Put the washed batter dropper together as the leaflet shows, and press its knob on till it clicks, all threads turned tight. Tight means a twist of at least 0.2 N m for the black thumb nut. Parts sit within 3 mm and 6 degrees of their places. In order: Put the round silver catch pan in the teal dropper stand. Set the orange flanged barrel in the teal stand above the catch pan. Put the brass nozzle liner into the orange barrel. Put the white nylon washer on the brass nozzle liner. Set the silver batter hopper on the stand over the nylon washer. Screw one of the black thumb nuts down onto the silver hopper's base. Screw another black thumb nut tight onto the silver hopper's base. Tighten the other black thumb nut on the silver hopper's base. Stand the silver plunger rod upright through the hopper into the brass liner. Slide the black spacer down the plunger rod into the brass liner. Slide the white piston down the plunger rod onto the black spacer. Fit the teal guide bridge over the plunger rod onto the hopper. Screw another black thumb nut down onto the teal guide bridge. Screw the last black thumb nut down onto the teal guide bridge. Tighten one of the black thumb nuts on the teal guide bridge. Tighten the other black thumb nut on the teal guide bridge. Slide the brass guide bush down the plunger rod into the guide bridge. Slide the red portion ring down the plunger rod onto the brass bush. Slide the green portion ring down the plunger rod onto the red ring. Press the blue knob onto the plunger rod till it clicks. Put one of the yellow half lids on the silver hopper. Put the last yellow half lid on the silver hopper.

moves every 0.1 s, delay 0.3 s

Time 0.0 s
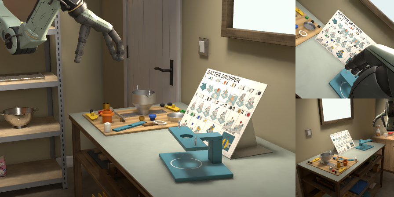C512 R459549626500600500588500548115t519487648i527625649m505626650r484626645e387538661

hold
B500500502
B500500506
B499500512
B498500518
B498500524
R500500501 B498500529
B497500534
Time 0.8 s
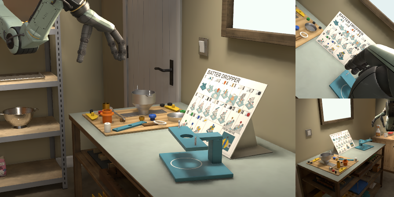C512 R461549629500600500587500550115t519487648i527625649m505626650r484626645e388538662

B497500539
R500499501 B497500544
B496500548
B496500552
B496500556
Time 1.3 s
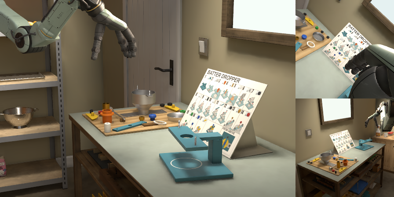C512 R470549649500600500580500561115t519487648i527625649m505626650r484626645e393538671

R500500501 B495500559
B495500562
B495500564
B495500566
B494500567
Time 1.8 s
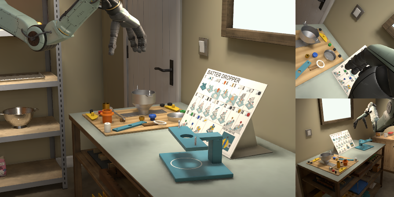C512 R480549684500600500565500576115t519487648i527625649m505626650r484626645e399538688

B494500569
B495500569
B495500569
B494500568
B494500567
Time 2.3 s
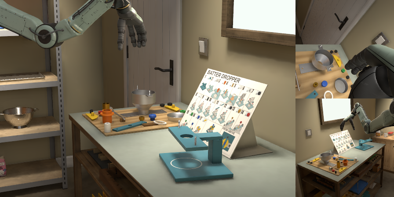C512 R481549728500600500543500590115t519487648i527625649m505626650r484626645e402538711

B495500566
B495500563
B495500560
B495500558
B496500555
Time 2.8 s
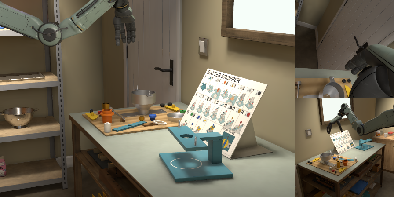C512 R471549770500600500519500598115t519487648i527625649m505626650r484626645e399538734

B496500550
B496500546
R500500499 B496500541
B497500537
B498500532
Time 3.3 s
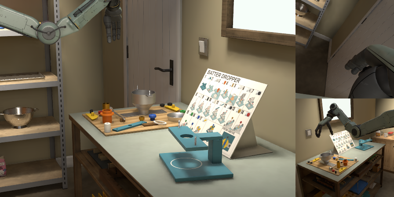C512 R455549802500600500498500600115t519487648i527625649m505626650r484626645e392538752

B498500526
R500500500 B498500520
B499500515
R501499498 B499500510
hold
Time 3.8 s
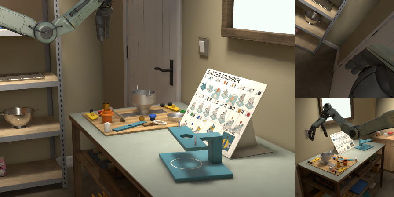C512 R442549820500600500485500599115t519487648i527625649m505626650r484626645e385538763

B493500500
B482500499
B469500500
B459500501
B452500501
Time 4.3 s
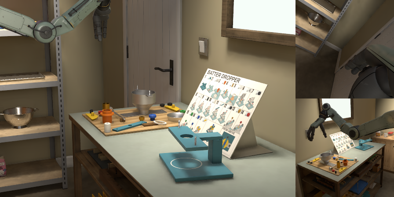C512 R441549820500600499483501599115t519487648i527625649m505626650r484626645e384538764

B448500501
B447500501
B449500501
B455500500
B463500500
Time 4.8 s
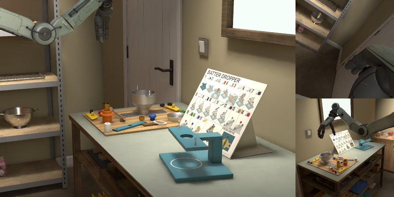C512 R446549792500600500483500599115t519487648i527625649m505626650r484626645e389538735

B474500500
B487500500
B497500498
B501500493
B501500487
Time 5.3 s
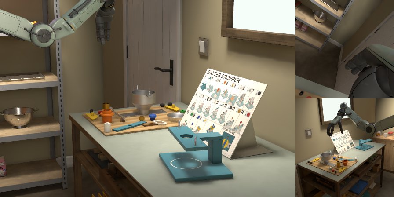C512 R449548774500600500483500599115t519487648i527625649m505626650r484626645e392538718

B500500482
B500500477
R501500497 B500500472
B500500468
B500500464
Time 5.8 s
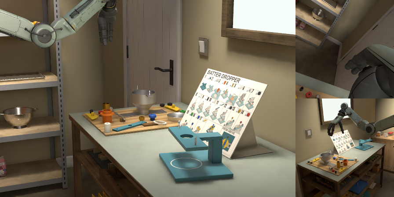C512 R453549770500600500487500599115t519487648i527625649m505626650r484626645e394538716

B500500459
B500500455
B500500451
R500499499 B500500447
B500500444
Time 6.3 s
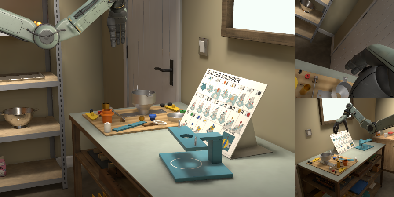C512 R466549749500600500501500600115t519487648i527625649m505626650r484626645e400538704

B500500442
B500500438
B500500436
B500500434
B500500433
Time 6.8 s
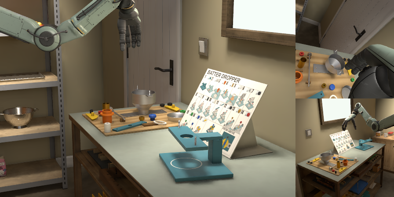C512 R482549709500600500524500597115t519487648i527625649m505626650r484626645e408537680

B501500432
B501500431
R500500500 B500500431
B500500430
B500500431
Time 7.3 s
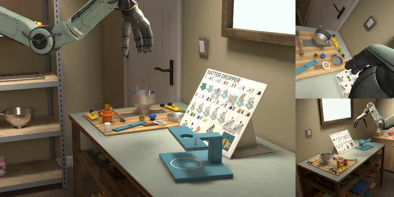C512 R488549668500600500546500589115t519487648i527625649m505626650r484626645e409537659

B500500433
B500500435
B500500436
B500500438
B500500441
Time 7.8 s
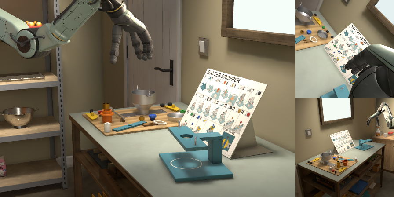C512 R484549620500600500568500574115t519487648i527625649m505626650r484626645e405537633

B500500444
B500500448
B500500451
B500500455
R500500501 B500500459
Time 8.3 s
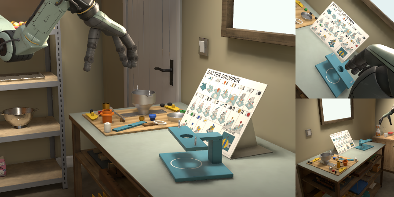C512 R469549582500600500583500556115t519487648i527625649m505626650r484626645e395537612

B500500463
B500500468
R501499501 B500500473
B500500478
B500500484
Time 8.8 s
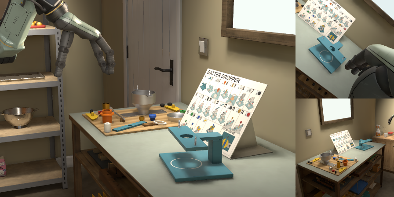C512 R453549556500600500591500541115t519487648i527625649m505626650r484626645e384537596

R500500502 B500500489
B500500494
B503500498
B512500500
B525500501
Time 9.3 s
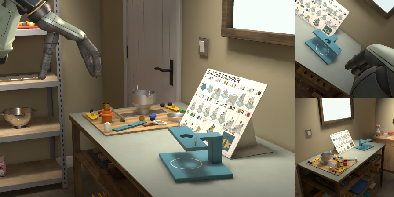C512 R447549548500600500593500536115t519487648i527625649m505626650r484626645e381537593

B536500501
B545500500
B551500500
B553500500
B552500500
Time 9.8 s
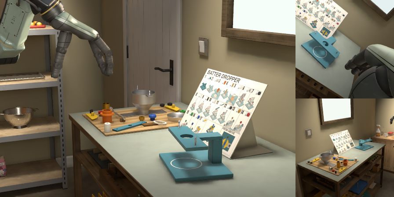C512 R461549554500600500593500536115t519487648i527625649m505626650r484626645e394538598

B548500500
B541500500
B531500500
B519500500
B507500500
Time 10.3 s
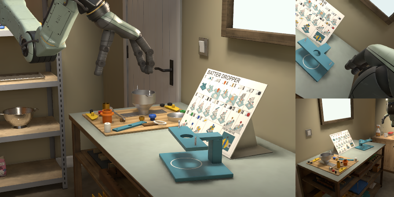C512 R487549564499600500593500536115t519487648i527625649m505626650r484626645e420538608

hold
hold
hold
hold
hold
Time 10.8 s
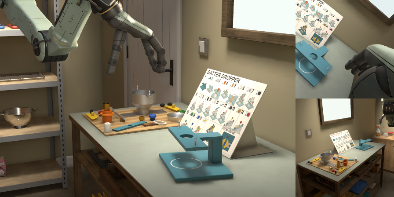C512 R491549565500600500593500536115t519487648i527625649m505626650r484626645e425538609

hold
hold
hold
Ri501500500r500497500
Ri502500500m501500500r500471500
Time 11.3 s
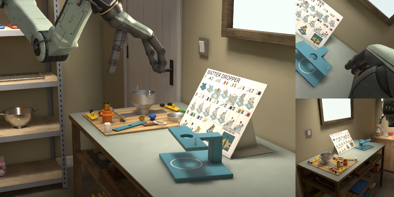C512 R491549566500600500593500536115t519487648i527625649m505626650r484626645e424538609

Ri503500500m502500500r501436480
Rm503500500r502432450
Rr503456442
Rr502486460
hold
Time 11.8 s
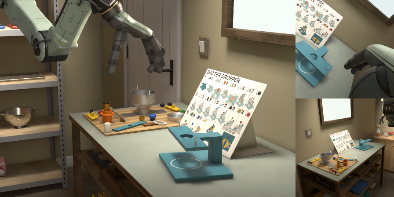C512 R491549566500600500593500536115t519487648i530625649m507626650r484575636e424538609

Rr500499493
R501501502t500502501i500495501m500498500r500500495
R504505510t500505501i500492501m500494500
R509511520500500499500t500508501i500490500m500491500
R514517531501500498500t500511501i500490500m500490500
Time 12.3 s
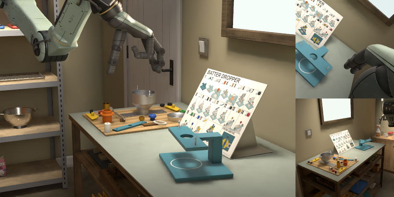C512 R491549566500600500593500536115t519487647i530625649m508626650r487548582e424538609

R518521540501500498500t500510501i500490500m500490500
R517523544501500498500i500490500m500490500
R515522544t500504499i500490500m500489500
R514521544501500498500t500503498i500490500m500489500
R514520545t500506499i500489500m500489500
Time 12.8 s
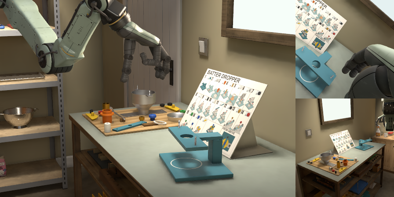C512 R498557581502600501593497536090t520501651i530608650m508612650r487548580e426548618

R513520545t500508499i500489500m500489500
R513520545501499499500t500510500i500489500m500489500
R512520546t500510500i500489500m500489500
R511519547501500499500t500511500i500489500m500489500
R511518546501500499500t500511500i500494500m500489500
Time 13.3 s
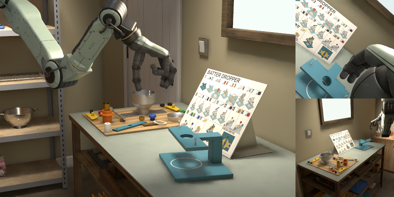C512 R506569606505600502593495536064t520509649i530591650m508594650r487548580e427564634

R510519546501499499500t500511500i500494500m500495500
R510519547501499499500t500511500m500495500
R510518547t500511500
R509518547501500498500t500504499i500497499m500496499
R508518548t501514496i499492497m500491497r500501497
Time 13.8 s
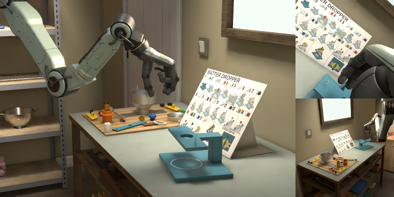C512 R513580634507600503593493537032t520528649i530577650m508579650r487548580e425576653

R508517547501499499500t500501500i500501500m500499500r500501500
R508517547501499499500t500503500i501500500m500499500
R507518548501499498500t500510498i500497500m500497499r500500498
R506518548t499499501i500502501m500503501r500499501
R506517548501500498500
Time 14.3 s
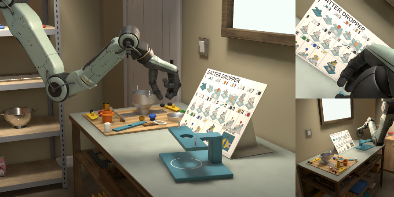C512 R518589658508600504592491537016t520538647i530574649m508573649r487549579e421582665

R506517548501500498500r500500502
R505517547501499498500
R505517548501499498500
R504517548501499498500
R504517548501499498500
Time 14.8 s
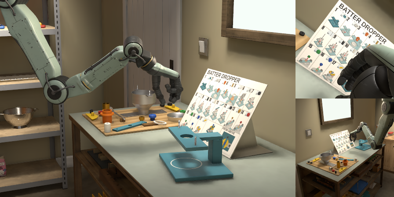C512 R522600687511599505592488538021t519536649i530576650m508577650r487548580e415588680

R503517548501499498500
R503517548501499497500
R503517548
R502516548502500498500
R502516548502499497500
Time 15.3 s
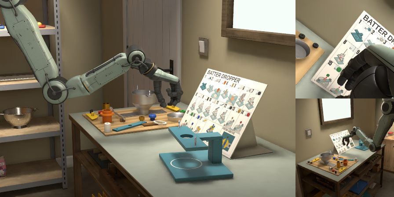C512 R524608711514599506591485539021t519536649i530576650m508577650r487549580e411590687

R501517548501499497500
R500517548501499497500
R501516547501499497500
R501514543502499497500
R500511536502499497500
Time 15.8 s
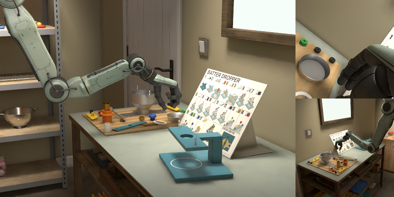C512 R525618738518598508589480540021t519536649i530576650m508577650r487549580e409590695

R500508524
R500504514
R500501506
hold
hold
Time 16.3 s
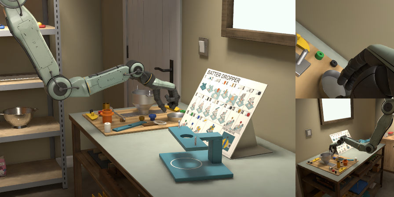C512 R525624758522597510588476541021t519536649i530576650m508577650r487549580e410589702

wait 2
R501511496
R501521493
R500522495
R500518498
R500513499
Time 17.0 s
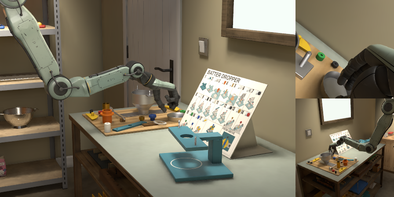C512 R525626758522597510588476541021t519536649i530576650m508577650r487549580e410589702

R500508500
hold
R500501500
hold
Rt501499500
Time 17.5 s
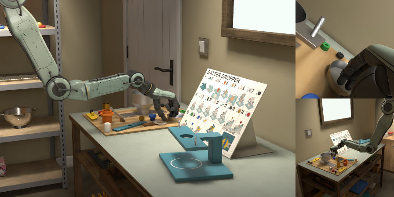C512 R525635757522597510588476541021t519536649i530576650m508577650r487549580e409589701

Rt501502500i500497500m500498500
Rt501505500i500494500m500495500
Rm500495500
R501500500t500504500i500494500m500495500
Rt500504500i500494500m500495500
Rt500504500i500493500m500495500
Rt500504500i500498499m500494500
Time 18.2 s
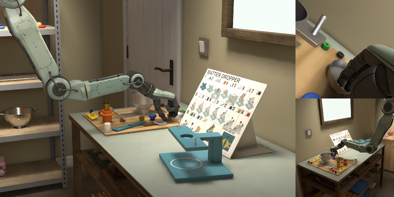C512 R525635757522597510588476541013t520540649i530572650m508573650r487549580e409589701

Rt500504500m500494500
Rt500503499i500496499m500498499
Rt501511496i499492498m499496497r500500497
Rt502518493i498488497m499492495r500500496
Rt502521492i497488496m499491495
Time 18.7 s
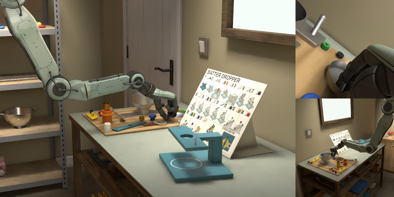C512 R526635757522597510588476541002t520545649i530566650m508565651r487549580e409589701

Rt502521492r500500497
Rr500500497
Rr500500497
Ri498488495r500501497
Rr500501497
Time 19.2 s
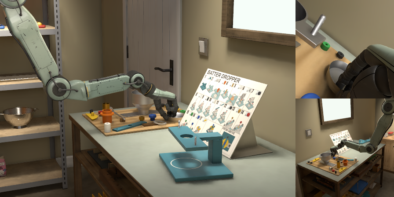C512 R526635757522597511588476541000t519546648i530563650m508564649r487549575e409589701

R500499500
R499493500t503524491i497488495m500490495r500501497
R498486498t503525490i497487495r500501497
R492480489500499499500m499490495
R485477478501499499500t503524490r500501498
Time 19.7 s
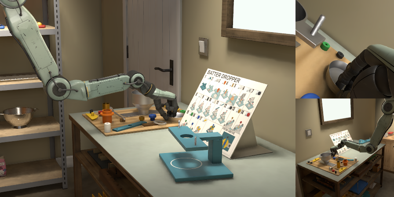C512 R525635756522597510588476541000t519546648i531563650m508564649r487550571e409589701

R480479466502499499500
R479482458501499498500
R480488454501500498500
R481493453501501499500
R483496452501501499500
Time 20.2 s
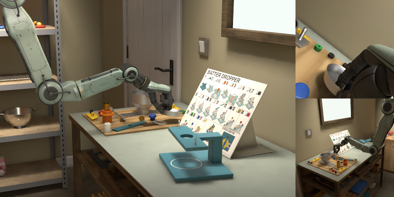C512 R519624745524596512587473542000t520547648i531563651m508565650r487551567e402592696

R484497451500501499500
R486498450500502499500i496486494
R488500450500503499500
R491501449500503499500
R494502449500503499500
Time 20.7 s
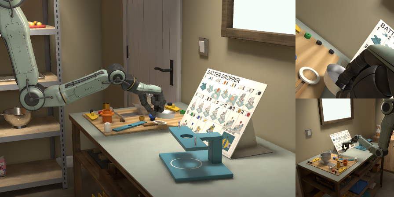C512 R508621716527595513587470539000t520547648i531563651m508565650r487551567e385596687

R496503449500503499500
R497505449500503498500
R499505448500504498500t504523491
R499504449500504499500
R500504449500504499500
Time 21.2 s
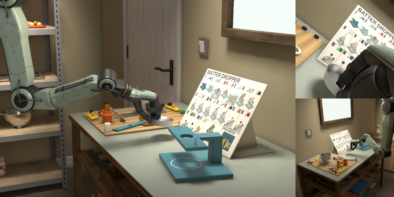C512 R505621691530594513588467535000t519547648i531563650m508565650r487551567e381597685

R500504449500504498500
R499503449499504498500
R498503449499504499500
R498502450500504499500
R497501450500504499500
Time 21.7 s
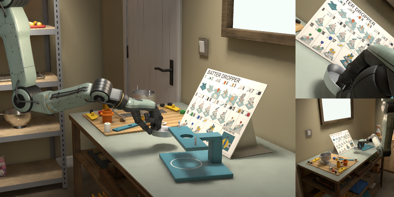C512 R505624662534593512589464529000t520547648i531563650m508565650r487551567e384596681

R496501449500504499500i497485494
R495500450500504498500
R494499451500504498500
R494499452499504499500
R494500457500503499500
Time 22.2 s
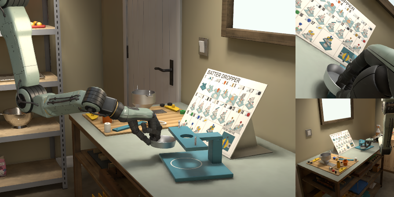C512 R503625631538592510589461521000t520546648i532563650m508565650r487551567e391594670

R496501464500502498500
R502503476
R507506488500501499500
R507506497t505523491i495485493
R506503500
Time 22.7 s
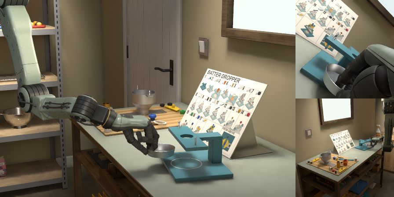C512 R501625611541591508589458517000t520546648i532563650m508565650r487551567e395592661

R503501501
hold
hold
hold
R509504501501500500500
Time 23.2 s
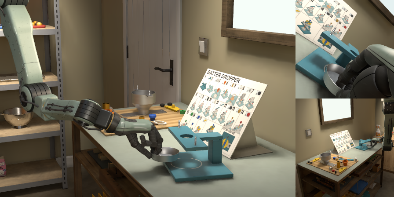C512 R504628609541591508589458517000t520546648i531563650m508565650r487551567e397590658

R517509501503500500500
R518511500503500499500
R514511500502500499500
R507508501
R502504501
hold
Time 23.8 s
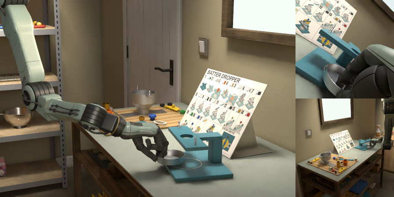C512 R510631609542590511589457516000t520546648i531563650m508565650r487551567e401588656

hold
R500500500501500500500t504517494i496488495m499492496
Rt501506499i499496499m500497499
Rt500499500i501500500m500501500
R499500500i501500500
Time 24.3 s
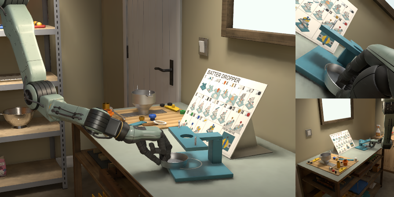C512 R512633610542590512589457515000t520546648i531563650m508565650r487551567e402588655

Rt500500499i500501499
Rt500500499m500501499
Rt500497500i500503500m500503500
Rt500493500i500509500m500508500r500499504
R500500500t500490501i499512500m500509500r500498506
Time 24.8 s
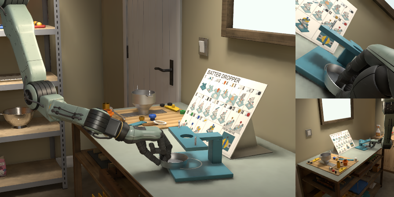C512 R512633610542590512589456515002t520544648i532565651m508567650r487551567e402587655

Rt500494501i499508500m500506500r500499506
Rt500499500m500502500r500499507
Rr500499506
R500498500i500499500r500499505
R498491500
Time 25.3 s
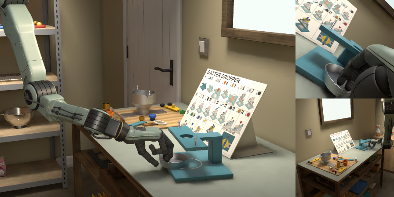C512 R512634610542590513589456515021t519535649i531576650m508576650r487550572e403587655

R495484498499500499500
R483488494498500496500r500500501
R473497492498501494500
R478509493498501494500
R491516497
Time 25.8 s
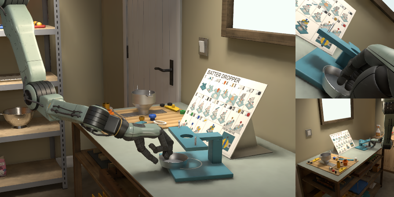C512 R511630609543590512589456515020t519537648i531575650m508576650r487549579e402588655

R504514500
R512506502
R515502503
R515500503
R513499503
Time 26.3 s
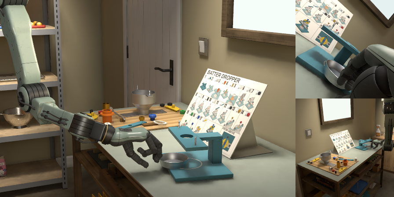C512 R504633606549586509585450515020t519537648i531575650m508576650r487549580e396590658

R511500502
R508501502
R506500501
Ri500501500
hold
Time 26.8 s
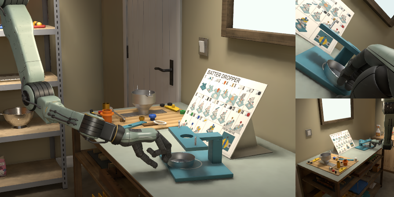C512 R511634608549587509585450515019t519537648i531575650m508576650r487549580e401588656

hold
R501500500
R503500501
R504500501
R504500501
hold
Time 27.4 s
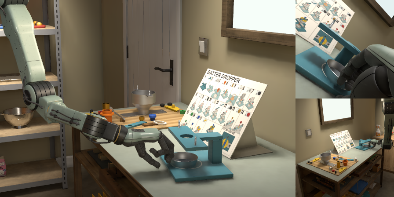C512 R513634608549587509585450516020t519537648i531576650m508576650r487549580e401588655

R502500500
R501500500
hold
hold
R501500501
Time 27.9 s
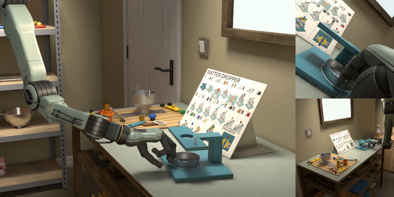C512 R515634608549587509585450516020t519537648i531576650m508576650r487549580e403587655

hold
R501500500
R501500500
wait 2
R501499500
hold
R501500500
hold
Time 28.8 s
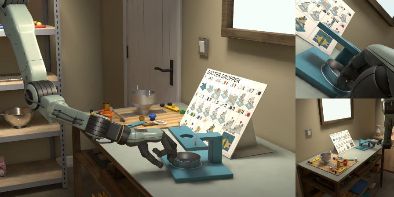C512 R515634609549587509585450515020t519537648i531576650m508576650r487549580e403587655

hold
hold
R494496499t500496500i500504500m500504500
R488492500t500492500i500507500m500507500
R483490510499501502500t500490500i500510500m500510500
R482489522499502505500t500489500i500511500m500511500
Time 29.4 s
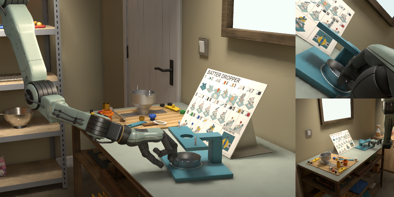C512 R515633608549587509585450516021t519536648i531577650m508577650r487549580e403587655

R484491536500502508500t500489500i500511500m500511500
R487494545500502509500
R488496549500502508500
R489495550500502508500
R488494550500502508500
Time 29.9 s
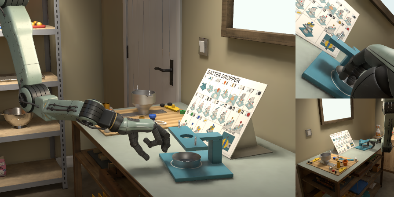C512 R506629620541591507590458513051t519522648i531591650m508592650r487549580e395592664

R487494550499502507500
R487494550500502507500
R487493550500502507500
R487493549500502506500
R486494549500502506500
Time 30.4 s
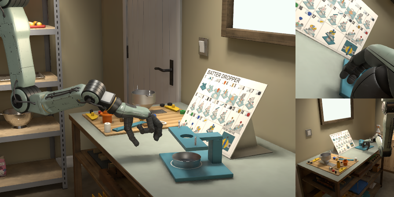C512 R498626650526596504596474509055t519519648i531593650m508594650r487549580e381597682

R485494549500502506500
R484495550501502506500
R485495549501502506500
R484496548500501506500
R483496548500501506500
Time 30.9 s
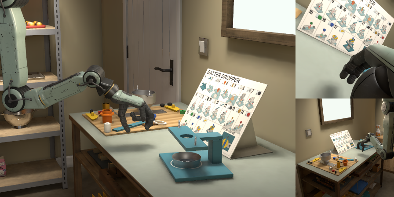C512 R490623675516599501599484505055t519519648i531593650m508594650r487549580e373597686

R482496549500502505500
R481496549500502504500
R480496548501502504500
R479496547501502503500
R479496546501502503500
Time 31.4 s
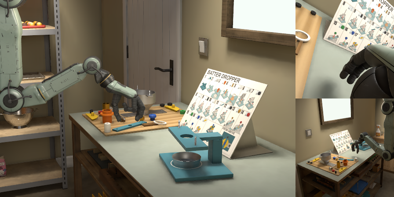C512 R480620702506600500600494500055t519519648i531593650m508594650r487549580e367597686

R477496546500503503500
R476496546500503502500
R476496546501502502500
R476497545501502502500
R478497541500503501500
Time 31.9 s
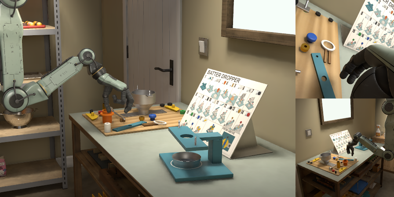C512 R467618728502600499600498495055t519519648i531593650m508594650r487549580e369597684

R481498535
R486499524501501501500
R492499514
R497499506
R500500502500500501500
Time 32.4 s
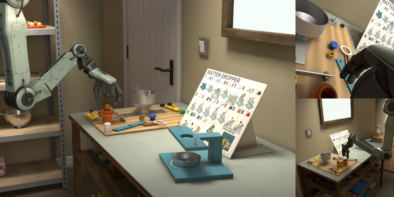C512 R455616749501600499599498490055t519519648i531593650m508594650r487549580e374597689

hold
R500500500
R500501500
R501508499
R502516499
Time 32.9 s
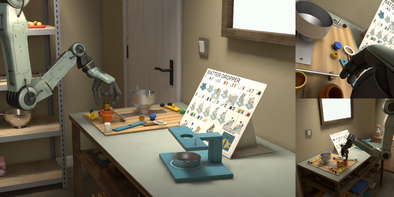C512 R454616752500600499599500489055t519519648i531593650m508594650r487549580e376597691

R501518499
R500516500501500500500
R500511500
R500506500
R500503500
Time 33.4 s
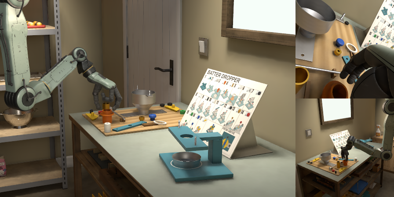C512 R454623752500600499599500489055t519519648i531593650m508594650r487549580e374597689

hold
hold
Rt500503500i500498500m500498500
Rt500506500i500495500m500495500
Ri500495500m500495500
Rt500504500i500494500m500495500
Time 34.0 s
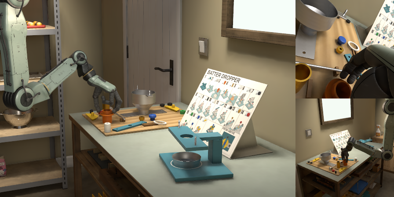C512 R454625752500600500599500489054t519519648i531593650m508593650r487549580e373597687

Rt500503500i500494500m500495500
Rt500503500i500494500m500495500
Rt500503500i500494500m500495500
Rt500499500i500497500m500495500
Rt500502499i500498499m500499499
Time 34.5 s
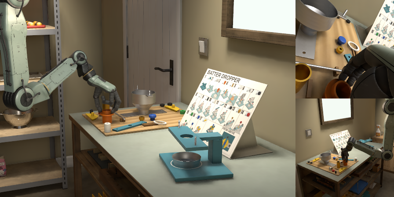C512 R454625752500600500599500489040t519526648i531585650m508586650r487549580e373597687

Rt501511498i499495498m500497498r500500498
Rt502519497i499493498m500494498r500500496
Rt502520496i499491498m499492498
Ri499490498r500500496
Rt501518496i499489498m500490497r500500497
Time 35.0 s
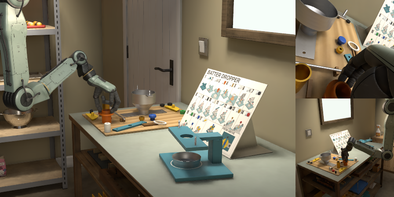C512 R454625752500600500599500489036t519527648i531582650m508583649r487549579e373597687

Rm500491497r500500497
Rr500501497
hold
R500499500r500501497
R500493499
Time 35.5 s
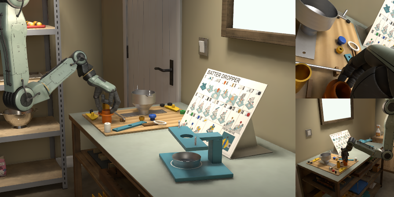C512 R454625752500600500599500489035t519528648i531581650m508582650r487549573e373597687

R502487497r500501497
R510483487500501500500
R519480475500502501500
R526481466500502501500r500501499
R529484460500503501500
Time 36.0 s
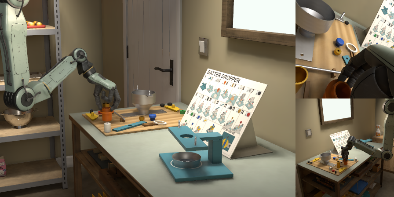C512 R455621751500600500599500489035t519528648i531581650m508582650r487550569e374597688

R529486458500503501500
R528487458500503500500
R527487457500503500500
R525488455499503500500
R524489455499503499500
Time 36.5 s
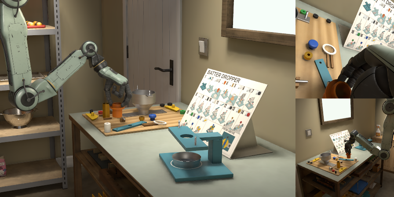C512 R470612730498600502599503485035t519528648i531581650m508582650r487552567e377597690

R524491455499504499500
R524491454498504499500
R523492454498504499500
R523493454498505499500
R524493454498504499500
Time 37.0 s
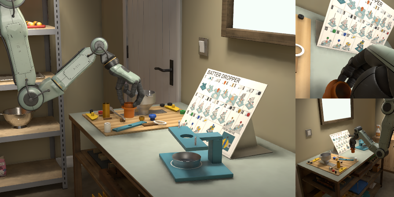C512 R485606703498600501598502478035t519528648i531581650m508582650r487552567e386596689

R525493454498504499500
R524493455498504499500
R524492455498503499500
R525491455498502499500
R525490455498501499500
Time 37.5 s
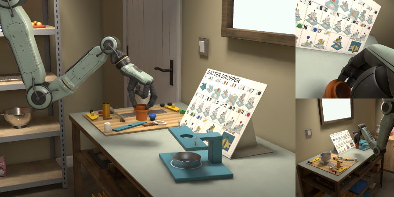C512 R497602680499600499596501471035t519528648i531581650m508582650r487552567e396594686

R524489455
R523488456498500498500
R523487456498499498500
R522488455499498498500
R522489454499497499500
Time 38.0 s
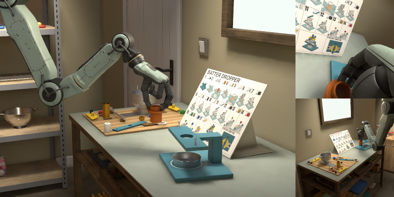C512 R512596652500600497595499470035t519528648i531581650m508582650r487552567e413588676

R523491454500496499500
R524493456500496499500
R523498460501495500500
R522504466502494500500
R519509476502495500500
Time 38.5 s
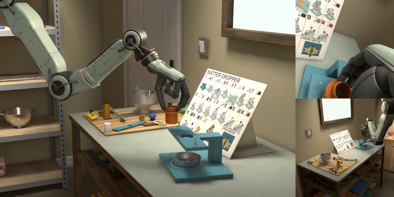C512 R523591629501600497597498475035t519528648i531581650m508582650r487552567e424581665

R514511486502496500500
R507510495
R502507500
R499504502
R500501501
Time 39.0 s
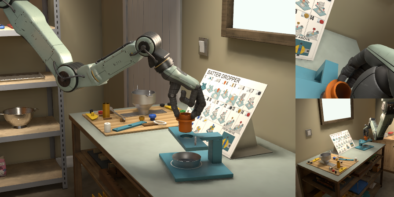C512 R534595614500600501599500484035t519528648i531581650m508582650r487552567e433570653

hold
hold
R501505500
R502510500501500501500
R501509500
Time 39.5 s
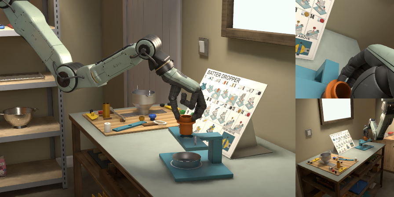C512 R534596615500600500599500484035t519528648i531581650m508582650r487552567e433571653

R501505500
R500503500
hold
hold
R500507500
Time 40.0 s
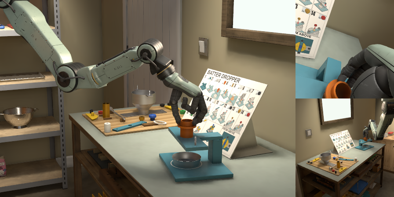C512 R534600615499600501599501484035t519528648i531581650m508582650r487552567e433571653

R500514500
R499518500
R499517500
R499512501
R500506501
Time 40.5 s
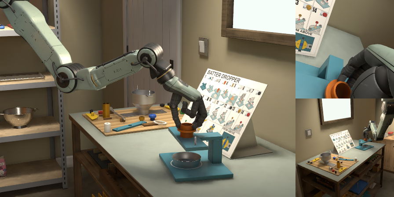C512 R534605614499600501599501484035t519528648i531581650m508582650r487552567e432572654

hold
hold
Rt501514497i498492498m500494498
Rt500505499i499497499m500498499
Rt500499500i500501500m500501500
hold
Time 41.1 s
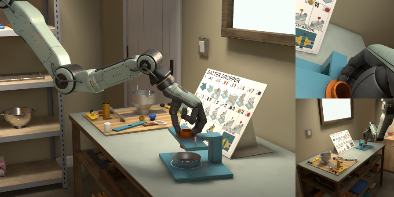C512 R534609615500600501599500484035t519528648i531581650m508582650r487552567e431573654

Ri500501500m500501500
Rt500499500i500501500m500501500
Rt500497500i500503500m500503500
Rt500493500i500509500m500507500r500499503
Ri500511500m500507500r500497507
Rt500497500r500497508
Ri500502500r500498507
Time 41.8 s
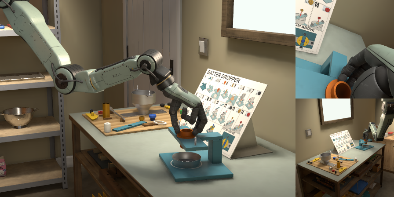C512 R534609615500600501599501484040t519525649i531584650m508585650r487552567e431573654

Rt500501500i500498500r500500505
hold
Rr500500502
hold
Rr500500501
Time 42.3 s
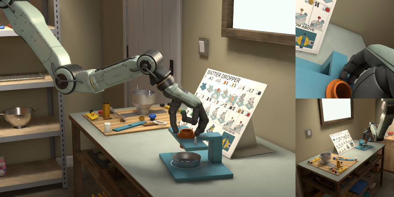C512 R534609615500600501599501484053t519520649i531593650m508592650r487548577e431573654

hold
R500499500
R500493500
R499486501
R496482510500500499500
R493483521499501499500
R490489535498502499500
R487496546498502499500
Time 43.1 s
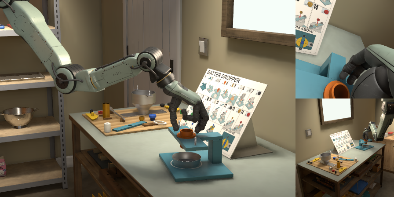C512 R534606615500600501599500484052t519520649i531592650m508592650r487548580e431572654

R485501550498501499500
R484502551499500499500
R482503550
R481503550500500500500
R480503550
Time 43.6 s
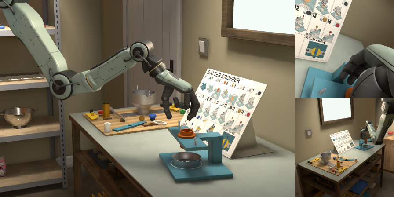C512 R528601634503600498598497481052t519520649i531592650m508592650r487548580e424581666

R479503549
R478503548
R477502548500501501500
R477503547
R477503548501500502500
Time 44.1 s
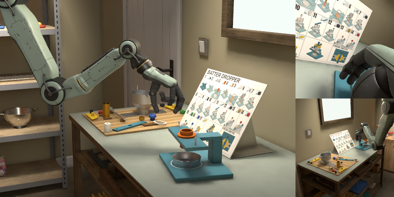C512 R516602664504600497598495481052t519520649i531592650m508592650r487548580e409590681

R477503548
R477504548500500502500
R477505547500500503500
R478504547501500503500
R477505547501500503500
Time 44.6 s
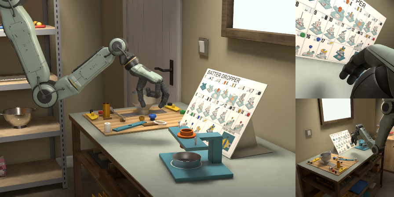C512 R505603688503600497598496480052t519520649i531592650m508592650r487548580e400593688

R476505547
R475504547500500502500
R474504546
R474505545501500501500
R473505545
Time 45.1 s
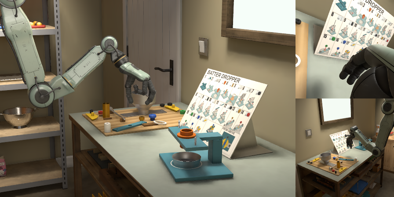C512 R491606715499600497598500479052t519520649i531592650m508592650r487548580e393595694

R471504544502500501500
R470504544502499500500
R470504543
R470504543
R469504543502500500500
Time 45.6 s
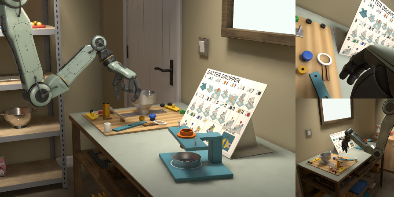C512 R476608740498600497598501478052t519520649i531592650m508592650r487548580e388595699

R470504542
R472504537501499500500
R477503532501499500500
R484502523
R491501514
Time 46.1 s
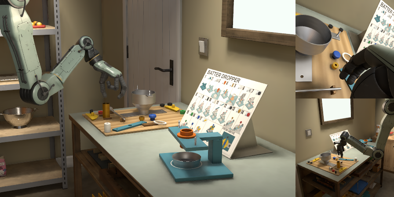C512 R458611766500600499598500479052t519520649i531592650m508592650r487548580e385595706

R496500506
hold
hold
hold
R500512500t500503500i500497500m500497500
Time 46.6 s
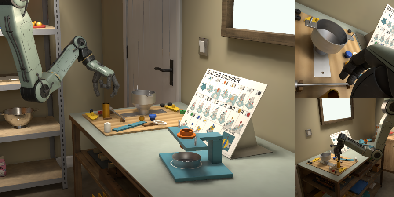C512 R451611775500600499598500480052t519520649i531592650m508592650r487548580e385594710

R500522499t501505500m500498500r500500499
R500524498t500501500i500498500m500499500r500500501
R501519499t500502500i500498500m500499500r500500501
R501514500t500499500i500499500r500500501
R500509500i499500500
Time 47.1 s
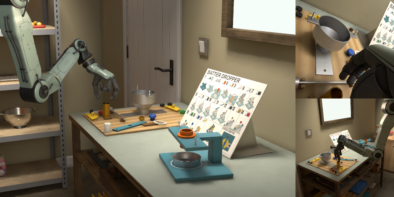C512 R451617774500600499598500480047t519523649i531589650m508590650r487548579e383595707

Ri500501500r500500499
hold
hold
Rt500503500i500496500m500497500
Rt500505500i500494500m500495500
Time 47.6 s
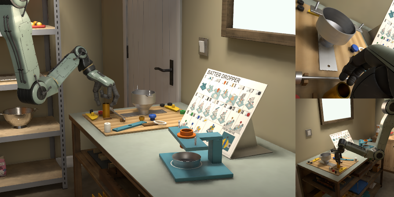C512 R451623774500600499598500480047t519523649i530589650m508589650r487548580e382595705

hold
Rt500504500i500494500m500495500
Rt500504500i500494500m500496500
Rt500504500i500494500m500495500
Rt500504500i500499500m500495500
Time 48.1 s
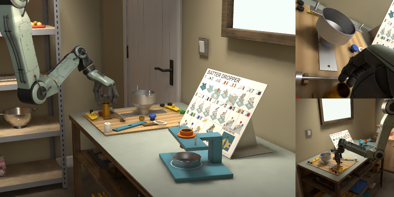C512 R451623774500600500598500480037t519527649i531583650m508584650r487548579e382595705

Rt500504500m500495500
Rt500499500m500499500
Rt500506499i499493499m500498499r500500499
Rt501512497i499491498m500495498r500500496
Rt500509498i499494499m500497499
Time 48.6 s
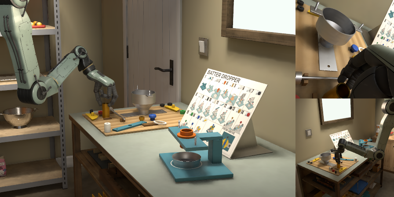C512 R451623774500600500598500480029t520531649i531580650m508579650r487548579e382595705

Rt501510497i499494498m500496498r500500496
Rt501512497m500495498r500500497
Rt501513497i499493498r500500497
Rm500495498r500501497
Rt501513497r500501497
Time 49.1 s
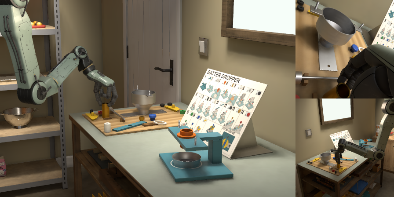C512 R451623774500600500598500480026t519532648i531578650m508578649r487548575e382595705

R500496500t501514497i499492498m500494498r500501497
R500490499501500500500r500501497
R505484492501501500500
R514482479t501515497r500501498
R522483468500501500500t501517495i499491497m499493497r500502499
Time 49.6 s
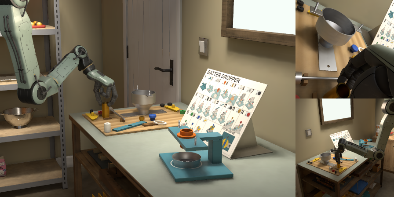C512 R451621774500600500598500480026t520532648i531578650m508578649r487550569e383595705

R526487461500502501500t502518495i499490497m499492497
R528489458500503501500
R527491457500503500500
R525492456500503499500
R524492455499504499500
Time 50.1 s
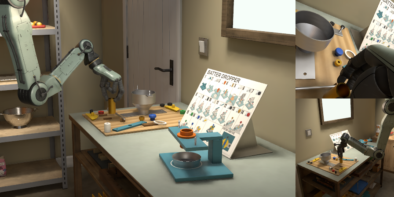C512 R463613757498600501597502477025t520533648i532577650m507578649r487552568e384595701

R523492455499504499500
R523492454499504499500
R522493453499503500500
R520492453499504500500
R520492453499504499500
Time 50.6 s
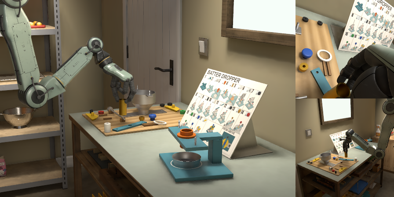C512 R475609735499600502596502471025t520533648i532577650m507578649r487552568e385596696

R519492454499504499500
R519491453499504499500
R520491453498503499500
R520491453498503499500
R519491453499504499500
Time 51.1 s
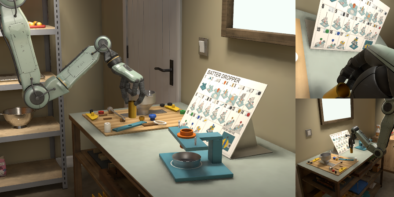C512 R486605708499600501593502464025t520533648i532577650m507578649r487552568e389596692

R520490454499503500500
R521490454499502500500
R522490454499502499500
R522490454498502499500
R522490455
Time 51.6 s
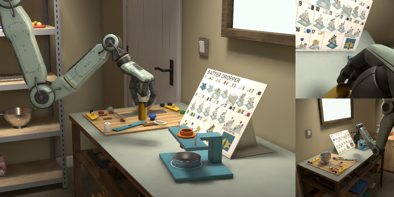C512 R498601682499600500591501460025t520533648i532577650m507578649r487552568e398594688

R522489456499501499500
R523489456
R523488456
R522488456
R522487455
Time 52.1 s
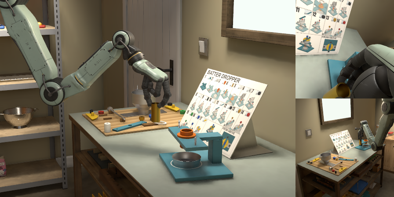C512 R510595657500600499590500457025t520533648i532577650m507578649r487552568e411589680

R522487456
R523487456
R522489458
R521491462500499499500
R519496471500498499500
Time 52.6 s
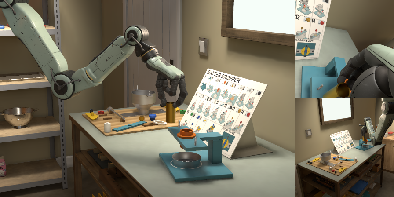C512 R524588629499600499590500457025t520533648i532577650m507578649r487552568e428578665

R515502480
R510506490501499499500
R505506498
R501504501
R500502501499500500500
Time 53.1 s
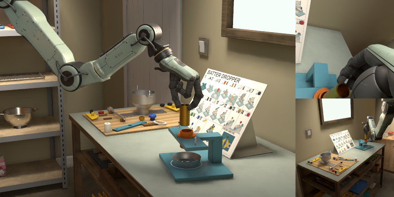C512 R533587615500600500591500459025t520533648i532577650m507578649r487552568e435570657

hold
hold
hold
R499503501500500499500
R499506501
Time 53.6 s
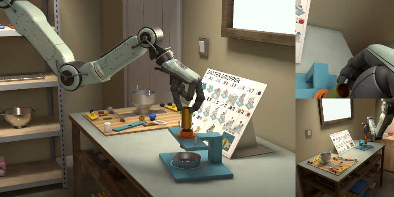C512 R534589615500600500591500460025t520533648i532577650m507578649r487552568e435570656

R500506501
R500505500
R500504500
R500503500
hold
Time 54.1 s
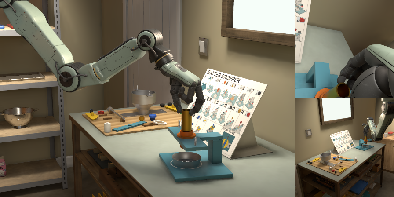C512 R534592615501600500591499460025t520533648i532577650m507578649r487552568e434571657

hold
hold
R499506500
R499513500
R500517500
R500518500499500499500
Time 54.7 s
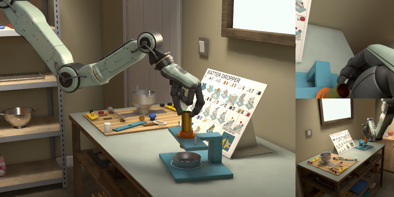C512 R534593615501600500591499460025t520533648i532577650m507578649r487552568e433572657

R500517500
R500515500
R500510500t501517495i497490497m501492497
R499505500
hold
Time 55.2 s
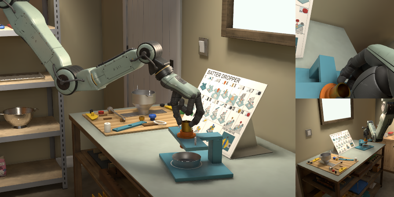C512 R534602615501600499591498460025t520533648i532577650m507578649r487552568e431574658

hold
hold
hold
Rt500509498i499495499m500496499
Rt500501500i500500501m500499500
Rt500499500i500501500m500501500
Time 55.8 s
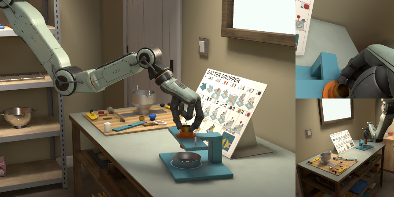C512 R534605615501600499591498460025t520533648i530577650m509578649r487552568e430575659

hold
R500500500t500499499i500501499m500501499
Rt500499500
Rt500495500i500505500m500505500r500500501
Rt500494500i500508500m500508500r500498505
Rt500496500i500506500m500506500r500499506
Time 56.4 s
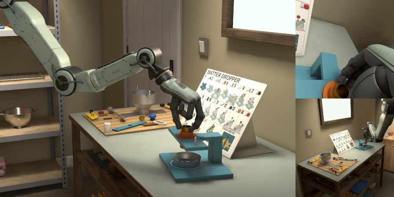C512 R534605614501600499591498460030t520531648i531579650m509580650r487552568e430575659

Rm500503500r500499506
R500497501r500499506
R500491501r500498505
R500488500r500498504
R500489500
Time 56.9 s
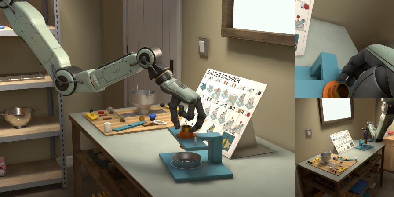C512 R534605614501600499591498460042t519525648i531587650m509587649r487551574e430575659

R500492500
hold
hold
hold
Rt500499501i500502501m499499500
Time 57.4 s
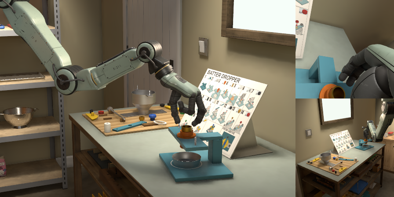C512 R534600615501600499591498460042t519525648i531587650m509587649r487548579e431574658

Rt500491502i498511502m499490496
Rt500478502i495524502m498475476
Rt500469500i493531499m499468454
Rt500474497i493526496m501478449
Rt500483497i493514496
Rm501498489
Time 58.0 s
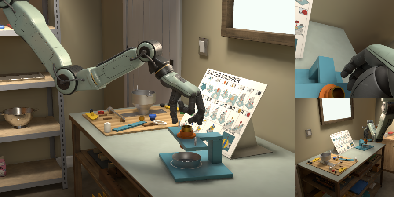C512 R534600615501600499591498460057t519510651i527605653m507567633r487548579e431574658

Rm500500496
Ri500501500
R500501506500500501500t500507501i500496501m500501498
R500504516500501502500t500511501i500493502
R499508530500502502500t500512500i500490501
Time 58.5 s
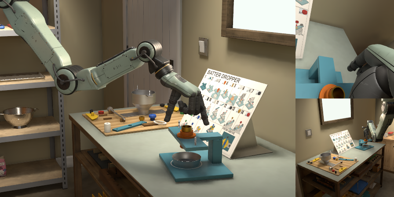C512 R534600615501600499591498460082t519487648i519625648m508552591r487548579e431574658

R499511543500503502500t500511500i500490501
R499512551499503503500t500510500i500490500
R498513552499503503500t500510500i500490500
R498513552500503503500t500510495i500490498
R497512551500502503500t501509490i500490492
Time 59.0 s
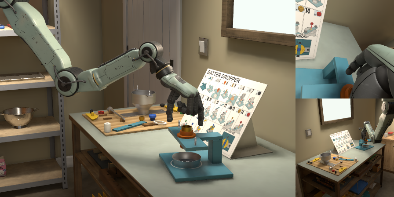C512 R533604630498600499590501456060t519503649i520612650m508552590r487548579e430577665

R497512551500502503500t500503497i500495496
R496513551500503503500t500499500i500496493
R496512551500503502500t500501498i500498497
R495512552500503502500t500507495i500496500m500500499
R494511551499502502500t500502496i500500498m500500499
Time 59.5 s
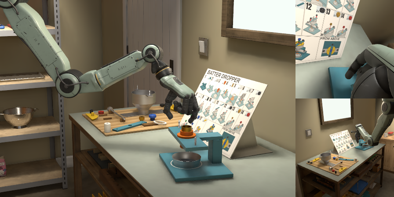C512 R532611658493600498587505452041t520515643i520598645m508552590r487548579e427581679

R494511551499502502500t500503500i501497499
R493512551500503502500t500506501i501492498m500500497r500500497
R493511551500503501500t500499499i500501499m500500501r500500501
R492511551500502501500r500500501
R491511551499502501500
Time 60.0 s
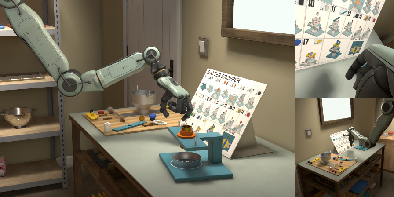C512 R528618687489599497584507447035t520519640i520593641m508553589r487548579e425583691

R491510551499502501500
R491510551500502501500t500499500
R490510551500502500500
R488510551499502500500
R488508548499502500500
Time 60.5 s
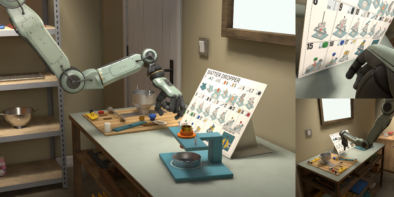C512 R523624715488599496582508443037t520518639i520595640m508552590r487548580e424582703

R490507542500502500500
R492506532
R495504521500501500500
R497502511
hold
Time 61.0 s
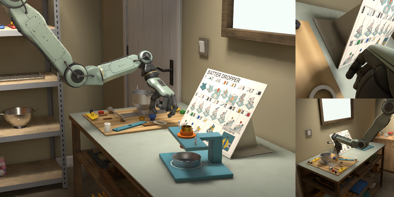C512 R517629741487599494579507439037t520517639i520595640m508552590r487548580e424579715

hold
hold
hold
R500508500500500501500
R500516500499500502500
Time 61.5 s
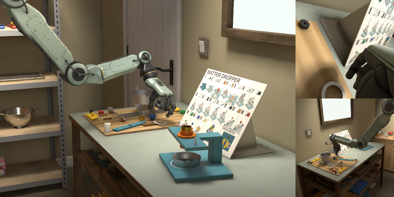C512 R516629745487599494579507439037t520517639i520595640m508552590r487548580e424577718

R499517499
R499514499
R498510499
R499506500
R500503500
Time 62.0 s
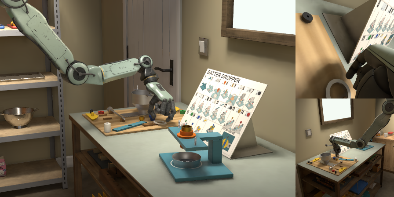C512 R516635745486599493579507439037t520517639i520595640m508552590r487548580e425577719

R500501500
hold
hold
R499501500t501503494i501497494
R499503500t500504497i500499500
Rt500504499i500496499m500500498r500500498
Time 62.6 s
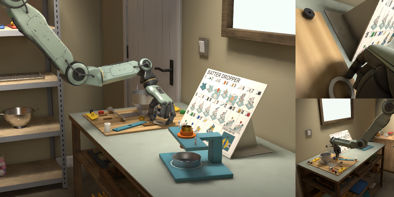C512 R516638745486599494579507439037t520517639i520595640m508552590r487548580e424577718

Rt501501497i501498496m500500499r500501500
Rt500501500i500498499
Rt500503499i500497500m500500498r500500499
Rt500504499i500496500m500500496r500500496
Rt501505498
Rt501506498i501495498m500500496r500500497
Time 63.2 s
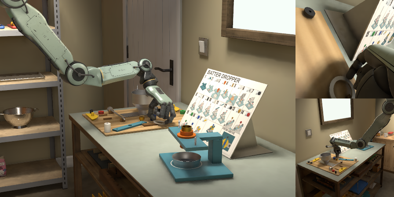C512 R516639745486599494579507439031t521521634i521591635m508553589r487549579e424577718

Rm500500496r500500497
R500500500m500500496r500500497
R501494500m500500496r500500497
R502488497m500500496r500501497
R505484486501497499500
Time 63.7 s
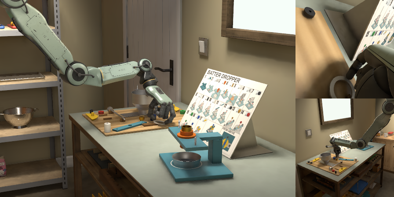C512 R516639745486599494579507439031t521521633i521591636m508553583r487549574e424577718

R507486474501494497500m500501497r500501497
R514497465500493497500
R521507461500493497500
R524508458499493496500r500501498
R524504457499494496500
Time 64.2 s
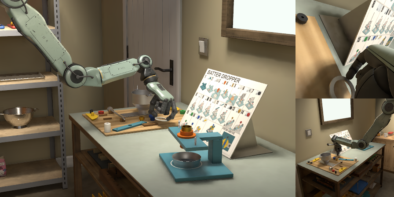C512 R518633739488599494582506442031t521521633i521591636m508553577r487550570e422580714

R523497456499495495500
R521490456500496494500
R518485456499497494500
R516482455499497494500
R514481456499498494500
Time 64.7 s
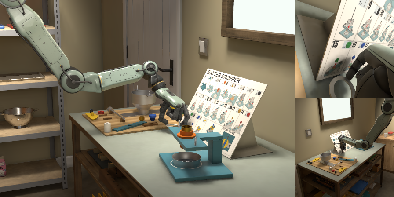C512 R530635716495600491588500453032t521521633i521591636m508554576r487551567e423582703

R512480456498499495500
R510479456498500495500
R508479455498500495500
R505479455498500496500
R503479454498501497500
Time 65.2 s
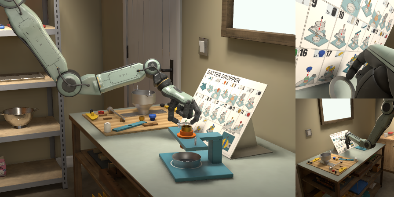C512 R540625691506599490590490457032t521521633i521591636m508554576r487551567e423584694

R501479454498502497500
R500480454499503498500
R498481454500503499500
R496482453500503500500
R494484452501504502500
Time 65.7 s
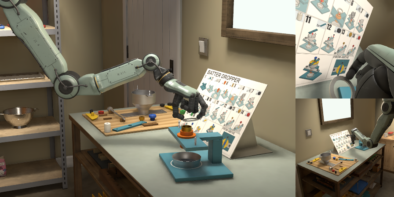C512 R542613665513598487588483457032t521521633i521591636m508554576r487551567e423584685

R493486452502506503500
R491488452503506504500
R489490453505506504500
R489492455506507504500
R490496460507507505500
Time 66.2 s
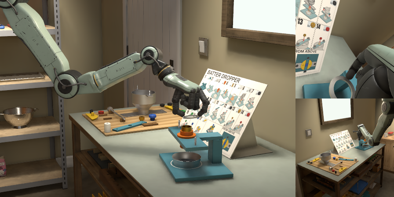C512 R540604639510599488585485450032t521521633i521591636m508554576r487551567e427581675

R493500470506506504500
R496503479504505502500
R498506489
R499506497
hold
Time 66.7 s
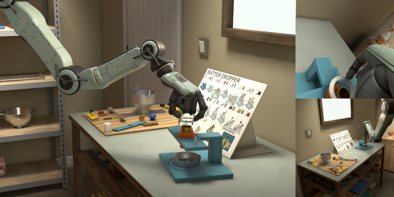C512 R534601617502600499579498439032t521521633i521591636m508554576r487551567e432575662

R500501501
hold
hold
R500505500499500500500
R500510500498500499500
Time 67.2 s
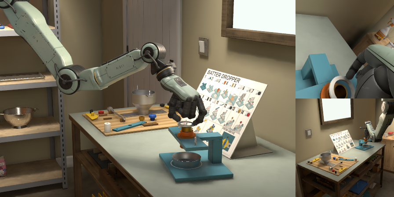C512 R534603614501600500578500437032t521521633i521591636m508554576r487551567e432574661

R499513501
R499512501499500498500
R500509500t499506499i501494498r500501500
R500506500
hold
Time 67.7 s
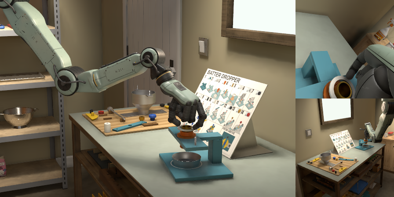C512 R534608614502600498578497437032t521521633i521591636m508554576r487551567e430576662

R500501500
hold
hold
R500502500
R499505500
R499506500
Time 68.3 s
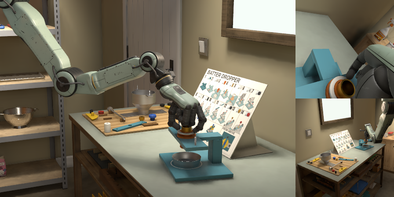C512 R534610614503600498578497437032t520521633i521591635m508554576r487552567e429577663

R500504500
R500502500
hold
hold
Rt501503499i501497499
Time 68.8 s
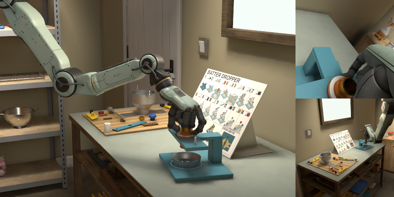C512 R534612614503600498578497437032t520521633i521591635m508554576r487552567e429577663

Rt500500501i500499500
Rt500499501i500501501
Rt499499502i499501503
Rt498498503i499502503
Rt498498504i499502503
Rt498498505i500502505
R500501500
Rt499499502i500500503
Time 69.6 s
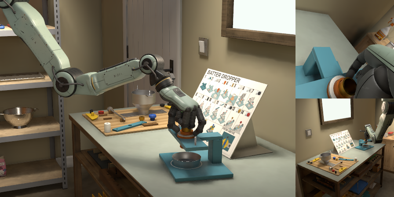C512 R534612614503600498578497437034t519520635i521593638m508554576r487552567e429577663

hold
R500498500t501499500
R500492500
R500483500i500499499
R500475500t501500500i500500498m500499504r500498504
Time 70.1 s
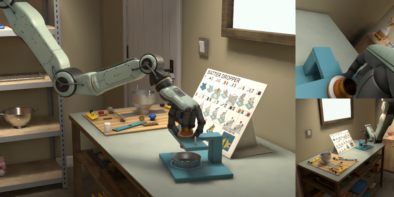C512 R534612614503600498578496437037t517518640i520596643m508554576r487552567e429577663

R500475500t502499500m500499508r500497507
R500483500i500501499m500498509r500497508
R500491500m500500507r500499507
Rm500500505r500500505
Rm500501504r500500504
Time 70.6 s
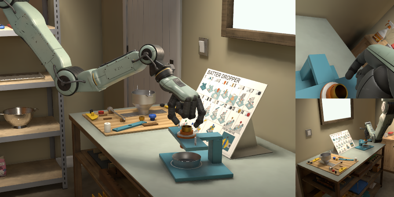C512 R534603614503600498578496437037t518517640i520595641m508553580r487550571e431575662

hold
hold
Rt500498501i499504500m500500501
Rt501485505i500519500m499505514r500500507
Rt501464502i503536496m497533539r498511531
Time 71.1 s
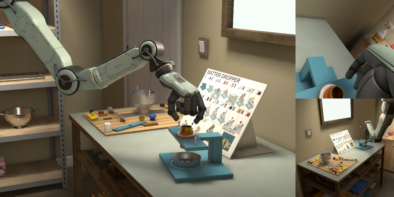C512 R534600614503600498578497437038t519516640i520595641m508553589r487549579e431575662

Rt500450490i506545488m497570541r496554554
Rt499457482i507536488m498590522r495597537
Rt499475483i505524489r499594508
hold
Rm501514494r502519490
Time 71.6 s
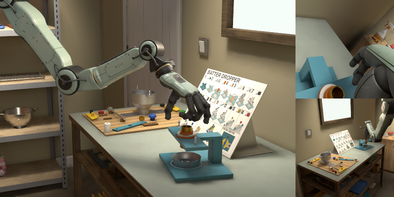C512 R534600614503600498578497437115t520472639i524638634m505602634r484578628e431575662

hold
R499500506t500504503i500496504m500499503r500496504
R499501517499499501500t500507506i500492507m500492508r500492508
R498502531t500510509i500490509m500488510r500489510
R496503545500498501500t500511509i500489509m500489509r500489510
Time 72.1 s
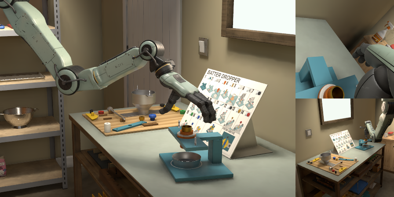C512 R534600614503600498578497437115t519456626i527655627m505655628r484656623e431575662

R495503552501498502500t500510507i500495504m500495504r500495504
R495504554501498502500t500502502i500495504m500496503r500496503
R495503552500498502500
R495504553500498502500t500498499
R494503553501498502500t500501500
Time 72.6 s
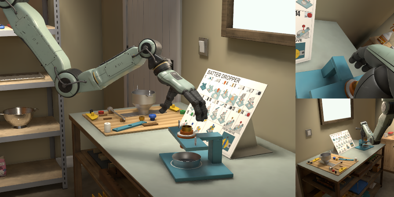C512 R532601636501600498580498439115t519471638i527642638m505641640r484642635e428579670

R493503553501497502500t500503501
R493502552t499500500i500499501
R493503552500498501500t500503502i500497502m500499501
R493502552500497501500t500501501i500499500m500501500
R492502552501497501500i500501500
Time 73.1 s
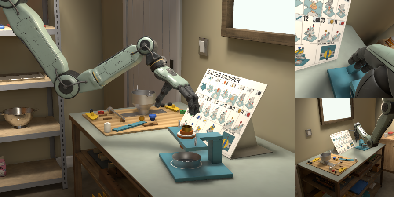C512 R528603665499600498582500443115t519471638i527640640m505639641r484640636e424583683

R491502552501498501500i500502499m500501499
R490502553501498501500
R490502552501497501500
R490502552501497501500
R489501551500497501500
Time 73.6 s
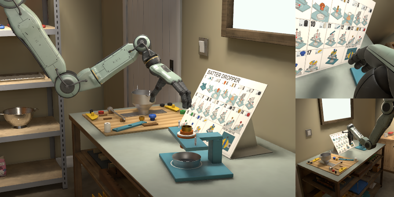C512 R523605694498600498584501446115t519473639i527639640m505640641r484640636e421585694

R489501552500497500500
R488501552501497500500
R488501552501497500500
R487500551501497500500
R487500551501497500500
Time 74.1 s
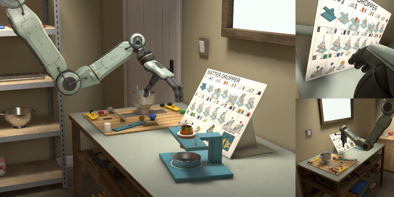C512 R517605723497600497587501451115t519473639i527640640m505640641r484640636e419584705

R486501551501497500500
R486501551501497500500
R486500551501497500500
R485499550501497500500
R484499550501497499500
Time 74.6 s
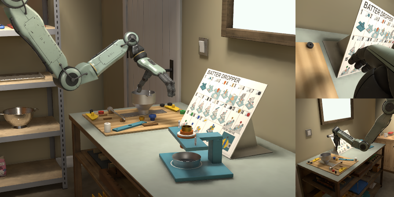C512 R509606754498600498590501456115t519473639i527640640m505640641r484640636e417581719

R484500550501497499500
R485499548
R486499542501498500500
R489499532501497499500
R493499521
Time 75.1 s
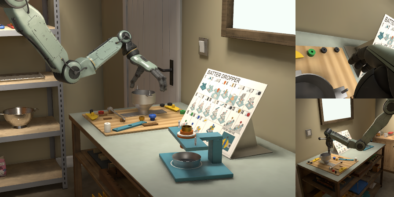C512 R501606780499600499592500460115t519473639i527640640m505640641r484640636e416577729

R496499511
hold
hold
hold
hold
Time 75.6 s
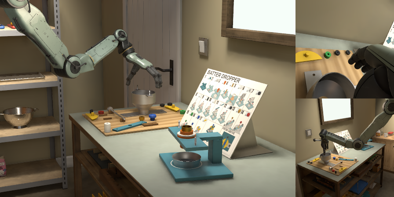C512 R497605793500600499593499462115t519473639i527640640m505640641r484640636e415573737

R500511500
R500522500501500500500
R500525499
R500520499
R500513500
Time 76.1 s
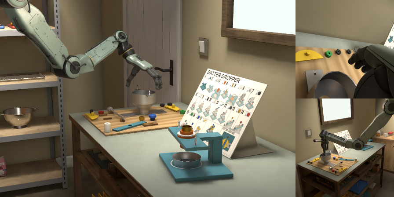C512 R497609793500600499593500463115t519473639i527640640m505640641r484640636e414573737

R499508500
hold
R500501500
hold
hold
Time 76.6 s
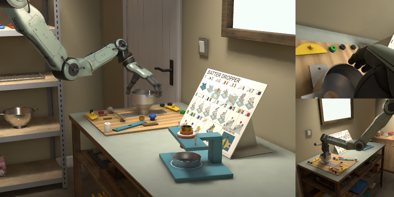C512 R497617793500600500593500463115t519473639i527640640m505640641r484640636e413575735

Rt500502501i500498501m500498501r500499501
Rt500505503i500494504m500495504r500495503
Rr500495504
Rt500504502i500495503m500495503r500495503
Ri500494503m500495503r500495503
Rt500501501i500495503m500495503r500495503
Rt500501501m500495503r500496503
Rt500503502i500496503m500495503r500496503
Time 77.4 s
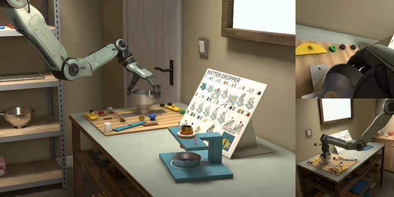C512 R497617793500600500593500462115t519477642i527634644m505635645r484635640e413575735

Rt501505503i500495503m500495503r500495502
Rt501505503i500499500m500495501r500494502
Rt500505503m500494501r500494501
Rm500495500
Rt500501500m500495500r500495500
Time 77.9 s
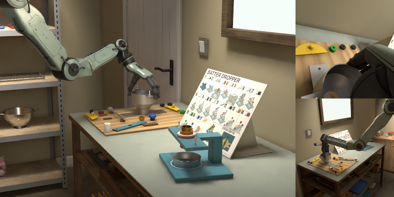C512 R497617793500600500593500462115t519482645i527628648m505626650r484627645e413575735

Rm500496500r500495500
Rt501505502i500497501m499500500
Rt500520506i500491503m500498501
Rt500535507i500485504m500493500
Rt501545507i500480505m500489501
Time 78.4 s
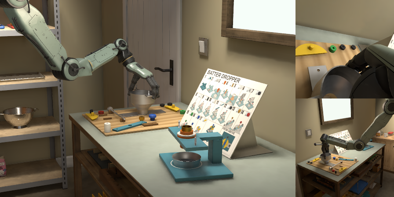C512 R497617793500600500593500462115t519481645i527626649m505620650r484620646e413575735

Ri499479505m500488500
Rt501539505i499477505m500486500r500494501
hold
hold
R500495500
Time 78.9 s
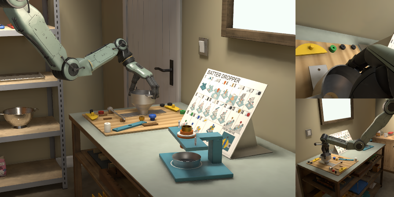C512 R497616793500600501593500462115t519486647i528626649m505622650r484619645e413575735

R500487499
R504478490500496500500
R509473478501492500500
R515474465501490501500
R522479456501489501500
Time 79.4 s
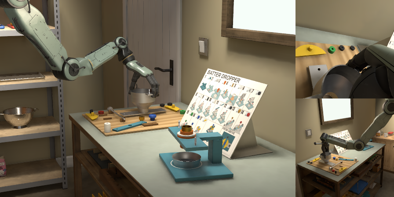C512 R497613792500600500593500463115t520486647i527625649m505621650r484617646e413575735

R525486453500489501500
R524489453499489502500
R522489452499489501500
R520489451499490500500
R519488450500490500500t499538505i499478505m501485501
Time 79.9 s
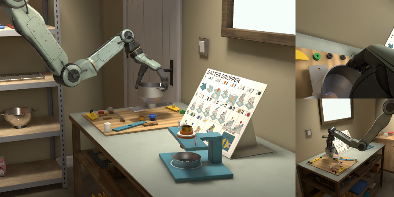C512 R508603771498600501598503483115t520486647i527625649m505621650r484617646e416580723

R517488450500490500500
R515487449500490499500
R512485450500490498500
R510483449500490498500
R508482449500490499500
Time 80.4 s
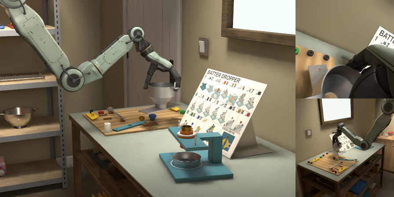C512 R518597743497600500600503503115t519485647i527626649m505621650r484616646e421582709

R508482449500489499500
R508482449499488498500
R509484449499488499500
R510486449499489500500
R511488449498489500500
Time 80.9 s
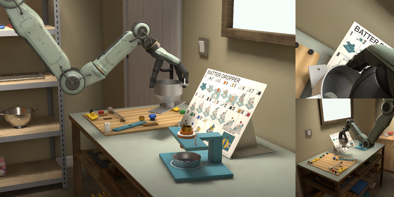C512 R524588712500600500596500527115t519485647i528625649m505621650r484616646e427581692

R512489449498488501500
R513490448498489501500
R514492448498490501500
R513493449498490502500
R512493448499490502500
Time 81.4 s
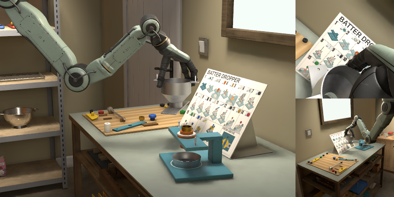C512 R531582684500600498588501548115t519485647i528625649m505621650r484616646e437573676

R510493447500490502500t499538505m500486500r502497500
R508493447500490502500
R506492447500490501500
R502492447501491500500
R498491447502491500500
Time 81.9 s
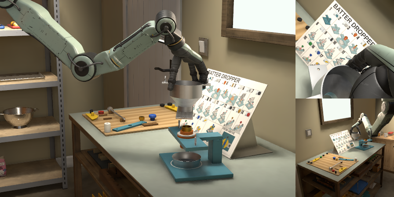C512 R536579657496600497577505563115t519485647i528625649m505621650r484616646e446562663

R495492447502491500500
R492493451502491499500
R489496458501492498500
R490501469500494497500
R492505480499495497500
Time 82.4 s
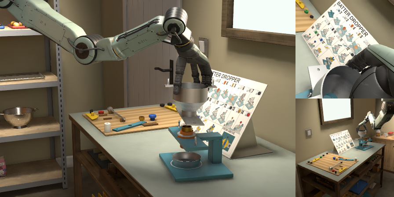C512 R536576626496600500563502578115t519485647i528625649m505620650r485616646e451541640

R496506491
R499505498
hold
R499500501
Rt501538506i498479505r501498500
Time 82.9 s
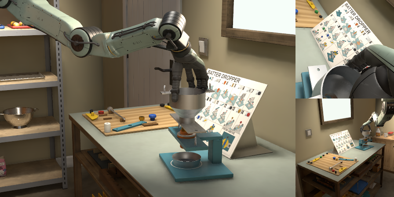C512 R533579615499600500556500583115t518485647i528625649m505620650r485616646e450537634

hold
R500498500500499500500
hold
R500501501m500488501r501500500
R500507503500502499500
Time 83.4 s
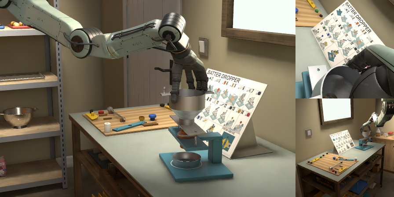C512 R532580616499600500556500583115t519484646i528625649m505620650r485616646e450537635

R499511503
R499510502t502538506m500488500r500497500
R500507500
R500505500
R499503500r500501500
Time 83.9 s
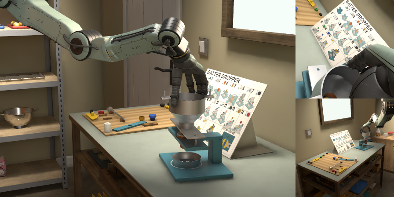C512 R533584616500600500557500582115t519484646i527625649m505620651r485616646e449540635

hold
hold
Rt500538506r500497501
hold
hold
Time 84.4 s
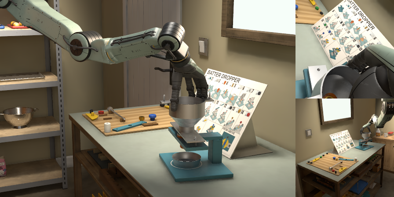C512 R533586616500600500557500582115t520484646i527625649m505620651r484617646e449540635

Rr501496500
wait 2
R499499501499501500500t500538506r501500500
R499501501
R499502500
R500501500r500497500
R500500500
hold
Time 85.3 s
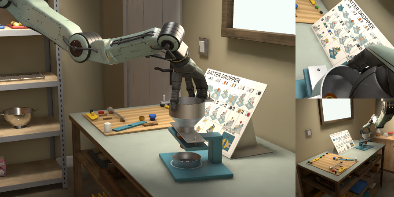C512 R533587616500600499558500582115t519484646i527625649m505620651r485617646e448541636

Rr500501500
hold
hold
Ri499480504r500496501
hold
hold
R499499500
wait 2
R499501500t500519505i499490503m500494500r500499500
Rt501500500i500501500m500499500r500499500
Rt501500500m500501500r500501500
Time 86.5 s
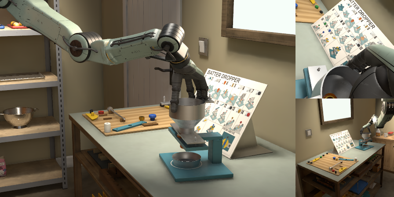C512 R533587616500600500558500582115t519483646i527625649m505619651r484616646e448541636

Rt501500500i500502499r500501500
Rm500501500r500502500
Rt500500499i500502499m500501500
Rt500496497i500507497m500505499r500505500
R500500500t500492494i500511493m500512495r500513497
Ri500513492m500512495r500515495
Rt502498499i500508495r500512495
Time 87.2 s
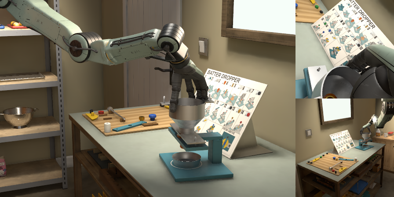C512 R532587616500600500558500582115t519480644i527627648m505623650r484619646e448541636

Rt500503502i500500499
Rt499504502i500496502m501501499
Rt498503501
Rt501501500
Rt501501500
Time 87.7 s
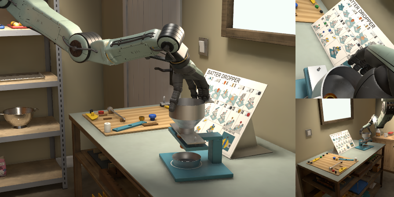C512 R533587616500600499558501582115t520476642i527637642m505634645r484635641e448541636

hold
R500497500
R500493500
R499487500
R499482500
R500483500
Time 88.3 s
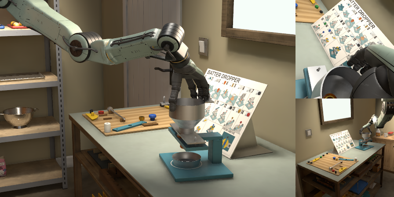C512 R533586616500600499558501582115t520478642i527634644m506635645r484635641e448541636

R500488501
R501493501
hold
R500499500
hold
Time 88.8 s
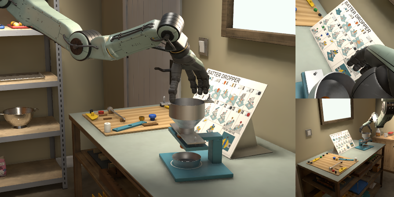C512 R532579616500600499558501582115t520478642i527634644m506635645r484635641e449540635

hold
Rm500499500
Rt500502502i498497502m499480501r500491502
Rt500506504i495494504m500446489r500452498
Rt500508505i494492504m501429463r501425474
Rt500507504i495493503m503444449r502430447
Rm502473459r502463445
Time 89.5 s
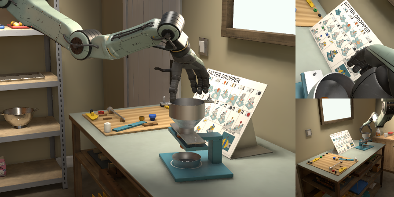C512 R533579616500600499558501582115t520480644i525632645m505609644r484618643e449539635

Rm501492480
Rm500498493
Rr500500495
R503500505500499501500t500505501i500496501m500500499
R510500514501498502500t500508502i500493502
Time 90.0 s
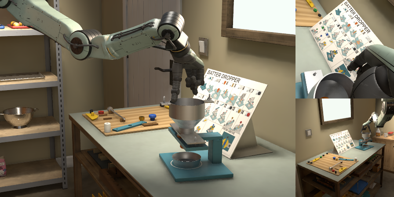C512 R533579616500600499558501582083t520487647i520626648m508553591r486548583e449539635

R519499526501498503500t500511501i500491501
R526499537500497504500t500511500i500490500
R527499545499496504500t500510500i500490500
R525499548499496503500t500509500i499490500
R522499549499496502500t499510500i499490500
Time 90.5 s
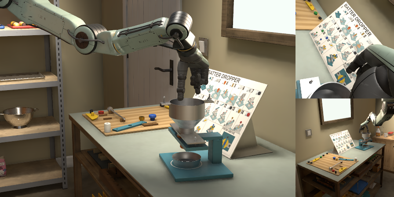C512 R538579624496600501556502583068t520497649i520616650m508553590r486548579e453535638

R519499549499496502500t500511500i500489500
R518499550498496501500t500510500i500490500
R517499551498496500500t500509500i500489500
R516500552498496499500t500509500i500489500
R514501552498496498500t500509500i500495500
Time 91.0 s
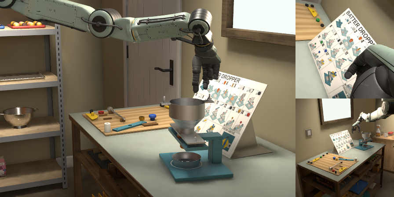C512 R550579651490599498548507587044t519513649i520599650m508553590r486548579e464522651

R513500552497496497500t500503500i500495500
R511500552497496497500t500503500i500496500
R509501553497495496500
R507501553497494495500t501514497i501487497m500500498r500500498
R503502553497494495500t500502500i499499500m501500500r501500500
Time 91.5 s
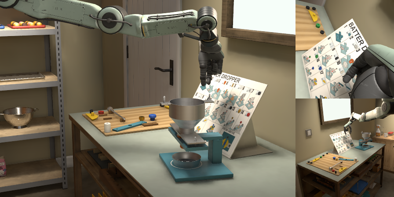C512 R559579680493599492542511590027t519524649i520588650m508552590r486548579e470520668

R500501553496495495500i499502500m500500501
R496502553496495494500i499505501
R492501554497494493500r500500501
R488502553497494493500
R484503552497495493500
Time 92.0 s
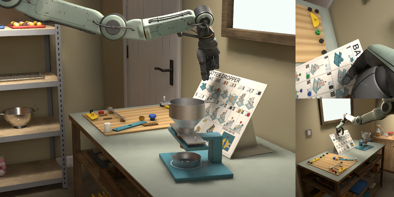C512 R561579712504599484532514594021t519528649i520585650m508552590r487548579e468530689

R481503550497496493500
R479503549498496493500
R479504549499497492500
R478506549499497492500
R479507549500497493500
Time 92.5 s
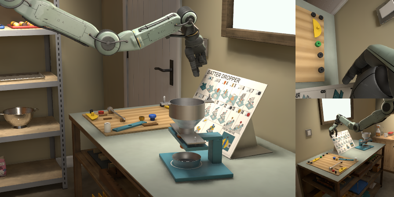C512 R552581740519596479526515595022t519527649i520585650m508552590r487548580e459547705

R481508549501498494500
R483509549501499494500
R486510549502499493500
R488511550503498494500
R488512550503498495500
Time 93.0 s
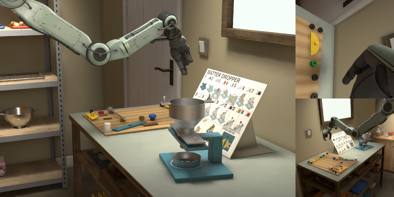C512 R542584768533592480524512596022t519527649i520585650m508552590r487548580e447558718

R490511550503498494500
R490512550503498494500
R490512550502499495500
R491512551502498496500
R491511551503498496500
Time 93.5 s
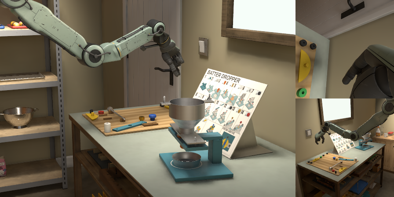C512 R537590793543589485522506597022t519527649i520585650m508552590r487548580e441559727

R489511551503498496500
R489509547502497496500
R489506542501497497500
R490504533501498498500
R494502521501499498500
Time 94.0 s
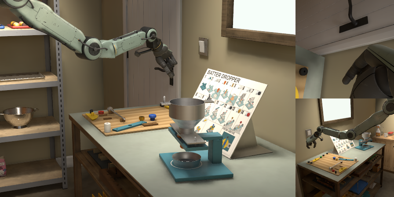C512 R531597824550586490519501598022t519527649i520585650m508552590r487548580e437552743

R497501510
hold
R500499500
hold
hold
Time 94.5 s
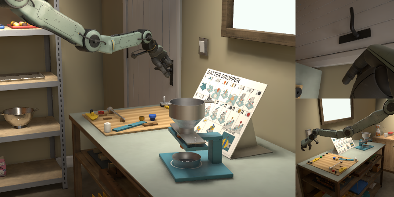C512 R528598835552585491517500599022t519527649i520585650m508552590r487548580e436546749

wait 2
R501500500
hold
R501499499
hold
R500500500
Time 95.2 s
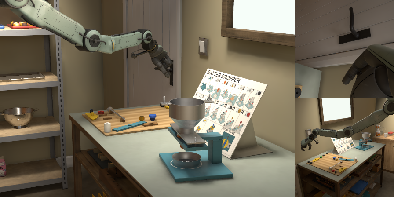C512 R528598835552585491517500599022t519527649i520585650m508552590r487548580e436546749

hold
R500504500e500503500
R500510500e500510500
R500518500e500517500
R500523500e500520500
R500524500e500519500
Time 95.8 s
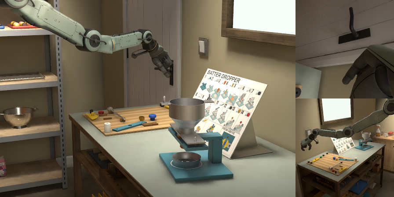C512 R528599834552585491517499599022t519527649i520585650m508552590r487548580e436546749

R500521500e500518500
R500517500e500518500
R500517500e500518500
R500518500e500518500
R500517500e500518500
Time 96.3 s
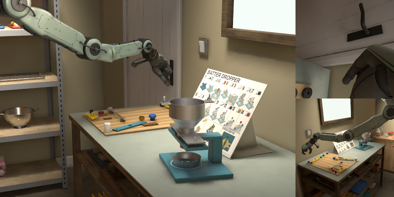C512 R528611834552585491517500599022t519527649i520585650m508552590r487548580e436556749

R500517500e500518500
R500517500e500518500
R500517500e500519500
R500517500e500519500
R500514500e500519500
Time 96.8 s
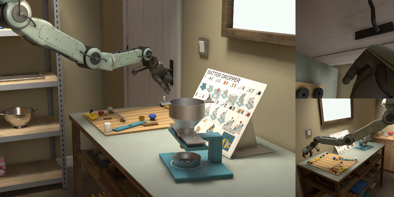C512 R528620834552585491517500599022t519527649i520585650m508552590r487548580e436566749

R500507500e500513500
hold
hold
hold
hold
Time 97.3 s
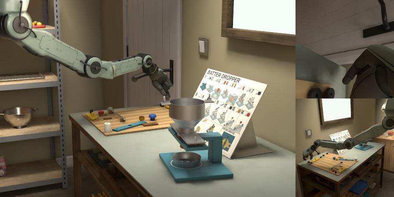C512 R528628835552585491517500599022t519527649i520585650m508552590r487548580e436576749

R502509499
R504517498499500500500
R505518499
R505515499
R503511499
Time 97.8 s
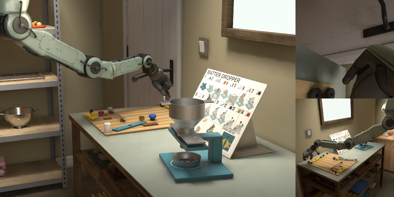C512 R528629834552585491517500599022t519527649i520585650m508552590r487548580e436575749

R502506500
R501503500
hold
hold
hold
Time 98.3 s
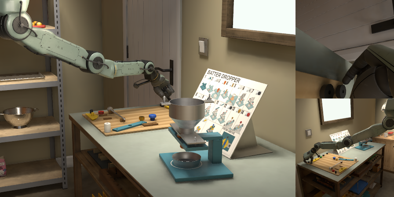C512 R531637834552585491517500599022t519527649i520585650m508552590r487548580e439570750

hold
Rt500505500i500498501
Rt501506500i501496501
Rt501506500i501495500
Rt501506500i501493500
Rt501505500i500497499
Rt501505499
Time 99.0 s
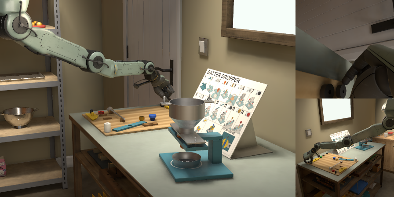C512 R531637834552585491517500599017t519531649i520583651m508552590r487548580e439569750

Rt500505500
Rt500505500
Ri500499500
Rt501502499i500497499
Rt502506498i501492498m500500498r500500498
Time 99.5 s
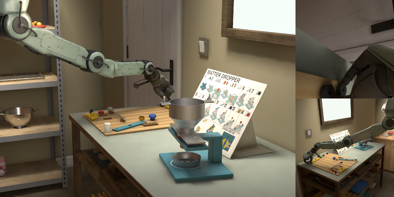C512 R531637834552585491517500599010t519538649i520582650m508553590r487548580e439570750

Rt501505498m500499496r500500497
Rr500500496
Rt501505499i501491499m500500496r500500496
Rt501506498i501490498m500500496r500500496
Rt501507498i501489498m500500496r500500497
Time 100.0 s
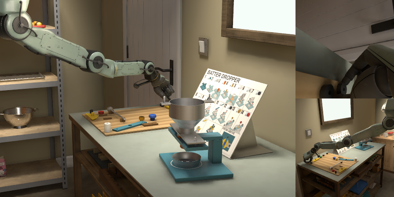C512 R531637834552585491517500599007t519540648i520582650m508552587r487548578e439570750

Rt501508498m500500496r500501497
R501497498t501509498i502488497m500500496r500501497
R501491497501500500500t501510497i502487496m500500497
R502487494502500499500t501509497i502489497m500501497r500501497
R503488487503501497500t501506499i501494499
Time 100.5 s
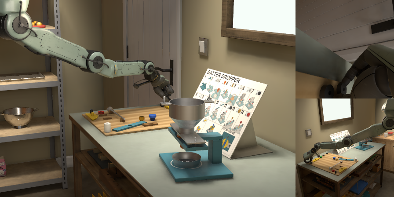C512 R531636834552585491517500599007t519540648i520580650m508552580r487549571e439570750

R504490482504502496500i500495500r499502499
R503492481504502497500t501507498i501494499m500501499r499501499
R503491476504502497500t501509498i501491498m500501499
R502490468503503496500t501509497i502490497
R502490462503504496500t501511497i502488497m500500499r500501499
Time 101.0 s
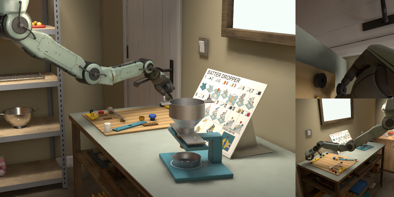C512 R532631828556583495518494598008t519539649i520580650m508553577r486551569e436582744

R502490456503505497500t501512496
R502491451502506498500
R502493448500507499500
R502494449499507499500
R502496449499507500500
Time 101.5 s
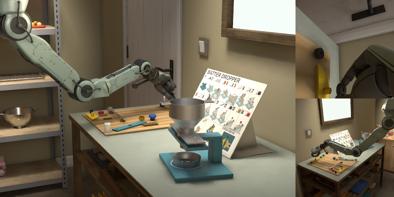C512 R533625808560580496524486596008t519540648i521580650m508554576r486552567e429598730

R502497448499508501500
R502498448499508501500
R502498448498508501500
R501499448498508501500
R500499448498508502500
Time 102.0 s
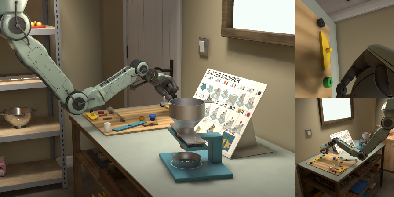C512 R534622776560579487538486592008t519540648i521580650m508554576r486552567e422610714

R500499448498509502500
R500498448499509502500
R500498448499509502500
R499497449498509502500
R499497448498509502500
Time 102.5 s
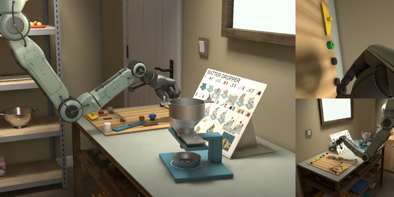C512 R534621750555580478550489586008t519540648i521580650m508554576r486552567e419614706

R500495448498509502500
R500494449499509502500
R499493449499510502500
R499492449499510502500t502509498i501490498
R500490450499510502500t502511497i501488497
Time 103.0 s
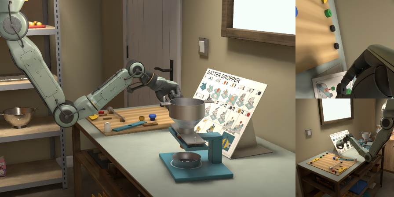C512 R533619718547582467565492576008t519540648i521580650m508554576r486552567e417616696

R500487450499510501500
R500487451499509500500t502512497
R499486451499509500500t502510498i501490498
R499484451499510501500t502511497i502489497
R498483451499510501500t501510497i501490497
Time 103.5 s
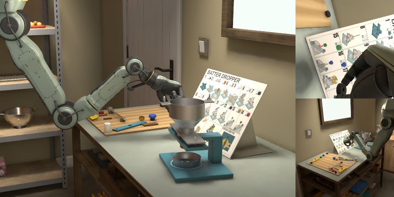C512 R532614692540583460577494564008t519540648i520579650m508554576r486552567e419616690

R498483451499509500500t501511497i502488497
R497483451499509500500t501510497i501490497
R497483452499509501500t501506499i501494499
R497484455500509502500t500505499i500495499m500500501r500499501
R497486459500508503500
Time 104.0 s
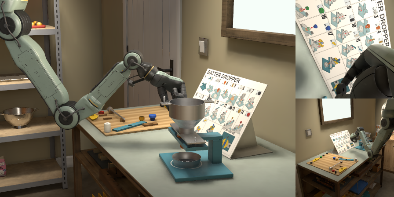C512 R531605665532582453587495550008t520539649i520579650m508554576r486552567e424613681

R498489466501506504500m500500502r500499502
R500493475502504504500
R501499486501503502500
R500504496i501495499
R500504501
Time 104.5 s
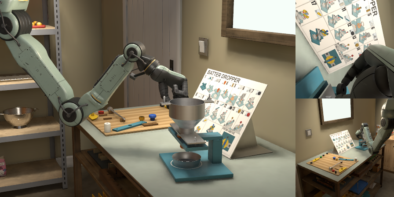C512 R529598641520585451593500537009t519539649i520580650m508554578r486551569e432607670

R500501501
hold
hold
R498507499
R497514498500500499500
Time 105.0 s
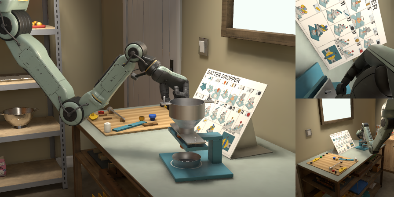C512 R529599640519585450593500536009t519539649i521580650m508554578r486551569e432607670

R498514499500500498500
R499511500
R500508500
R500506500
hold
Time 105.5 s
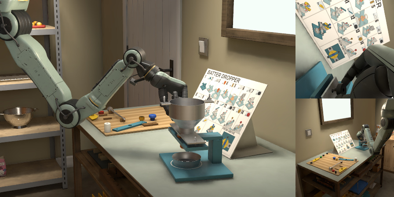C512 R528604639520585450593499536009t519539649i521580650m508554578r486551569e428609671

hold
Rt501504499
Rt500501500i500498500
Rt500499500i500501500
hold
Rt500499500i500501500
Rt500499500i500501500
Rt500498500i500502500
hold
R500500500t501497500i499500500m500499503r500499503
Rt501496500i500499500m500499506r500498506
Ri500498500m500499508r501498507
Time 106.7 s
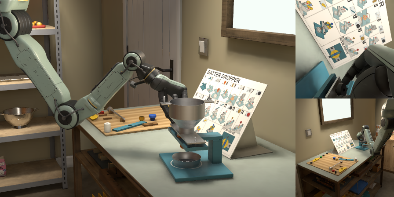C512 R528606639520585450593499536013t519536649i520583650m508554578r486551569e427610671

Ri500498500m500498505r501499506
Ri500498500m500499504r500500504
R501500499m500500503
R505499496500500501500
R509499494500500502500m500501502r500500501
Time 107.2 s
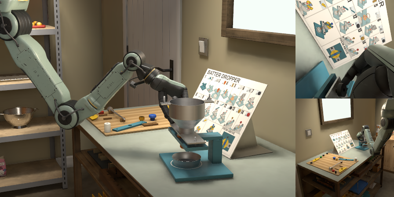C512 R528606639520585450593499536015t519532649i520581650m508551586r487549578e427610671

R506499501
R501500510
R502500522
R501499527
R485499514t503507499
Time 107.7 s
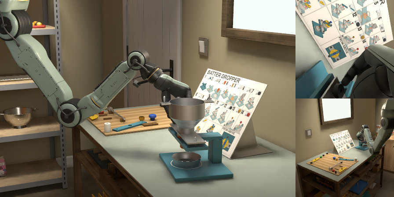C512 R531606639518585451593500535016t519531649i520581650m508552589r486549579e429608670

R470500494t502508499
R485501482t501502500
R509500479
R513500479t500499500
R507501479
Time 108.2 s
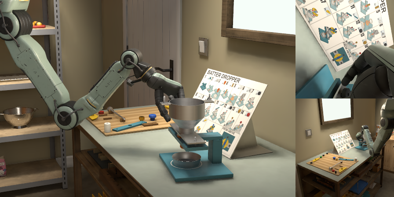C512 R524606643519585450593500536014t520533649i520581650m508552589r486549580e425612673

R511501490i499496500
R518499504
R509499513i500499500
R496500516
R496500522
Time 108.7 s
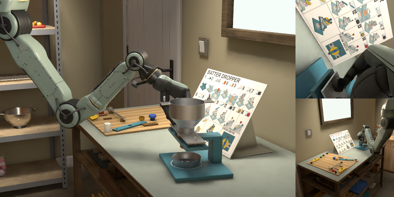C512 R531606636518585451593500535015t520532649i520580650m508552589r486549580e429609669

R498499527
R484500514t504508499
R471501494t503508499
R485501482t500502500
R508499479t499499500
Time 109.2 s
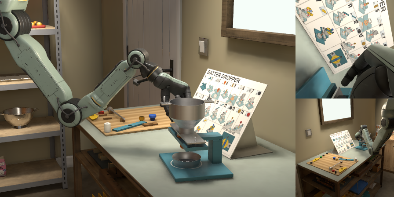C512 R530605646519585451593500536017t519529649i520580650m508552589r486549580e429609673

R512500479
R506501479
R511500490
R518499504i500497499
R509499512
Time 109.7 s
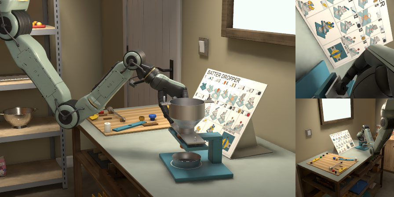C512 R528606638519585451593500536016t520532649i520583651m508552589r486549580e427610670

R496500516i499500500
R496500522i500501500
R498499526
R484499514t504508499
R471501495t504509499
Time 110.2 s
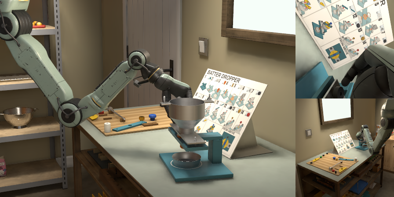C512 R531606640518585450594500535019t516528649i520580650m508552589r486549580e430608671

R485501482t501502500
R508500478
R512500479t499498500
R506501480i499497500
R511500491t499499500i499496500
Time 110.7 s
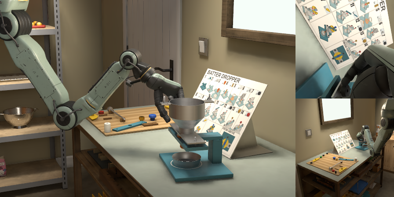C512 R526605641519585451593500536015t521533649i521583650m508552589r486549580e426611671

R518499504i499496500
R510499512i500499500
R496500515
R495500522
R498499527t504504500
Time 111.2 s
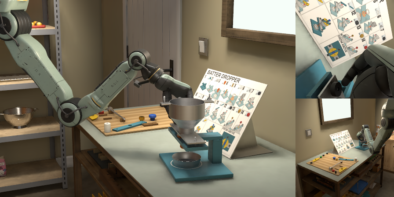C512 R533605637518585451593500536016t519531649i520580650m508552589r486549580e430608669

R484499514t505508499
R471501495t503509499
R485501482t500502500
R508500478t499499500
R512500479
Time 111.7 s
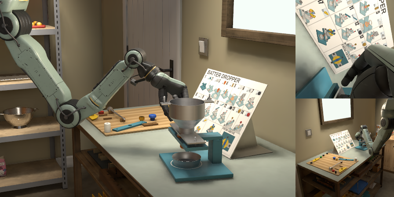C512 R527606646519585450593500536014t520532649i520580650m508552589r486549580e427610674

R504501479
R498500486i500496499
R497499494
R498499499i500496499
hold
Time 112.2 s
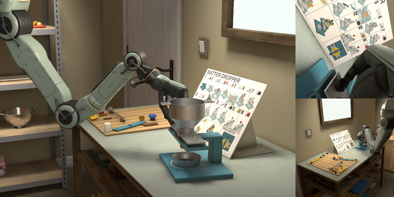C512 R528606636519585451593500536016t520532649i520582651m508552589r486549580e427610669

R501500501
R511499504i501495499
R520499509
R511500513i500499500
R496501515i500502500
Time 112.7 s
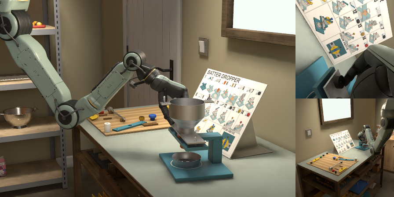C512 R528606635519585450594500535014t520532649i520580650m508552589r486549580e427609669

R495500522
R498499527t504504500
R484499514t505507499
R471500495t503508499
R485501482t500502500
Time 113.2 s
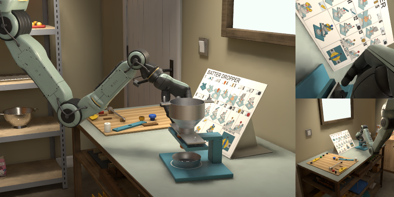C512 R531606643518585450594500535021t517525649i521579650m508552589r486549580e429609672

R508500479t499499500
R513500479i499500500
R507501479
R511500490i499496500
R517499504
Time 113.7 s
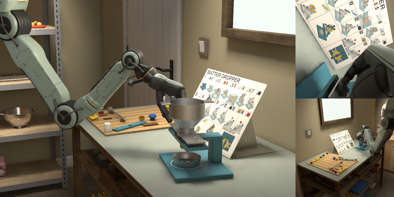C512 R527606640519585451593500536016t520533649i521583650m508552589r486549580e426611672

R509498512i500499500
R497500516
R496500522t501502500
R498500527t504504500
R484500514t505508499
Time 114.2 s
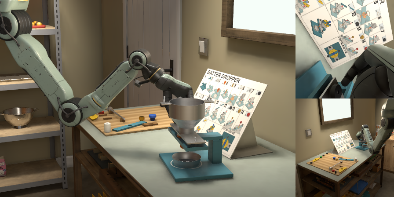C512 R532606639518585450594500535017t517529649i520580650m508552589r486549580e430608670

R470500494t503509499
R485500482t500502499
R509500479t499499500
R513500479
R506501479
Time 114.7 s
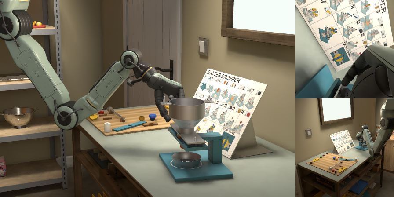C512 R524606644519585450593500536013t521534649i520580650m508552589r486549580e425612673

R510500490
R518499504i500497500
R510499512i500499500
R496500515
R495500522
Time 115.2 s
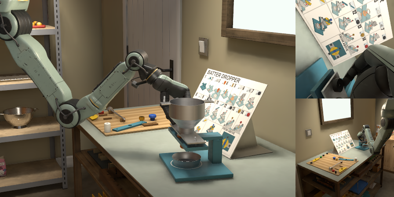C512 R531606636518585451593500536015t520532649i520581650m508552589r486549580e429609669

R498500527t504504500
R484500514t505508499
R471501494t504509499
R485500482t500502500
R508499479t499499500
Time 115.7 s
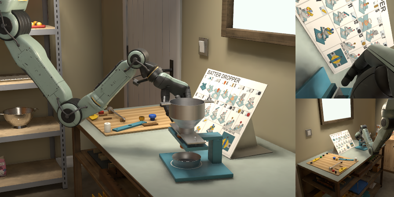C512 R530605646519585451593500536017t519529649i520580650m508552589r486549580e429609673

R512500479
R506501479
R511500490
R518499504i500497499
R509499512i500499500
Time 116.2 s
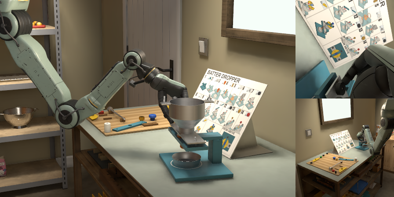C512 R528606637519585451593500536015t520533649i520582650m508552589r486549580e428609669

R496500516
R495500522
R498500526t504504500
R484500514t505507499
R471501495t504508499
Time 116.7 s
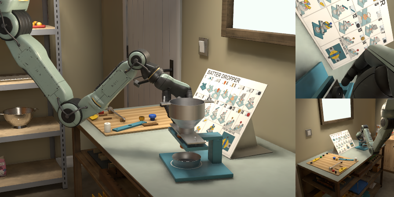C512 R531606640518585450594500535019t516528649i520580650m508552589r486549580e430608671

R485501482t501502500
R508500478t499499500
R512500479
R504500478
R498500485
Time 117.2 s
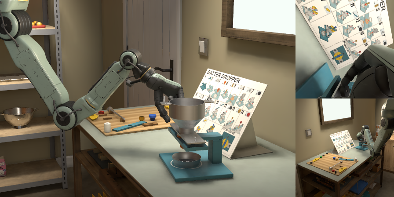C512 R525606642519585451593500536014t521533649i521581650m508552589r486549580e425612673

Ri500496499
hold
Ri500496499
R502500501i500495499
R511499505i500495499
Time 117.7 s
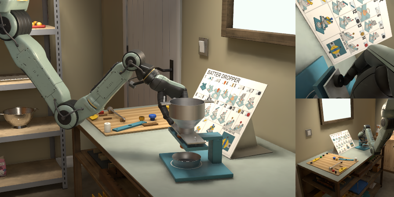C512 R527606635519585451593500536016t520532648i520583651m508552589r486549580e427609669

R519499510
R511499513i499500500
R497500515i500502500
R495500522t502503500
R498500527t504505500
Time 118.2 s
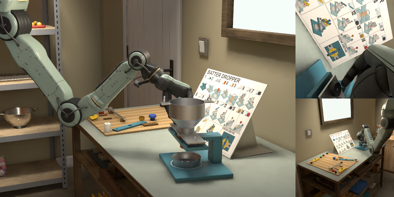C512 R533606638518585450594501535016t518529649i520578650m508552589r486549580e430608670

R484500514
R471501494t503508499
R485500481t500502500
R508499478t499499500
R512500479i499500500
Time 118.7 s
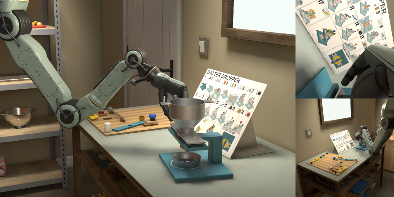C512 R527606646519585450593500536014t520532649i521580650m508552589r486549580e427610674

R506501480i499497500
R511500490
R518499503i500496500
R510499512i500499500
R497500516
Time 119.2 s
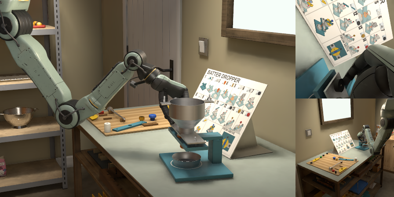C512 R530606636519585451593500536015t519532649i520581650m508552589r486549580e429609669

R495500522
R497500527t504504499
R484500514t505507499
R471501494t505508499
R485501482t501502500
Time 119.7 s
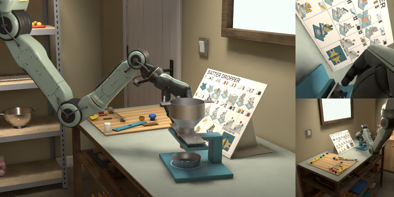C512 R531605643519585450594500535021t516526649i520580650m508552589r486549580e429609672

R508500479t499499500
R512500479
R506501479
R511500490
R518499503i500496499
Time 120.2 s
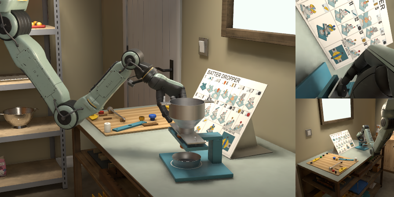C512 R527606640519585451593500536015t520533648i521583651m508552589r486549580e426611672

R510499512i500499500
R496500516
R495500522i500501500
R498499526t504504500
R484500513t505507500
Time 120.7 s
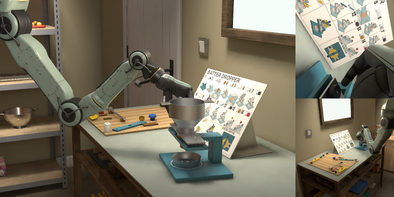C512 R532606639518585450594500535017t517529649i520580650m508552589r486549580e430608670

R470501495t505508499
R485501482t501502500
R508500479t499499500
R512500479
R507501479i499497500
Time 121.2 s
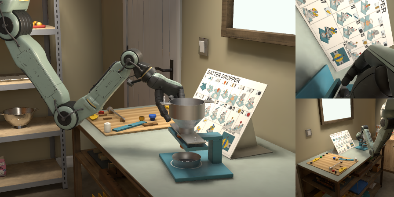C512 R524606644519585450593500536013t521534649i520580650m508552589r486549580e425612673

R511500490
R518499504i500497500
R509499512i500499500
R496500515
R495500522
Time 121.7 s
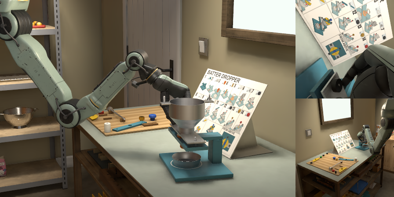C512 R532606637518585451593500535015t520532649i520580650m508552589r486549580e430608669

R498500526
R484501513t505506499
R470502495t505507499
R485501482t501502500
R508499479t499500500
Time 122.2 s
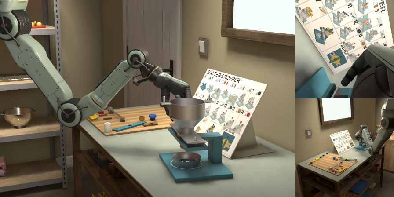C512 R530605646519585450593500536017t518530649i520580650m508552589r486549580e429609673

R512499479t499499500
R504501478t499499500
R498501485
Ri500496499
R498499499
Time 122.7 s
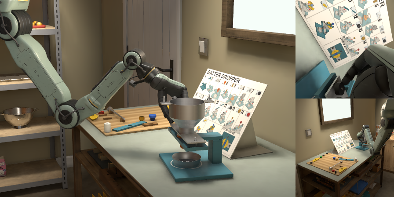C512 R528606638519585451593500536015t520533648i520583651m508552589r486549580e427610670

Ri500496499
R502500501i501495499
R511500504
R519499507i500496499
R509499503i499500500
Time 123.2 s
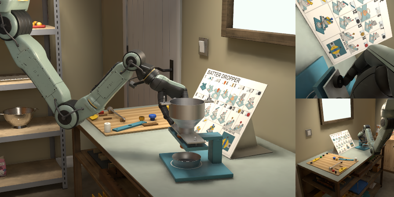C512 R528606635519585450593500535015t520532649i520582650m508552589r486549580e427609669

R493500498i500502500
R488500503
R493499512
R498500512
hold
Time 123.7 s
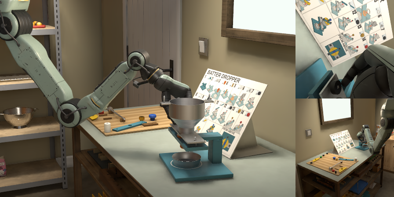C512 R530606636518585450594500535014t519532649i521579650m508552589r486549580e429608669

hold
hold
hold
hold
R500493500t500496500i499505500
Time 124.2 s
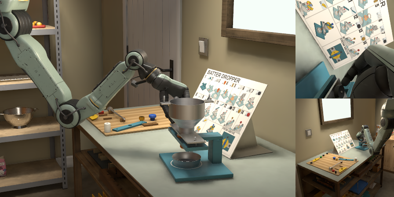C512 R529606640519585450593500536014t519532649i521580650m508552589r486549580e428609671

R500487502t500495500
R501488513504504499500
R502492527509507498500
R502499539511509498500
R502504546512510498500
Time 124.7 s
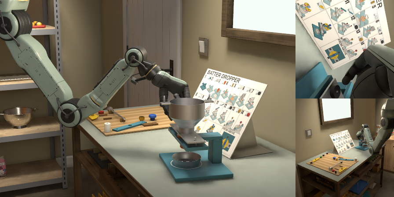C512 R529602642518586452594499533021t519528649i520584650m508552589r486549580e430608671

R501507548512510498500
R501507548512509498500
R500507549512509498500
R499506549512508497500
R498506549511507497500
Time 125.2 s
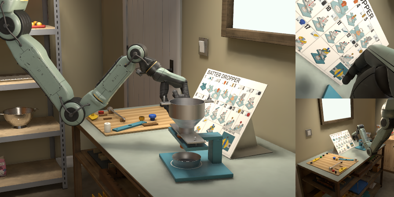C512 R530604665515593468598490516022t519527649i520585650m508552589r486549580e430609679

R497505549510506496500
R496504549510505496500
R496504549511505496500
R496505549511506496500
R497506549511507496500
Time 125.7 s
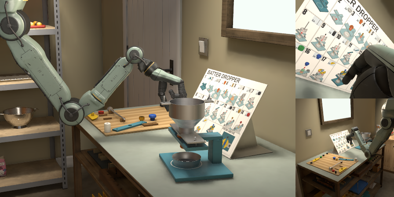C512 R529607695518598487598482498022t519527649i520585650m508552589r486549580e424613692

R500507549511507496500
R502509548510508497500
R506512547510511499500
R511514546509514500500
R516515544508515500500
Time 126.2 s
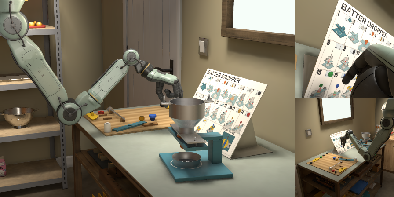C512 R528611723524597504595477480022t519527649i520585650m508552589r486549580e420614702

R520515541507515500500
R524514536506515500500
R527513532505514501500
R528512527505511501500
R527510521504509502500
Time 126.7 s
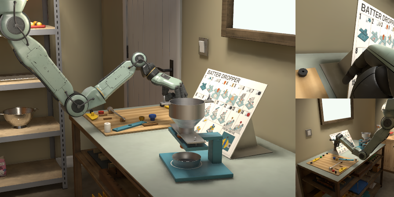C512 R538619747526596511586482451022t519527649i520585650m508552589r486549580e426607715

R526509518504508503500
R525507514504507503500
R523507509504507503500
R522506506505506504500
R518505504505505504500
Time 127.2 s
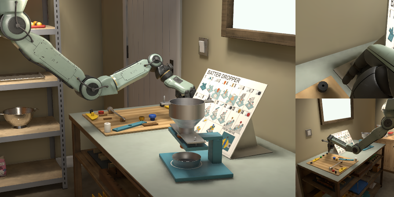C512 R551625759524596513577490437022t519527649i520585650m508552589r486549580e438594724

R513503501503504503500
R507501499502502502500
hold
R500500499
hold
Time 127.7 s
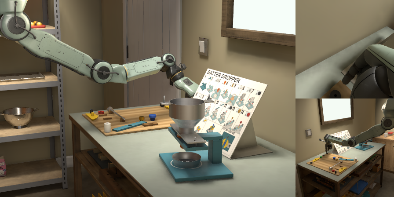C512 R560628762519597518570499429022t519527649i520585650m508552589r486549580e449577729

hold
R501505500
R502514501
R502518502
R501516502
R501512501
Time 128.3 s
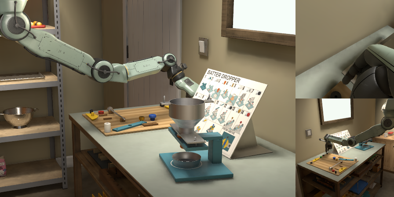C512 R561629762518597518570500429022t519527649i520585650m508552589r486549580e450576729

R501508500
R500504500
R500501500
hold
hold
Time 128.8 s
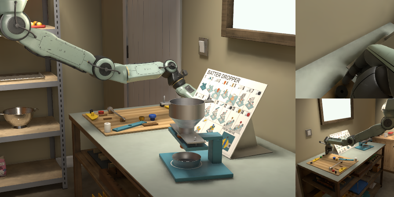C512 R562636762518597518570500429022t519527649i520585650m508552589r486549580e451573730

Rt500503500
Rt500506500i500497500
hold
Rt500505500i500497500
Rt500504500i500497500
Rt500504500i500497500
Rt499504500i500497500
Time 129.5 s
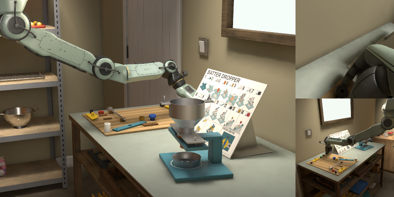C512 R562636762518597518570500429016t520532649i520582650m508552589r486549580e451573730

Rt499504500i500496500
Rt500505500
Rt500503499i500498500
R500501500t501508497i501494498m500500497r500500497
Rt501512496i502488497m500500496
Rt501509497i502490497r500500496
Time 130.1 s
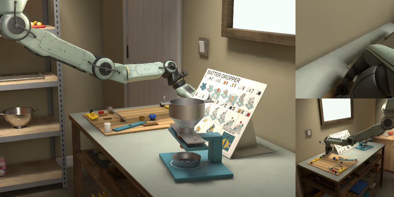C512 R562636762518597518570500429010t520537649i520579650m508552589r486549580e451573730

Rt500504499i501495499m500500496r500500497
Rt500503499i500496499m500500496r500500497
Rm500500496r500500497
Rm500500496r500501497
R500498500r500501497
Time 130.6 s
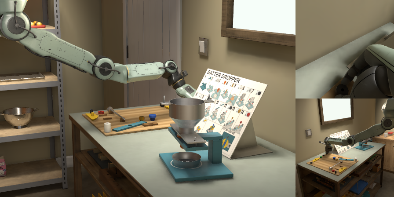C512 R562637762518597518570500429009t520538648i521579650m508552583r486549574e451573730

R500492500
R500483502499500500500
R500470505498501502500
R502458507497501503500
R503450506496500504500t501505499m500501499r500501499
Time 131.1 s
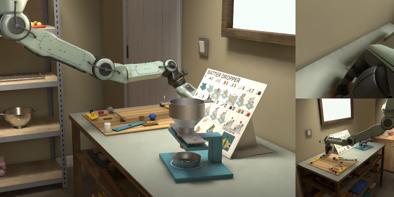C512 R562634762518597518570500429009t520537648i520579650m508552579r486550571e451574729

R503447504496500503500t500504499
R505446500497500502500t500505499
R506447497497500502500t500504499
R507447492498499502500
R507448488
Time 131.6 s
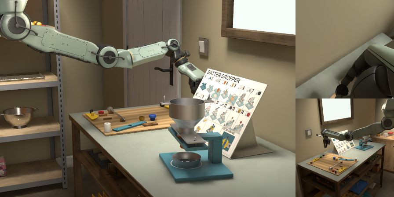C512 R563610765514598512570499428010t520537648i520579650m508553578r486551570e455562734

R509450482500499501500
R511453476501498501500
R512458470502498502500
R512463463504497502500
R512470457506495503500
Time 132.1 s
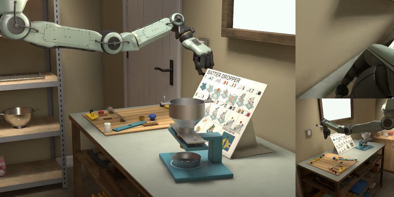C512 R567581758511599511571499430010t520537648i520579650m508553578r486551570e461547733

R511478451507494503500t501505499i501495499
R509486447509493502500i501496499
R507494446511491502500
R504498445511490502500i500494499
R500500444511489501500t500507499i500493499m500500499r500500499
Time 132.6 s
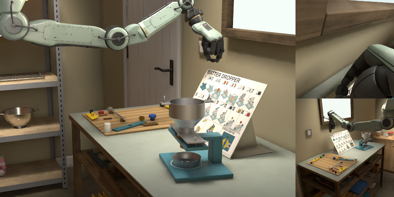C512 R573564736506598521577509437010t520537648i521579650m508553578r486551570e468541719

R496502444511488499500t500508498i501492498m500500498r500501498
R493501445510488497500t500509498i501491498
R490501446509489496500t501510497i502489497
R487501447509489496500t501511497m500501499
R485501447508489495500t501512497i502488497
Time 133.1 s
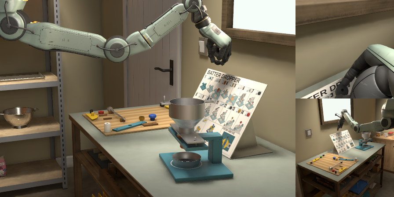C512 R573563706498591541588521457009t520538648i520578650m508553577r486551568e472549692

R484500448506489494500
R483500449505490493500
R483500449504491493500
R483501449503492494500
R483500449502493494500
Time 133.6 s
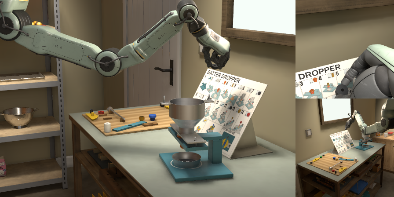C512 R565563677497585552597515480009t520538648i521578650m508554576r486552568e467559667

R485501448500495494500
R487502448499496495500
R490502449497497498500
R492504449495498499500
R494506449493499501500
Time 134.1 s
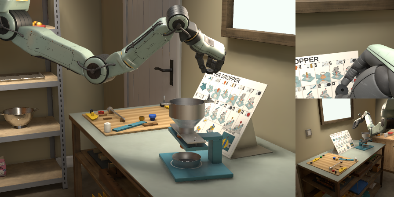C512 R556564646501584555600502494009t520538648i521578650m508554576r486552568e458562644

R494508449491500503500
R493510450490501504500
R491514452489501505500
R488519455488501506500
R487523457489501506500
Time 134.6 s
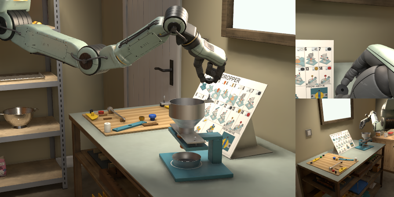C512 R552567619498589545600504496009t520538648i521578650m508554576r486552568e456552634

R486530462490502504500
R485535467491503501500
R486538476495503497500
R487536485498503493500t501508498i501492498
R487531492499503492500t501506498i500493498
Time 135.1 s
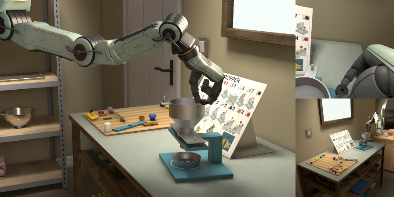C512 R545581595491596528599512492009t520538648i521578650m508554576r486552568e453544627

R490523499501502493500t501505499i500494499m500499501
R494514501501501496500t501505499i501495499m500499502r500499501
R498508501
Rm500500502r500499502
Rt500505499
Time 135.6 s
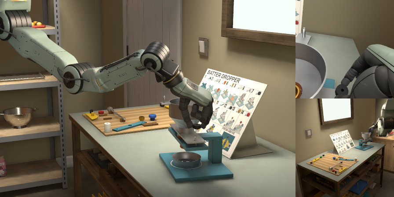C512 R539597589503597526599500487009t520537648i520578650m508554576r486552568e444567626

R500500500
hold
R500502501
R499508501
R498513501
R499513500500500499500
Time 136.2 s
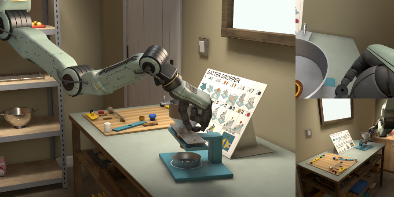C512 R539599589503597526599500487010t520537649i521578650m508553578r486551570e443569627

R500510500
R500507500
R500505501
hold
hold
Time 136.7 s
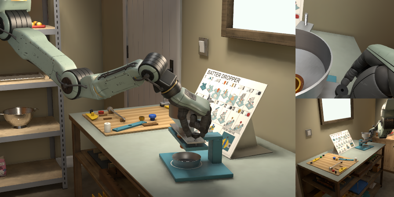C512 R538604589504597526599499487010t520537649i521578650m508553578r486551570e442572628

Rt501507498i501494498
Rt500505499i500495499
Rt500504499i500497499
R500500500t500501500i500499500
Rt500499500i501500500
Ri500501500
Rt500499500
Rt500499500i499501500
Rt500498500i500501500
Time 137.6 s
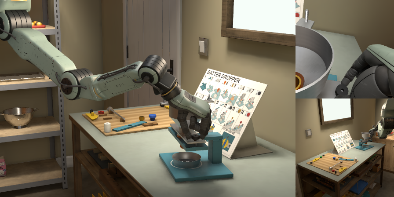C512 R538605589504597526599499487011t520536649i521579650m508554578r486551570e442572628

Ri500501500
Rt500497500m500500502r500499502
Rt500498500m500499506r500498506
Ri500499500m499501505r500499507
R501500499i500499500m499502505r500499506
R506500493m500500503r500500504
R510499486500500501500m500500503
R512498483
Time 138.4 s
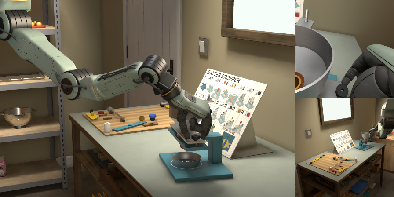C512 R538606589504597526599499487016t520532649i520581650m508553584r486549576e442572628

R509499490t499503499m500500502r500500501
R500499505t500504499
R493500517t500502500
R496500522m500499501
R508500526m500499501
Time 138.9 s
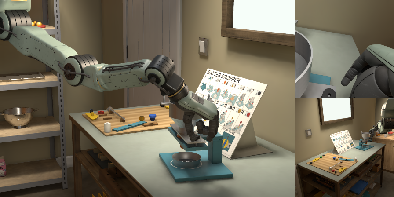C512 R543605584503596526599501487016t519531649i521580650m508554587r486549579e445559624

R511501525t506503500m500499501
R494502517t507508499
R475501508t504506499
R474500497t500501500
R491498484t498499500
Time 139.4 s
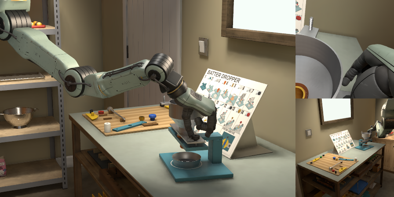C512 R542605595503597525599500487015t520532649i521580650m508552589r486549580e443573631

R501499475
R494501470
R489500473i499496499
R500499483i500493499
R516498494
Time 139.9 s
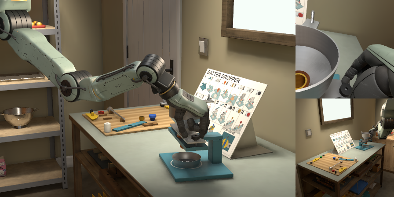C512 R537605590503597526599500487017t520532649i521585651m508552589r486549580e441574629

R525500500i500499500m500500501
R522501502i500501500
R508500508
R494499515
R493500521
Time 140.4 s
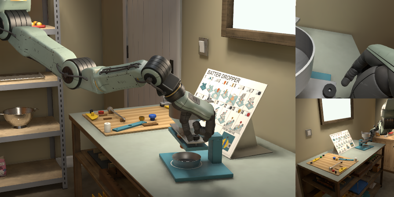C512 R543606583503596526599501487015t520532649i521580650m508552590r486549580e445559623

R506500525t504500500
R513500525t505502500
R498501518t506507499
R477501510t503508499
R471500500t500502500
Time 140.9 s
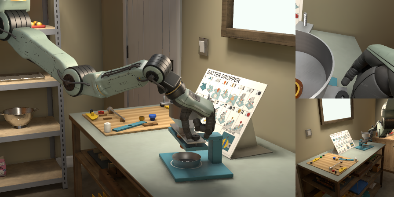C512 R542605592503597526599500486022t517525649i521580650m508552590r486549580e444569628

R488499487t499500500
R502499476
R496500471t499499500i499500500
R488500472
R497500481i499493499
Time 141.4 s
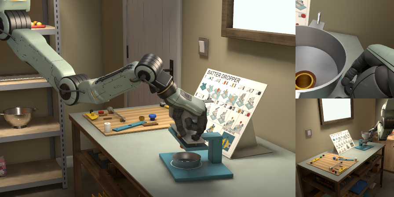C512 R537605592503597526599500487015t520533648i521583650m508552590r486549580e441574629

R514498492
R524499499i500499500
R524501501
R511501507
R496499513
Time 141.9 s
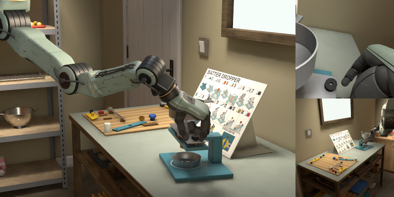C512 R538605583503596526599500487014t520532648i520580650m508552590r486549580e442567624

R492499520
R503500525
R514501526t505501500
R502501520t506506500
R481500511t504508499
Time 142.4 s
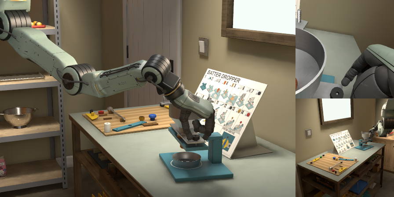C512 R541605588504597525599500486017t516530649i520580650m508552590r486549580e444568627

R470500502t500503500
R484499489t499500500
R501500478t498499500
R499500472
R488500470
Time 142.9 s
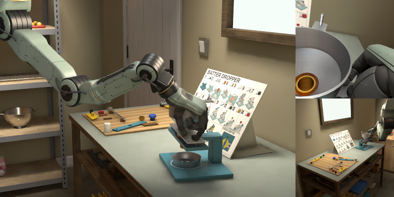C512 R535605595504597525599500486014t521533649i520580650m508552590r486549580e440579632

R494500479
R510498490i500494499
R523499498i500499500
R526501500
R514500505
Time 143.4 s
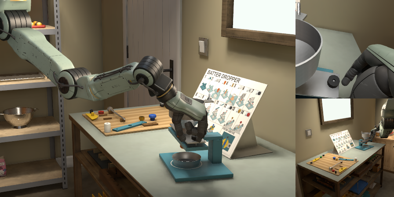C512 R535605583503596526599500487015t519532649i520581650m508552590r486549580e440571625

R498499512
R491499519
R500499524
R513501527t505500501
R505501522t506504500
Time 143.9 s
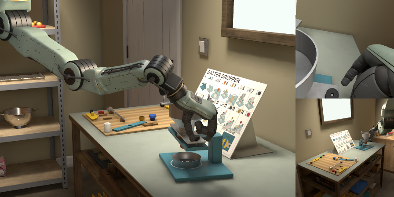C512 R541605587503597526599500486015t516532648i520580650m508552590r486549580e444567626

R485501512t505509499
R470500504t501503500
R481499492t499501500
R500500479t498499500
R501500473
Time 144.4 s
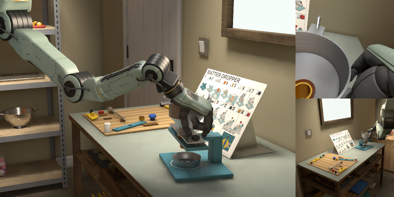C512 R537605596504597525599500486014t521533649i520580650m508552590r486549580e440578632

R488500470
R483500478i499495499
Ri500493499
R498499501i500498499
hold
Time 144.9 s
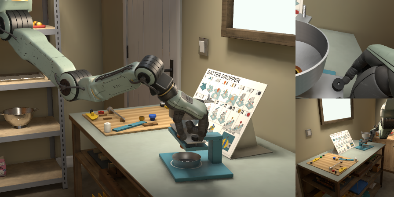C512 R534606585503597526599500487017t519532649i520584651m508552590r486549580e440573626

Ri500501500
hold
hold
R499498500
R500499500
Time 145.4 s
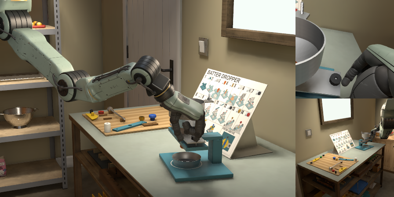C512 R533606584503597526599500487015t519532649i520580650m508552590r486549580e439573625

hold
hold
hold
R509500499
R520500498
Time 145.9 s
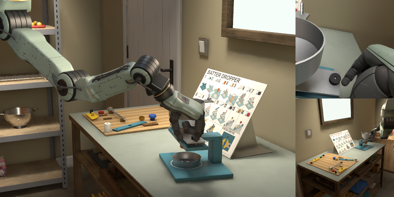C512 R532605584503597526599500487015t519532649i520580650m508552590r486549580e439573625

R525500497
R523500498
R512499505
R498499514
R492501520
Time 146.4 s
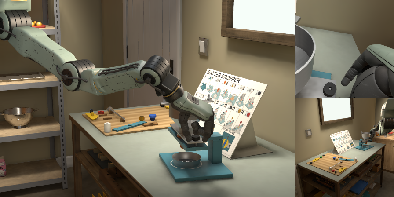C512 R541606583503596526599501487015t519532649i520580650m508552590r486549580e443564624

R501500524
R513501526t504500500
R504501521t506504500
R483501512t505508499
R470501503t501503500
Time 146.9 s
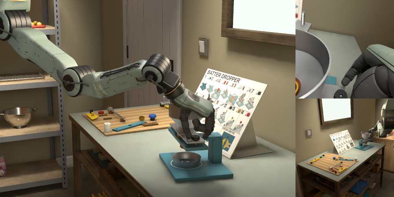C512 R542605592503597526599500486021t517526649i520580650m508552590r486549580e444570629

R483499490t499500500
R501499478t498499500
R500500472
R488500469
R492500477i499494499
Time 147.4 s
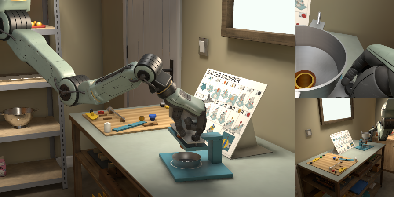C512 R536605593503596526599500487016t520532649i521582650m508552590r486549580e441575629

R508498489i500493499
R523498498i500498500
R527501500
R515501505i500501500
R499499512
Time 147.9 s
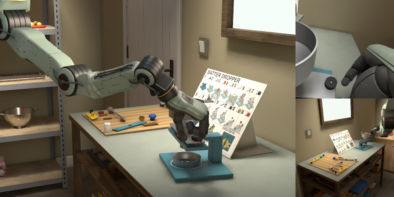C512 R537605582503596526599500487015t519532649i520580650m508552590r486549580e441568624

R491499518
R500499524
R513501527t504500500
R505502521t505503500
R485502512t505507499
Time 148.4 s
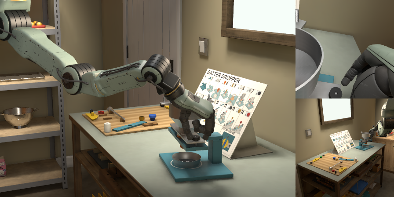C512 R541605589504597525599500486018t516529649i520580650m508552590r486549580e443569628

R471500504t501503500
R481498492t499501500
R500499479
R501500473
R489501469
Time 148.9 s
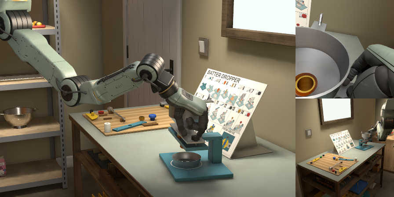C512 R535605595504597525599500486014t521532649i520580650m508552590r486549580e440579632

R491502476i499495499
R506500486i499492499
R522498497i500497500
R527500500i500500501
R517501505i500501500
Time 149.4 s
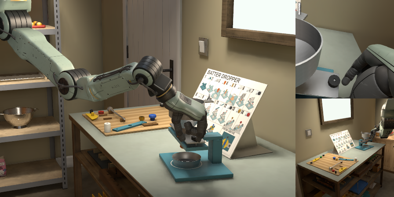C512 R535605582504596526599500487014t520532649i520580650m508552590r486549580e441568624

R501499511
R491500517
R498500523t502498500
R512501527
R508501523t505501500
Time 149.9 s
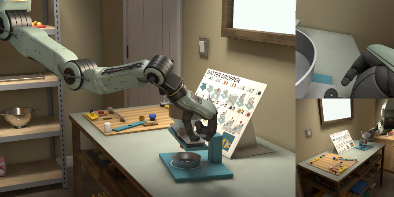C512 R540605586503597526599500486014t517533648i520580650m508552590r486549580e444567626

R488501514t507507500
R471501506t502504500
R479499494t500501500
R499499480t498500500
R501499473
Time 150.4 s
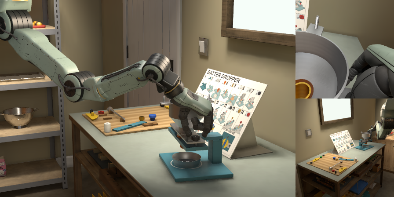C512 R539606595503597525599500486015t521531649i520580650m508552590r486549580e443575631

R490500468
R491502473i498497499
R504502483i499492499
R519499495i500497500
R526499501i500499500
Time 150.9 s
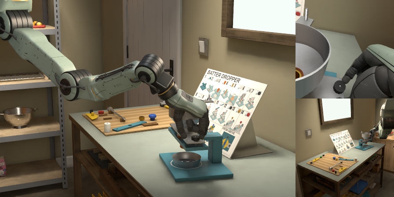C512 R534606584503596526599500487016t519532649i520583650m508552590r486549580e440571625

R519500505
R503499511
R492500516
R497500522t502500500
R511500527
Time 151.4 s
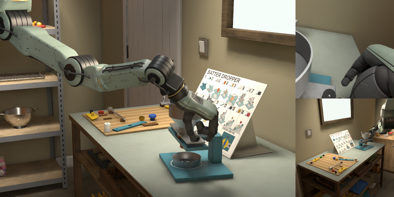C512 R543605584503597526599501487015t519532649i520580650m508552590r486549580e445560623

R509501524t505502500
R490501515t507508499
R472501507t502504499
R477499495t500501500
R497499481t499500500
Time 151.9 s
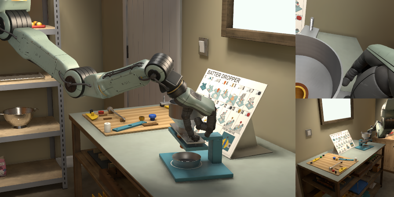C512 R542605595503597525599500487016t520530649i520580650m508552590r486549580e444571630

R502499473t499499500
R490501469
R483503472i498501500
R487506484i498500500
Ri499499500
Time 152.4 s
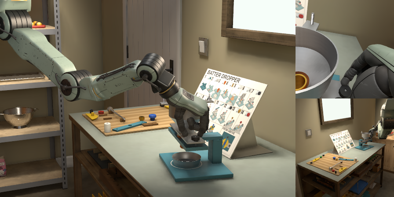C512 R536604590504597526599499488015t520532648i522581650m508552590r486549580e441574628

R502499504i500499500
hold
hold
R499500498
R502500499
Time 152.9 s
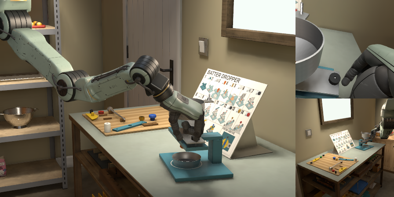C512 R532605584503597526599500487015t520532648i520581650m508552590r486549580e438573625

R511500499
R520499498
R524500497
R523500498
R511499506
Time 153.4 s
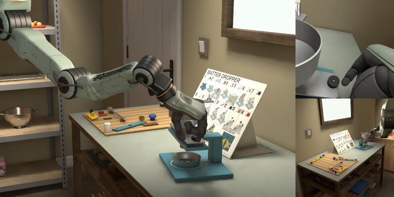C512 R537605583503596526599500487015t520532648i520581650m508552590r486549580e442567624

R497499515
R492501520
R502501524
R513502526t504500501
R502502521t505503501
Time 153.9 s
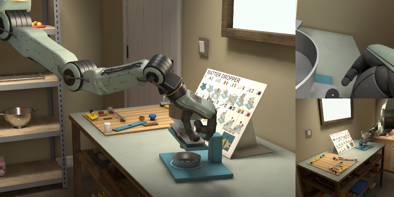C512 R541605586503597525599500486014t516533648i520581650m508552590r486549580e444564625

R481503513t505507500
R470501503t501503500
R484499489t499501500
R501499477
R499500472
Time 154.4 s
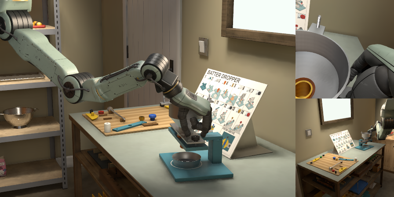C512 R538606596503597525599500486015t521532649i520581650m508552590r486549580e442576631

R488501469
R493505478i498501500
R507507494i498499500
R515500511
R512499519i500499500
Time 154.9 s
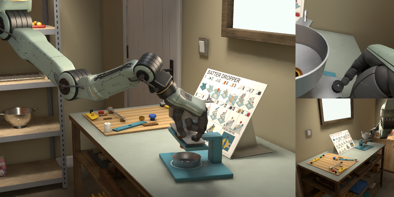C512 R534605584504596526599500487015t520532649i520581650m508552590r486549580e440571625

R505499513
R500499504
R499500498
hold
R500500501
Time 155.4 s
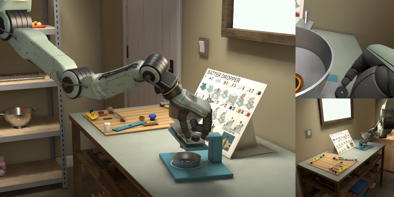C512 R539605589503597526599500486015t519532649i520580650m508552590r486549580e442571628

hold
R499499500
R500494499
R500489500
R500488501
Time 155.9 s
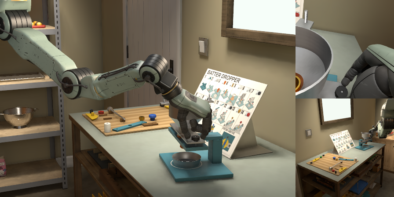C512 R539605589503597526599500487015t519532649i520580650m508552590r486549580e442571628

R500491501
R500495500
hold
hold
hold
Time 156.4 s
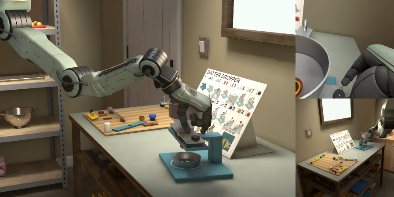C512 R539601589503597526599500487015t519532649i520580650m508552590r486549580e443570627

R500499500
hold
Rt500498500i500502501
Rt500489501i500513502m499501510
Rt500474502i504528502m498517540
Rt500466500i508536499m497550556
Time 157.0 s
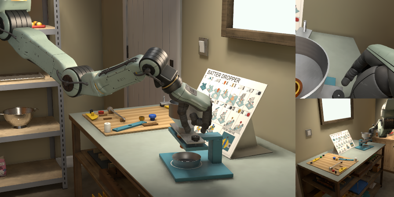C512 R539600589503597526599500487015t519532649i520580650m508552590r486549580e443569627

Rt500467497i507527497m499567545
Rt500478496i507517496m502548518
Rm503527502
Rt500496499m502512499
hold
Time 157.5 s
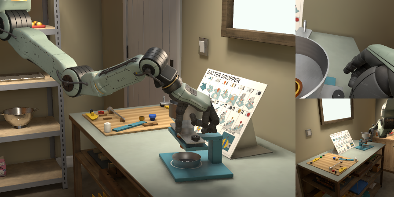C512 R539600589503597526599500487090t519498650i527618651m505597648r486549580e443569627

Rm500503500
hold
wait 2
R500500501499497500500t500503501i500493501m500496500
R500500501498495499500t500507501i500489501m500493500
R500500500497492499500t500510501i500488501m500490500
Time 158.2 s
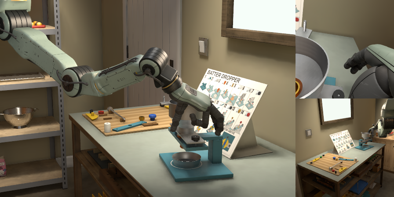C512 R539600589503597526599500487115t519487647i531625649m508626650r486549580e443569627

R500500500497490499500t500511500i500489500m500489500
R501499501497489499500t500510500i500490500m500489500
R501500501496489499500t500510500i500489500m500489500
R500500501496489499500t500510500i500490500m500489500
R500500501496489499500t500511500i500489500m500489500
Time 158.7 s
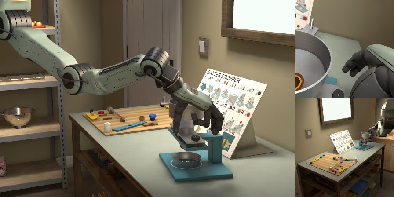C512 R539600589502597522600499498096t519497649i531611650m508615650r486549580e444567626

R500500501496489499500t500511500i500489500m500489500
R500500501496490499500t500511500i500489500m500489500
R500499501496490498500t500510500i500489500m500489500
R500500501496489498500t500509500i500495500m500490500
R499500501496489499500t500509500i500495500m500495500
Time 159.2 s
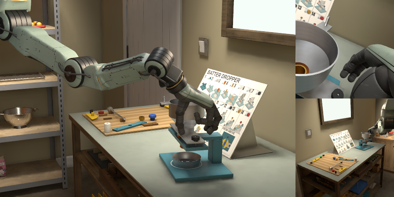C512 R539601589499599514598498522059t519515649i531592650m508595650r486549580e446559624

R499500501497489499500t500508500m500495500
R499501502497489498500t500501500i500497500m500498500
R500499501496490498500t500499500i500499500m500499500
R499500501496491499500t500502500m500499500
R499500501497492499500t501505499i500498499m500498499
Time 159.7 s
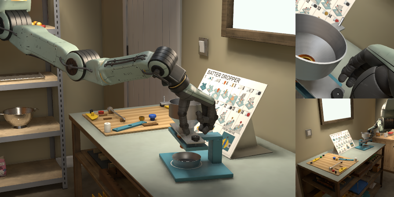C512 R538601589500600508592497540036t519528649i531583650m508584650r486549580e447554623

R499500501498494499500t500501500i501500500m500499500
R500500501499496500500t500501500i500501500
hold
hold
R499500500
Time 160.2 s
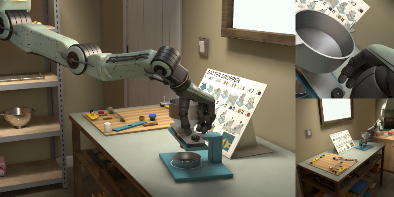C512 R538601590502600502584497555031t520531648i531581649m508582649r486549580e449549623

hold
hold
hold
hold
R500500501
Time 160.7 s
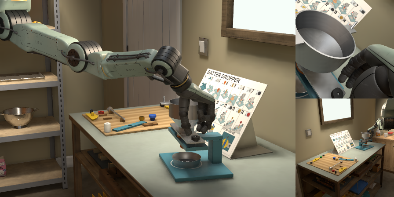C512 R538601590502600501583498556032t520531649i531582650m508582650r486549580e449548623

hold
R501500501
hold
hold
R499500500
R499502500
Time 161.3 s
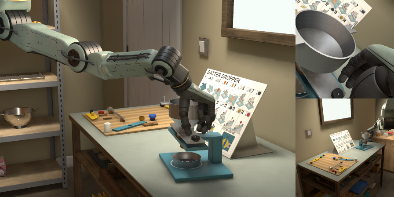C512 R539601590502600501583498556032t520531649i531582650m508582650r486549580e449548623

R500507500
R500510499500501499500
R500510499500503499500
R500508500500505500500
R500506501500505500500
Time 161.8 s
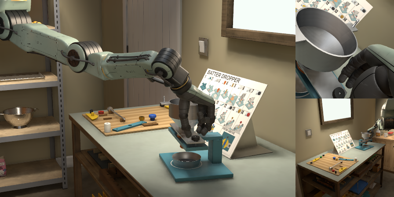C512 R539603590502600501583498556032t520531649i531582650m508582650r486549580e449548623

R500503501500503500500
hold
hold
Rt500501500i500499500m500498500
Rt500505500i500495500m500495500
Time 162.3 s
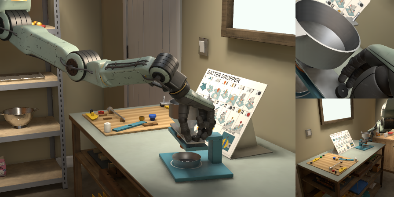C512 R538606590502600501587497550032t519531649i531582650m508582650r486549580e447556624

Rt500508500i500492500m500492500
Rt500511500i500490500m500490500
Rt500504500i500495500m500495500
Rt501505498m500497498
R499502500t502519494i498492497m500492496r500500497
Rt504531488i498486494m499486493r500500496
Rt504534487i497484494m499484493
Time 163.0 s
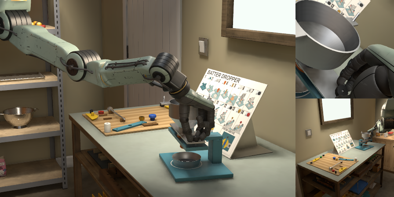C512 R539606590502600501587497550019t519536649i531575651m508575651r486549580e448555624

Rt504534487i497483494m499483493r500500497
Rr500500497
Rr500500497
Rm499483492r500501497
R500501500500501500500r500501497
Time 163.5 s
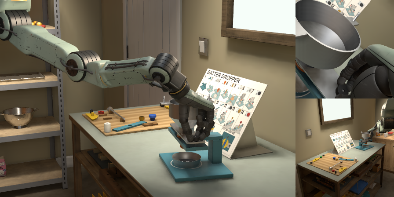C512 R538606590502600501587497550016t520539648i530574650m508574650r486549575e447556624

R500501500500505500500
R500501500500509500500r500501497
R500501500500511500500
R500501500500511500500
R500501500500507500500r500501498
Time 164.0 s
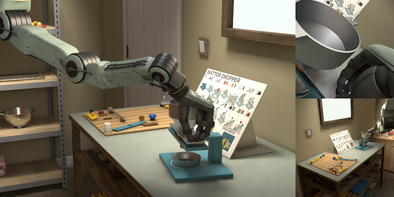C512 R538606590502600501588497547016t519539648i530574650m507574650r486550571e447558625

hold
hold
R501501499500506500500
R501501499500510500500
R500501499500512499500
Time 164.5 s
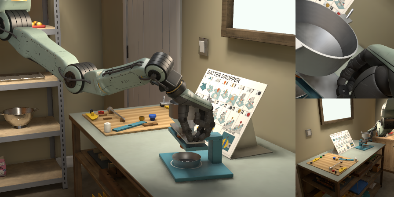C512 R538606590502600501594497535015t516539648i530573650m507575650r486551567e445567627

R500501499500511499500t510533486
R501501499500507500500
hold
hold
R501501498499506500500t513533486m500481491
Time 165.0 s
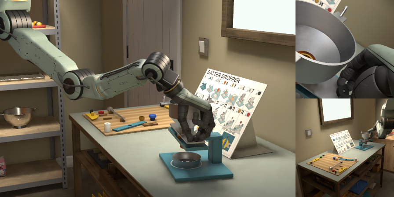C512 R538606590503600501598497519015t514539648i530572649m507575650r486551567e443573631

R500501498499511500500
R500501499500512500500
R501500498500512500500
R500500498500508500500t514533487m499480491
hold
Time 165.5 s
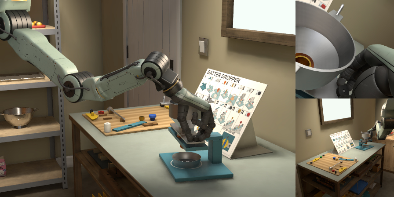C512 R538606590503600500599497511015t514539648i531572649m508576650r486551567e442576632

Rt515533487
hold
R500501499500502500500
R500501499500506500500t515533486
R500501499500510501500
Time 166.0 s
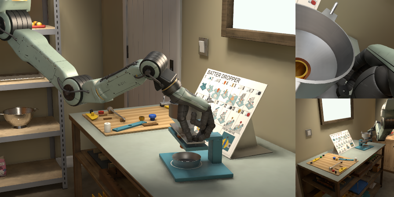C512 R538606590503600500600497501015t514539648i531572649m508575650r486551567e442579634

R500501499500512501500
R500501499500512500500t516534486
hold
R500501499499503500500
hold
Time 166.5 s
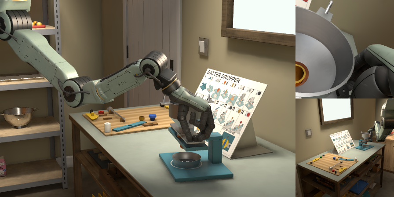C512 R538606590503600500599497489015t515539648i531572649m508575650r486551567e442581636

hold
R500501499500506500500
R500501499500511500500
R500501499500513500500t516534486i497484494
R500501499500512500500
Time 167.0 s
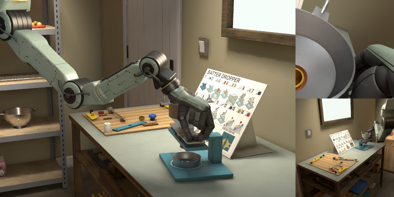C512 R538606590503600499599497484016t516539648i531573650m508575650r486551567e441582637

R500501499500508500500
hold
hold
Rt512526491i497487496m499486494
Rt504509498i499496499m500495498
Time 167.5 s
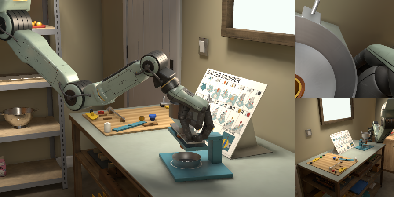C512 R538606590503600499594497467016t517539648i531573650m508575650r486551567e441585640

Rt500499500i500501500m500501500
hold
Rt501499500i500501500
R500501500m500500499
Rt501497500i500502500m500503500
Rt502493500i499507500m500507500r500499504
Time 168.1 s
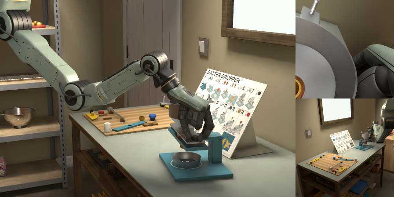C512 R538606590503600499594497466019t517537648i532575650m508577650r486551567e441585640

Rt503492500i499508499r500499506
Rt503492501i499505500m500502500r500499507
Ri500501500r500499507
Rt502496501r500499506
Rr500499504
Rr500499502
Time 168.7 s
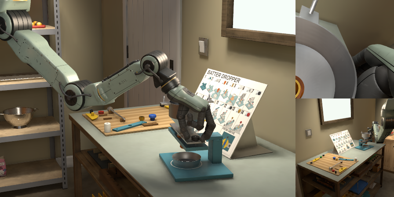C512 R538606590503600499594497465033t519530648i531583650m508582650r486550574e441585640

Rr500499501
R500498500500499500500t501499500
R500496500500498500500
R500495500500492500500t499502500
R500497500500485500500
R500498499500482499500t499503500
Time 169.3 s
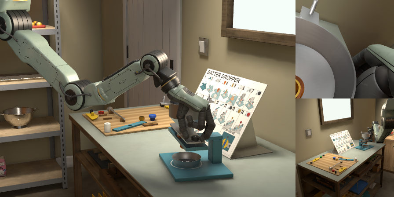C512 R538606590502600499594497466035t521528649i531582650m508582650r487548579e442584640

R500500500500482499500
R500499500500483500500
R500499500500482500500
R500500500500482500500
R500500500501483500500
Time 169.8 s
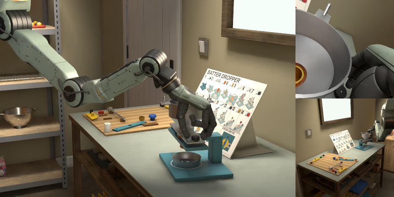C512 R538605590503600499600497495032t520531649i531582650m508582650r486548579e442580635

R500499499501483500500
R499500500500482500500
R500500500500482500500
R500500499500483500500
R500500499500486500500
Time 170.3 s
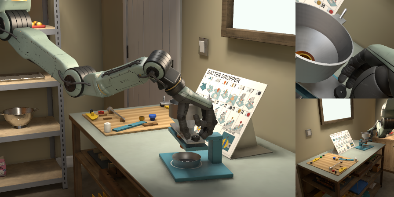C512 R538605590503600501596497529032t520531649i531582650m508582650r486548579e444570629

R500502500500490500500
R500503500500497500500
R500504501500502500500
R499503501500503500500
hold
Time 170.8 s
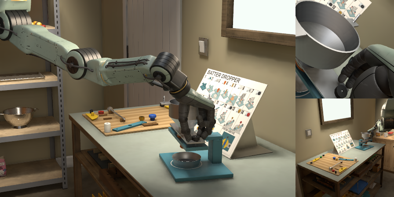C512 R539606590502600501585497552032t520531649i531582650m508582650r487548579e448553624

hold
Rt500501500i500499500m500498500
Rt500505500i500495500m500494500
Rt500508500i500492500m500491500
Rt500511500i500490500
Rt500504500i500495500m500500499
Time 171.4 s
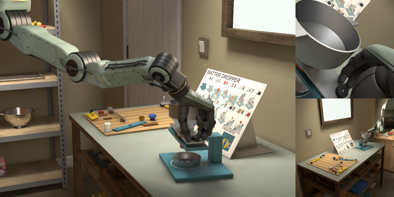C512 R538606590502600501587497550031t519531649i531582650m508581650r486548579e447556624

Rt501505498i499498499m500496498
Rt502518494i498492497m500489496r500501497
Rt504530488i497486494m499483493r500500496
Rt504533487i497483494m499483493
R500501500t504533487m499482492r500500497
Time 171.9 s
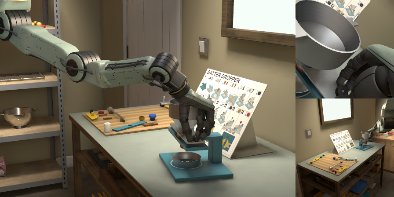C512 R538606590502600501587497550020t519536649i531575650m508576650r487548579e447556624

Rr500500497
Rt503532487r500500497
Rr500501497
R500501500500501500500r500501497
R500501500500505500500
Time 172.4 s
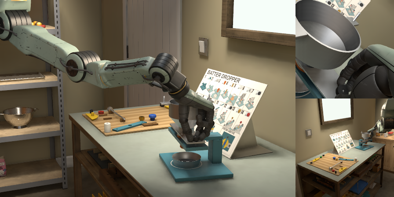C512 R538606590502600501587497550016t520539648i531574650m508574650r487549573e447556624

R500501500500509500500r500501497
R500501500500511500500
R501501500500511500500
R501501500500507500500r500502499
hold
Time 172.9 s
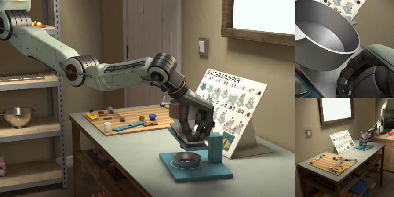C512 R538606590502600501591497542016t518539648i531573650m508574650r486550569e446564626

hold
R501501499500505500500t508533487
R501501499500510500500
R501501499500512500500
R501501499500511500500
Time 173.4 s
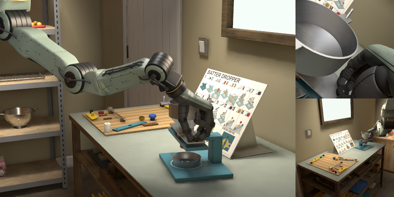C512 R538606590502600501594497534016t517539648i531573649m508575650r486552568e445567628

R501501499500507500500
hold
Rt512533487
hold
R501500499499502500500
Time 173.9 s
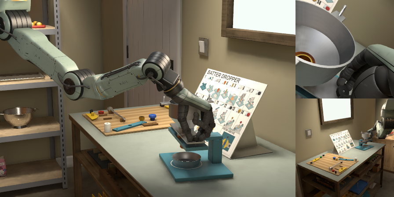C512 R538606590503600501598497518015t514539648i531572649m508575650r486552568e443573631

R501501499499506500500
R501501499500510500500t513533486
R501500499500512500500
R501500498500512500500
hold
R500500499500503500500
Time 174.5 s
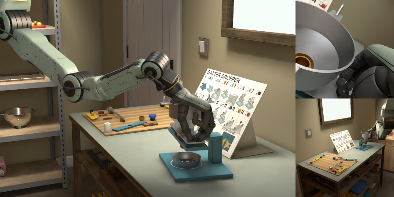C512 R538606590503600500600497509015t514539648i531572649m508575650r486552568e442577633

Rt514534486m499481491
hold
R500500499500502500500
R500501499500506500500
R500501499500510500500
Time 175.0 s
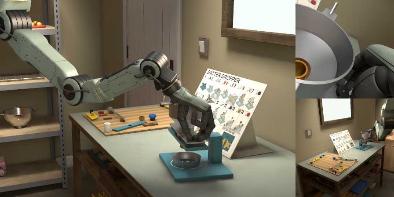C512 R538606590503600500600497501015t515539648i531572649m509575650r486552568e442578634

R500501499500512500500t515534486m497480491
R501500499500512500500
R501500499499508500500
Rt517534486
Rm501484492
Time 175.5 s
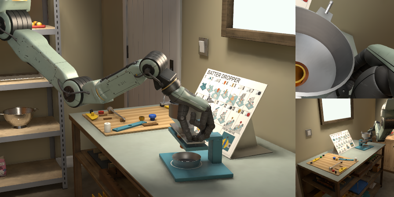C512 R538606590503600500599497489015t515539648i531572649m509575650r486552568e441581636

hold
Rt513526491i497489496m501488495
Rt504509498i499496499m499495498
Rt499500500i499500500m499500500
Rt500499500i500501500
Rm500501500
Rt502500500i500501500
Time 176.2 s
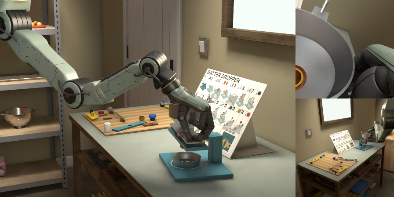C512 R539606590503600499599497483016t514537648i532573650m506574650r486552568e441582637

Rt502498500i500503500m499503500
Rt503494500i499507500m500506500r500498503
Rt505493500i499509500m501506500r500497507
Rt505493500i499505500m502504500r500497508
Rt505495500i500501500r500498507
Rt503497501i500499500r500499505
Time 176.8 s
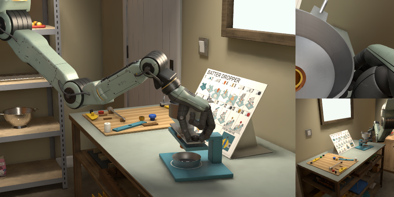C512 R539606590503600499598497483029t517532648i531581650m506580650r487550571e442582637

Rt502499501
Rt501500501r500500502
Rt501501500
Rt500501500
Rt500501500
Rt500502500
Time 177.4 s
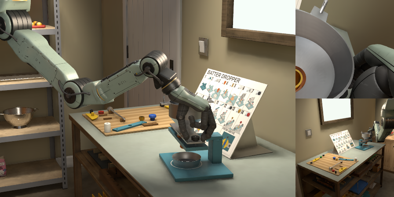C512 R539606590503600499598497483034t521528649i531582650m508581650r487548579e442582637

R500497500t499502500e499496500
R500489500e499488500
R500479500e500480500
R499474500e501477499
R499472500t499500500e501476499
R500475500e501477499
R501479500e500478500
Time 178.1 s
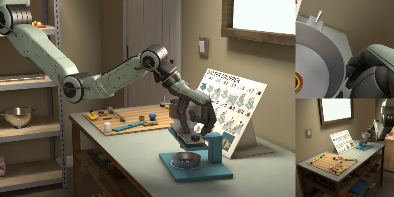C512 R539598590503600499598497483032t520530649i531582650m508581650r487548579e442574637

R500482500e500479500
R500486501e499482501
hold
R500499500
hold
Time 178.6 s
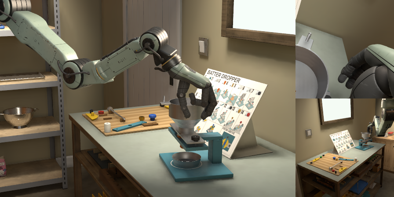C512 R539587590503600499598497482032t519530649i531582650m508581650r487548579e441563637

R500499500
hold
R499498501
R498494504498497498500
R496489508496494497500
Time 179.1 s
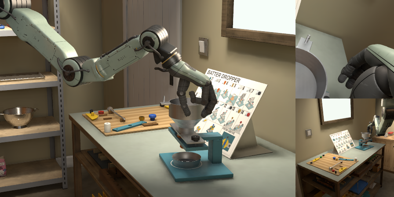C512 R539587590503600499598497482032t519530649i531582650m508581650r487548579e441562637

R493485514494490496500
R492481519492487495500
R492482522491485495500
R493483523492484496500
R494486522492484497500
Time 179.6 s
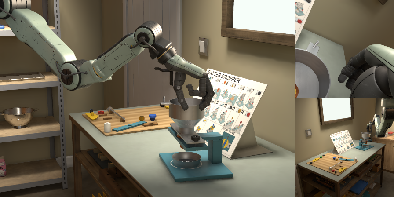C512 R536580595510599490599490497032t519530649i531582650m508581650r487548579e439568640

R495489521493484498500
R495490520493484499500
R494491519492484499500
R494494518493484499500
R495496518493483499500
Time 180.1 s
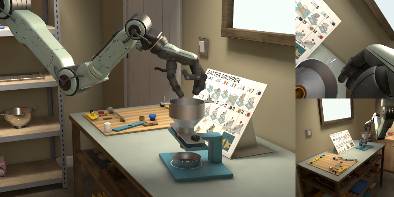C512 R533572607521596480595486529032t519530649i531582650m508581650r487548579e437572643

R496499520494483500500
R497502523495483501500
R498505527496483501500
R499508531497483502500
R499511533498482503500
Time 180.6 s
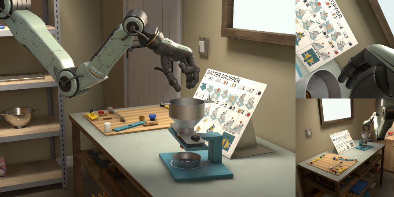C512 R531571616529592475582490556032t519530649i531582650m508581650r487548579e436573645

R500514534499482503500
R500518531500483504500
R500523528501483506500
R500530520503484507500
R499536512505486509500
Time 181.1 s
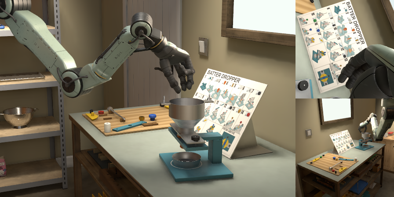C512 R531577634533592481559496581032t519530649i531582650m508581650r487548579e438575650

R497537501507490510500
R496534493507493509500
R496525491505496506500
R497515494503499504500
R498506497
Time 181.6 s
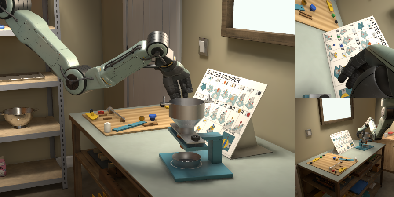C512 R529595641521598496537496593032t519530649i531582650m508581650r487548579e440573651

hold
hold
hold
R501504500
R502509499
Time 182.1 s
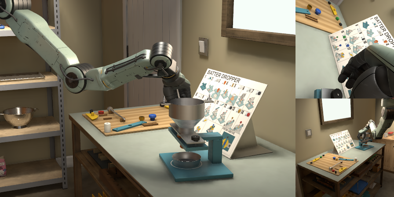C512 R528601639516599500535494594032t519530649i531582650m508581650r487548579e441571648

R502511499500502500500
R502510499500504500500
R502508499500504500500
R501505500500504500500
hold
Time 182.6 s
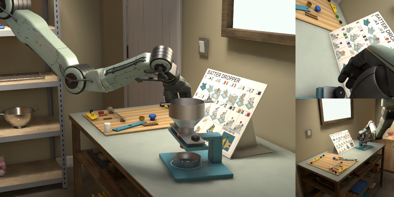C512 R529605639516599499538494592032t520531649i531582650m508581650r487548579e440572649

hold
R500502500
hold
Rt500501500i500499500m500498499
Rt500505500i500495500m500494499
Rt500508500i500492500m500491500
Rt500511500i500490500m500490500
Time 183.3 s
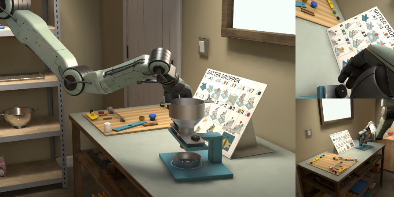C512 R529606639516599498541495591031t519531648i531582650m508581650r487548579e439573649

Rt501506500i500495500m500501500
Rt501505498i499498499m500497498
Rt503518494i498492497m500491496r500501497
Rt504530488i497486494m499484493r500500496
Rt504533487i497483494m499483493
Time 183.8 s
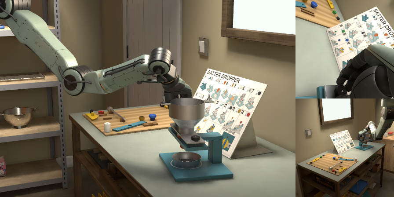C512 R529606639516599499541495591019t519536649i531575651m508575650r487548579e439573649

Rt504533487i497483494r500500497
Rr500500497
Rr500500497
Rr500501497
R500501500500501500500r500501497
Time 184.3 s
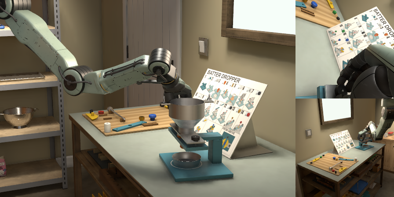C512 R529606639516599499541494591016t519538648i531574650m507573649r487549574e439573649

R500501500500505500500
R500501500500509500500r500501497
R500501501500511500500
R500501501500511500500
R500501500500507500500r500502499
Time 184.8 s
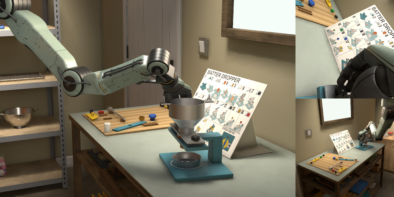C512 R529606639516599498546494589015t518539648i531574650m507573649r487549570e439574650

hold
hold
R501501500499505500500t509533487
R501501500499510500500
R501501500500512500500
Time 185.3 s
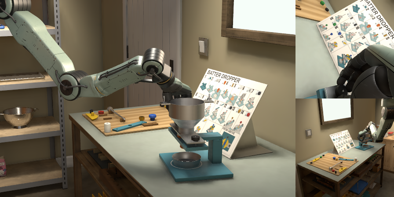C512 R529606639516599496556494583015t515539648i531573649m507573649r486552568e435578652

R501501500500511500500
R501501499500507500500
Rt513533487
hold
hold
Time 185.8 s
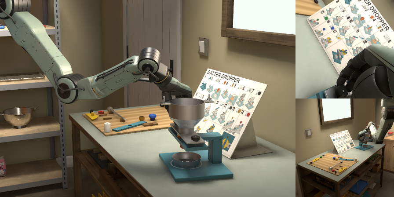C512 R529606639515599494569494572015t513539648i531573649m507573649r486552568e432582655

R501501499499506500500
R501501499499511500500
R500501499500512500500t514533486i497484494
R500501499500512500500
hold
Rt515533487
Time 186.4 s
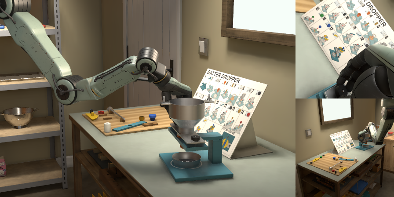C512 R529606639515599492574494567015t514539648i531573649m507573649r486552568e431583656

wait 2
Rt508517495i498492497m500492497
Rt499500500i500499500m500499500
Rt500499500i500501500m500501500
hold
Rt501500500i499501500
R500500499500501501500t501499500i499501500m500501500
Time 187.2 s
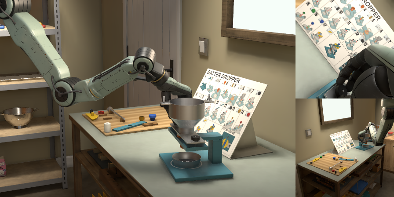C512 R529606639514599491580494559016t513538648i532573649m507574650r486552568e429585658

R500500500t501495500i500504500m500504500r500500501
Rt504492500i499507499m500508499r500498505
Rt505493501i499508500m501506500r500499506
Rt506494501i499503500m501503500r500499506
Rt505496501r500499506
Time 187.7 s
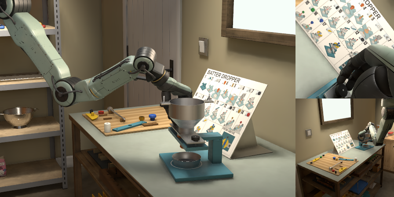C512 R529606639513599491581495558023t514535648i532578650m507578650r486552568e429585658

Rt505497501i500498500m500499500r500498505
Rr500498504
Rt504499501
hold
R500498501
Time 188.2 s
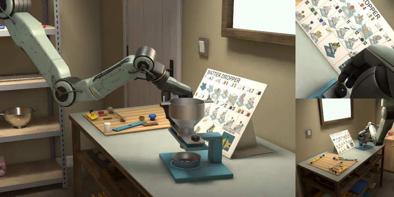C512 R529606639513599490581495558033t520529649i531582650m508582650r487548579e429585658

R500492501
R497487508500501499500t499501500
R491487520499502499500t497502499
R486494534499502500500
R484502544500503501500
R483507548
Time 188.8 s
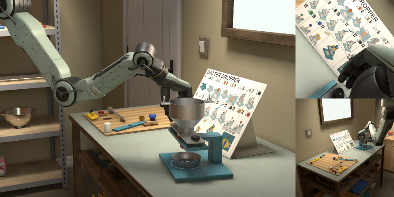C512 R528602641514599490582494557033t522529649i531582650m508582650r487548579e430585658

R482509549500502502500
R480510548501502502500
R479510548
R479509548501501501500
R479509548501501502500
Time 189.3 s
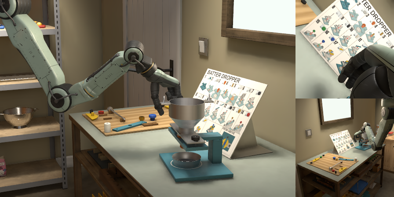C512 R518604666512599489584496554032t520531648i531582650m508582650r487548579e421594671

R480509547502501502500
R479509547502500502500
R479508547502500502500
R479507548502500502500
R478507548502500502500
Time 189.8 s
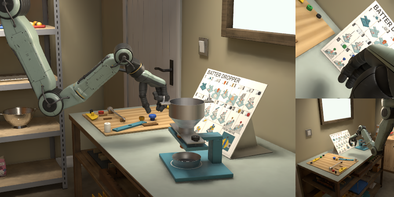C512 R505610695509599491586497552032t520531648i531582650m508582650r487548579e406602684

R478508547
R478508547502499502500
R477507547502499502500
R477507546502499502500
R476507546502499502500
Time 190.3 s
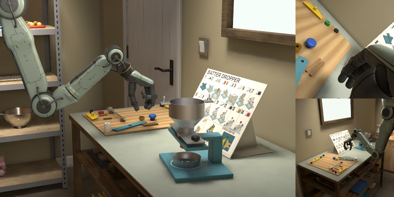C512 R493614722506600493586499552032t520531648i531582650m508582650r487548579e396604691

R476507546503499502500
R475506546
R474506546502499501500
R474507545502498502500
R476506542503499502500
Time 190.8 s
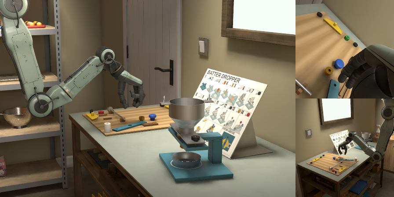C512 R481617745503600496585500552032t520531648i531582650m508582650r487548579e391605695

R479505538503499501500
R483504529502499501500
R489503519
R494501510
hold
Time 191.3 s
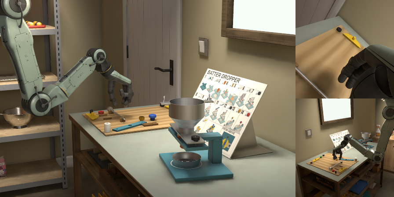C512 R468621768501600499584500554032t520531648i531582650m508582650r487548579e388605699

hold
R500500500
hold
R502504497500502500500t500502500i500498500m500497500
R504511491500507500500i499500500m500498500
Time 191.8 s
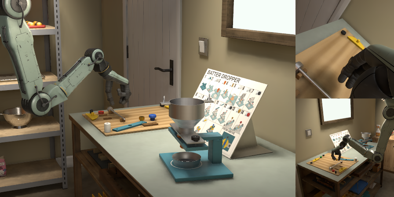C512 R466621772500600500584500554032t520531648i531582650m508582650r487548579e387605700

R505518488500510500500t501513497i499494499m500494498r500501498
R505522487500511500500t500501500i500499500m500499500r500500501
R505521490500508500500t500505499i500498500m500497499r500501500
R502519495500504500500t501513497i499494499m500493498r500500497
R500515499t500497501i500501501m500501501r500500501
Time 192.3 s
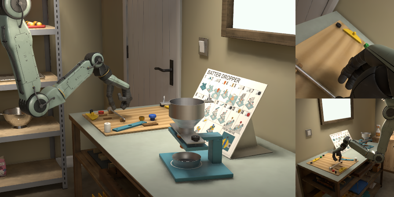C512 R467627768500600500590500545021t520538647i530578649m508577649r487549578e385606698

R500509500t499493502i500502501
R500504500t499489503
hold
Rt500499500m500501500
hold
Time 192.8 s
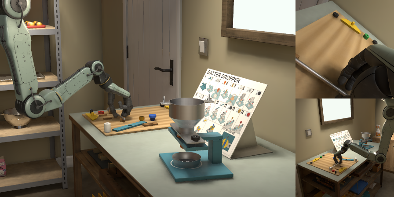C512 R468635766500600500592500539023t520536648i530578650m508577650r487548580e382606695

hold
Rt500504500i500496500m500496500
Rt500505500i500495500m500495500
Ri500494500m500495500
Rt500504500i500494500m500495500
Rt500504500i500494500m500495500
Rt500504500i500494500m500495500
Rt500504500i500494500m500495500
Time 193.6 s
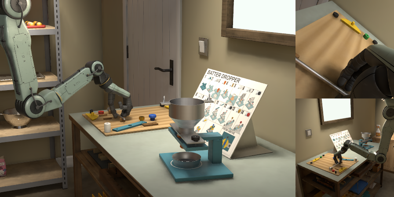C512 R468635766500600500592500539017t520538649i530574650m508574650r487549580e382606695

Rt500504500i500494500m500495500
Rt499500500i500499499m500494500
Rt500503499i500497499m500499499r500500499
Rt501509497i499495498m500498498r500500498
Rt501514496i499493498m499496497r500500496
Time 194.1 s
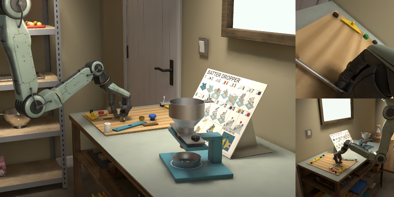C512 R468635766500600500592500539005t520542649i531566651m508567650r487549580e382606695

Rt501514495i498493497m499495497
Rt501513496i498492497m499494497r500500496
Rr500500497
Rr500500497
R500500499r500501497
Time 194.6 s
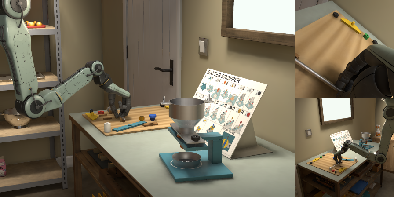C512 R468635766500600500592500539003t520543648i531565650m508566650r487549577e382606695

hold
Rr500501497
hold
R500500499r500501497
hold
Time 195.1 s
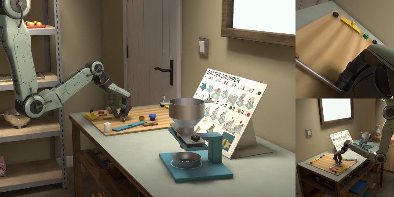C512 R468635766500600500592500539003t520543648i531565650m508566650r487549572e382606695

hold
Rr500501499
hold
R499497501497500499500
R499492502493500497500
R498486505488500495500
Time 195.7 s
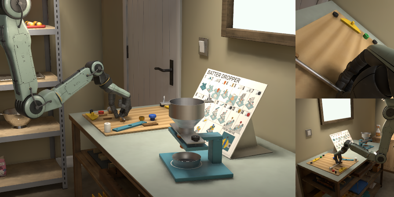C512 R468635766500600500592500539003t520543648i531565650m508566650r487551568e382606695

R497483506485500494500
R498482509484499493500
R499481511484497493500
R499482513485495493500
R499483514485495493500
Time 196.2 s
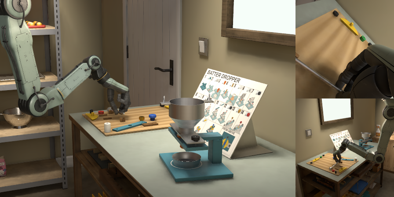C512 R468629767508598481592500539003t520543648i531565650m508566650r486552568e386605703

R498484515485495493500
R497485516485494493500
R496486517485494492500
R495487517486495492500
R494488517486495492500
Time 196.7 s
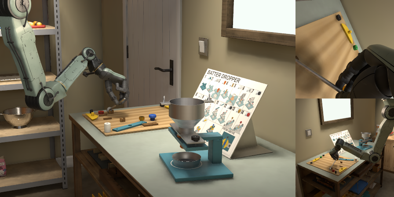C512 R468620772523588457589500546003t519543648i531565650m508566650r486552568e389603713

R494489517486494491500
R492490517487494491500
R491491518487494491500
R490492518487494490500
R489494517487494490500
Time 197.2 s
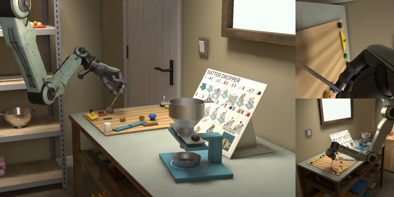C512 R465611782543565437583500556003t519543648i531565650m508566650r486552568e387599724

R488495517487494490500
R488496517488495489500
R487497517488495489500
R485498517488494489500
R484500516488494489500
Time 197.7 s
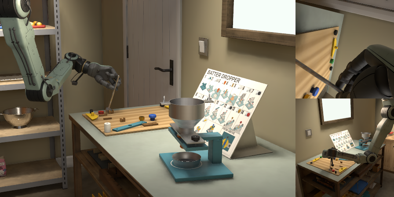C512 R461606790558541430577500564003t519543648i531565650m508566650r486552568e384598728

R485501514489494489500
R487498512490495490500
R490492509492497492500
R494482505496498496500
R498476501
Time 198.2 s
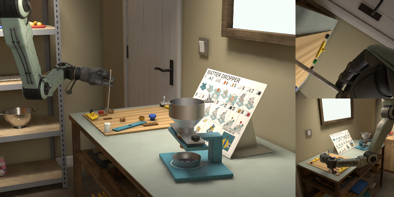C512 R452604800572508432569500573003t519543648i531565650m508566650r486552568e378596732

R500478499500500500500
R501486499
R500494499
R500498500
hold
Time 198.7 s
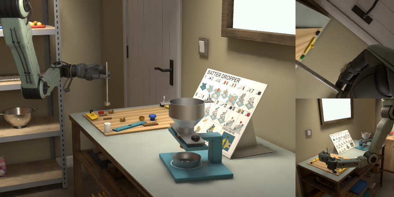C512 R450594802574500433567500574003t519543648i531565650m508566650r486552568e378596733

hold
R506496490
R513492480
R520488468
R525484460500501499500
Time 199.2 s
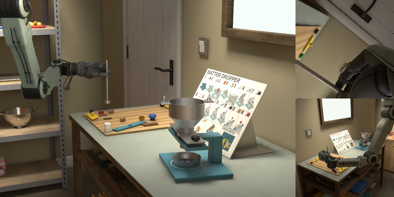C512 R451593802574500433567500574003t519543648i531565650m508566650r486552568e378597731

R527482457
R527482458
R527483458500501500500t502513496m500495498
R527483457
R526482457500501499500
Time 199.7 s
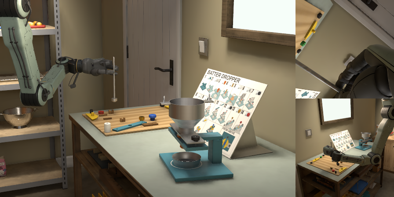C512 R462586784574501433567500574003t520543648i531565650m508566650r486552568e380602719

R526482457
R525483457500501500500
R524484456499502500500
R523483455
R522483455500502499500
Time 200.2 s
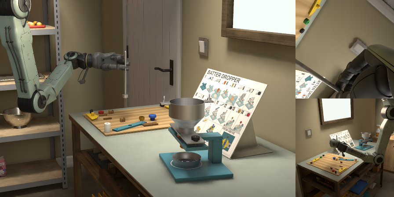C512 R477577760573501432568500573003t520543648i531565650m508566650r486552568e381605706

R520484454
R519484453500502500500
R518484453500503500500
R517484453
R516485453500502499500
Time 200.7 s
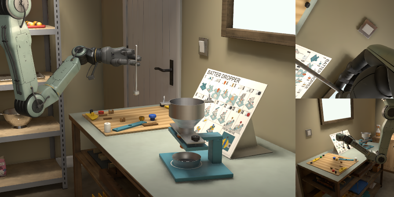C512 R490567732571501429571500571003t520543648i531565650m508566650r486552568e381606696

R516485452500503499500
R516486451500503500500
R516486451500503500500
R517487452500503500500
R518487452500503499500
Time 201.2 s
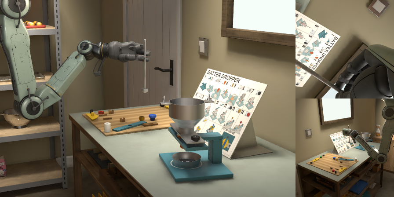C512 R499559708568500426574499568003t520543648i531565650m508566650r486552568e381607692

R520489452500503499500
R521490453500502500500
R522491452500502500500
R522491452500502500500
R522492452
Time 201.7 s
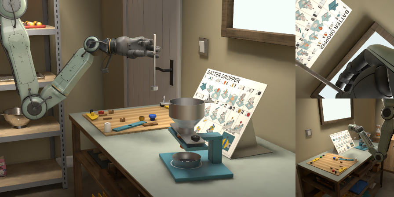C512 R509552681563500423577499563003t520543648i531565650m508566650r486552568e388606690

R521492452
R520492452501501500500
R519492452
R518493451
R516493450500499500500
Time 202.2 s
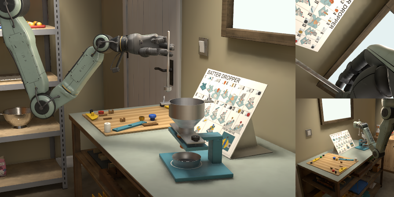C512 R520547654562500421579499562003t520543648i531565650m508566650r486552568e401603685

R514495452500498500500
R511498456500497500500
R508506466500497500500
R506514477500497500500
R503519490
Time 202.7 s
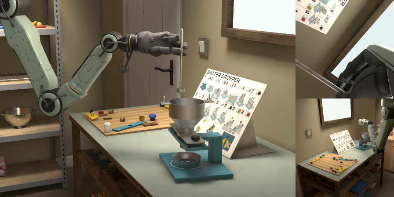C512 R530544627562501422578498562003t520543648i531565650m508566650r486552568e412598673

R500521498
R499517501
R500510501
R500504500
hold
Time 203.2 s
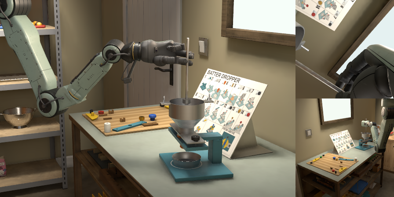C512 R533552616565501424576498565003t520543648i531565650m508566650r486552568e410598668

hold
hold
hold
hold
R500499501
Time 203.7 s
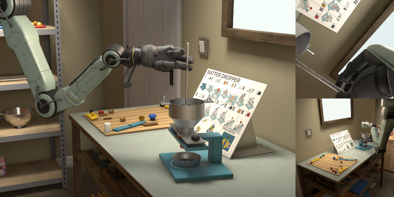C512 R533554616565501424576498565003t520543648i531565650m508566650r486552568e409599669

hold
hold
hold
R500504500
R500509500
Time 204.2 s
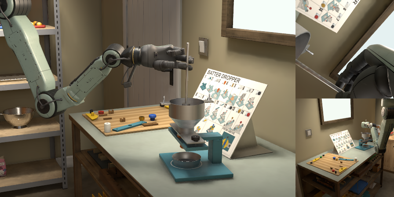C512 R533554616565501424576498565003t520543648i531565650m508566650r486552568e409599669

R500514500
R500517500
R500519500
R500518500
R500512500
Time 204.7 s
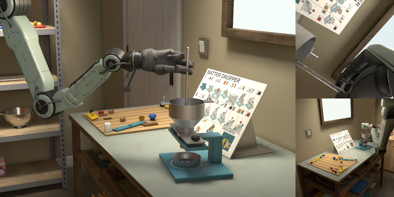C512 R533559616565501424576498565003t520543648i531565650m508566650r486552568e407600670

R500507500
R499503500
R499501500
hold
hold
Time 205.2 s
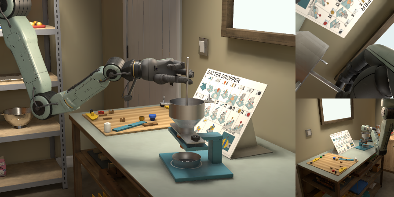C512 R533566616565501424576498565003t520543648i531565650m508566650r486552568e404601672

R500502501
R500505501
R500507500
R500507500
R500507500
R500506500
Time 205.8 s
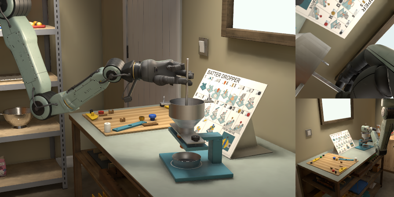C512 R533568616565501424576498565003t520543648i531565650m508566650r486552568e403601672

R500505501
R500503501
R500501500
hold
hold
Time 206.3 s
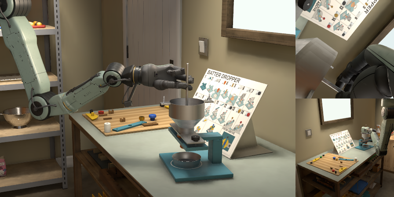C512 R533571616565501424576498565003t520543648i531565650m508566650r486552568e402602673

hold
R500504500
R499508500
R499512501
R499514501500500499500
R500511501
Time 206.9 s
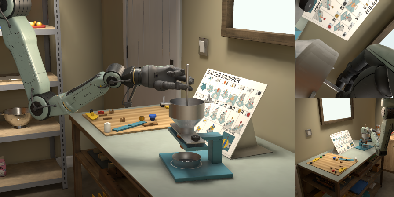C512 R533572616565501424576498565003t520543648i531565650m508566650r486552568e402602673

R500507500
hold
hold
hold
hold
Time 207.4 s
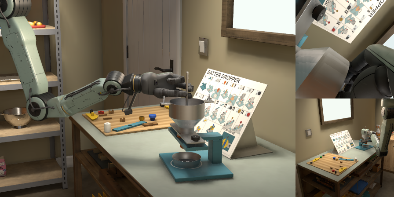C512 R533578616565500424576498565003t520543648i531565650m508566650r486552568e399603674

hold
R500500500t501511497i499493498m500495498
Rt500505499i499497499m500498499
Rt500499500i499500500m500501500
Ri500501500
Ri500501500m500501500
Rt500499500i500501500m500501500
Rt500498500i500502500m500502500
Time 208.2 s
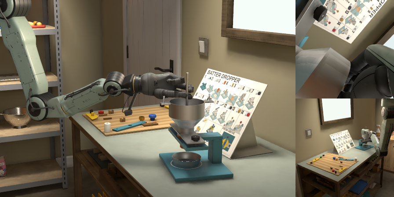C512 R533578616565500424576498565004t520542649i531566651m508567650r486552568e399603674

Rt500494500i500507500m500507500r500499502
Rt500493500i500510500m500509500r500498506
Rt500496500m500507500r500497508
Rr500498508
Rr500499506
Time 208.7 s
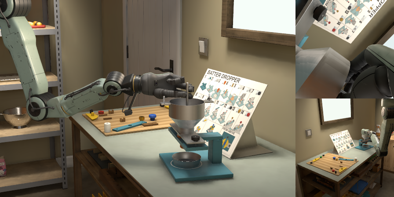C512 R533578616565500424576498565011t520539649i531569651m508570650r487551568e399603674

Ri500500499
hold
hold
hold
R495498506t500498500i500502500m500502500
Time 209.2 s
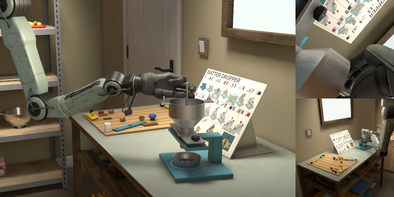C512 R533578616565500424576498565022t520535649i531577650m508577650r487548579e399603674

R490496512
R484495519
R480494526501499501500r500500501
R477496534503498503500
R476500539505497505500
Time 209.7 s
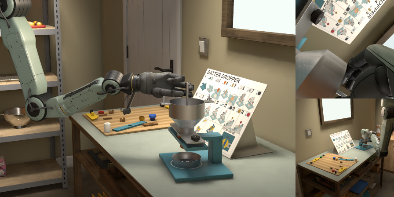C512 R531578619565500424576498565025t520534649i531578650m508578650r487548579e397604675

R476506543506497507500
R477510545507497508500
R479512546508497508500
R479514545509497509500
R479516544510496509500
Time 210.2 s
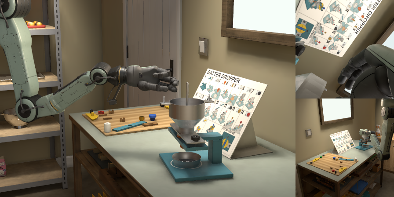C512 R518578638568510427573499568026t520533649i531579650m508579650r487548580e385606682

R479517545510496510500
R480517545509497510500
R480517544509497510500
R479517544510497510500
R478517544510497510500
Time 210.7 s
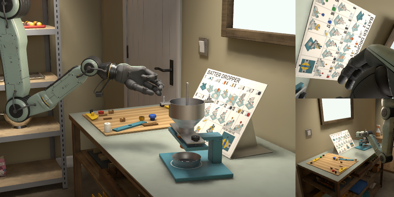C512 R505587666568536436569499572026t520533649i531579650m508579650r487548580e373607686

R478516545510497510500
R479515545509497511500
R479514545509497511500
R479514546509497510500
R478515546509497510500
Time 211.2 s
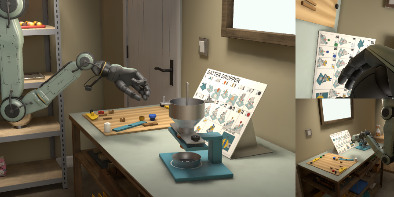C512 R494596688563556446566499575026t520533649i531579650m508579650r487548580e368607686

R477514545509498510500
R477513545509498510500
R477512545509497510500
R477513545509497511500
R476513545508498511500
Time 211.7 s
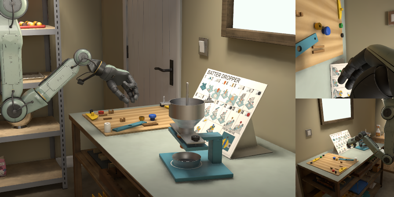C512 R481605713553574458563498578026t520533649i531579650m508579650r487548580e368607685

R475513544508498510500
R475512544508498510500
R475512544508498510500
R474512545508499510500
R473513544508499510500
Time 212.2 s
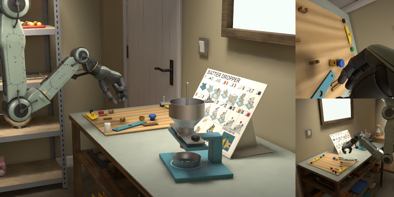C512 R467612738539588472561498579026t520533649i531579650m508579650r487548580e371607686

R473512544508499510500
R473512543507499510500
R473512543507499510500
R472511543507499510500
R472510542507499510500
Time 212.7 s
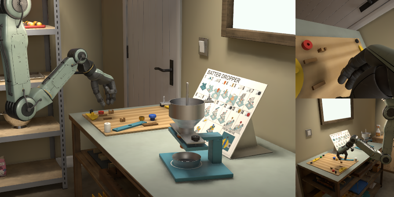C512 R452619762523596485560498580026t520533649i531579650m508579650r487548580e375607689

R475509538506499509500
R479508532505500507500
R485506523504500505500
R491503514503500504500
R496501506
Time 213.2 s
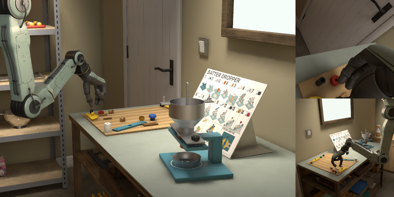C512 R435626787504600496559500580026t520533649i531579650m508579650r487548580e378607697

R499500502
hold
hold
hold
hold
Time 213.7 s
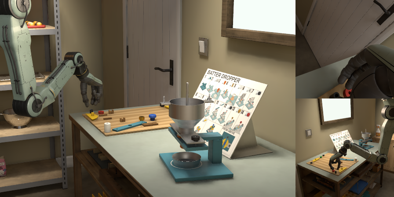C512 R431627793500600500560500580026t520533649i531579650m508579650r487548580e379606698

R500501499
hold
hold
R501500500
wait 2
R500508499
R500516498
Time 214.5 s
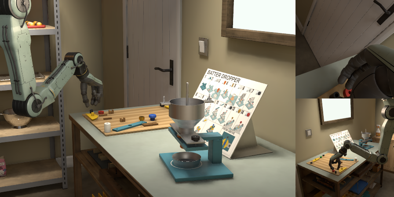C512 R431627792500600500560500580026t520533649i531579650m508579650r487548580e379606698

R500518498
R500515499
R500511500
R500507500
hold
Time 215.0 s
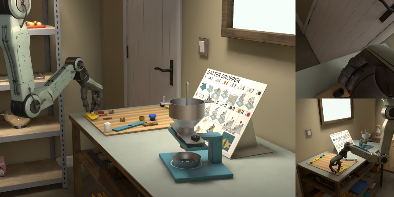C512 R432633792500600500560500580026t520533649i531579650m508579650r487548580e378607695

hold
hold
Rt500504500i500498500m500496500
Rt500505500i500496500m500495500
Rt500505500m500494500
Rt500504500i500496500m500494500
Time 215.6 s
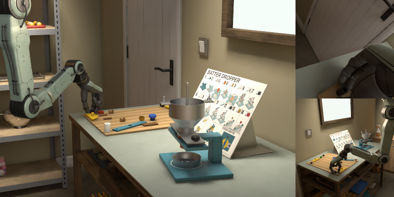C512 R432636792500600500560500580026t520534649i531579650m508579650r487548580e377607694

Rt500504500i500496500m500494500
Rt500504500i500496500m500494500
Rt499504500i500496500m500494500
Rt499500500i500496500m500499499
Ri500496500m500500499
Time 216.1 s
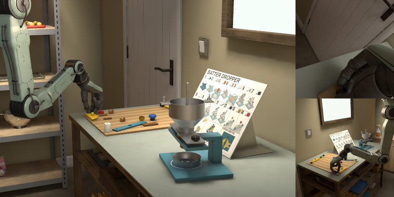C512 R432636792500600500560500580011t520541649i531573650m508569650r487548580e377607694

Rt500502499i500499500m500498499
Rt501508498m500495499r500500499
Rt501512497i499498499m500494498r500500496
Ri499496498
Rr500500496
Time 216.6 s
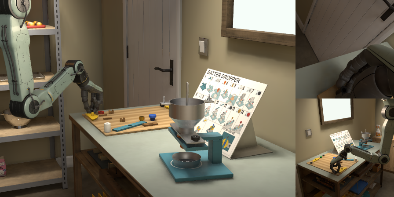C512 R432636792500600500560500580008t519541649i531569650m508567650r487548580e377607694

Ri499495498m499494497r500500497
Rr500500497
Rm499495498r500500497
R500496500r500501497
R501489499
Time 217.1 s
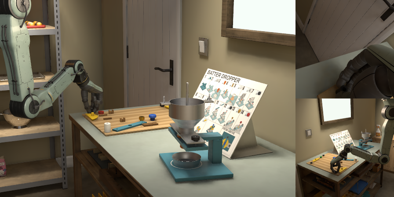C512 R432636792500600500560500580006t520543649i531570650m508566650r487548574e377607694

R505481493r500501497
R511475482
R518473471501502501500
R524475463500503501500r500501498
R527479459499504501500t500511497m500495498
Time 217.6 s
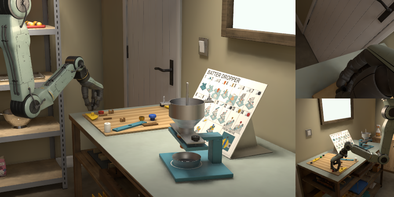C512 R433630789500600500559500580005t520543649i531570650m508566650r487549570e378607695

R528482457499505501500t500512496i499494498m500494497r500502499
R528485456499505500500
R528486456499505500500
R527486455499505500500
R527487454499505499500
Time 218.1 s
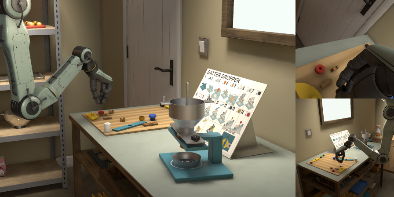C512 R447618768498600501565500576005t520543649i531570650m508566650r487551568e379607693

R528488454499505499500
R528488455499505499500
R528488455499505499500
R529487455499505498500
R529487456499505498500
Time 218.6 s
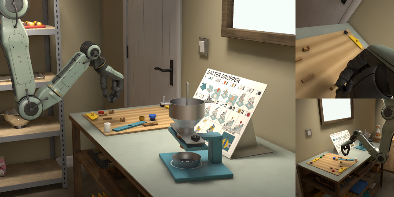C512 R463610741500600501572499569005t520543648i531570650m508566650r487552568e383607691

R529488456498505498500
R530487456498504498500
R530487457499503498500
R531486458499503498500
R531486458499503498500
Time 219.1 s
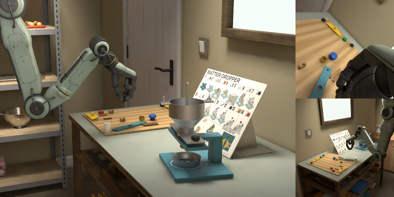C512 R477603719503600500577498563005t520543648i531570650m508566650r487552568e391605689

R530485458499503499500
R529485458499502499500
R530484458
R530482459499501499500
R529481459
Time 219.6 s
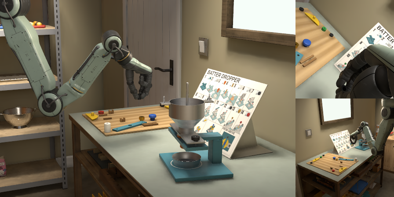C512 R494596695505600500580496559005t520543648i531570650m508566650r487552568e408601682

R529480459499500499500
R528479460
R528478460500499499500
R528478459500498500500
R527478459500498500500
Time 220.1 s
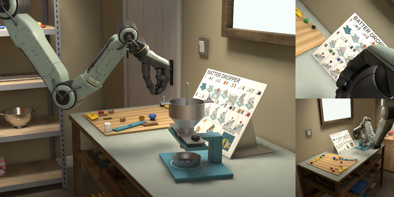C512 R512584670506600499581496559005t520543648i531570650m508566650r487552568e429588668

R525477459500498500500
R524477458499498500500
R523478457499498501500
R521480455500498501500
R519482455500497501500
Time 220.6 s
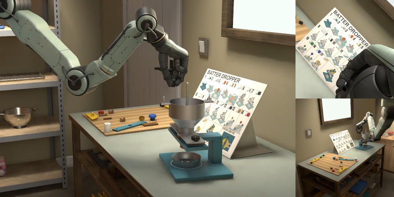C512 R526573649505600500578496562005t520543648i531570650m508566650r487552568e441574655

R515485456500497501500
R512487457499497501500
R508491460499498501500
R505494465499498500500
R502497474499498500500
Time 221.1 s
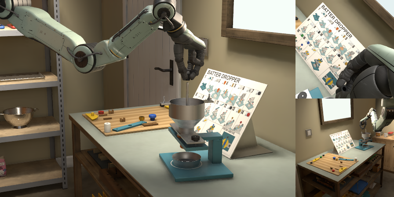C512 R536563625501600501575498567005t520543648i531570650m508566650r487552568e451551640

R500499485
R499500493
hold
hold
hold
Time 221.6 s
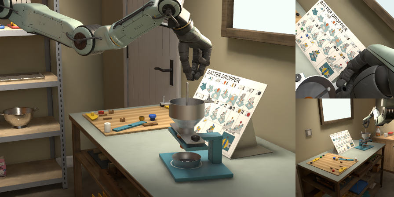C512 R537561610500600500572500569005t520543648i531570650m508566650r487552568e453535631

R495500507
R490501512501500499500i499493498
R490506511
R494509506
R498509503t500510497i499494498m500495498
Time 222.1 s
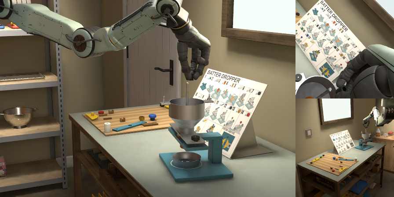C512 R536561612501600500572499569005t520543648i531570650m508566650r487552568e452537631

R500507501t500508498i499495498m500496499
R500503500
hold
hold
hold
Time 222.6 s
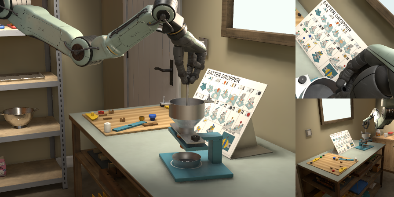C512 R534565614501600501572498569005t520543649i531569649m508566651r487552568e450544633

hold
R500509500
R500519500
R499526500
R499527500500500499500
R499525500
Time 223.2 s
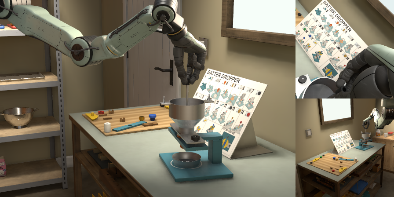C512 R534568614501600501572498569005t520542649i531569649m508566651r487552568e450546633

R500520500
R500512500
R500506500
R500502500
hold
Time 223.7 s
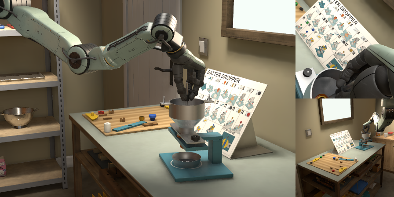C512 R534580614502600501572498569005t520542649i531569649m508566651r487552568e447551635

hold
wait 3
R499500501
hold
hold
hold
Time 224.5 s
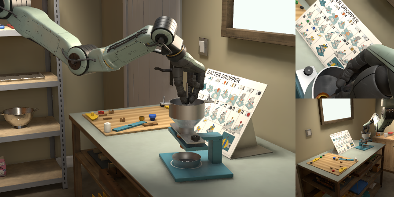C512 R534581614502600501572498569005t520542649i531569649m508566651r487552568e447552635

hold
R500499500t501508498i499496499
Rt500504499i499498499m500498499
Rt500499500i500500499m500501500
Ri500501500
Rm500501500
Rt500499500i500501500m500501500
Rt500498500i500502500m500502500
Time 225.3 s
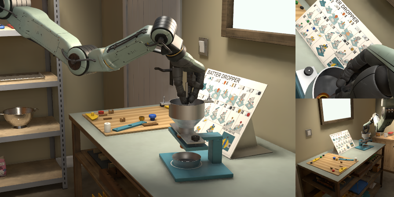C512 R533581614502600501572498569007t520542649i531569649m509566651r487552568e447552635

Rt500494500i500506500m500507500r500499502
Rt500496499i500507500m500509499r500498506
Ri500504500m500506499r500497508
Rr500498508
Ri500499500r500499506
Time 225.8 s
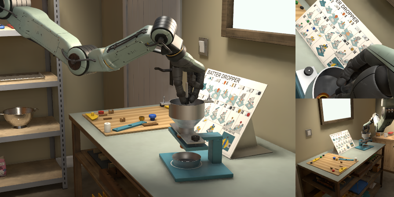C512 R533581614502600501572498569014t519538649i531573649m508570651r487551568e447552635

Rt500501500
hold
Rr500500501
Rt500498501i500502501m500502500
R500495500t500494501i500505501m500506500
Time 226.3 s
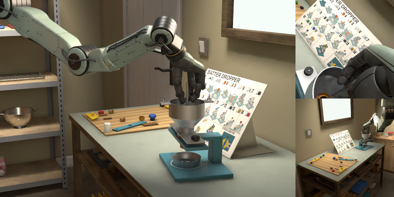C512 R533581614502600501572498569021t519536648i531576649m509576650r487548579e447552635

R500488500t500491500i500508500m500509500
R500479500i500507500
R500472501
R498470502t500498500
R496474505499500499500
R492490514499499497500
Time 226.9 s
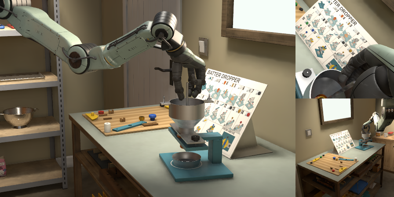C512 R534576614502600501572498569036t519529649i531584650m509584650r487548580e448550634

R487509525499499496500
R482523533499498496500
R480528537499497497500
R478529538499497498500
R476528538499497498500
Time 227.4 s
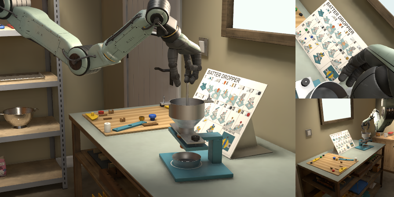C512 R529569622507600499572496570039t519527649i531585650m509585650r487548580e444560639

R475526538500496498500
R475525538500496499500
R474525538500496500500
R473524538500496500500
R473523537501496500500
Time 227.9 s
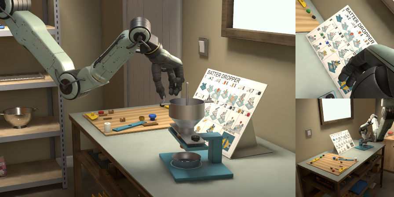C512 R518583641513599497567494574039t519527649i531585650m509585650r487548580e434578651

R473523538501496500500
R472522538500495501500
R472521538500495502500
R472520537500495502500
R471520536501494502500
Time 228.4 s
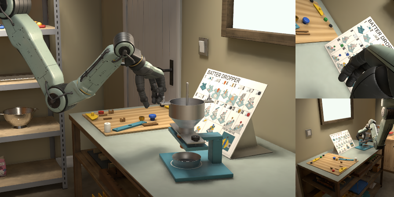C512 R503596662514599497562493578039t519527649i531585650m509585650r487548580e419593665

R470519536501494503500
R469518537500493503500
R468518537500493503500
R467517536501493504500
R467516535501493505500
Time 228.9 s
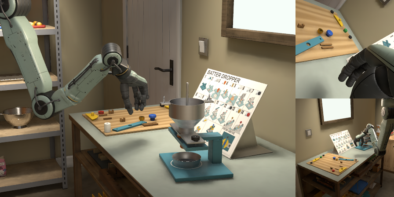C512 R487607682511599498554495584039t519527649i531585650m509585650r487548580e403602676

R467516535501493504500
R469515532501493504500
R472513529500493504500
R479510522500495503500
R487506514501497502500
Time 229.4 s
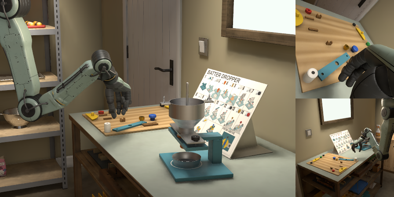C512 R466618704504600499541499591039t519527649i531585650m509585650r487548580e383607685

R494503507
R498501502501499501500
hold
R500500500
hold
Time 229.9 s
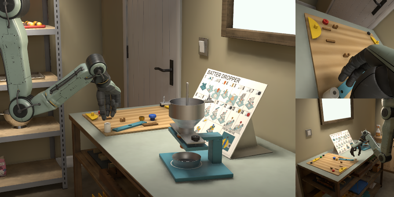C512 R458621713501600499535500594039t519527649i531585650m509585650r487548580e378607686

R500507501
R500518503
R499523503
R499522502
R500516501
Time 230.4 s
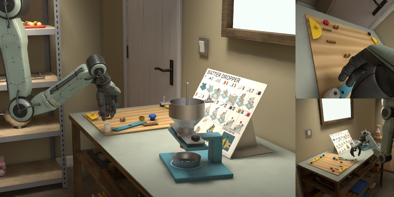C512 R458624713500600500534500594039t519527649i531585650m509585650r487548580e376607686

R500510500
R500505500
R500502500
hold
hold
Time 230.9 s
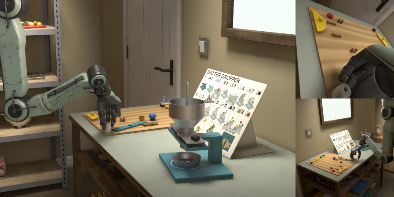C512 R458633714500600500534500594039t519527649i531585650m509585650r487548580e373607686

Rt500502500i500497500m500498500
Rt500505500i500494500m500495500
hold
Rt500504500i500494500m500495500
Rt500504500i500494500m500495500
Ri500494500m500495500
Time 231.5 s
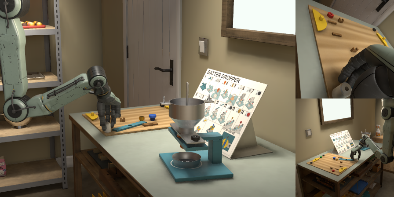C512 R458633714500600500534500594032t519530649i531581650m509582650r487548580e372607686

Rt500504500i500494500m500495500
Rt500504500i500494500m500495500
Rt500501500i499498500m500499500
Rt501506498i499497498m499498498r500500499
Rt501513496i499495497m499496497r500500496
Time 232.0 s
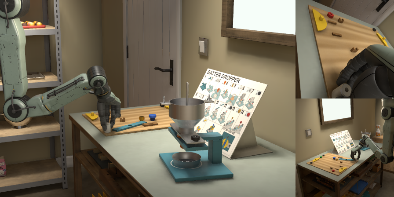C512 R458633714500600500534500594021t519534649i531573651m509575650r487548580e372607686

Rt502517495i499492497m499493497
Rt502515496r500500496
Rr500500497
Rm500494498r500500497
Rr500501497
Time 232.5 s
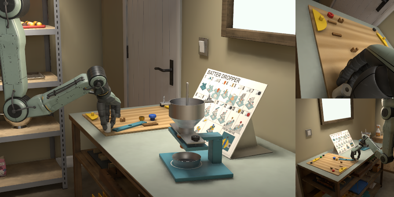C512 R458633714500600500534500594018t519536648i531572650m508574649r487548576e372607686

hold
R500498500r500501497
R500492500500501500500
R502485497500502500500r500501497
R509478489500507500500
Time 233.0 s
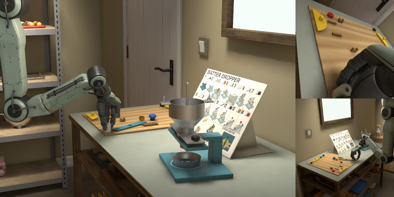C512 R458633714500600500534500594018t519536648i531572650m508574649r487549571e372607686

R517474480500512500500
R522474473500516500500t501514497r500501499
R524476470499517501500
R524478468499518501500
R524480467499518500500
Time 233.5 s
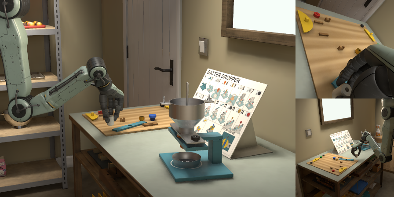C512 R464621706500600500550500587018t519536648i531572650m508574649r487551568e380607686

R524481466500518499500
R524481466500518499500
R523480465499517500500
R523480465499517500500
R523480465499518500500
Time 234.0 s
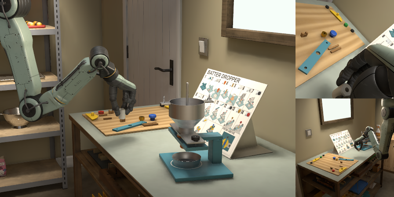C512 R476611689500600501574500567018t519536649i531572650m508574650r487551568e390606682

R523480465499518500500
R523479465499518500500
R523478465499518500500
R523477466500517499500
R523477466500517499500
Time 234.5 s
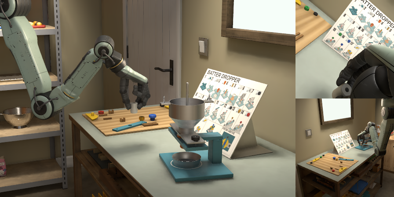C512 R489600670499600500592501539018t519536649i531572650m508574650r487551568e404602675

R523477465499518500500
R522477464499518500500
R521477464499518499500
R520477464499518499500
R519476464499517500500
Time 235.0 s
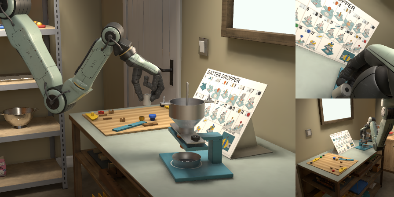C512 R502587650499600501600501505018t519536649i531572650m508574650r487551568e418594667

R519476464499517500500
R520477464499518500500
R521477465499518500500
R523475467499518500500
R524475470499517499500
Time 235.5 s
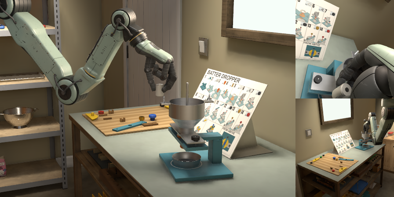C512 R513574630499600501596501472018t519536649i531572650m508574650r487551568e432583658

R525477475499515499500
R523481481499513499500
R518486489499509499500
R511492495499505499500
R505496499
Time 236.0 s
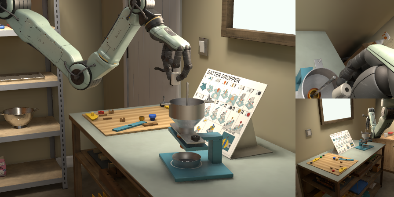C512 R527560612500600501581501441018t519536649i531572650m508574650r487551568e447565651

R501499500
hold
hold
hold
R501500501
R504500505499500500500
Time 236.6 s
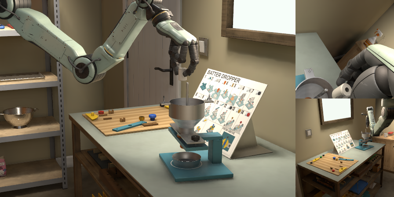C512 R530558610501600501578500437018t519536649i531572650m508574650r487551568e449562651

R508500509
R510502512499500501500
R509504511
R505506506499500500500
R502507502
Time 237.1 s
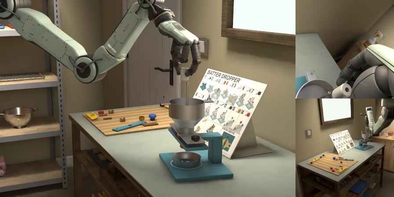C512 R532558613500600500578499437018t519536649i531572650m508574650r487551568e450562652

R500506500
R499505500
hold
hold
hold
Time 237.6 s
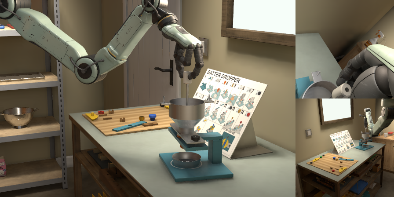C512 R534562615500600499578499437018t519536649i531572650m508574650r487551568e450564655

R500508500
R500518500
R500525500
R500527500
R500528500
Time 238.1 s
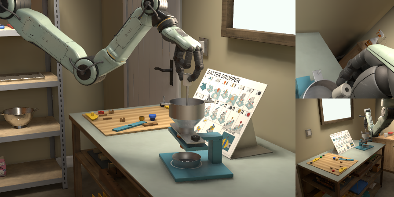C512 R534564615500600499578499437018t519536649i531572650m508574650r487551568e449565655

R499528500
R499524500
R500518500
R500512501
R500506501
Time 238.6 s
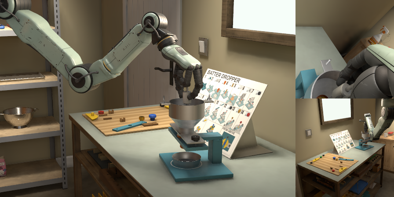C512 R534579615500600499578499437018t519536649i531572650m508574650r487551568e444572657

hold
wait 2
Rt501507498i499496499m500497499
Rt500499500i500499500m500499500
Ri500501500m500501500
hold
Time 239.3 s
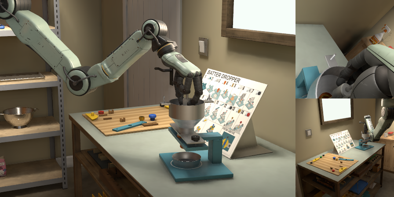C512 R534584615500600499578499437018t519536649i531572650m508574650r487551568e442575658

Rt500500499i500501500m500501500
Rt500499500i500501500m500501500
Rt500495500i500506500m500505500r500500501
Rt501494500i500509499m500507499r500498505
Rt501497500i499507500m500505500r500499506
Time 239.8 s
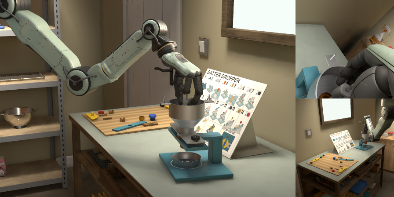C512 R534584615500600499578499437022t519534649i532574650m508576650r487551568e442575658

Rr500499506
R500496500t500501500r500499506
R500489500r500499505
R500480500r500499504
R500471500
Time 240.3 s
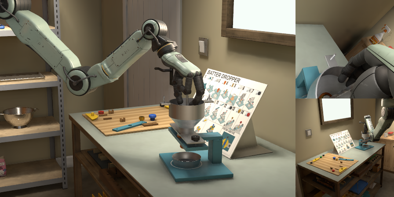C512 R534584615500600499578499437034t519529648i531582650m508582650r487550574e442575658

R500466500
R500466500
R500473500
R500481500
R500489500
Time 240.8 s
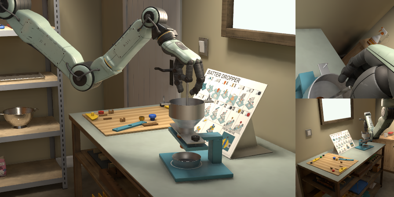C512 R534572615500600498578499437034t519530648i531582650m508582650r487548579e446569656

hold
hold
hold
hold
Rt500496501i500506501m500496497
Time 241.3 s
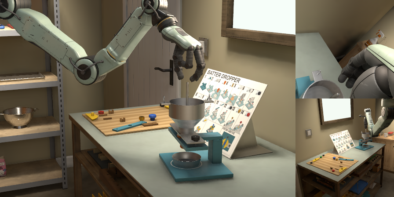C512 R534563615500600499578499437034t519530648i531582650m508582650r487548579e450564655

Rt500483503i497520503m499480484
Rt500472502i493533501m499472463
Rt500464498i494533498m500478451
Rt500473496i493522495m501491460
Ri495510497m501497482
Rm500499493
Rm500500496
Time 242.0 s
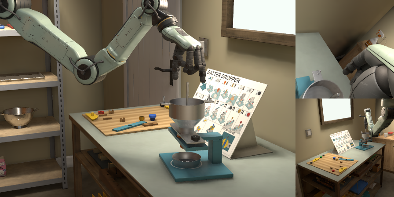C512 R534563615500600499578499437071t519496650i524619651m507553603r487548579e450564655

hold
hold
hold
hold
hold
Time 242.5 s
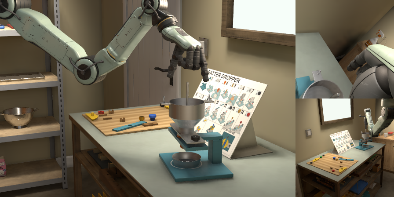C512 R534563615500600499578499437083t519487647i520625648m508552589r487548579e450564655

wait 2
R496505510t500508502i499491502
R493512521501501500500t500511502i499487502
R490520532501502501500t500513501i500486501
R487524540500502501500t500511500i500489500
R485526544500502501500t500509499i500490499
R484526543t500508500i500490495
R484526543500502501500t500508498i500489489
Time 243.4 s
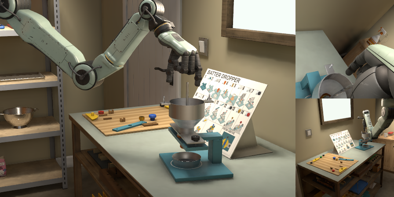C512 R531569626500600499577500436062t519500649i519610650m508552589r487548579e447570660

R484526543t500509492i501490485
R484526543501501501500t501511485i502491486
R483527543501501501500t502510482i501497492
R483526542501502501500t501505490i501497496
R482526542t501504494
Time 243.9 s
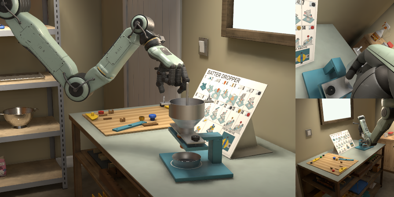C512 R521585652499600499574500433035t520517641i521591634m508552589r487548579e434586678

R482526543500501501500t500502501
R481526543500501501500t500500499
R481525542t500499501
R480525541501501501500t500502499i500496499m500500499r500500499
R480524541t500500498i500501500m501500500r500500501
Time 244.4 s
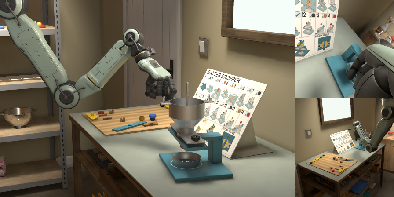C512 R511600676499600499572501431027t521523631i522588630m508552589r487548579e420596690

R480524542t500501499i500499500r500500501
R479525542500500500500t501500499i500502501m500500501
R478525541
R478525541501500500500
R478524541
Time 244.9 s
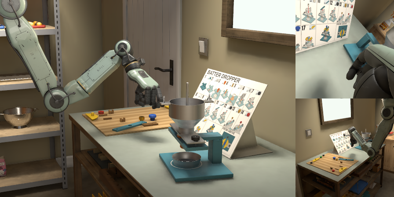C512 R501612697498600499572501430026t522524629i522587630m508552589r487548580e409600695

R477524540501500500500
R477524540501500499500
R479522536
R481518531
R487513521
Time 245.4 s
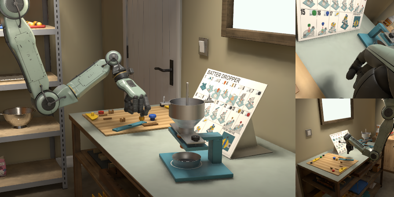C512 R488626719499600500571500430027t522524629i522588631m508552590r487548580e396604699

R493508512
R497503505
hold
hold
hold
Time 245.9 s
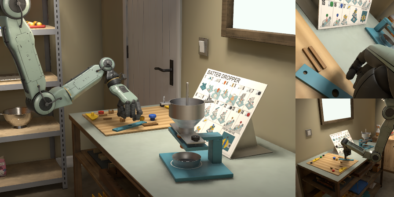C512 R481633732500600500571500430027t522524629i522588631m508552590r487548580e391604701

R500500500500500499500
R500505501
R500514501
R500519500
R500519500
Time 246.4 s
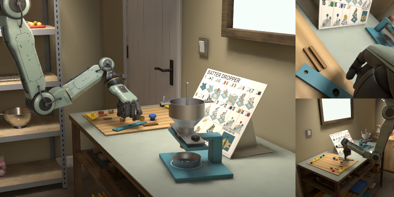C512 R481633732501600500571500430027t522524629i522588631m508552590r487548580e391604701

R500515500
R500509500
R500504500
R500504500
Ri499501501
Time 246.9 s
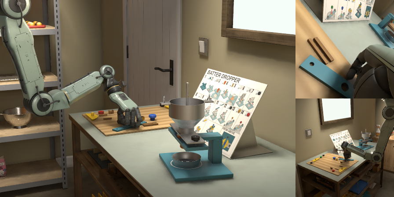C512 R481642732501600500571499430026t522524629i522587630m508552590r487548580e389605700

Rt499501500
hold
Rt500503500i500498501
Rt500505500i500496501
hold
Rt500504500i500496501
Ri500496501
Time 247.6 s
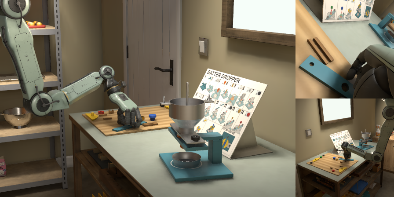C512 R481642732502600500571499430024t522526628i522587629m508552590r487548580e389605699

Ri500496501
Rt500502500i500496501
Rt500503501i500496501
Ri500496501
Rt500501500i500499500m500500499r500500499
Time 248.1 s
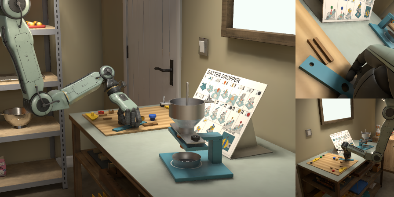C512 R481642732502600500571499430016t522531628i523581629m508552590r487548580e389605699

Rt501506497i501494497m500500497r500500497
Rt501512495i502489495m500499496r500500496
Rt501513496i502488496m500500496r500500496
Rt501513496i502487496m500500496r500500496
Ri502486495m500500496r500500497
Rt501514495m500500496r500500497
Rm500500496r500501497
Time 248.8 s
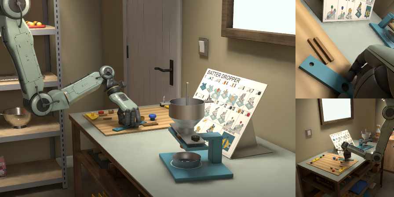C512 R481642732501600500571499430013t522533628i523579629m508552585r487549576e389605699

R499499500
R500493499m500500496r500501497
R504483494500501500500
R509472486501502500500m500501497r500501497
R515469475501504500500
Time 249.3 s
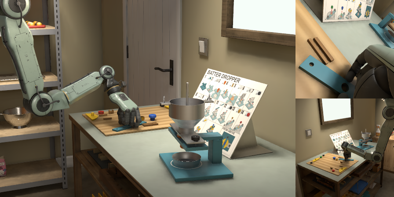C512 R481642732501600500571500430013t522533629i523579630m508552580r487549571e389605699

R520471466500506499500
R522475461500507499500m500501500r500501499
R521478458500507500500
R521479457499507500500
R521479457499508499500
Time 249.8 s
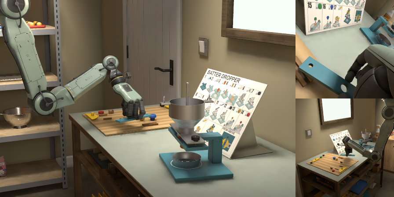C512 R487629722502600501567500426014t522533629i523579630m508553576r487551568e394604700

R520479457499508499500
R519479457499507499500
R520478457499506499500
R520477458499505499500
R520475459499505499500
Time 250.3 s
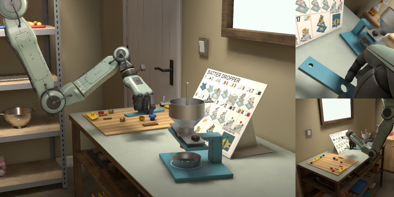C512 R498617698502600502556500417014t522533629i523579630m508554576r487551567e405601697

R521474460499506499500
R521473461499506499500
R520472462499505499500
R519471462499505499500
R518471461499505499500
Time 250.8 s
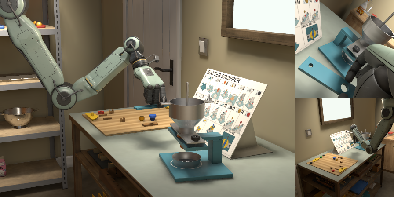C512 R510604675503600501547499412014t522533629i523579630m508554576r487551567e419596692

R517471461499505499500
R516470461499505498500
R515470461499505498500
R513470461499505499500
R512470459499506499500
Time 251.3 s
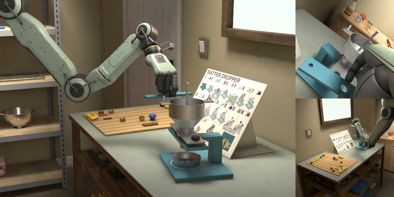C512 R521588653504600500538498407014t522533629i523579630m508554576r487551567e435585683

R511470458500506499500
R510473460500506499500
R510476462500506499500
R509482468500505500500
R508490475501505501500
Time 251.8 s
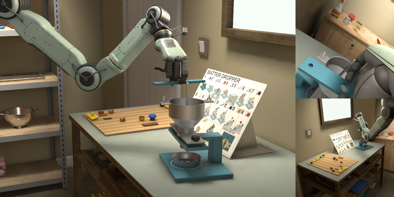C512 R528572631506600499528497404014t522533629i523579630m508554576r487551567e448572672

R506498484
R503503493500501500500
R500504499
hold
hold
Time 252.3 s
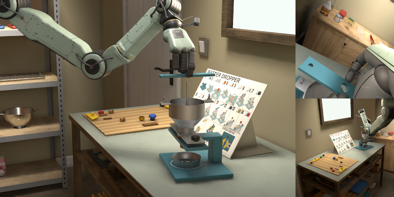C512 R533565615505600500519499402014t522533629i523579630m508554576r487551567e455560663

hold
hold
R499504500502500499500
R498509500503500499500
R499513499
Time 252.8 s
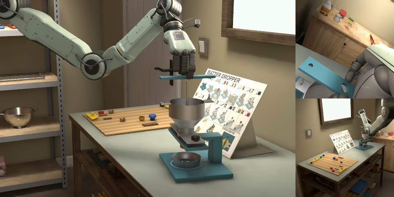C512 R533566614505600500519499402014t522533629i523579630m508554576r487551567e455561663

R500515500
R500517501
R500516501
R499512500
R499508500
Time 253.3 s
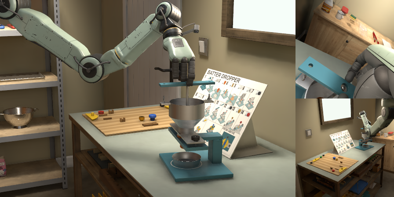C512 R533572614505600503519502402014t522533629i523579630m508554576r487551567e453564662

R500503500
hold
hold
hold
R499505500501500500500
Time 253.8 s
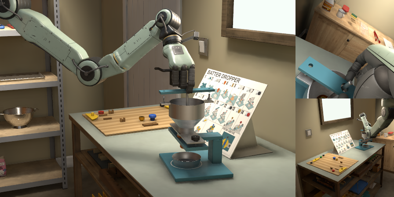C512 R533577614505600503519501402014t522533629i523579630m508554576r487551567e450567663

R499511500
R500512500
R500510501
R500508501
R500505500
R500502500
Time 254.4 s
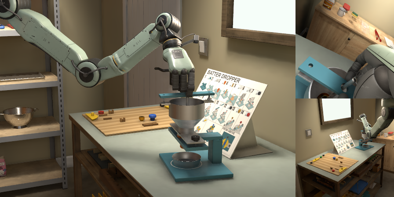C512 R533581614505600503519502402014t522533629i523579630m508554576r487551567e449568663

hold
hold
hold
R500501500
R500503500
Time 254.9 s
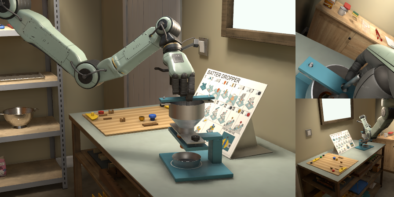C512 R533584614505600503519502402014t522533629i523579630m508554576r487551567e448569663

R500504500
R500503500
hold
hold
Rt501511495i502490496
Rt500504499i500496499
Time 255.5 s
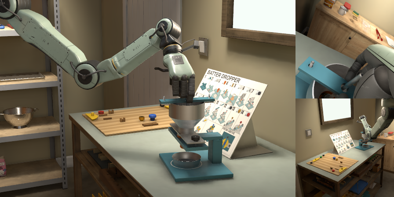C512 R533585614505600503519502402014t522533629i523579630m508554576r487551567e448570663

Rt500499500i500501500
R500501500
Rt500499500i500501500
Rt500499500i500501500
Rt500496501i499503500
Rt500492500i499507500m500499504r500499504
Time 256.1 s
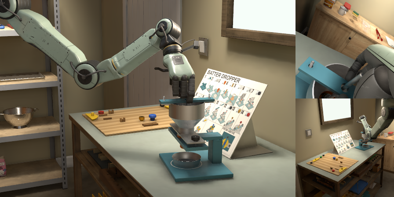C512 R533585614506600503519502402016t522532629i523580630m508554576r487551567e448570663

Rm500500507r500498506
Rt500497499m500500507r500499506
R500498500t500501500i500501500m500500507r500499507
R500491500m500499506r500499506
R500483500t500501500m500499505r500499505
R500473500
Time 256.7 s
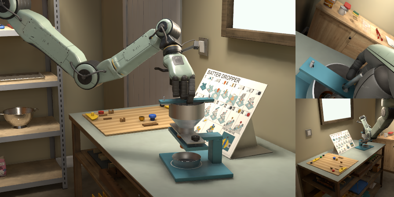C512 R533586614505600503519502402027t522524629i522587630m508554582r487550572e448570663

R500465500
R499463500r500500501
R500466500
R500475500
R500484501500500500500
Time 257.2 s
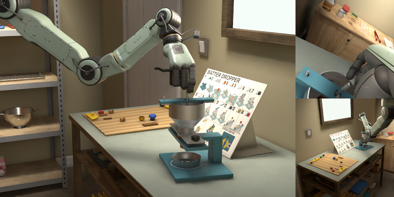C512 R533574614506600503519502402025t522526629i522587630m508552589r487549579e452565662

R500493500
R500498500
hold
hold
hold
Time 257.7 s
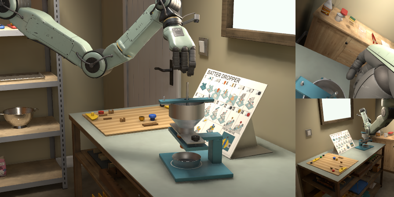C512 R533563614506600503519502402025t522526629i522587630m508552589r487549580e456559661

Rt501498504i499504506
Rt501488515i498515516
Rt500474519i497529518
Rt500468514i499531510
Rt499475504
Rt498488500
Rt497495499
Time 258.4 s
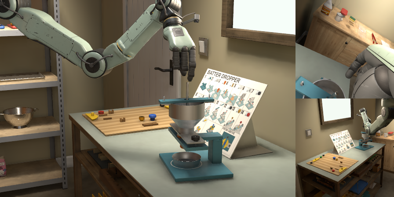C512 R533563614506600503519502402047t523513644i520605647m508552589r487549580e456559661

hold
R500500502t499505501i500498501
R502504511499498498500t500510501i500495501
R504509521499495497500t500512501i500492501
R506515534499492496500t500511500i500491501
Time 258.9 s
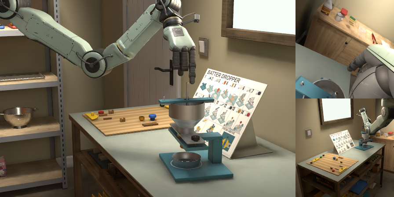C512 R533563614506600503519502402082t520488648i520625649m508552589r487549580e456559661

R507519544499490495500t500510500i500491500
R508521548499489495500t500510500i500490500
R508520548499488495500t500511500i500490500
R507520548500489495500t500511500i500490500
R507520548500489495500t500510500i500489500
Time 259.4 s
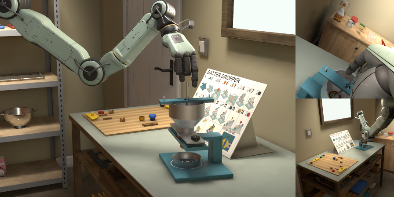C512 R537571634513599503534498406055t520507649i520609650m508553589r487549580e450570672

R507520548500488496500t500509500i500489500
R507519548501488496500t500508500i500489500
R506518548501489496500t500508500i500489500
R505517549501489496500t500503499i500494499r500500499
R504516549502489496500t500498500i499500500r500499500
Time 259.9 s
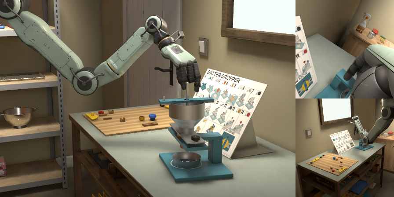C512 R540581658520598505552494415033t520521649i520594650m508553589r487549580e443579682

R504514549502488496500t500501500i500499500r500499500
R503513550502488497500t500505499i500495499r500500499
R501513550503489497500t501516497i502484497m500500497r500500497
R500512550503489497500t500501500i500501500m500500501r500501500
R498511550503488497500t500506499i500495499m500500499r500501500
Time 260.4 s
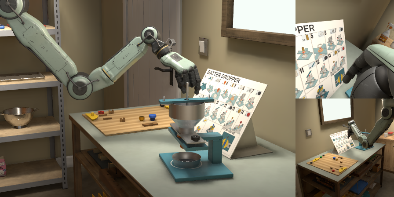C512 R543590688525596513570491429023t520526649i520586650m508552589r487548579e434587693

R496511550503488497500t499493502i498507502m500500502r500500502
R495510550503489498500i499504501
R494512550502489499500
R493513549502489499500
R492515548501490500500
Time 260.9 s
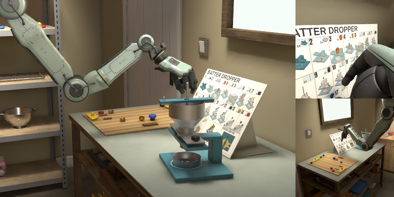C512 R542596714526594522582490444017t520531648i520582650m508552589r487548579e428590698

R493517548500490501500
R499521547500491502500
R506524545499492503500
R513525544498492503500
R518525541497493503500
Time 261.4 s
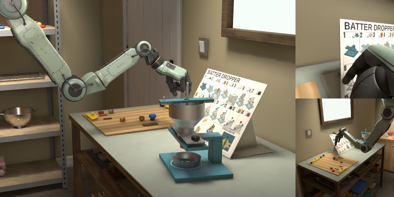C512 R539605742521594528592491461022t519528649i520585650m508552589r487548580e424591705

R520523536497494503500
R519521532497495503500
R518519528497496503500
R516516525498496502500
R514514522498496502500
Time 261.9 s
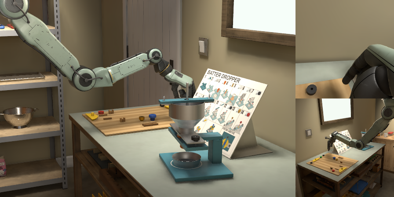C512 R547620766510597524597497475022t519528649i520585650m508552589r487548580e435580718

R510511517498497501500
R507507512499498501500
R504504506
R502500502500499500500
hold
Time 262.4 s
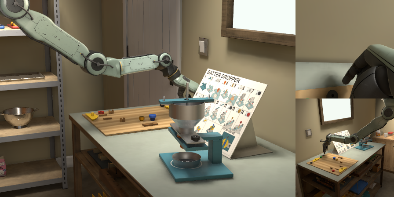C512 R553627777504598521598500481022t519528649i520585650m508552589r487548580e444567725

hold
R500500499
hold
R500503500
R500510501
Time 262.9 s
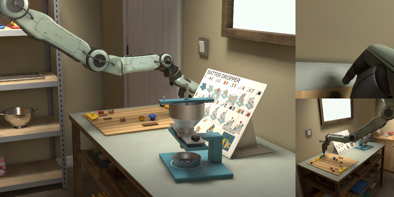C512 R554628778504598521598500482022t519528649i520585650m508552589r487548580e446564726

R500516502
R500517502
R500514501
R500510500
R500506500
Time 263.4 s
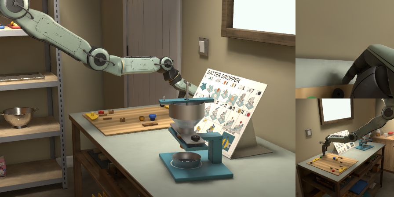C512 R554633778503598521598500482022t519528649i520585650m508552589r487548580e446563727

hold
hold
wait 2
R500501500
Rt501499499
hold
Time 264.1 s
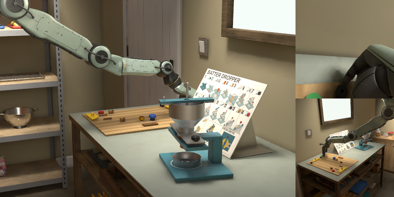C512 R554636778504598521598500482022t519528649i520585650m508552589r487548580e448560728

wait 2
Rt500499500
Rt500503500i501496500
hold
Ri500495500
Rt500503500i500496500
Ri500495500
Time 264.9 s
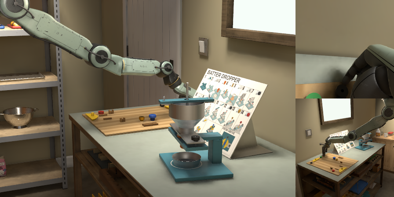C512 R554637778504598521598500482021t520528648i520583650m508552589r487548580e448560728

Rt499503501i500495500
Ri500495500
Rt499504500i500495500
Rt500506500i501495500
Rt500504499i501497499
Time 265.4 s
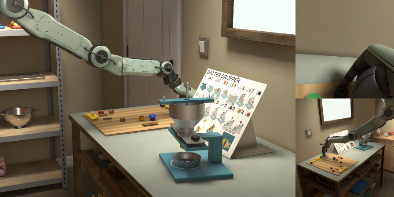C512 R554637778504598521598500482014t520532649i521577650m508552589r487548580e448560728

Rt500509498i501493498m500500497r500501497
Rt501513496i502488496m500500496r500500496
Rt501514496
Rt501514497i502486496m500500496r500500497
Rt501511498i501489497m500500496r500500497
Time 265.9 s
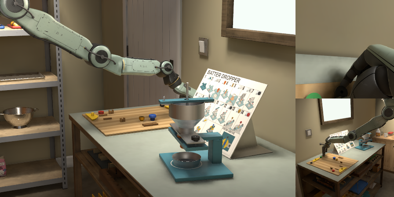C512 R554637778503598521598500482011t520533649i521574650m508553588r487549578e448560728

Rt500506499i500493498m500500496r500500497
Rm500500496r500501497
R500496500m500500496r500501497
R499489499i501493498m500501497
R498480497r500501498
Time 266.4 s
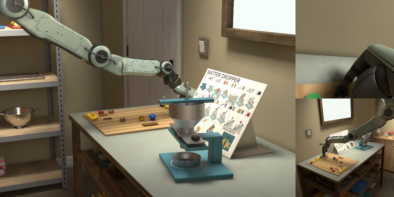C512 R554637778504598521598500482010t520534649i521574650m508553582r487548573e448560728

R496475493500500499500
R494473490t501508498i501492498
R492470485500499501500t501510498i501491498m500500499r500501499
R491468480t502511497i502490497
R491467475500498502500t502512497i502488496m500500498r500501498
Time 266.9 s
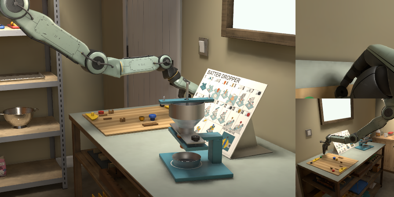C512 R552628776505598521598499482011t519534649i521574650m508554578r487550570e444566725

R492466469499496503500t502513497i502487496
R494465464499496503500i502487496
R497468461500496503500t501514497
R499470458500495503500
R502472456499495503500
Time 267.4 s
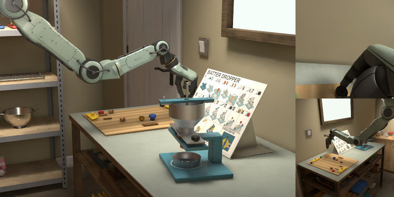C512 R547607761501598520599502487010t520534649i521574650m508554576r487552567e440576716

R504475455499496503500
R505477453500496502500
R504480452500497501500t502511497i501489497
R504482451500498500500t502510497i501490497
R503484451t502509498i501491498
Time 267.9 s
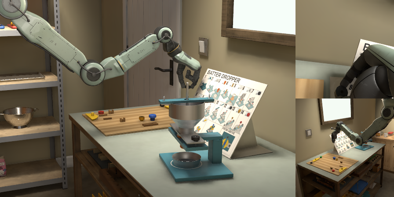C512 R547594739496598520600506494010t520534649i521574650m508554576r487552567e444575707

R502486451500499499500t501506499i501494499
R500488451500500498500m500500501r500500501
R500490450500501497500i501493498m500500502r500499502
R500491449500502497500
R500493449501502498500
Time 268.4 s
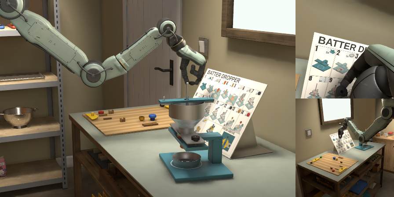C512 R549585712497598520600504497011t520534649i521575651m508554576r487552567e448574693

R501494449501502498500
R502494449500502498500t500508498m500500501
R503494450
R504493450t500509498i501492498m500500499
R505492450499500499500t501510498i501490497r500501499
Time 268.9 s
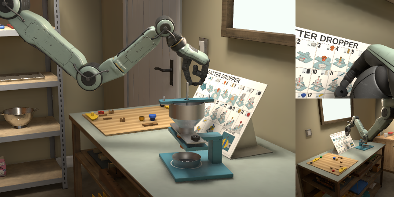C512 R549581684502598521600499494011t520534649i521574650m508554578r487551569e447574679

R505491450i502488497m500500498
R505490450499499500500t502512497i502487496
R505489450499498501500t501513497i502486496r500500499
R504489450500497501500i502487496
R502488451500497500500t501514496
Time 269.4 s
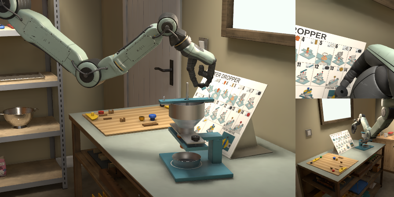C512 R552577656503598521600498494010t520534649i521574650m508554577r487551569e449568664

R500488452499497500500m500501499
R499488456500498500500
R499491463500498500500
R500496471500498500500
R501500481500498500500
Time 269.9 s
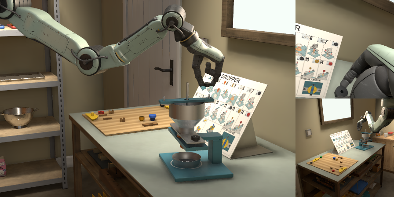C512 R553570629500598520600500500010t520534649i521574650m508554576r487551568e453554648

R501504492
R500505500
Rt501509498i501491497
Rt501506499i501494498
R500500500m500499502r500500501
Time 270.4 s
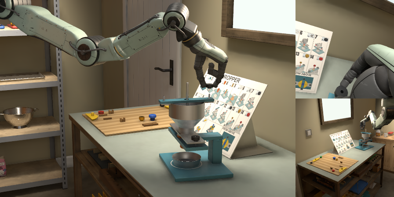C512 R553570617499598521600500503011t520534649i521574650m508554576r487551568e454545639

hold
R500502500m500499502r500499502
R500506501
R500509501
R500510500
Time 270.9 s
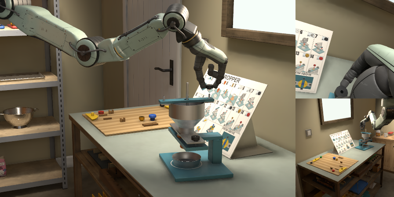C512 R553570617500598521600500503011t520534649i521574650m508553577r487551569e454546640

R500510500500500499500
R500509500
R500507500
R500505500
R499504501
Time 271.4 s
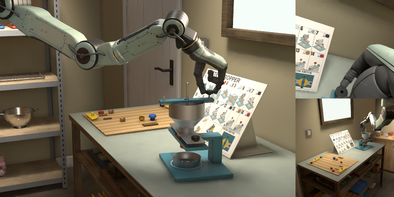C512 R553575618500598521600499503011t520533649i521574650m509553578r487550570e453548640

hold
R500501500i501493498m500500501
Rt501508498i501491498r500501499
Rt501510498i501490498m500501499
Rt501505499i501494499m500500499
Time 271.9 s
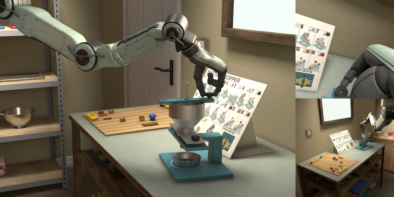C512 R553577618500598521600499503011t520534649i521575650m509553578r487550570e452550641

Rt500501500i500499500r500499501
Rt500499500i500501500m500499501
Rt500499500
Rt500499500i500501500
Rt500499500i500501500
Rt500497500i500503499
hold
Rt500499500i499503500m500500502r500500502
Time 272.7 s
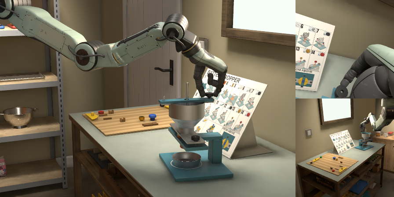C512 R553578618500598521600499503013t520532649i521576651m509553578r487550570e452549641

Rt500502500m500500506r500499505
Rm499500508r500499506
Rr500499506
Rt499501500m500499504r500499505
Rm500500503
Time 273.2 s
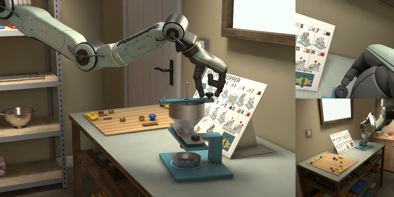C512 R553578618500598521600499503016t520531649i520580650m509552582r487549573e452549641

hold
Rm500501502
hold
R501500499
R507499492
R513499485500500501500
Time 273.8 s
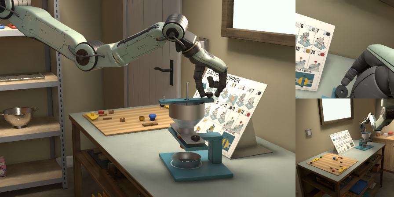C512 R553578618500598521600499503015t519532649i520580650m508552589r487548579e452549641

R514499486t499503499
R503499500
R491500515t500503499
R493500525
R505500530t505501500
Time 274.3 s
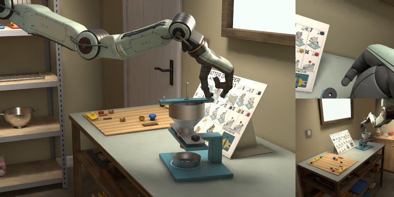C512 R558577613499598521600500503016t519531649i520580650m508553589r487548579e456539638

R502501526t508504500
R485501513t508509499
R471502501t502504500
R483500487t499500500
R502498477
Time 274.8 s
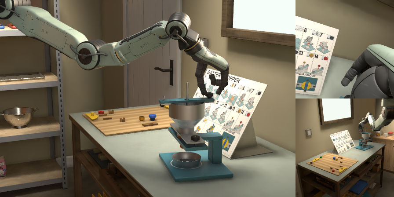C512 R555577624500598521600500503015t520532649i520580650m508553589r487548579e454549643

R503499473
R494500470t499499500
R499500477i500494498
R513498491i500493498
R525498502i500499499
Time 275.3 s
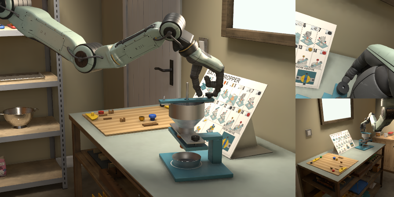C512 R550577616499598521600500504017t520533648i520586651m508553589r487548579e451551640

R523500508i500501500
R507501514i500501501
R491501519
R494500524
R506500530t506500501
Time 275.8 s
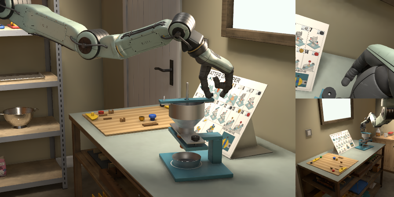C512 R558577613499598521600501503015t519532648i520580649m508553589r487548579e455539637

R500500525t508503501
R481502512t507508500
R471502497t502504500
R486499484t499501500
R503498475t498500500
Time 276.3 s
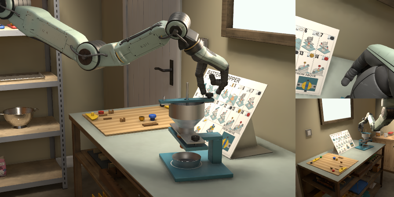C512 R555577624499598520600500503016t521531649i520580650m508553589r487548579e454550644

R502500472t498499499
R494501471i499496499
R501500480i499493498
R516498493
R527498502i500499500
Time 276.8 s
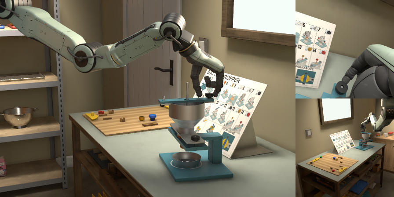C512 R550578614499598521600500503017t520532649i520584651m508553589r487548579e450550638

R520500510
R502500516i500501500
R490501520
R497500526t504500501
R507500529t506501501
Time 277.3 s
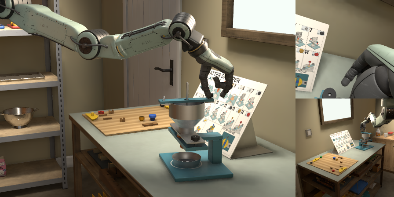C512 R558577614499598521600500503015t518532648i520580650m508553589r487548579e455539637

R497501522t507505500
R478502509t505508499
R473501494t501502500
R491498481t499500500
R504499475t498499500
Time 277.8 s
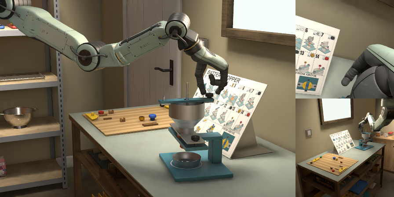C512 R552578625499598520600500503015t521532649i520580650m508553589r487548579e451554644

R499500472i499499500
R494500472i499495500
R504500482i499493499
R519498495i500496499
R527499504i500499500
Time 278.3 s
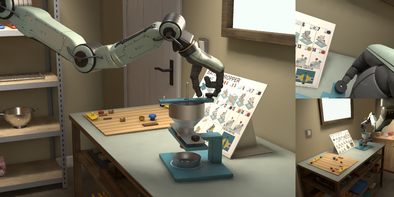C512 R550578613499598521600500503016t520532649i520583650m508553589r487548579e450550638

R518501511
R499500517i500501500
R490500521
R499500527
R506500529t506501500
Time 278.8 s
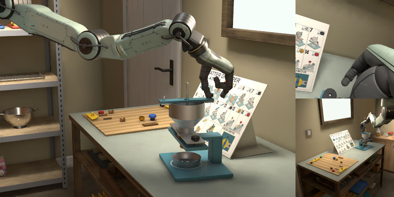C512 R557577614499598521600500503015t517532649i520580650m508553589r487548579e455539637

R493501521t507506500
R475502507
R476500491t500502500
R495498479t499500500
R505499474
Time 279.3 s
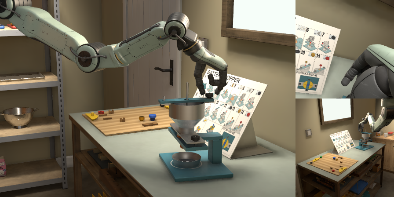C512 R553577625499598520600500503015t521532649i520580650m508553589r487548579e453551644

R497501470t499499500
R489501473i499494499
R490499485i500492499
R496498498i500496500
Ri500499500
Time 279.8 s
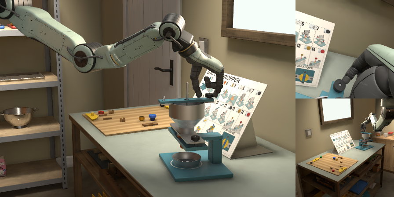C512 R549578614499598521600500503017t520532649i520585650m508553589r487548579e451551639

R502501503i500501500
hold
Ri500501500
R501499499
R512499501
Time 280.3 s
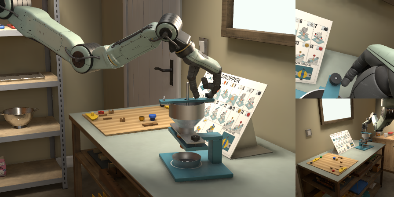C512 R548577612499598521600500503015t520532649i520579650m508553589r487548579e449551637

R524500502
R529500502
R518500505
R500499514
R489500521
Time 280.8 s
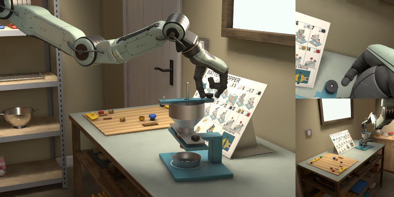C512 R555577612499598521600500503015t520532649i520580650m508553589r487548579e453545637

R497500527t503500500
R508500529t505502500
R497500520t507505499
R476501506t505508499
R472501494t501502500
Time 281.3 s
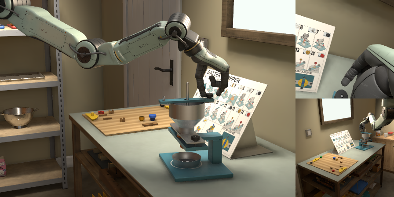C512 R556577620500598521600500503021t516526649i520580650m508553589r487548579e454547641

R491499483t498500500
R505499476
R500500471
R494501470i499496499
R504500481i500493499
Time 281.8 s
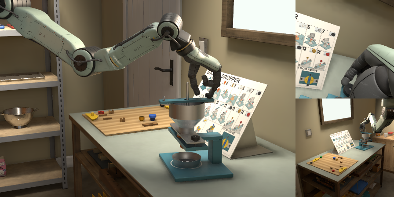C512 R550577621500598521600499504015t520533649i521582651m508553589r487548579e450555643

R519498495
R527499505i500499500
R517501512i500501500
R499500517
R490500520
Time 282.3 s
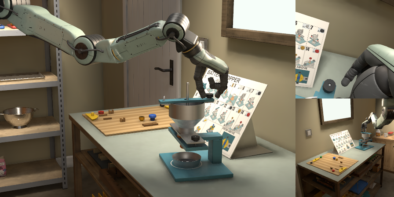C512 R554577611499598522600500503014t520532648i520579650m508553589r487548579e453544637

R499500527t505499501
R506501529t507501501
R493502521t508505500
R475502507t504506499
R476501491t500501499
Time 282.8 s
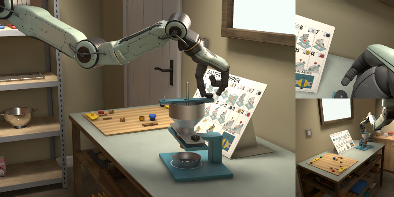C512 R556577622500598521600500503020t518527649i521580650m508553589r487548579e454548643

R495499479t498500500
R504499474
R497500471i499498500
R495500474i499494499
R507499485i500492499
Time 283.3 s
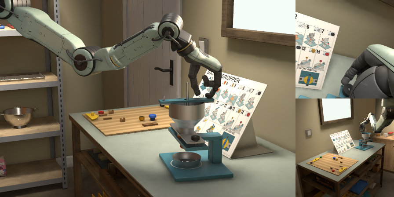C512 R550577620500598521600500504017t520532649i521584651m508553589r487548579e451554642

R522498498i500497499
R527499505
R514501512i500501500
R495500518
R490500522
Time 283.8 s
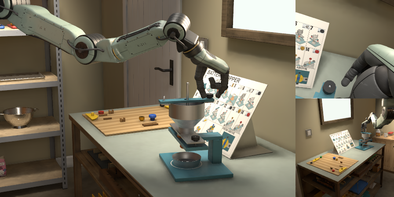C512 R555577611499598522600500503015t520532649i520579650m508553589r487548579e453543637

R502501528
R505501527t506502500
R490502518t507507499
R472502505
R478500489t500501500
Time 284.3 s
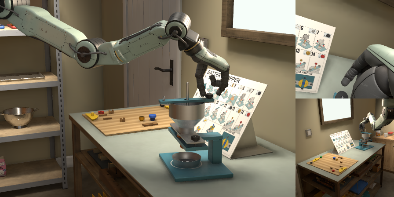C512 R556577621500598521600500503021t516526649i520580650m508553589r487548579e454547642

R499499478
R505499474t498499500
R495501469
R497501475i499494499
R510499488i500493499
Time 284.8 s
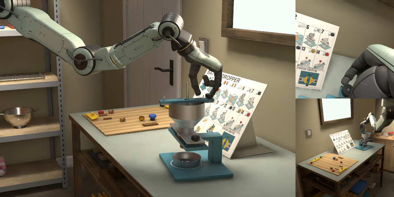C512 R550577620500598521600500504016t521532649i521584651m508553589r487548579e451554642

R523497500i500498500
R525500507
R511501514i500501500
R493501518
R492500522
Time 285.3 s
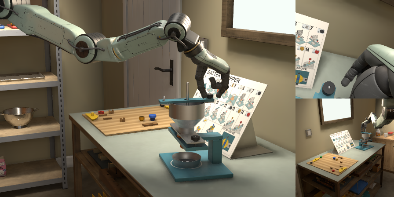C512 R557577612499598522600500503015t519532648i520580650m508553589r487548579e455539637

R504501529t506500501
R502501527t507502501
R485503516t509507500
R472503502t503504500
R483500486t499501500
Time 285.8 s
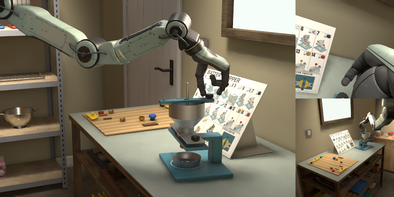C512 R556576622500598521600500503021t516526649i520580650m508553589r487548579e454547642

R501498476
R503499473
R493501469
R488503473
R491502486i499493499
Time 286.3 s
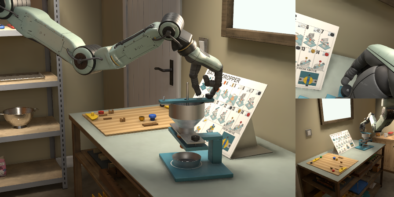C512 R551577619500598521600500504016t520532649i522584651m508553589r487548579e451551640

R497498498
R501498505i500499500
hold
R503501501
R511501499
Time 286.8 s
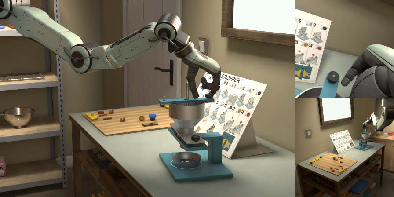C512 R547577611500598521600500503015t520532649i520580650m508553589r487548579e449551637

R522499499
R527499501
R520500506
R503500514
R490499519
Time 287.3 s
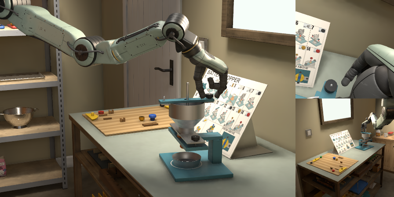C512 R554577611499598521600500503015t520532649i520580650m508553589r487548579e453545637

R496500526t503500500
R506501530t507499500
R497501524t509503500
R479503514t512508499
R473503499t503504500
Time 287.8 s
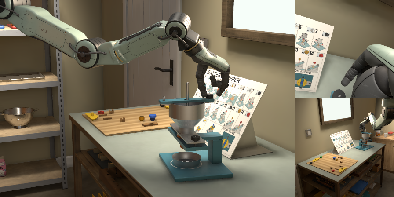C512 R556577619500598520600500503020t510527649i520580650m508553589r487548579e454547641

R489500483t499501500
R504498473t497500500
R500499471
R493501468i498501500
R499502478
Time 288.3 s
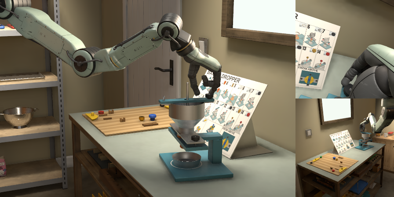C512 R550577621499598522600500504014t521533649i522579650m508553589r487548579e451552642

R506503491i499486498
R505503504i499481497
R502502510i499482497
R500502508i499483497
R499501503i500486497
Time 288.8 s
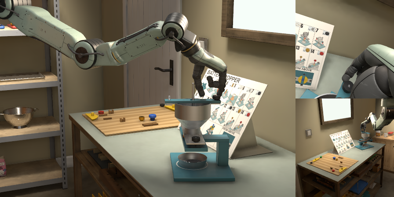C512 R553577616500598522600499504019t520532648i521588651m508553589r487548579e452547639

R499500501
R500500502i499499499
Ri499507501
Ri499509502
hold
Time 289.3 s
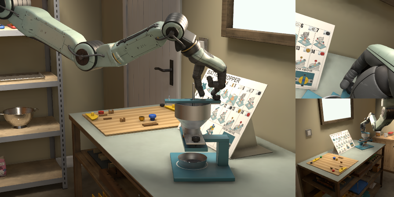C512 R553577617499598521600500503010t520532648i522571648m508553589r487548579e452549640

R500498500i499504501
R500498499
hold
hold
hold
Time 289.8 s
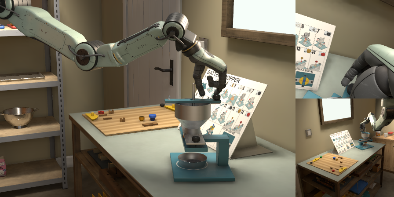C512 R553577618499598521600500503014t520532648i520580650m508553589r487548579e452549641

R499493500t500499500i500501500
R499487502t500495500i500505500
R497489513499501498500
R494497525498502496500i499504500
R493505537498503495500
R495511546499502495500
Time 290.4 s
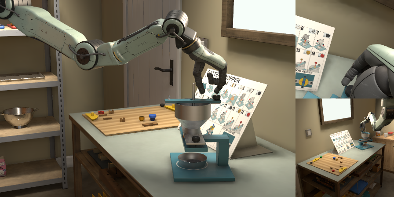C512 R553574618500598521600500503017t520531648i520581650m508553589r487548579e453548640

R497516551499500497500
R497518550500500498500
R497518550501500498500
R496518550500499498500
R496517551500499498500
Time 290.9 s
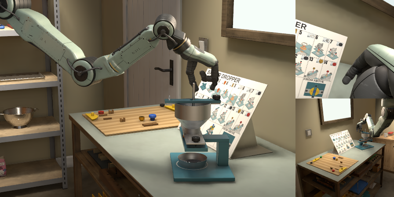C512 R551578641509598517600491500022t520528648i520585650m508553589r487548579e446570657

R495518550501499498500
R494517550501498499500
R494517550501498499500
R494516549
R493515550502498499500
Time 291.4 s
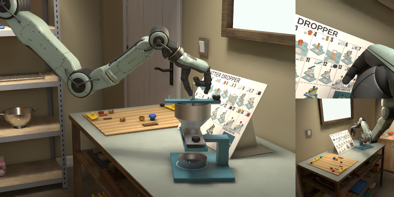C512 R549587666513598518599487500022t520528648i520585650m508553589r487548579e440580669

R493514550
R492515550501498500500
R492514550501498500500
R492514550502498500500
R493513550502497500500
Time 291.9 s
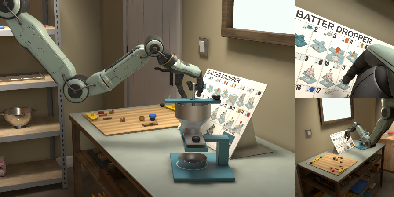C512 R545596694514597520599485503022t520528648i520585650m508553589r487548579e433587682

R492514550501497500500
R492513550501498500500
R492513550501498500500
R493513550501497501500
R493513551501497501500
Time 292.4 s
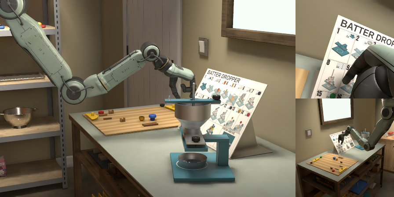C512 R540604725512597523599486507022t520528648i520585650m508553589r487548579e427591695

R493513551501498501500
R492513550501498501500
R492512550500497501500
R492512550500497501500
R492512550500498502500
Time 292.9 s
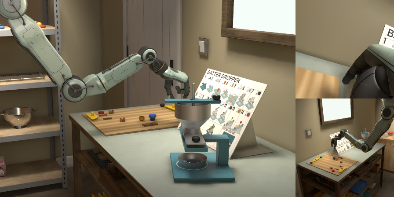C512 R537611751510597524599487511022t520528648i520585650m508553589r487548579e425591704

R491513550500498502500
R492512551500497501500
R492512551500497502500
R492511551500498502500
R492510550499498502500
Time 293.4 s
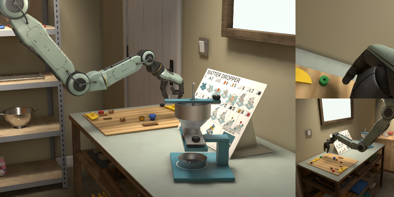C512 R532618779505597524598491516022t520528648i520585650m508553589r487548579e426587716

R491510550499498502500
R490509551499498502500
R490508547499498502500
R490505541499498502500
R492503530499499502500
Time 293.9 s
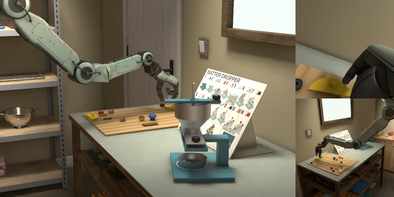C512 R527625807500597522598495520022t520528648i520585650m508553589r487548579e430577731

R495501518500499502500
R497500509
hold
hold
hold
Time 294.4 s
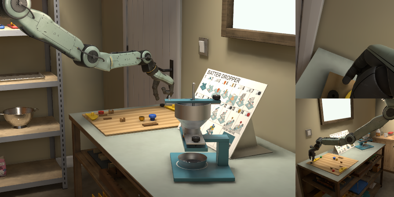C512 R522628827495598520597500524022t520528648i520585650m508553589r487548579e434561745

R500509500
R500517501
R500518502
R500515502500500499500
R500510501
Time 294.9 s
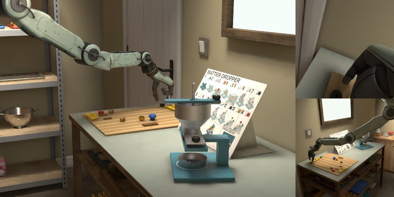C512 R522630827495598520597500524022t520528648i520585650m508553589r487548579e435561745

R499506500
hold
R500501500
hold
hold
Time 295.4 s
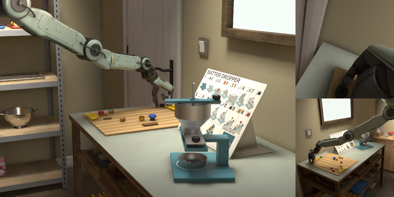C512 R521636828495598520597500524022t520528648i520585650m508553589r487548579e437556748

Rt500502500i500499500
Rt500505500i501496500
hold
Rt500504500i500496500
Rt500503500i500496500
Rt500503500i500496500
Rt499503500i500496500
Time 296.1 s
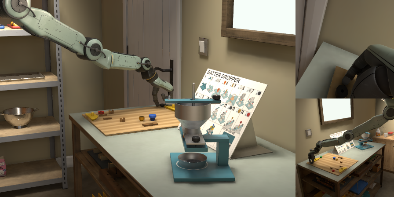C512 R522637828495598520597500524017t520531648i520582650m508553589r487548579e437555748

Rt499504500i500496500
Rt500501500i500498500
Rt501506498i501494498m500500498r500500498
Rt501510497i501489497m500499496r500500496
Rt501512497i502489497
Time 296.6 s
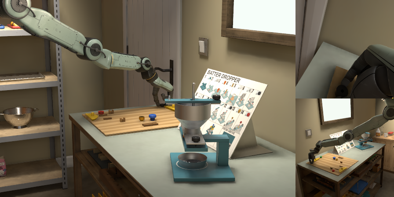C512 R522636828495598520597500524012t519534649i520578650m508553589r487548579e437555748

Rt501512497i502489497m500500496r500500496
Ri502489497m500500496r500500497
Rm500500496r500500497
Rt502512497m500500496r500501497
hold
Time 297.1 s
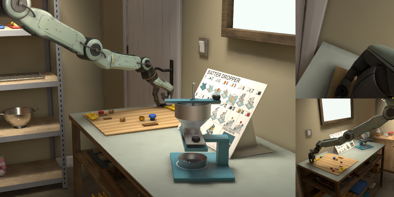C512 R522637828495598520597500524009t519536648i521576650m508552585r487548575e437555748

R500499500m500500496r500501497
R500493499
R501486497m500501497r500501497
R502484489
R503484482
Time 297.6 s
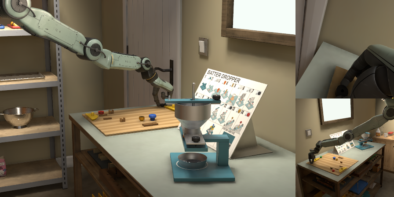C512 R522636828495598520597500524009t519536648i521576650m508552579r487549571e437556748

R503486477t503512497m500501499r500502499
R505485470500501501500
R507484460
R509484454
R509486450
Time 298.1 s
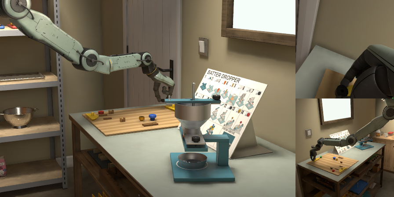C512 R523627819496598521597499524010t520536648i521576650m508554576r487551567e432570738

R509487448499501501500
R509488449
R508488449500501501500
R507489447
R506488447499501501500
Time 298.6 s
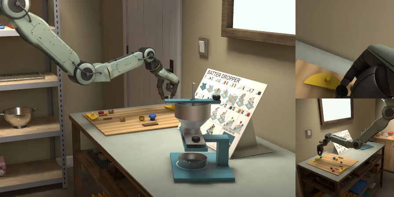C512 R527620796495598521598500522010t520536648i521576650m508554576r487552567e431579726

R505487447
R504488448500501501500
R503488448500501501500
R502487448
R501485448499501500500
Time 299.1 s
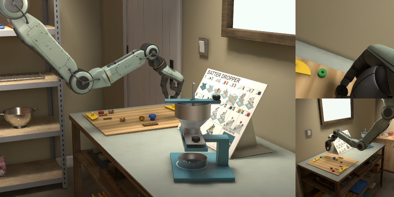C512 R530613767495598521598500520010t520536648i521576650m508554576r487552567e430586712

R500485448500502501500
R500485448500502501500
R500485448
R499485448499501500500
R498485448
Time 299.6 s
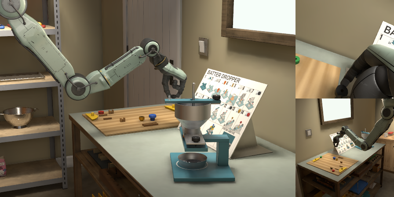C512 R531605739495598521598501518010t520536648i521576650m508554576r487552567e430589700

R498485448500502501500
R499485449500502501500
R499485449499502500500
R498484449
R497484449500501500500
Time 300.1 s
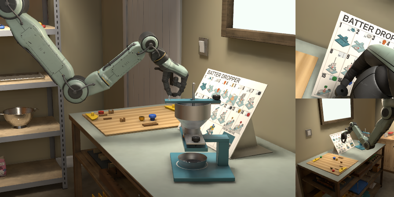C512 R530597710496598521599501515010t520536648i521576650m508554576r487552567e431589687

R498485449500502500500
R498485449
R497485449499501501500
R497485449499502500500
R496485450
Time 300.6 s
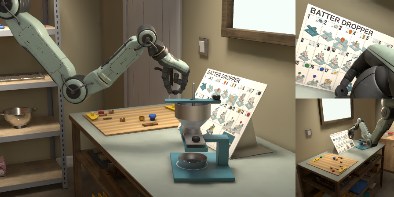C512 R529587679498598521599500512010t520536648i521576650m508554576r487552567e435585671

R495484449500502500500
R494484449
R494485450499501500500
R492485450499502500500
R490485450
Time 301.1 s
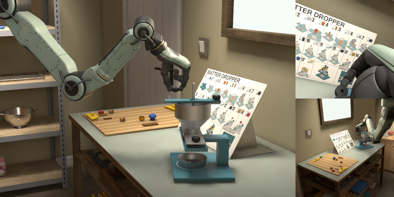C512 R527580653498598521600500509010t520536648i521576650m508554576r487552567e437579659

R490485453500501500500
R490486456500502499500
R492491463
R494495472
R496499483
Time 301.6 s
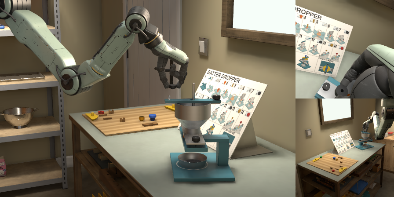C512 R522571623499598521600500507010t520536648i521576650m508554576r487552567e437569640

R498504493
R500504500
R500502501
hold
hold
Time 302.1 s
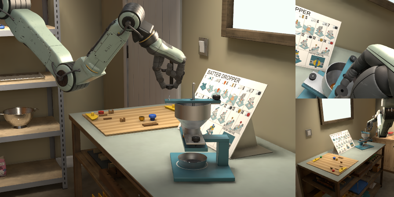C512 R519570612500598521600499506010t520536648i521576650m508554576r487552567e436567636

R500501500
R500504500501500500500
R500508500502500500500
R499511500502500500500
R499511500
R500509500
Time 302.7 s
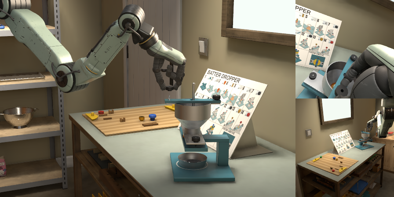C512 R519571612499598521600499506010t520536648i521576650m508554576r487552567e436567636

R500507500
R500506500
R500505500
hold
hold
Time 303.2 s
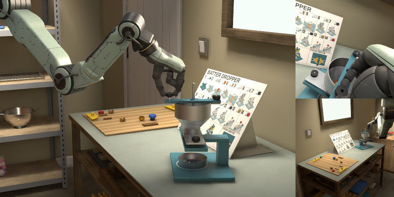C512 R519576612499597523600499506010t520536648i521576650m508554576r487552567e434570637

Rt502509498i501492498
Rt501503499i500497499
Rt500499500i500501500
hold
Rt500499500i500501500
Rt500499500
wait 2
R511499490499500500500
R519499483498500501500
R508498497
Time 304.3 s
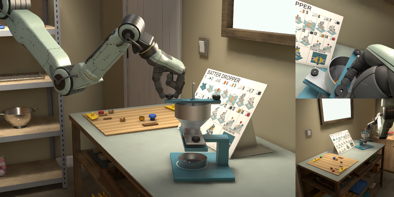C512 R519577612499597523600499506014t521533648i521578650m508554576r487552567e434570637

R493500517t500504499
R497500528t501504499
R504499531t506504500
R489500521t508509499
R472502505t506510499
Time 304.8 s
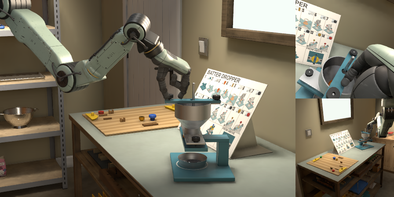C512 R521577611499598521600500506017t515530648i521578650m508554576r487552567e436569638

R482501486t501501500i500501500m500499505r500498504
R501499476t498498501i499501500m500498508r500498506
R501499472t497497501i499501500m500498509r500499506
R495500471m500500506r500499506
R510500481t499499500i500493499m500500503
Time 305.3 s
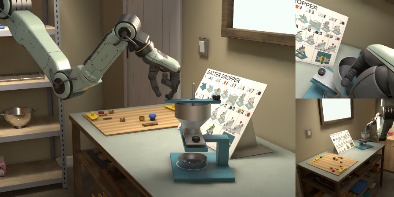C512 R516577616499598521600500506011t523536648i521579650m508554577r487552568e432574640

R528499496r500499503
R518499514t500499500i500499500m499500502r500499502
R499500526i500501500m499500503r500499503
R498500529
R504500528
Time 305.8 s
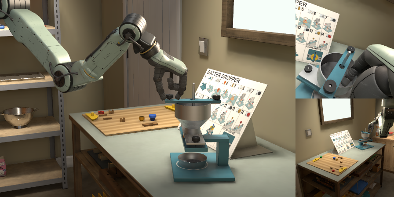C512 R522577606498598522600500506013t520533649i520579650m508552586r487549576e436566634

R489501519t506507499
R472501505t504508499
R482500487t501502500
R501499476t499500500
R501500472
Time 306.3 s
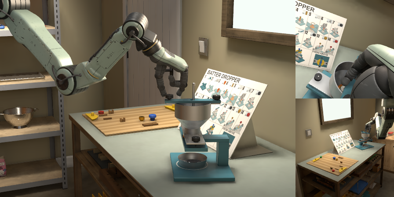C512 R520577618499598521600500506016t519531649i520581650m508552589r487548579e435572641

R496500471t499499500
R511500481i500492499
R529499497i500495499
R518499514i500499500
R499500525
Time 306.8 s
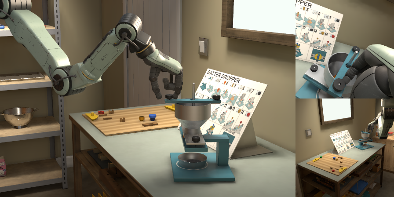C512 R517577606498598521600500506015t520532649i520582650m508552589r487548579e434568634

R498500529
R504500529t505502500
R489501518t506507500
R472501505t504508499
R482500488t501502500
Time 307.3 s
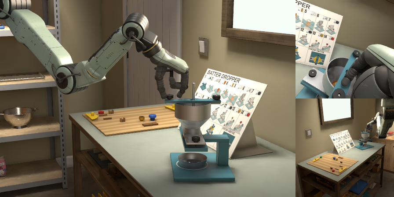C512 R521577613498598521600500506021t514526649i521580650m508552589r487548579e436569638

R501499476t499500500m500501501
R502499471t499499500
R496500471t499499500i499496499
R510500481i499493499
R528499497
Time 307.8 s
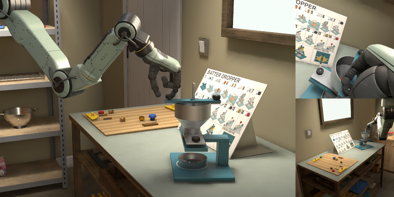C512 R517577613499598521600500506017t520533649i521585651m508553589r487548579e433571637

R519499515i500499500
R500500525
R499500528
R504500529t505502500
R489501519t507507500
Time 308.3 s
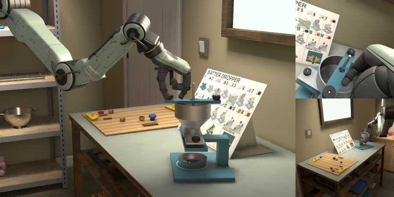C512 R523577608498598522600501506015t519532649i520580650m508553590r487548579e436566635

R472501505t505508499
R482500488t501502500
R501499476t499500500
R502499471t498499500
R492500470
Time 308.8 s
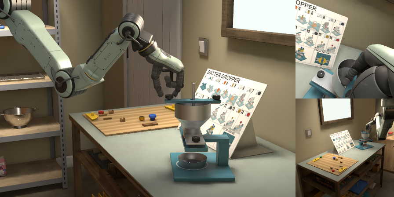C512 R515577618499598521600500506014t521533649i520580650m508553590r487548579e432574640

R489500480i499493499
Ri500494499
Ri500499500
hold
R502501501i500501500
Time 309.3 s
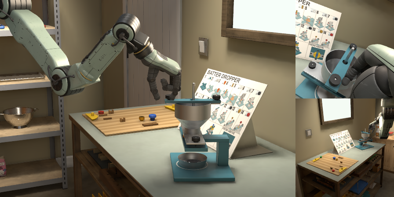C512 R514577605499598521600500506015t520532649i520580650m508553590r487548579e431570634

hold
R499500499
hold
hold
hold
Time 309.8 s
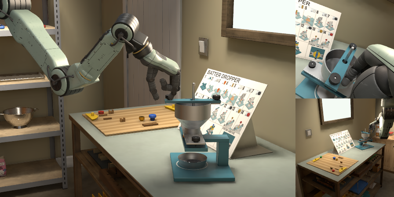C512 R514577606499598521600500506015t520532649i520580650m508553590r487548579e431570634

hold
R500500500
R511500501
R532500502
R531500508
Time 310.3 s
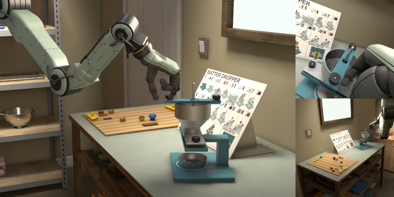C512 R514577606499598521600500506015t520532649i520580650m508553590r487548579e431570634

R507500519
R494500525
R501499530t504500500
R497500527t509503500
R478501514t509509500
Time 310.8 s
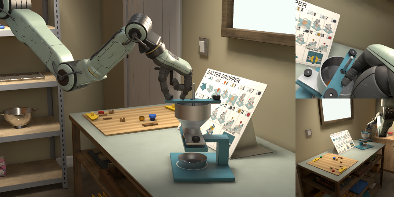C512 R523577609498598521600501506015t516532648i520580650m508553590r487548579e436567636

R474502496t503505500
R493500480t499501500
R503498472
R496499470
R501500477t499499500i499494499
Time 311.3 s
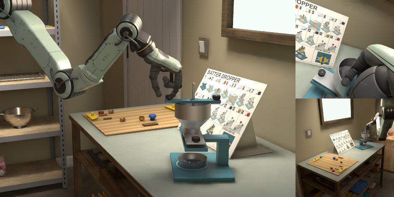C512 R516578618499598521600500506014t522533649i520580650m508553590r487548579e432574640

R523500489i500493499
R527499506i500498500
R506500520
R495500526i500501500
R503499529
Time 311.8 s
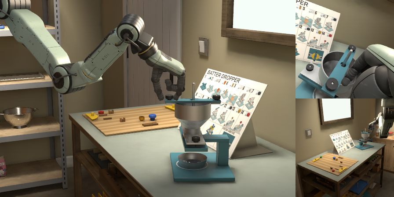C512 R520577606499598522600500506015t520532649i520580650m508553590r487548579e435567634

R498500525t508504500
R478501514t508509499
R475502497t503505499
R493500481t500501500
R503499472t498499500
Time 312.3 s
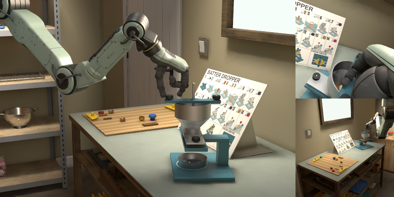C512 R521577617499598521600500506019t518529649i520580650m508553590r487548579e436571640

R496500469
R501500476i500494499
R523499489i500493498
R527499506i500498499
R507500521
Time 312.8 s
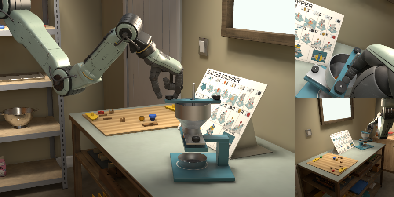C512 R516577609499598521600500506018t520532649i520585651m508553590r487548579e432570636

R496501527i500501501
R502499529
R498500525t507505500
R478501514t508509500
R474502497t503505500
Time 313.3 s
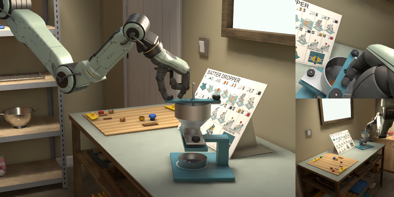C512 R522577613498598521600500506021t513526649i521580650m508553590r487548579e436570639

R493500481t500501500
R503499472t498499500
R497500469
R502500476
R523499489i500493498
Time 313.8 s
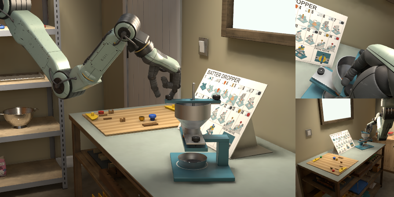C512 R516577615499598521600500506015t521533649i521582651m508553590r487548579e432573639

R526498506i500498499
R506500520
R496501527
R503500530t503500500i499501500
R498501525t507504500
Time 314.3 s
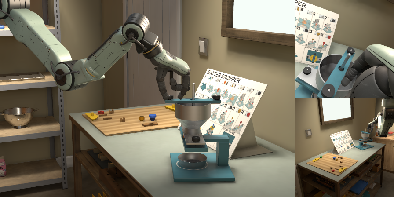C512 R523577607498598522600500506015t519532649i521579650m508553590r487548579e437565635

R478501513t507509499
R475502497t503505499
R493500481t500501500
R503499472t499499500
R496499469
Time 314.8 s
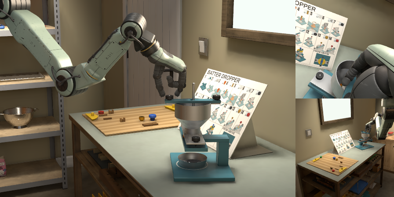C512 R517577618499598520600500506015t521532649i520580650m508553590r487548579e432574641

R490501473i499495500
R491500485i500492499
Ri500497500
hold
Ri500501500
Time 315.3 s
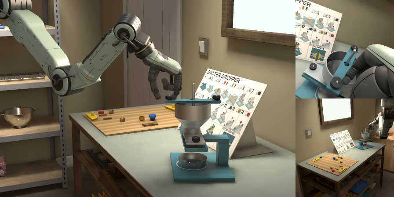C512 R515578607498598521600500506016t520532648i520582650m508553590r487548579e432570635

R501501501
R503500500
R521500501
R536500504
R520500514
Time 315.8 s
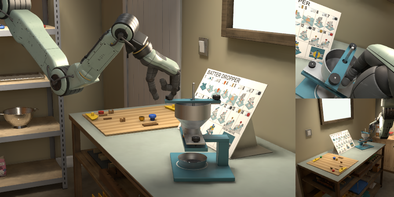C512 R514577606499598521600500506015t520532648i520580650m508553590r487548579e432570634

R497500522
R496499527
R503499530
R488500523t513501501
R472501511t515507501
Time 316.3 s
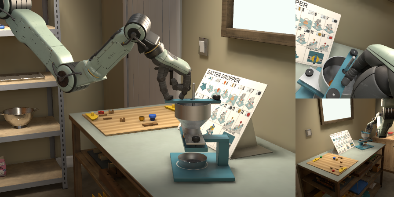C512 R522577611499598521600500505015t512532648i520580650m508553590r487548579e436569638

R484501492t511507500
R502500476t503503500
R501499469t497500500
R493501474t496499500
R500500489t497499500
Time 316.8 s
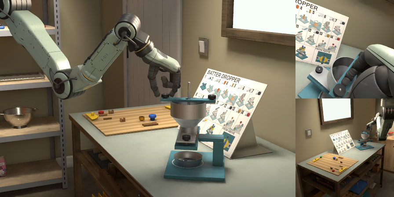C512 R516577617499598521600500506015t523532649i520580650m508553590r487548579e432574640

R511499505t498499500
R512499515
R507500517
R502500510
hold
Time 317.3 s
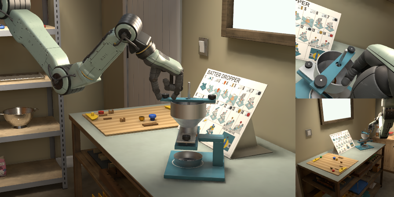C512 R517577608499598522600500506015t520532649i520580650m508553590r487548579e433569635

hold
hold
R501492501
R501483501
R500473500
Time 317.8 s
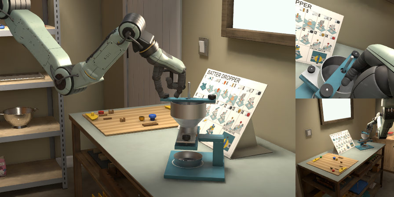C512 R519577612499598521600500506015t520532649i520580650m508553590r487548579e434570637

R499468500
R499474500
R500484500
R500492500
hold
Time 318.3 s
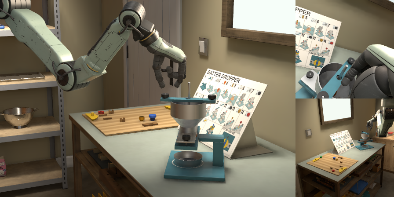C512 R519567612499598521600500506015t520532649i520580650m508553590r487548579e437565635

hold
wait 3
Rt500495501i500507502m500499505
R500500501t500482503i501518503m499504524
Rt500467501i504531501m498529549
Rt500463498i508534498m498557552
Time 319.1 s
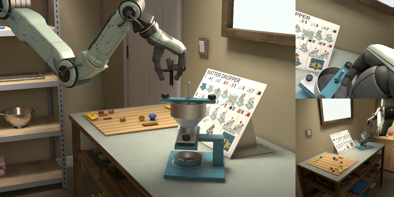C512 R519562612499598521600500506015t520532649i520580650m508553590r487548579e439563634

R500500500t500472496i507523497m501565532
Ri506514497m502539510
Rm502521500
Ri502503499
R501500500t500502501i501496501m501498500
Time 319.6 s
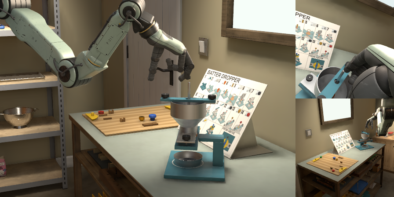C512 R519562612499598521600500506101t519492649i527620651m506604650r487548579e439563634

R506501501499498499500t500505501i500493501m501491500
R511503501498495498500t500508501i500490500m500489500
R518505501498492498500t500510501i500490500m500490500
R523506501497490498500t500510501i500490500m500490500
R525506500496490498500i500490500m500489500
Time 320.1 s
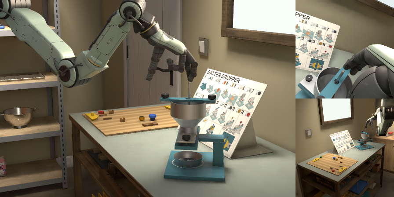C512 R520562612499598521600500507112t519489648i531621650m508619650r487548579e439562634

R525506501496490498500t500504499i500490500m500489500
R524506502496489498500t500503498i500490500m500489500
R524507501496489498500t500506499i500489500m500489500
R525507501496489498500t500509500i500489500m500489500
R525507501495490497500t500510500i500489500m500489500
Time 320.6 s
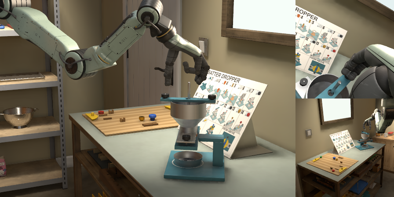C512 R532566612499599515597498525082t519502650i530604650m508602650r487548579e445554634

R524508501495490497500t500511500i500489500m500494500
R523508502496490498500t500510500i500495500m500494500
R520506503496491498500t500510500i500495500
R517505503496492498500t500511500
R512503502497494498500t500502500i500499500
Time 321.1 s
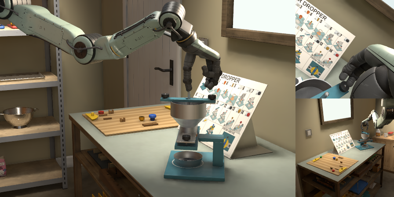C512 R546570613499600507589497545052t519514649i530587650m508585650r487548579e453541634

R507501502498497498500t500504499i500497499m500497499r500500499
Rt500501500i500499500m500500499r500500501
Rt500506500
Rt500504500i500499500m500499500r499500500
Rt500501500i500501500m500500501r499500500
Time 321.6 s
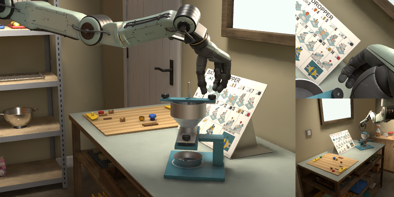C512 R554573614501600502582498557037t519525649i530582650m508581650r487548579e458527635

Rt500501500i500501500r500500499
R500504500i500501500r501500500
R500508500
R500511500500501499500
R499510499500503499500
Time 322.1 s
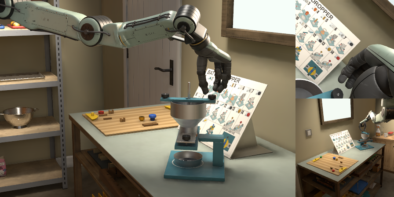C512 R554573614502600502582498557033t519529649i531582650m508581650r486548580e458528635

R499507499500504500500
R500504500500504500500
R500502501500503500500
hold
hold
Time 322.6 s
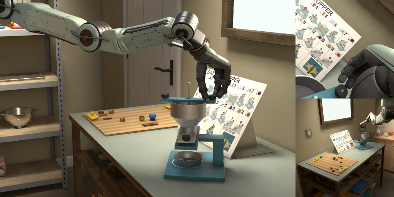C512 R554578613502600502585497553032t520530649i530582650m508581650r487548579e457533636

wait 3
R500499501
Rt501501500
hold
hold
Ri500497500m500496500
Ri500494500m500493500
Rt500501500i500491500m500490500
Ri500490500m500494500
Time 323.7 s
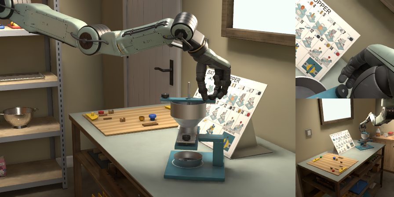C512 R554578614502600501586497551032t519530649i530582650m508581650r487548579e456535636

Rt501502500i500499500m500498499
Rt502511498i499499499m500496498r500500499
Rt503523494i499494497m499491496r500500497
Rt505534489i498486495m499485493r500500496
Rt507534488i498483494m499483492r500500496
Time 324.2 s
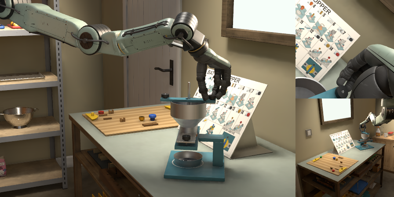C512 R555578614502600501586497551026t518529649i531574650m508574651r487548579e456535636

Rt510532488i497481493m499482491r500500497
Ri497481493m499482492r500500497
Rt511531488r500500497
Rt512532488r500501497
Rr500501497
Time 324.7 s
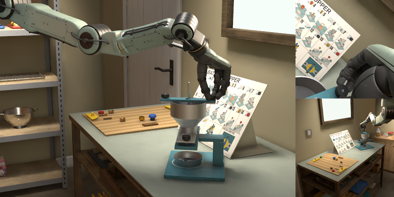C512 R555578614502600501586497551016t514538647i532573650m508572649r487548575e457535636

hold
R498499501500503500500t513532488i495482493r499501497
R499499500500507500500
R499499500501510500500
R499499500501512500500t514533487m499485493r500502499
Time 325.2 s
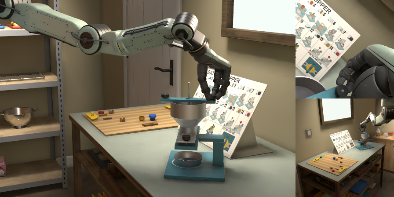C512 R555578614502600501586497551015t514538648i532572649m508571649r487549570e457535636

R499499500500511500500
Rt517533487i497481493
hold
Rt519533487
hold
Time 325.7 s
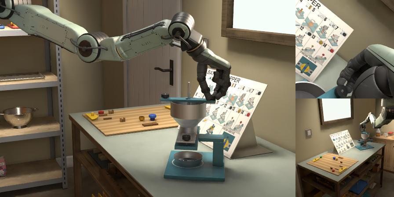C512 R555578613502600500593498537014t512538647i531573649m508570649r486552567e455542639

R498499501501504500500t520533487
R498499501501508500500
R498499501501511500500
R498499501500513500500t522533487i496480492
R498499502500511500500t522532487m500489494
Rt523529489i495482493m500491496
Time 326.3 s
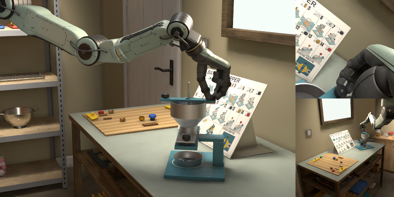C512 R555578613503600500595497531012t512538647i532573650m507568649r486552567e454546640

R498499503501503500500t522525491m500493497
Ri495483494
Rt522524491
R498499502501504500500
R498499503501509500500t522523492i496481493m499493497
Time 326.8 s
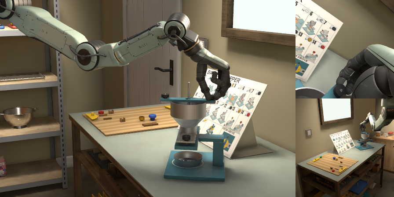C512 R555578613503600500598497520012t511539647i532573650m508567648r486552567e453549642

R498499503501512501500
R498499504501513501500t521523492i496480492m500496498
R498498505501510500500m500501500
R498498506501506500500t520520493m500499499
Ri497480492
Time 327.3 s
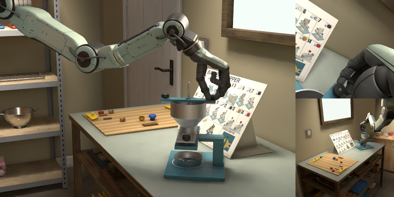C512 R555579612503600499599497511009t512540647i531574650m507562647r486552567e452551643

R498498506t522521492m500497498
Rt522522492i497479492
Rt513512497i498488496m500499499
Rt501501500i500498500m500501501
Rt500499500i500501500
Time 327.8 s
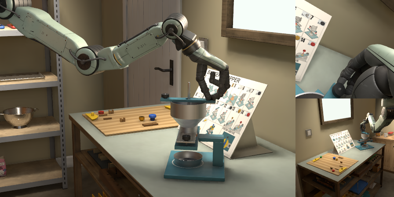C512 R555579612502600499600498502007t511541647i530575650m507560645r486552567e452553644

Rt501498500m500502501
Rm500502500
Rt501498500i500500499
Rt500495500i499503499m500505500
Rt504492501i500507499m501517502r500498505
Rt506493502i500507500m501522504r500496508
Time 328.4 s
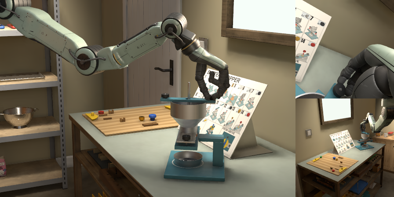C512 R554578612503600500600497501011t511540646i530578651m507563646r486552567e452554645

Rt506495502i501503500m502522504r500497508
Rt504498501i501499500m501508502r500499507
Rt503499500i500497500m500498500
Rm500495500r500500503
Rt502500500i500499500
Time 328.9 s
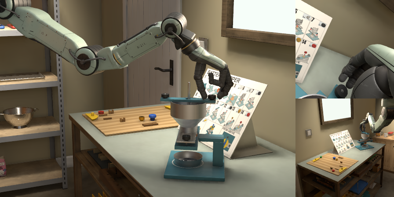C512 R554578614502600500600498501034t516531648i530585650m508584649r486548575e452554645

hold
Rt501500501
Rt501500501
R500497500
R500491500
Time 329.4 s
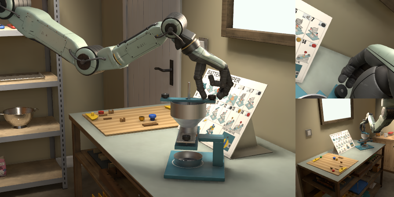C512 R554578614502600500600498501032t519531648i531582650m508582650r486548579e452554645

R495486498500499499500
R484486493499497498500t499500499
R471490493499494499500
R460497498500492501500
R460501508501489501500
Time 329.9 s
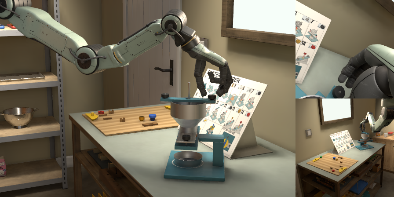C512 R553574613503600500600497502032t520531649i531582650m508582650r486548579e451554643

R470499522501485500500
R476496528501483499500
R472497524501484499500
R465500513501487500500
R463503500501491502500
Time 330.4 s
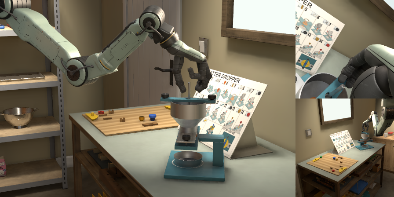C512 R536572616505600500598495520032t519531648i531582650m508582650r486548579e444564642

R468504493500494504500
R479503493
R490502496
R496501499
hold
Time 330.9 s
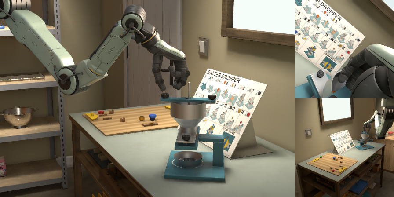C512 R518572621504600500592496540032t519531648i531582650m508582650r486548579e436571642

hold
hold
R500505500500499501500
R501509500
R501511500501502500500
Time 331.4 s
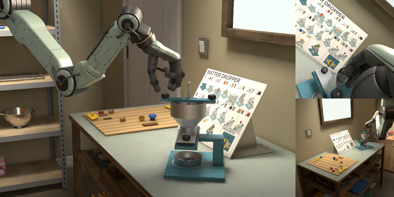C512 R515573620503600501591497540032t519531648i531582650m508582650r486548579e435572641

R500510500500504500500
R499507500500505500500
R500504500500504500500
R500502500
R500501500500501500500
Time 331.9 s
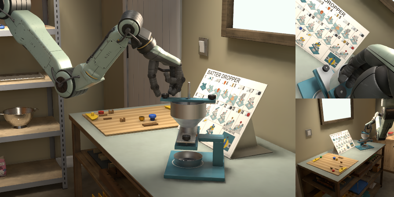C512 R516577620502600501592498538032t519531648i531582650m508582650r486548579e434574642

hold
hold
Ri500499500m500499500
Rt500504500i500495500m500495500
Rt500507500i500492500m500492500
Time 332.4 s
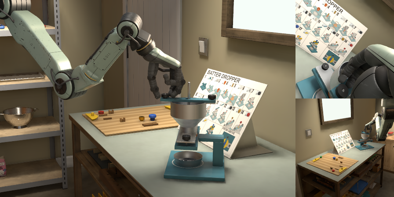C512 R516578620502600501594498535032t519531648i531582650m508582650r486548579e433575643

Rt500510500i500490500m500490500
Rt500509500i500495500m500495500
Rt501503499i499498499m499498499
Rt502516494i498492497m499493496r500500497
Rt503528488i498485494m499486493r500500496
Rt504531488i498484494m499485493
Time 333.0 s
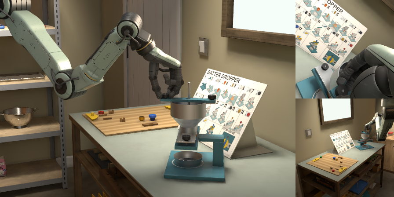C512 R516578620502600501594497535019t519537649i531575651m509575651r486548579e433575643

Rt504531488i497482494m499484493r500500497
Rr500500497
Rr500501497
Rr500501497
R500499500500501500500r500501497
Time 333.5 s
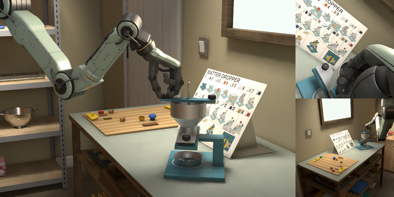C512 R516578620502600501594497535016t519539648i531574650m507573649r486548575e433575643

R500499500500505500500
R500499501500509500500r500501497
R499499501500511500500
R500499500500511500500
R500500500499507500500r500501499
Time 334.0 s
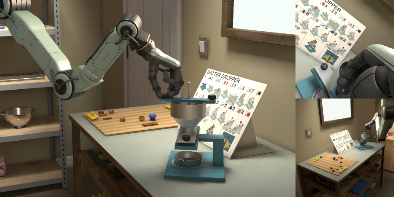C512 R516578620502600501595498530016t519538648i531574650m507573649r486550570e433575643

hold
hold
R500499500500505500500
R500499500500510500500
R500499500500511500500t508532487
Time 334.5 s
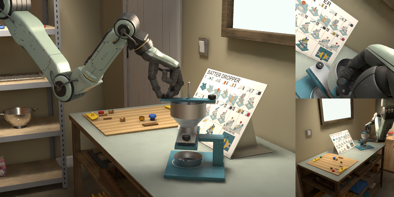C512 R516578620502600500598498518016t517538648i531573650m507574649r486551568e432578646

R500500500500511500500
R500500499500507500500
hold
hold
R500499500500505500500
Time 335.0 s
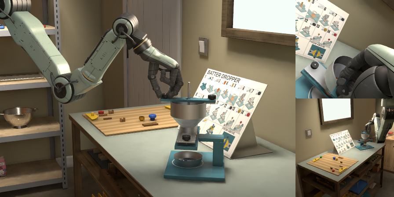C512 R516578620502600500600498501015t515539648i531573650m507574649r486551568e431580648

R500499500500510500500
R500499500500512500500t510532488m500484493
R500499499500511500500
R500500499500507500500
Rt512532487
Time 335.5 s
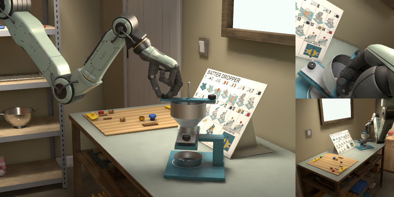C512 R516578620503600500599497489015t515539648i531573650m507574649r486551568e431581651

hold
hold
R500500500499505500500
R500500500500510500500
R500500500500512501500
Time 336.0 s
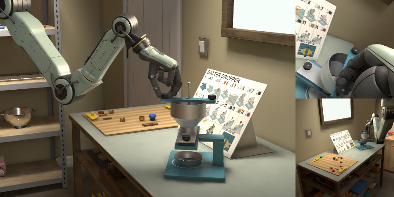C512 R516578620503600500599497484015t516539648i531573650m508574650r486551568e430582652

R500500500500512501500
Rt512532487i496483493
hold
R499499499500501500500
hold
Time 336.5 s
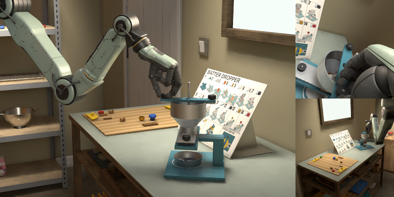C512 R516578620502600500594498467015t516539648i531573650m508574650r486551568e431582654

R500500500500502500500
R500500500500506500500t513532486
R499499500500510500500
R500499500499512500500
R500500500499511500500
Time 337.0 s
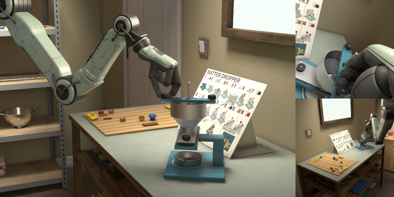C512 R516578620502600500594498465016t517538648i531573650m508574650r486551568e431583655

R499499500500507500500
hold
hold
hold
R500499500500506500500
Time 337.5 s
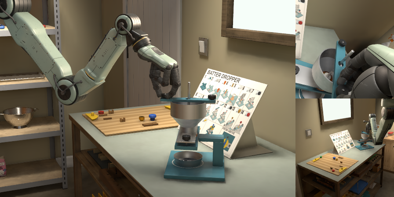C512 R516578620503600499587497451016t517539647i531574650m508574650r486551568e431583657

R500499500500511500500
R500499500500512500500
R500499500500512500500
R500499499500508500500
Rt514532487i497482493m499484492
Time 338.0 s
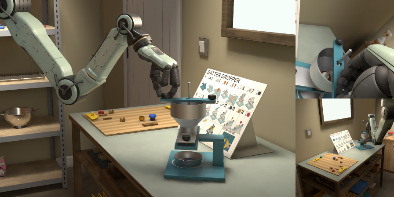C512 R516578620503600499581497442016t517539647i531574650m508574650r486551568e432583659

hold
hold
R500499500500506501500
R500499500500511500500
R500499500500513500500t515532487i495481493m500485493
R499499499500512500500
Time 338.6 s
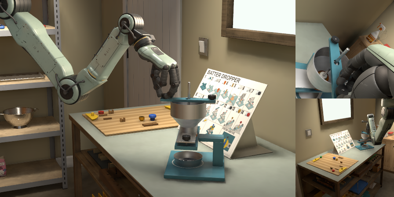C512 R516578620502600499577498436015t517539647i532573649m507573649r486551568e433583660

R500499499500507500500
hold
hold
Rt508517495i498490497m500492497
Rt499500500i500499500m500499500
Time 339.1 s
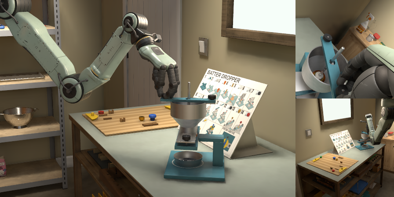C512 R516578620502600499566498425016t518538648i531573650m508573649r486551568e434583662

Rt500499500i500501500m500501500
R499500500
Rt502500500i499501500m500501500
Rm500501500
Rt501496500i500504500m500505500r500500501
Rt502494500i500507499m500506500r500498505
Rr500499506
Rt502498500i499503500r500499506
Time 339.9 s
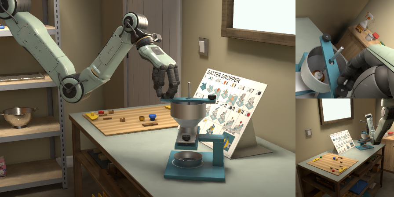C512 R515578620502600499565498424021t517535648i531576650m508575650r486551568e435583662

Rm500501500r500499506
Ri500499500r500499505
Rt500500501i500499500r500499504
hold
hold
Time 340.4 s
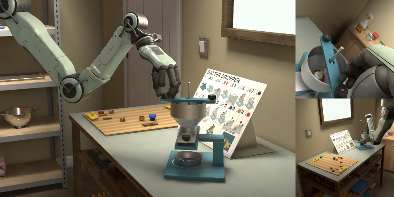C512 R515578620502600499565498424032t519530648i531583650m508581650r486549575e435583662

R500497500
R500494500500499500500
R500495500499492500500
R500498500500485500500
R500500500500483500500
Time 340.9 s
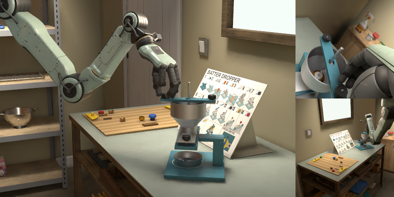C512 R516577620502600499565498424032t519530649i531582650m508581650r486548579e435582662

R500500500500482500500
R499500500500482500500
R500499500500482500500
R500499499501482500500
R500500499501483500500
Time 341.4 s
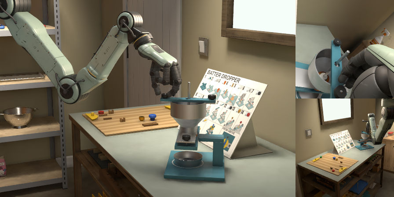C512 R516577620502600499584497446032t519530649i531582650m508582650r486548579e433582659

R500501500500483500500
R500500500500483500500
R500501500501486500500
R500503500501490500500
R500504500500496499500
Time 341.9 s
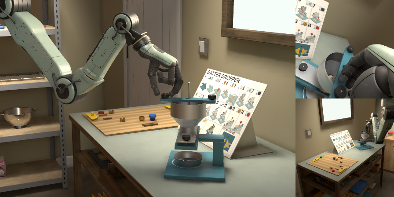C512 R516577620502600499597498477032t519530649i531582650m508582650r486548579e432581653

R500503500500502499500
R500502501
hold
hold
hold
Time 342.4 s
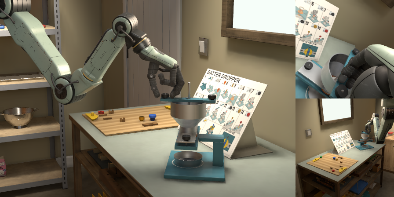C512 R516578620503600500599497487032t519530649i531582650m508582650r486548579e431581651

Rt500505500i500497500m500497500
Rt500508500i500493500m500493500
Rt500511500i500490500m500490500
Rt500505500i500495500m500495500
Rt500502499i500499500m500499500
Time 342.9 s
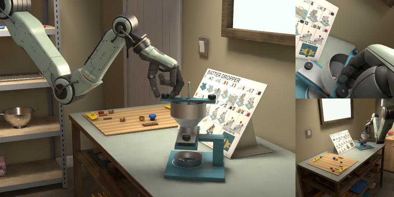C512 R516578620503600500599497487028t519532649i531580650m508580650r486548579e431581651

Rt501515495i499494498m499494497r500500499
Rt503528490i498488496m499488494r500500496
Rt504537485i497483494m499483492
Rt505535486r500500496
Ri497483494r500500497
Rr500500497
Rr500501497
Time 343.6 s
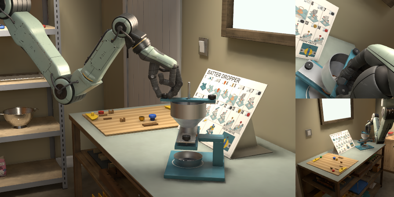C512 R516578620503600500599497487016t519538648i531574650m508574649r486549576e431581651

hold
R500499500500503500500r500501497
R500499500500508500500
R500500500500511500500r500501497
R499500500500511500500
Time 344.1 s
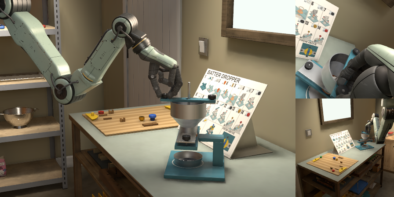C512 R516578620503600500599497486016t519538649i531574650m508574649r486549571e431581651

R500499500500509500500
Rt508534486r500501499
hold
hold
R499499499500505500500
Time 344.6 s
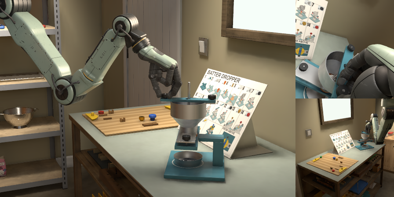C512 R516578620503600500596497471016t516539648i531573650m508574650r486551568e431583654

R499499499500510500500t510535486
R500500499499512501500
R499500499499512501500
R499499498500508500500
Rt511534486i497484494m499482492
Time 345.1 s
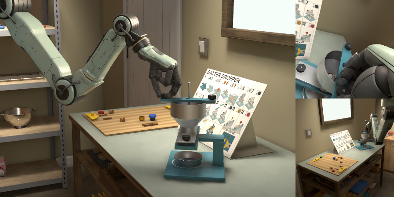C512 R516578620503600500592497462016t516539648i531573650m508575650r486551567e431583656

hold
hold
R499500498500507500500t512534486
R499500498500513500500
R499499498500515500500
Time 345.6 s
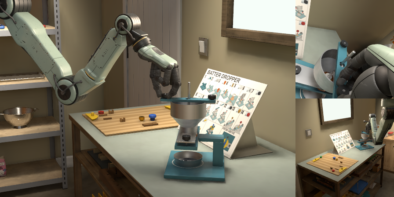C512 R516578620502600499589497454015t515539648i532572650m507575650r486551567e431583657

R499499498500515501500t514534486
R499499498500516501500
R499499499499515500500
R499499499499509500500
Rt516534486i496483493
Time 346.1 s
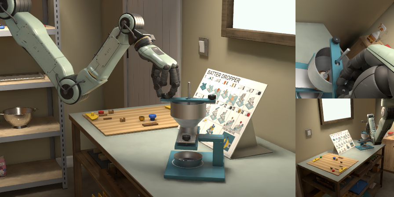C512 R516578620502600499576498436015t514539648i532572650m507575650r486551567e433583660

hold
hold
Rt509518495i497491497m500492497
Rt499500500i499500500m500501500
Ri500501500
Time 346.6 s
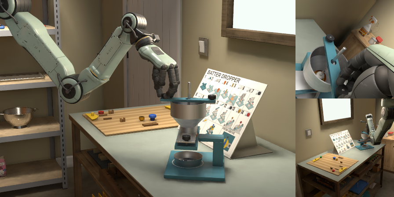C512 R516578620502600498569497428014t515540648i533572650m507573649r486551567e434583662

Rt500500499m500501500
R499500500500501500500t501500500i500501500
Rt501499500m500501500
Rt502495500i499505500m500505500r500500501
Rt504492500i499508500m500508500r500498506
Rt504494500i499508499m501506500r500497508
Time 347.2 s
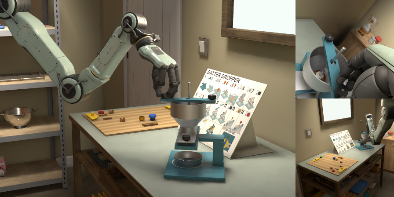C512 R516578620502600498569497427019t513537648i533575650m507576650r486551567e434583662

Rt503497501i499503500m501502500r500497508
Rt502500500i499500500r500499506
Rr500500504
Rt501501500
hold
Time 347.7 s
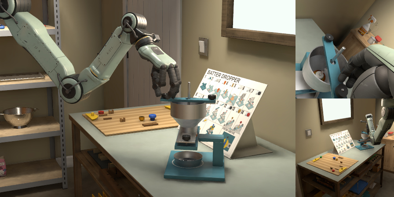C512 R515578620502600498569497427034t518530649i531583650m508582650r486548576e434583662

Rr500500501
hold
R500498500
R500495500
R500495500500496500500
R500497500500489500500
R500499499500484500500
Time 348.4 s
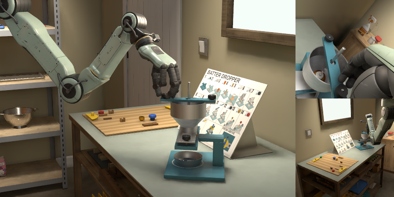C512 R515578620502600498569497427032t519531649i531582650m508582650r486548580e434583662

R500499500501483500500
R499499500501484500500
R500500500500483500500
R500500500500483500500
R500500500500484500500
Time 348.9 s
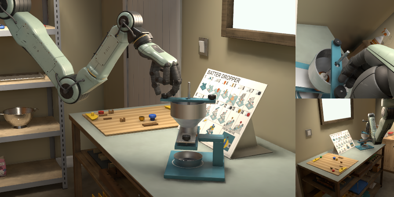C512 R516576620502600499584498446032t519531649i531582650m508582650r486548580e433582659

R500500499500483499500
R500500499501483499500
R500501500501486500500
R500502500500489500500
R500503500500494500500
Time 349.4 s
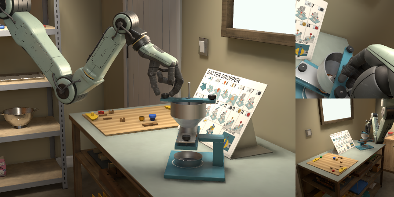C512 R516576620503600499598497479032t519531649i531582650m508582650r486548580e431581652

R500504500500500500500
R500503500500503500500
R500501501
hold
hold
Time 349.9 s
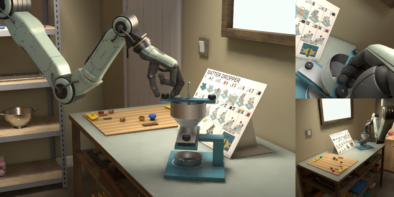C512 R516578620502600500599498488032t519531649i531582650m508582650r486548580e431581651

hold
Rt501503500i500497500m500497500
Rt501507500i500494500m500493500
Rt500510500i500491500m500490500
Rt500509500i500490500m500493500
Rt501507498i499498499m500498498r500500499
Rt502520493i498494497m499492495r500500497
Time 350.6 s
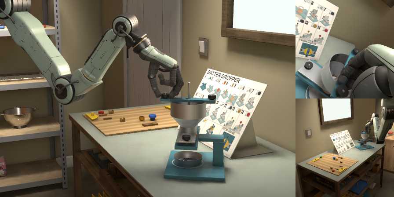C512 R516578620502600500599498487023t520535649i531578650m508577650r486548580e431581651

Rt503528488i497490495m499488493r500500496
Rt502521492i499492497m500491496
Rt503523491i499490496m500489495r500500497
Rt504526490i498488496m500488495r500500497
Rt504530488i498487496m499486494r500500497
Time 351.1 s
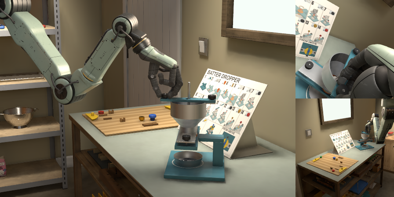C512 R515578620502600500599498487017t519539648i530575649m508575649r486548576e431581651

Rr500501497
Rr500501497
R500499500500503500500r500501497
R500499500500508500500
R500499500500511500500i497487495r500501498
R500499500500511500500
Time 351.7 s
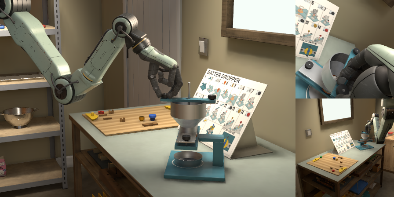C512 R515578620502600500599498487016t519539648i531574649m507575649r486549571e431581651

R500499500500509500500
Rt507529488r500502499
hold
hold
R500499499500505500500
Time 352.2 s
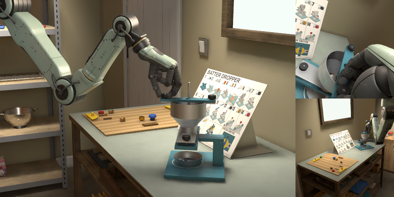C512 R515578620502600500595498470016t516539647i531574649m507575649r486550568e431583654

R500499499500510500500
R500499499500512500500t509529488
R500499499500512500500
hold
R499499498500503500500
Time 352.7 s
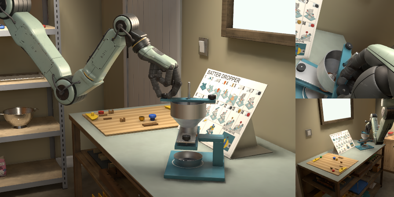C512 R515578620502600500593498464016t516539647i531574649m507575649r486552568e431583655

Rt510529488m500484493
hold
R499499498500502500500
R499499498500507500500
R499499498500512500500
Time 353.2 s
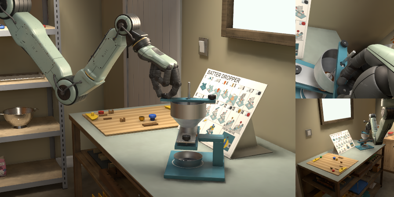C512 R516578621503600500589497454016t517540647i531573649m508576649r486552568e431583657

R499499498499515501500t511529489
R499499498499516501500
R499499498500516500500
R499499498500514500500
R499499499500509500500t513530488
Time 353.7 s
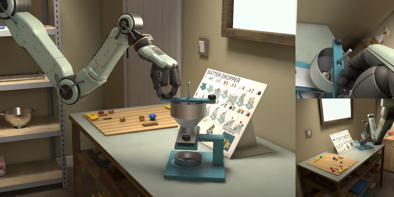C512 R516578621502600499580498440016t516540647i531573649m509576649r486552568e432583659

hold
hold
Rt512523492i498491497m499487494
Rt504508498i499497499m499495498
Rt500499500i500501500m500501500
hold
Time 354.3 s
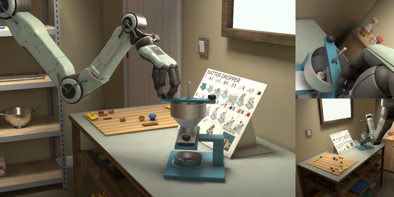C512 R516578620502600499570497428017t515539647i531573649m509577649r486552568e434583662

Rt501499500i500501500
Ri500501500m500501500
Rt501498500i500502500m500503500
Rt502494500i499506500m500505500r500498503
Rt503493501i499507501m500503500r500497507
Rt503496501i499506501r500497508
Rt503499501i500502501m499499500r500499507
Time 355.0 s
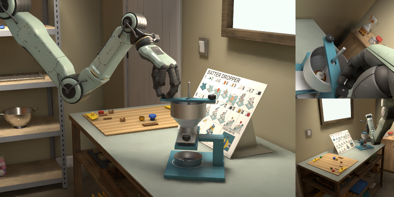C512 R516578620502600498569497428022t515537647i532576649m509579650r486552568e434583662

R500500500i500499500r500499505
Rt501500500
Rr500500502
hold
R500499500t500498500i500502500m500503500
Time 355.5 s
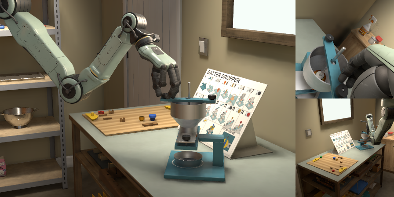C512 R515578620502600499569498428032t519531649i531583650m508582650r486549578e434583662

R500493500t500497500
R501487502
R507487510500494501500
R512491520500488501500
R511499529500485501500
R507507536500483501500
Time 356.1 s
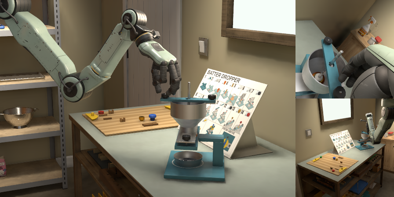C512 R516575621502600499570497428037t519528648i531584650m508584650r486549579e436581661

R503513539500482501500
R501515540500482501500
R499516541500483501500
R497517542500483501500
R495518542500483501500
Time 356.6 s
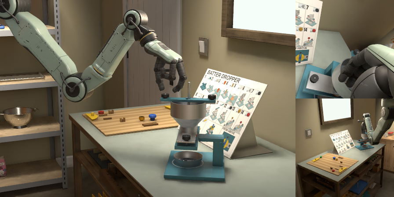C512 R520578641500600498590499456037t519528648i531584650m508584650r486549579e435584668

R494518542501483501500
R494517543501482501500
R493518543501482501500
R493519543501483501500
R493518543501483500500
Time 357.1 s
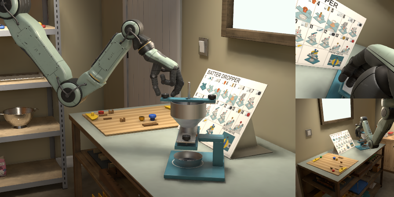C512 R518588665499600497599501488037t519528648i531584650m508584650r486549579e428590676

R492518543501483500500
R491518543501482501500
R491518544501482501500
R491519544501483501500
R491519543501483501500
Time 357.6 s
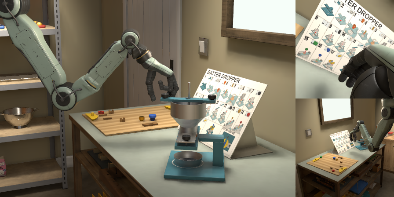C512 R514597686499600497598502518037t519528648i531584650m508584650r486549579e422595682

R490518543501483501500
R489518543501482501500
R489518543502482500500
R489518543502483500500
R488518543501483500500
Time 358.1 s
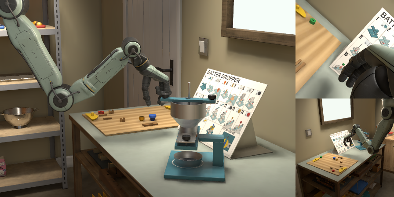C512 R508607711498600497586504550037t519528648i531584650m508584650r486549579e416597688

R488517544501483500500
R487517544502483500500
R487518543502482500500
R487518542502483499500
R488516539502485499500
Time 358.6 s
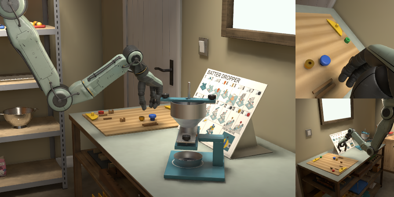C512 R501618737498600498562503578037t519528648i531584650m508584650r486549579e412599695

R489513534502487500500
R492509523501491500500
R496505513501495500500
R498502506501497500500
hold
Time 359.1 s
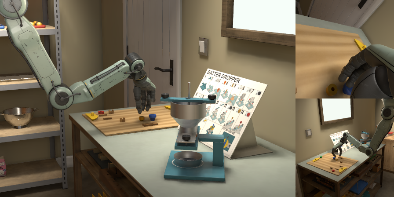C512 R495626756499600499540501591037t519528648i531584650m508584650r486549579e412598700

hold
hold
R501508500500501499500
R501517500
R500519500
R500516499
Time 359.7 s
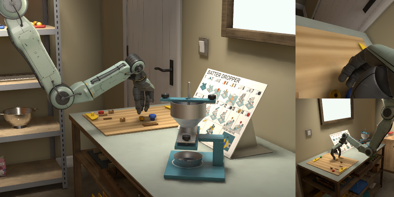C512 R494627758499600500537500593037t519528648i531584650m508584650r486549579e412598701

R500511499
R499506500
R500502500
hold
R500500500
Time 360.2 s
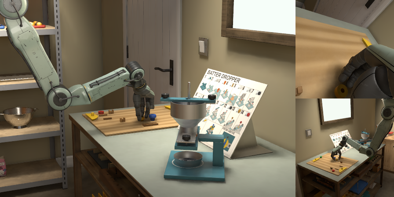C512 R495635758500600500538500593037t519528648i531584650m508584650r486549579e410599700

hold
Rt501502500i500499500m500499500
Rt501505500i500495500m500495500
hold
Rt500504500i500495500m500495500
Rt500503500i500495500m500495500
Rt500503500i500495500m500495500
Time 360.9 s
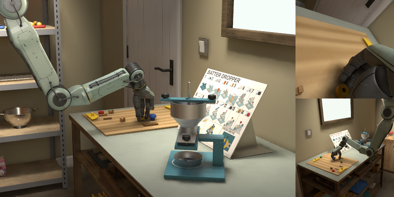C512 R495636758500600500538500593031t520531648i531581650m508581650r486549579e409599700

Rt500503500i500495500m500495500
Rt500504500i500495500m500495500
Rt500499500i500497500m500495500
Rt500502499m500499499
Rt501509497i499497498m500498498r500500498
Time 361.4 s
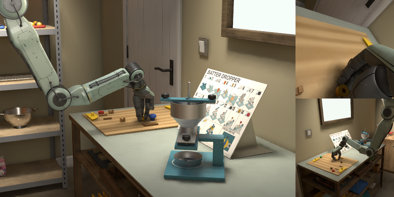C512 R495636758500600500538500593020t520535649i531574650m508574650r486549579e409599700

Rt501516496i499495498m500496498r500500496
Rt501516496i499493498m500494498
Rt501514497r500500497
Rm499493497r500500497
Rr500500497
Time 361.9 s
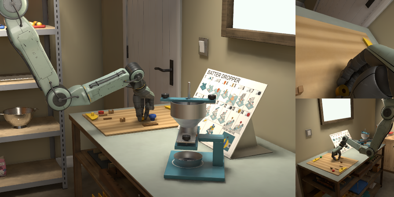C512 R495636758500600500538500593017t520536648i531573650m508573649r486549577e409599700

Rr500501497
R500499500r500501497
R500493500
R500485497i498492497r500501497
R502477487500502500500
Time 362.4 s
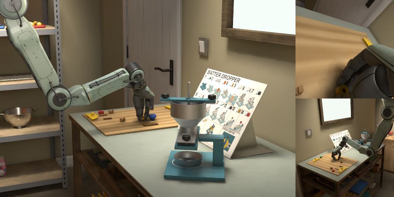C512 R495636758500600500538500593016t519537648i531573650m507573649r486549572e409599700

R504473475500504500500
R507472465500505499500r500501498
R509474459500505500500
R510476455500506500500
R511478454500506500500
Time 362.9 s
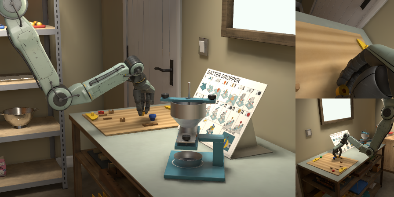C512 R496625751501600500541499591016t519537648i530572650m507573649r486551569e411599697

R511480453500506500500
R511481452499506500500
R512482452499506500500
R513482453499506500500
R514482454499505500500
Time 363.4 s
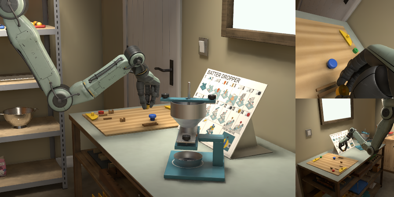C512 R501614728502600501550498586016t519537648i530572650m507573649r486551567e414598691

R516482454499505500500
R516481454499505500500
R517480455500505500500
R517480456500505499500
R517479457499505499500
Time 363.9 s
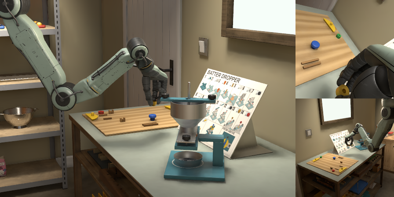C512 R508604702502600500559498581016t519537648i530572650m507573649r486551567e422594681

R517477457499504499500
R517476458499504499500
R517474458500504499500
R516473459500503499500
R515472459499502499500
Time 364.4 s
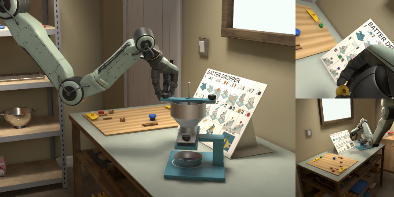C512 R518592677504600500566498575016t519537648i530572650m507573649r486551567e433586670

R514471459499503499500
R514471459
R514471459500502499500
R514473459500502500500
R514475457
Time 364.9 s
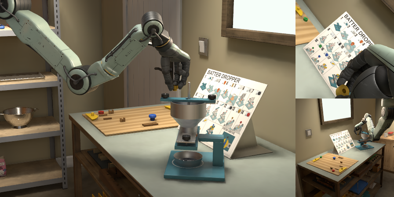C512 R528575652505600500571497571016t519537648i530572650m507573649r486551567e445569653

R515479455499501501500
R514483454
R511489458500500501500
R509495464500500502500
R506499474499500502500
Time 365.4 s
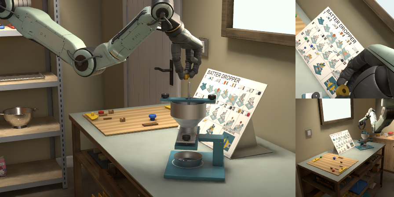C512 R535563630504600500572497569016t519537648i530572650m507573649r486551567e451552642

R503501484499499501500
R501502493
hold
R500500500
hold
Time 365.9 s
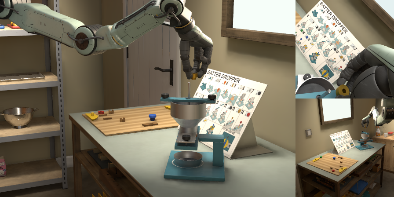C512 R539561613500600500571500570016t519537648i530572650m507573649r486551567e454534632

hold
R496500506
R490500512500500501500
R490504512500500502500
R494509508
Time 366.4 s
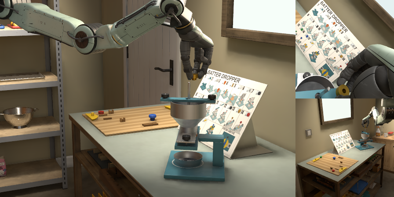C512 R539561612500600500571500570016t519537648i530572650m507573649r486551567e454534632

R498509504
R500507501
R500503500
hold
hold
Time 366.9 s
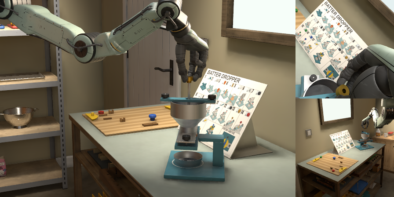C512 R535564617499600500571501570016t519537648i530572650m507573649r486551567e452542634

hold
R500508500
R499516500
R498522500
R498522500
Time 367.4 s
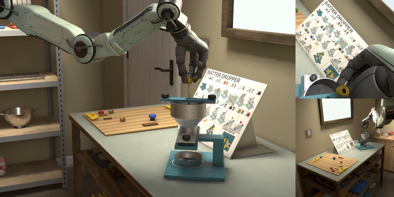C512 R535565617499600500571501570016t519537648i530572650m507573649r486551567e452542634

R499520500
R499515500
R499509500
R500505500
R500502500
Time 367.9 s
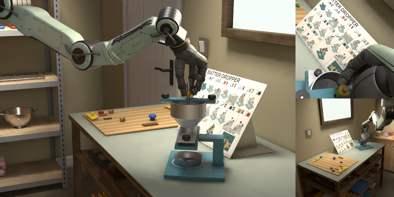C512 R535577617499600500571501570016t519537648i530572650m507573649r486551567e450548636

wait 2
Rt501507498i500496499m500497499
Rt500501500i500499500m500499500
Rt500499500i500501500m500501500
hold
Rt500500499i500501500m500501500
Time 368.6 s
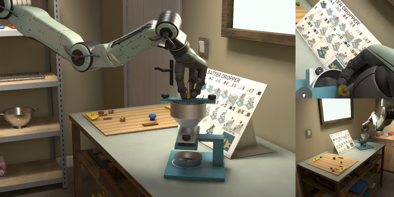C512 R535578617499600500571501570017t519536648i531573650m507573650r486551567e450549636

Rt500499500i500501500m500501500
Rt500495500i500506500m500506500r500500501
Rt500495500i500507500m500508500r500498506
Rt500497500r500497508
Rt501500500m501502500r500497508
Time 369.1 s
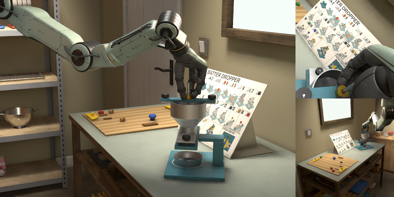C512 R535578617499600500571501570021t519534648i531575650m507575650r486551567e450549636

Rr500499506
Rr500500504
hold
Rr500500502
hold
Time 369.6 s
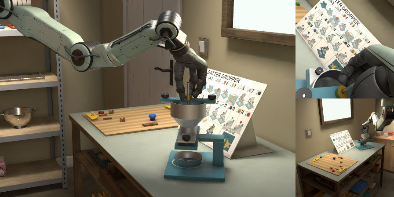C512 R535578617499600500571501570031t520531648i531581650m508581650r486548578e450549636

hold
hold
hold
hold
hold
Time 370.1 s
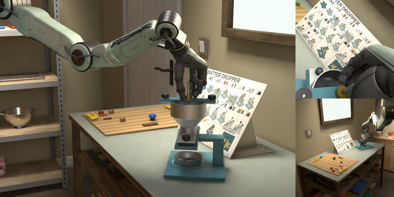C512 R535578617499600500571501570031t520531648i531581650m508581650r486548580e450549636

hold
hold
hold
R500493501t500497500i500503500m500503500
R500485501t500496500i500504500m500504500
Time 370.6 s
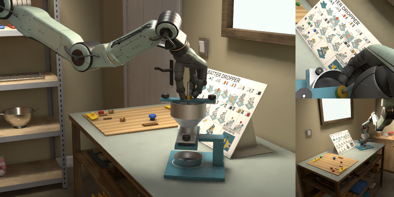C512 R535578617499600500571501570031t520531648i531581650m508581650r486548580e450549636

R500476500
R499472501
R496478509499501499500
R492490519499503498500
R490505531499503498500
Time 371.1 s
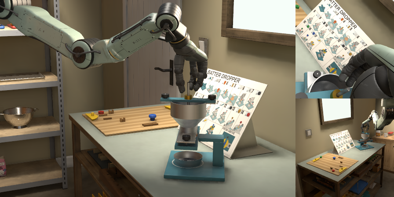C512 R535569617499600500571501570039t520527649i531585650m508585650r486548580e451545635

R489515540498503499500
R488521545498502499500
R487522545499502499500
R486522545
R485521545500501500500
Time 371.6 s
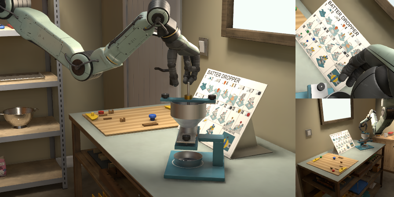C512 R529572634503600496575501566039t520527649i531585650m508585650r486548580e446563646

R484520545500501500500
R483519545500501500500
R483518545500502500500
R482517545
R481517545
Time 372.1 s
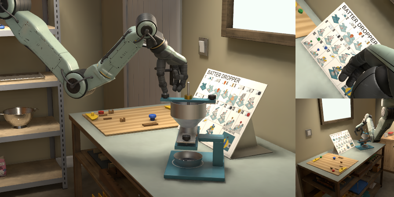C512 R522582656504600495577500564039t520527649i531585650m508585650r486548580e439577659

R480517544500501501500
R480516544
R479515544
R479515544
R479515544
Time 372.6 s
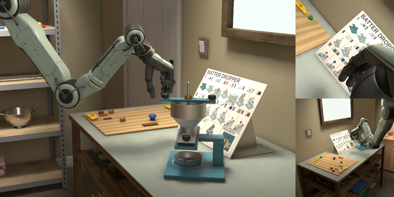C512 R510592684503600494579501562039t520527649i531585650m508585650r486548580e425592676

R478515544501500501500
R478515544
R478514544500500501500
R477514544
R477514543501500501500
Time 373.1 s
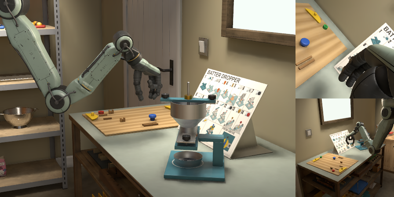C512 R499600706503600494579501562039t520527649i531585650m508585650r486548580e414598686

R476514543
R476514543501499501500
R475514543
R474514542501499501500
R474513542
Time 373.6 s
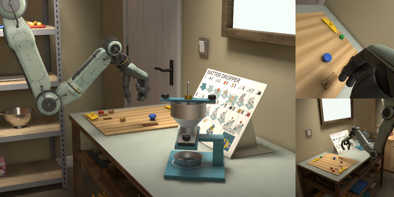C512 R486608730501600494579503562039t520527649i531585650m508585650r486548580e401603693

R473513541502499501500
R472513541502499501500
R472513540
R472512540502499500500
R471513540502498500500
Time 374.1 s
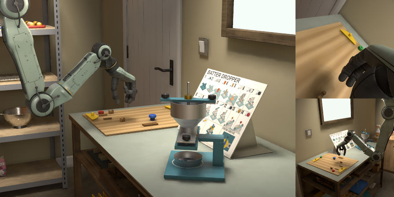C512 R472615754500600495578503563039t520527649i531585650m508585650r486548580e391605697

R470513539
R471512540502499500500
R472513539503498500500
R474512535
R477509530
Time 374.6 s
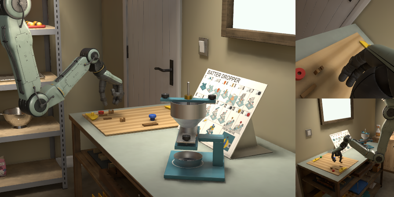C512 R456622776500600497577502564039t520527649i531585650m508585650r486548580e385606699

R484506522
R491504513501499501500
R496502505
R499500501501500500500
hold
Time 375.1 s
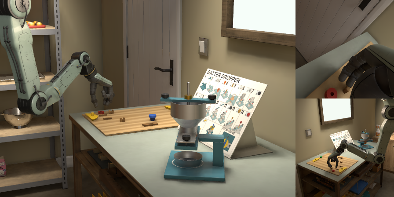C512 R444628792500600499575501566039t520527649i531585650m508585650r486548580e383605703

hold
R500509500
R500517499
R500519499
R501515500
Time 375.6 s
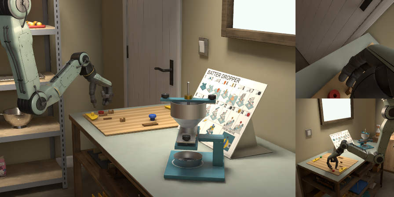C512 R443628793500600500575500566039t520527649i531585650m508585650r486548580e383605703

R500511500
R500506500
R500503500
hold
hold
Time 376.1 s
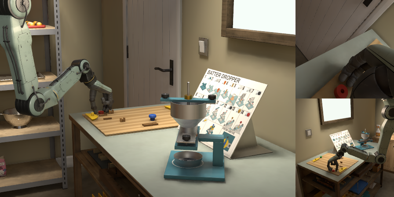C512 R443637793500600500575500566039t520527649i531585650m508585650r486548580e381606700

R500502499500499500500t500504500i500496500m500497500
Rt500505500i500495500m500495500
R500502499500500500500i500495500
Rt500505500i500495500m500495500
Rt500505500i500495500m500495500
Rt500505500i500495500m500495500
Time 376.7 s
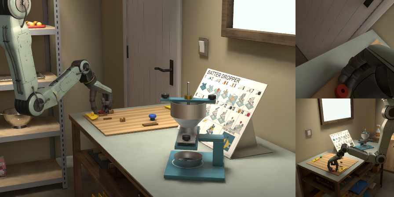C512 R443637793500600500575500567033t520528649i531581650m508582650r486548580e381606700

Rt500506500i500494500m500495500
Rt500507500i500494500m500495500
Rt500507499i500494500m500495500
Rt500503499i500499500m500495500
Rt500508498i499497499m500499499r500500499
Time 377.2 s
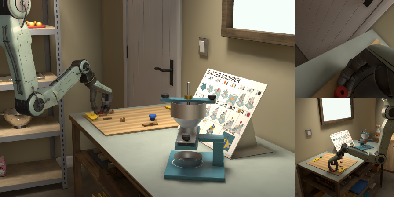C512 R443636793500600500575500566023t520532649i531573650m508574650r486548580e381606700

Rt501514497i499496498m499497498r500500497
R500502500t501518495i499494497m499496497r500500496
Rt501517496i499494498r500500496
Ri499493498m500494498r500500496
Rr500500497
Rr500501497
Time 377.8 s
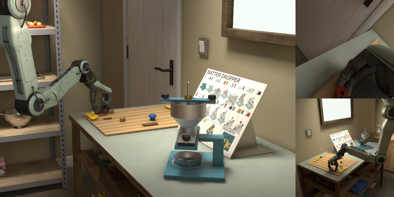C512 R443637793500600500575500566018t519534649i531572650m508573650r486548576e381606700

Rr500501497
hold
R501498499r500501497
R501491499
R504482493
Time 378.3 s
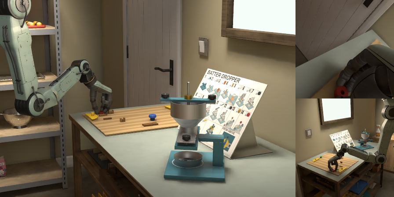C512 R443637793500600500575500566018t519534649i531571650m508573650r486549571e381606700

R510475483t502514497i498492498m500493497r500501498
R517474472501501501500
R523476465500503501500
R527480461499504501500
R529484460499503500500
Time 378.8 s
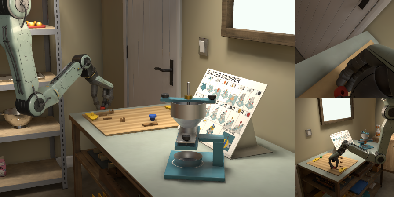C512 R446628788500600501575500566018t520534649i531572650m508573650r486551568e382606700

R529486458499503500500
R529487457499504500500
R528488457500505500500
R527489457499504500500
R527489457499504499500
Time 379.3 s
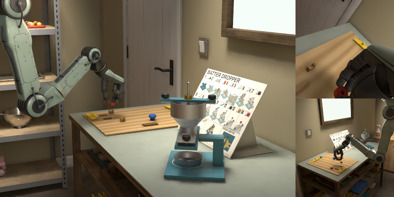C512 R461618766499600501579500561019t520534649i531571651m508573650r486551567e384606697

R527489456499504499500
R526489456499504499500
R526487456499504499500
R526487457499504499500
R526486457500503499500
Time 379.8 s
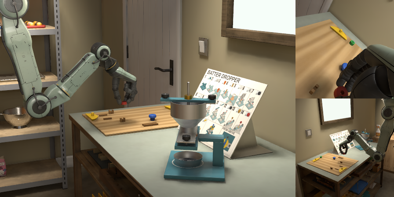C512 R476612741499600501583500555019t520534649i531571651m508573650r486551567e389606694

R525486457499503499500
R526485457499503499500
R525485457499503499500
R524484457499502499500
R523483457499502499500
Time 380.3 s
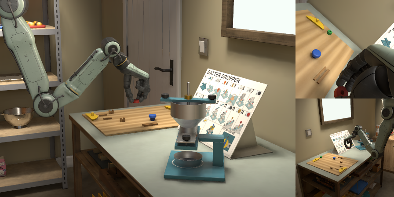C512 R491604717501600501587499550019t520534649i531571651m508573650r486551567e400603690

R523482456499502499500
R522481456499502499500
R522480457
R521480457499501499500
R519479457
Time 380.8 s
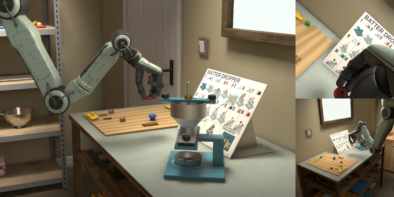C512 R505594691503600500589497546019t520534649i531571651m508573650r486551567e417597680

R518477457
R518476457499501500500
R517477456
R516477456
R516476456500500500500
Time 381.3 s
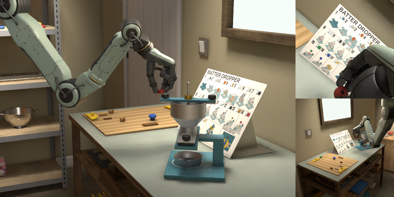C512 R515583669504600500589497545019t520534649i531571651m508573650r486551567e429589670

R516477456
R516478456499499500500
R517479456499499501500
R518481455500499501500
R518484454
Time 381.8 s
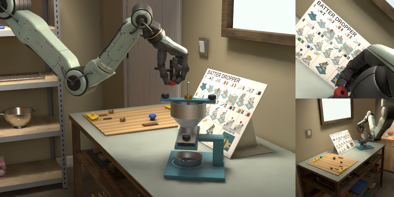C512 R524570644503600500589498545019t520534649i531571651m508573650r486551567e441574655

R517488455500499500500
R516493460500498501500
R513497469
R509500480
R505501491500500499500
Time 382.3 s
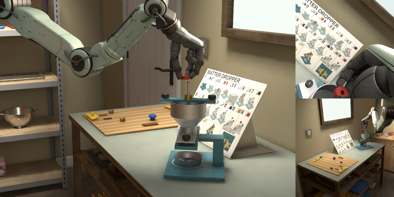C512 R534562619500600501588500548019t520534649i531571651m508573650r486551567e449554639

hold
R500500500
R500500500499500500500
hold
hold
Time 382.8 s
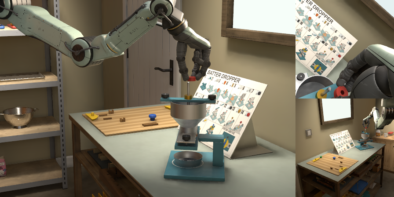C512 R537562611500600501587500549019t520534649i531571651m508573650r486551567e450545634

R497500508501500500500
R494501515502500500500
R495505514
R498509509501500501500
R499509504
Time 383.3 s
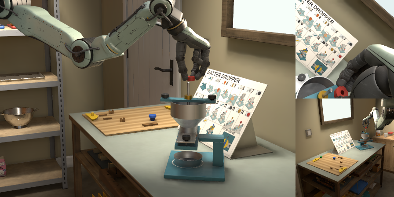C512 R536562613500600501587499549019t520534649i531571651m508573650r486551567e450546634

R500506500
hold
hold
hold
R500500501
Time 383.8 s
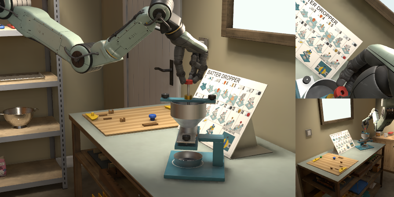C512 R535565617499600503587500549019t520534649i531571651m508573650r486551567e449551636

R500505500
R500514500
R500520500
R500520501
R500515500
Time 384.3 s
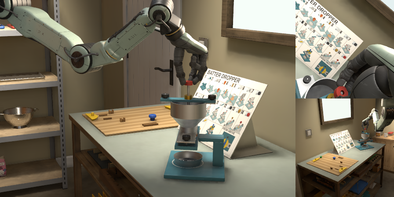C512 R535567617499600503587500549019t520534649i531571651m508573650r486551567e449551637

R500509500
R500504500i499491497r500501500
hold
hold
hold
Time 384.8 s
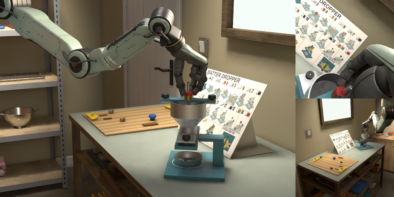C512 R535575617499600503587500549018t520534649i531571651m508572650r486551567e447555638

Rt502513497i498493497m499494497
Rt501506499i499497499m500497499
Rt500499500i500501500m500501500
hold
Ri500501500m500501500
Rt500499500i500501500m500501500
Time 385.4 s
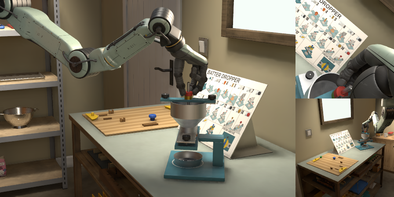C512 R535575617499600503587500549019t520533649i531571650m508572650r486552567e447555638

Rt500498500i500502500m500502500
Rt500495500i500507500m500507500r500499502
Rt500495500i500510500m500508500r500498506
Rt500498499r500497508
Rt500501499i500503499r500498508
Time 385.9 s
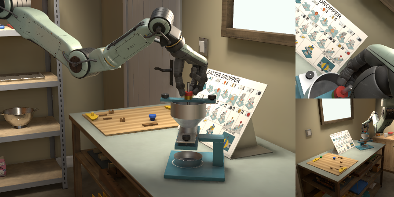C512 R535575617499600503587500549023t520531649i531573650m508575650r486552567e447555638

Rt500503500r500499506
Rt500502500
Rr500500502
hold
hold
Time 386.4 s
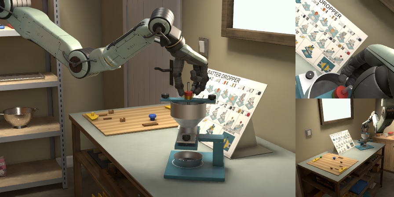C512 R535575617499600503587500549034t520529649i531582650m508582650r486548577e447555638

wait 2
R500493500t500497500i499503501m500503500
R499484501
R499476502
R499474505500500499500i500501500
R500484520500501499500
R503499535500502499500
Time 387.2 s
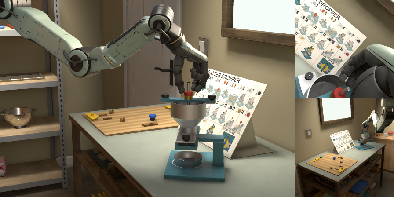C512 R535572617499600503587500549037t520528649i530584650m508585650r486548579e448554637

R509511545501501500500
R515516549
R517519548502500500500
R515521547502500500500
R513521547502499501500
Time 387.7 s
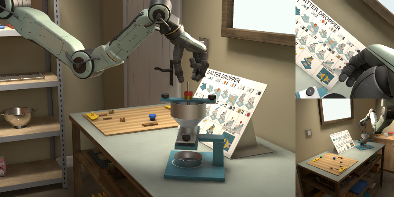C512 R537567630501600503588498547039t520527649i530585650m508585650r486548579e449557644

R512520548
R511521549502499500500
R509521549
R506520549501499499500
R503518550502498499500
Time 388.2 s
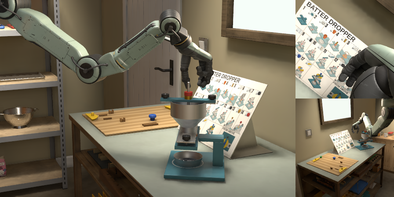C512 R545578657499600506588498548039t520527649i530585650m508585650r486548579e451564659

R500517550502498498500
R498516550502499498500
R496516551502499498500
R493514551502498497500
R491513551
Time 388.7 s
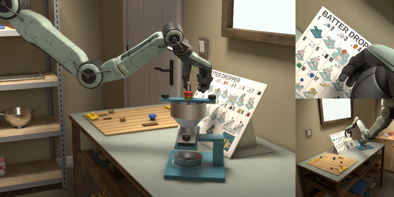C512 R548590687501600509586495550039t520527649i530585650m508585650r486548579e448574676

R489512551502499498500
R488512552
R487513551501500499500
R487513550500501499500
R488514550
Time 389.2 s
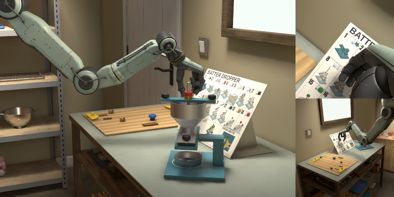C512 R544596713504599512585491552039t520527649i530585650m508585650r486548579e442580686

R490516551499501501500
R492518551498502502500
R496519550497503501500
R501520550497504501500
R505521550497504501500
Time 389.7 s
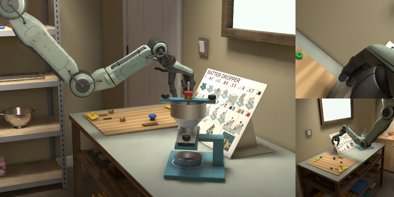C512 R538604741504599511586491551039t520527649i530585650m508585650r486548579e435585699

R509522548497504501500
R511521544497504501500
R512520540498503500500
R511518536498503500500
R510515531
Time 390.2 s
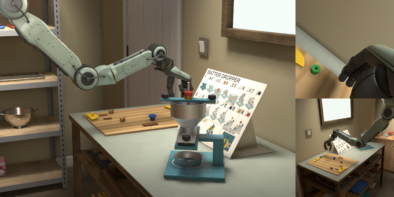C512 R539616769501600504589497545039t520527649i530585650m508585650r486548579e437580715

R509513527499502499500
R506510519
R503506512500501500500
R502502505
hold
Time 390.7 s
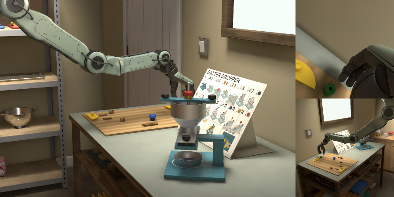C512 R544626788500600500591500541039t520527649i530585650m508585650r486548579e444565728

hold
R500500499
hold
hold
R500505499
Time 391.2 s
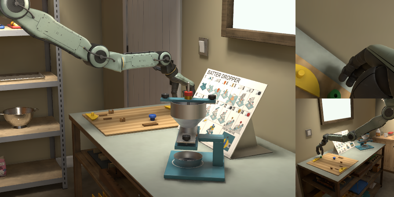C512 R545627791500600500592500540039t520527649i530585650m508585650r486548579e446561731

R500514499
R500518499
R500517500
R500513500
R500508500
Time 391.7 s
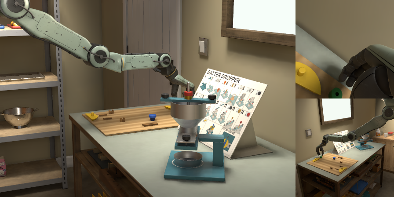C512 R545630791500600500592500540039t520527649i530585650m508585650r486548579e446560731

hold
R500501500
hold
hold
Rt500502500i500497500m500498500
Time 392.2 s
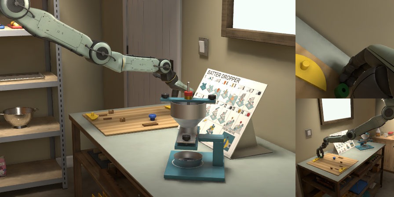C512 R545637791500600500592500540039t520527649i530585650m508585650r486548579e448557732

Rt500505500i500494500m500495500
hold
Rt500505500i500494500m500495500
Rt500504500i500494500m500495500
Rt500504500i500494500m500495500
Rt500505500i500494500m500495500
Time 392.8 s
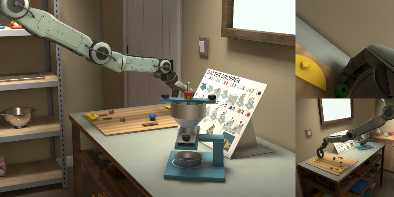C512 R545637791500600500592500540030t520531649i530580650m508581650r486548579e448557732

Rt500502500m500495500
Rt500500499i500499500m500498500
Rt500506499i500496499m500498499
Rt501512497i499494498m499497498r500500497
Rt501516496i499493497m499495497
Rt501514496i499493497r500500496
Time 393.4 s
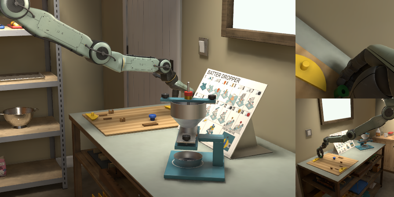C512 R545636791500600500592500540021t520533649i531573651m508574650r486548579e448557732

Rt501514497i499492498m500494498r500500497
Rr500500497
Rr500501497
hold
Ri498492497r500501497
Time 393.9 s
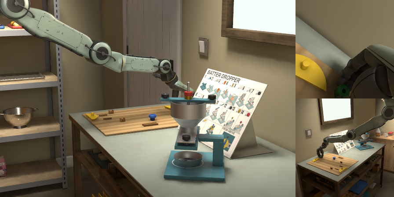C512 R545637791500600500592500540018t519536648i531573650m508574649r486548575e448557732

hold
R500496499t502514496r500501497
R501489499500499500500
R504479495501496502500
R508467488502492505500r500501498
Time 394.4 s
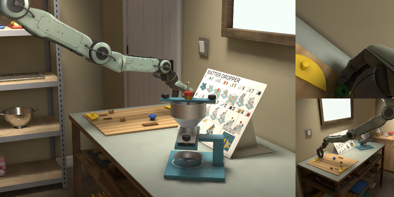C512 R545636791500600500592500540018t519535649i531572650m508574650r486550570e448557732

R510460480503489505500
R510457474504487504500
R507458469504486504500
R506459466504486502500
R504461463503487501500
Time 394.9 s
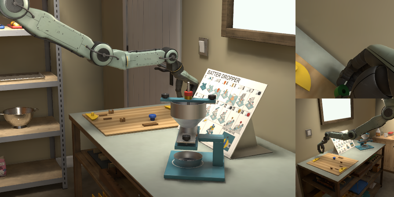C512 R548621785494600503585503552018t520536649i531573650m508574650r486551567e450558726

R502464461502488500500
R501466459502490499500
R499469457501491499500
R497471455500492499500
R496474454500493498500
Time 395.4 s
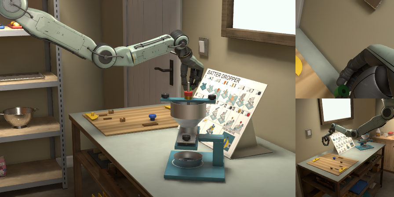C512 R550600765493600506571501571018t520536649i531573650m508574650r486551567e455559713

R496476453499495498500
R495478452
R495480451498500499500
R495482450498502499500
R495483450498505500500
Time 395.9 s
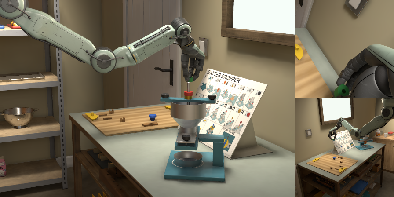C512 R548585740496600506561498579018t520536649i531573650m508574650r486551567e457561700

R496485450498507501500
R498487449498509501500
R500488449498511501500
R502489449498511501500
R504490449499511500500
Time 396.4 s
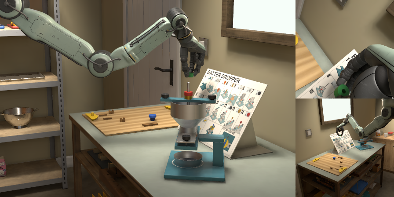C512 R546576713498600503568499574018t520536649i531573650m508574650r486551567e456563687

R504491449499511500500
R505491449499511501500
R506491449499509501500
R506491449499507500500
R505492449499506499500
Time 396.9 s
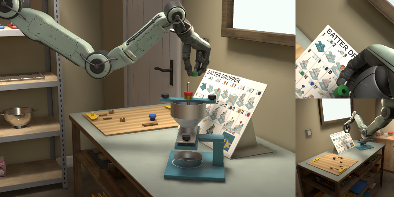C512 R548570681498600502583501556018t520536649i531573650m508574650r486551567e457561671

R503491449499505499500
R500492449500505499500
R499492448500504499500
R495494449499503499500
R492493449499503499500
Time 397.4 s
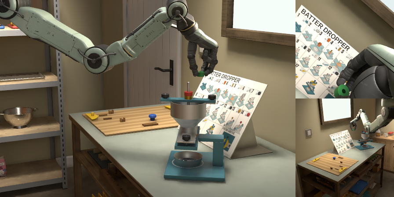C512 R550566655498600501588501547018t520536649i531573650m508574650r486551567e458555660

R487495450499503499500
R483495452499503499500
R481497457499503500500
R480498462499503500500
R483499472500502500500
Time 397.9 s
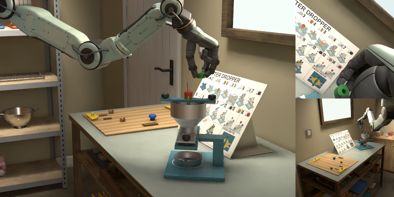C512 R546562627500600501591500541018t520536649i531573650m508574650r486551567e455549645

R488499484500502500500
R494499493
R498500498
hold
hold
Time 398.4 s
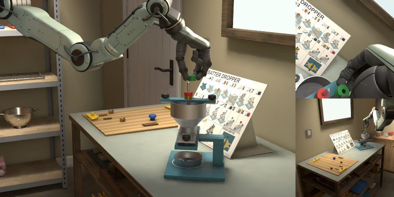C512 R537561611501600500593499537018t520536649i531573650m508574650r486551567e449549636

R498500506500500501500
R496500512
R496502514
R496504513
R497507508
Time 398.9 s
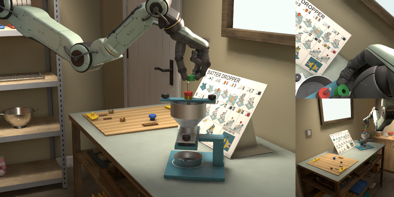C512 R536562612500600500593500537018t520536649i531573650m508574650r486551567e449550636

R499507502
R500506500
R500504500
R500502500
hold
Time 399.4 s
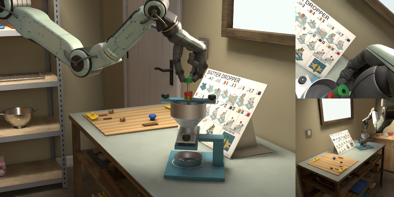C512 R535564617500600500593500537018t520536649i531573650m508574650r486551567e448554639

hold
R500507500
R500514500
R500515500
R500511500
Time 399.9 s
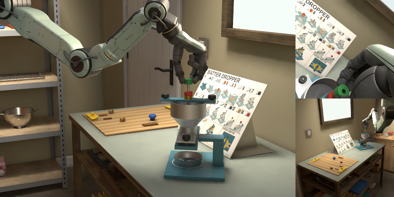C512 R535566617500600500593500537018t520536649i531573650m508574650r486551567e448555639

R500507500
R500504500
hold
hold
hold
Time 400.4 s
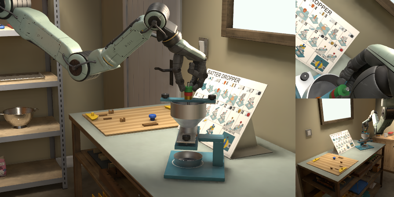C512 R535572616500600500593500537018t520536649i531573650m508574650r486551567e446558640

Rt501507498i499496499m500497499
Rt500501500i500499500m500499500
Rt500499500i500501500m500501500
Rm500501500
Rt500500499i500501500m500501500
Rt500499500i500501500m500502500
Rt500495500i500506500m500506500r500500501
Rt500494500i500509499m500507500r500498506
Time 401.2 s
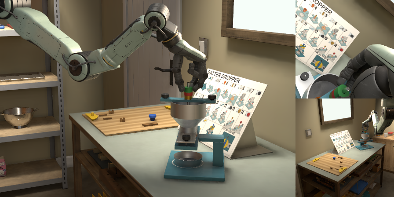C512 R535572617500600500593500537022t519533649i531574650m508575650r486551567e446558640

Rt500497500i500507500m500505500r500497508
Ri500503500r500497508
Rt500501500r500499506
Rt500501500r500500504
hold
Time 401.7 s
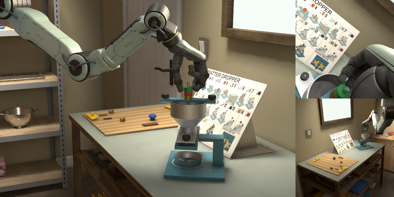C512 R535572617500600500593500537035t519528649i531583650m508582650r486549574e446558640

Rr500500502
hold
R500496500t500497500i500503500m500503500
R500489500t500494500i500507500m500507500
R500486505t500494500
R500487512
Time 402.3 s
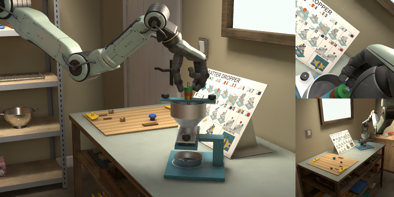C512 R535572616500600500593500537035t519529649i531583650m508583650r486548580e446558640

R501497524500501501500
R501510537
R500520547499500501500
R499522549499500501500
R497523549
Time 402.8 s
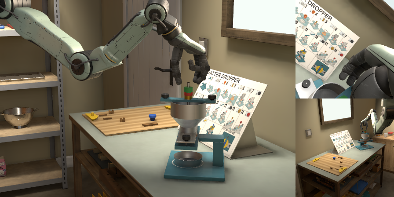C512 R535568624499600500593501536047t519523649i531590650m508589650r486548580e448558642

R494522549
R493522549500500501500
R493522549
R493521550
R492520550501500501500
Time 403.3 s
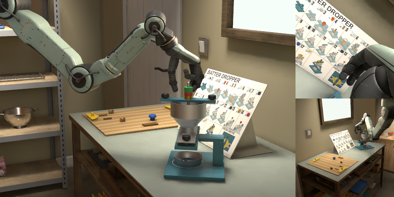C512 R533580651498600499593502536047t519523649i531590650m508590650r486548580e444572658

R491520549
R491521549
R491520549
R491520549
R490520549
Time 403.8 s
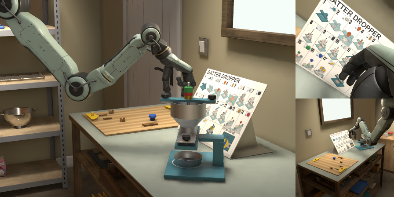C512 R528593681497600499593503535047t519523649i531590650m508590650r486548580e435585677

R489520548
R489520549
R488520549
R487519549
R486519548
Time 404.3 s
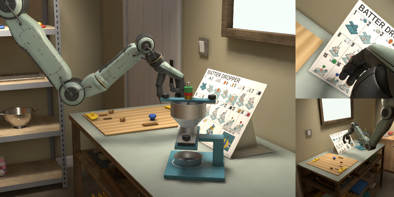C512 R523603705497600499593504535047t519523649i531590650m508590650r486548580e428591687

R486519548501499499500
R485520548
R485519547
R484520548501500499500
R485518545501500498500
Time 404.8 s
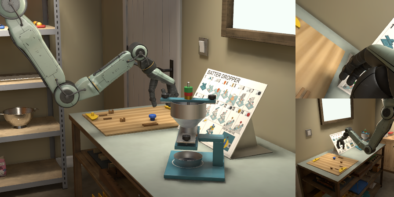C512 R516614733497600499593503536047t519523649i531590650m508590650r486548580e419596697

R486516540
R489512530
R493508520500499499500
R497504510
R499502503
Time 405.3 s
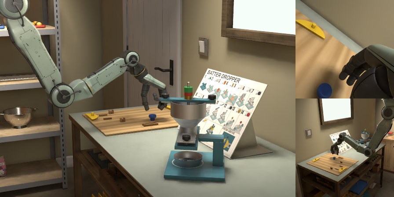C512 R508624758499600500593501536047t519523649i531590650m508590650r486548580e411598706

R500500500501500500500
hold
hold
R500508500
R500516500
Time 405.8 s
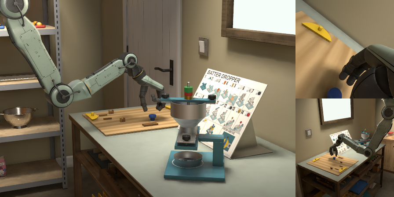C512 R507625761500600500593500537047t519523649i531590650m508590650r486548580e410598707

R500518500
R500516500
R500511500
R500507499
hold
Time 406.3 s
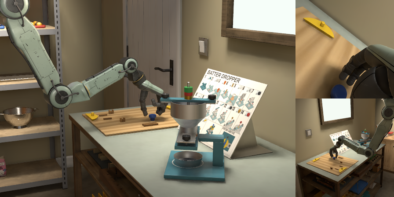C512 R507632761500600500593500537047t519523649i531590650m508590650r486548580e408599706

hold
hold
Rt500505500i500495500m500496500
Rt500506500i500494500m500495500
Rt500506500i500494500m500495500
Rt500505500i500494500m500495500
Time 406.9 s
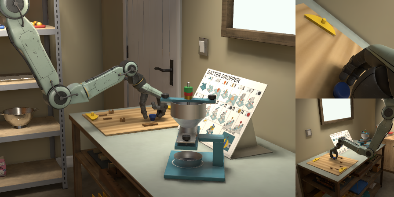C512 R507634761500600500593500537047t519523649i531590650m508590650r486548580e408599705

Rt500504500i500494500m500495500
Rt500504500i500494500m500495500
Rt500499500i500498500m500495500
Rt500499500m500495500
Rt500502499i499497499m500499499
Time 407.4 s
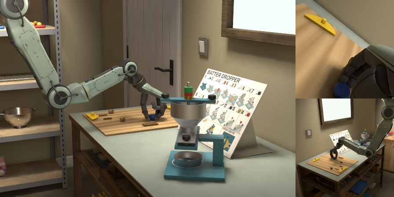C512 R507634761500600500593500537031t519531649i531581650m508582650r486548580e408599705

Rt502517496i499491497m500495497r500501498
Rt503527492i498487496m500491496r500500496
Rt503527492i498486496m499490496
Rm499489496r500500496
Rt503526492i498485496r500500497
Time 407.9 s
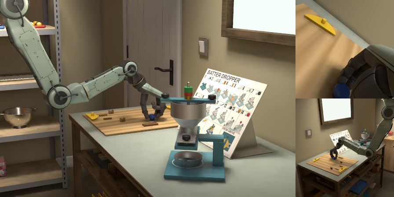C512 R507634761500600500593500537026t519532648i531578650m508578649r486549579e408599705

Rr500500497
Rt503527491i498485495r500501497
Rt503528491i498484495m500489496r500501497
R500497500t503529491r500501497
R500490500t503530490i497484495m500488495r500501497
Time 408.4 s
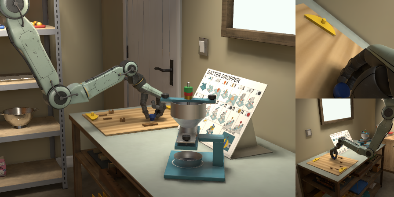C512 R507634761500600500593500537025t519533648i531577650m508577649r486548574e408599705

R501482492m499487495r500501497
R503477479501501500500t504531489i497483494r500501498
R506476466501503500500r500502499
R509478457501504500500t504534487i497481493m500485493
R510480454500504500500m500485494
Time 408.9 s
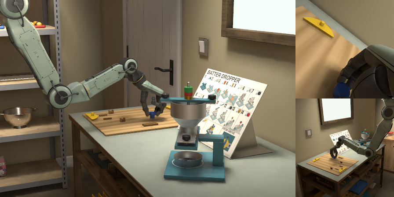C512 R507629758500600500593500536025t519533648i531577650m508577649r486550568e408599704

R510482453500504500500
R510483452500505500500
R510484451499505500500
R509484452499505500500
R509484452499505500500
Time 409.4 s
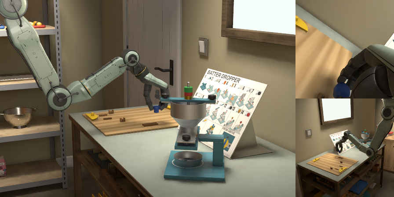C512 R512618737501600502595498530024t519534648i531577650m508577649r486552568e410599698

R509483452499505500500
R509481453499505500500
R510480453500505499500
R510480453500505499500
R509479453499504499500
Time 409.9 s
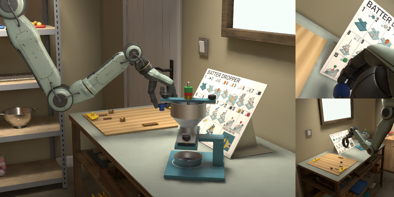C512 R517609710501600502598498521024t519534648i531578650m508577650r486552568e415598691

R509478455499504500500
R509476456499504500500
R509474456499504499500
R509473457499503499500
R508471457499503500500
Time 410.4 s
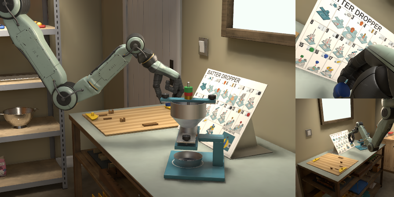C512 R522598684503600501599497513024t519534648i531578650m508577650r486552568e423594681

R508469459499503500500
R508469460499503499500
R507469460
R506469460499502500500
R507469458499502500500
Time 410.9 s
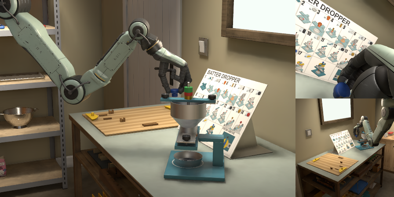C512 R527582660504600500600496507024t519534648i531578650m508577650r486552568e434584669

R507472457500502501500
R507476455500503501500
R507480453500503501500
R507486455500502501500
R506492459500502501500
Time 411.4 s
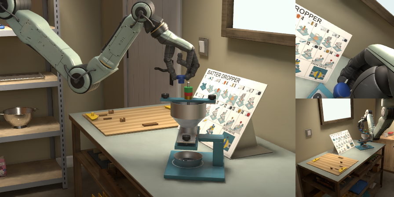C512 R531565637504600499600496503024t519534648i531578650m508577650r486552568e444571655

R504497467500502501500
R502500479
R501501489
hold
hold
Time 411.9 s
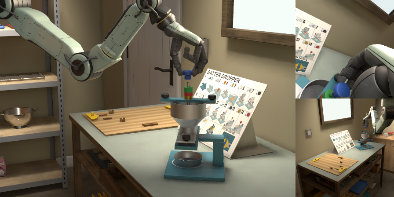C512 R534559613500600500600500499024t519534648i531578650m508577650r486552568e448558642

hold
hold
R501500509501500501500
R501500516503500502500
R501505515502500502500
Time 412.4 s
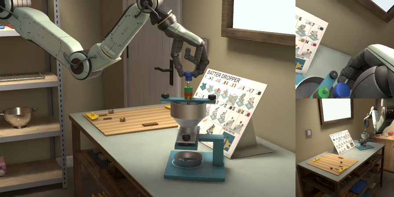C512 R534559611501600500600499498024t519534648i531578650m508577650r486552568e447557640

R500509509501500501500
R500509503
R500505500
R500503500
hold
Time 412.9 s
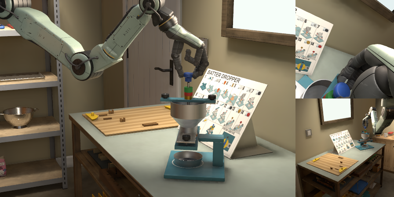C512 R535561616498600503600502498024t519534648i531578650m508577650r486552568e448559643

hold
hold
R500502500
R500504500
R500505500
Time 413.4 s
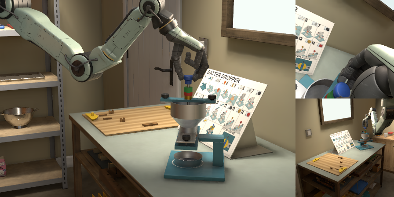C512 R535563616498600503600502498024t519534648i531578650m508577650r486552568e448559643

R500506500
R500506500
R500508500
R500510500
R500512500
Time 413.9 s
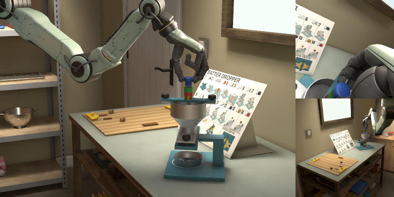C512 R535564616499600503600501498024t519534648i531577650m508577649r486552568e447560644

R500513500
R500514500
hold
hold
R501510500
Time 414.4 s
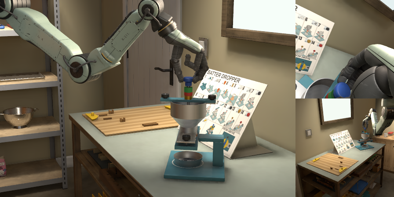C512 R535565616500600502600500498024t519533648i531577650m508577649r486552568e447561644

R500505500
R500500500
R500495500
R500492500
R499490500
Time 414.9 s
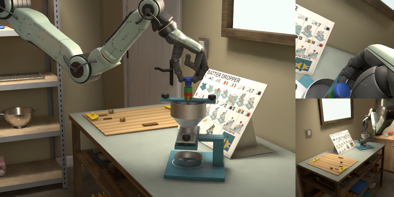C512 R535565616499600503600501498024t519533648i531577650m508577649r486552568e447561644

hold
hold
hold
R500502500
R500505500
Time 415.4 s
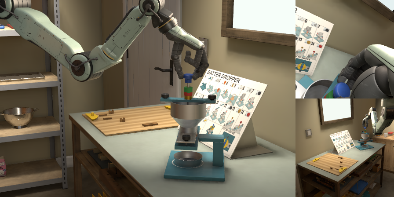C512 R535562616499600503600501498024t519533648i531577650m508577649r486552568e448559643

R500505501
R499504501
hold
hold
hold
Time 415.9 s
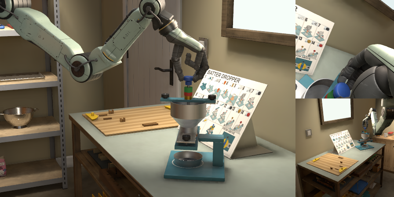C512 R535564616499600503600501498024t519533648i531577650m508577649r486552568e447560643

hold
R500499500
hold
Rt503526492i498486496m500489495
Rt501509498i499495499m500496499
Rt500499500i500501500m500501500
hold
Ri500501500m500501500
Rt500500499m500501500
Rt500498500i500503500m500503500
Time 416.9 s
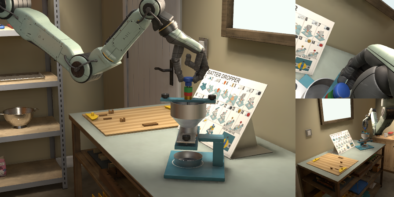C512 R535564616499600503600501498027t519532649i531578650m508578650r486552568e447560644

Rt500494500i499507500m500507500r500498503
Rt500493500i499509499m500508500r500497507
Rt501495500i500505499r500497508
Rt501499500i500502500r500499507
Rr500499505
R500499500
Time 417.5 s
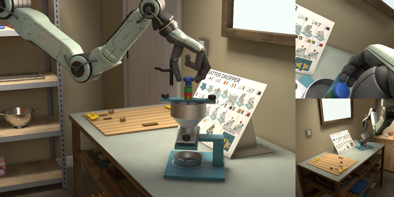C512 R535564616499600503600502498042t519525648i530587650m508586650r486549573e447560644

R500493500r500500502
R500487500
R500485500
R499487500
R499493501
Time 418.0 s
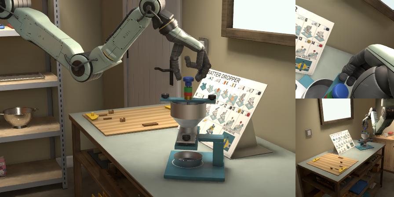C512 R535562616498600503600502498044t520525648i530588650m508588650r486548579e448559643

hold
hold
hold
Rt500499501i500502501m500499500
Rt499491502i498511502m499490496
Rt500478502i495524502m498474476
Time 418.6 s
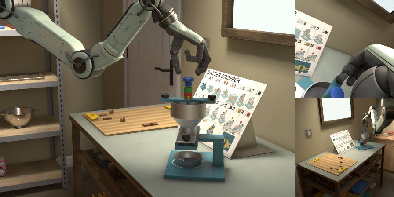C512 R535558616498600503600502498044t520525648i530588650m508588650r486549580e449557642

Rt500469499i493526499m499467453
Rt501474498i493523497m501478449
Rt500483497i494514496
Rm501498489
Rt500497499i498503499m501500496
hold
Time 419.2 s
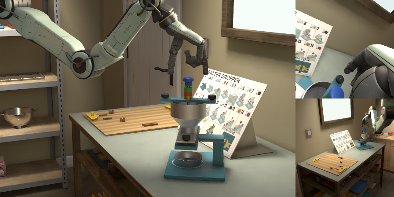C512 R535558616498600503600502498071t519494649i523617651m507553604r486549580e449557642

hold
hold
R502501511500497500500t500508501i500497501
R504503523500493500500t500512501i500493501
R506506537499490500500t500513501i500490502
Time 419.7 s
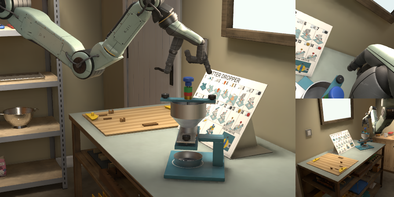C512 R535558616498600503600502498083t519487647i520625648m508553590r486549580e449557643

R508507546499487500500t500511500i500490500
R508507551500486500500t500511500i500490500
R507507551500486500500t500511500i500490500
R506508550499485500500t500511500i500490500
R507508550499485500500t500511500i500490500
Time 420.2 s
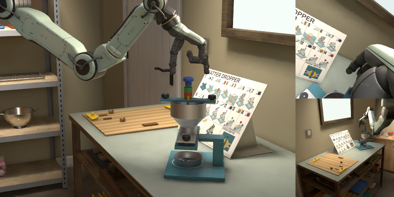C512 R538561634498600501599501516060t520503649i520612650m508553590r486549580e451560651

R507507550500486500500t500510500i500490500
R506507550500486500500t500509500i500489500
R505508550500486499500t500509500i500489500
R504508550500487499500t500509500i500489500
R503507550500487499500t500509500i501489500
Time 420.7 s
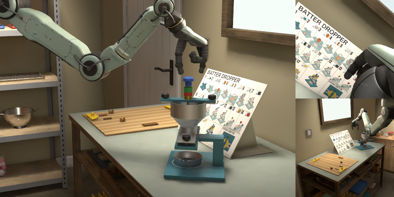C512 R541565659498600499592502540038t520518649i520598650m508553590r486549580e454562662

R503507551500486499500t500498500i500499500
R503507551500486499500t501508498i501490498m500500498r500500499
R503507550499487499500t500500499i500498500m499500500r501500500
R502507550499487499500t500503500i500496500
R501507550500486498500t499501501m500500501r500500501
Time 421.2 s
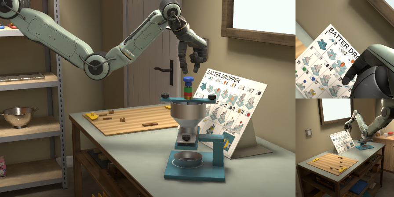C512 R544569687500600498578501563018t519530649i520583650m508553590r486549580e456563675

R500507550500486498500
R500507550500487498500t501506499i501493499r500500499
R500506550500487498500t502518495i503481495m500500497r500500497
R499506550500487498500t500502500i500499500m499500500r500499500
R498506550500487498500t499495502i499507502m500500501r500500501
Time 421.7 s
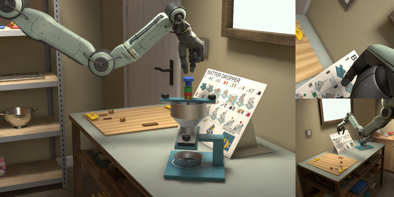C512 R545573715503600497559501581013t519533649i521579650m508552589r487549580e457562688

R497507550500487498500m500500502
R497507550500488497500i499505501
R496506550500488497500t500498500
R495506550500487497500
R495506550500487497500
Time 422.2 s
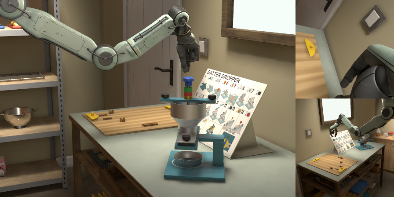C512 R544577743507600497537501593009t519536649i521577650m508552590r487548579e459558701

R494506550500488497500
R493506550501488496500
R491506549501488496500
R491506549500488495500
R490506549500488495500
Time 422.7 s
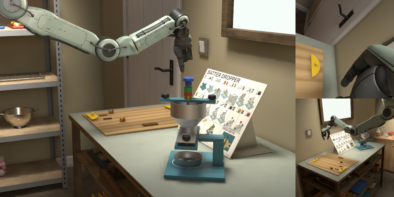C512 R542581774513599498511500599012t519534649i521578650m508553590r487549580e459550718

R489505548501489495500
R489504543501490495500
R490504536501491496500
R493502525501494497500
R496501515501497498500
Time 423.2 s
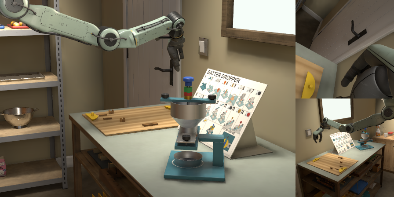C512 R536584801521598502488500599012t519534649i521578650m508553590r487549580e457540732

R498501506501498499500
R499500501
R500500499500500500500
hold
hold
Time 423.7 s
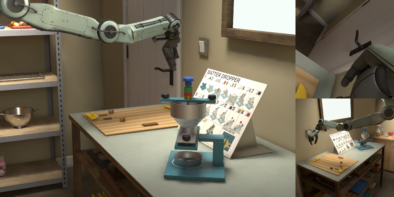C512 R533585812525597505480500598012t519534649i521578650m508553590r487549580e457535736

R500503500e500504500
R500509500e500510500
R500515500e500516500
R500520500e500521500
R500525500e500523500
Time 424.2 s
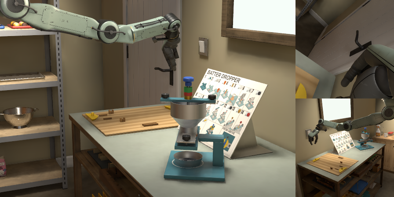C512 R533586811525597505480500598012t519534649i521578650m508553590r487549580e457536736

R500527500e499524500
R500525500e500523500
R500524500e500522500
R500522500e500522500
R500520500e500522500
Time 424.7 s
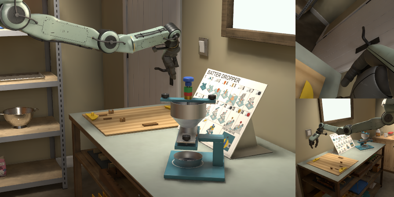C512 R533598811525597505480500598012t519534649i521578650m508553590r487549580e456547736

R500521500e500522500
R500522500e500522500
R500522500e500522500
R500521500e500522500
R500521499e500522500
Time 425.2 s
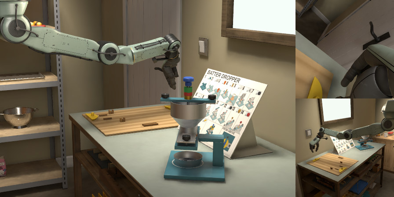C512 R533610811525597505480500598012t519534649i521578650m508553590r487549580e456560736

R500520499e500521500
R500516500e500519500
R500510500e500515500
R500504500e500507500
hold
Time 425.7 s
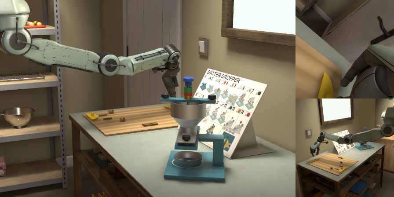C512 R533623811525597505480500598012t519534649i521578650m508553590r487549580e456572736

hold
hold
hold
R501509500
R502517500500500499500
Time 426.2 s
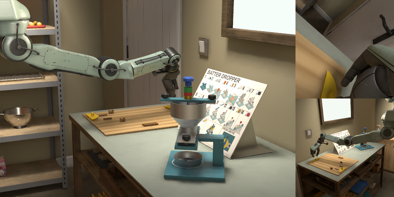C512 R533625811525597505480500598012t519534649i521578650m508553590r487549580e457575736

R502519500
R502516501
R502511501
R501506500
hold
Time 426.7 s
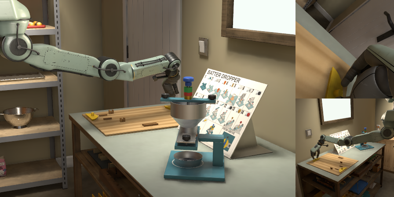C512 R534632811526597505480500598012t519534649i521578650m508553590r487549580e457576736

hold
Rt500504500i500496500
Rt500506500i500495500
Ri501495500
Rt500505500i501494500
Rt500499500i501494500
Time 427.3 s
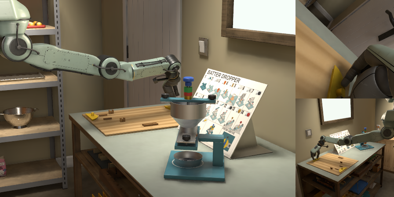C512 R535634812526596505480500598010t519536649i521577650m508552590r487549580e457574736

R500503500t500499500i501493500
Ri501493500
Ri501492500
Rt500505499i501494498
Rt501513497i502489496m500500497r500500498
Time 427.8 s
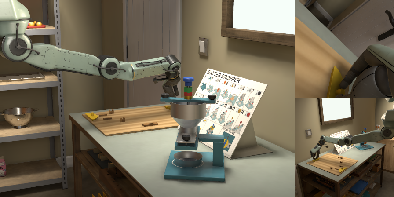C512 R535633812526596505480500598004t520538649i521571651m508552590r487549580e457574736

Rt502520494i503484493m500499496r500500496
Rt502522493i503481492
Rt502522493i503480492m500500496r500500496
Rm500500496r500500497
Rt502521493m500500496r500500497
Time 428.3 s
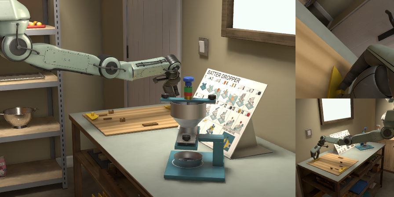C512 R535633812526596505480500598001t520539649i522566650m508552587r487549577e457574736

Rm500500496r500501497
hold
R499501500m500500496r500501497
R499498500
R500492500m500501497r500501497
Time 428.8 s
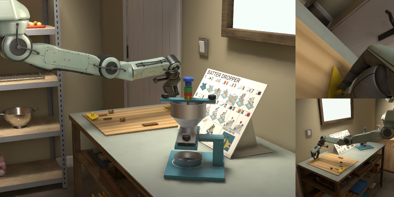C512 R535634812526596505480500598001t519539649i522566650m508552581r487549572e457574736

R500484500t502515496i503486495
R500482500t502510498i502490497m500501498r500501498
R500487500m500501499r499501499
R500492500
hold
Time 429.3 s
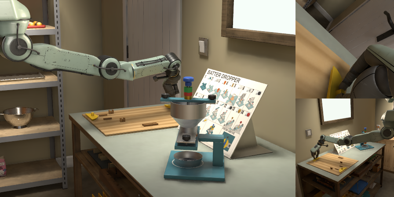C512 R535630812526596505480500598001t519540649i522567651m508553577r487551568e457574736

hold
hold
hold
B496500500
B485500500
B472500500
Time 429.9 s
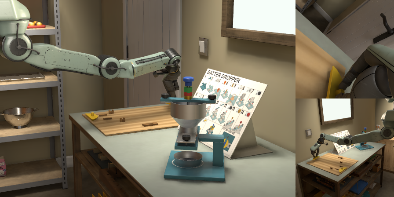C512 R535626812526597505480500598002t519540649i522567651m508554576r486551567e457574736

B463500500
B464500500
B473500500
B487500500
hold
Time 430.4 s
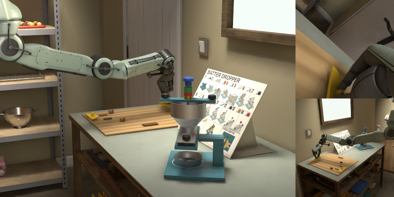C512 R525626808525597505480500598002t519540649i522567651m508554576r486551567e447573733

hold
hold
hold
hold
hold
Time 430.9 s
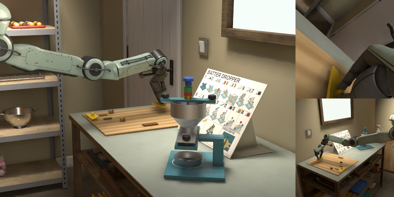C512 R518627805526597505480500598002t519540649i522567651m508554576r486551567e440574730

hold
R507491497500502499500
R514480493501503499500
R521470488501505498500t502511496
R527465484501507498500t503510497i501490497
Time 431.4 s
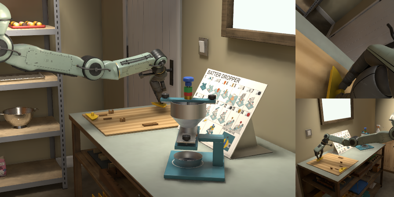C512 R518626805526597505480500598002t519540649i522567651m508554576r486551567e440574730

R529462481501508498500
R528462478501509498500
R526463475500509498500t501510497
R526464473500509499500
R524466471500510500500
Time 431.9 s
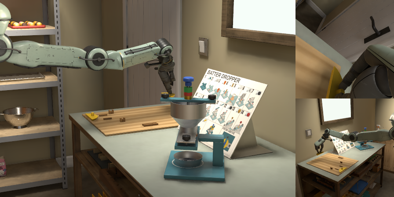C512 R530610798529596504490499600002t521540649i522568651m508554576r486551567e445561727

R523467468500511499500
R522469466500510500500i502489496
R521470463500511500500
R519470461500512500500t500511497i502488496
R518476460500512501500t501513496i502487495
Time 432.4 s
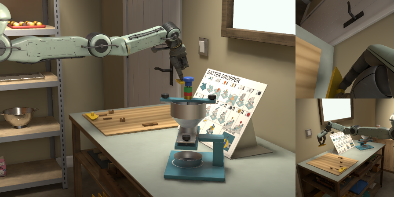C512 R545590781531595498511499599001t521540649i522568651m508554576r486551567e451544718

R518475458500512501500t500515496i502485495
R515479456499512501500t500510498i501490497
R513482454499512501500
R512484453499513502500
R510488451499514502500t501510497i502488496
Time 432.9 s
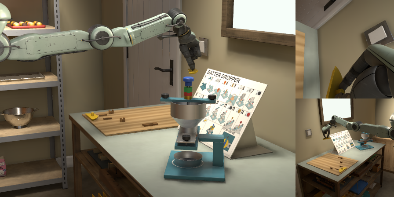C512 R555576760528596492531499595001t521540649i522567651m508554576r486551567e453539710

R507490451499514501500
R504495449499514501500
R502497449499515501500t501512496i502486495
R499500449499515501500t501515496i502484495
R496500450499515501500t501516495i503483494
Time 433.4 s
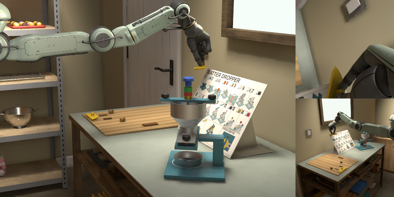C512 R560568733523596485554501584001t520540649i522568651m508554576r486551567e456542699

R494501449499516500500t502518494i504481493
R494501449499516499500t502520493i504479491
R494500450499516499500
R493498450500516499500
R493497450500516499500i502480492
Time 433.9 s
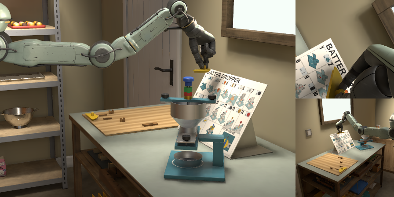C512 R559567702516596478578501563001t520540649i523567651m508554576r486551567e457559686

R495495449500515498500
R497492449500515497500
R498491450500515497500t502517495i503483494
R498488450500515497500t502515496i502484495
R499487450499514496500t502509498i502490497
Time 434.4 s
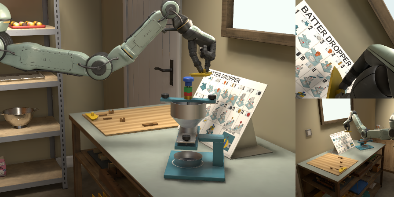C512 R556566676513596475592498539001t520540649i522567651m508554576r486551567e456565677

R499487451499514496500
R498486451499514496500t502512497i502488496
R497486451499513496500t501511497i501489496
R496487450499513497500t501510497i501490497
R494487450500514497500
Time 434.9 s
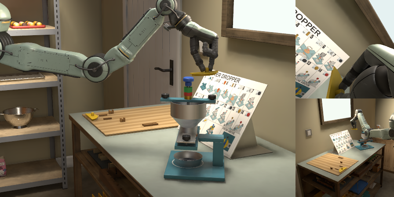C512 R555560648512595472599492512002t520540649i522567651m508554576r486551567e455563665

R491490451500514497500t502511497i502489496
R488493451499514498500t502510497i502489496
R485499452500514500500
R479509459501515502500t501511497i502489496
R475520467503515504500t501510497i502490497
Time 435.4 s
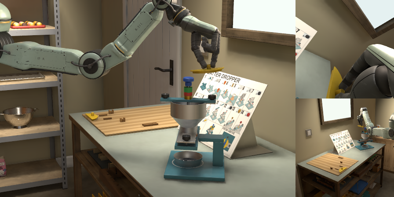C512 R552553620509595469598486486001t520540649i522567651m508554576r486551567e454559654

R475528482504512506500t501512497i502488496
R477530497504508507500t502514496i502486495
R482528506503505506500t502516495i502484494
R488523509503503505500t502517494i503482493
R494513507t502519494i503480493
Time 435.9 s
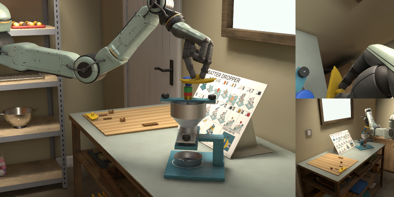C512 R540560600497596472591492460001t520540649i522568651m508554576r486551567e451562646

R498504502t502517495i503482494
Rt502515495i502484494
Rt501509498i501490497
R500501502
R501507505
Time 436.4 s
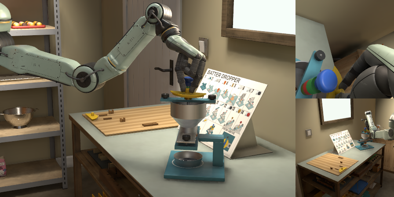C512 R534570603489597476590499455001t520540649i522567651m508554576r486551567e449570647

R501513508
R501513508
R501508506
hold
hold
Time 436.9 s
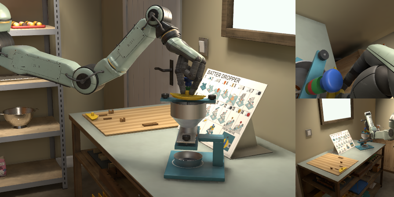C512 R534573605489597477590500456002t520540649i522567651m508554576r486551567e449572648

hold
R500500500
hold
R501503502501498499500
R501505503502496497500
R500506502502497497500
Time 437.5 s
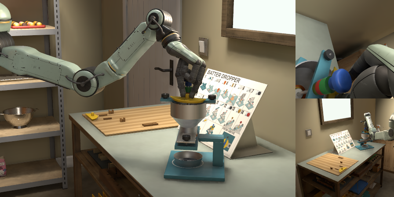C512 R534575606489597477590500456002t520540649i522567651m508554576r486551567e449574649

R500506501
R500505500
R500503500
hold
hold
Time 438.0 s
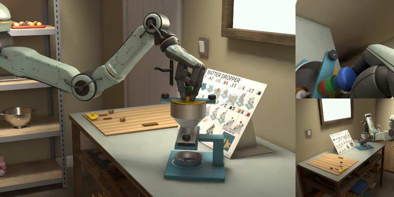C512 R535578607493597478591498459002t520540649i522567651m508554576r486551567e448577649

R500501500t501508498i501492498
Rt500503499i500497499
Rt500499500i500501500
hold
Rt500499500i500501500
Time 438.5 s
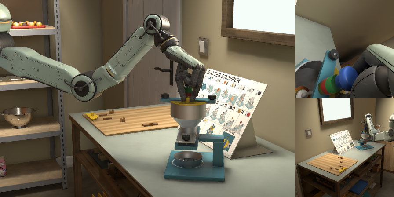C512 R535579607493597478591498459002t520539649i522567651m508554576r486551567e447578649

Ri500501500
Rt500497500i499503500
Rt500494500i499509499m500499503r500499504
Rt500491499i498513498m500500505r500499506
Ri499510498m500499509r501499506
Rt501494499i500503500m500500506r501499507
Ri500498501m500501505r500499506
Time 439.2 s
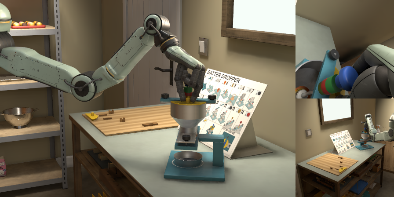C512 R535579607493597478591498459008t519535649i521571651m508554576r486551568e447578649

Rt500500501m500500503r500499505
Rt500503501m500500503
Rr500499501
Rt500504500m500500502
hold
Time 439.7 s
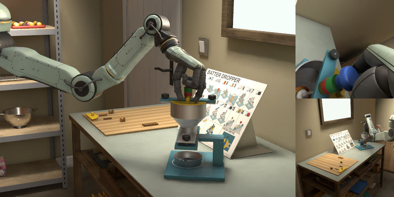C512 R535579607493597478591498459019t520528648i520579650m508554586r486549578e447578649

Rm500500502
hold
Rm500500501
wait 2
R499495497
R499489494
R498482490
R498479488t500501500
R498482490t500502500
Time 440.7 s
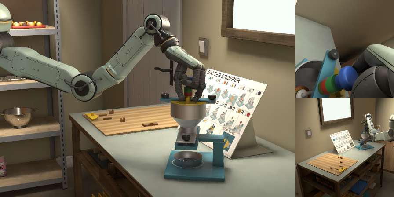C512 R535578606493597478591498459014t520532649i520578650m508553590r486548579e447577648

R499490494t500502500
R500496497t500502500
hold
hold
hold
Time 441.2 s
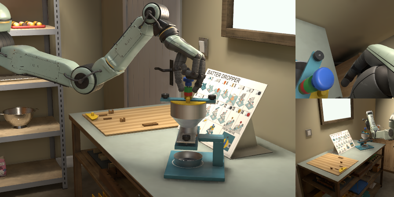C512 R534569601493597478591498459013t520534649i520578650m508553590r486548579e448570645

R500498501
R500496501e500496500
R500492500e500492500
R500488500e500488500
R499484500e500484500
R499480500e500480500
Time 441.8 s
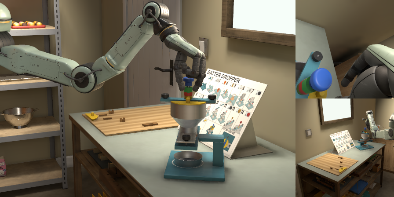C512 R534568601493597478591498459011t520535649i520578650m508553590r486548579e448569645

R500477500e500477500
R500474500e501475500
R500474501e501475500
R500476501e501476500
R500478500e500478500
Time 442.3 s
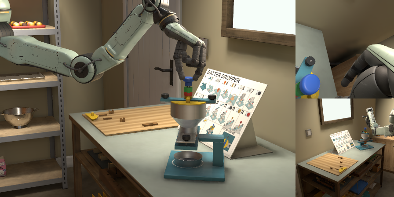C512 R534559601493597478591498459011t520535649i520578650m508553590r486548579e448559645

R500478500e500478500
R500478500e500478500
R500478500e500478500
R499478500e500478500
R499477500e500478500
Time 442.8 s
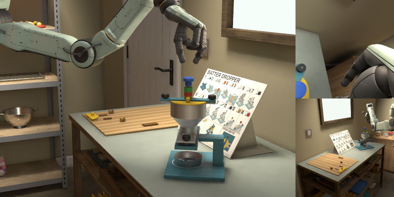C512 R534545601493597478591498459011t520535649i520578650m508553590r486548579e449546645

R500477500e500478500
R500479500e500479500
R500480501e500479500
R500479501e500478500
R500478500e500478500
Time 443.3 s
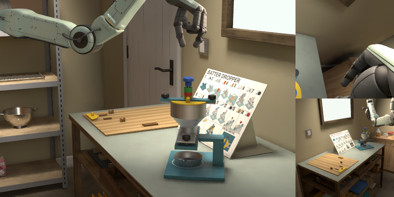C512 R534533601493597478591498459011t520535649i520578650m508553590r486548579e449534644

R500478500e500478500
R500478500e500478500
R500477500e500478500
R500478500e500479500
R499480500e500480500
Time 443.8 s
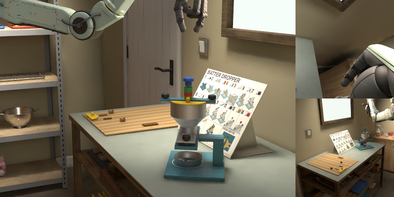C512 R534521601493597478591498459011t520535649i520578650m508553590r486548579e449522645

R499479501e500479500
R500478500e500478500
R500479500e500479500
R500479500e500479500
R500480501e500480500
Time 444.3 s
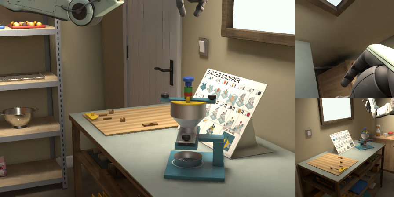C512 R534509601493597478591498459011t520535649i520578650m508553590r486548579e449510645

R500483501e499482500
R500487500e499486500
R500491500e499491500
hold
R500499500
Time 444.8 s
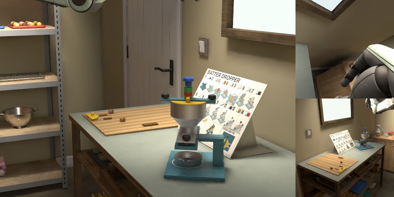C512 R534497601493597478591498459011t520535649i520578650m508553590r486548579e448497645

hold
hold
R499500502
R498506509500501501500t500499500
R496514518
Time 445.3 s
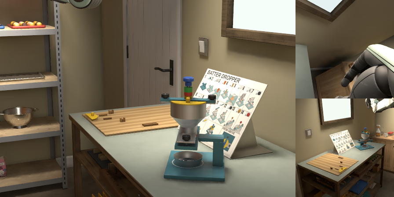C512 R534496601493597478591498459011t520535649i520578650m508553590r486548579e448497645

R494523530499501502500
R492529538498502503500
R490532542499503504500
R489532542499503504500
R489532541499502504500
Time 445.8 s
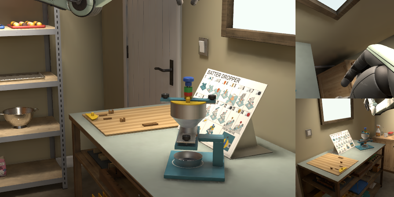C512 R531505613490597477590499457012t520534649i520578650m508553590r486548579e448508653

R489532541499502503500
R488532541499502503500
R487532541499502503500
R487531541499502503500
R487531540498502503500
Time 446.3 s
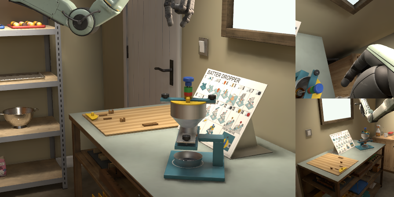C512 R525523636484596476588503453012t520534649i520578650m508553590r486548579e443524668

R486531540
R485531541499501502500
R485531541498501503500
R484531540498501503500
R484531540499501502500
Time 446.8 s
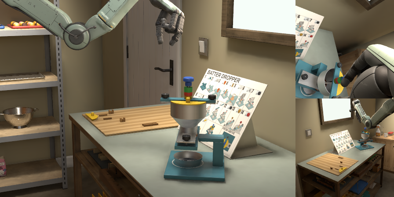C512 R518539656480594474587505450012t520534649i520578650m508553590r486548579e436535680

R483531540499501502500
R482531540498501502500
R482530539498501501500
R482530539499501501500
R481530539498501501500
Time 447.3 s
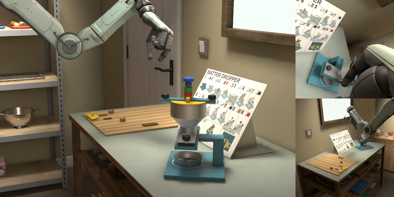C512 R508556678476593471586506449012t520534649i520578650m508553590r486548579e425546692

R480530539498500501500
R480529539499500501500
R479530539499500501500
R478530538498500501500
R478529538498500501500
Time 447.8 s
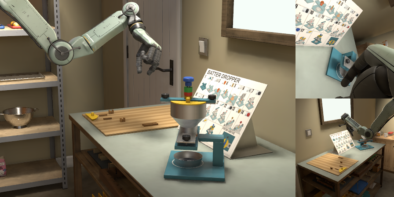C512 R496575702474591467585505447012t520534649i520578650m508553590r486548579e411554703

R478528539499500500500
R476529538499500500500
R476528538498500501500
R475527538
R474526537499500500500
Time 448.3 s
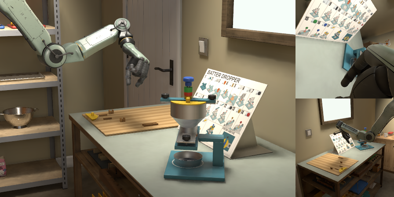C512 R485589721473589464585504447012t520534649i520578650m508553590r486548579e404557709

R473527537499500500500
R472526537499500501500
R470524537499499501500
R470523536499499500500
R468523535
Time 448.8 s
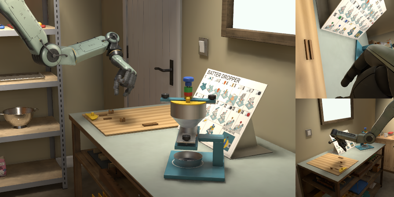C512 R471605742473588460585502447012t520534649i520578650m508553590r486548579e397558717

R467522535500500500500
R466521535500500500500
R466519533500500500500
R467517529500500500500
R471513525
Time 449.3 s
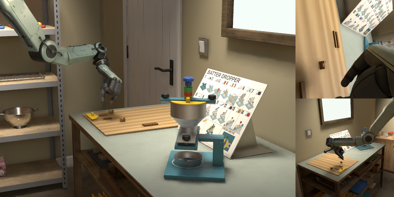C512 R453617762474587458585501448012t520534649i520578650m508553590r486548579e391555728

R479509517
R488505509
R495502504
hold
hold
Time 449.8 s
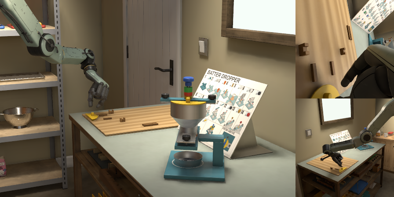C512 R438625775474586457585500448012t520534649i520578650m508553590r486548579e386550738

hold
R499508498
R498516495
R498518495
R498516496
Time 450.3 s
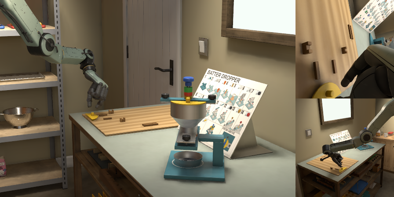C512 R437626776474587458585500448012t520534649i520578650m508553590r486548579e386549739

R499511498
R499506499
R499502499
R499502499500499500500
hold
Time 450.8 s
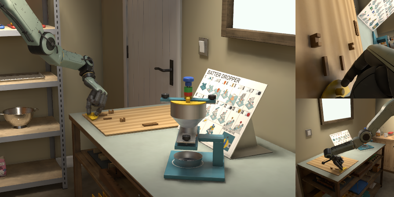C512 R436634774474587457585500448012t520534649i520578650m508553590r486548579e387548740

hold
Rt500504500i501496500
Rt500505500i501494500
Rt500505500
Rt500505500i501493500
Rt499500500i501493500
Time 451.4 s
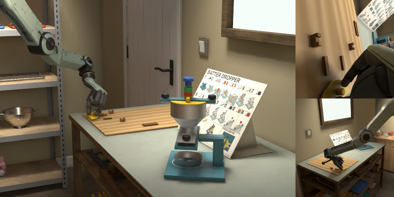C512 R436634773475587457586500449010t520536649i520577651m508553590r486548579e386548740

Ri501492499
Ri502490499
Ri501491499
Rt500503499i501494499
Rt501510497i502491496m500499498r500500499
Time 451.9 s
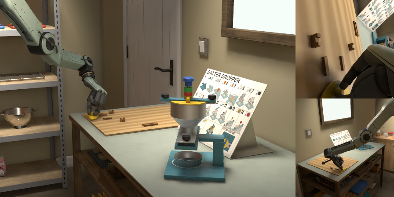C512 R436634773475587457586500449005t519537649i521571651m508553590r486548579e386548740

Rt502517495i503485493m500499496r500500496
Rt502521494i504481492
Rm500500496r500500496
Rm500500496r500500497
Rm500500496r500500497
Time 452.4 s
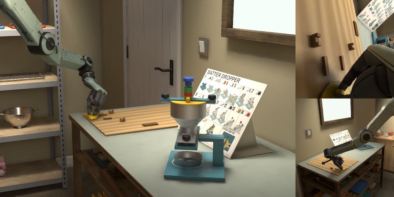C512 R436634773475587457586500449001t520539648i522566650m508552587r486548577e386548740

Rm500500496r500501497
hold
R501500499m500500496r500501497
R501493499
R507486494500499500500i501481492m500501497r500501497
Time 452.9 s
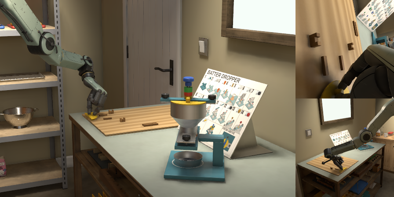C512 R436633773475587457586499448001t520540649i524566650m508552581r486549572e386548740

R516480486500496500500t502512497i500486495
R524479476500494501500t502511497i500487495m500502498r500502498
R531480469501494500500t503514496i502485495
R535483465500493500500t503516495i502484494
R535485464500493500500t503518494i503482493
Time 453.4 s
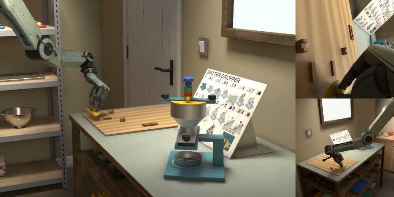C512 R441627769476587456588500452001t519540649i522567650m508553576r486550568e385553734

R534486464499493500500t503519494i503481492
R533486463499493499500
R533486462499493499500
R532485462499493499500
R531485461499493500500
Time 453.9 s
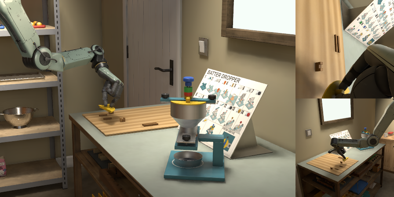C512 R462617748482587454594501465001t519540649i522566650m508554575r486552567e386562716

R530485461499493500500
R529484461499493499500
R529483461499493499500
R528483460499493499500
R527482460500493499500
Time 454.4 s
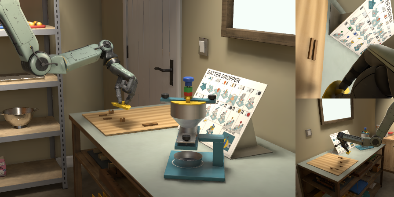C512 R479608726488587451597501478001t519540649i522566650m508554575r486552567e388565705

R528482461500492499500
R528481461500492499500
R527481460500492499500
R527481460500492499500
R527481461500492499500
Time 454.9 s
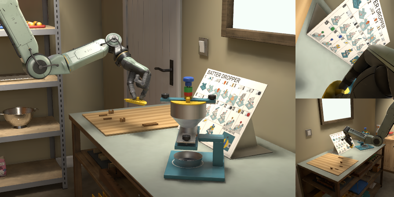C512 R495598704495587450600501492001t519540649i522566650m508554575r486552567e391566696

R527480460500491499500
R527480460500491500500
R526481460500492500500t504519494i503482493
R526482460500492500500
R526481458500491499500
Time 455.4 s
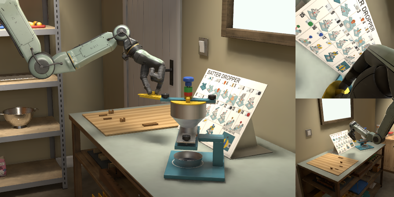C512 R509589684503587450600500507001t519540649i522566650m508554575r486552567e397565690

R524480458500491499500
R523481458500491500500
R522481457500490500500
R521481456500490499500
R519482457500491499500
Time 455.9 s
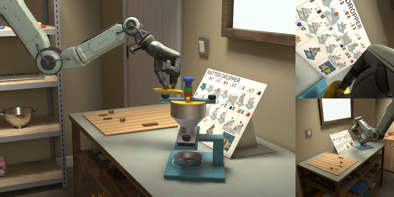C512 R525577659512587452597501525001t519540649i522567650m508554575r486552567e411558678

R516485460500491499500
R513490464500492499500
R509498470500493499500
R505506477500495499500
R501514484
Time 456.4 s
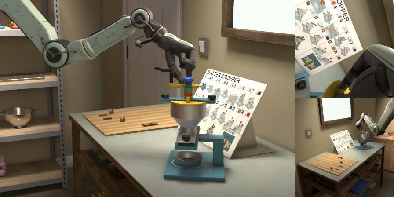C512 R535569638520587454591500540001t519540649i522567650m508554575r486552567e419551667

R499514490t504517495i503484494
R499510495t504511497i502490497
R499506498t503508498i501492498
Ri501492497
Ri501491497
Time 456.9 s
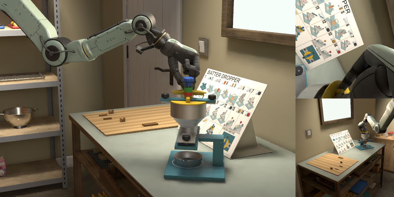C512 R537574628523587456589499546001t520540649i522567650m508554575r486552567e421548660

Rt500508498
R500500500
R501501499502499502500
R503502496506497504500
R503503494507496505500
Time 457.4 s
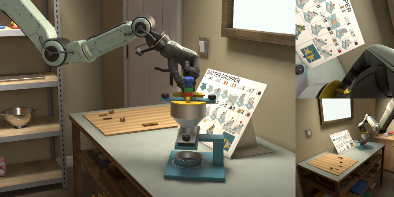C512 R537575627523587456589499546002t521540649i522568651m508554575r486552567e420549660

R502505496505498503500t501509497i502490496
R500507499t500508498i501491497
R499506501
R499505501t501510497i502489496
R500505500t502512496i502486495
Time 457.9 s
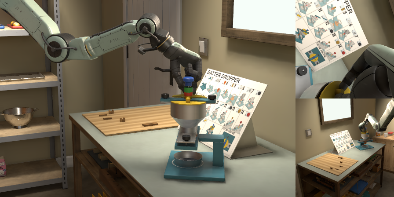C512 R538577626520591464587500549002t520539648i522567650m508554575r486552567e424544656

Rt503514496i503484495
Rt503515496i503483494
Rt503517495i503481493
Rt503518494i503480492
R501502500t504518494
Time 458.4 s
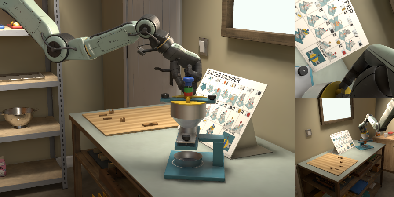C512 R538578626520591464587500549001t519540648i522568651m508554575r486552567e424544656

hold
R500502500
Rt502513496i502487495
R498500500t502514496i502486495
R498500500t502509498i502490497
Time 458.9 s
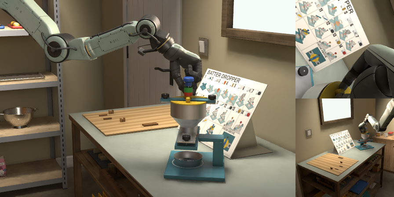C512 R538578626520591464587500549001t520540648i522567650m508554575r486552567e424544656

R499500499t502507498i502491497
hold
R500499498t501508498i501491497
hold
R501499499
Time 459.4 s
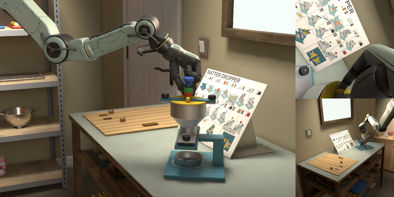C512 R537578626520591464587500549002t520539648i522567651m508554575r486552567e423545656

R502500499
R502500500
R502500501
R501500502
R500500502
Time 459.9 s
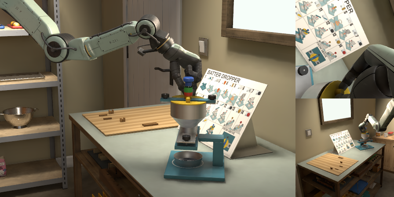C512 R538578626520591464587500549002t520539649i522567650m508554575r486552567e424544656

R499500502
R498500501
R498500499
R499501498
R500502499
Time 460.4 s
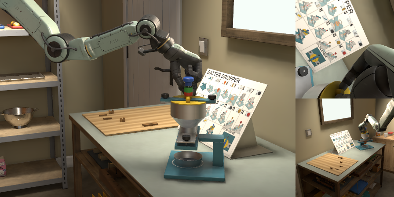C512 R538578627520591464587500549002t520539649i522567650m508554575r486552567e423544656

R500503500
hold
hold
R501501500
hold
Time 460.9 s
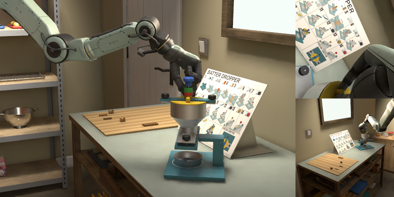C512 R538579626520591464587500549002t520539649i522567650m508554575r486552567e423545656

R501501500t501511497
Rt502513496i502489496
R501501500t502514496i502487496
Rt502516495i503485495
Rt502518495i503484494
Rt502520494i503482493
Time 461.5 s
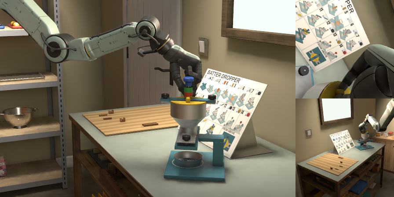C512 R538579626520591464587500549002t520539648i522567650m508554575r486552567e423544656

Rt501515496i502486495
Rt501505499i501495499
Rt500499500i500501500
hold
Ri500501500
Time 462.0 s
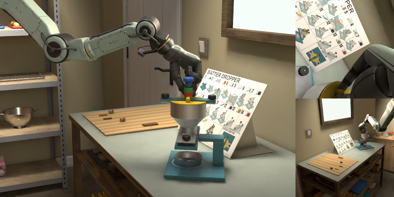C512 R538579626520591464587500549002t520539649i522566651m508554575r486552567e423544656

Rt500500499i500502500
Rt500498499i500504500
Rt500493500i499510500m500498503r500499503
Rt500493500i498513499m500500505r500497507
Rt500497500i498513499m500499509r500497508
Ri499509499m500501506r500498508
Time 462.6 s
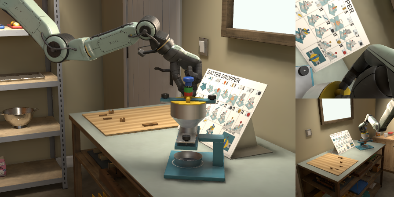C512 R538579626520591464587500549005t520537648i522568650m508554575r486552567e424544656

Rt500501501i500500501m500500503
Ri500496501m500500503r500500504
hold
Rt500502500i500499500m499499505
R501499500t500499500i500502500m499500503
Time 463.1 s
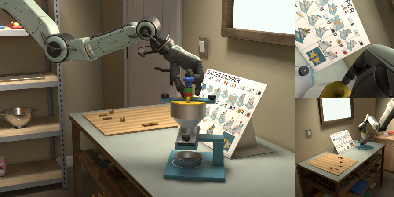C512 R538579626520591464587500549016t520532649i520582650m508554584r486548578e424544656

R501495503t499495500i499505500
R501488507t500491500i499508500m500500501
R500480511t500490500i499509500
R497475511
R487475501
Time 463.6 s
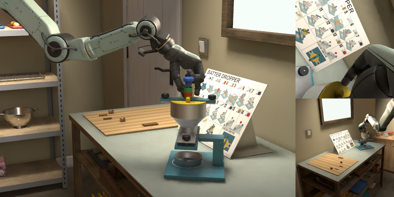C512 R538578627520591464587500549016t520531649i520581650m508553589r486548580e424544656

R475478488
R467477480
R464475477
R466477480
R471481483
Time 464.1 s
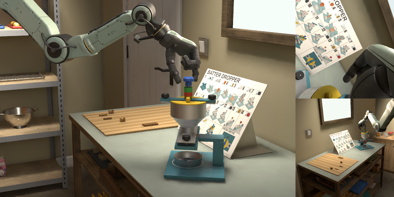C512 R533566628520591464587500549030t519522649i520590650m508553589r486548580e422546656

R480487488
R488492493
R494496497
hold
hold
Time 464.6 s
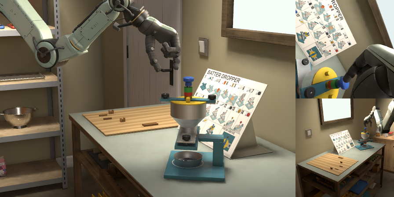C512 R516555618521591464587500549030t519522649i520590650m508553589r486548580e416549651

hold
R506506503t500507500i500496500
R513512507499501499500t500508500i500493500
R521518513498502499500t500508500i501490500
R526523517498502498500t500506500i500494500
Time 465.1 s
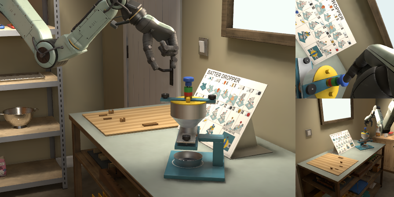C512 R515554618520591464587500549030t519522649i520590650m508553589r486548580e416549650

R529525517497502498500t500505500i500494500
R529525516496502498500t500505499i500495499r500500499
R527522515496501497500t500501500i500498500r501500500
R522519513496501498500t500501500i500499500r500500501
R515513509r500500501
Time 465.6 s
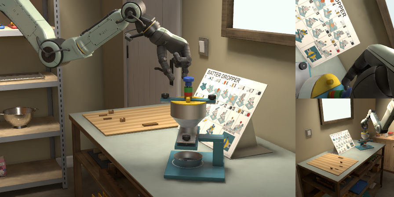C512 R528565625520589460589501546014t520533649i520580650m508552589r486548580e418549656

R509507506498500498500
R504503503
hold
hold
hold
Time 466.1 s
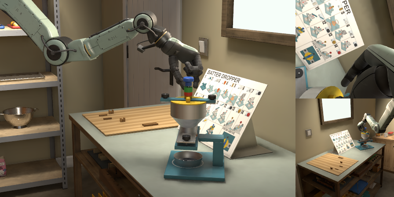C512 R538573630522587455590501544012t520534649i520578650m508552589r487548580e421548661

hold
R500503498
R499506496
R498508495500499500500
R498508495
R498509495501499500500
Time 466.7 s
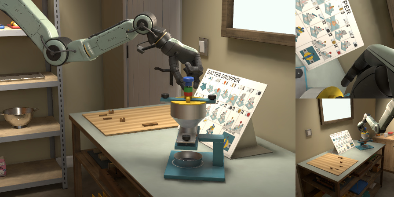C512 R537574629522586455590500545012t520534649i520578650m508552589r487548580e421548661

R498509496501499500500
R498507497500499500500
R499503498
R500501499
R500501499
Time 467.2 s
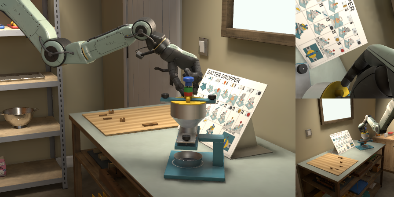C512 R537579627523587456589500546012t520534649i520578650m508552589r487548580e419549659

hold
Rt500499500
Rt500502500i500498500
Rt500506500i501495500
Ri501494500
Rt500506500i501494500
Rt500505500i501493500
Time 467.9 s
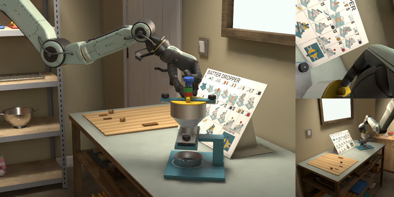C512 R536579626523587456589500546011t519535649i520578650m508552589r487548580e419549659

Rt500505500i501493500
Rt500500499i501492500
Rt500505498i501493498r500500499
Rt501512496i502487495m500500497r500500497
Rt502520493i504481492m500500496r500500496
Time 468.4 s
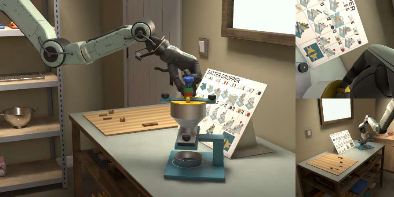C512 R536579626523587456589500546001t520542649i521572652m508553589r487548580e419549659

Rt502521493r500500496
Ri503480492m500500496r500500496
Rm500500496r500500497
Rm500500496r500500497
Rm500500496r500501497
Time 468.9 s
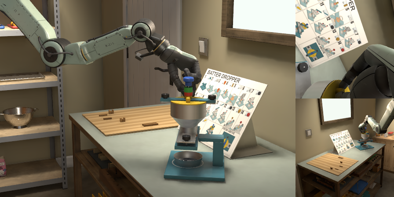C512 R536579626524587456589499546000t520543648i522570651m508553585r487548576e419549659

hold
R500501501m500500497r500501497
R499500502m500500497r500501497
hold
Rm500501498r500501498
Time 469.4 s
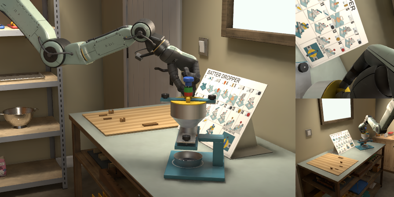C512 R536579626523587456589500546000t520543648i521570651m508553580r487549571e419549659

R500500501
hold
Rt501517494i503482493m500500499r500501500
Rt501512497i502488496
Rt500507498i501493498r500501500
Rt500502499i500498499r500499500
Rt500501500i500501500m500500501r500499500
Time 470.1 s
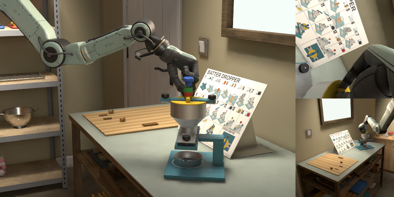C512 R536579627523587456589500546000t520543648i521569650m508554576r487551567e419549660

Rt501500500
hold
Rt500499500i500501500
Rt500497500i500503500
Rt500493499i499507499m500500502r500499503
Rt500491500i499510499m500501505r500499506
Rt500494500m500499508r500497508
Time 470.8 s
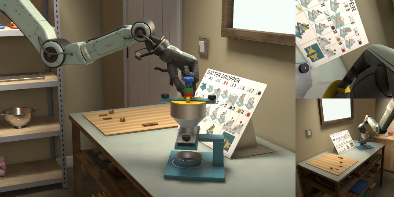C512 R536579627523587456589500546002t520541649i521572651m508554577r487551568e419549660

Ri499503500m500499504r500499507
Ri500499500m500498506r500499506
Rm500499505
Rm500499504r500500502
Rm500500503
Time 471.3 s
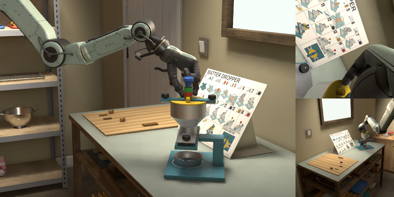C512 R536579627523587456589500546015t520533649i520582650m508553584r487548577e419549660

Rm500501502
hold
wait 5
R500494504t500496500i499504500
R501487507t500492500i499507500
R500480511t500490500i499510500
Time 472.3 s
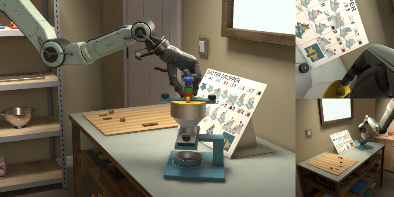C512 R536579627523587456589500546015t519532649i521580650m508553590r487548579e419549660

R497475511
R487475501
R475477488i500501500
R467477481
R464475479
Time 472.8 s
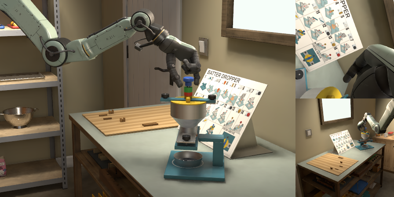C512 R535569631523587456589500547030t519523649i520590650m508553590r487548579e420549661

R465478481
R470481484
R479487488
R488492493
R495497496
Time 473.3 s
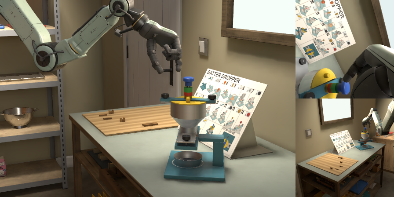C512 R517557622524586456588499547031t519522649i520591650m508553590r487548579e414553657

hold
R500500500
hold
hold
hold
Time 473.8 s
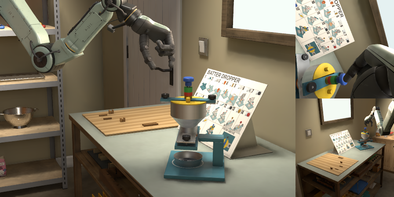C512 R513554619523587456589500547031t519522649i520591650m508553590r487548579e412553654

hold
hold
hold
hold
hold
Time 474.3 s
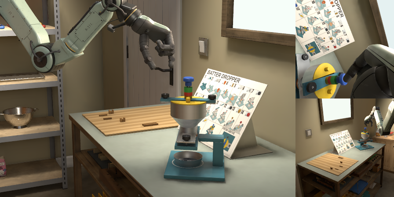C512 R513554619523587456589500546031t519522649i520591650m508553590r487548579e412553654

hold
hold
hold
hold
hold
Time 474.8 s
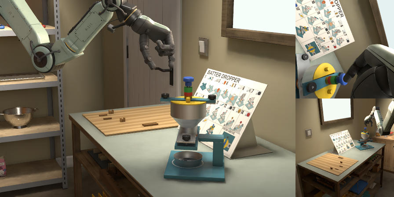C512 R513554619523587456589500546031t519522649i520591650m508553590r487548579e412553654

done
